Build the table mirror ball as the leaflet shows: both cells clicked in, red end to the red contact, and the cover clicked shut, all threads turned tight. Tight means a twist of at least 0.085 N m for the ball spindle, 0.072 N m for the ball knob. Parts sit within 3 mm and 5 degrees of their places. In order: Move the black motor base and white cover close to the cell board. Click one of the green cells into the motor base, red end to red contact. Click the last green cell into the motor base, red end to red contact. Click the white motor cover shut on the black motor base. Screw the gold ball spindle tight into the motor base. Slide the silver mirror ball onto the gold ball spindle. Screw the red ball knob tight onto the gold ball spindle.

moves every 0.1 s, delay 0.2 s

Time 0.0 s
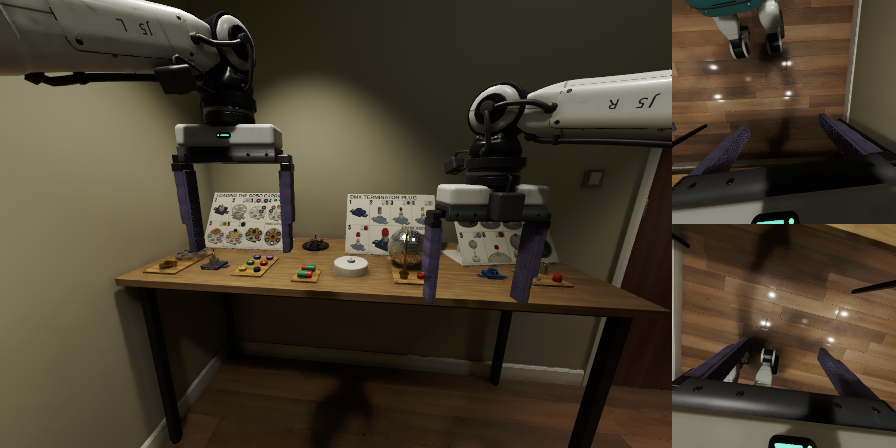C513 R554550328500600500600500498128e593497265 L465530331500600500400500502128e434489268 E501513

hold
R500498500 L500498500
R500494500e500494500 L500494500e500494500
R500488500e500488500 L500489500e499487500
R500483500e500482500 L500484500e499482500
R500479500e500480500 L500479500e501480500
R500475500e499479500 L500474500e503480501
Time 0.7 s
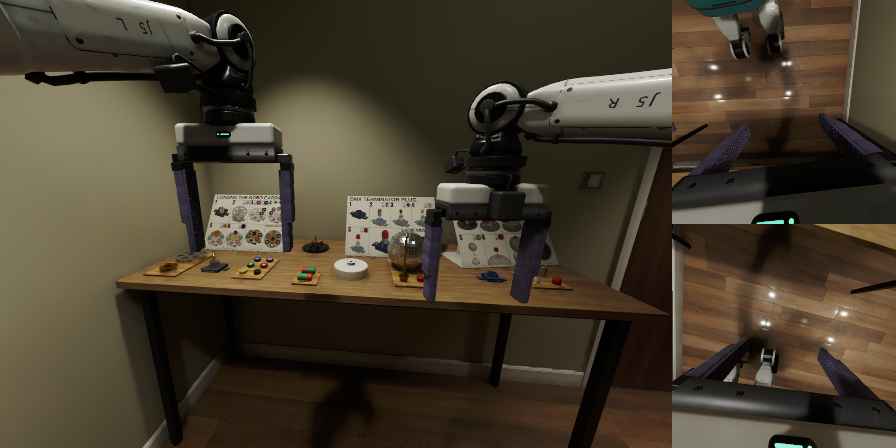C513 R554550328500600500600500498128e593498265 L465530331500600500400500502128e434490268 E501513

R500476500e498479500 L500475500e503481501
R499479500e499480500 L500479500e501481501
R500480500e500480500 L500481500e500480500
R500480500e500480500 L500480500e500480500
R500481500e500480500 L500481500e500480500
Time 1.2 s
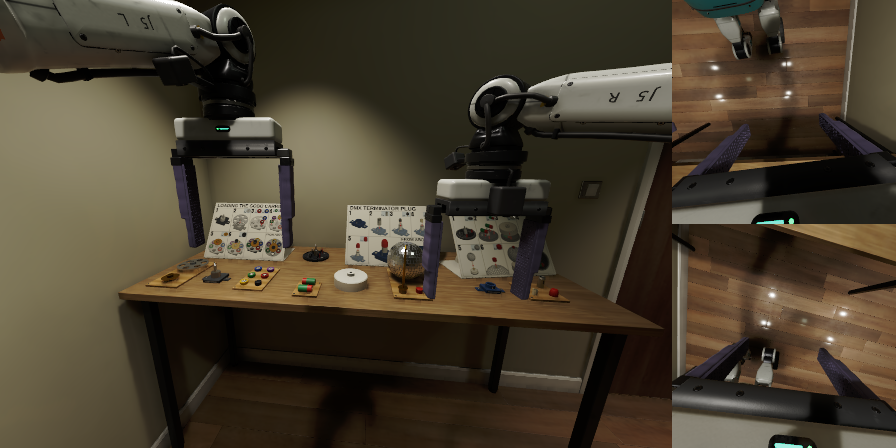C513 R554548328500600500600500498128e592497265 L465529331500600500400500502128e435489268 E501513

R500481500e500480500 L500481500e500480500
R500481500e501481500 L500481500e499480500
R500481500e501481500 L500480500e499480500
R500481500e500480500 L500480500e500480500
R500480500e500480500 L500481500e500480500
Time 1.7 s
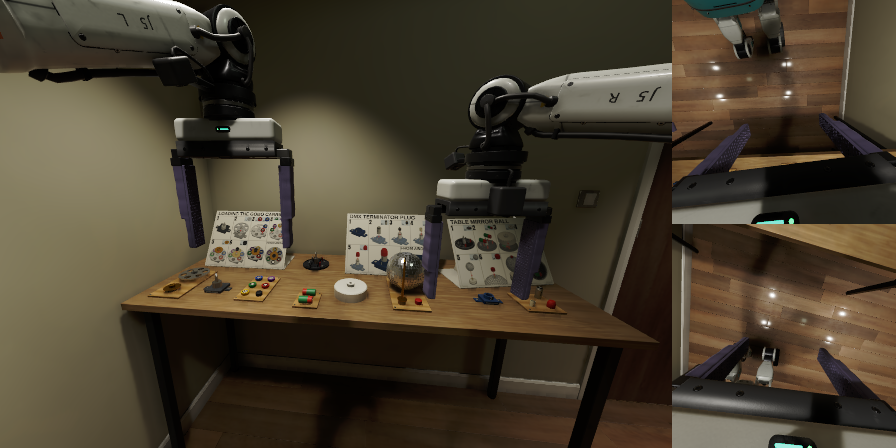C513 R554548328500600500600500498128e593497266 L465529331500600500400500502128e434489268 E501513

R500479500e500480500 L500480500e500480500
R500480500e500480500 L500480500e500480500
R500481500e500480500 L500480500e500480500
R500481500e500480500 L500481500e500480500
R500482500e501480500 L500482500e499480500
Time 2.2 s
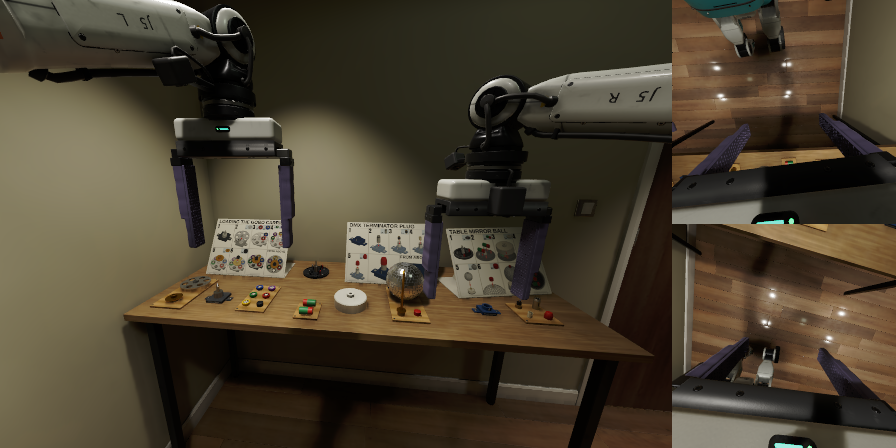C513 R554548328500600500600500498128e592498266 L465529331500600500400500502128e434490268 E501513

R500485500e502481500 L500486500e497479499
R500491500e502487500 L500491500e497485499
Le499494500
hold
hold
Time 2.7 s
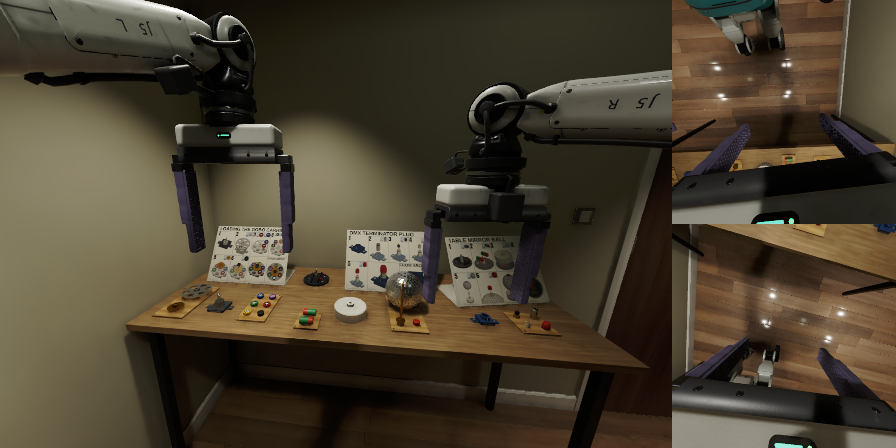C513 R554550328500600500600500498128e593498266 L465531331500600500400500501128e433489268 E501513

hold
hold
hold
B505500499
B512500498
B520500498
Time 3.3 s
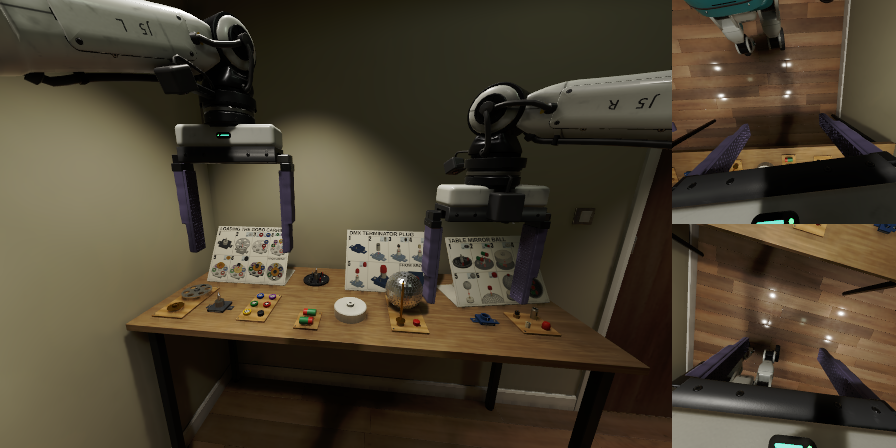C513 R554550328500600500600500498128e593498266 L465530331500600500400500502128e434489268 E501513

B528500497
B536500496
B542500495
B548500494
B553499493
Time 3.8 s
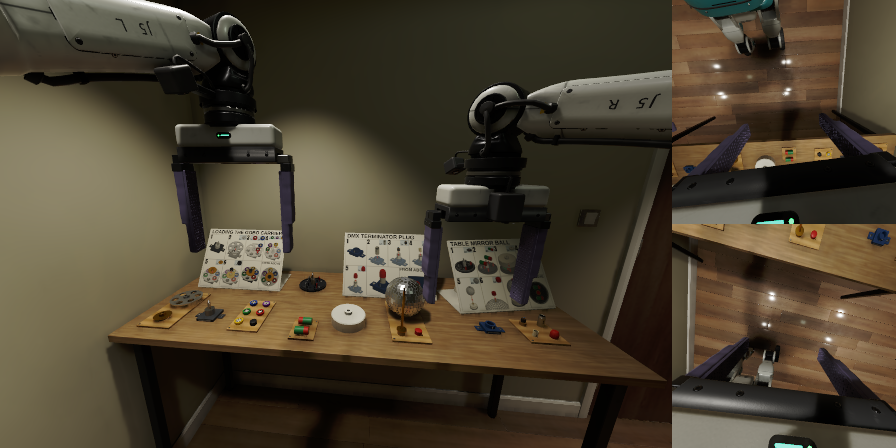C513 R554550328500600500600500498128e593497266 L465530331500600500400500502128e434489268 E501513

B558499493
B562500492
B565500492
B567499492
B569499492
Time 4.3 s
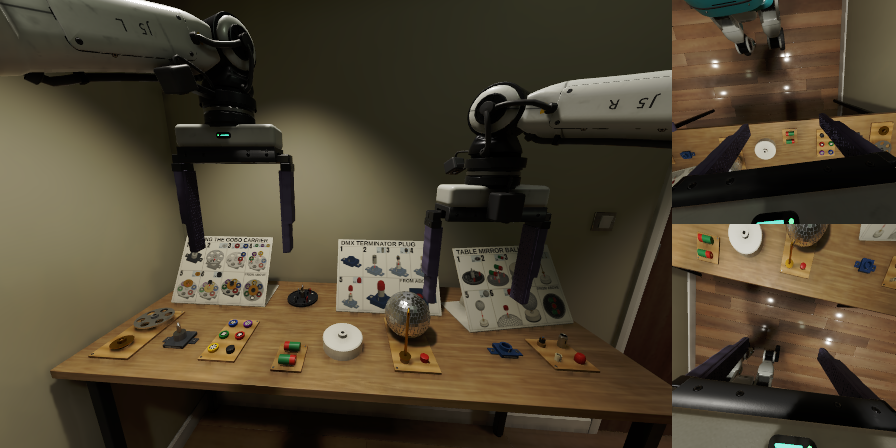C513 R554550328500600500600500498128e593497266 L465530331500600500400500502128e434489268 E501513

B569500491
B568500491
B567499492
B565499492
B561500492
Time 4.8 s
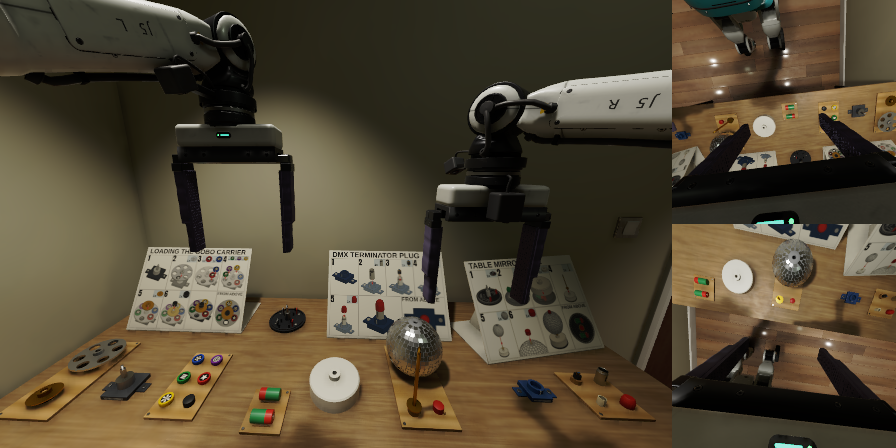C513 R554550328500600500600500498128e593497265 L465530331500600500400500502128e434489268 E501513

B557500493
B552500494
B546499494
B540499495
B534500496
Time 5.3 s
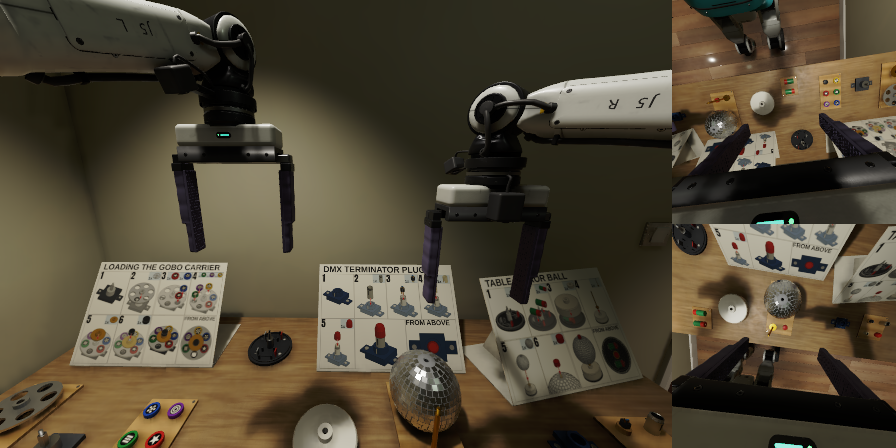C513 R554550328500600500600500498128e593497263 L465530331500600500400500502128e434489265 E501513

B527500497
B519500497
B511500498
hold
hold
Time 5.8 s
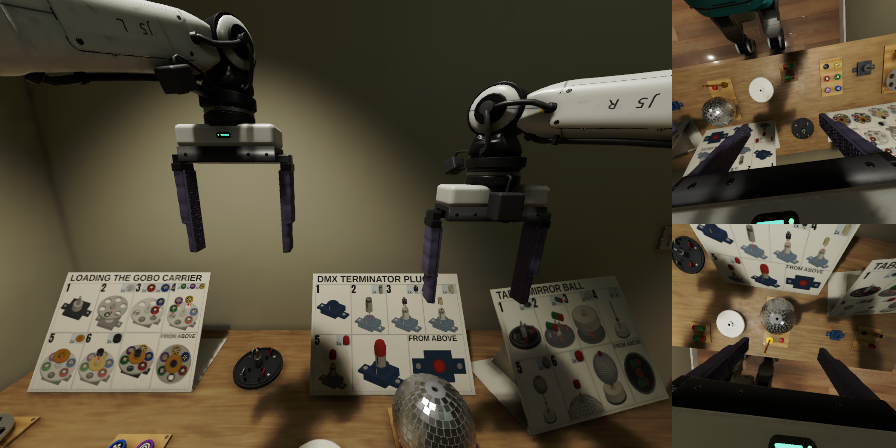C513 R554550328500600500600500498128e593497265 L465530331500600500400500502128e434489267 E501513

hold
hold
hold
E501504
E503523
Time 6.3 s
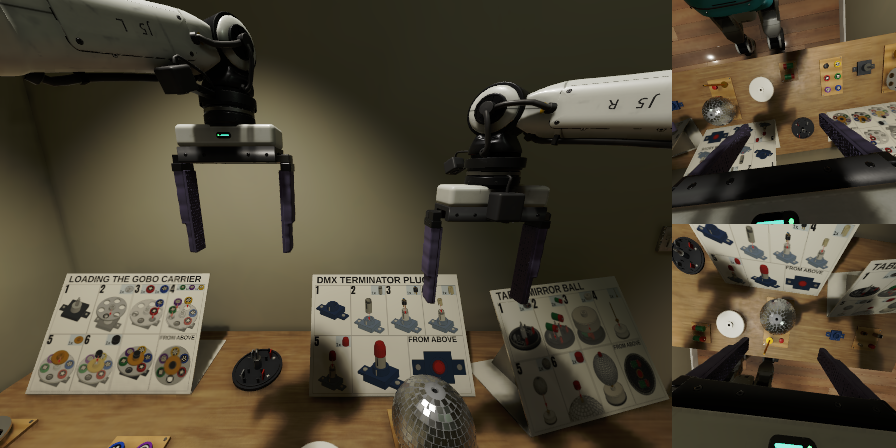C513 R554550328500600500600500498128e593497265 L465530331500600500400500502128e434489268 E501513

E507554
E511586
E514607
E514610
E512594
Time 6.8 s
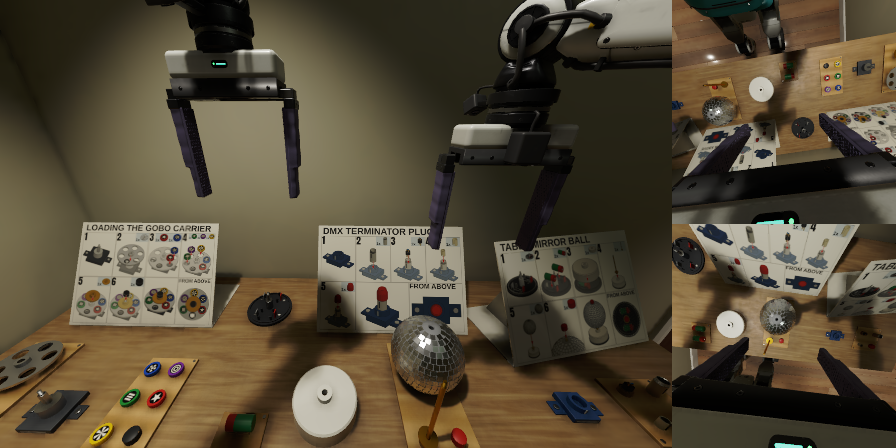C531 R558542326500600500600500494128e595490262 L469523333500600500400500506128e435481271 E503531

E508562
hold
hold
hold
hold
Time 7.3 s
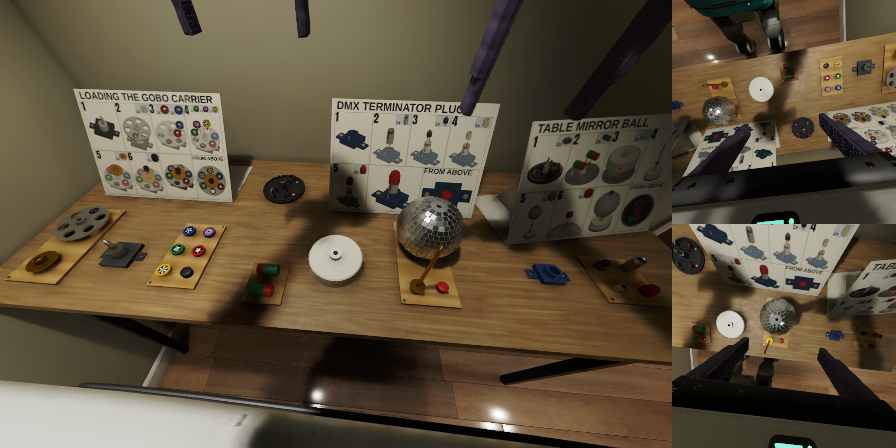C550 R563535326500600500599500490128e596482260 L474515337500600500401500510128e438474277 E506550

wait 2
R496505500500500500460 L499504502499496500500
R490511499500500500460 L498509505499490500462e496507509
R481520499500500500460 L497517510498482500500e493513515
R472529498500500500460 L496525515497474500500e493517519
R466536498500500500460 L495532519496467499500e494518520
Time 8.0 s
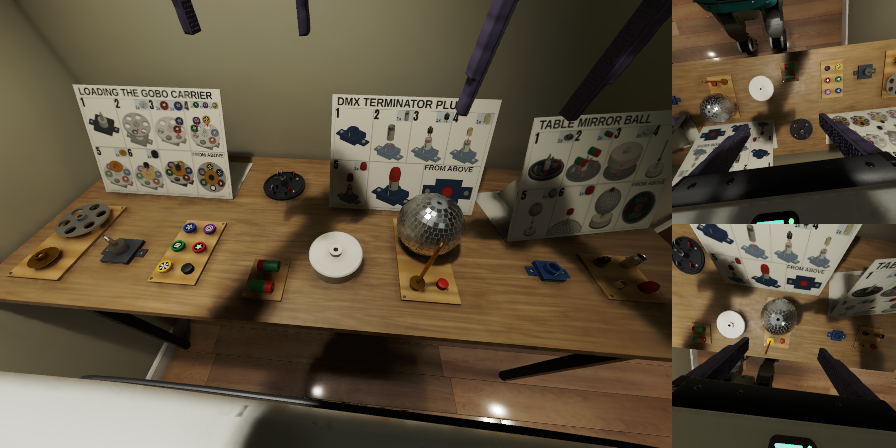C550 R560538326500600500599500489116e595483262 L474518339500600499400500500128e436477281 E506550

R462540498500500500460 L494536522495462498500e494521520
R460542497500500501472 L494538523496460497500e491522519
R460543497500500501500 L495538523497459497500e487523517
R461542497 L495538523497459496500e486521515
R461542497 L495538524497459495500e484521513
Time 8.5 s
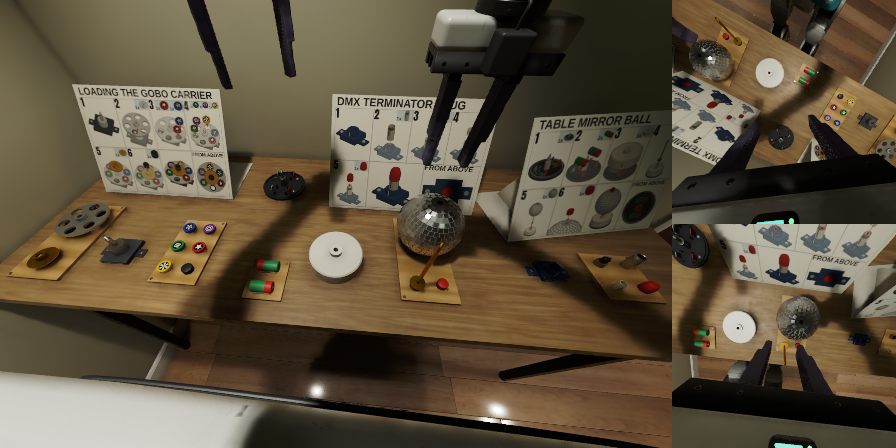C550 R540559324500600500599500489045e588485269 L471537350507599492423500436090e432489292 E506550

R460542497 L495538525498459495500e481521511
R460542497 L495537525499459495500e480520508
R461542497 L495537525500459495500e480518505
R462541497 L495537526501460495500e480518504
R465537498 L494537527502460495500
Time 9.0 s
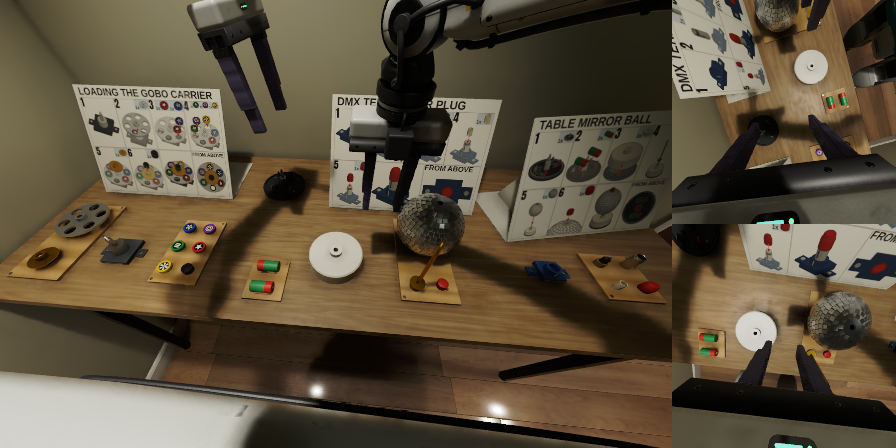C550 R520581323501600499599499489045e575490279 L469556362519598497484500401090e425498297 E506550

R470532498 L493538527502459495500e484515502
R479523498 L493537527503459495500e487514502
R487513499 L492537527504459496500e490515502
R494505500 L491537527505459497500e495517505
L491536527505460497500e502516506
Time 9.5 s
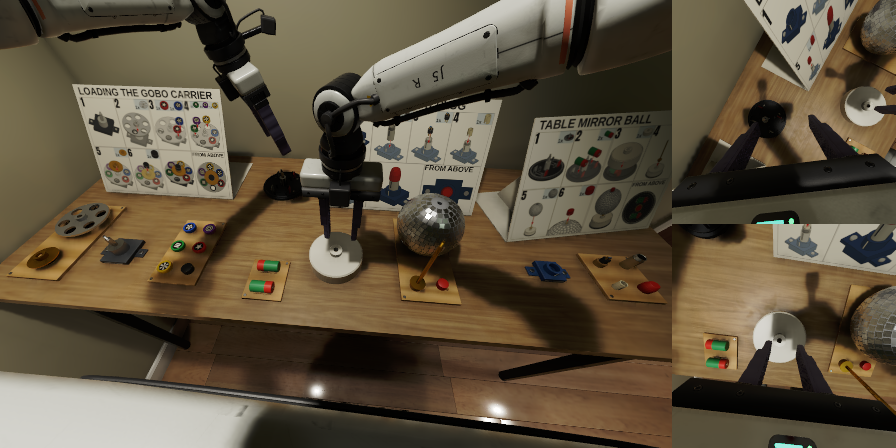C550 R502601321501600499599499489045e559500287 L465579379522596519565500424090e416509299 E506550

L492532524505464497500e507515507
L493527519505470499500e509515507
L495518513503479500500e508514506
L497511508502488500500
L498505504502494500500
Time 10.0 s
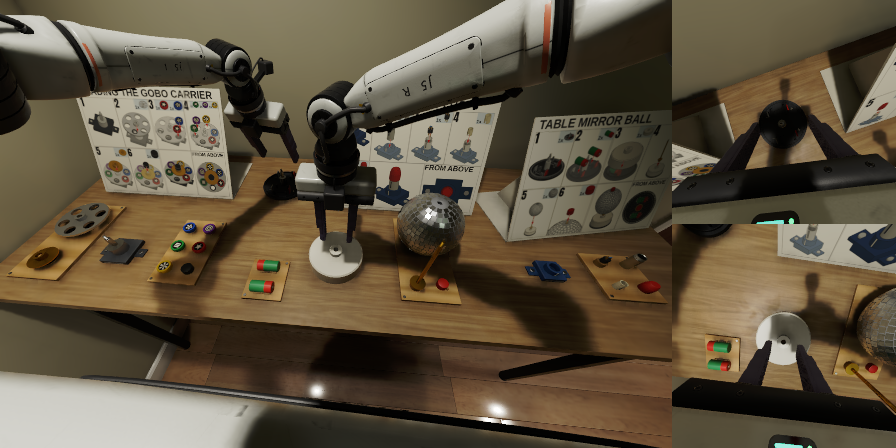C550 R501601322500600500599500489045e559500287 L460597391507593537598500480090e419518303 E506550

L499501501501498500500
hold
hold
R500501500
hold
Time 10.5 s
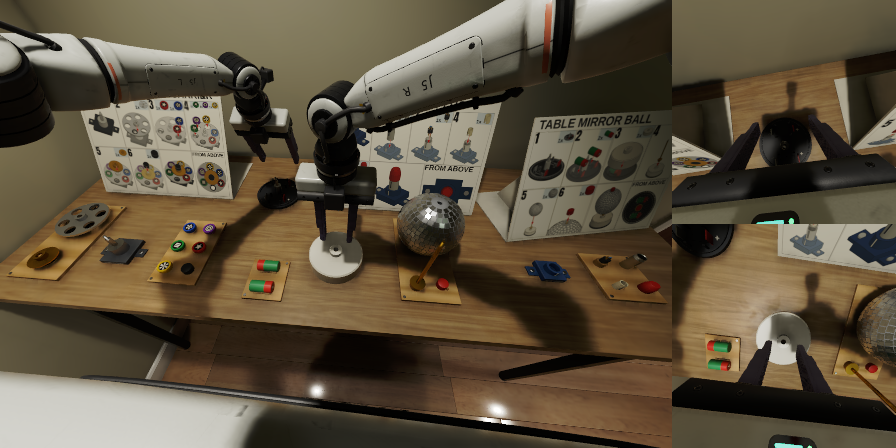C550 R501601322500600500599500489045e559500287 L460599393505592539599500488090e419519303 E506550

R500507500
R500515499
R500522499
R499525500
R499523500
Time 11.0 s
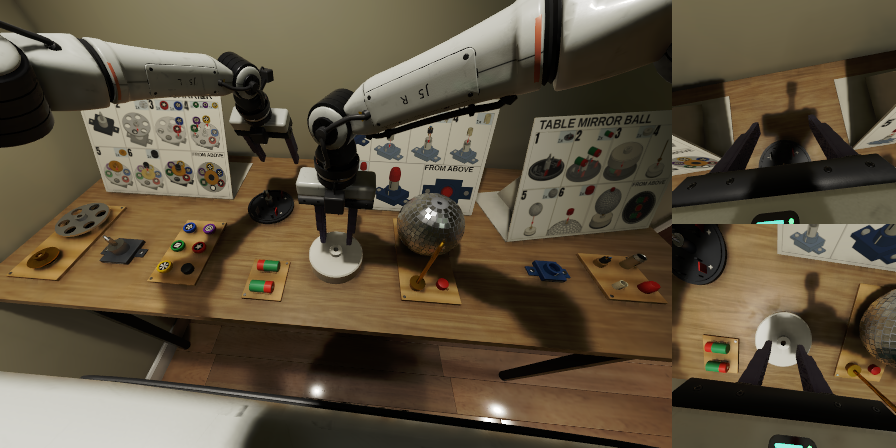C550 R501604321500600500599500489045e558502288 L460599393505592539599500488090e419519303 E506550

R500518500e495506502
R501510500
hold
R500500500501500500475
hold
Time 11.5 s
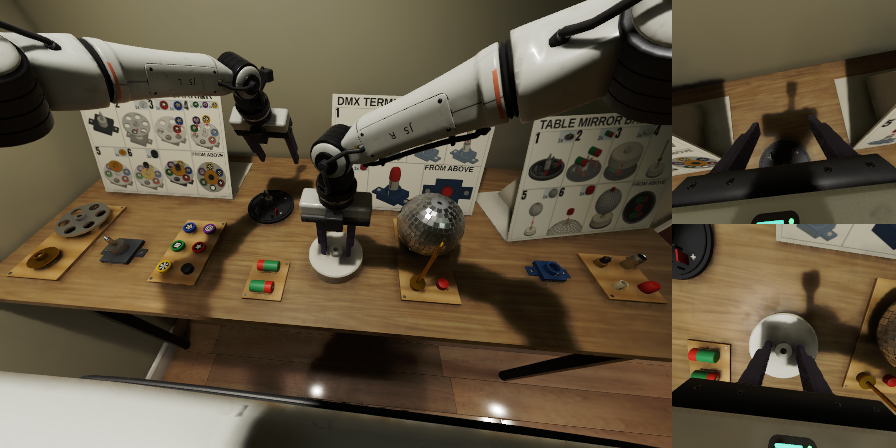C550 R501615321500600500599500489045e556507290 L460599393505592539599500488090e419519303 E506550

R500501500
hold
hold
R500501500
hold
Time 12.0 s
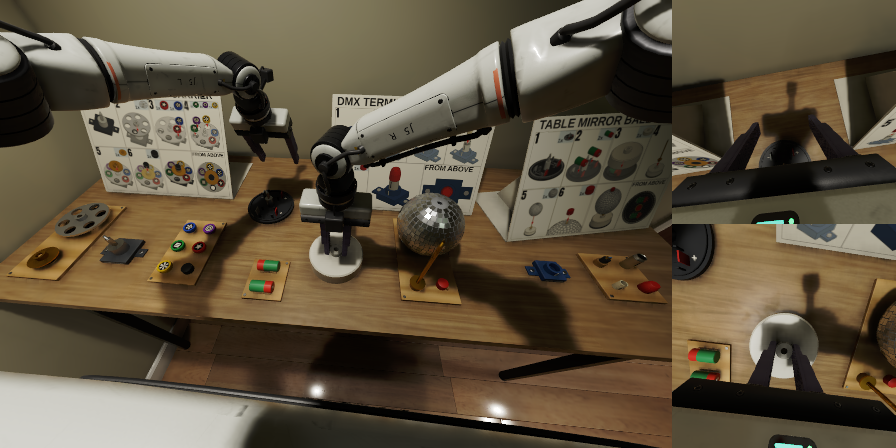C550 R501615321500600501599500489029e556506290 L460599393505592539599500488090e419519303 E506550

hold
R500494500 L499500495
R500486500 L496500487
R500482500 L492500474500499500500e475491489
R500483499 L490500463e467491485
R499490500 L489500460500499500500e466492482
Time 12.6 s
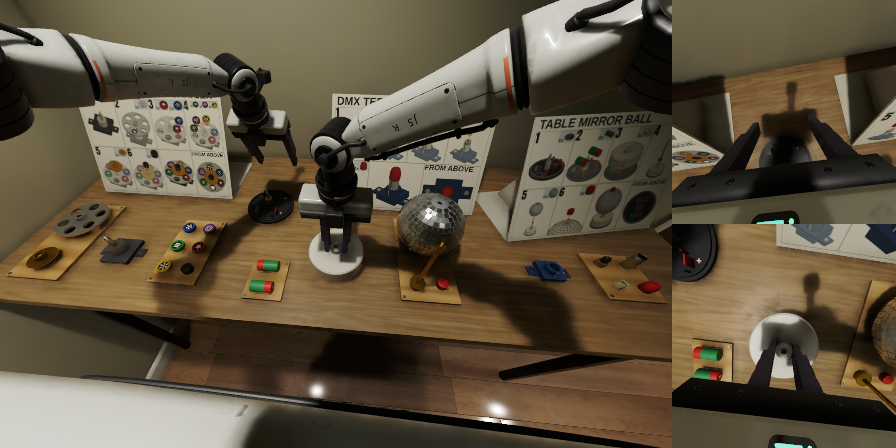C550 R501610321500600501599500489029e557504289 L458599386504592539599500489090e413516301 E506550

R500497500 L489500462e468499483
L492500471499499500500e476502487
L495500482
L498501491
hold
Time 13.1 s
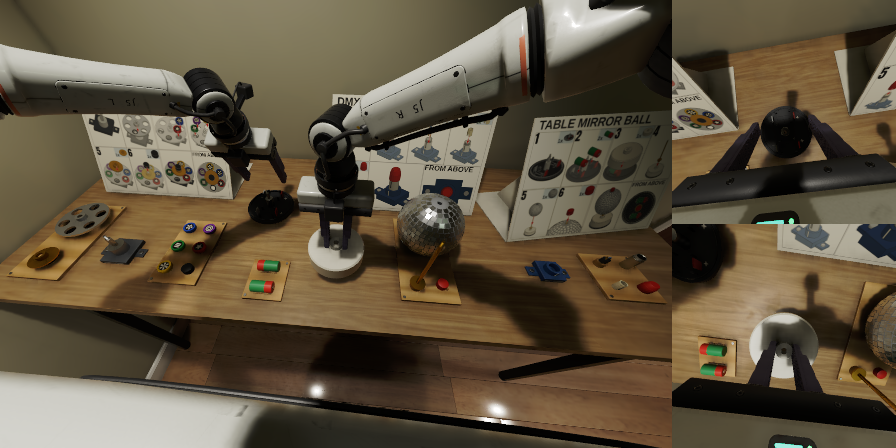C550 R501608321500600500599500489029e557503288 L453599370504592540600500490090e400515294 E506550

hold
R502495500 L499509500500500500460
R505488499 L499519499500500500460
R509478498 L499522499499500500460
R513468498 L500519500500500500500
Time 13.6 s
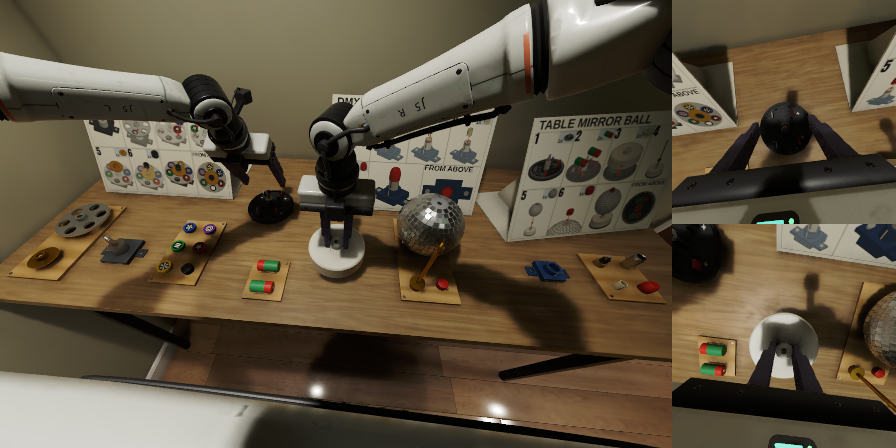C550 R502605321500600501599500489029e559501287 L452603368504592539600500490090e398516293 E506550

R518459497499500500500 L500516500500500500473
R521453496e522477483 L500514500500500500460
R522451496e521476481 L500508500500500500460
R521450496e521480481 L500502499500500500460
R522451496e520483481 L500500500500500500477
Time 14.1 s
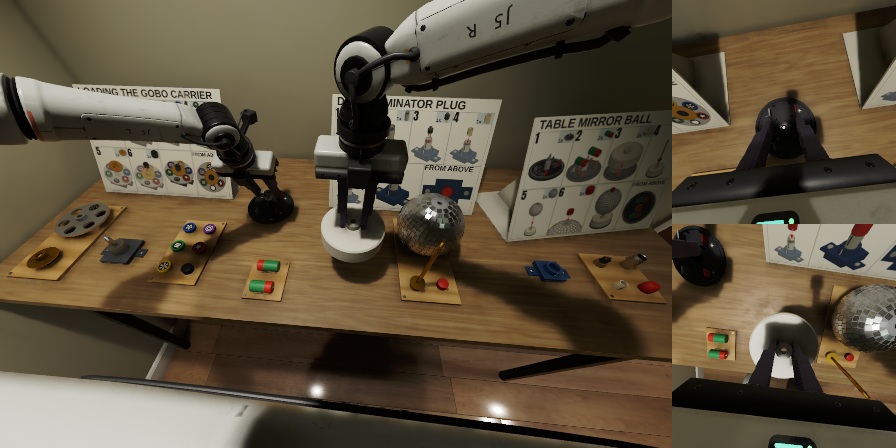C550 R512582319499600500599501489029e571489279 L452611368503592538600500490022e399520295 E506550

R524454496e520485481
R528461496e522488482
R533470495e525492482
R541481493e531496481
R547490492e535501480
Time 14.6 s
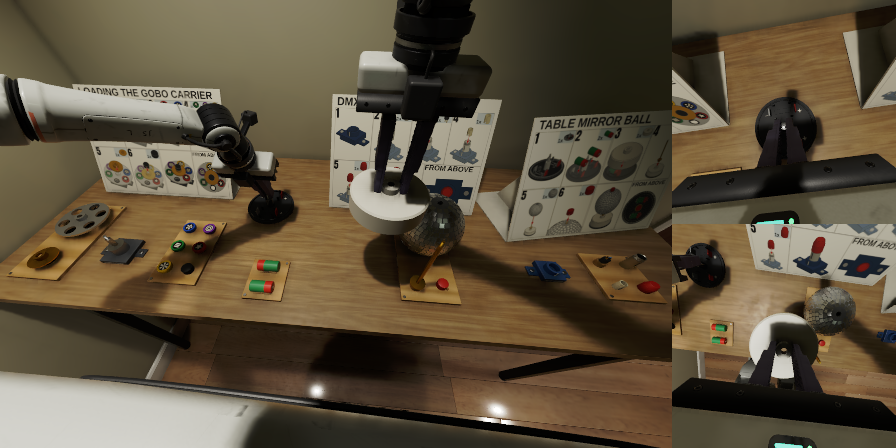C550 R525561317499600500599501489029e581483270 L452611368504592538600500490008e399520295 E506550

R551497492e537505479
R552502492e537508478
R552506491
R552509491e539522482
R547511492e535524484
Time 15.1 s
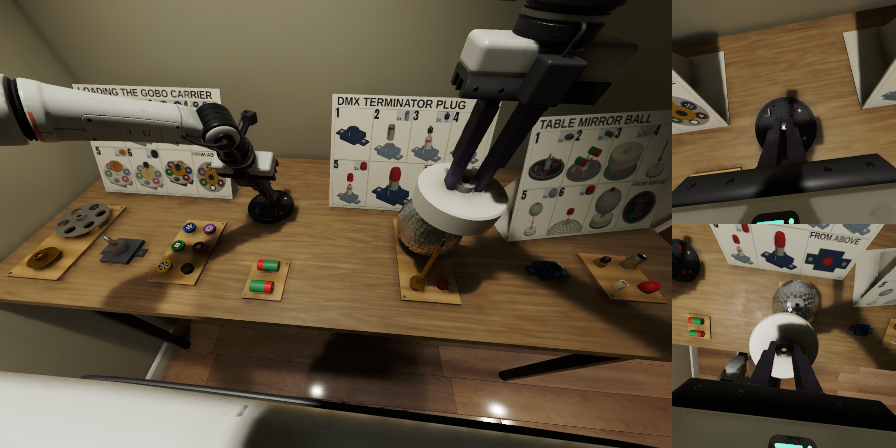C550 R551557313499600500599501489029e601484258 L452611368504592538600500490008e399520295 E506550

R540511494e528523486
R529508496e520520491
R517505497e512513495
R507502499
R502500500
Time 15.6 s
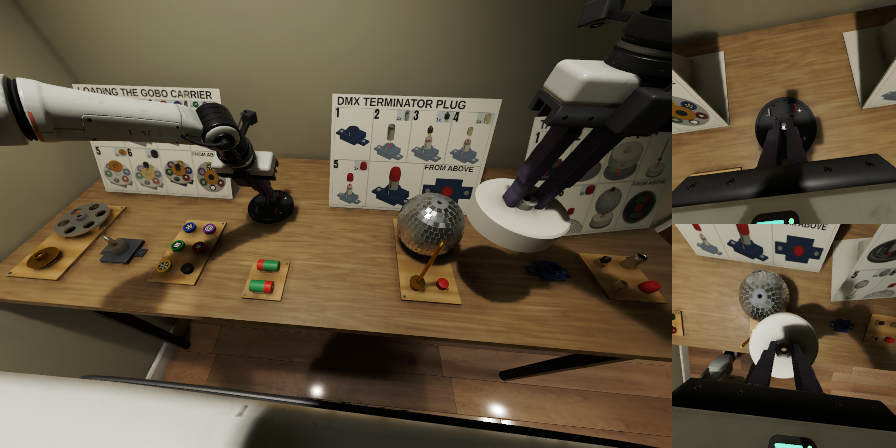C550 R574563309499600500599501489029e619497249 L452611368504592538600500490008e399520295 E506550

hold
hold
L500490500
L502479498500501500500
L514471491501507499500e496485493
L524471481501513500500
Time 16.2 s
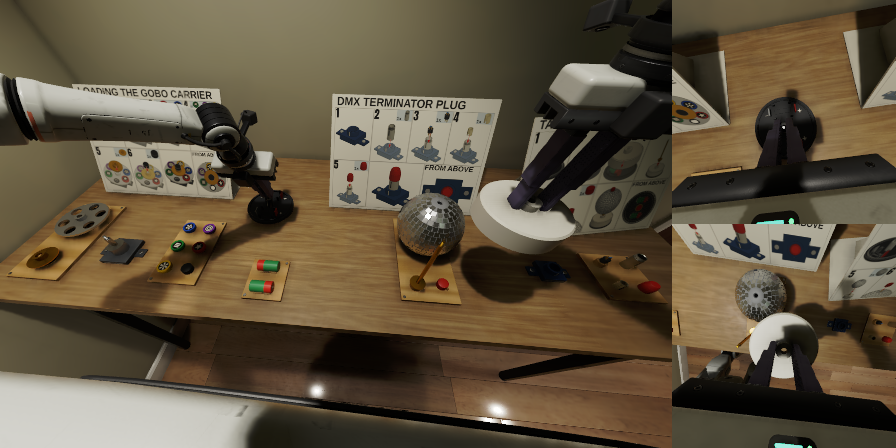C550 R574563309500600500599500489029e620497249 L452609368503592538600500490008e399518294 E506550

L530473476501517500500
L534477473500519500500
L535482472500519500500
L536487471500519499500
L537493470500519499500e506494502
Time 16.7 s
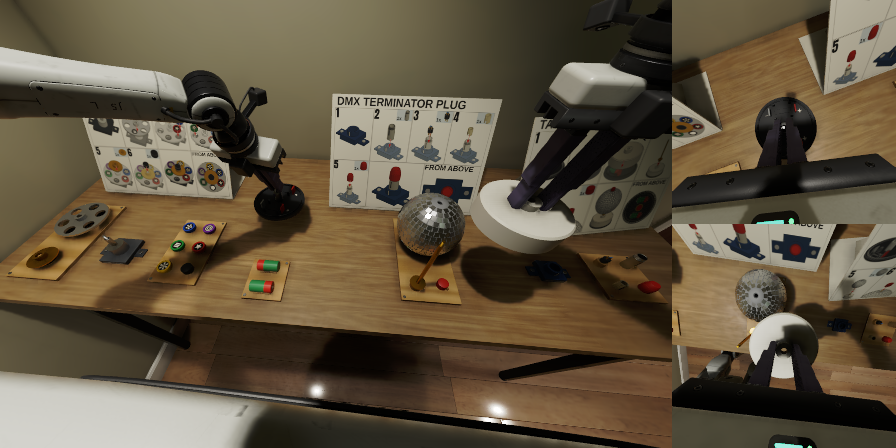C550 R574563309500600500599500489029e620497249 L465596358513592537594500466008e397513291 E506550

L538498469500519500500e510495505
L537503468499519500500e512499507
L536509469499519500500e513502509
L534514471500519500500e515505511
L533518472500519499500e515508511
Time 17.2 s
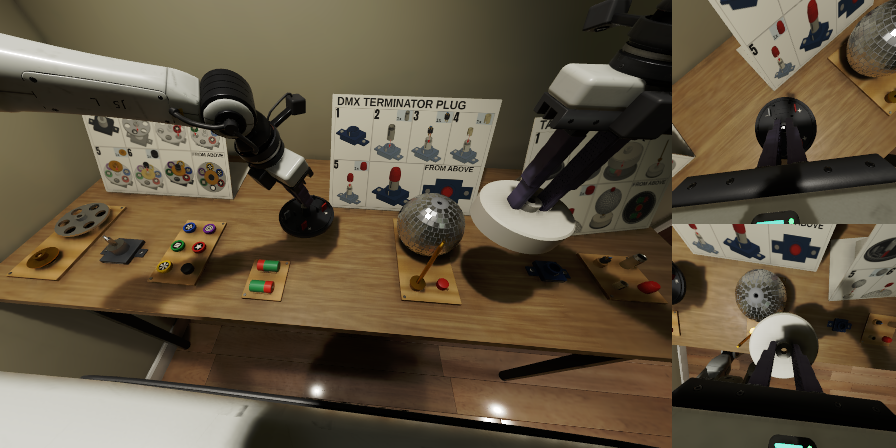C550 R574563309500600500599500489029e619497249 L485594341525592529575500434008e402510293 E506550

L530522472500518499500e518512512
L526522476500516500500e516511511
L516518486500510500500e512509508
L505514495e505507504
L500512499e501505502
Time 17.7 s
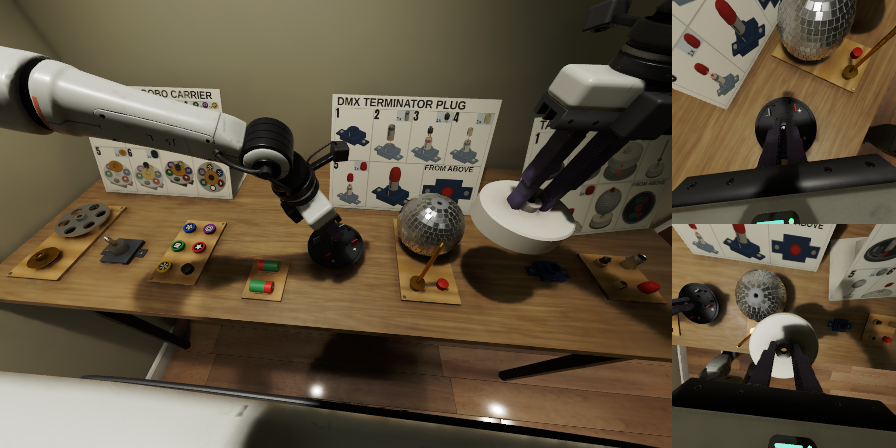C550 R574563309500600500599500489029e620497249 L504606325534592518547500412008e412516300 E506550

L499510500
L500506500
hold
hold
hold
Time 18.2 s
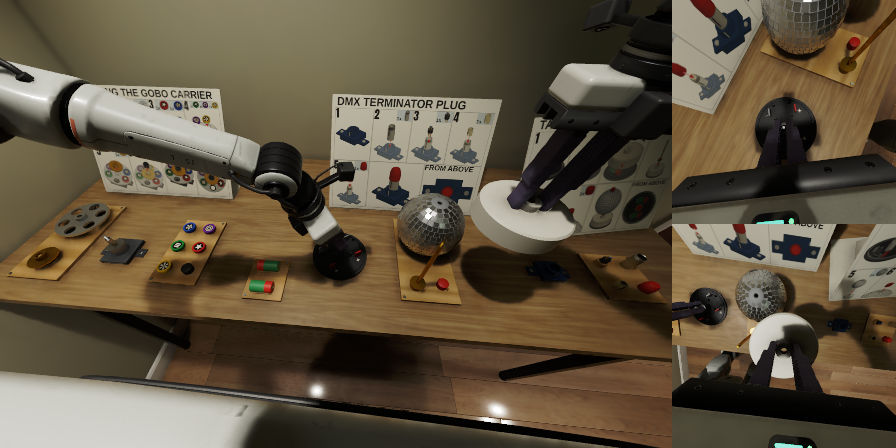C550 R574563309500600500599500489029e620497249 L504611325535592518546500411008e413518301 E506550

L500502500500500500522
hold
hold
hold
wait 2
L499496500
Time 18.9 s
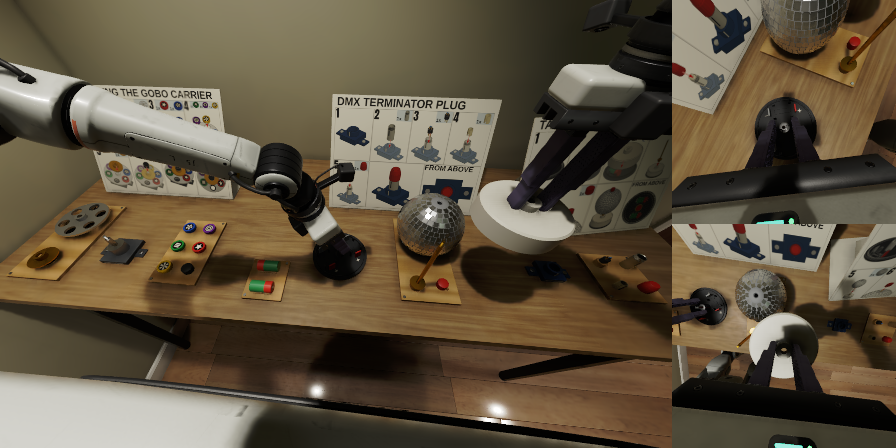C550 R574563309500600500599500489029e620497249 L504612324535592518546500411030e413519301 E506550

L499491500
L499484499500500500512
L497477498499501501500
L485480492498506504500
L467493482496513508500
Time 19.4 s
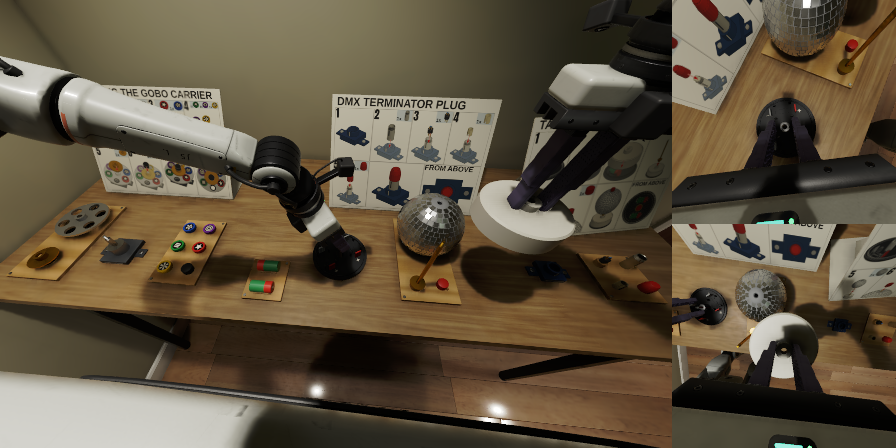C550 R574563309500600500599500489029e620497249 L504606324534592518546500411030e411516300 E506550

L455501475496517511500
L451504473496518512500e478496486
L450504474496518513500e481494486
L450504474497518514500
L454504476498517513500
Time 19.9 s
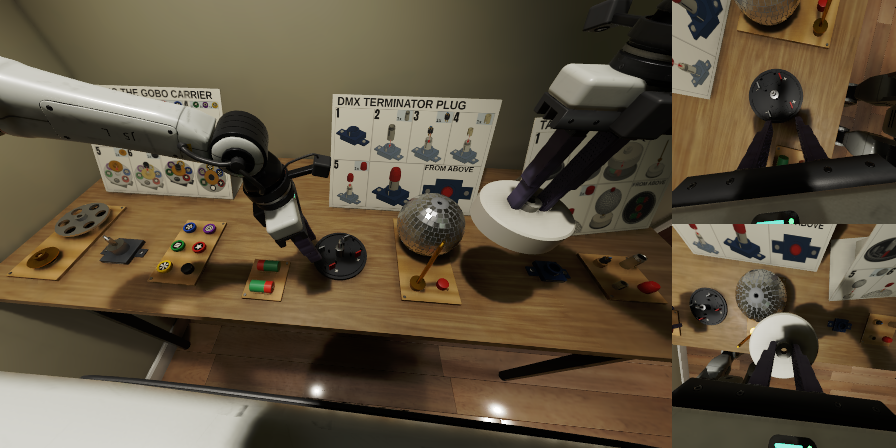C550 R574563309500600500599500489029e620497249 L486603315523597506524500403042e401514294 E506550

L460504480499515511500
L470503485500511508500
L481501491500507506500
L489500495500504504500
R500500500
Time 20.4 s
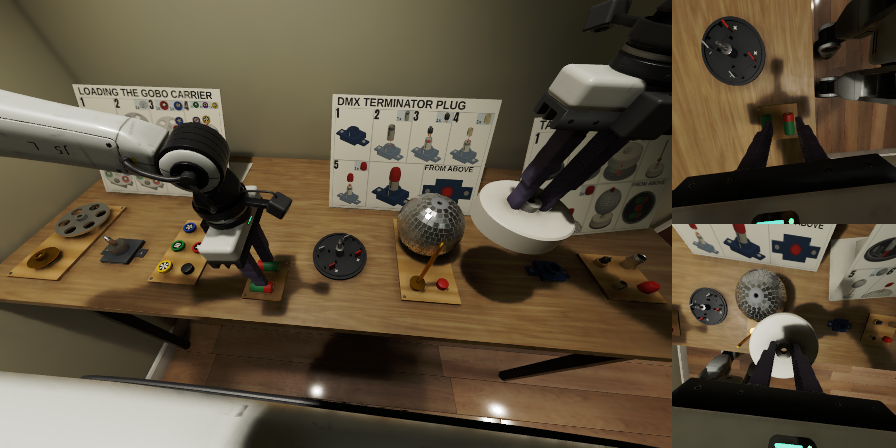C550 R574563309500600500599500489029e620497249 L462605303503600500493500400042e391513286 E506550

L499501500
hold
hold
L500508500
L499517499
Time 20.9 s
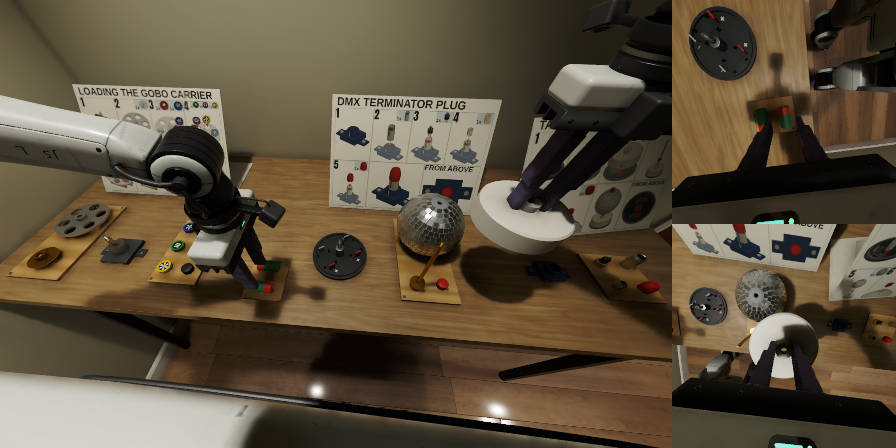C550 R574563309500600500599500489029e620497249 L460605302500600500491500400042e391513286 E506550

L498524499499501500500e504508506
L498528500
L499524500e501516506
L500517499e498518504
L500509500e499512502
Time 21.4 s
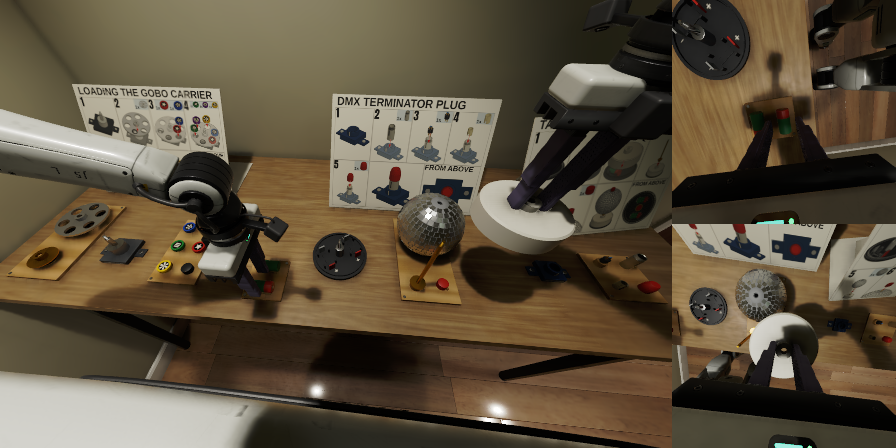C550 R574563309500600500599500489029e619497249 L459617302500600499490499400042e392518290 E506550

hold
hold
L500499500501500500475
hold
hold
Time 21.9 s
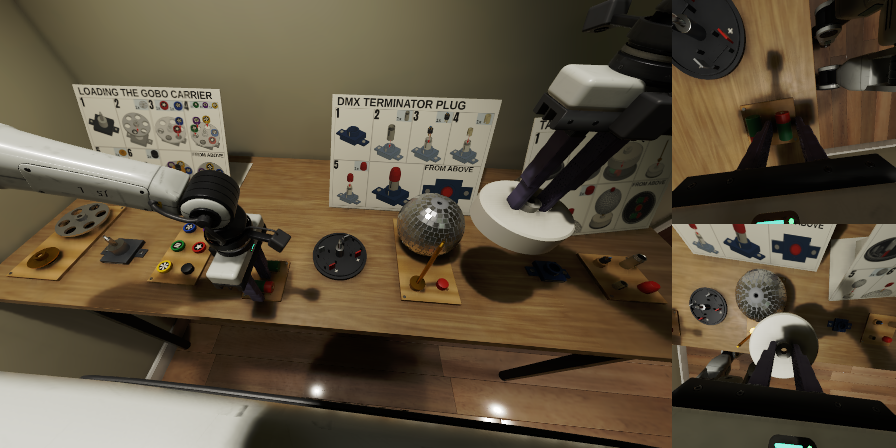C550 R574563309500600500599500489029e620497249 L459620302500600499490499400042e392522290 E506550

hold
hold
hold
L500489500
L503478501500502500490
L514472507499513500500
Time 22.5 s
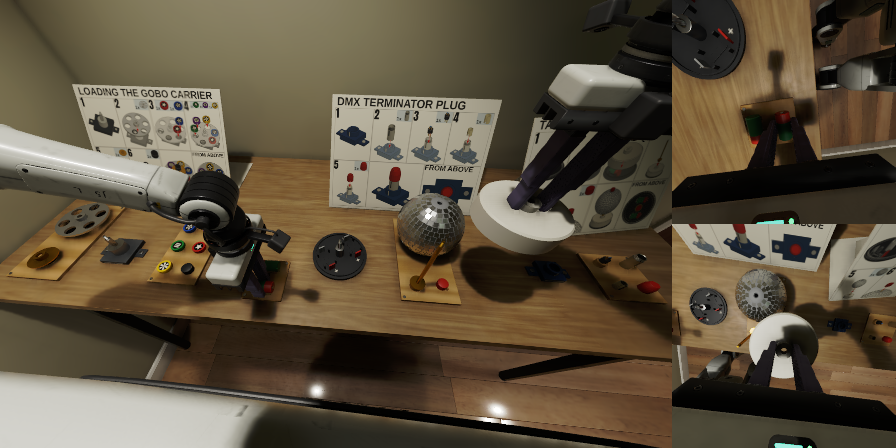C550 R574563309500600500599500489029e620497249 L459620301500600500490500400025e392521289 E506550

L526471514499524500500
L535476518500530500500
L540482520500532500500
L543490522500532500500e541496521
L544496522501532499500e542500519
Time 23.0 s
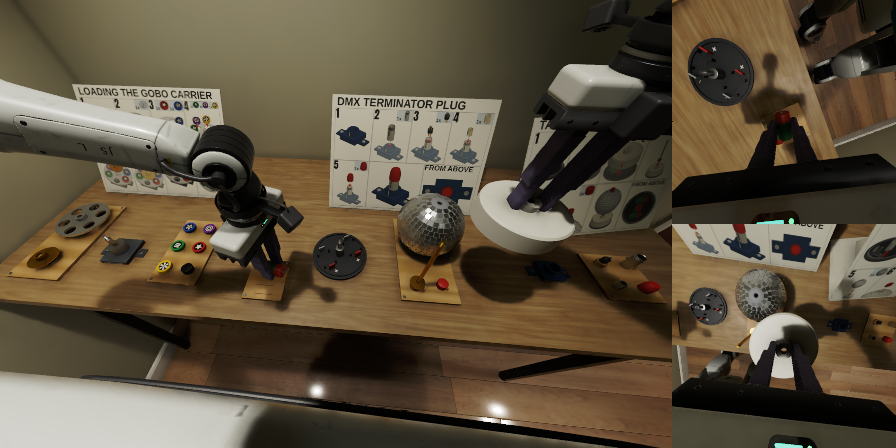C550 R574563309500600500599500489029e619497249 L470606307500600499460499408025e400515294 E506550

L539499520501528499500e536504515
L532499517501523499500e531506511
L522500512500516499500e521506507
L513500507500510499500e511502503
L506500503e505500501
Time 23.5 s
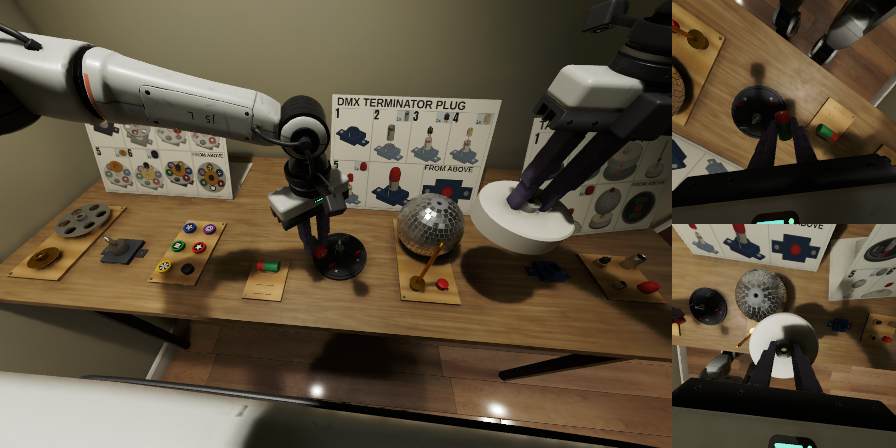C550 R574563309500600500599500489029e619497249 L493603318499600499416499446025e423516304 E506550

Le501499500
hold
hold
hold
hold
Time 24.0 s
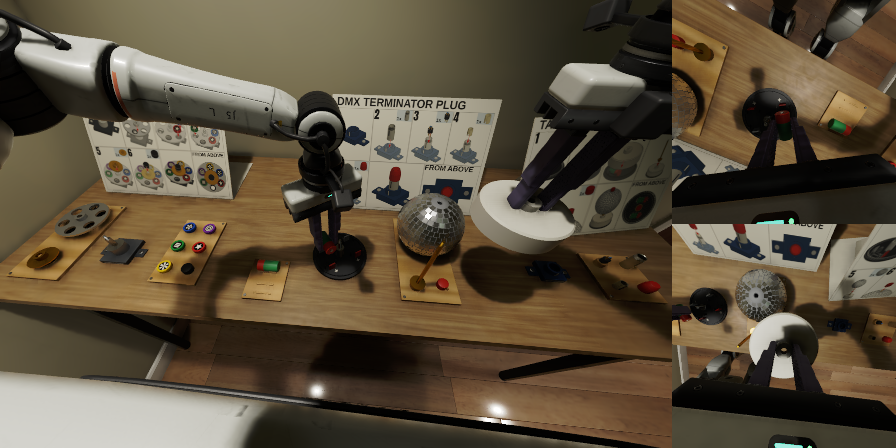C550 R574563309500600500599500489029e620497249 L495603319500600499413500451025e424516304 E506550

L500511500501501500500
L500523501
L500528500
L500526500500500500500
L500520500
L500513500
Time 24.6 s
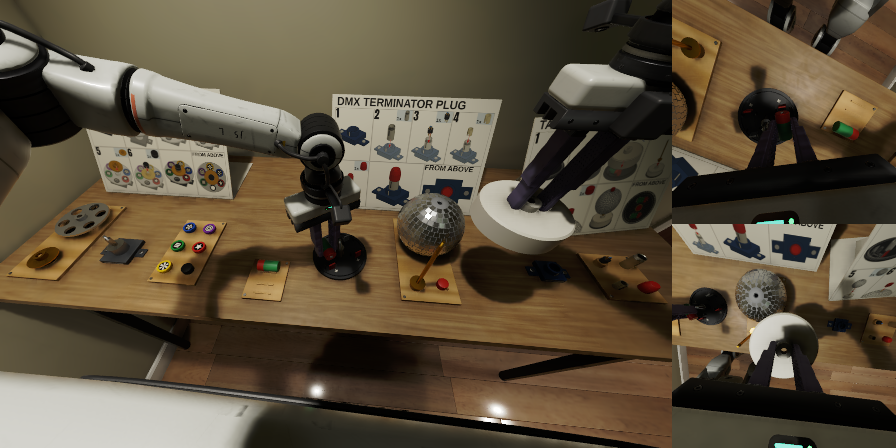C550 R574563309500600500599500489029e620497249 L495613320500600500412500452025e426522306 E506550

L500511500
L500513500
L500509500
L500506500
L500501500
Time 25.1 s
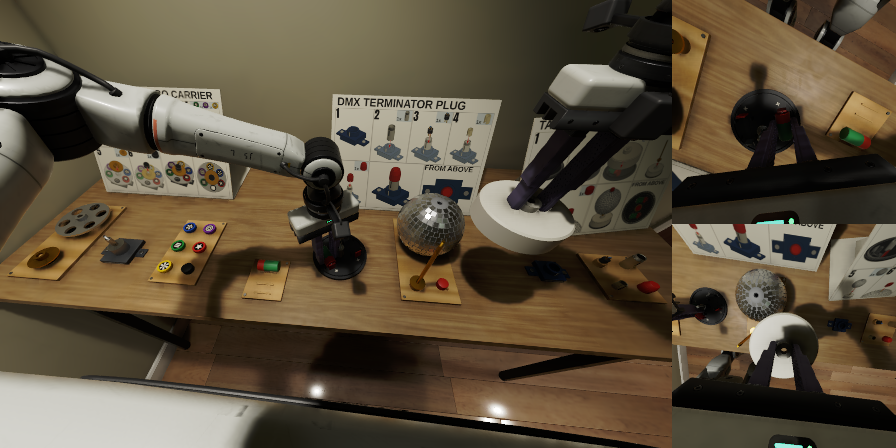C550 R574563309500600500599500489029e620497249 L495619320500600500413500452025e427525306 E506550

L500497500
L500496500
L500496500
hold
hold
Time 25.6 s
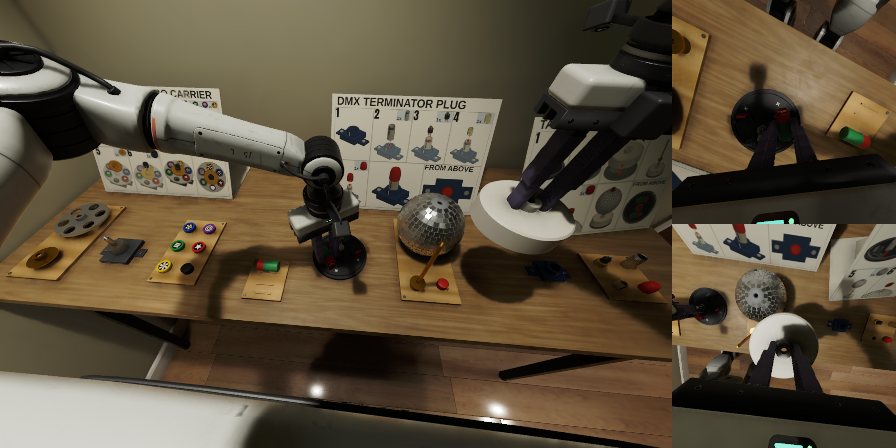C550 R574563309500600500599500489029e620497249 L495618320500600500412500452025e426524306 E506550

L499500499
L499502499500500500510
L499502499500500500505
hold
hold
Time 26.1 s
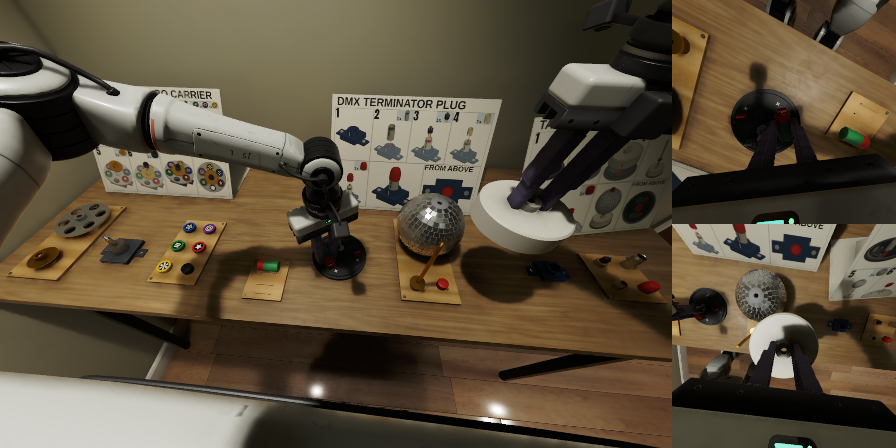C550 R574563309500600500599500489029e620497249 L495618320500600500412500452025e426524306 E506550

hold
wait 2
L500500500
hold
L500496500
L500490500
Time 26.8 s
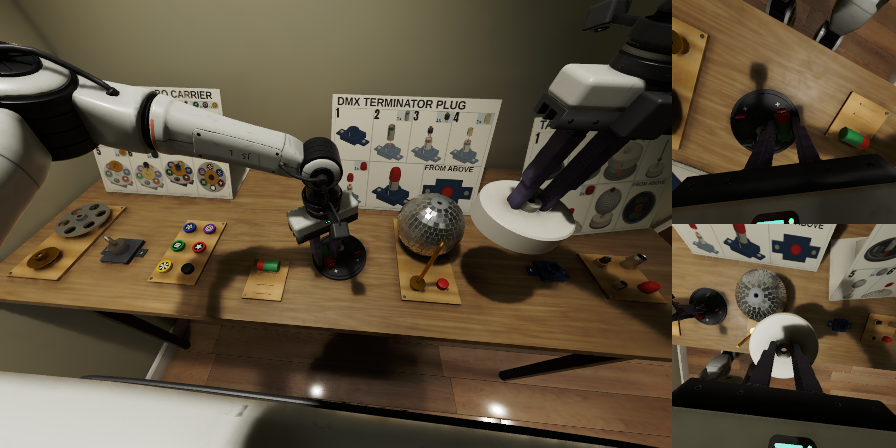C550 R574563309500600500599500489029e620497249 L495618319500600500412500452030e426524306 E506550

L500482500
L499475500500499500512
L492475499500493500500
L482481497499485500500
L469489496499474500500e473488489
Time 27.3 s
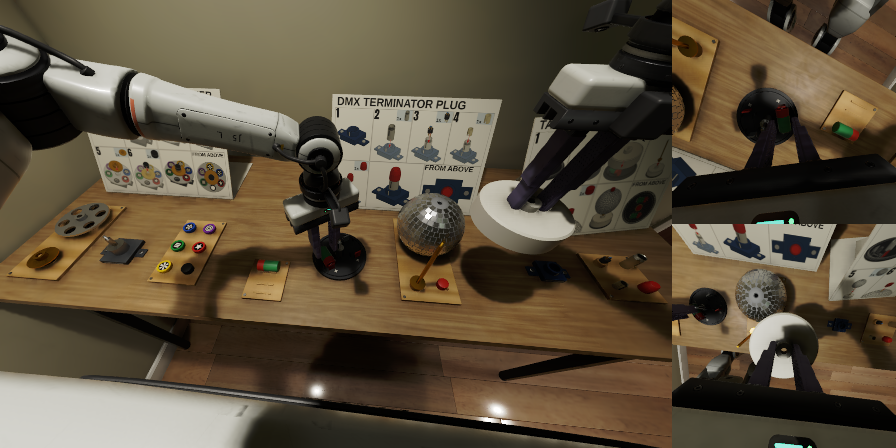C550 R574563309500600500599500489029e619497249 L493608319500600501415500448031e423519304 E506550

L459497495500465500500
L455500494500461500500
L455500493499462501500
L461500494500467501500
L468500496500473501500
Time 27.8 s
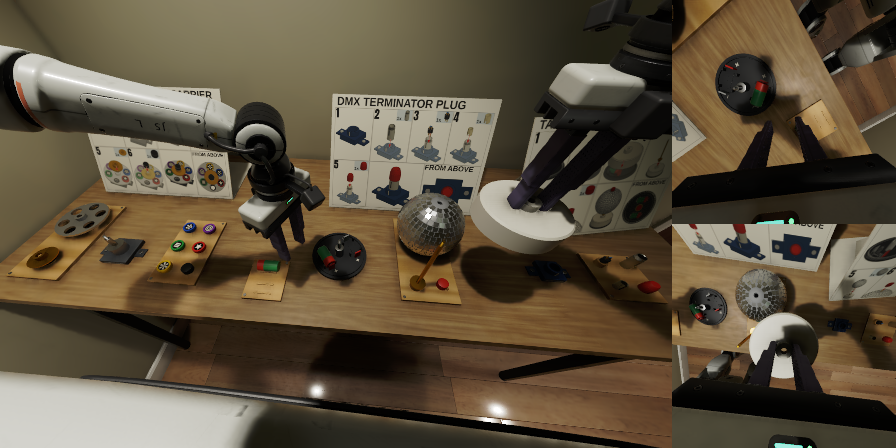C550 R574563309500600500599500489029e620497249 L472605317500600500462500407042e403515296 E506550

L478500497500481500500
L487501498499489500500e491498493
L494500499499495501500
hold
L500500500
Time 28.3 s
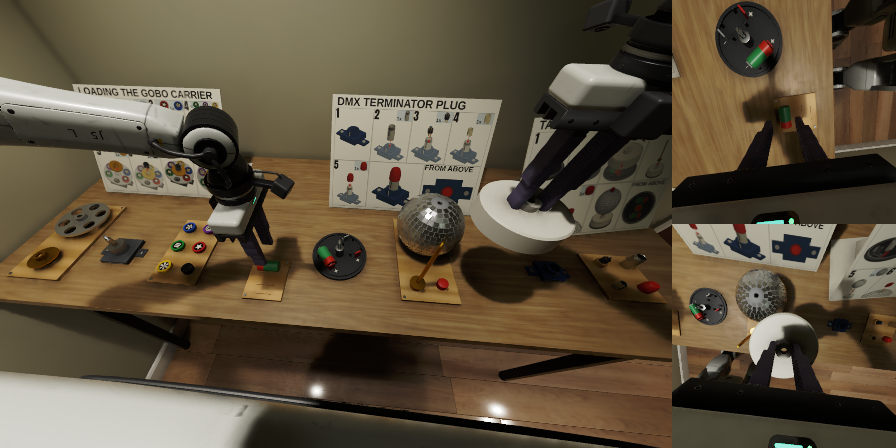C550 R574563309500600500599500489029e620497249 L461606315500600500494500400042e394515290 E506550

hold
L500501500
L500508500500501500500
L500517499
L499524499501501499500
L499527498501501499500
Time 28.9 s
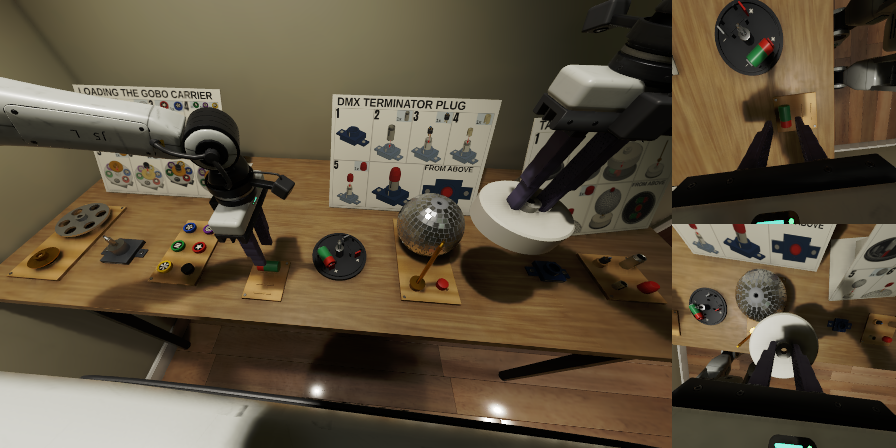C550 R574563309500600500599500489029e620497249 L461608315499600500493500400042e395517291 E506550

L500524498500501500500
L500517500
L500509500
hold
hold
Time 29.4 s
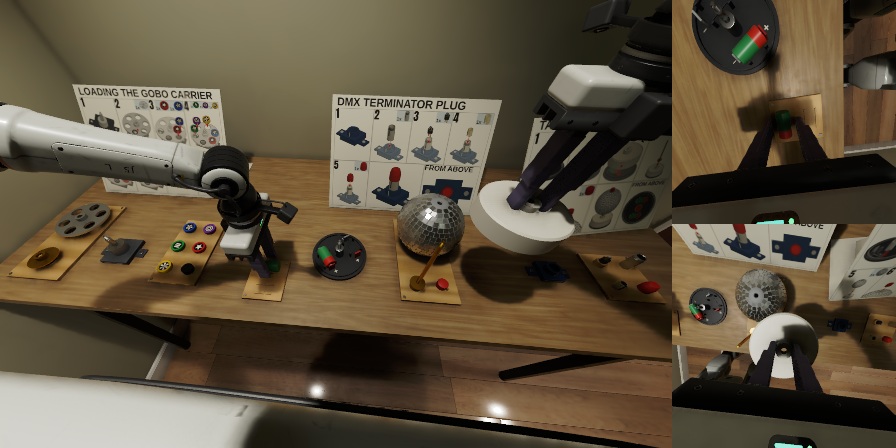C550 R574563309500600500599500489029e620497249 L461620314500600500492500400042e395522293 E506550

L500499500500500500475
hold
L500500501
hold
hold
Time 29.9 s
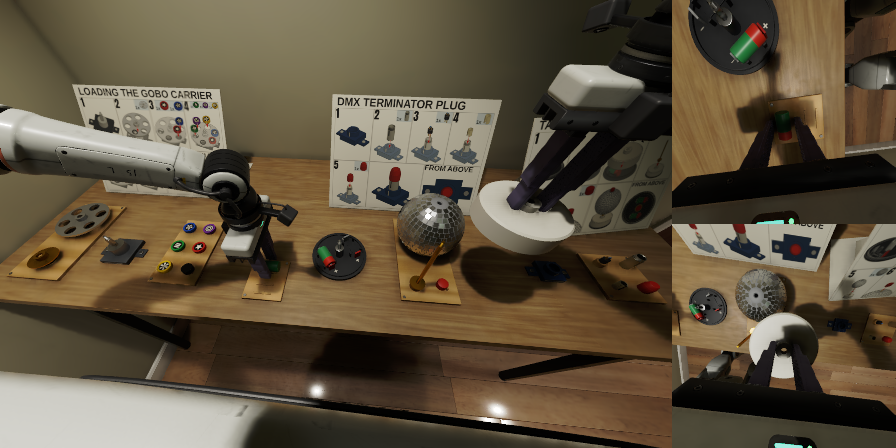C550 R574563309500600500599500489029e620497249 L461620315500600500492500400025e396522293 E506550

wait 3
L501488500
L503475501500496500500
L514468504500480500500e509481501
L526466507500463500500e522478508
L534467509500454500500e529479511
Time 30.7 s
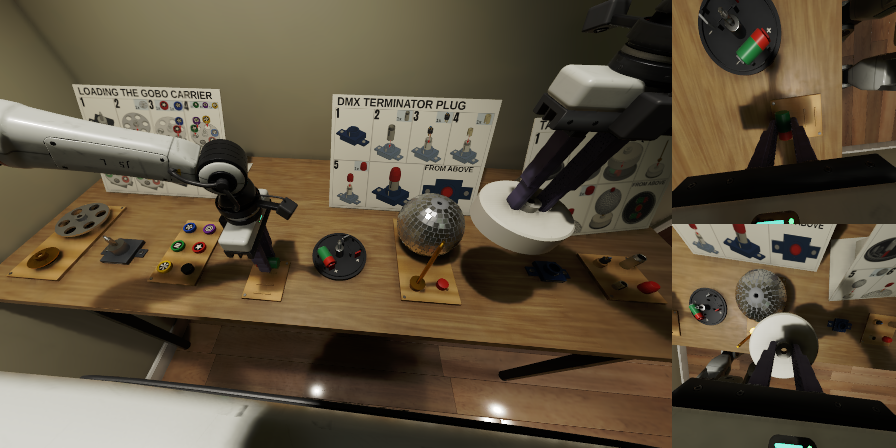C550 R574563309500600500599500489029e620497249 L462613315500600500498500400025e397517292 E506550

L538472511500452500500e533481512
L542480512500451500500e539484513
L544487512500451499500e543488513
L547493513501451499500
L549497514501451500500
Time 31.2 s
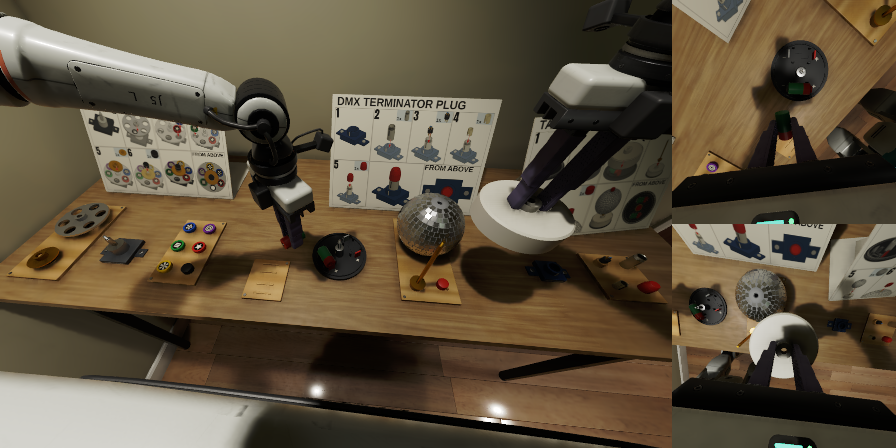C550 R574563309500600500599500489029e620497249 L480599320499600500570500429025e412509298 E506550

L549500514501451500500
L546503513501451499500
L532513509501456499500
L517520505501464499500
L505515503501479499500
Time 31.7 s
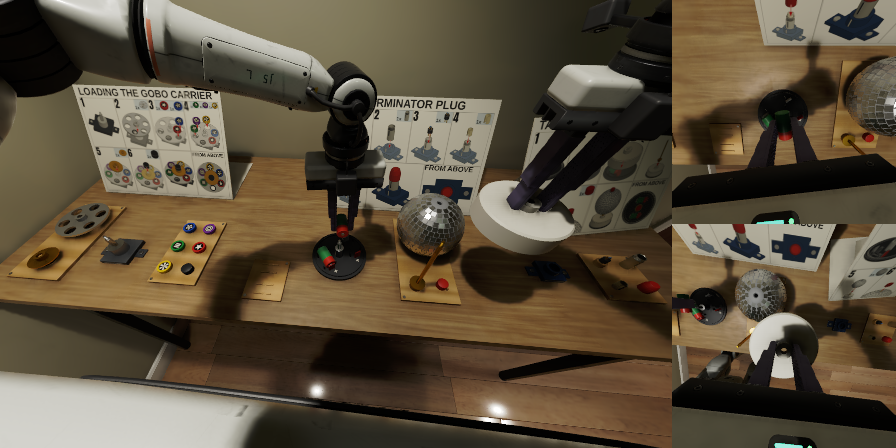C550 R574563309500600500599500489029e619497249 L506597327499600500599501516025e439507303 E506550

hold
hold
L500500500
L500502500
L500511498e505503501
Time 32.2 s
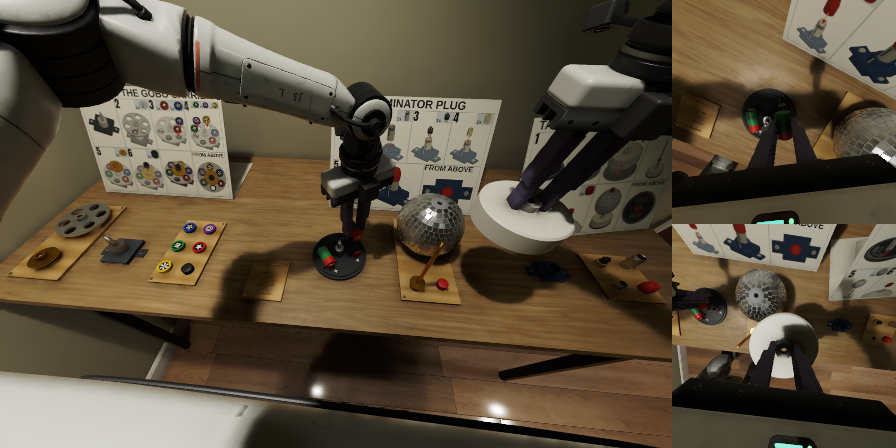C550 R574563309500600500599500489029e620497249 L511603328500600500588499548025e445509303 E506550

L500522497499501501500e506508502
L500527498
L500526500500501500500
L499520500
L500514500
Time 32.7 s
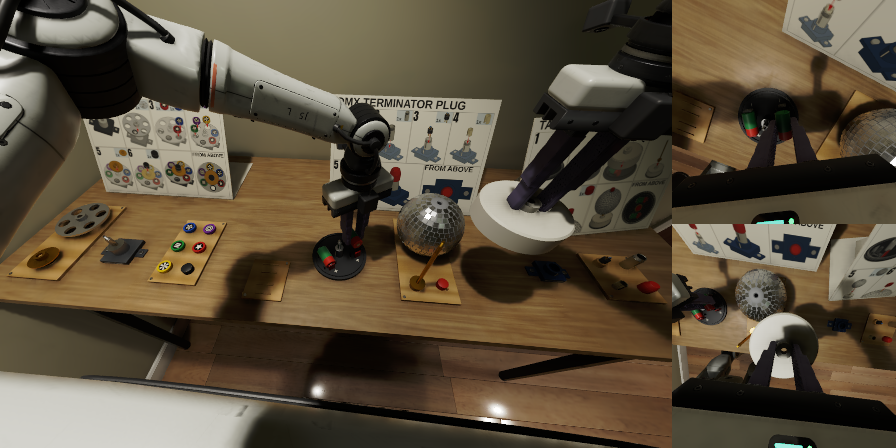C550 R574563309500600500599500489029e620497249 L511612328499600499588501547025e447513304 E506550

L500511500
L500512499
L500509499
hold
L500501499
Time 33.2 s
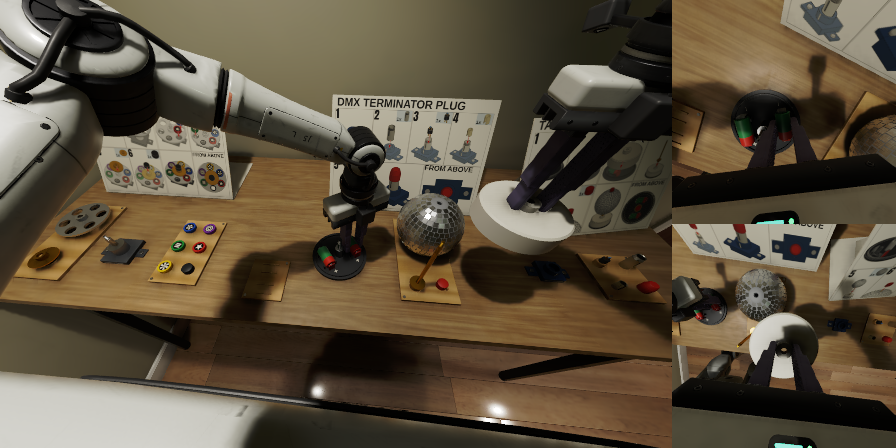C550 R574563309500600500599500489029e620497249 L511619328500600500588500547025e448517306 E506550

L499496499
L500495499
L500496500
hold
hold
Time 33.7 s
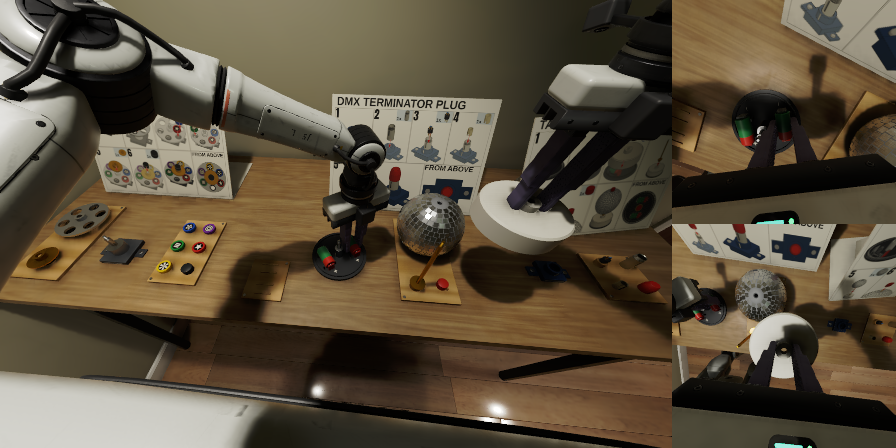C550 R574563309500600500599500489029e620497249 L511618328499600500589501546025e448516305 E506550

L501501500
L502502501500500499510
L501502500500500500505
hold
hold
L500499500
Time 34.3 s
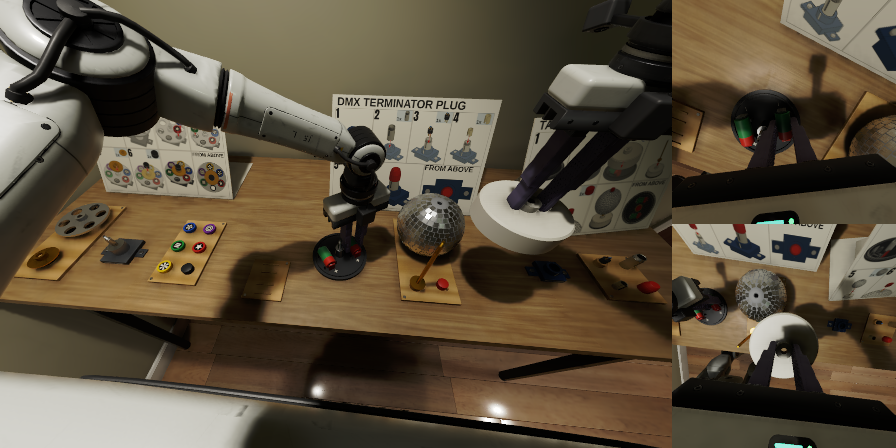C550 R574563309500600500599500489029e620497249 L511619328499600500588501547028e449517305 E506550

L500495500
R499499500 L500489500
R492497499500503500500 L500481500
R481493497500508500500 L499472500501501500500
R466489495500514500500 L494465500504508501500
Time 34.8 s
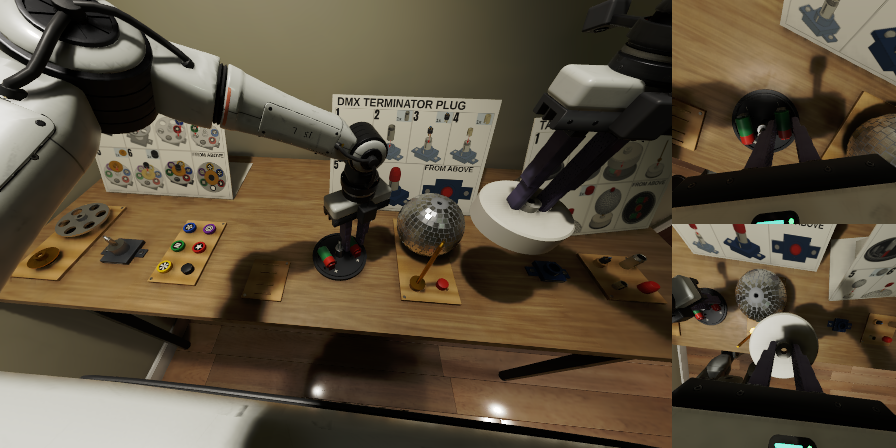C550 R574563309500600500599500489029e619497249 L511616328500600500588500547030e448516305 E506550

R453487493500519500500e474477512 L489462499507516503500
R445488492500521500500e467474513 L484459499511525504500
R443492491500522500500e464476514 L480457498514531504506
R442496491500523501500e462478513 L480457497515533502500
R442499492500523501500e459479512 L480459497515534500500
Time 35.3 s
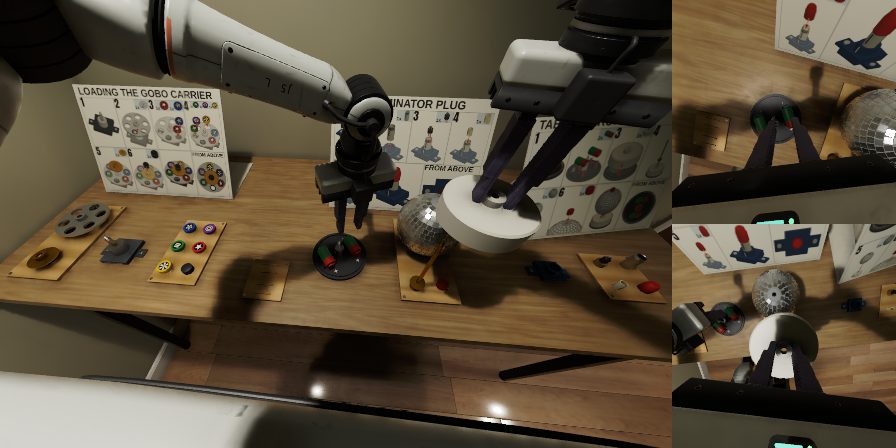C550 R554557306501600500592499462029e608487254 L507597328498599512597499524030e441502300 E506550

R445504493500523501500e459483511 L477465496515534498500
R451510493500522501500e462487509 L474472494515534496500
R463520495500522501500 L471482491514533493500
R475531497501522501500 L468490489512532492500e419527464
R487539499501520501500 L469497488510529492500e426535458
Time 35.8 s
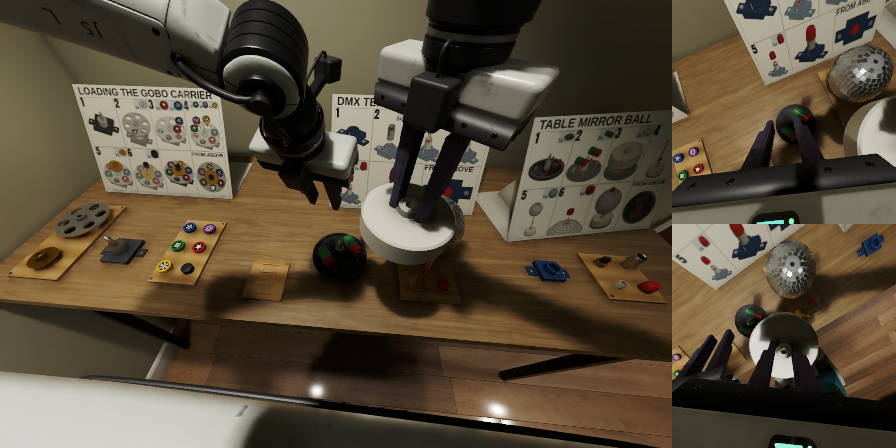C550 R524559301501600500567499426029e585477261 L494576326517591538592500460036e413491288 E506550

R496541500500518501500 L472501487509526491500e436546456
R500541500500516501500 L474504487507525491500e445556455
R500537500500514500500 L475507488506524492500e458561457
R500532500500513500500 L475508489505522492500e471555459
R501528500500511500500 L477507490504520492500e482540464
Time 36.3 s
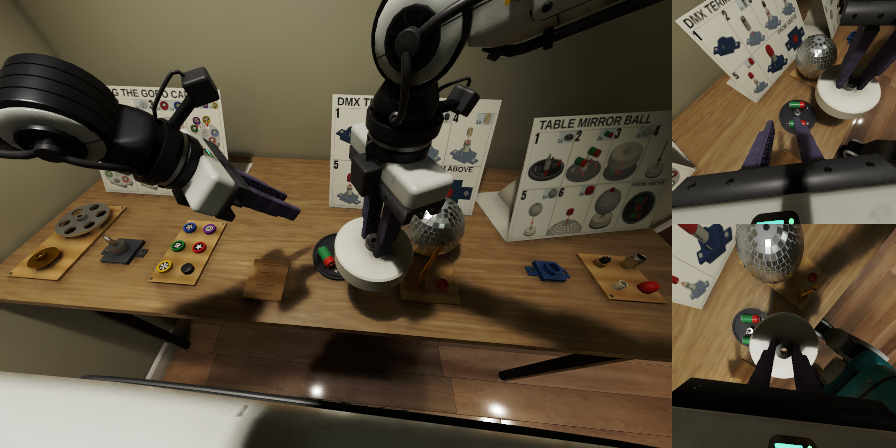C550 R517582300500600500533500406029e573478268 L477574318556576534553499415036e370521260 E506550

R501521500501508500500 L483506492503516494500
R500513500501505500500 L490504495502510496500
L496502497
L499501499500501500500
L500500500
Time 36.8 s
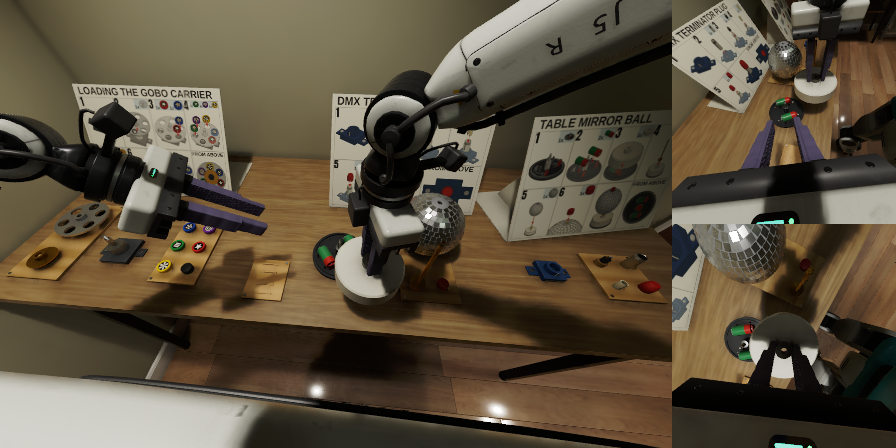C550 R516593300500600500518500402029e568480271 L468577314572566521528500404036e364533248 E506550

hold
R499500502
R497500505
R494500511
R489500520
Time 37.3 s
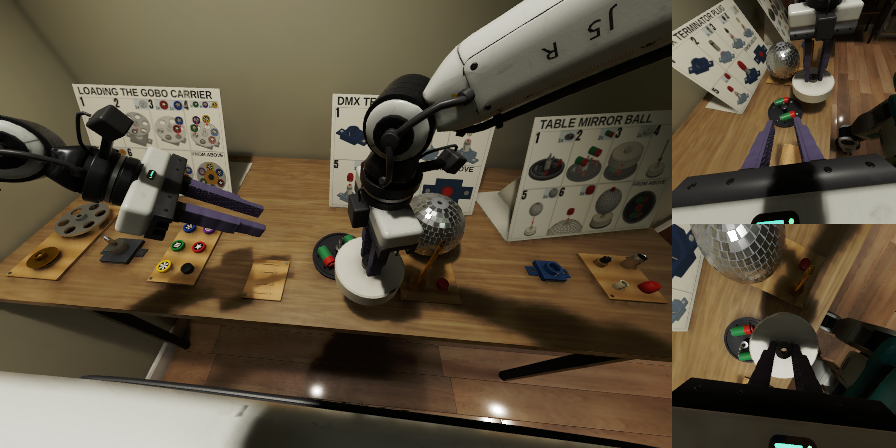C550 R516593301500600500518500402029e568480272 L467577314572566520527500404036e364533248 E506550

R484501527
R481501533
R480502535e481518516
R481505533
R485512525e489523516
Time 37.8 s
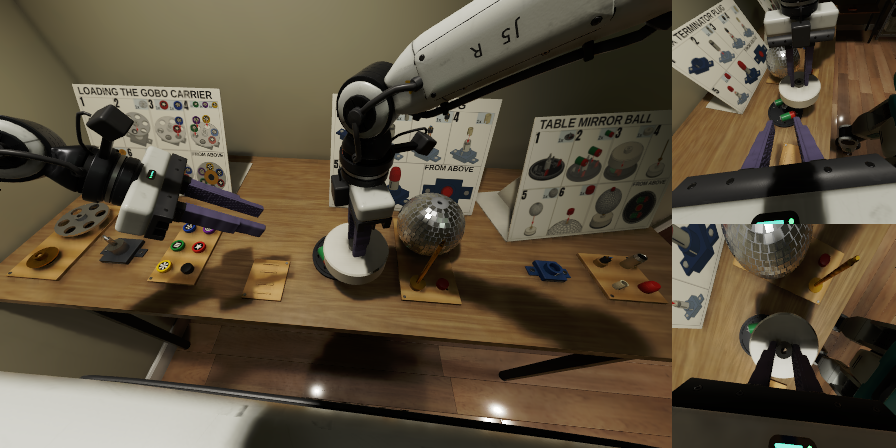C550 R510593313501600500518499402029e563487278 L467577314572566520527500404036e364533248 E506550

R493523512e497523514
R498528503e500519511
R500523501e503516509
R500519500e503514507
R500518500
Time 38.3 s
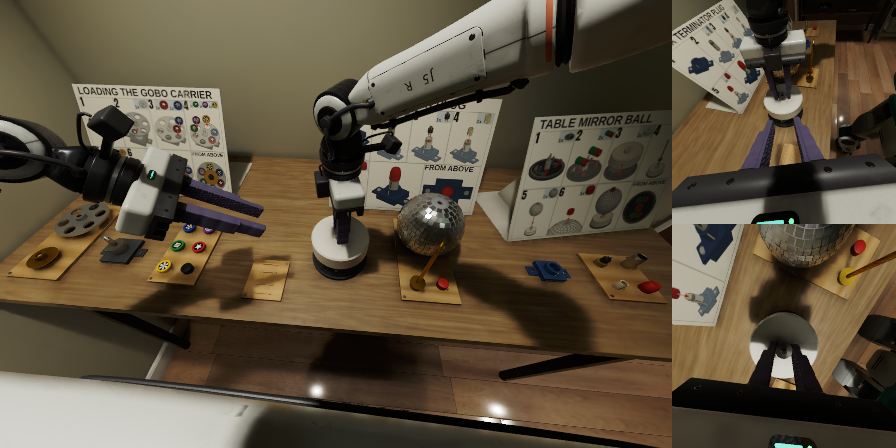C550 R503604323500600500518500402029e557501287 L467577314572566520527500404036e364533248 E506550

R500514500
hold
hold
hold
hold
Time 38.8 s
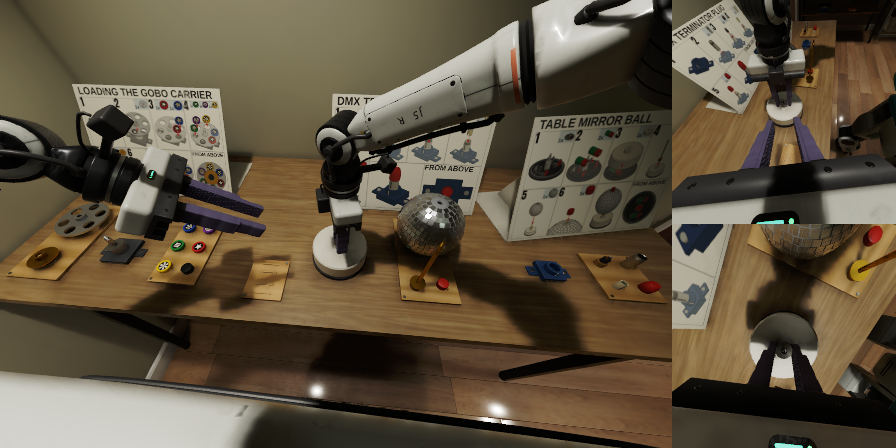C550 R503611323500600500518500402029e557504289 L467577314572566520527500404036e364533248 E506550

R500504500
R500507500
R500508500
R501510500e503509504
R501514500e504512505
R501517500e503513505
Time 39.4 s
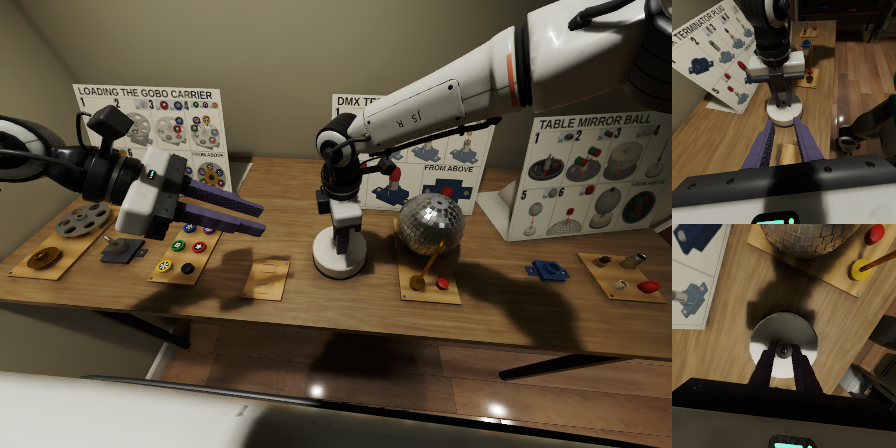C550 R503612324500600500518500402029e557505289 L467577314572566520527500404036e364533249 E506550

hold
hold
R501511500
R501506500
R501501500
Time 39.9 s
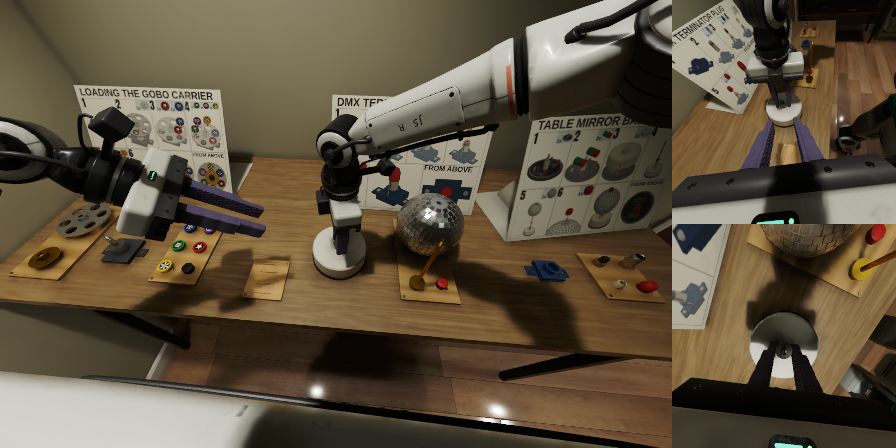C550 R503612324500600500518500402029e559508291 L467577314572566520527500404036e364533249 E506550

R501496500500500500500
R501495500
hold
hold
hold
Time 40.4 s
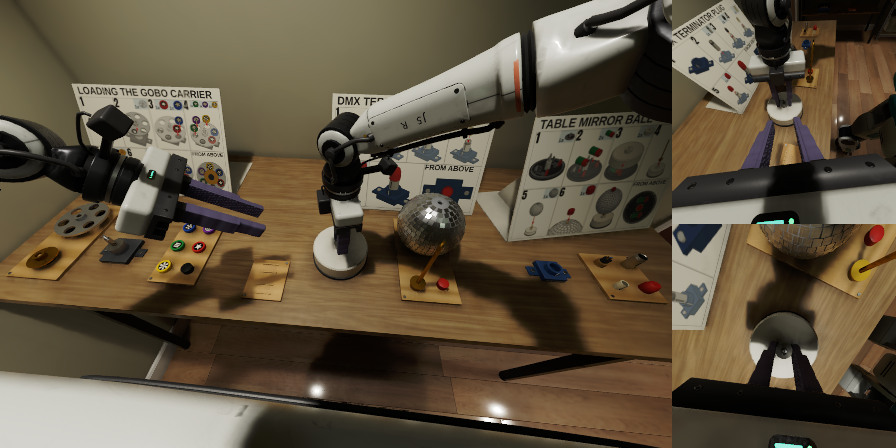C550 R504611323500600500518500402029e559507290 L467577314572566520527500404036e364533248 E506550

hold
R500500500
R500502500500500500517 L501501500
L503504500
R499498500 L507509501
R499493500 L514517504
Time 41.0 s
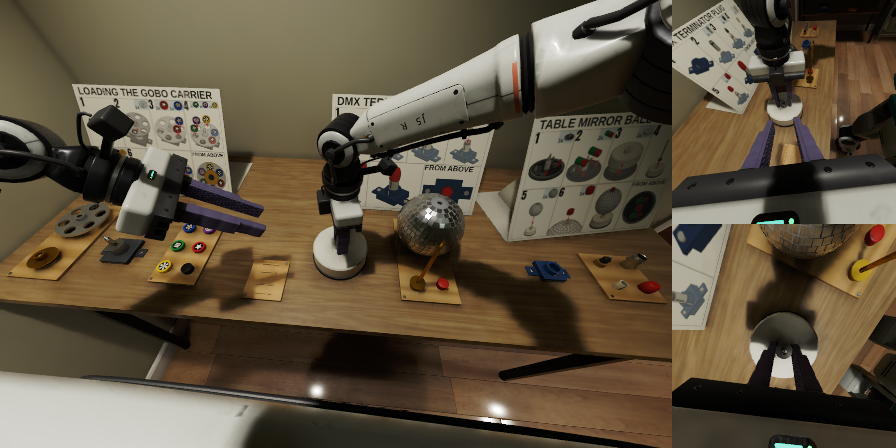C550 R503612323500600500518500402029e559507290 L468578314572566520527500404036e364533249 E506550

R500485499 L521525506
R502475499500499500484 L527532508
R505465498500496500500 L531536508
R511457494499488500500 L529533507
R518451491499480500500e524476485 L524528506
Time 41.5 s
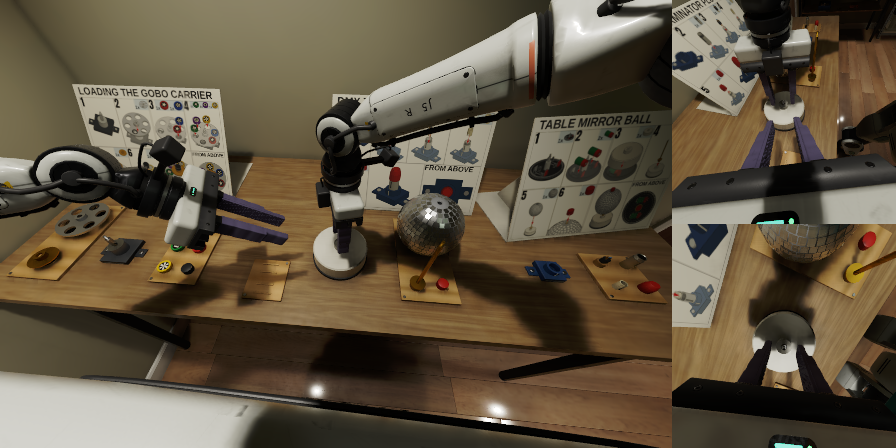C550 R503605324500600501518501402046e561504288 L477589316572566520527500404036e368529260 E506550

R521449490500477500500 L516520504e513506521
R523451489500476500500 L509511503e507508511
R527459486499476499500 L504505502
R533469484499476499500
R540482481499476499500
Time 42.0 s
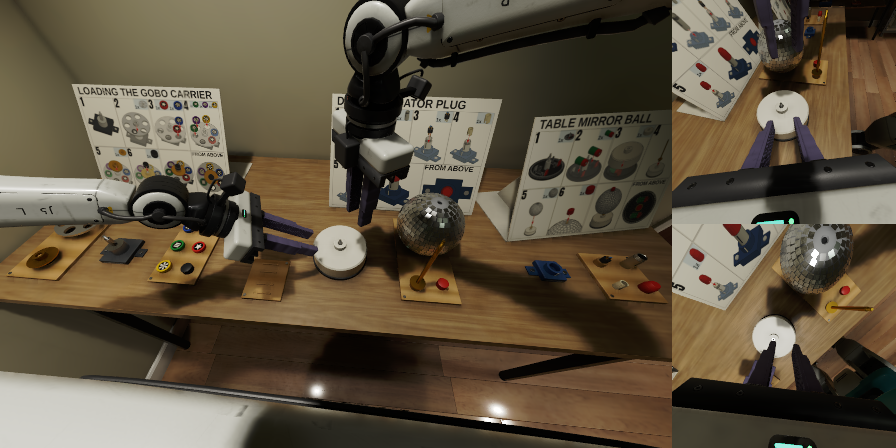C550 R514576318499600501555501417030e579490278 L489602319572566520527500404036e377530276 E506550

R546494479499477499500
R548505477499477500500e547509478
R546513478499478500500e544512477
R536514483499483499500
R524511488499488499500
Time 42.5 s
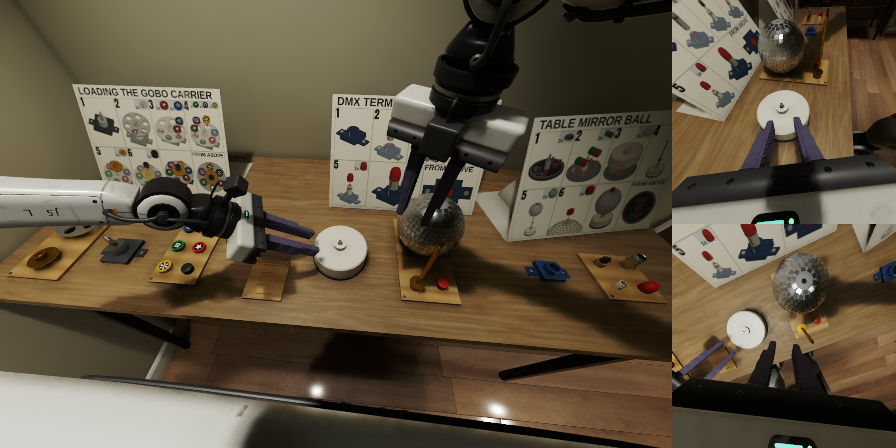C550 R538571307499600501586501449030e604493266 L489602319572566520527500404036e377530276 E506550

R512506494499494499500
hold
hold
hold
R500511500 L506506502
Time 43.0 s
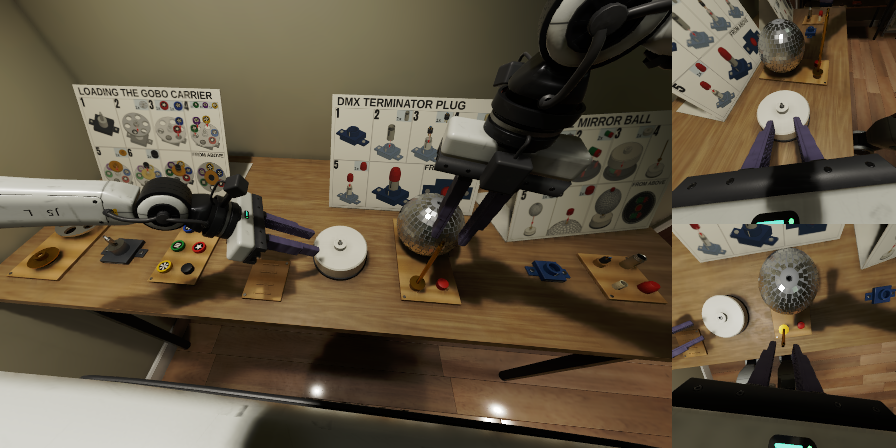C550 R547575303499600500593501463030e610496262 L489602319572566520527500404036e377530276 E506550

R500522500 L512512504
R500529500 L514515505
R500532500e498508508 L512514504
R500532499 L506511503e504511506
R499528499 L502509501e500513501
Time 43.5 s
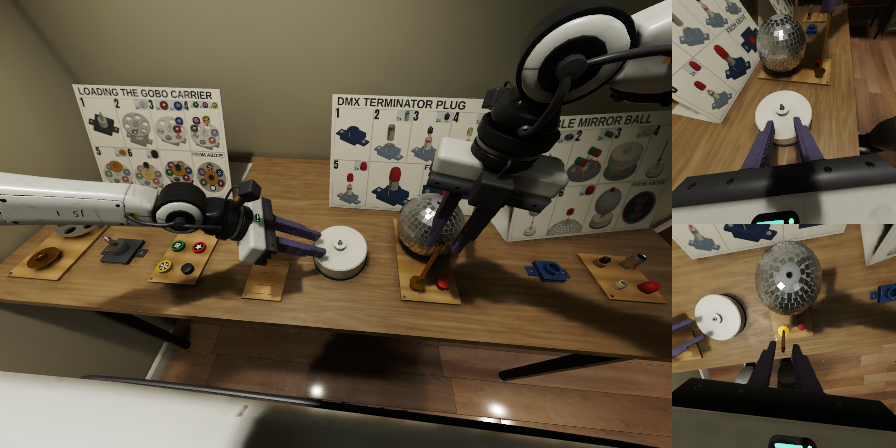C550 R547583303500600499593500463030e609499265 L493607321572566520527500404036e381531281 E506550

R499516500
L498504500
hold
R500499500500500499470
R500500501
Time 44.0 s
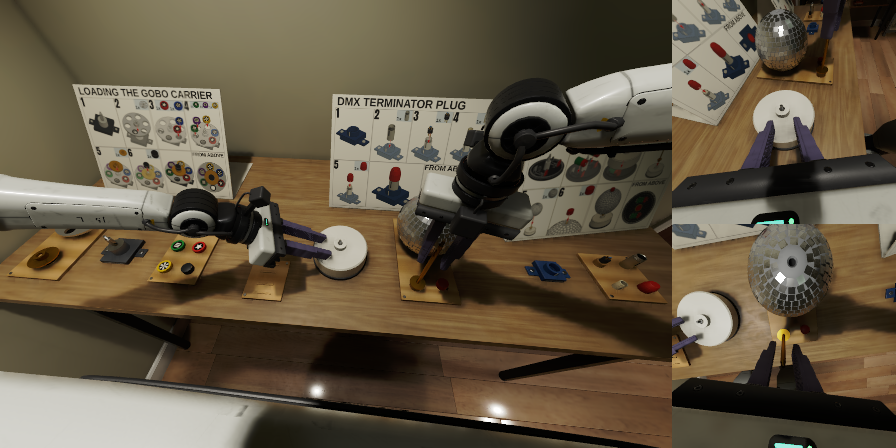C550 R546594303500600500593500463030e609503268 L495610322573566520527500404036e382534283 E506550

hold
hold
hold
hold
R501500500500500500500
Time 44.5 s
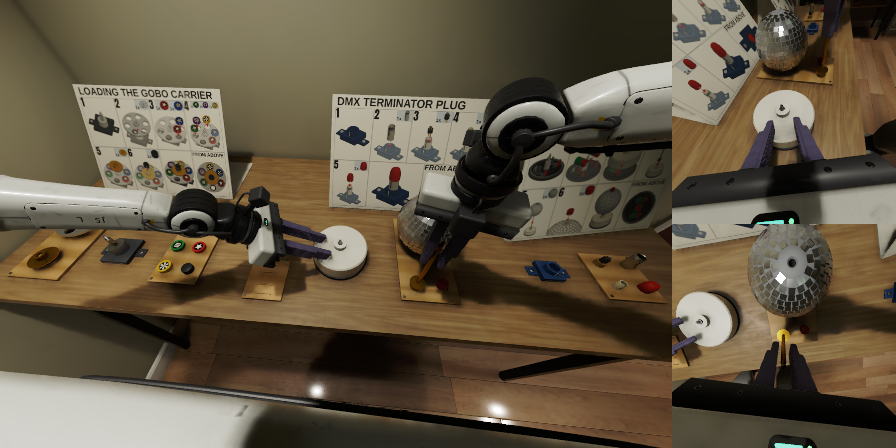C550 R546594303501600500593499463009e608502269 L495610322573565520527500404036e382534283 E506550

hold
hold
R500489500
R498477501500499500500
R489471506500491500500
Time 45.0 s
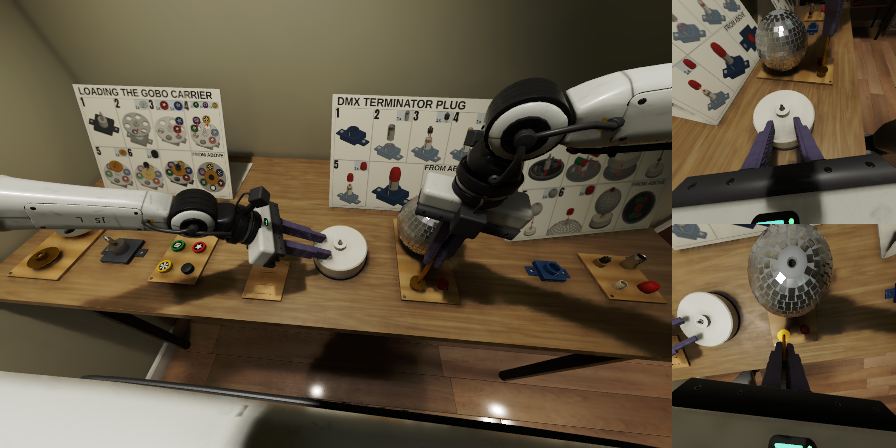C550 R546594303500600500593500463007e609503268 L495610322573565520527500404036e382534283 E506550

R477470511500483500500
R468472516500478499500
R463476519500474500500e467492520
R459484520500473500500e464496522
R457490521500474500500e462502523
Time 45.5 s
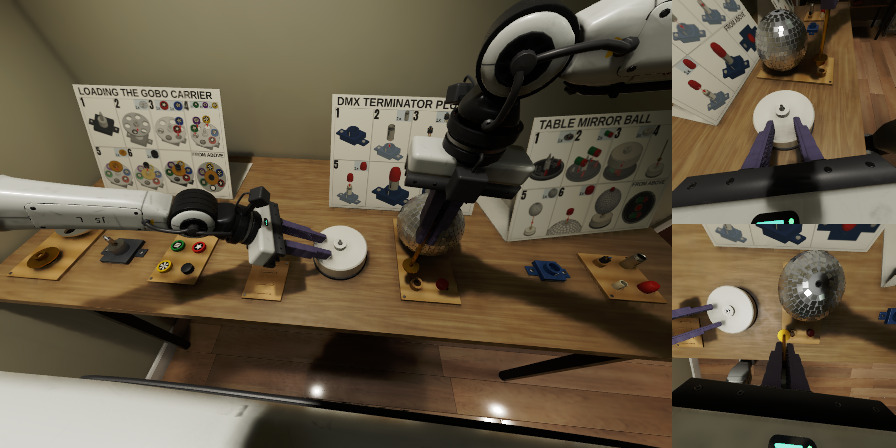C550 R538580307501600500599499485007e602498271 L495610322573565520527500404036e382535283 E506550

R455495522501474501500e460506522
R456499522501474501500e460509519
R461501520501477501500e463509516
R468500516501482501500
R479500512501488500500
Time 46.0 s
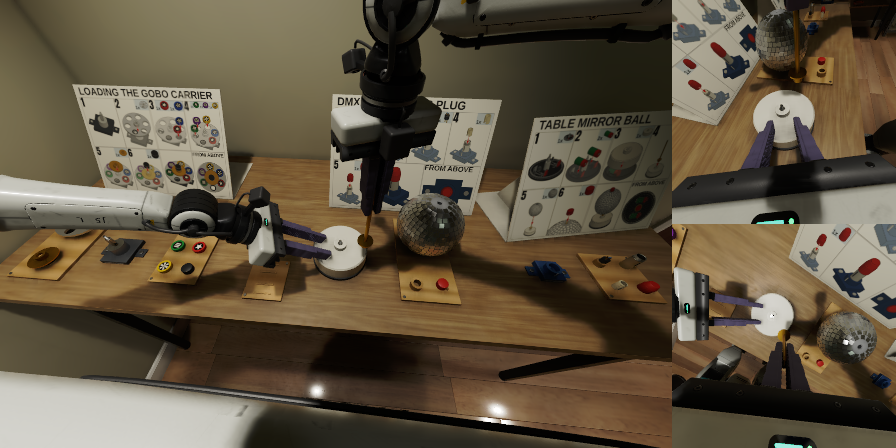C550 R512574320501600499592500539007e575501285 L495609322573565520527500404036e382534283 E506550

R488501507501493500500
R494500504
R498499502500499501500
hold
R501500500
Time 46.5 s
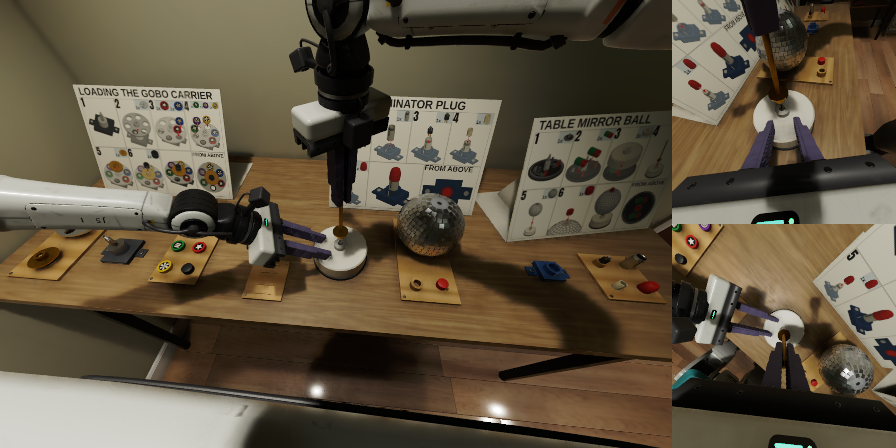C550 R503575324500600500584500554007e568503288 L495610322573565520527500404036e382535283 E506550

R501502500
R501507500500500499500
R501513499
R501514499
R501511500
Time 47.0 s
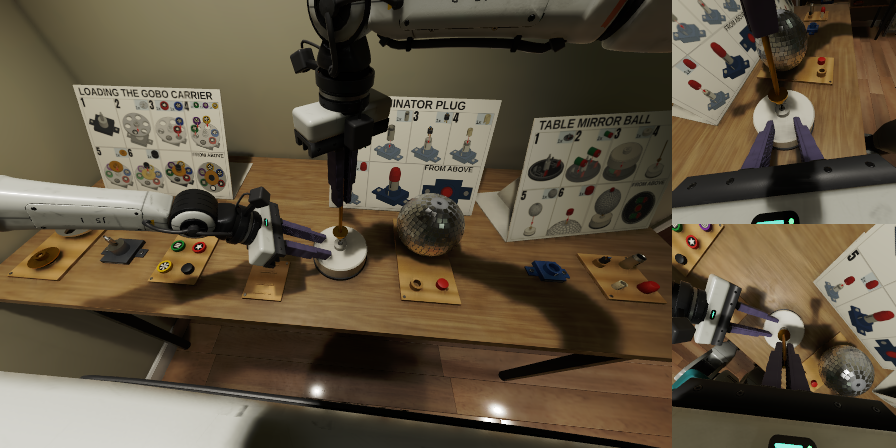C550 R503576324500600500584500554007e569503288 L495610322573565520527500404036e382535283 E506550

hold
hold
R501502500500525500500
R501502500500550500500e496489495
R500502500500558500500
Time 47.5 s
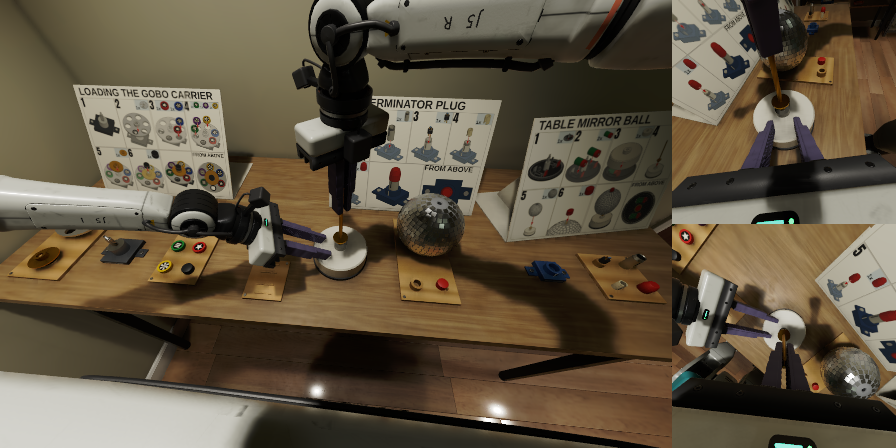C550 R503580324500600500587500550007e569505289 L495610322573565520527500404036e382535283 E506550

R500502500500558500500
R501502501500558500500e493487494
R501502500500559500500
R501502500500559499500
R500502501500558499500e490486493
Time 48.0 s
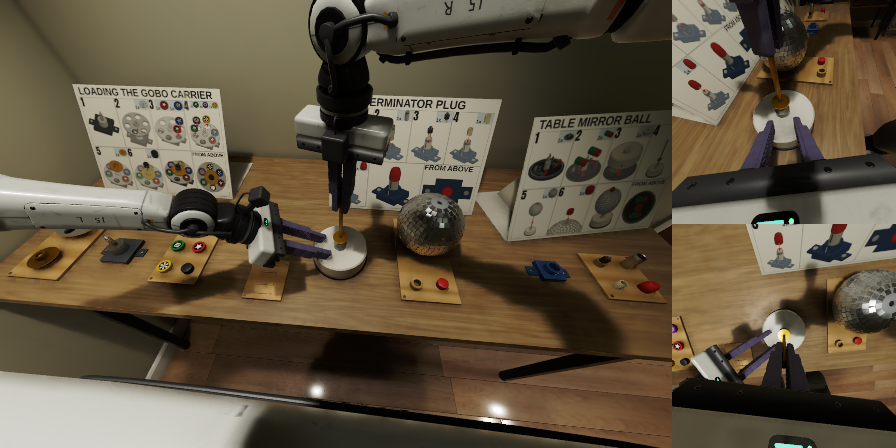C550 R503580324500600500584500446007e566497285 L495609322573565520527500404036e382534283 E506550

R501502500500559500500
R501502500500559500500
R500502501500558499500e486486490
R500502500500558499500
R501502500500558500500
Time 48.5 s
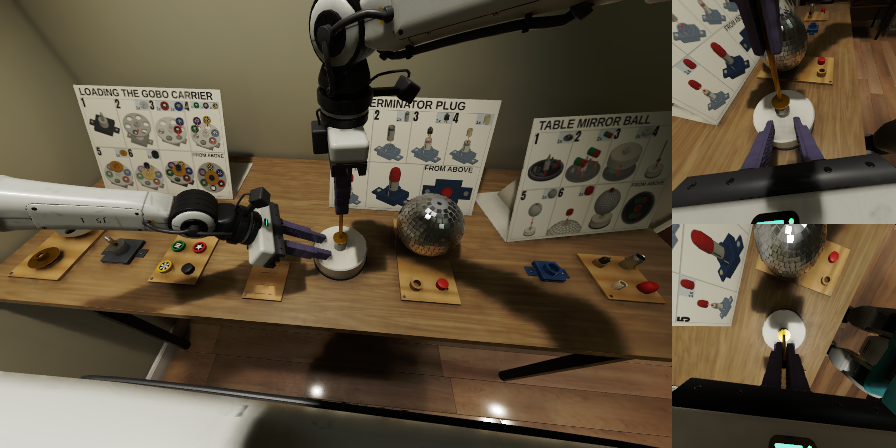C550 R503580324500600500498500400007e562492282 L495610322573565520527500404036e382535283 E506550

R501502501500558500500
R500502501500558499500e489493493
R500502501500558499500e495498497
R501502501500558500500e500500500
R501502500500558500500e499500500
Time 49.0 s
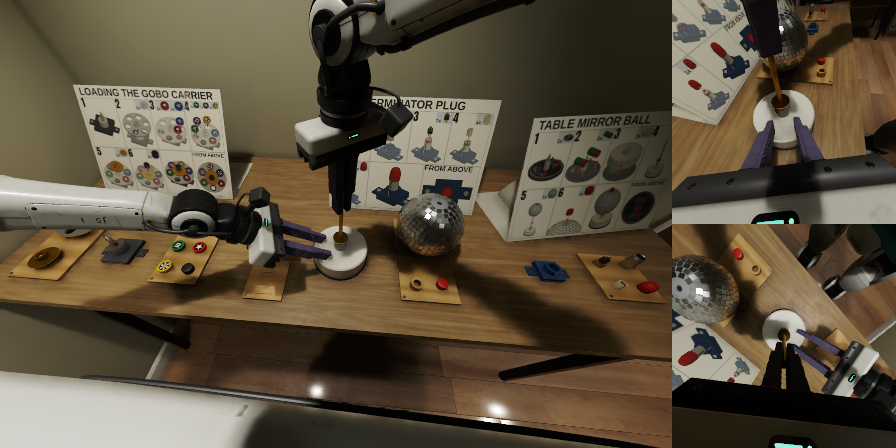C550 R503580324500600500405500468007e555486277 L495610322573565520527500404036e382535283 E506550

R500502501500558500500e499500500
R500502501500559500500e499500500
R500502501500559500500e499500500
R500502501500558500500e500501500
R501502501500558500500e501501501
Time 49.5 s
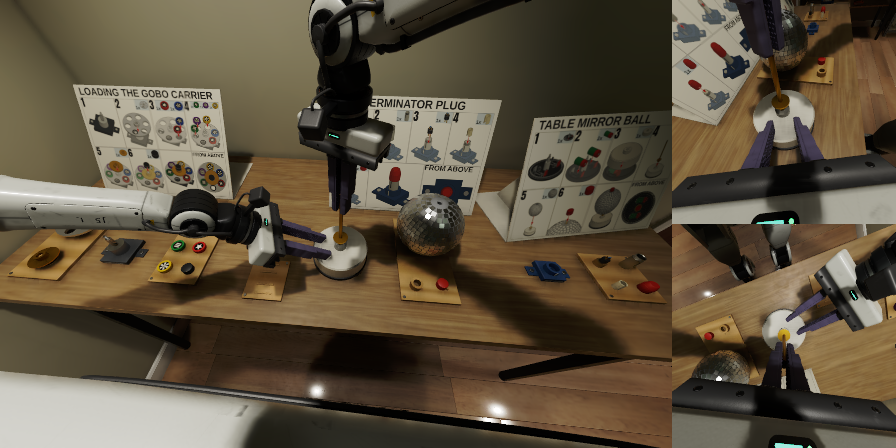C550 R503580324500600500431500572007e555485277 L495610322573565520527500404036e382535283 E506550

R501503501500554500513
R500503501500534500500
R500503501500509500500
R500502501500478500500
R500500500500453500500
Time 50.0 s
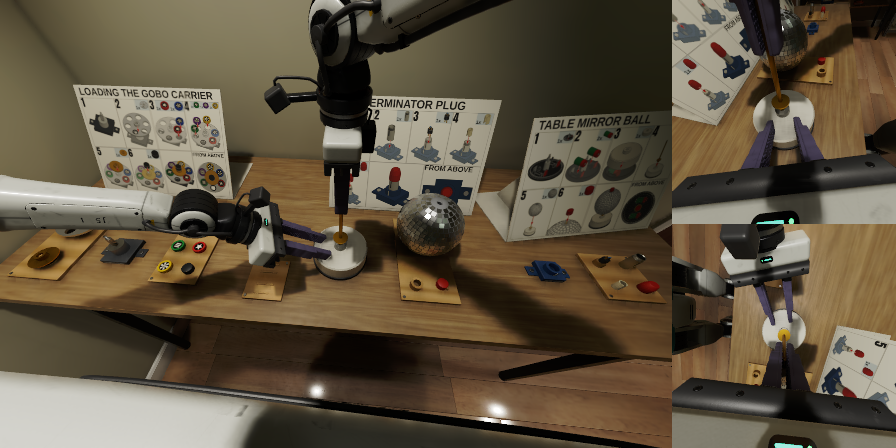C550 R503581324500600500509500600013e553485276 L495610322573565520527500404036e382535283 E506550

R500500500500443500500
R500500500500442500500
R500500501500442500500
R500500501500442500500
R500500500500442500500
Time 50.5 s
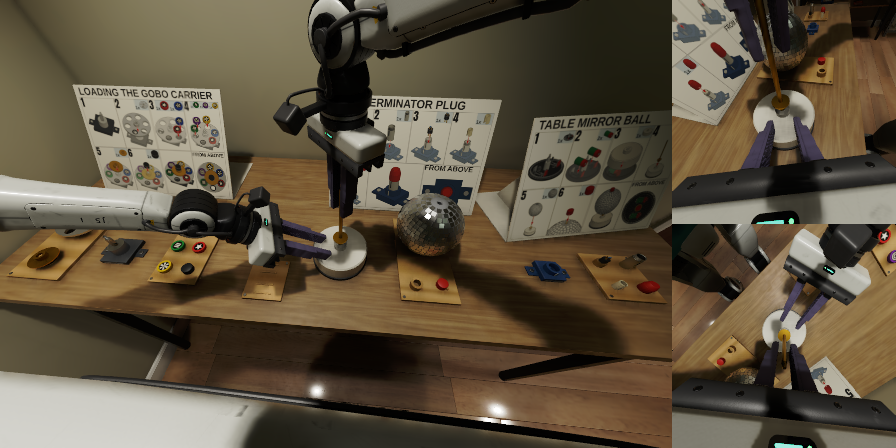C550 R503581324500600500426500568020e561491281 L495610322573565520527500404036e382535283 E506550

R500500500500442500500
R500501500500442500500
R500501500500442500500e506512506
R500500501500442500500
R500500501499442500500
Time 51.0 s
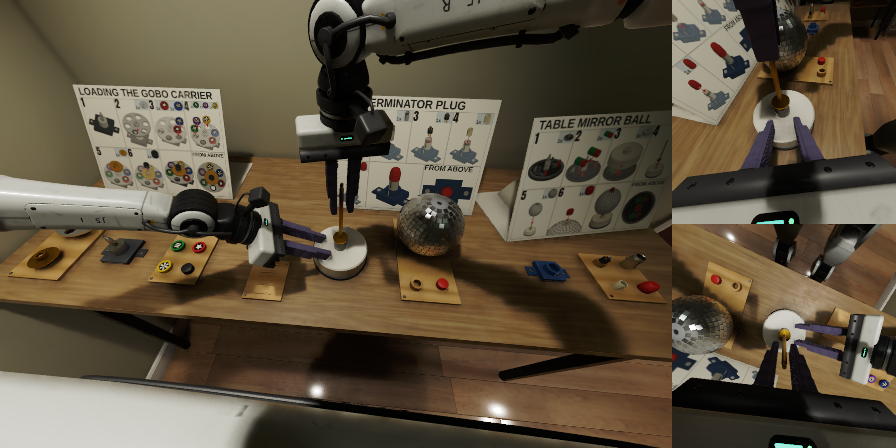C550 R503581324500600500407500463020e566499286 L495610322573565520527500404036e382535283 E506550

R500500500499442500500
R500500500500442500500e504509504
R500500500500442500500
R500501500500442500500
R500501501500442500500
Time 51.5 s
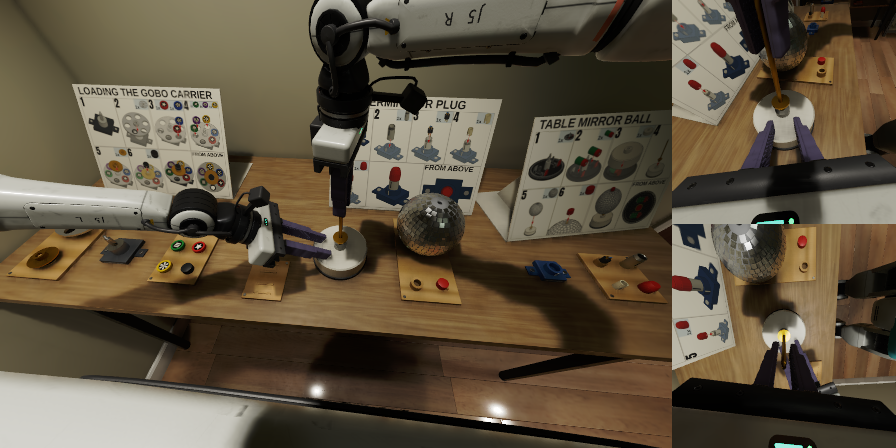C550 R504580324500600500493500400020e569505289 L495609322573565520527500404036e382534283 E506550

R500500500500442500500
R500500500500442499500e500507503
R500500500500442499500
R500500501499442500500
R500501501499442500500
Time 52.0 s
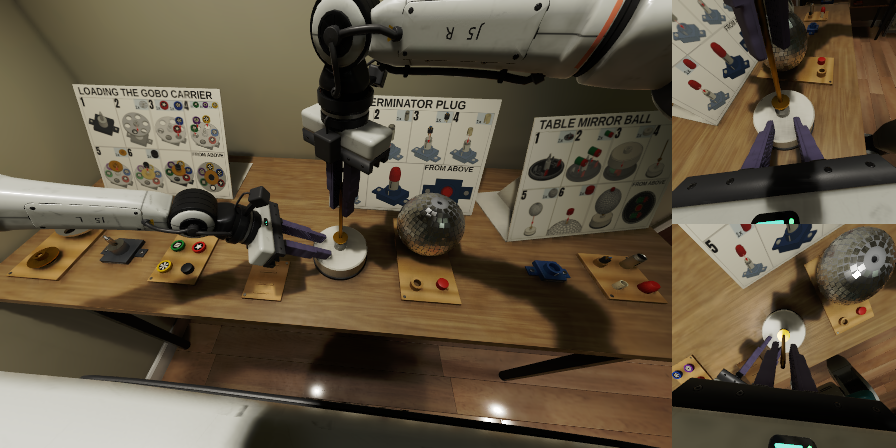C550 R503580324500600501586500450020e571511291 L495610322573565520527500404036e382535283 E506550

R500501501500442500500
R500500500500446500480e500504501
R500500500500465499500
R500500500500487500500
R499500500500497500500
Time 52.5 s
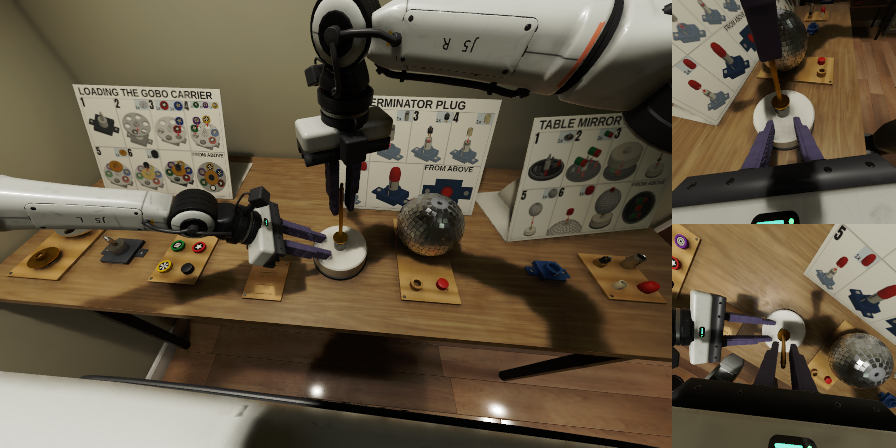C550 R504580324500600500587500549020e571514292 L495609322573565520527500404036e382534283 E506550

hold
hold
hold
hold
hold
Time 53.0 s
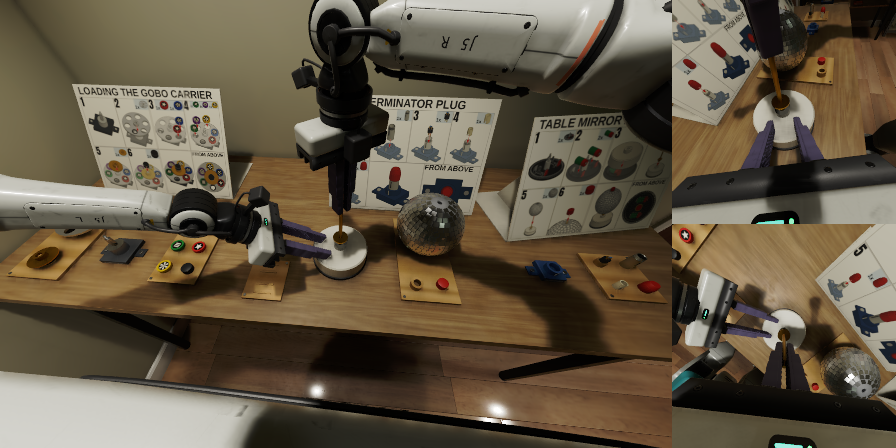C550 R503580324500600500584500555007e571515292 L495609322573565520527500404036e382534283 E506550

R500501501500525500500
R500501501500550500500
R500501501500558500500
R501500501500558500500
R501500501500558500500e499489497
R501500501500558500500
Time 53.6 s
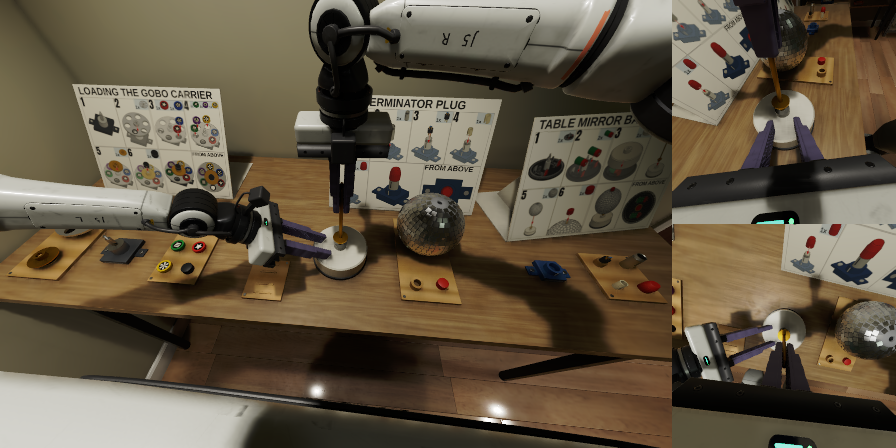C550 R503580324500600500597500476007e571512291 L495609322573565520527500404036e382534283 E506550

R501501501500558500500
R501500501500558500500
R501500501500559499500e496487495
R501500501500559499500
R501500500500558500500
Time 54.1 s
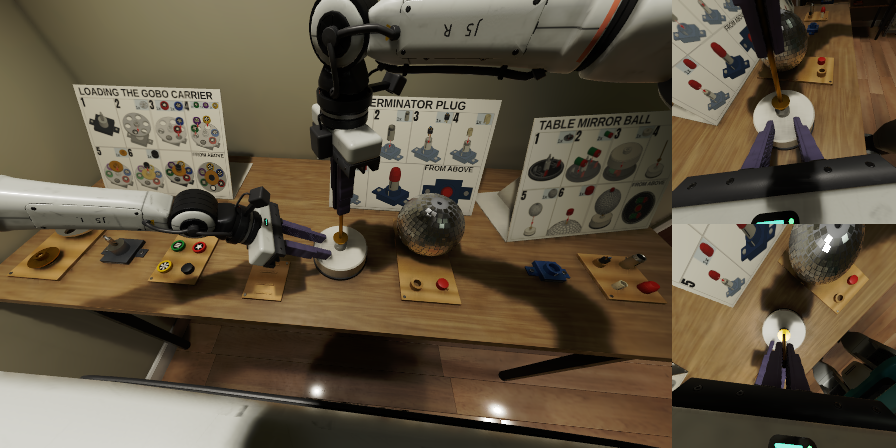C550 R503580324500600500520500402007e570506289 L495610322573565520527500404036e382535283 E506550

R501500500500558500500
R501500500500558499500e494486494
R501500500500558500500
R501500500500558500500
R501500500500558499500
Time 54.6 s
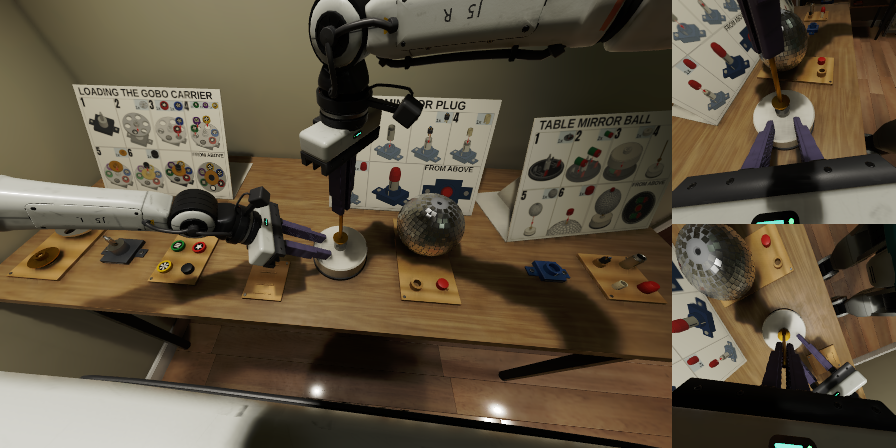C550 R503581324500600500421500439007e567500286 L495610322573565520527500404036e382535283 E506550

R501500500500558500500e490485492
R501500500500558500500
R500500500500558500500
R500500500500558500500
R500500500500558500500
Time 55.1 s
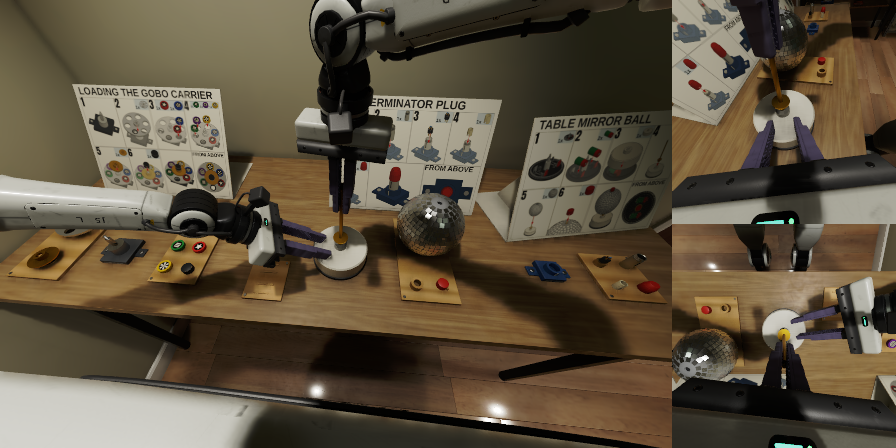C550 R503580324500600500411500545007e563492282 L495610322573565520527500404036e382534283 E506550

R500500500500558500500
R500500500500558500500e484486488
R500500500500555500513
R500500500500535500500
R500500500500509500500
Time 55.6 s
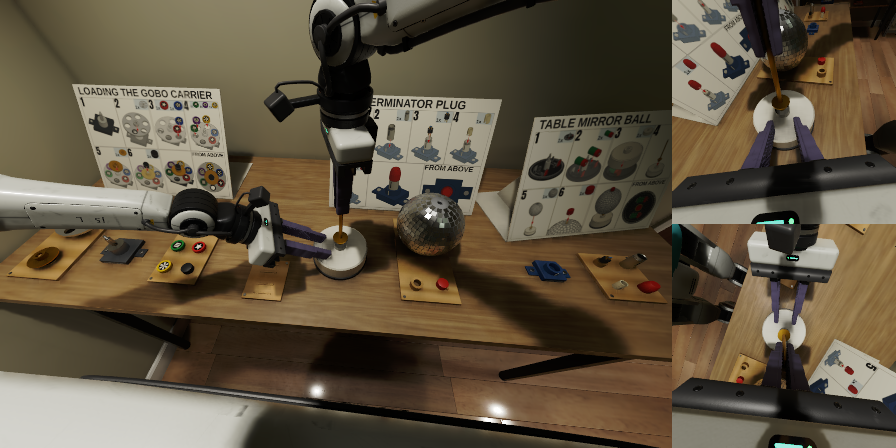C550 R504580324500600500499500600007e555485277 L495609322573565520527500404036e382534283 E506550

R500500500500478500500
R500500501500453500500
R500501501500443500500
R500501501500442500500
R500500500500442500500
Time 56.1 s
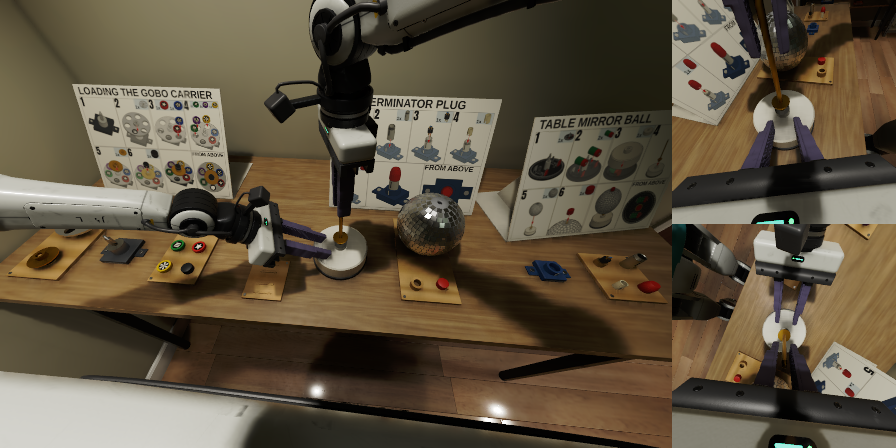C550 R503580324500600500453500588020e559489280 L495609322573565520527500404036e382534282 E506550

R500500500500442500500
R500501500500442500500e508511507
R500501501500442500500
R500500500500442500500
R500500500500442500500
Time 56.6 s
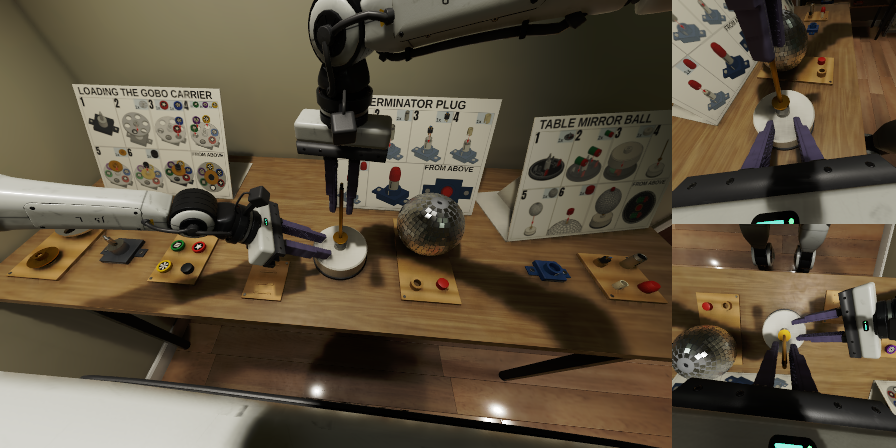C550 R503580324500600500400500508020e564494283 L495609322573565520527500404036e382534282 E506550

R500500501500442500500
R500501501500442500500
R500501500500442500500e504510505
R500500500500442500500
R500500500500442500500
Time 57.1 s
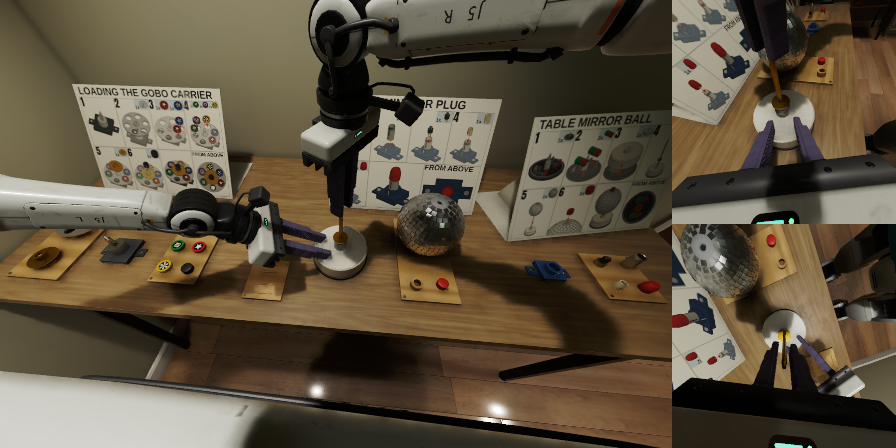C550 R503581324500600500460500408020e569503288 L495609322573565520527500404036e382534282 E506550

R500501500499442500500
R500501500499442499500e500510504
R500500501500442500500
R499500500500441500500
R500500500500441500500
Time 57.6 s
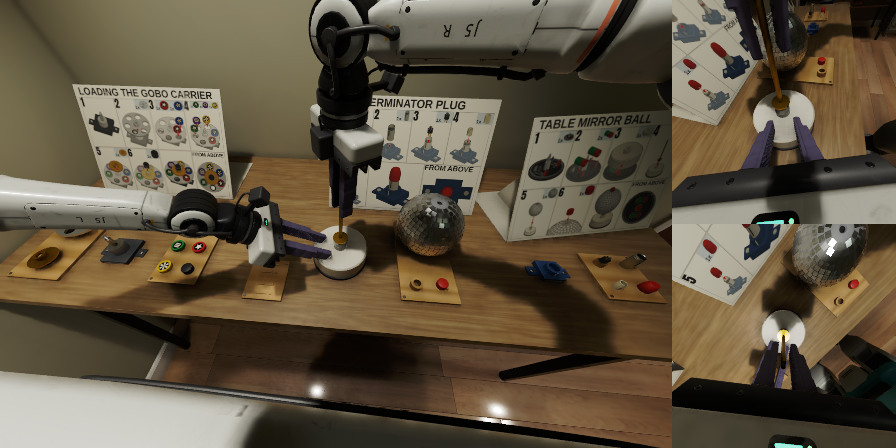C550 R503581324500600500556500417020e570508290 L495610322573565520527500404036e382535283 E506550

R500501501500442500500e501507502
R500501501500442499500
R500500500500442499500
R500500500499446500480
R501500500499466500500
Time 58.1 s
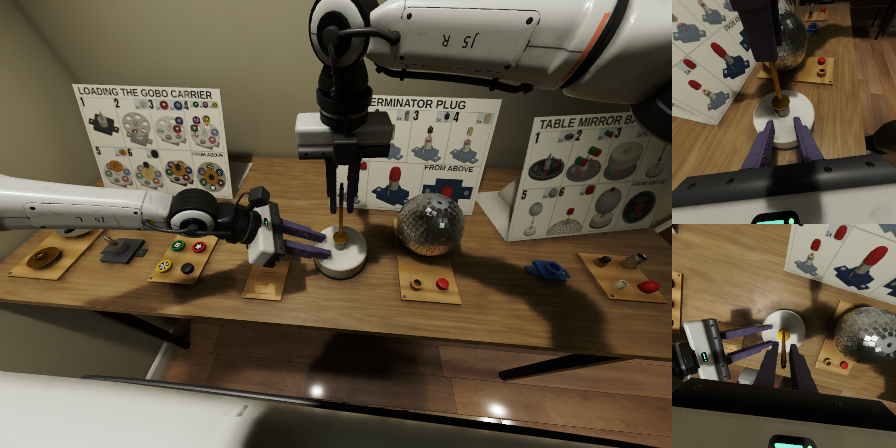C550 R503580324500600500599500515020e571513291 L495609322573565520527500404036e382534283 E506550

R500501501500487500500
hold
hold
hold
hold
R500501501501525500500
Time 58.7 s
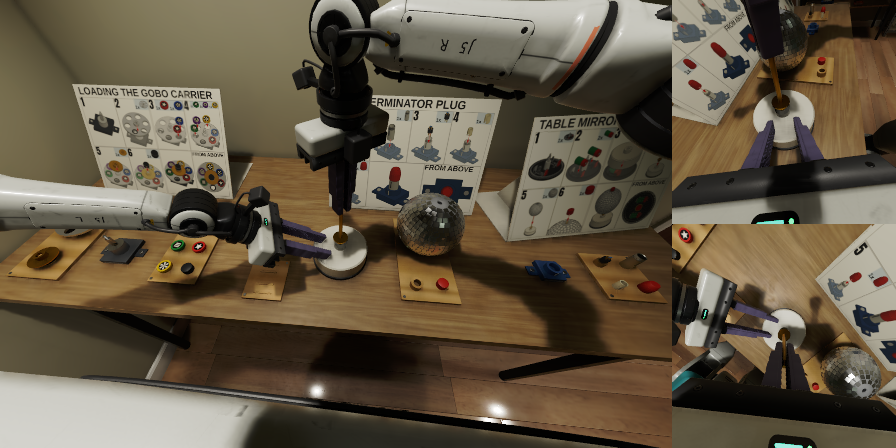C550 R503580324500600500584500554007e571516292 L495609322573565520527500404036e382534283 E506550

R500501501501550500500e501490497
R500501501500557500500
R500501501501558500500
R501501501501558500500
R501501501500558500500
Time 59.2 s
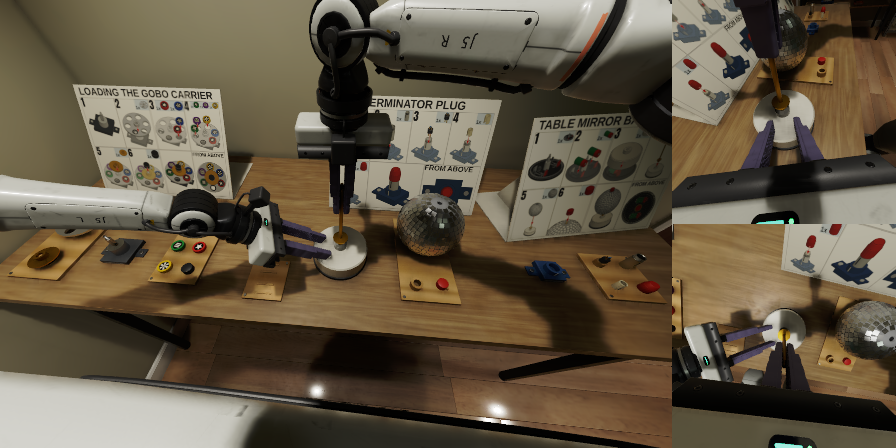C550 R503581324500600500599500487007e571513291 L495610322573565520527500404036e382535283 E506550

R501501501500558499500e497488496
R501501501500558499500
R501501501500558499500
R501501501500558499500
R502501500500559499500
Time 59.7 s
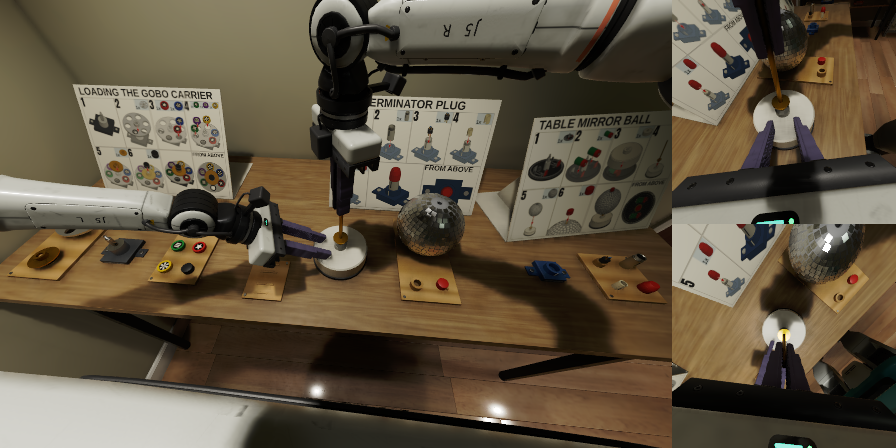C550 R503581324500600500521500402007e570507289 L495610322573565520527500404036e382535283 E506550

R502500500500559499500e495486494
R501500500500558499500
R501500500500558499500
R501500500500558499500
R501500499500558499500e492485493
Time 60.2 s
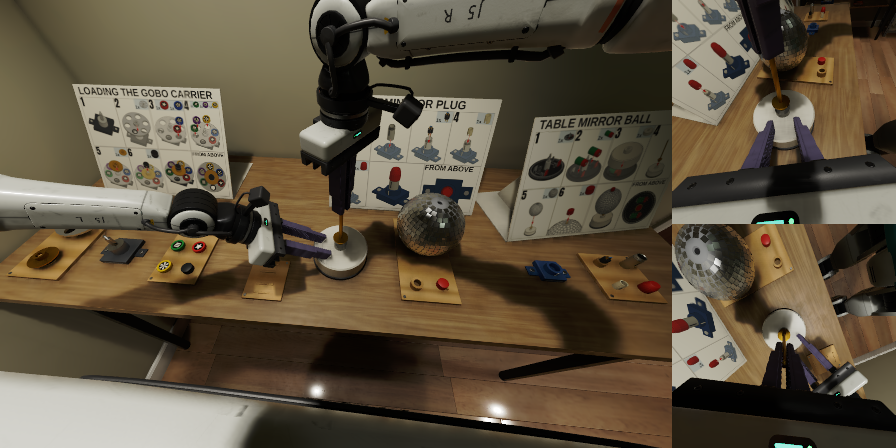C550 R503580324500600500421500439007e567501287 L495609322573565520527500404036e382534283 E506550

R501500499500558500500
R501500499500558500500
R500500499500558500500
R500500500500558500500e487485490
R500500500500558500500
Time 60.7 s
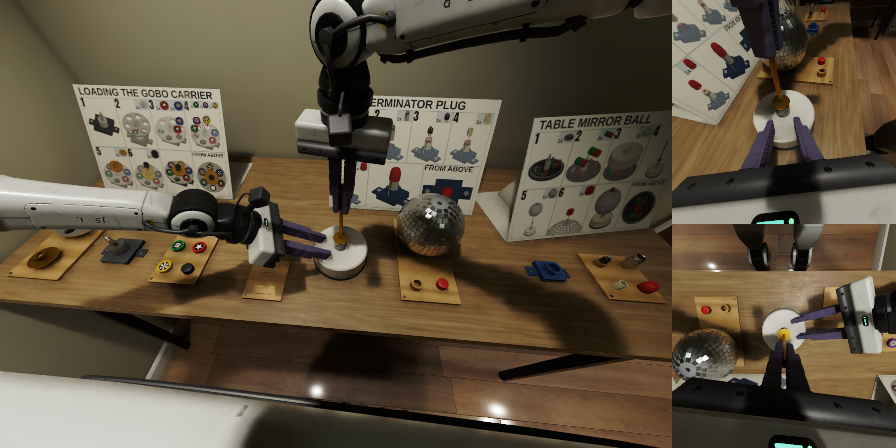C550 R504581324500600500406500535007e565495284 L495610322573565520527500404036e382535283 E506550

R500500499500558500500
R500500500500558500500
R500500500500554500513
R499500500500534500500
R500500500500509500500
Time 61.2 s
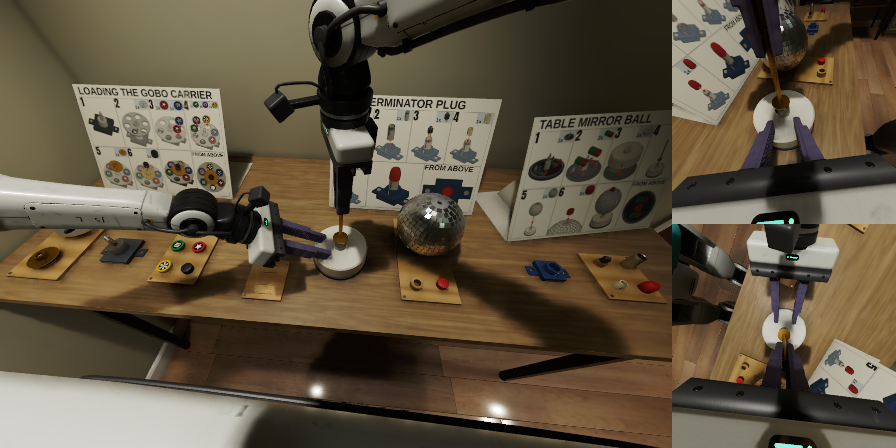C550 R504581324500600500490500599007e558487279 L495609322573565520527500404036e382534283 E506550

R500500500500478500500
R500500500500453500500
R500501501500443500500
R500501501500442500500e511511509
R500500501500442500500
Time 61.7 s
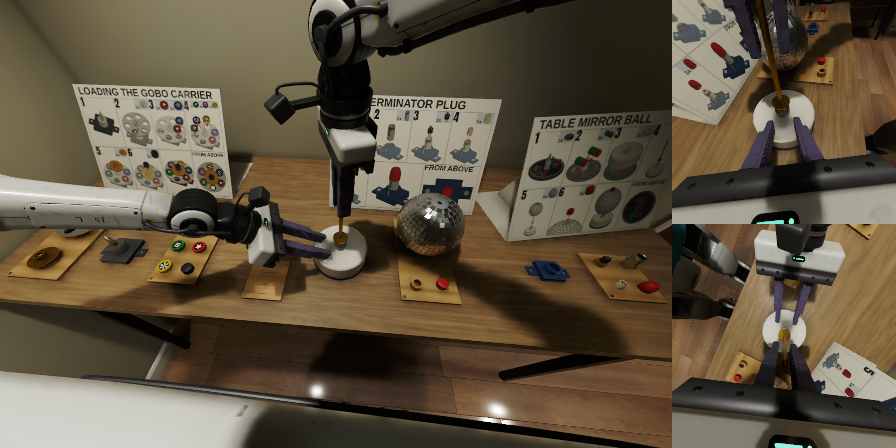C550 R503581323500600500463500593020e558488279 L495609322573565520527500404036e382534283 E506550

R500500500500442500500
R500501501500442500500
R500501501500442500500
R500500500500442500500
R500500500500442500500
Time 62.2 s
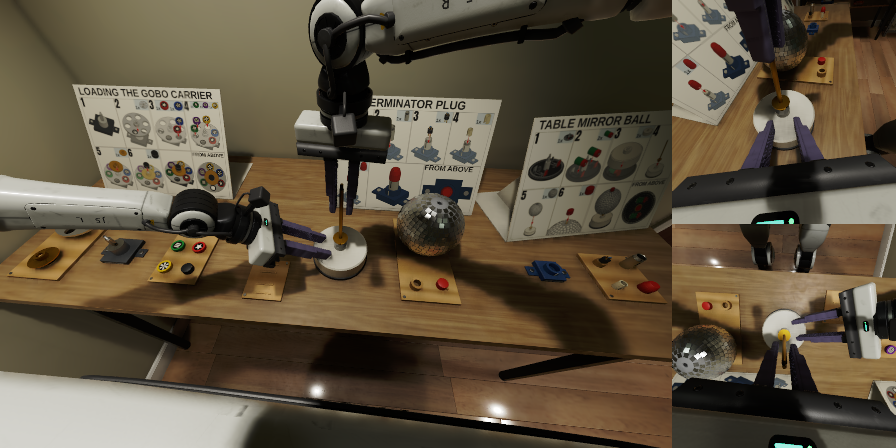C550 R503581324500600500400500496020e565497285 L495610322573565520527500404036e382535283 E506550

R500501500500442500500e504510505
R500501500500442500500
R500500500500442500500
R500500501500442500500
R500500501500442499500
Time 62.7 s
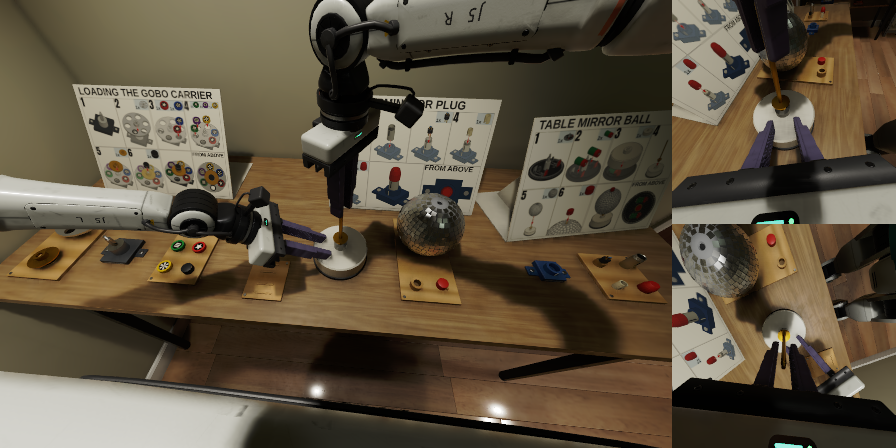C550 R503581324500600500460500408020e569504288 L495610322573565520527500404036e382535283 E506550

R500501500500442499500
R500501500499442500500e502509503
R500500500499442500500
R500500501500442500500
R500501500500442500500
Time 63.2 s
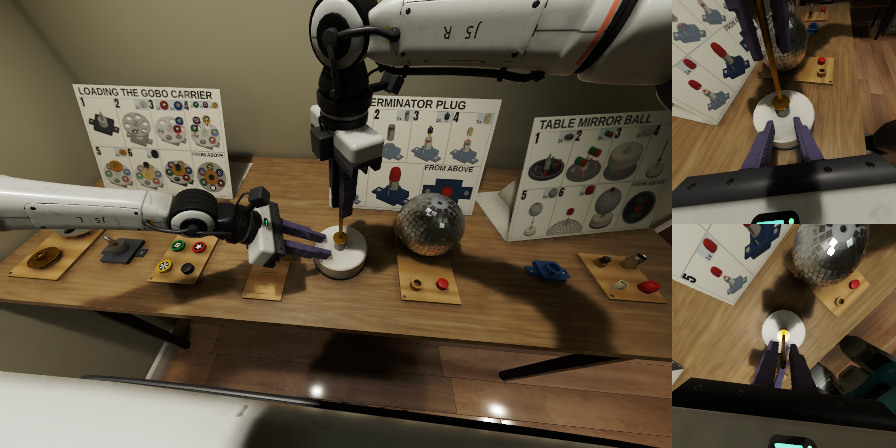C550 R504581324500600500556500417020e570508290 L495609322573565520527500404036e382534283 E506550

R500501500500442500500
R500500501500442499500e500506502
R500500501500442499500
R499500500500446500480
R500501500499465500500
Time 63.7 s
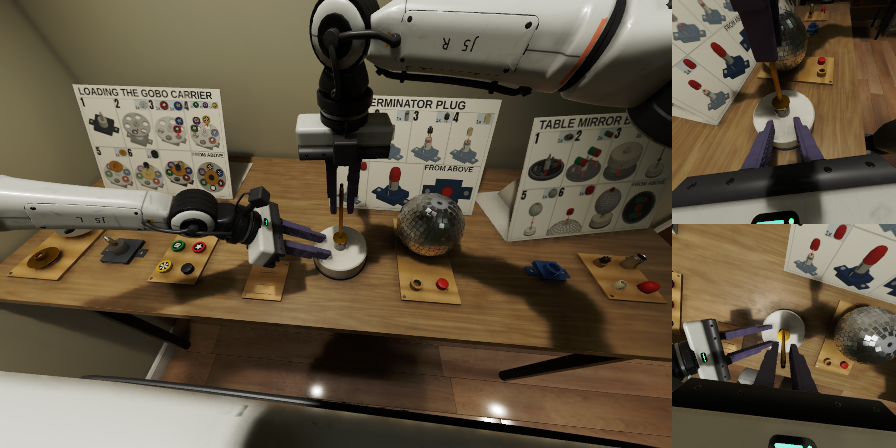C550 R503581324500600500599500514020e571514291 L495610322573565520527500404036e382535283 E506550

R500501501500486500500
R500500500
hold
hold
hold
hold
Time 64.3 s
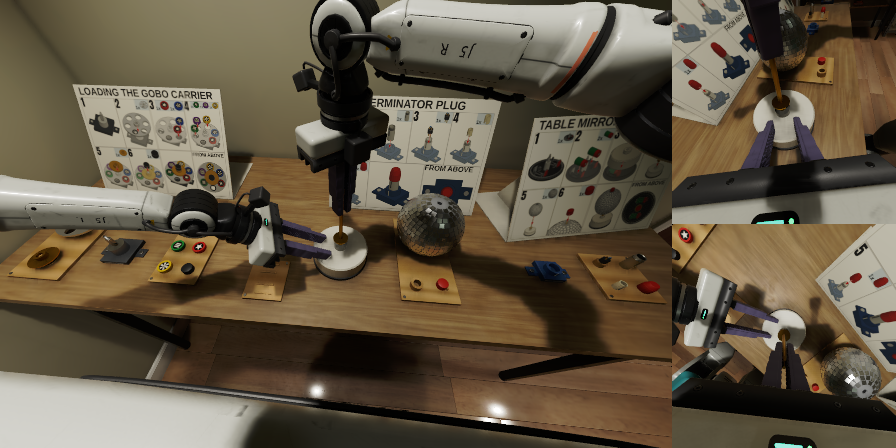C550 R503581324500600500584500555007e572516292 L495610322573565520527500404036e382535283 E506550

R500500500500525500500
R500500500500550500500e498491498
R500500500500558500500
R501500500500558500500
R501500500500558500500
R501500500500558500500e497489497
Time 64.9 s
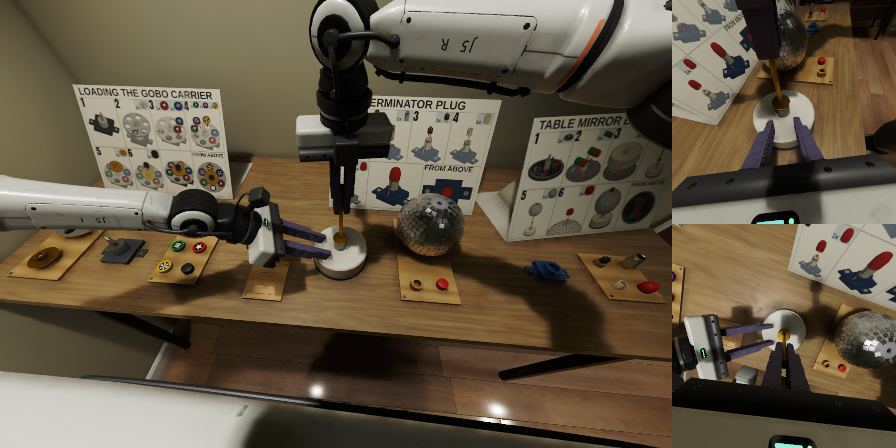C550 R503581324500600500599500486007e571513291 L495610322573565520527500404036e382535283 E506550

R501500500500558500500
R501500500500558500500
R501500500500558500500
R501500500500558500500e496487496
R501500500500558500500
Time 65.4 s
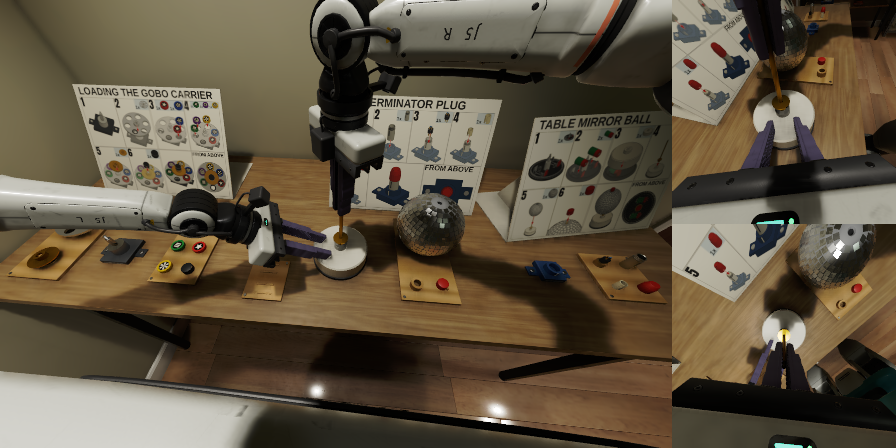C550 R503581324500600500542500409007e570509290 L495610322573565520527500404036e382534283 E506550

R501500500500559500500
R501500500500559499500
R501500500500558500500
R501500500500558500500e493486493
R501500500500558499500
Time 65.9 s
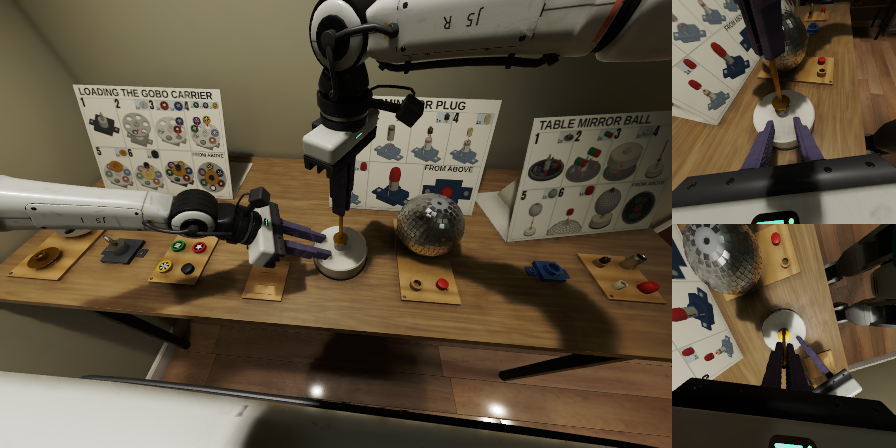C550 R503581324500600500428500431007e568502287 L495610322573565520527500404036e382535283 E506550

R501500500500558499500
R501500500500558500500
R500500500500558500500
R500500500500558500500e488484491
R500500500500558500500
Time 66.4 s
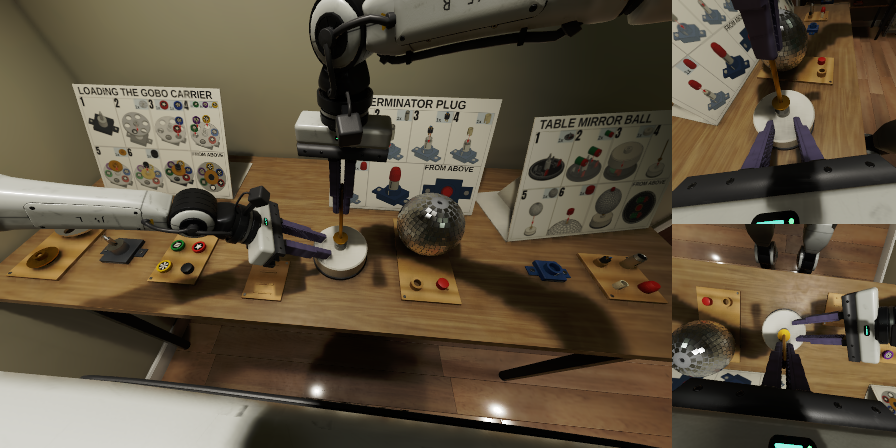C550 R503581324500600500403500524007e565495284 L495609322573565520527500404036e382534282 E506550

R500500500500558500500
R500500500500558500500
R500500500500554500513
R500500500500535500500
R500500500500509500500
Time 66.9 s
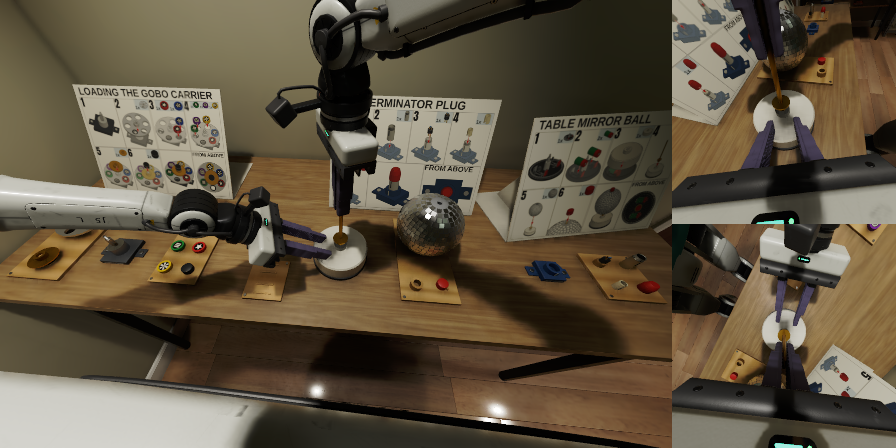C550 R503581324500600500489500599007e557487278 L495610322573565520527500404036e382535283 E506550

R500500501500478500500
R500500501500453500500
R501500501500443500500
R500500500500442500500
R500501500500442500500
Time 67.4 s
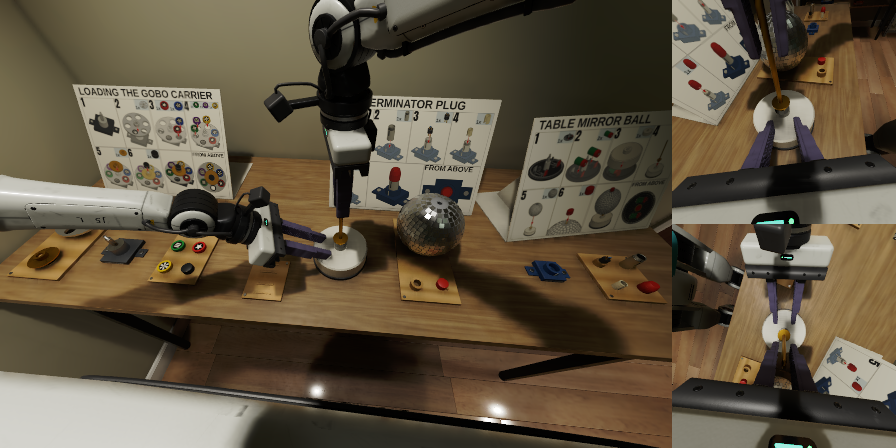C550 R503581324500600500463500593020e560490281 L495610322573565520527500404036e382535283 E506550

R500501501500442500500e508511507
R500500501500442500500
R500500500500442500500
R500501500500442500500
R500501500500442500500
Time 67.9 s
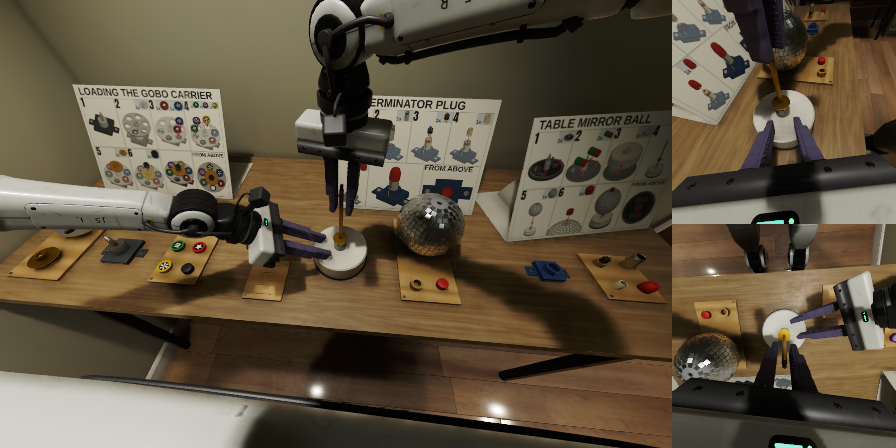C550 R504581324500600500400500507020e566497285 L495610322573565520527500404036e382535283 E506550

R500500500500442500500
R500500500500442500500
R500500501500442500500e503510504
R500501501500442500500
R500501500500442500500
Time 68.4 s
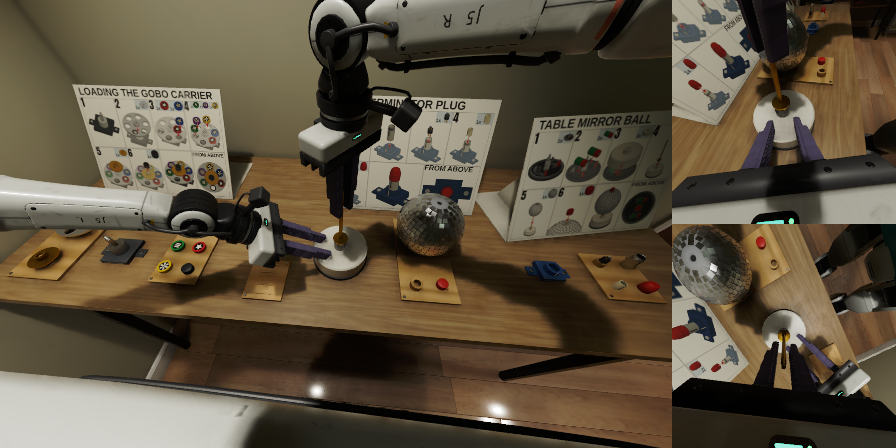C550 R503581324500600500441500420020e569503288 L495610322573565520527500404036e382535283 E506550

R500500500500442500500
R500500500500442500500e500508504
R500500501499442499500
R500500501500442499500
R500501500500442500500
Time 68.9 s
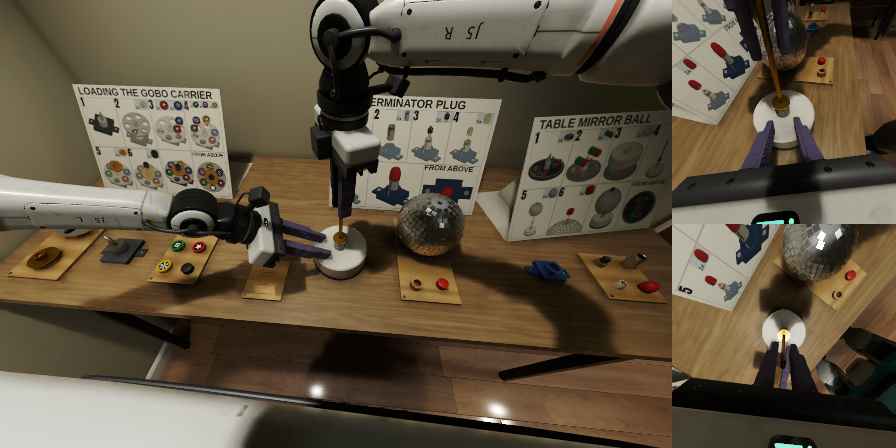C550 R503581324500600500546500411020e571509290 L495610322573565520527500404036e382534283 E506550

R500501500499442500500
R500501500499442500500
R499500500500441500500e501505501
R500500500500445500480
R500500501500466500500
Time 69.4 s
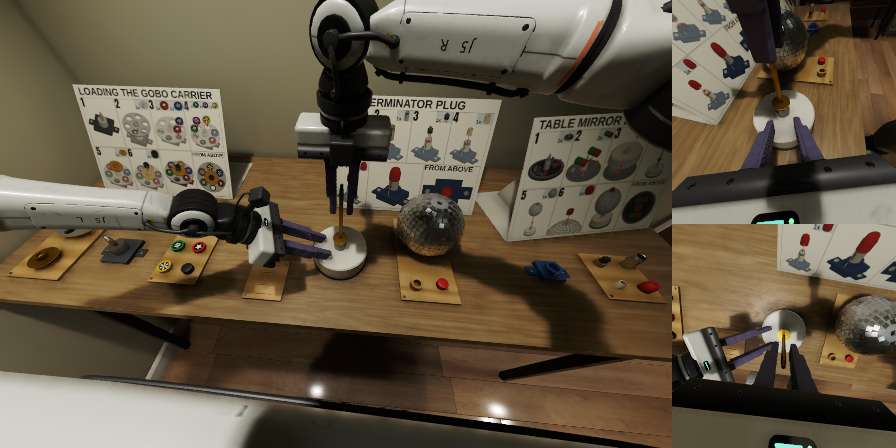C550 R503581324500600500600500503020e571515292 L495610322573565520527500404036e382535283 E506550

R500501501500487500500
hold
hold
hold
hold
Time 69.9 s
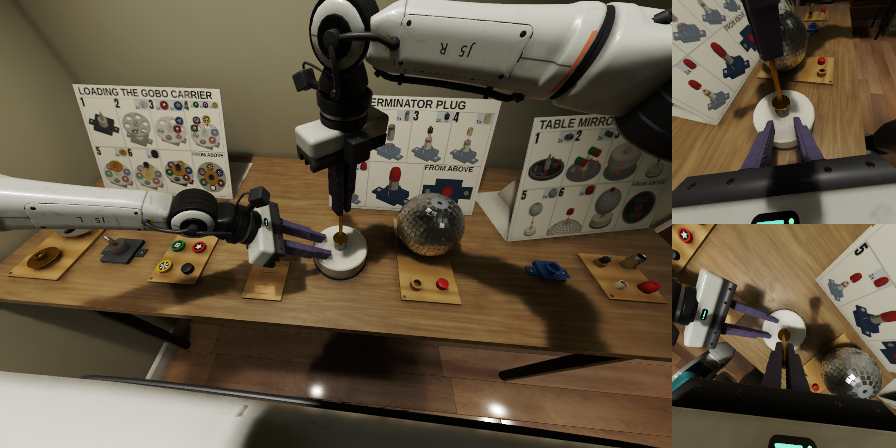C550 R503581324500600500584500554007e571516292 L495610322573565520527500404036e382534283 E506550

R500500500500525500500
R500500500500550500500
R500500500500557500500
R501500500500557500500e499489497
R501500500500558500500
R500500500500558500500
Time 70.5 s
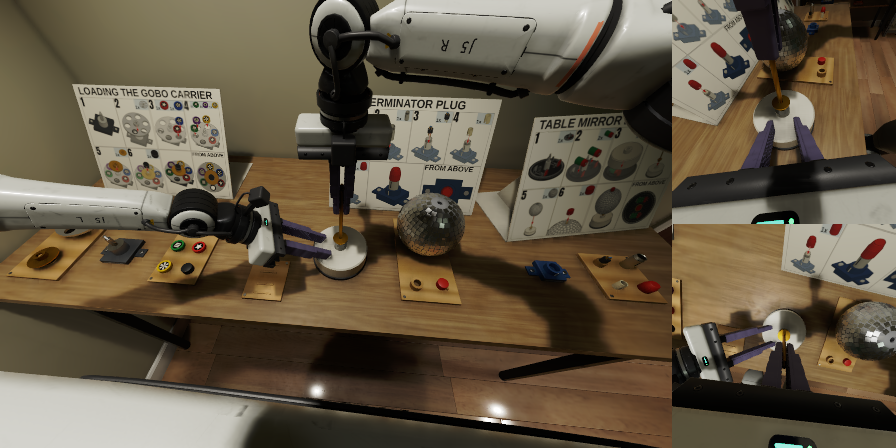C550 R503581324500600500599500487007e571514292 L495610322573565520527500404036e382534283 E506550

R501500500500558500500
R501500500500558500500
R501500500500558499500e496488496
R501500500500558500500
R501500500500558500500
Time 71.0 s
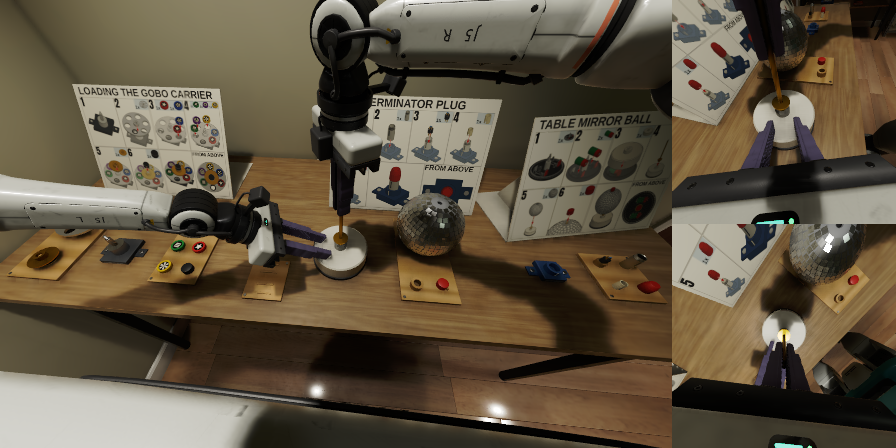C550 R503581324500600500532500405007e571509290 L495609322573565520527500404036e382534282 E506550

R501500500500558499500
R501500500500558500500e494486495
R501500500500558500500
R501500500500558499500
R501500500500557500500
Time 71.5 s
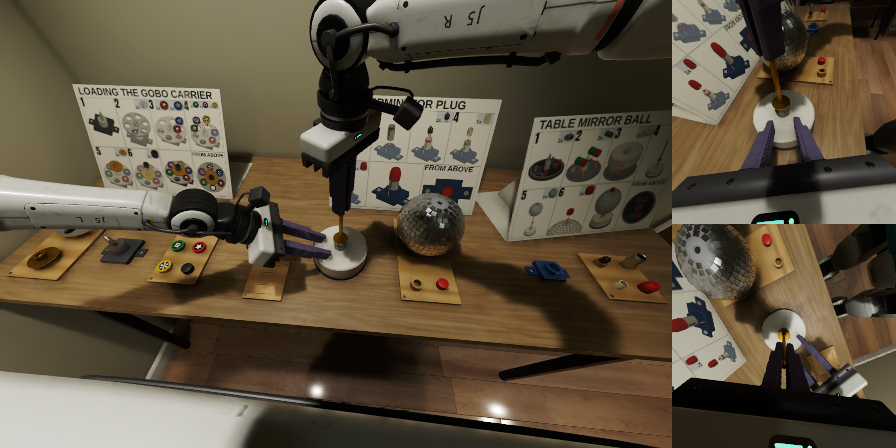C550 R503581324500600500421500438007e568501287 L495610322573565520527500404036e382535283 E506550

R501500500500557500500
R500500500500558499500e490485492
R500500500500559500500
R501500501500558500500
R501500501500558500500
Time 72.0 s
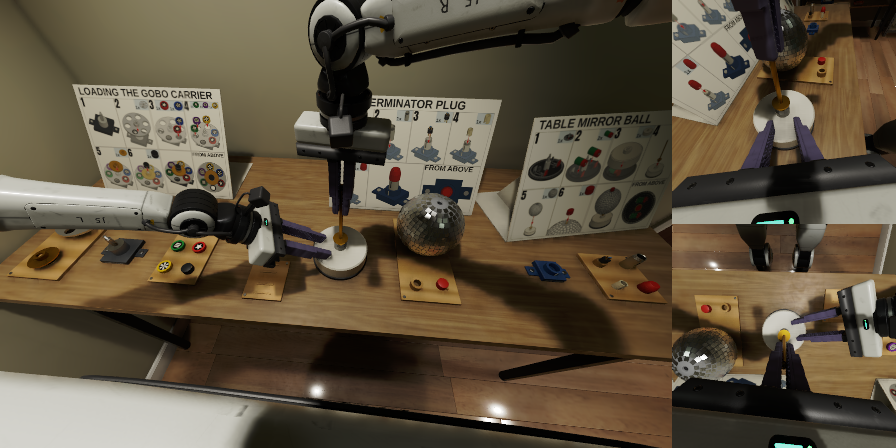C550 R503581324500600500410500543008e564495284 L495610322573565520527500404036e382535283 E506550

R501500501500559500500e487485490
R501500501500558500500
R501500501500554499500
R501500500500534499500
R500500500
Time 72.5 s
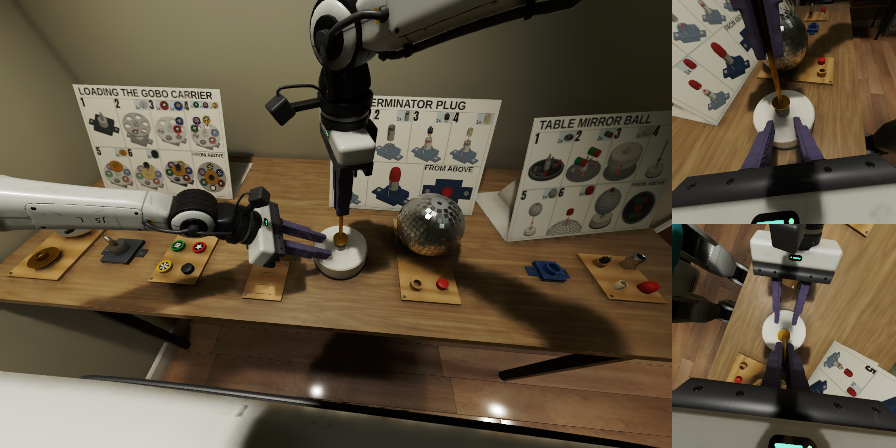C550 R503581324500600500496500600007e557487279 L495610322573565520527500404036e382535283 E506550

hold
hold
R500500500500500500527
hold
hold
hold
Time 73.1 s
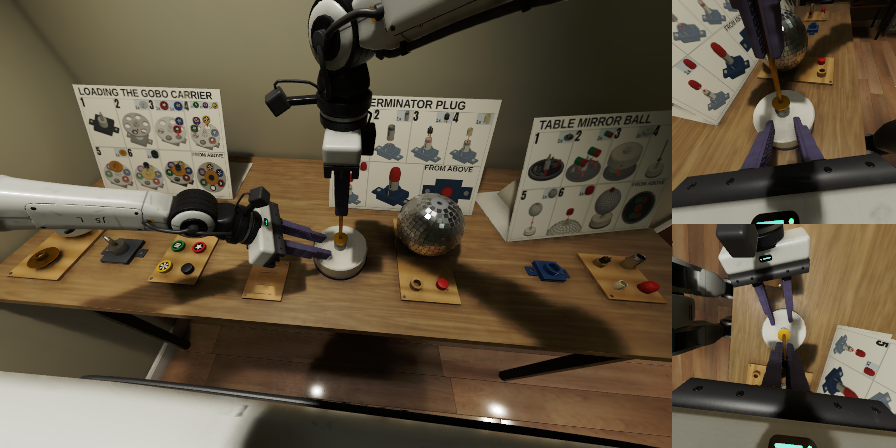C550 R504581324500600500506500600007e556487278 L495610322573565520527500404036e382535283 E506550

hold
hold
R500498501 L497501499
R500495501 L495494498
R500488500 L490485498500501501540
R500480499 L484477496500501501540
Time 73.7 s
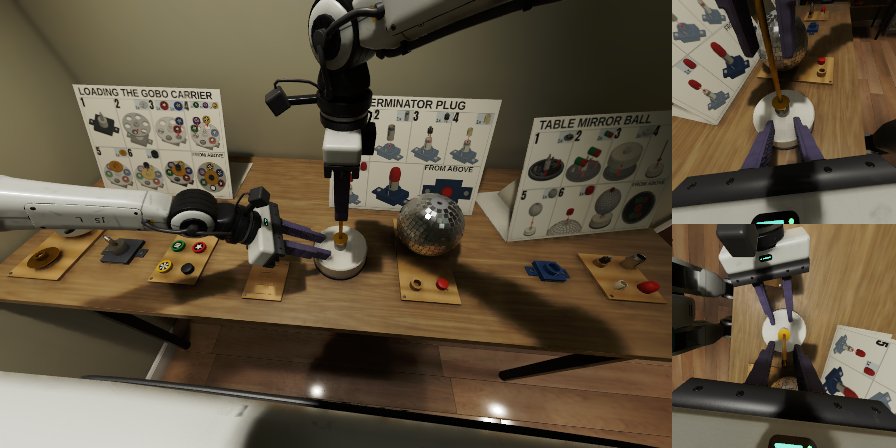C550 R504581324500600500506500600034e556486278 L494609321572566520527500404036e381534281 E506550

R499473499 L488468497499503502540
R499468500 L501458502499506504540
R507472501500494499540 L511451506499509506519
R518483500500484498540 L515448507498510507500
R531496500500472497540 L515447506498510507500e522472519
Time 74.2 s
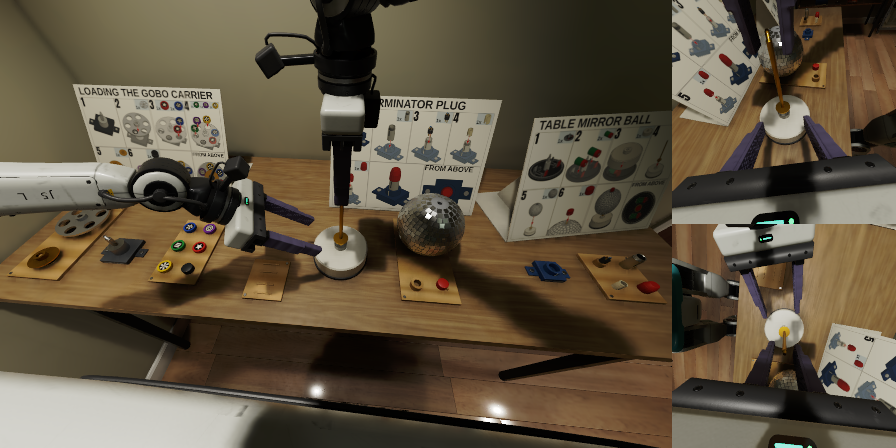C550 R504567324501600500505500600034e558482274 L491592321570569515520500402080e379527278 E506550

R542509499501460495540 L514448507499510507500e525470518
R549516500502454494500 L516451509500510508500
R551518500503452494500 L519456510500510507500
R550518501504452495500 L524464513500509507500
R549518501505452496500 L530476518501509507500
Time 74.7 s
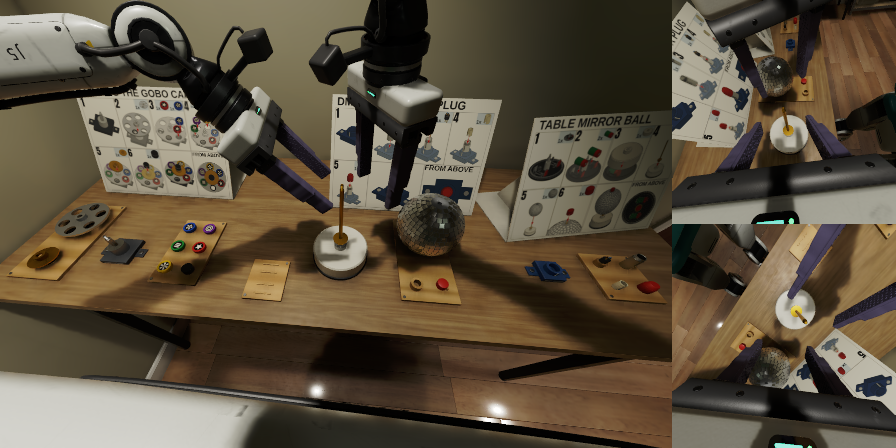C550 R522568323507600504449500586080e573483273 L498566325562578502503500400080e391514287 E506550

R548517501505452497500e555515481 L535491521501510507500
R547517501505452498500e556521477 L536508522501510507500
R546517500506451499500e561534473 L533522521502509507500
R545518499506451500500e563551471 L527535518502509507500
R543517499505454501500e556562470 L522542514502508506500
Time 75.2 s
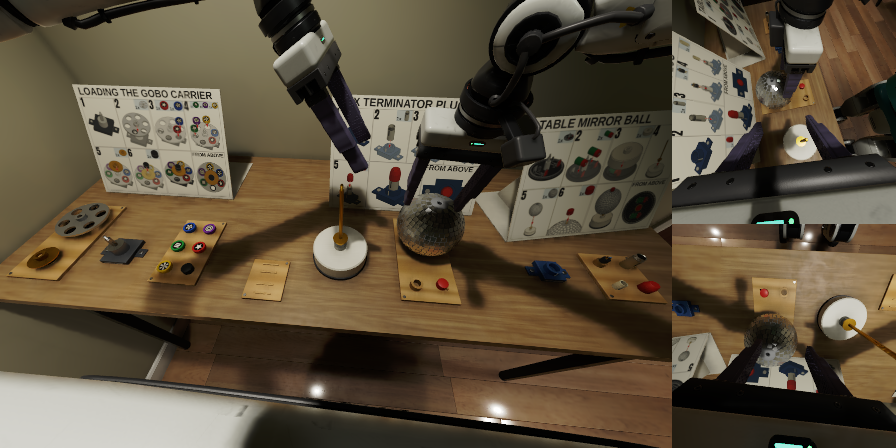C550 R551579324500598520400500500080e610496261 L516557335549587490481499402080e424508301 E506550

R542516499504458502500e541553469 L517545512503508505500
R539514498504460503500e527541471 L514544511503508505500
R535513497504462503500e517531478 L513541510503507505500
R531512497503467502500 L512537509503506505500
R522508498502476502500 L508526506502504503500
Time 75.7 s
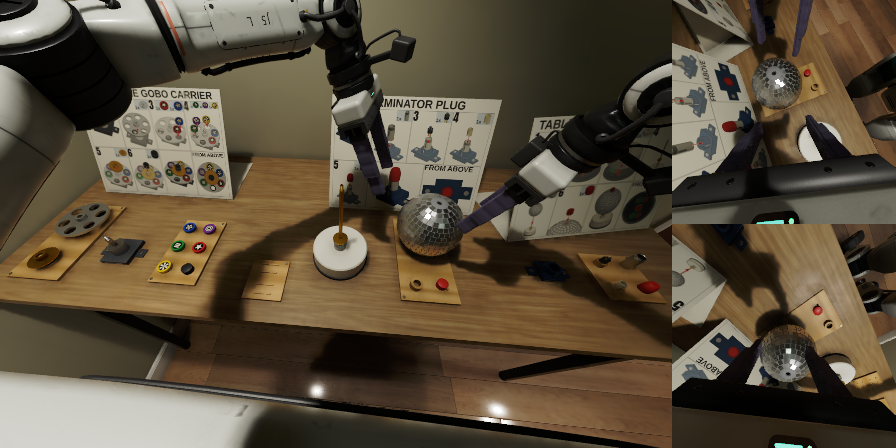C550 R572587323479595521428500431080e630519247 L527578341538592486467499406080e441517306 E506550

R512505499501486501500 L504516504501502502500
R505502499500493500500
L501501501
L500500500
hold
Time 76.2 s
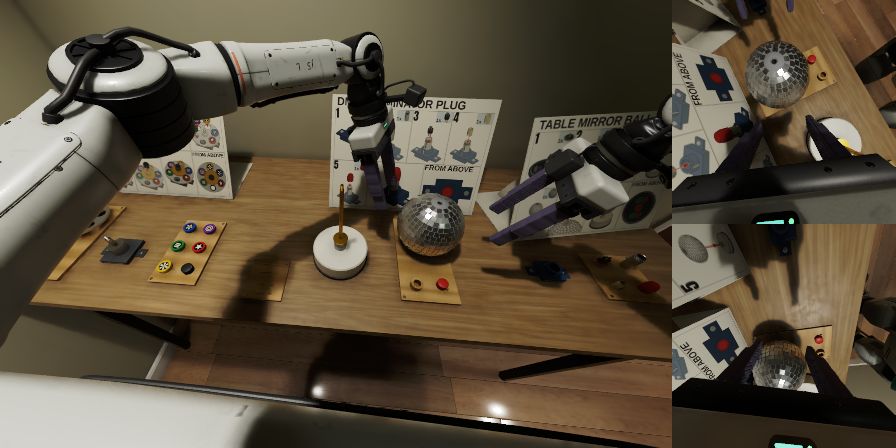C550 R583591322469594514461500408080e632525243 L531591344531594486460499408080e452524306 E506550

hold
R499503501 L501503500
R497507502 L503507499
R495514503 L505514498
R492521503 L507521497
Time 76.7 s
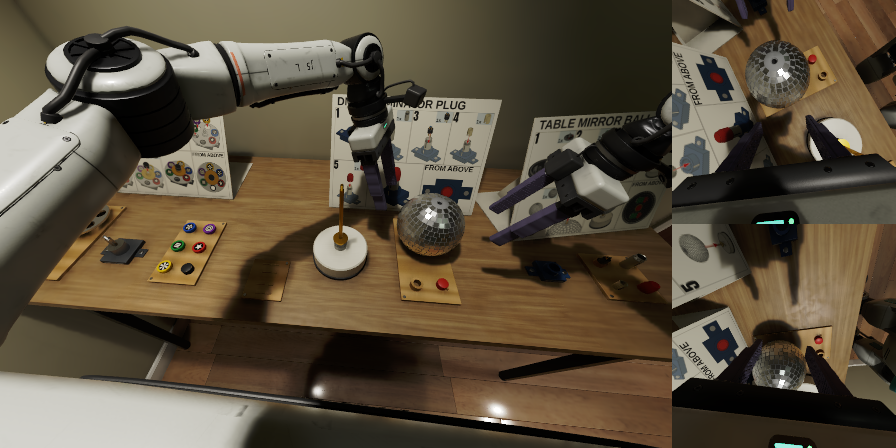C550 R583592322469594514460500408080e632525244 L531592344531594486460500408080e452524306 E506550

R490527504 L510527496
R488531505 L511531496
R488533505 L511534496
R487533505 L512533495
R488525505 L512525495
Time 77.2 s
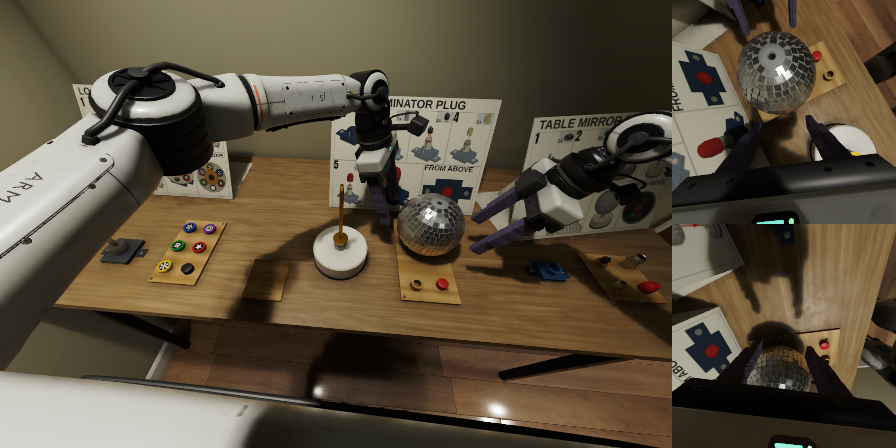C550 R578604324469594513460500408080e631528248 L535603343531594486460499408080e455531306 E506550

R490515505 L510516496
R491507504 L509507496
R491502503e496498507 L508502496
Re497497505 L505500498
R498499501
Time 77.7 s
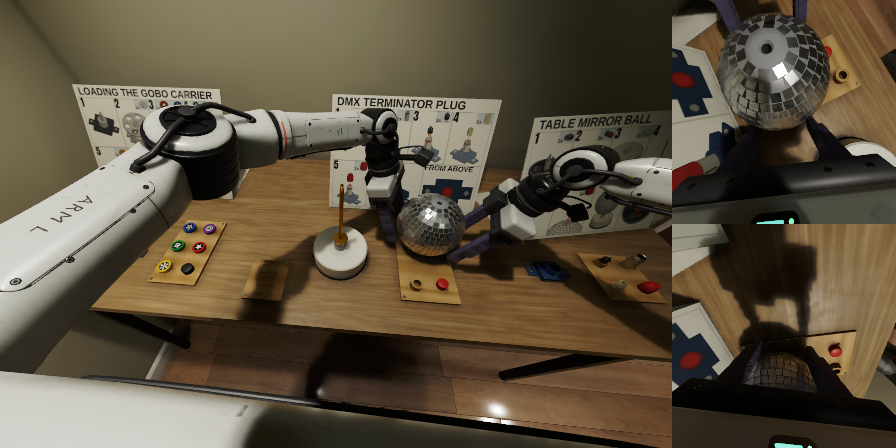C550 R572615327469594513460500408080e628531254 L541615340531594486460499408080e461538305 E506550

hold
R499500500 L502499499
R499499500 L502498499
R499493500 L502492499
R498484500 L502484499
R498472500 L502472499
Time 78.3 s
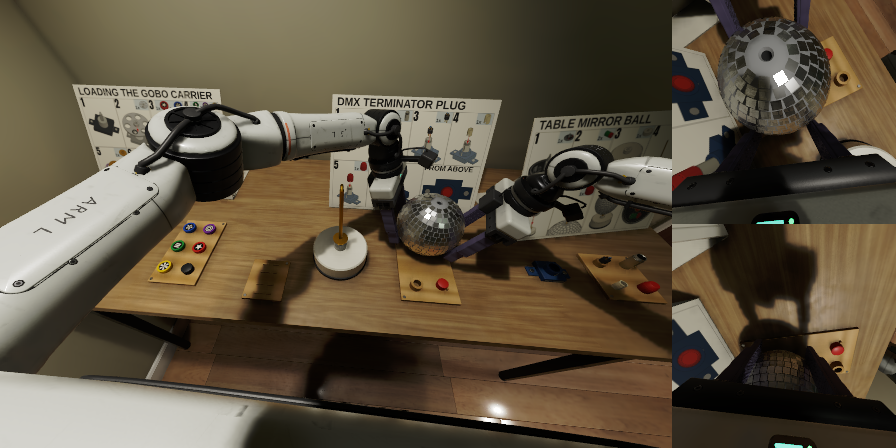C550 R571615327469594513460500408080e627531255 L542616340531594486460500408080e462538305 E506550

R498462500 L502462499500500499500
R498457500 L502457499e498474499
R498456500 L502456499
R498456500e499485497 L502456499
R498457501e498484498 L502456499
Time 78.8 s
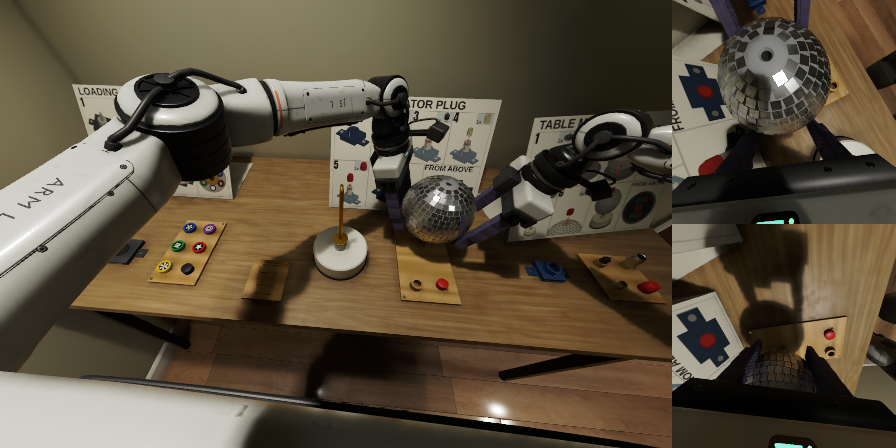C550 R571598327469594514460500408080e628525253 L542598340531594487460500408080e461526305 E506550

R498457500e497484499 L501456499
R498456500 L502456498
R498456500 L502456498
R498456500 L502456499
R498457500 L502457499
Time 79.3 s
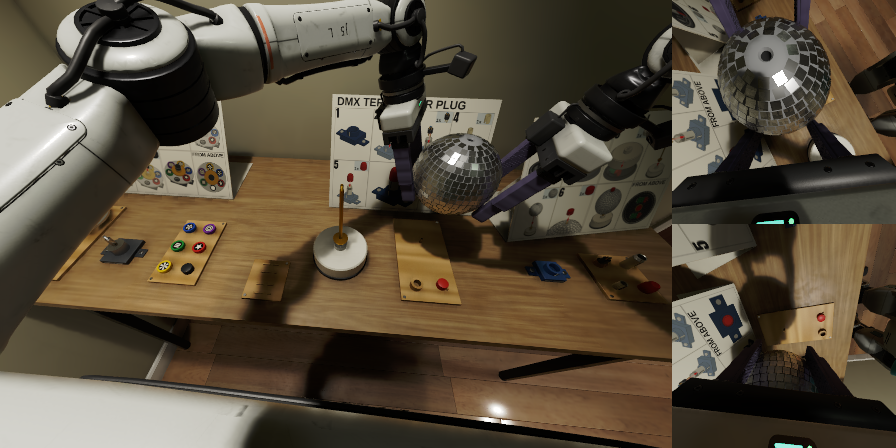C550 R571575327469594513460500408080e627516252 L542575340531594487460500408080e463515302 E506550

R495459499 L499459498
R483472497 L487472496
R469485495e491487506 L473485493
R460493494e490487508 L464493493
R457497493 L461497491
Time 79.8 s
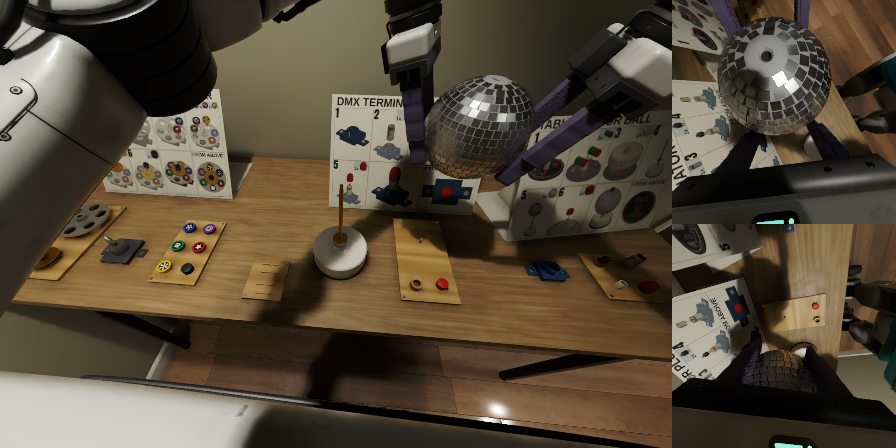C550 R568557327469594513460500408080e624511254 L539557339531594487460500408080e463509299 E506550

R457499492 L461498490
R456499492 L460498490
R456498492 L460498491e458495495
R456498492 L460499490
R456498492e480487514 L460498490
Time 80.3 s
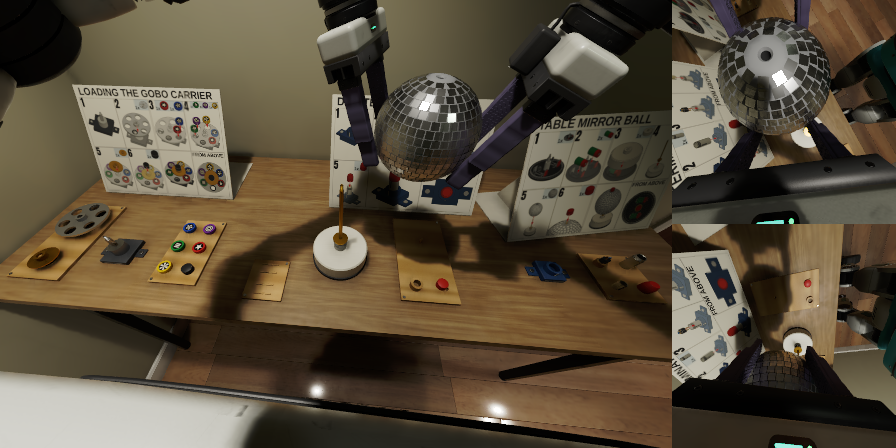C550 R544556322470594514460500409080e616504261 L515555335532594487460501408081e431504301 E506550

R457498493e478486513 L461498491
R461498494 L465498492
R467499494 L471499493
R476498496 L480499494
R485498498 L489498496
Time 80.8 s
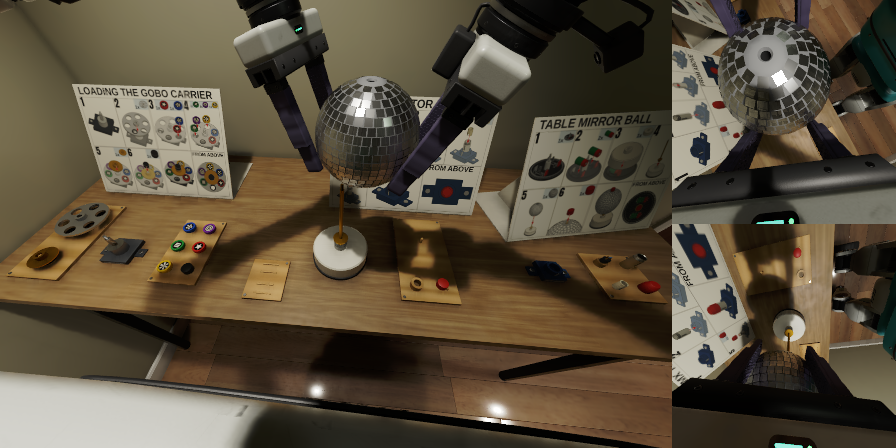C550 R524555319470594513460500409080e607499268 L496555332532594487460501408081e415505297 E506550

R492498499 L496498497
hold
hold
R498503500 L502502498
R498507499 L502507497
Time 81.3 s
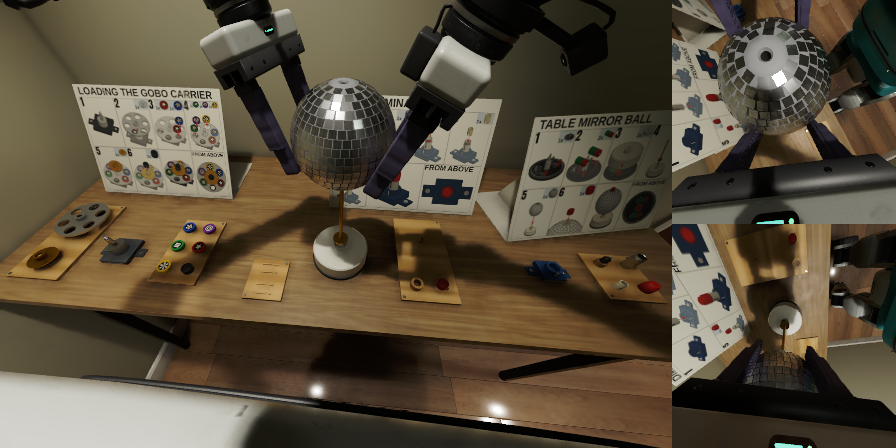C550 R518555318470594513460500408080e602497270 L489555330531594487460500408081e409505295 E506550

R498510499 L502510498
R498511500 L503511498
R499516500 L503516498
R498522501 L502522499e497506501
R498528501 L502528499
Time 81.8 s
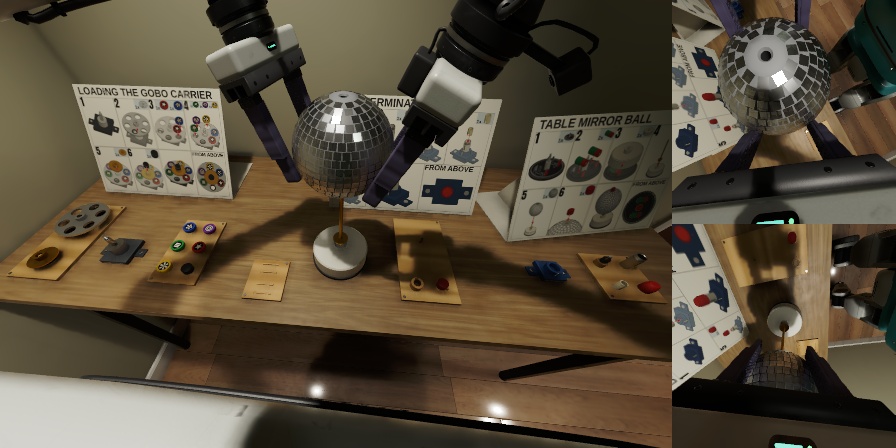C550 R518561317469594513460500409080e603500271 L489560330531594487460500408081e407508295 E506550

R498532500 L502532498
R498534500e501509505 L502534498
R499534501 L502533499
R498533500 L502533499
R498533500 L502534498
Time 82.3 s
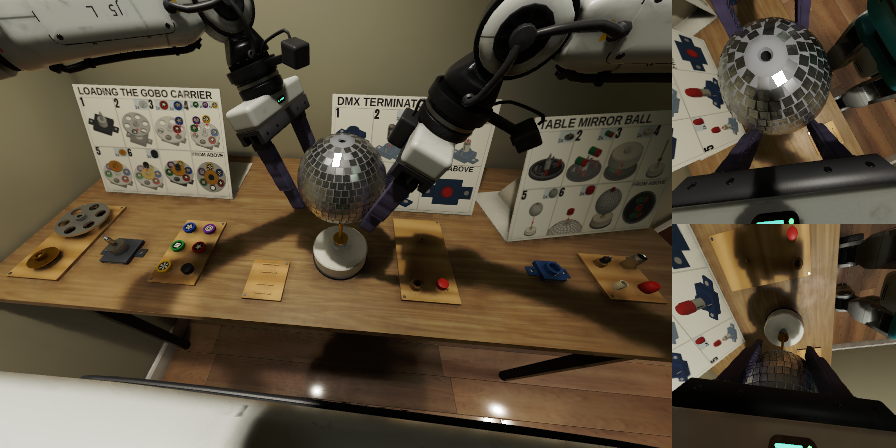C550 R518578317469594513460500408080e604506274 L489578330531594487460500408081e406515297 E506550

R498530500 L502530498
R498525500 L502525498
R499519500 L502519499
R499513500 L502513499
R498506500 L502506499
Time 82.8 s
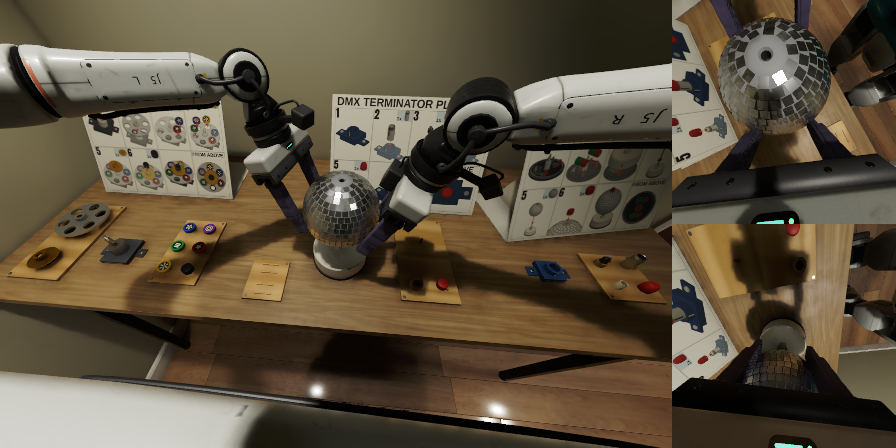C550 R518593317469594513460500408080e604511277 L489593330531594486460500408081e405521298 E506550

hold
L502499499
hold
R500499500 L501499499
R506499498 L494499502e497497498
R515500494500498500460 L486500504500499499460
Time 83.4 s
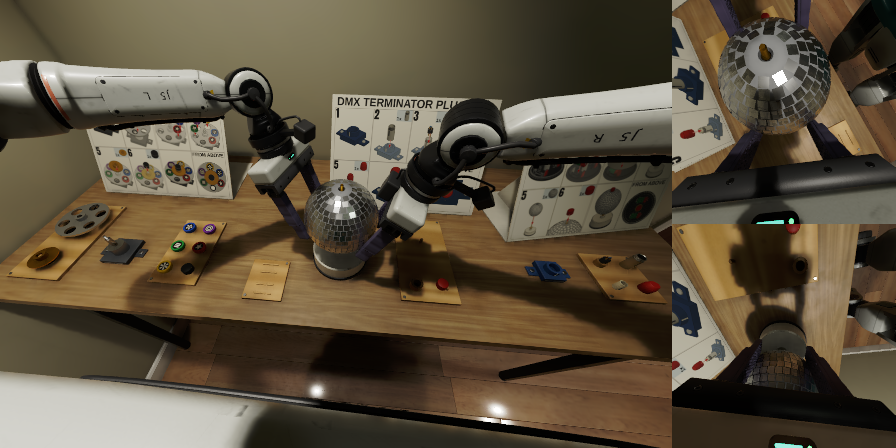C550 R518597317469594513460500408080e604513277 L489597330531594486460500408081e405523299 E506550

R527503489499488496460 L478503498498490493460
R537507485498476492460e516505488 L475506489496481487460
R542509484498468490500e513504489 L482507484496476482466
R547510483499464488464 L495508482497473479500
R549511484500462487500 L510508484499472479500
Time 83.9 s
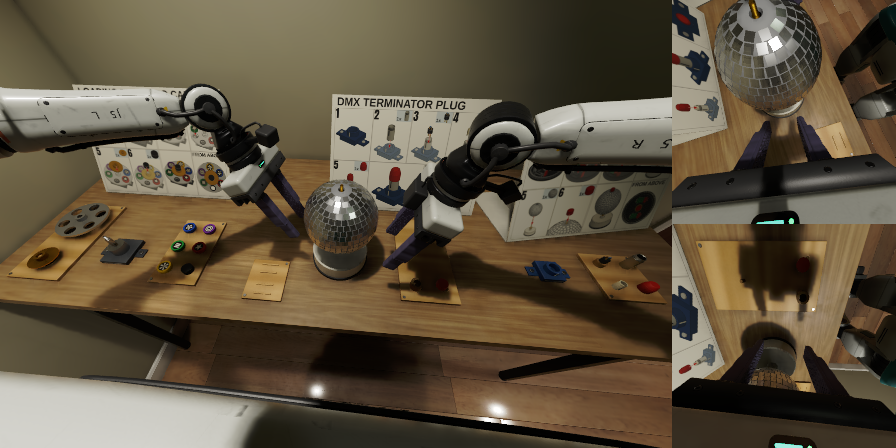C550 R534600311475597503491501400053e612515271 L479599327550586493484501401036e387528286 E506550

R548511485502463487500 L522507487501474481500
R543510488503467489500 L523504490501481486500
R536507491504472491500 L518501493501489491500e499500498
R525505494503480493500 L510501497501495495500
R514503496502488496500
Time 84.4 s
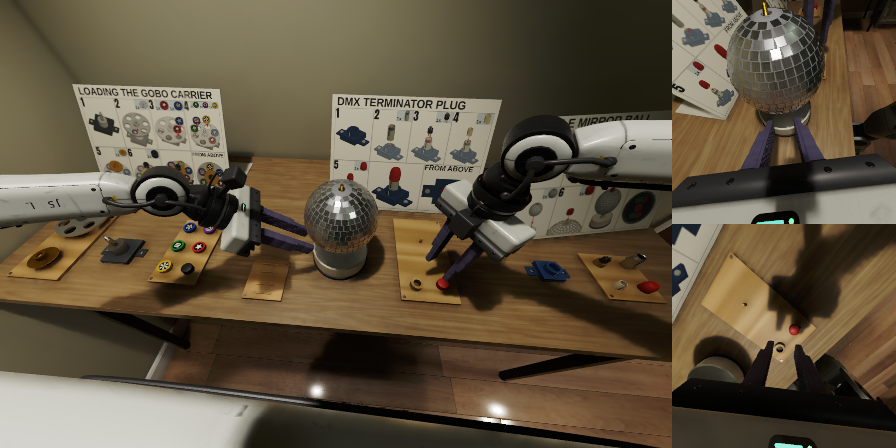C550 R558605304496600499554501416038e620518264 L488602320572567519525500403036e376534274 E506550

R506502498
R502500500500499499500
hold
R500500500 L500500500
R500502500 L501501500
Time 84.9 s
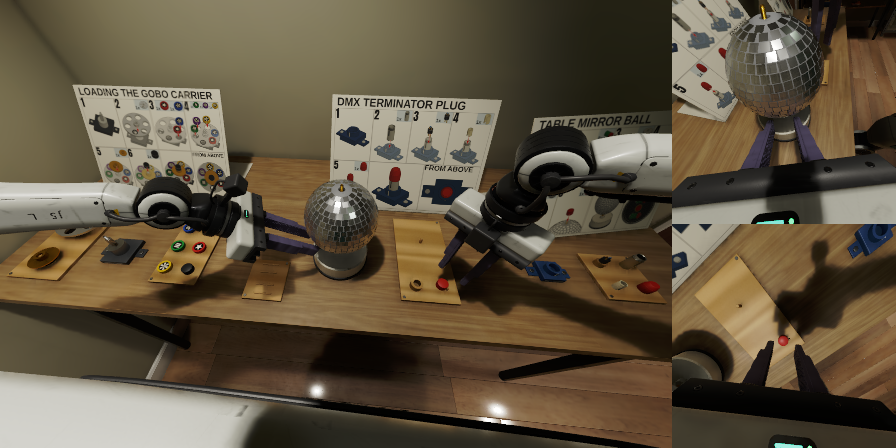C550 R561606303500600500563500422038e621518262 L488603320573566520526500403036e376534274 E506550

R499508500 L507506501
R499516500 L513512503
R499524500e496506507 L514514504
R499528500 L512513504
R499523500 L506512502
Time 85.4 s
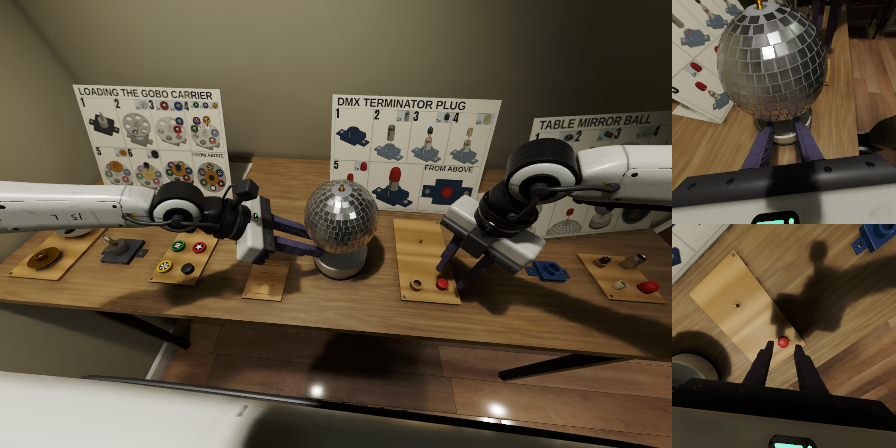C550 R561613303500600500563500422038e620520264 L493607321573566520526500403036e380535280 E506550

R499517499 L502509501
R500509500500500500500
L499504499
hold
R500500500500500500477
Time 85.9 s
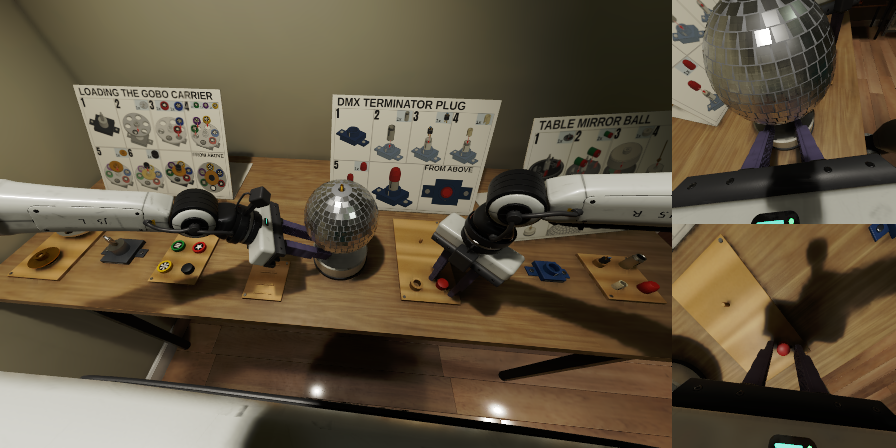C550 R561621303500600500563500422038e619524266 L495610322573565520526500404036e381537282 E506550

hold
hold
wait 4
R500500500500500500490
hold
hold
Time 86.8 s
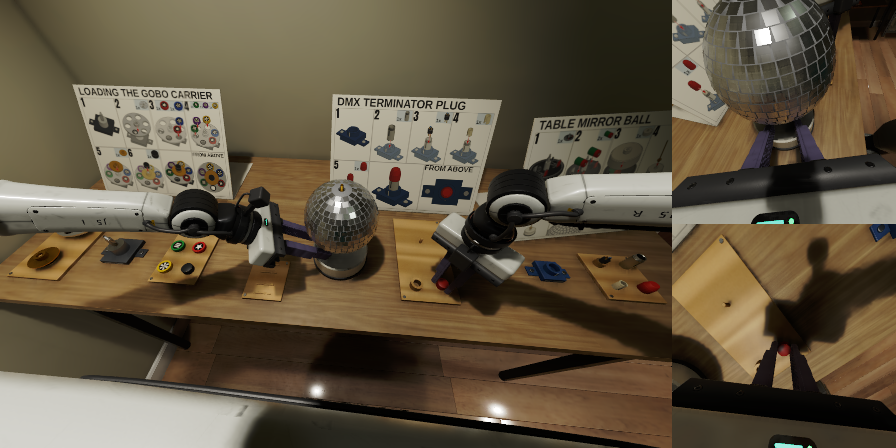C550 R561621303500600500563500422023e619524266 L495610322573565520526500403036e381537282 E506550

R500487500
R498472501500497500500
R492459503499489500500
R486451505499481500500e492477501
R484447506500477500500e488475503
R483447506500476500500e488477503
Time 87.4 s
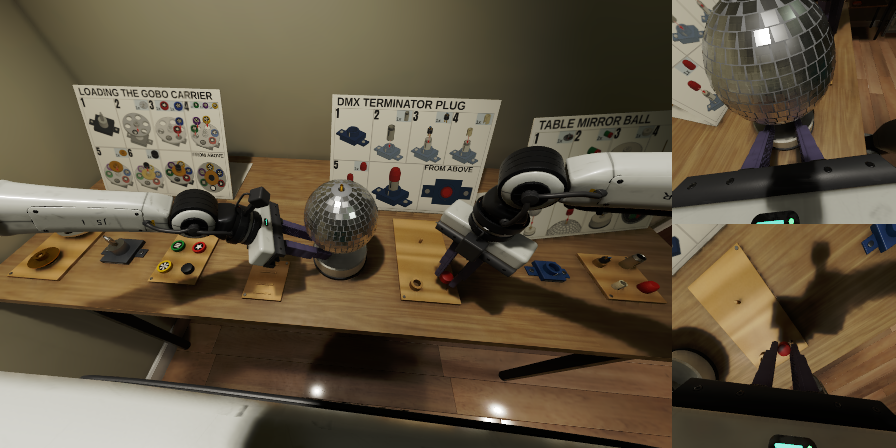C550 R559609303500600500568500427023e620519265 L495610322573565520526500404036e381537282 E506550

R483447507499476500500
R483447507499476500500
R482448507500476500500
R481451507500476500500
R475459509500476500500e475482512
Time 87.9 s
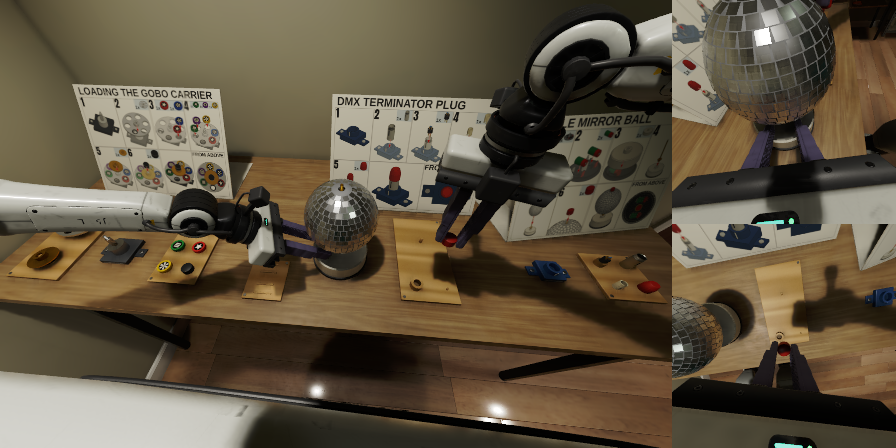C550 R550579307500600500594500465023e613507266 L495609322573565520526500404036e381537282 E506550

R468469513500477500500e469484517
R459482516500477500500e463490522
R453492518500476500500
R449498519501476500500
R448500520501477501500
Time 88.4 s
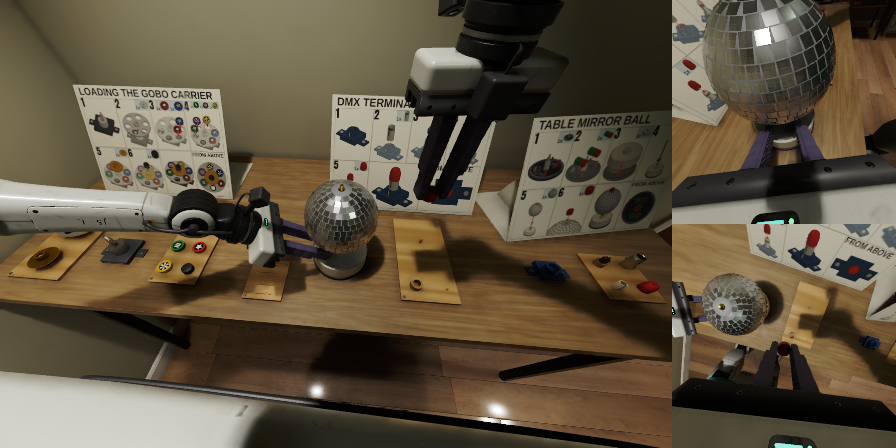C550 R531559313500600499599500515023e593498278 L495610322573565520526500404036e381537282 E506550

R453501518501479501500
R460501515501482500500e460502511
R472501511501488500500
R483501507501493501500
R493500504
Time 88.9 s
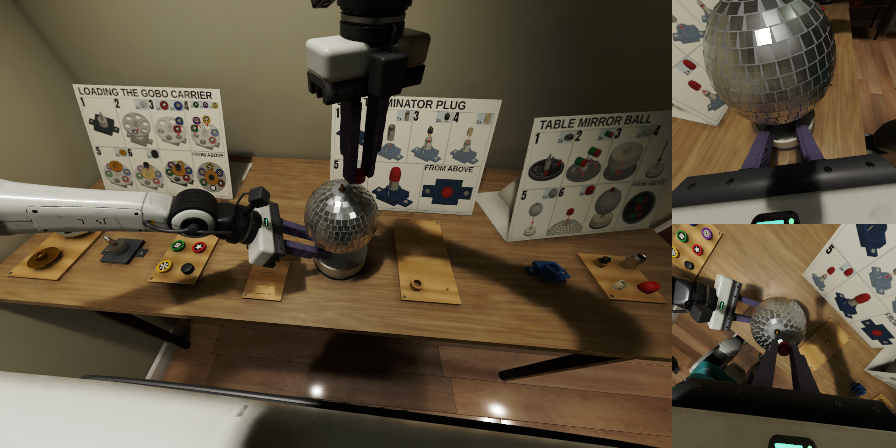C550 R508558322501600499586500550023e572500286 L495610322573565520526500404036e381537282 E506550

R499500502
hold
hold
R501507501
R501512501
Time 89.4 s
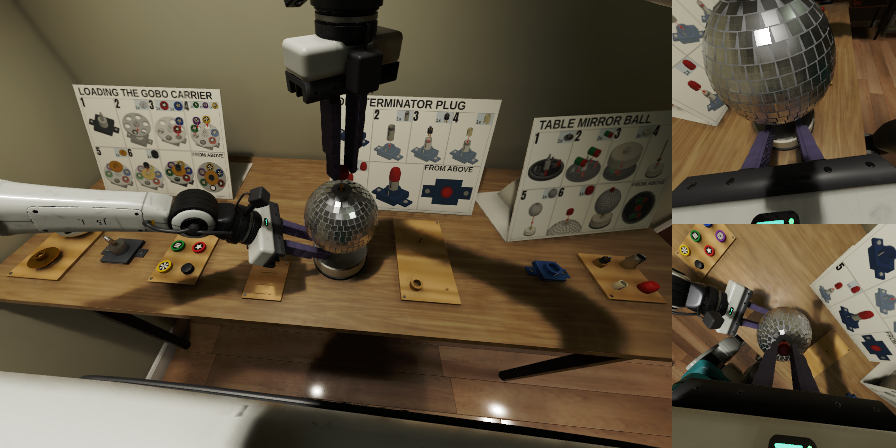C550 R503559324500600500583500556023e568501287 L495610322573565520526500404036e381537282 E506550

R500512501
R500509501
R500508500
R500507500
hold
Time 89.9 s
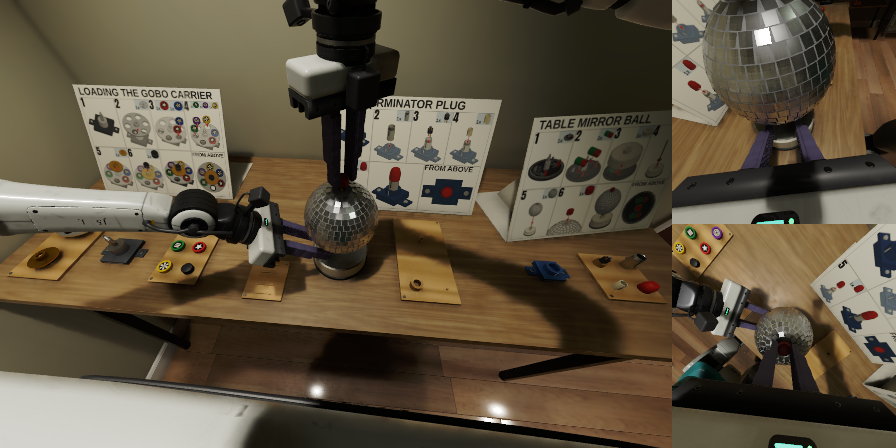C550 R503564324500600500583500556023e569503288 L495610322573565520526500404036e381537282 E506550

hold
R500502501500524500500
R500502501500549500500e498490495
R500502501500558500500
R500502501500559500500
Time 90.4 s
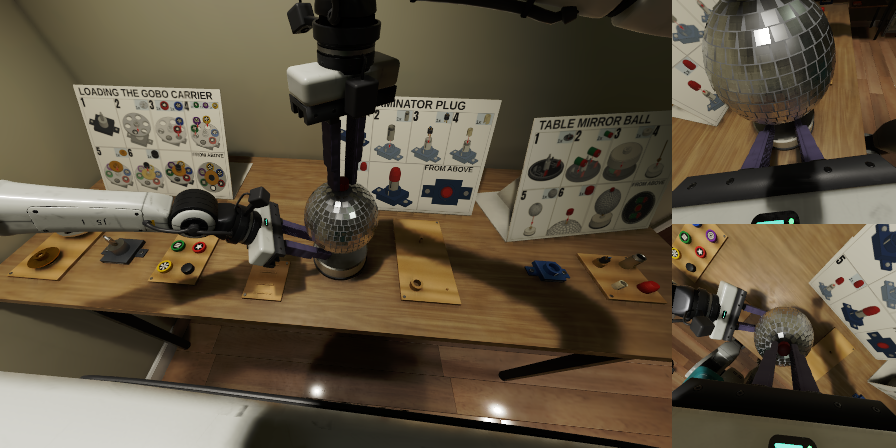C550 R503565324500600500594500533023e569501287 L495610322573565520526500404036e381537282 E506550

R500502501500559500500
R500502501500559500500e496487493
R500502501500559500500
R500502501500558500500
R500502501500558500500e494487492
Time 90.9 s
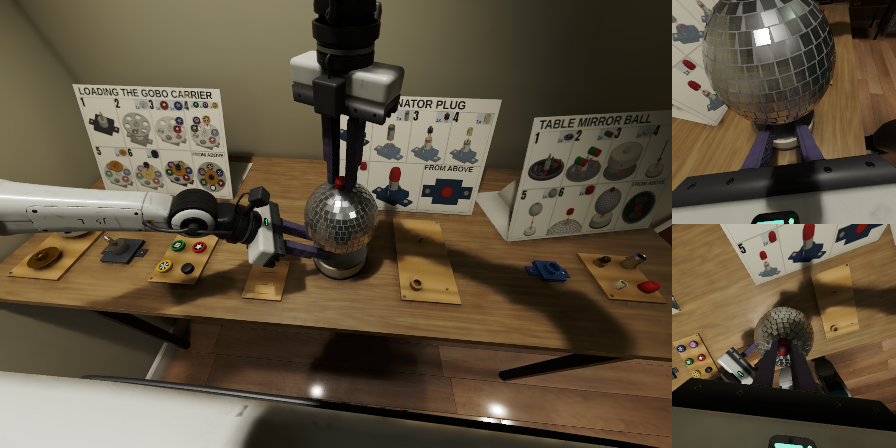C550 R503565324500600500571500429023e567495284 L495610322573565520526500404036e381537282 E506550

R500502501500559500500
R500502501500559500500
R500502501500559500500
R500502501500559500500e490486489
R500502501500558500500
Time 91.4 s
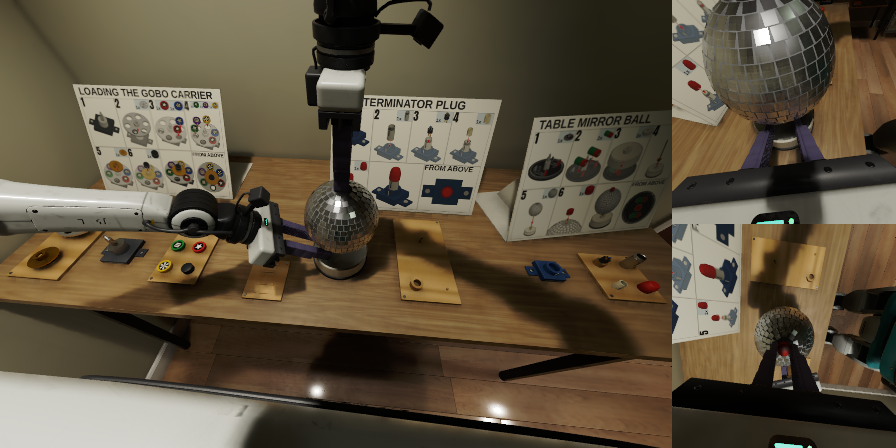C550 R503565324500600500478500402023e564490280 L495610322573565520526500404036e381537282 E506550

R500502501500558500500
R500502501500558500500
R500502501500558500500e485487488
R500502501500558500500e488490490
R500502501500558500500e495496496
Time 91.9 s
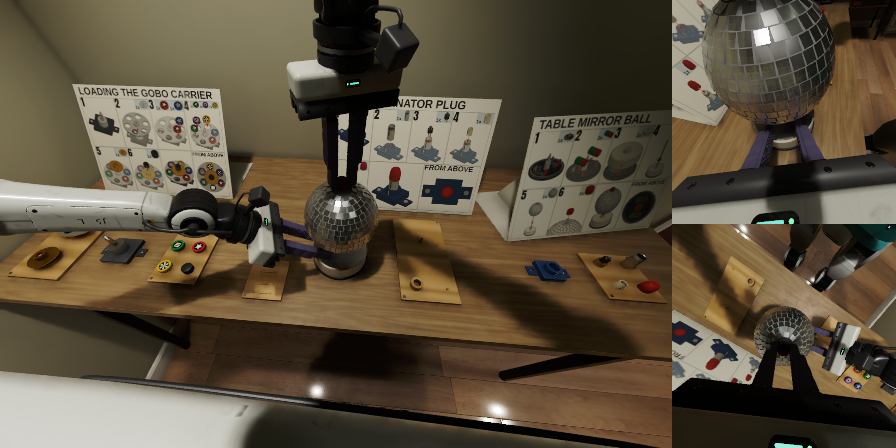C550 R503565324500600500403500478023e558483275 L495609322573565520526500403036e381537282 E506550

R500502501500558500500e499499499
R500502501500558500500e499499499
R500502501500558500500e499500499
R500502501500558500500e500501500
R500502501500555500512e497499498
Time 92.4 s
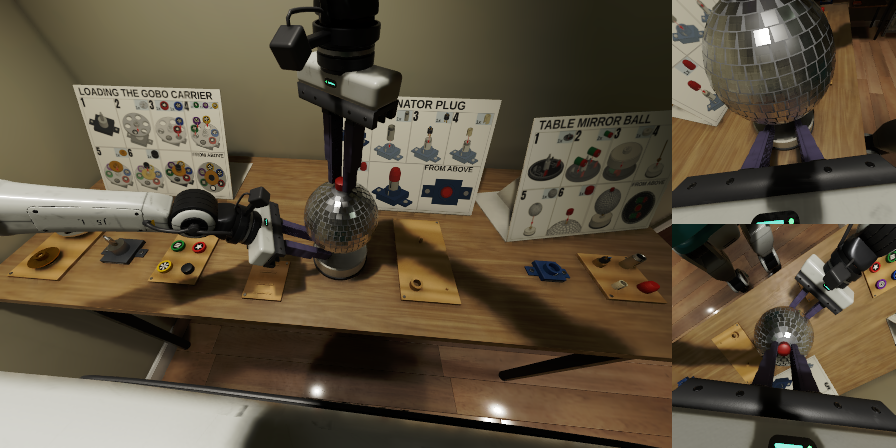C550 R503565324500600500446500584023e555480272 L495610322573565520526500404036e381537282 E506550

R500502501500535500500
R500502501500509500500
R500502501500478500500
R500501501500453500500
R500500500500443500500
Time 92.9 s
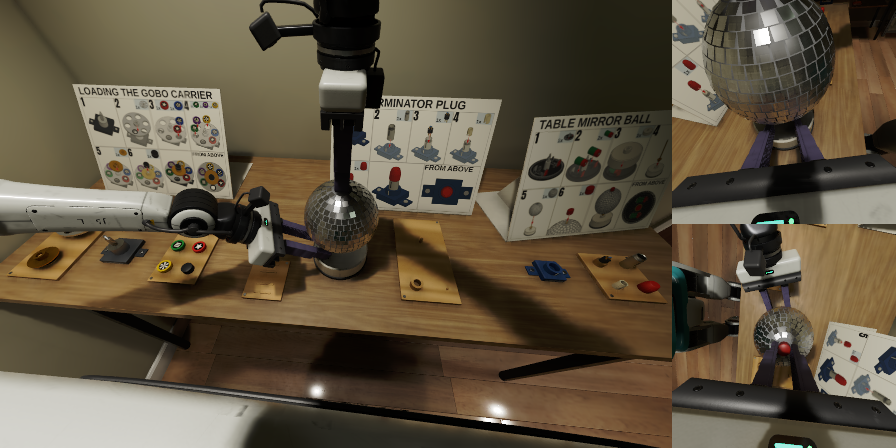C550 R504565324500600500502500600031e555480272 L495609322573565520526500404036e381537282 E506550

R500500501500441500500
R500500500500442500500
R500500500500442500500
R500500501500442500500e508510509
R499500501500442500500
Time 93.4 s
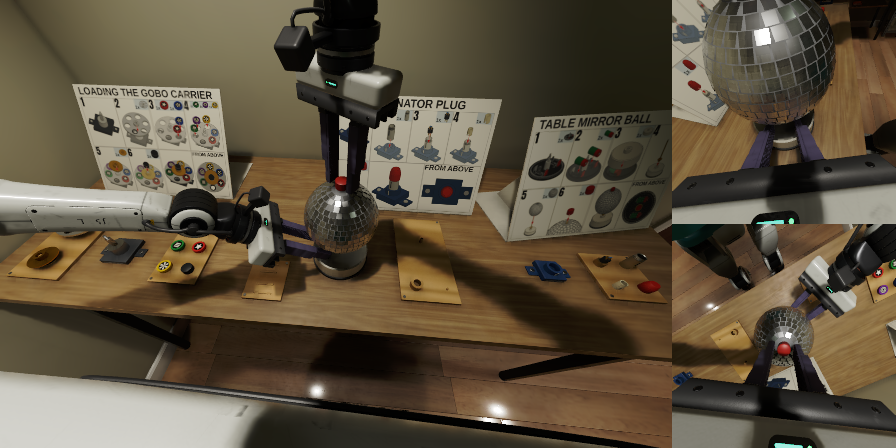C550 R503565324500600500412500548035e562487279 L495609322573565520526500404036e381537282 E506550

R499500500500442500500
R500501500500442500500
R501500500500442500500
R500500500500442500500
R499500501500442500500e503510505
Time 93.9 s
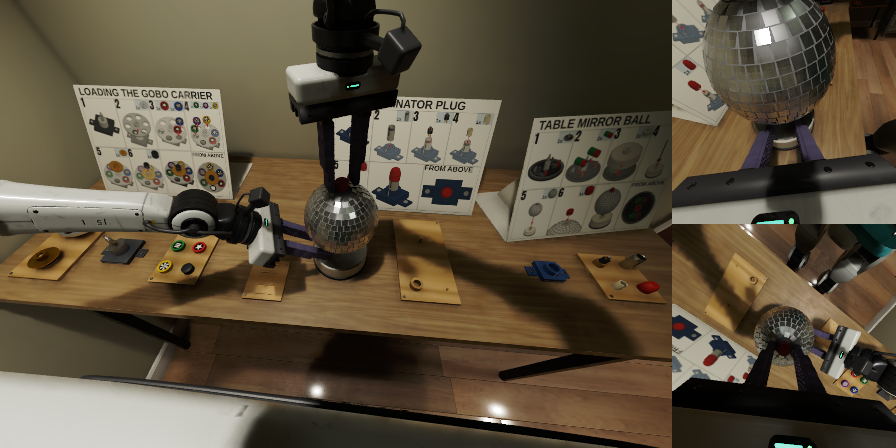C550 R503565324500600500413500452035e566493283 L495610322573565520526500404036e381537282 E506550

R500501501500442500500
R500500500499442500500
R501500500499442499500
R500500501500442500500
R500501500500442500500e502508504
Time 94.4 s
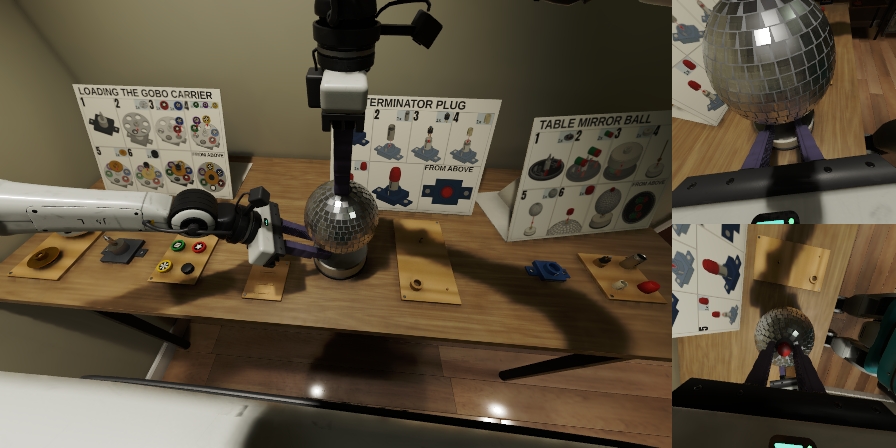C550 R503565324500600500505500400035e568500286 L495610322573565520526500404036e381537282 E506550

R500501500500442500500
R500500500500442500500
R500500501500442500500
R500500500500442500500
R500500500500442499500e499506502
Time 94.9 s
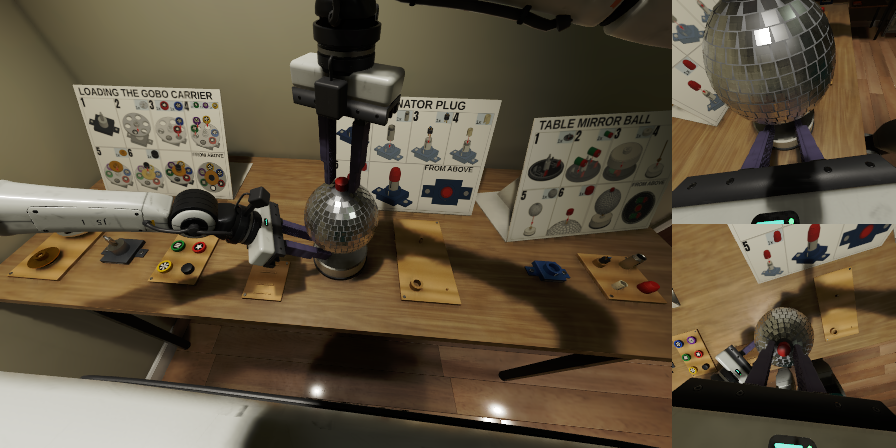C550 R504565324500600500592500461035e570505289 L495610322573565520526500404036e381537282 E506550

R500501500500446499480
R499500500500465500500
R500500501500487500500
R500500501500497500500
hold
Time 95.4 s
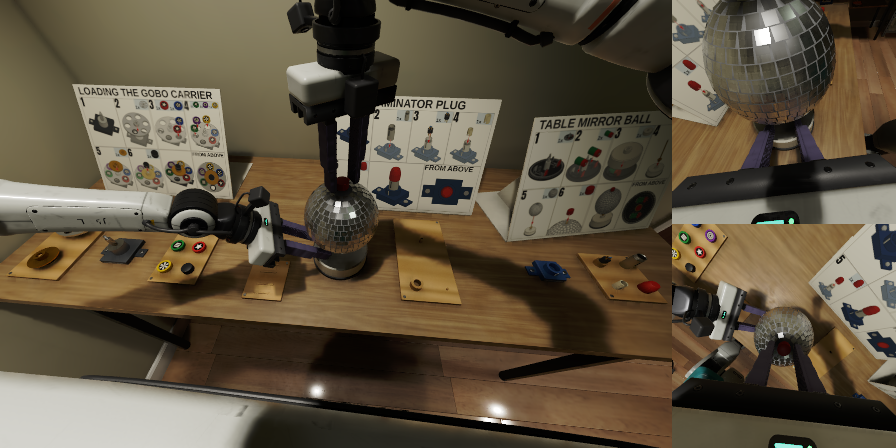C550 R503564324500600500583500555027e569509290 L495609322573565520526500403036e381537282 E506550

hold
hold
R500501500500500500490
hold
hold
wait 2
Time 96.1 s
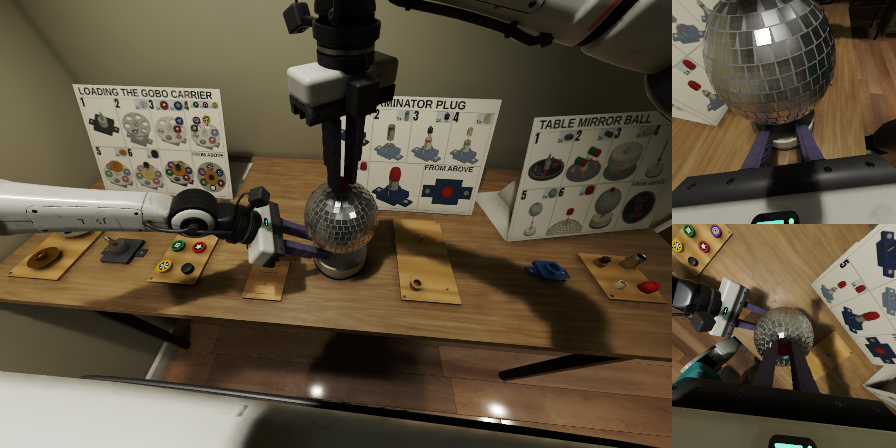C550 R503565324500600500583500556023e569509290 L495610322573565520526500404036e381537282 E506550

R500501501500525500500
R500501501500550500500
R500501501500558500500e500490496
R500501501500558500500
R500501501500558500500
R500501501500558500500
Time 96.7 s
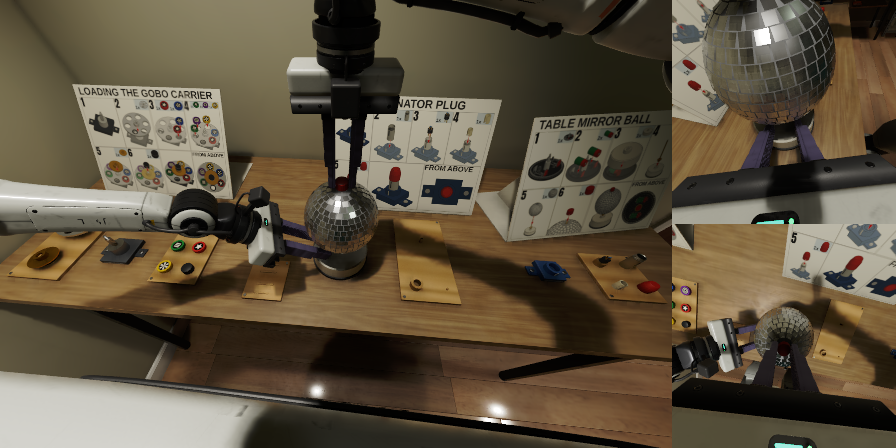C550 R503565324500600500597500477023e569506289 L495610322573565520526500404036e381537282 E506550

R500501501500558500500e499489495
R500501501500558500500
R500501501500558500500
R500501501500558500500
R500501501500558500500e497487493
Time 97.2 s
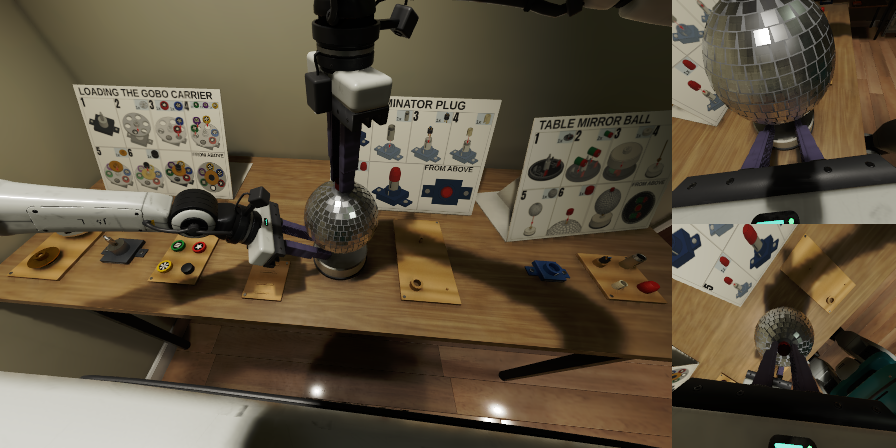C550 R503565324500600500522500403023e568501287 L495610322573565520526500404036e381537282 E506550

R500501501500559500500
R500501501500559500500
R500501501501558500500
R500501501500558500500
R500501501500558500500e493486491
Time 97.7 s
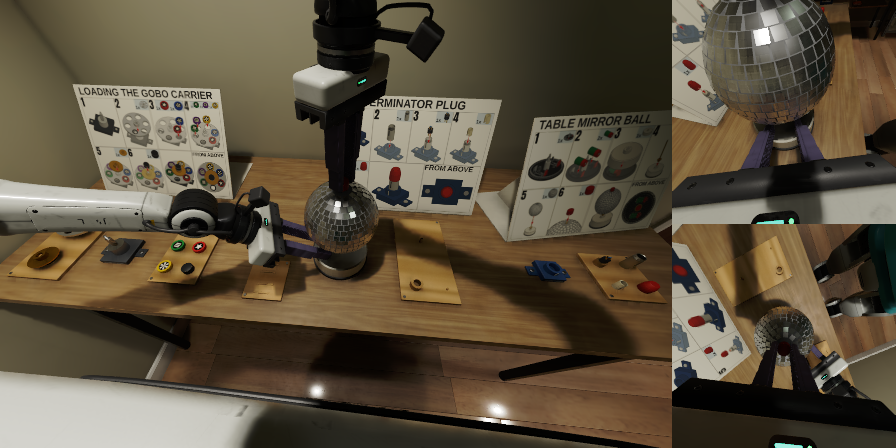C550 R503565324500600500422500438023e566494283 L495610322573565520526500403036e381537282 E506550

R500500501500558500500
R500500501500558500500
R500500501500558499500
R500500501500558500500
R500500501500558500500
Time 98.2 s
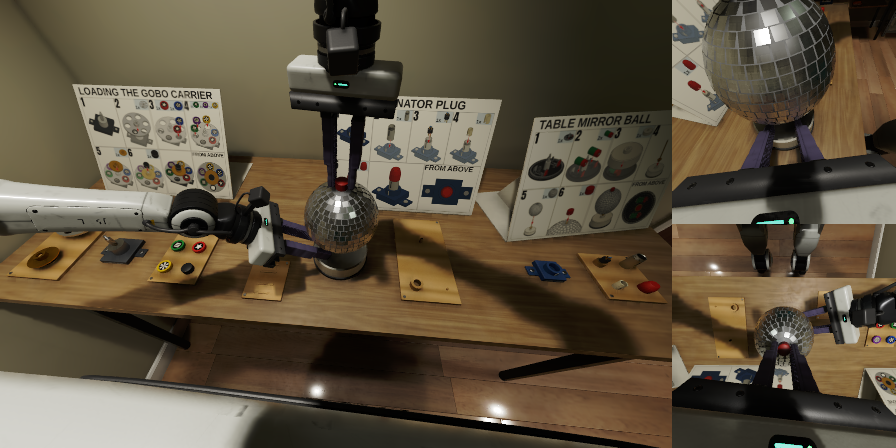C550 R503565324500600500406500533023e563488279 L495610322573565520526500403036e381537282 E506550

R500500501500558499500e485486488
R500500501500558500500
R500500501500554500512
R500500501500534499500
R500500501500509499500
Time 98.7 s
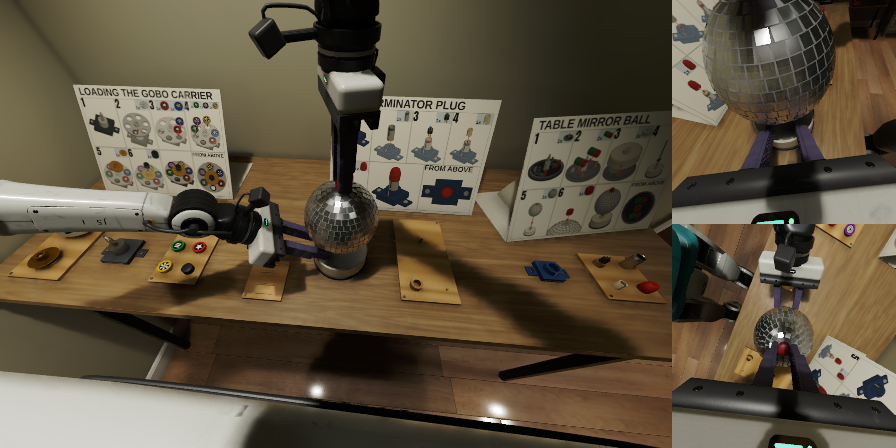C550 R503565324500600500497500600023e556481273 L495610322573565520526500404036e381537282 E506550

R500500501500478500500
R500501500500453500500
R500501500500443500500
R500501500500442500500
R500500500500442500500e510511509
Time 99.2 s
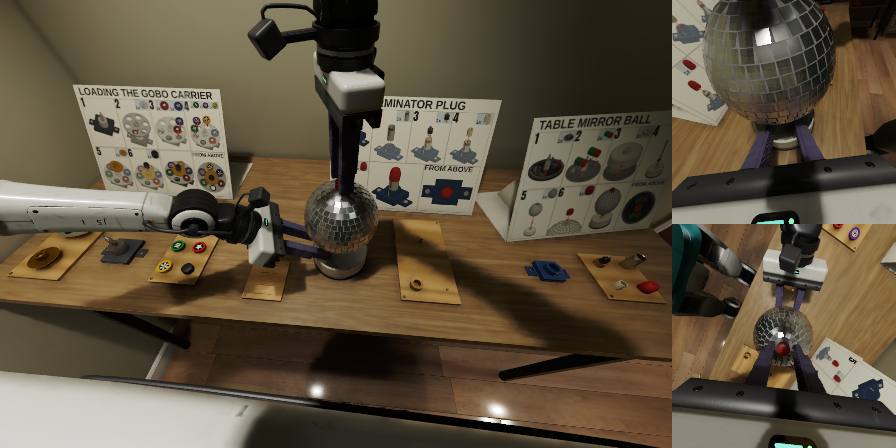C550 R503565324500600500451500587035e559484276 L495610322573565520526500404036e381537282 E506550

R500500500500442500500
R500500500500442500500
R500501501500442500500
R500501501500442500500
R500500500500442500500e505510507
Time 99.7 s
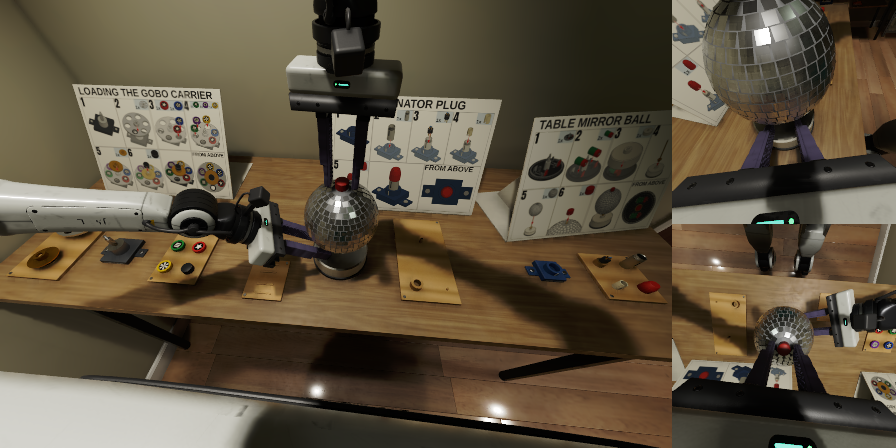C550 R503565324500600500400500494035e565491281 L495610322573565520526500404036e381537282 E506550

R500500500500442500500
R500501500500442500500
R500501500500442500500
R500500500500442500500
R500500501500442500500e501510506
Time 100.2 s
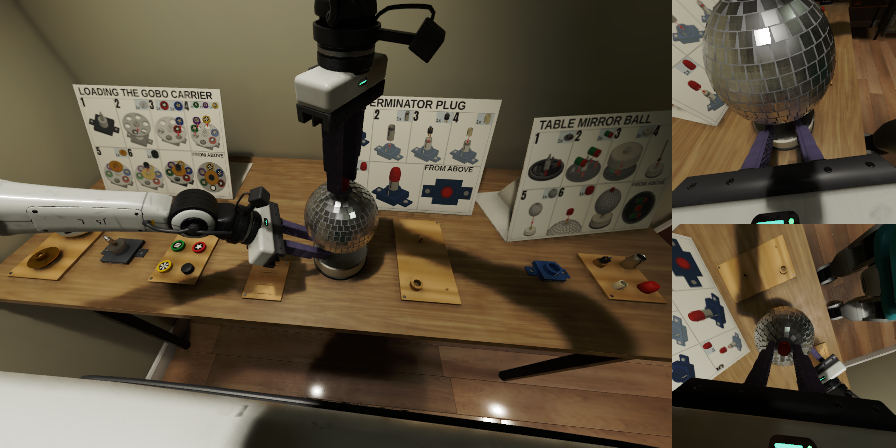C550 R503565324500600500462500408035e568498285 L495610322573565520526500404036e381537282 E506550

R500501501500442499500
R500501500500442499500
R500501500499442500500
R500500500499442500500
R500500500500442500500e500507503
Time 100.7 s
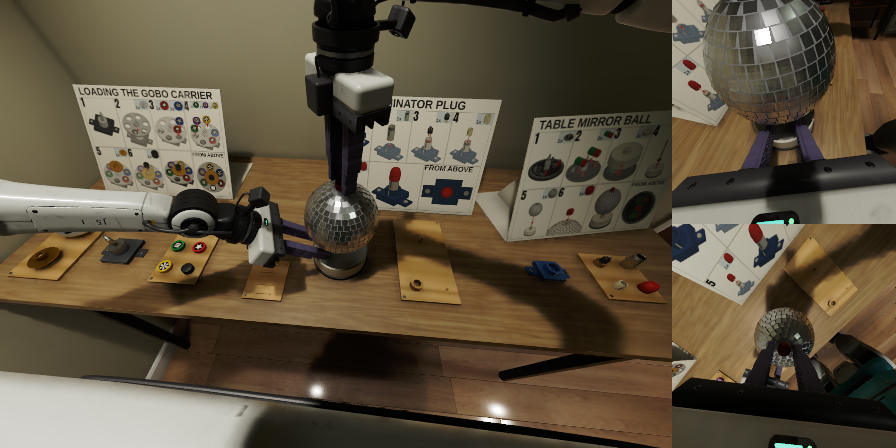C550 R503565324500600500558500418035e569502288 L495610322573565520526500404036e381537282 E506550

R500500500500442500500
R500500501500442500500
R500501501500442500500
R500501500500446500480
R500500500500465500500
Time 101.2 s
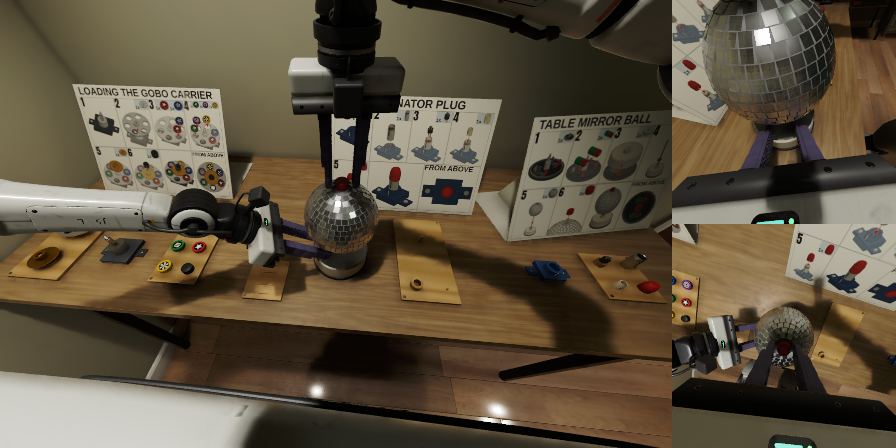C550 R503565324500600500599500516035e570508290 L495609322573565520526500404036e381537282 E506550

R500500500500486499500
hold
hold
hold
hold
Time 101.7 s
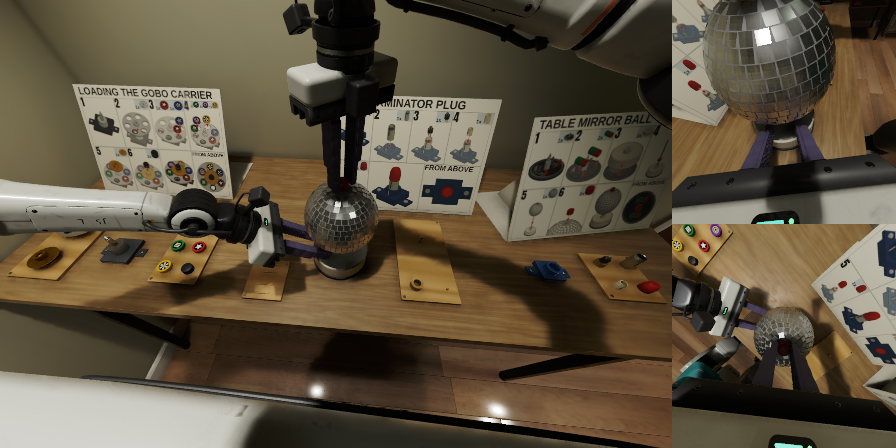C550 R503565324500600500583500556023e569510291 L495609322573565520526500404036e381537282 E506550

R500501501500525500500e500493498
R500501501500550500500
R500501501500558500500
R500501501500558500500
R500501501500558500500
R500501501500558500500e498488495
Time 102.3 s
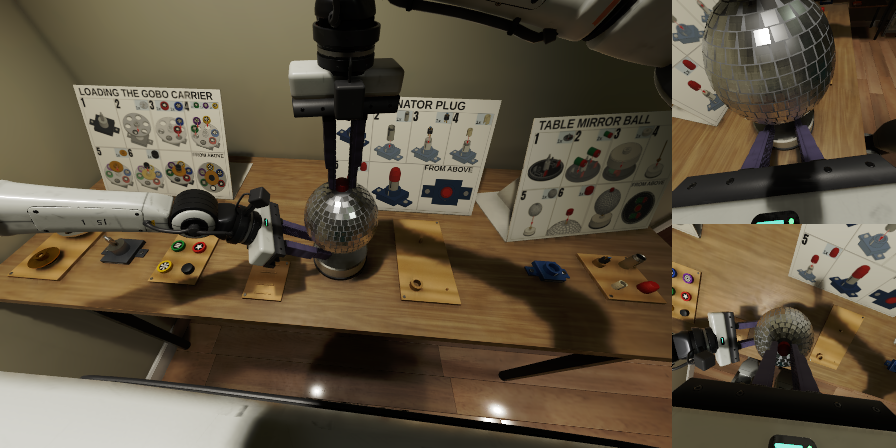C550 R503565324500600500599500488023e569507289 L495610322573565520526500404036e381537282 E506550

R500501501500558499500
R500501501500558499500
R500501501500558500500
R500501501500558500500
R500501501500558500500e497487494
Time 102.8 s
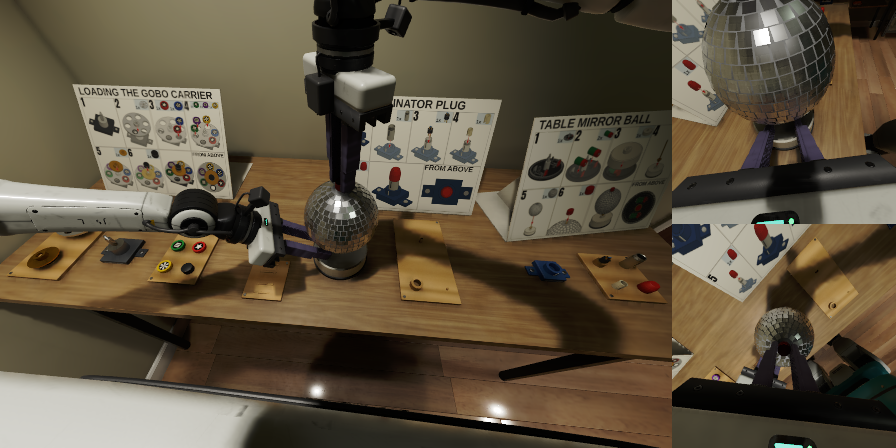C550 R503565324500600500533500406023e568501287 L495610322573565520526500403036e381537282 E506550

R500501501500558500500
R500501501500558500500
R500501501500559500500
R500501501500558500500
R500501501500558500500e493486491
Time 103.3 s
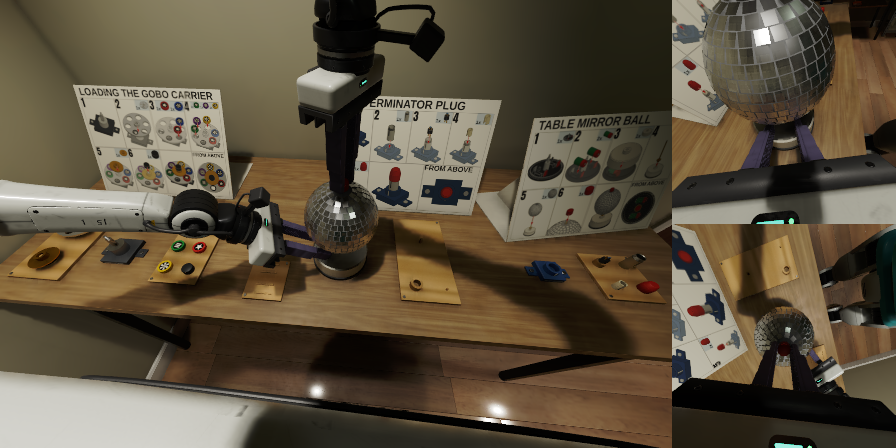C550 R503565324500600500429500429023e567495284 L495610322573565520526500404036e381537282 E506550

R500501501500558500500
R500500501500558500500
R500500501500558499500
R500500501500558499500
R500500501500558500500e488486488
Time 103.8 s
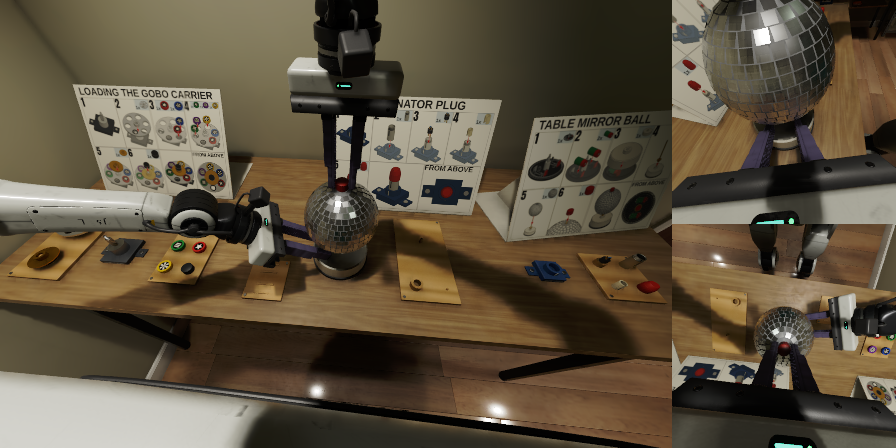C550 R503565324500600500402500522023e564489280 L495610322573565520526500403036e381537282 E506550

R500500501500558500500
R500500501500558499500
R500500501500554499512
R500500501500535499500
R500500501500509500500
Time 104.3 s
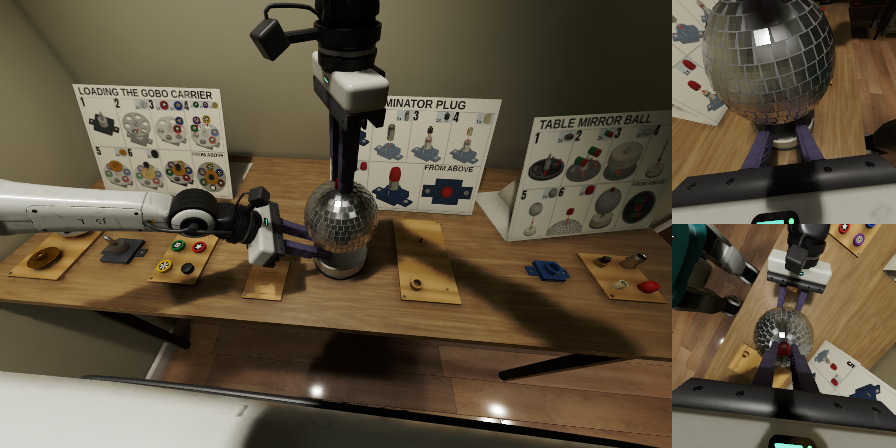C550 R503565324500600500488500599023e556481273 L495609322573565520526500403036e381537282 E506550

R500500501500478500500
R501501500500453499500
R500501500500443500500
R500501500500442500500
R500500500500442500500e510510509
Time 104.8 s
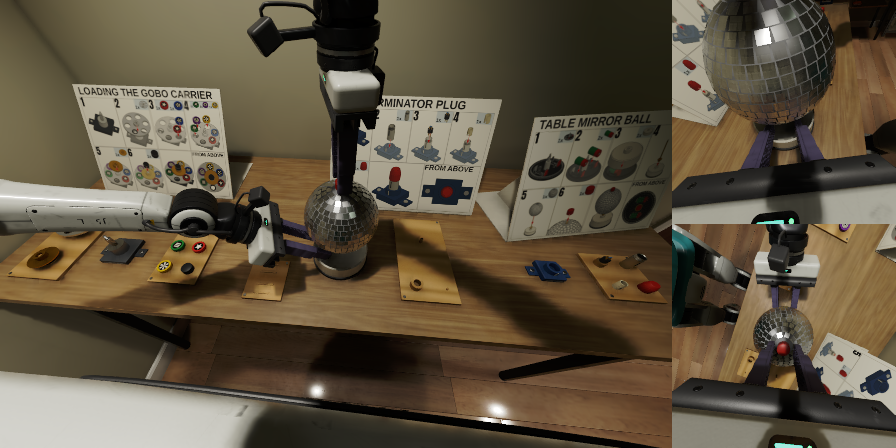C550 R503565324500600500472500596035e558482274 L495609322573565520526500403036e381537282 E506550

R500500500500442500500
R500501500500442500500
R500501501500442500500
R500500501500442500500
R500500500500442500500
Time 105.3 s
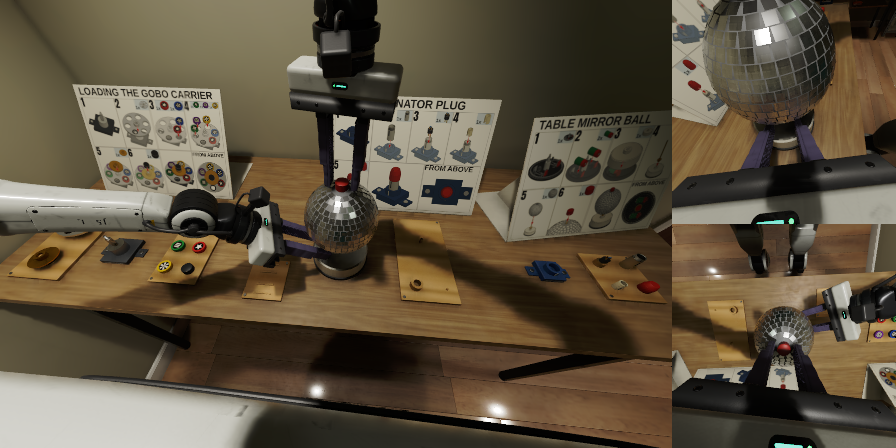C550 R503565324500600500400500506035e565491281 L495610322573565520526500404036e381537282 E506550

R500500500500442500500e504510506
R500501500500442500500
R500501501500442500500
R500501501500442500500
R500500501500442500500
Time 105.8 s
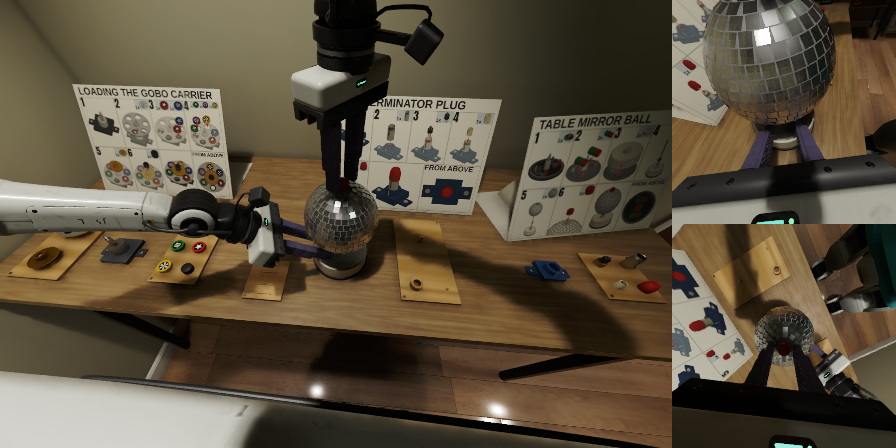C550 R503565324500600500442500419035e567496284 L495610322573565520526500404036e381537282 E506550

R500500500500442500500e501509505
R500500500500442499500
R500501500500442499500
R500501500500442500500
R500500500500442500500
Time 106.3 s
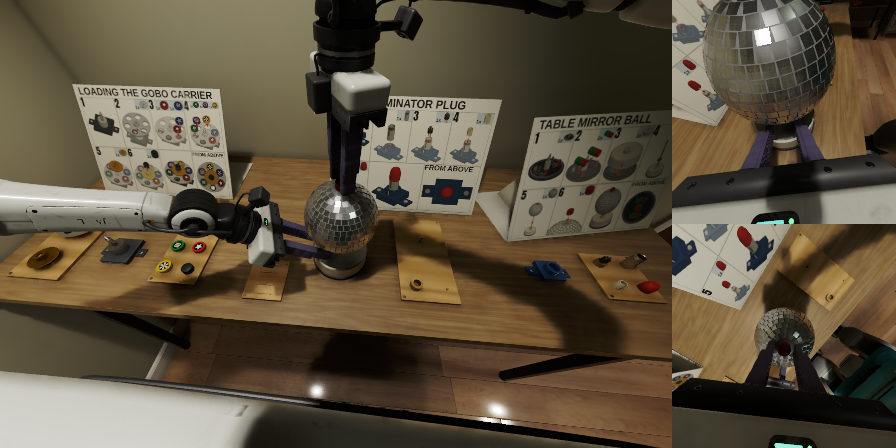C550 R503565324500600500557500418035e569504288 L495610322573565520526500404036e381537282 E506550

R500500501500442500500e499508504
R500501501499442499500
R500501500500442499500
R500500500500445500480
R500500500500465500500
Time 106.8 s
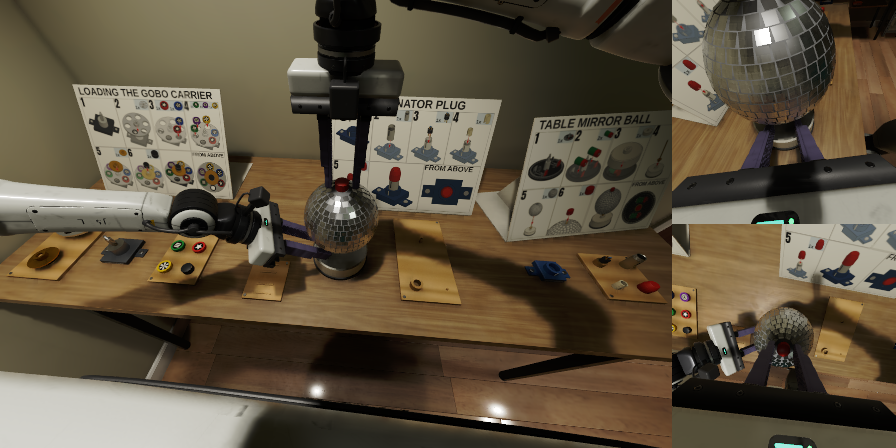C550 R503565324500600500599500516035e569509290 L495610322573565520526500404036e381537282 E506550

R500500500500487500500
hold
R500501501
hold
hold
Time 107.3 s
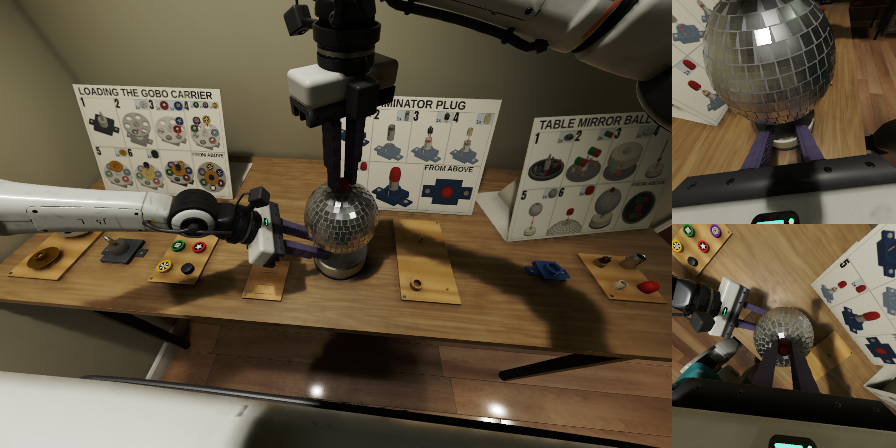C550 R503565324500600500583500556023e570511291 L495610322573565520526500404036e381537282 E506550

R500501501500500500490
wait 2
R500501500500525500500e500493498
R500501500500550500500
R500501501500557500500
R500501501500558500500
R500501501500558500500e499490496
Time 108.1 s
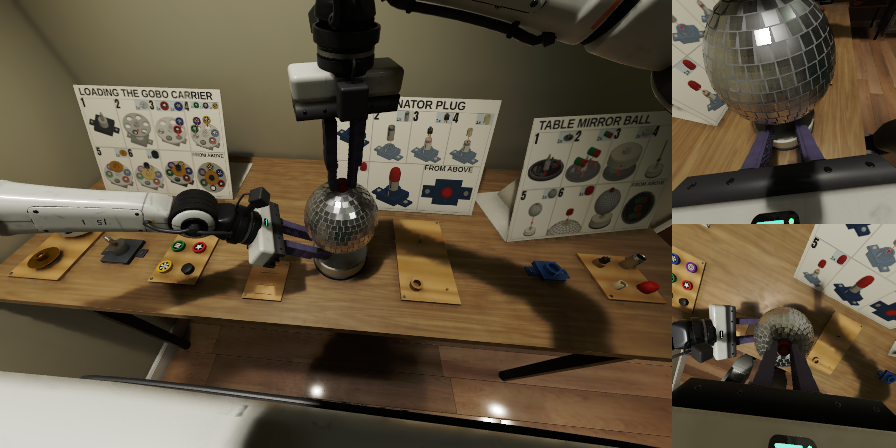C550 R503565324500600500600500500023e569508290 L495610322573565520526500404036e381537282 E506550

R500501501500558500500
R500501501500558500500
R500501501500558500500
R500501501500558500500e498488494
R500501501500558500500
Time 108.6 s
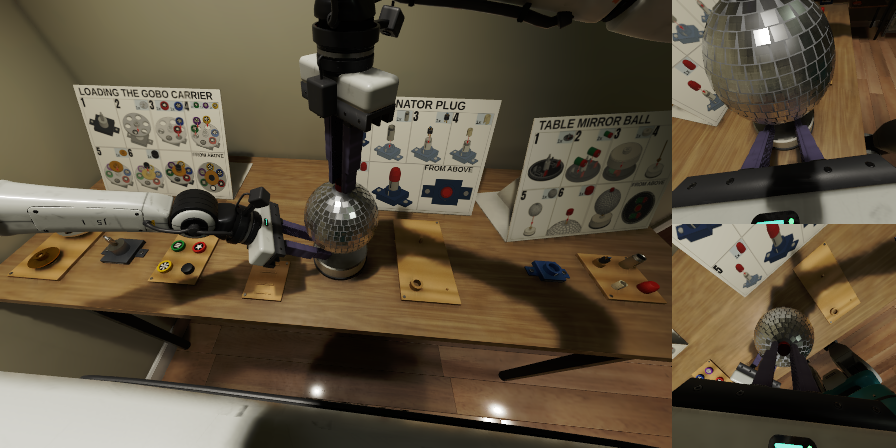C550 R503565324500600500553500415023e569504288 L495610322573565520526500404036e381537282 E506550

R500501501500558500500
R500501501500559500500
R500501501500559500500
R500501501500558500500e495486492
R500501501500558500500
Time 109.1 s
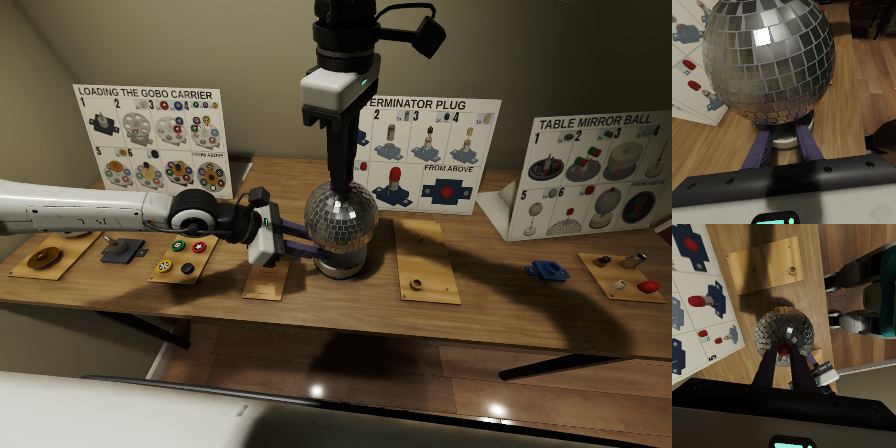C550 R503565324500600500437500422023e567497285 L495610322573565520526500404036e381537282 E506550

R500501501500558500500
R500501501500558500500
R500501501500558500500
R500501501500558500500e490486490
R500501501500558500500
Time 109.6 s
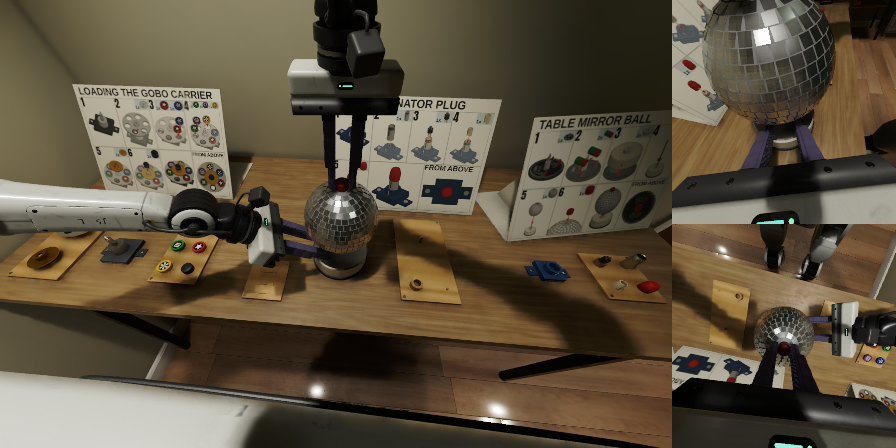C550 R503565324500600500403500522023e564490280 L495609322573565520526500403036e381537282 E506550

R500501501500558499500
R500501501500558499500
R500501501500558500500
R500501501500554500512
R500500501500534499500
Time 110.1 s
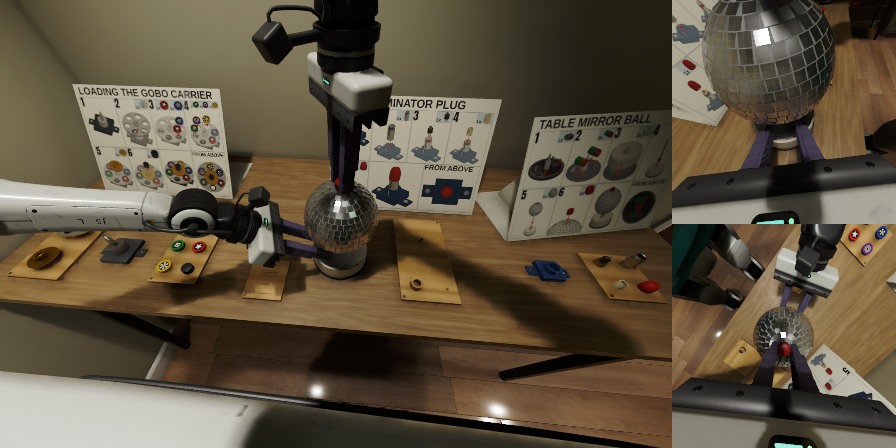C550 R503565324500600500478500598023e558483275 L495609322573565520526500403036e381537282 E506550

R500500501500509499500
R500500500500478500500
R500501500500453500500
R500501500500443500500e511509510
R500500501500442500500
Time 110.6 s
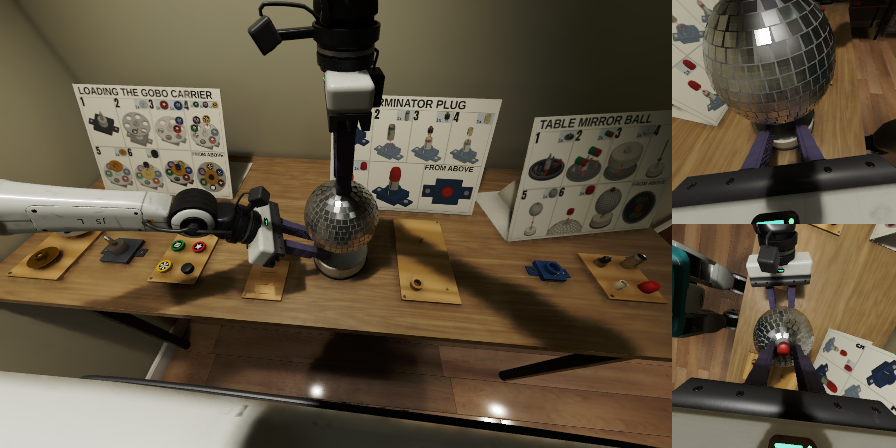C550 R503565324500600500483500599035e557482274 L495609322573565520526500403036e381537282 E506550

R500500500500442500500
R500500500500442500500
R500501501500442500500
R500501501500442500500
R500500500500442500500e506511507
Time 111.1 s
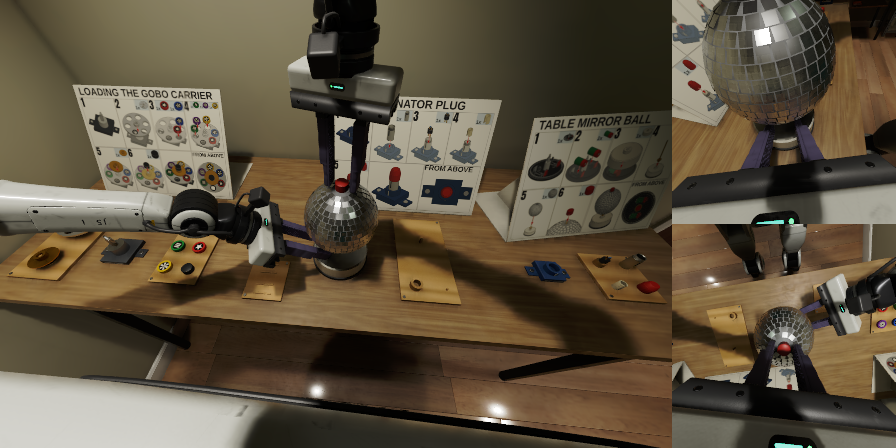C550 R503565324500600500401500517035e564490281 L495610322573565520526500404036e381537282 E506550

R500500500500442500500
R500500500500442500500
R500501501500442500500
R500501501500442500500
R500500500500442500500e502509505
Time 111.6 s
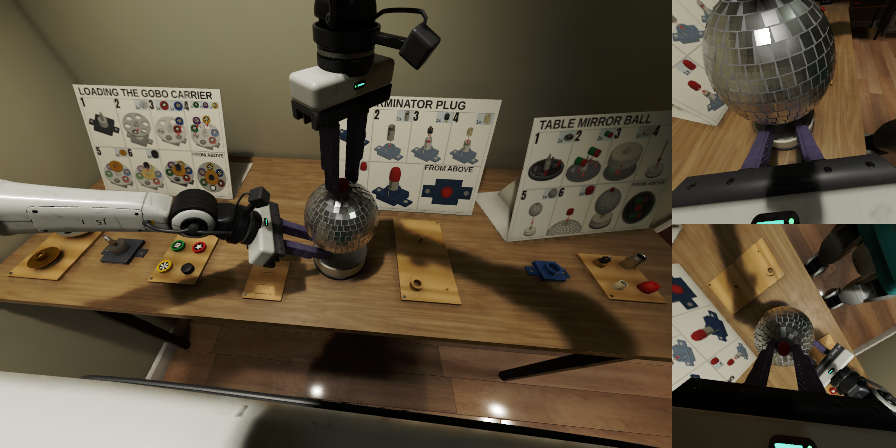C550 R503565324500600500442500418035e568497285 L495610322573565520526500404036e381537282 E506550

R500500500500442499500
R500501500500442499500
R500501500499442500500
R500501500499442500500
R500500501500442500500e501508503
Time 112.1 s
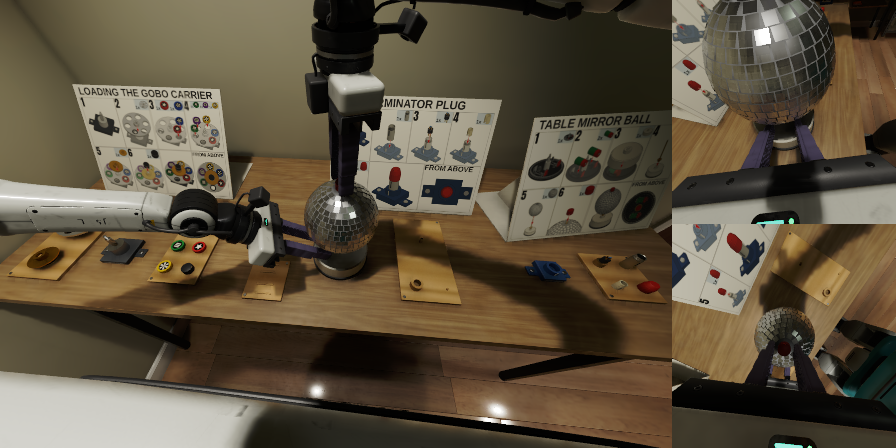C550 R503565324500600500548500412035e569503288 L495610322573565520526500404036e381537282 E506550

R500500500500442500500
R500500500500442500500
R500501501500442500500
R500501501500442500500
R500500500500446499480e499504502
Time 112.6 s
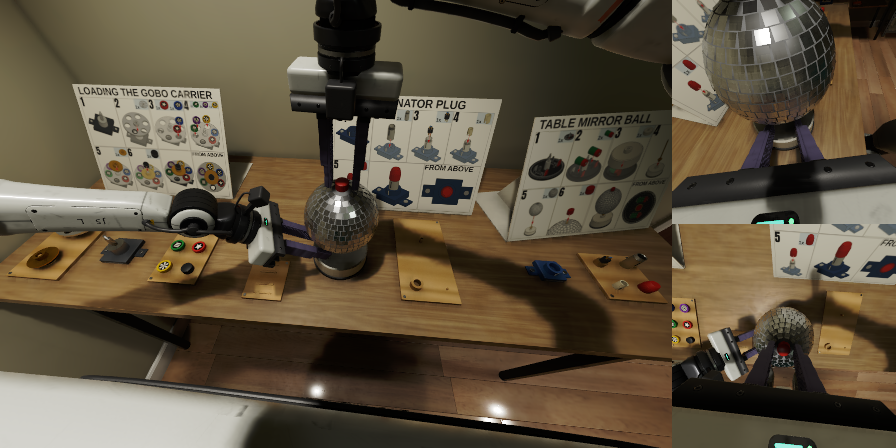C550 R503565324500600500600500494035e570507290 L495609322573565520526500403036e381537282 E506550

R500500500500465499500
R499500500500486500500
hold
hold
hold
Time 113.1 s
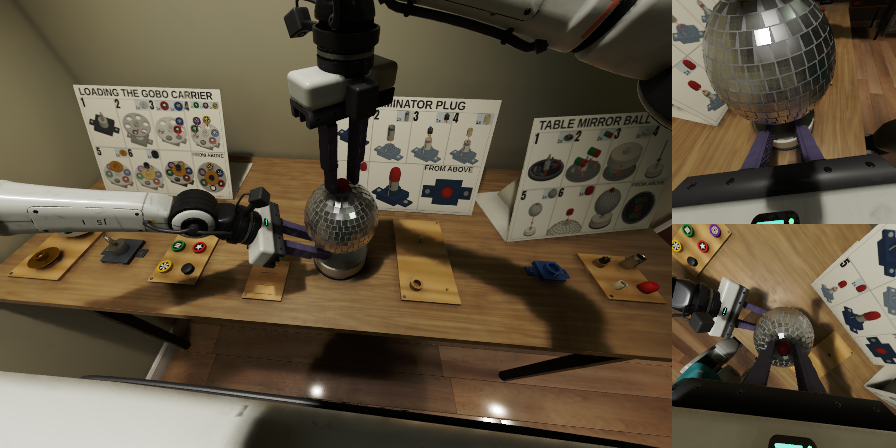C550 R503565324500600500583500556023e569511291 L495610322573565520526500404036e381537282 E506550

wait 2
R500501500500525500504
R500501500500550500500
R500501501500557500500
R500501501500557500500
R500500500500558500500e498489496
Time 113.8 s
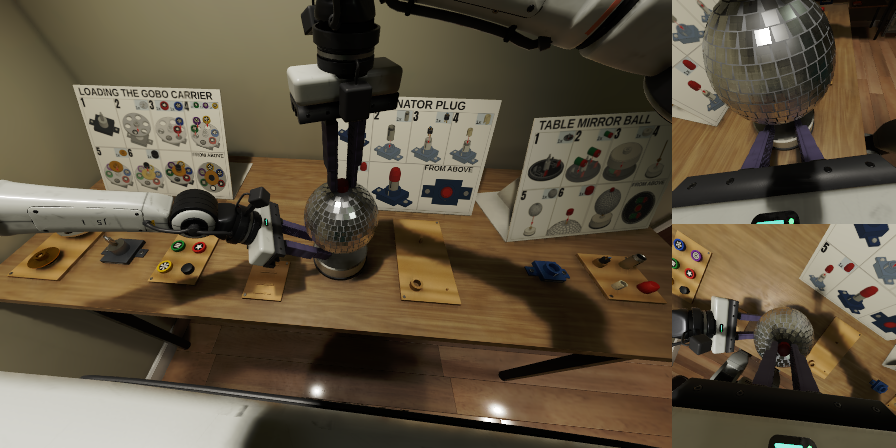C550 R503565324500600500599500511023e569509290 L495610322573565520526500404036e381537282 E506550

R500500500500558500500
R500500500500558500500
R500500501500558500500
R500500501500558500500e498488495
R500500501500558500500
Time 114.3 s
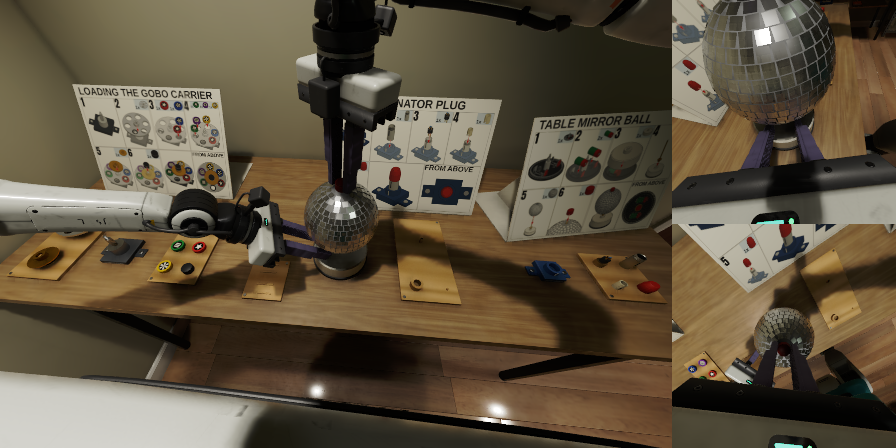C550 R503565324500600500563500422023e569504288 L495610322573565520526500403036e381537282 E506550

R500500501500558500500
R500500501500558500500
R500500501500557500500e496487492
R500500501500557500500
R500500501501558500500
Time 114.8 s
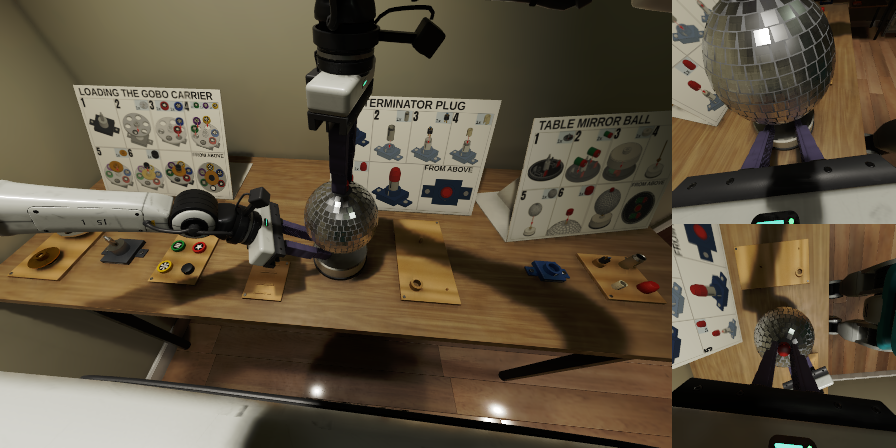C550 R503566324500600500448500415023e567497285 L495610322573565520526500404036e381537282 E506550

R500500501501558500500
R500500501500558500500
R500500501500558500500e491485491
R500500501500558500500
R500500501500558499500
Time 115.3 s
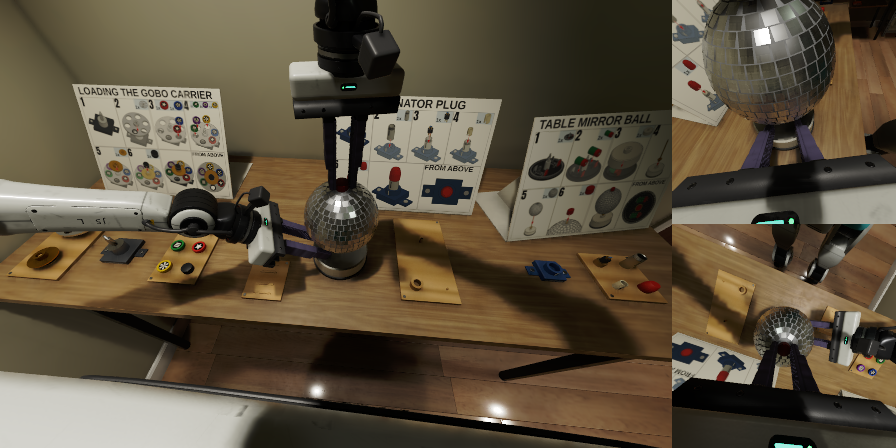C550 R503565324500600500400500509023e564490281 L495609322573565520526500404036e381537282 E506550

R500500501500558499504
R500500501500559500500
R499500500500559501500
R499500500500554500500e487487488
R499500501500534500500
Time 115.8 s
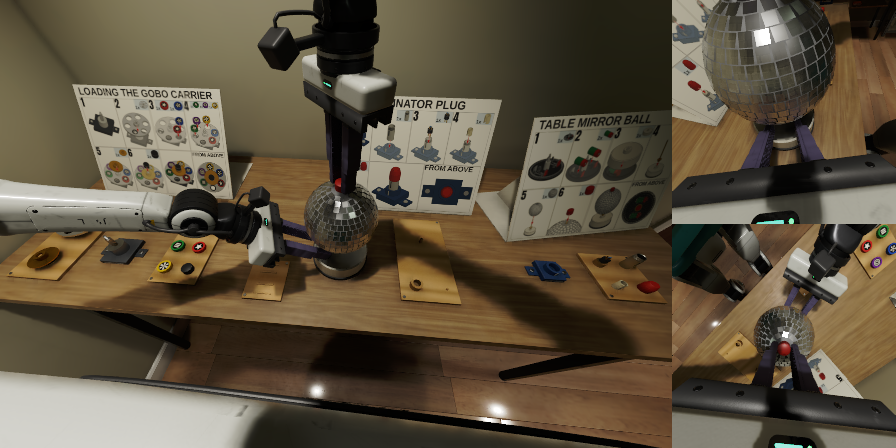C550 R504566324500600500464500593024e559483275 L495610322573565520526500403036e381537282 E506550

hold
hold
hold
hold
hold
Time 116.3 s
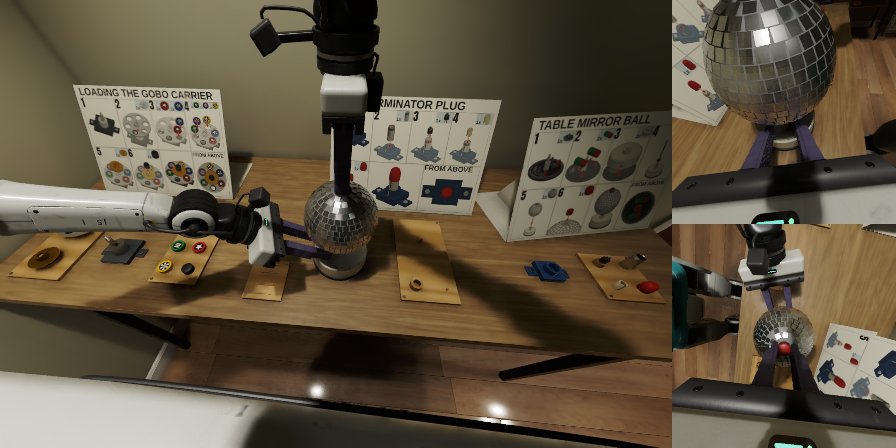C550 R503566324500600500504500600023e556481273 L495610322573565520526500404036e381537282 E506550

R500500502500500500527
hold
hold
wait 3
R500498500 L498501499
R500493500 L496494499
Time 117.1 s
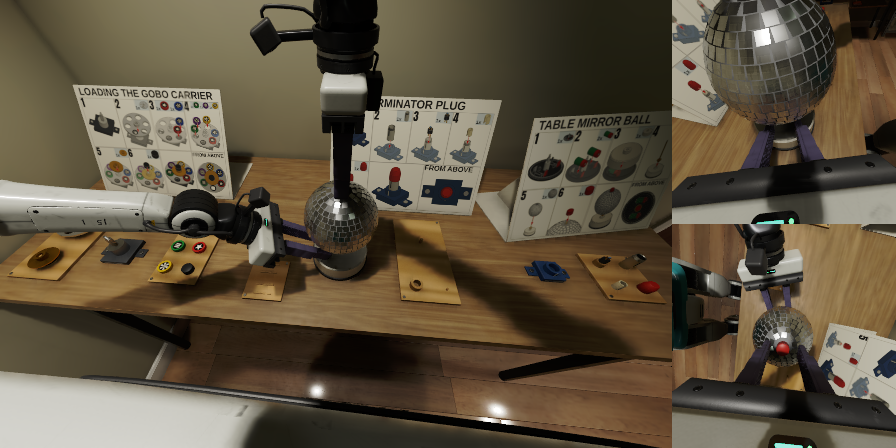C550 R503566324500600500505500600050e556482273 L495610322573565520526500404036e381537282 E506550

R500484500 L490486498
R500474499 L482479495
R506473491 L476473493
R516481479 L472469492
R524489469 L473469492
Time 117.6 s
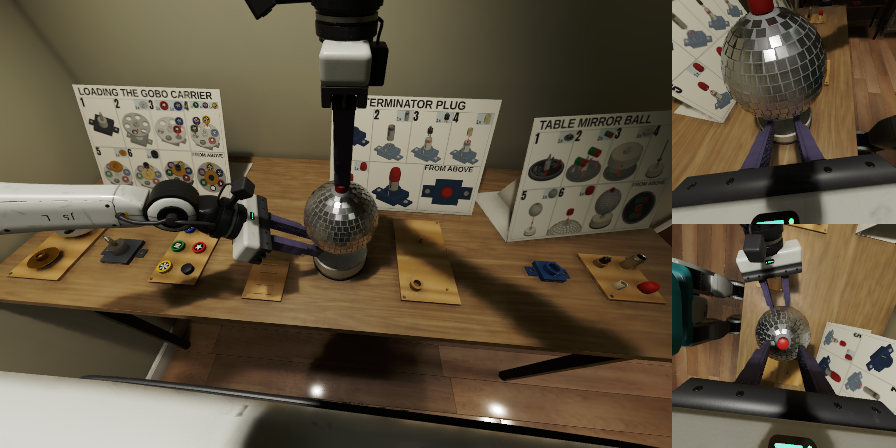C550 R504557323500600500504500600050e556480272 L489603320572566520526500404036e377535276 E506550

R528492464500500500500 L476471492
R527494465 L481478494
R524496469 L488486496
R518497476e524497485 L494492498
R512498485e519502494
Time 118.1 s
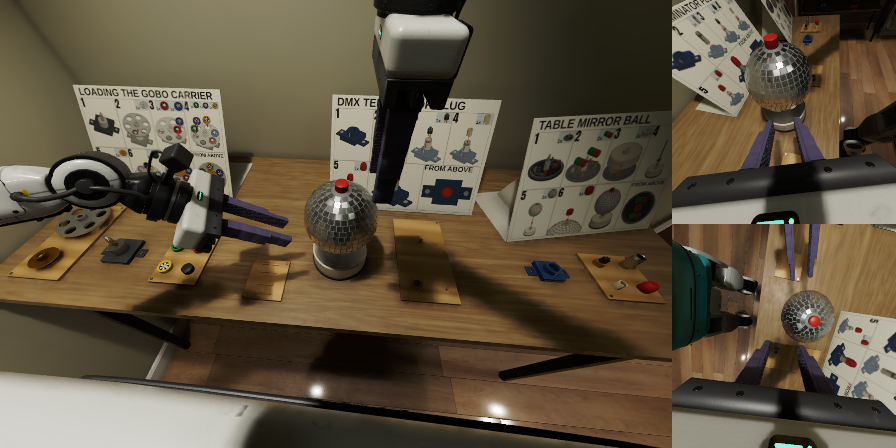C550 R518551305500600501504499600050e574470256 L475588316573566520526500404036e367534258 E506550

R507499492e511503499
hold
hold
hold
hold
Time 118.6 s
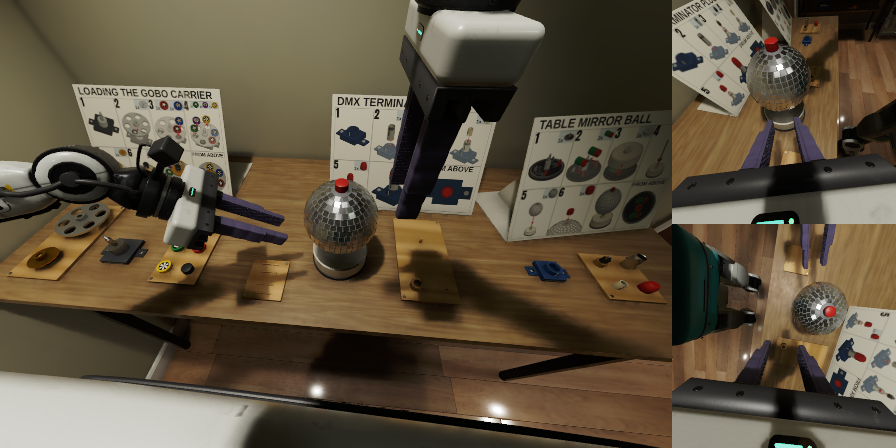C550 R522550300500600500505500600050e580470254 L475586316573566520526500403036e367533257 E506550

hold
hold
hold
hold
hold
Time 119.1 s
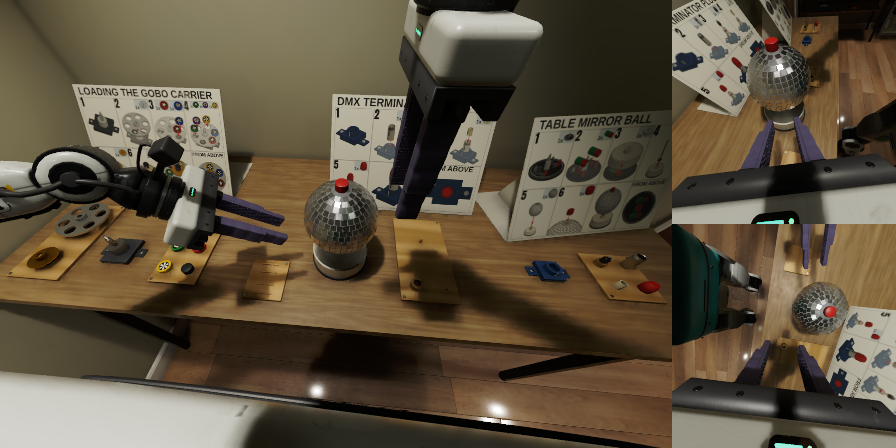C550 R522551300500600500504500600050e580470254 L475587316573566520526500403036e367533257 E506550

hold
hold
hold
hold
hold
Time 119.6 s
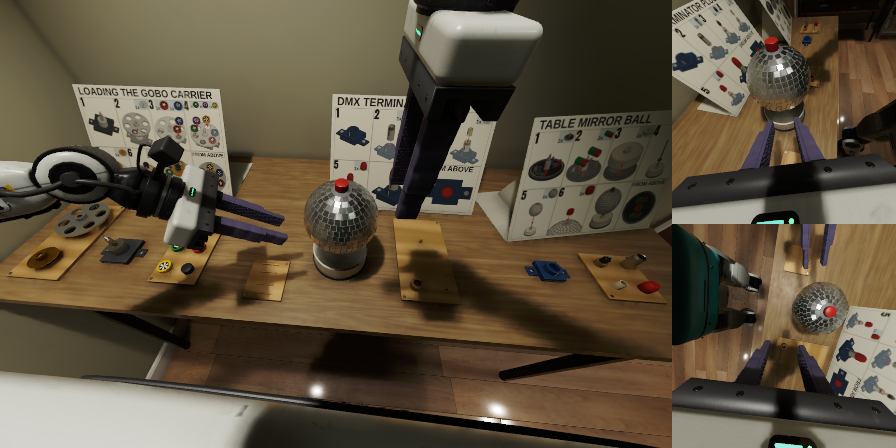C550 R522551300500600500504500600050e580470254 L475587316573566520526500403036e367534257 E506550

done
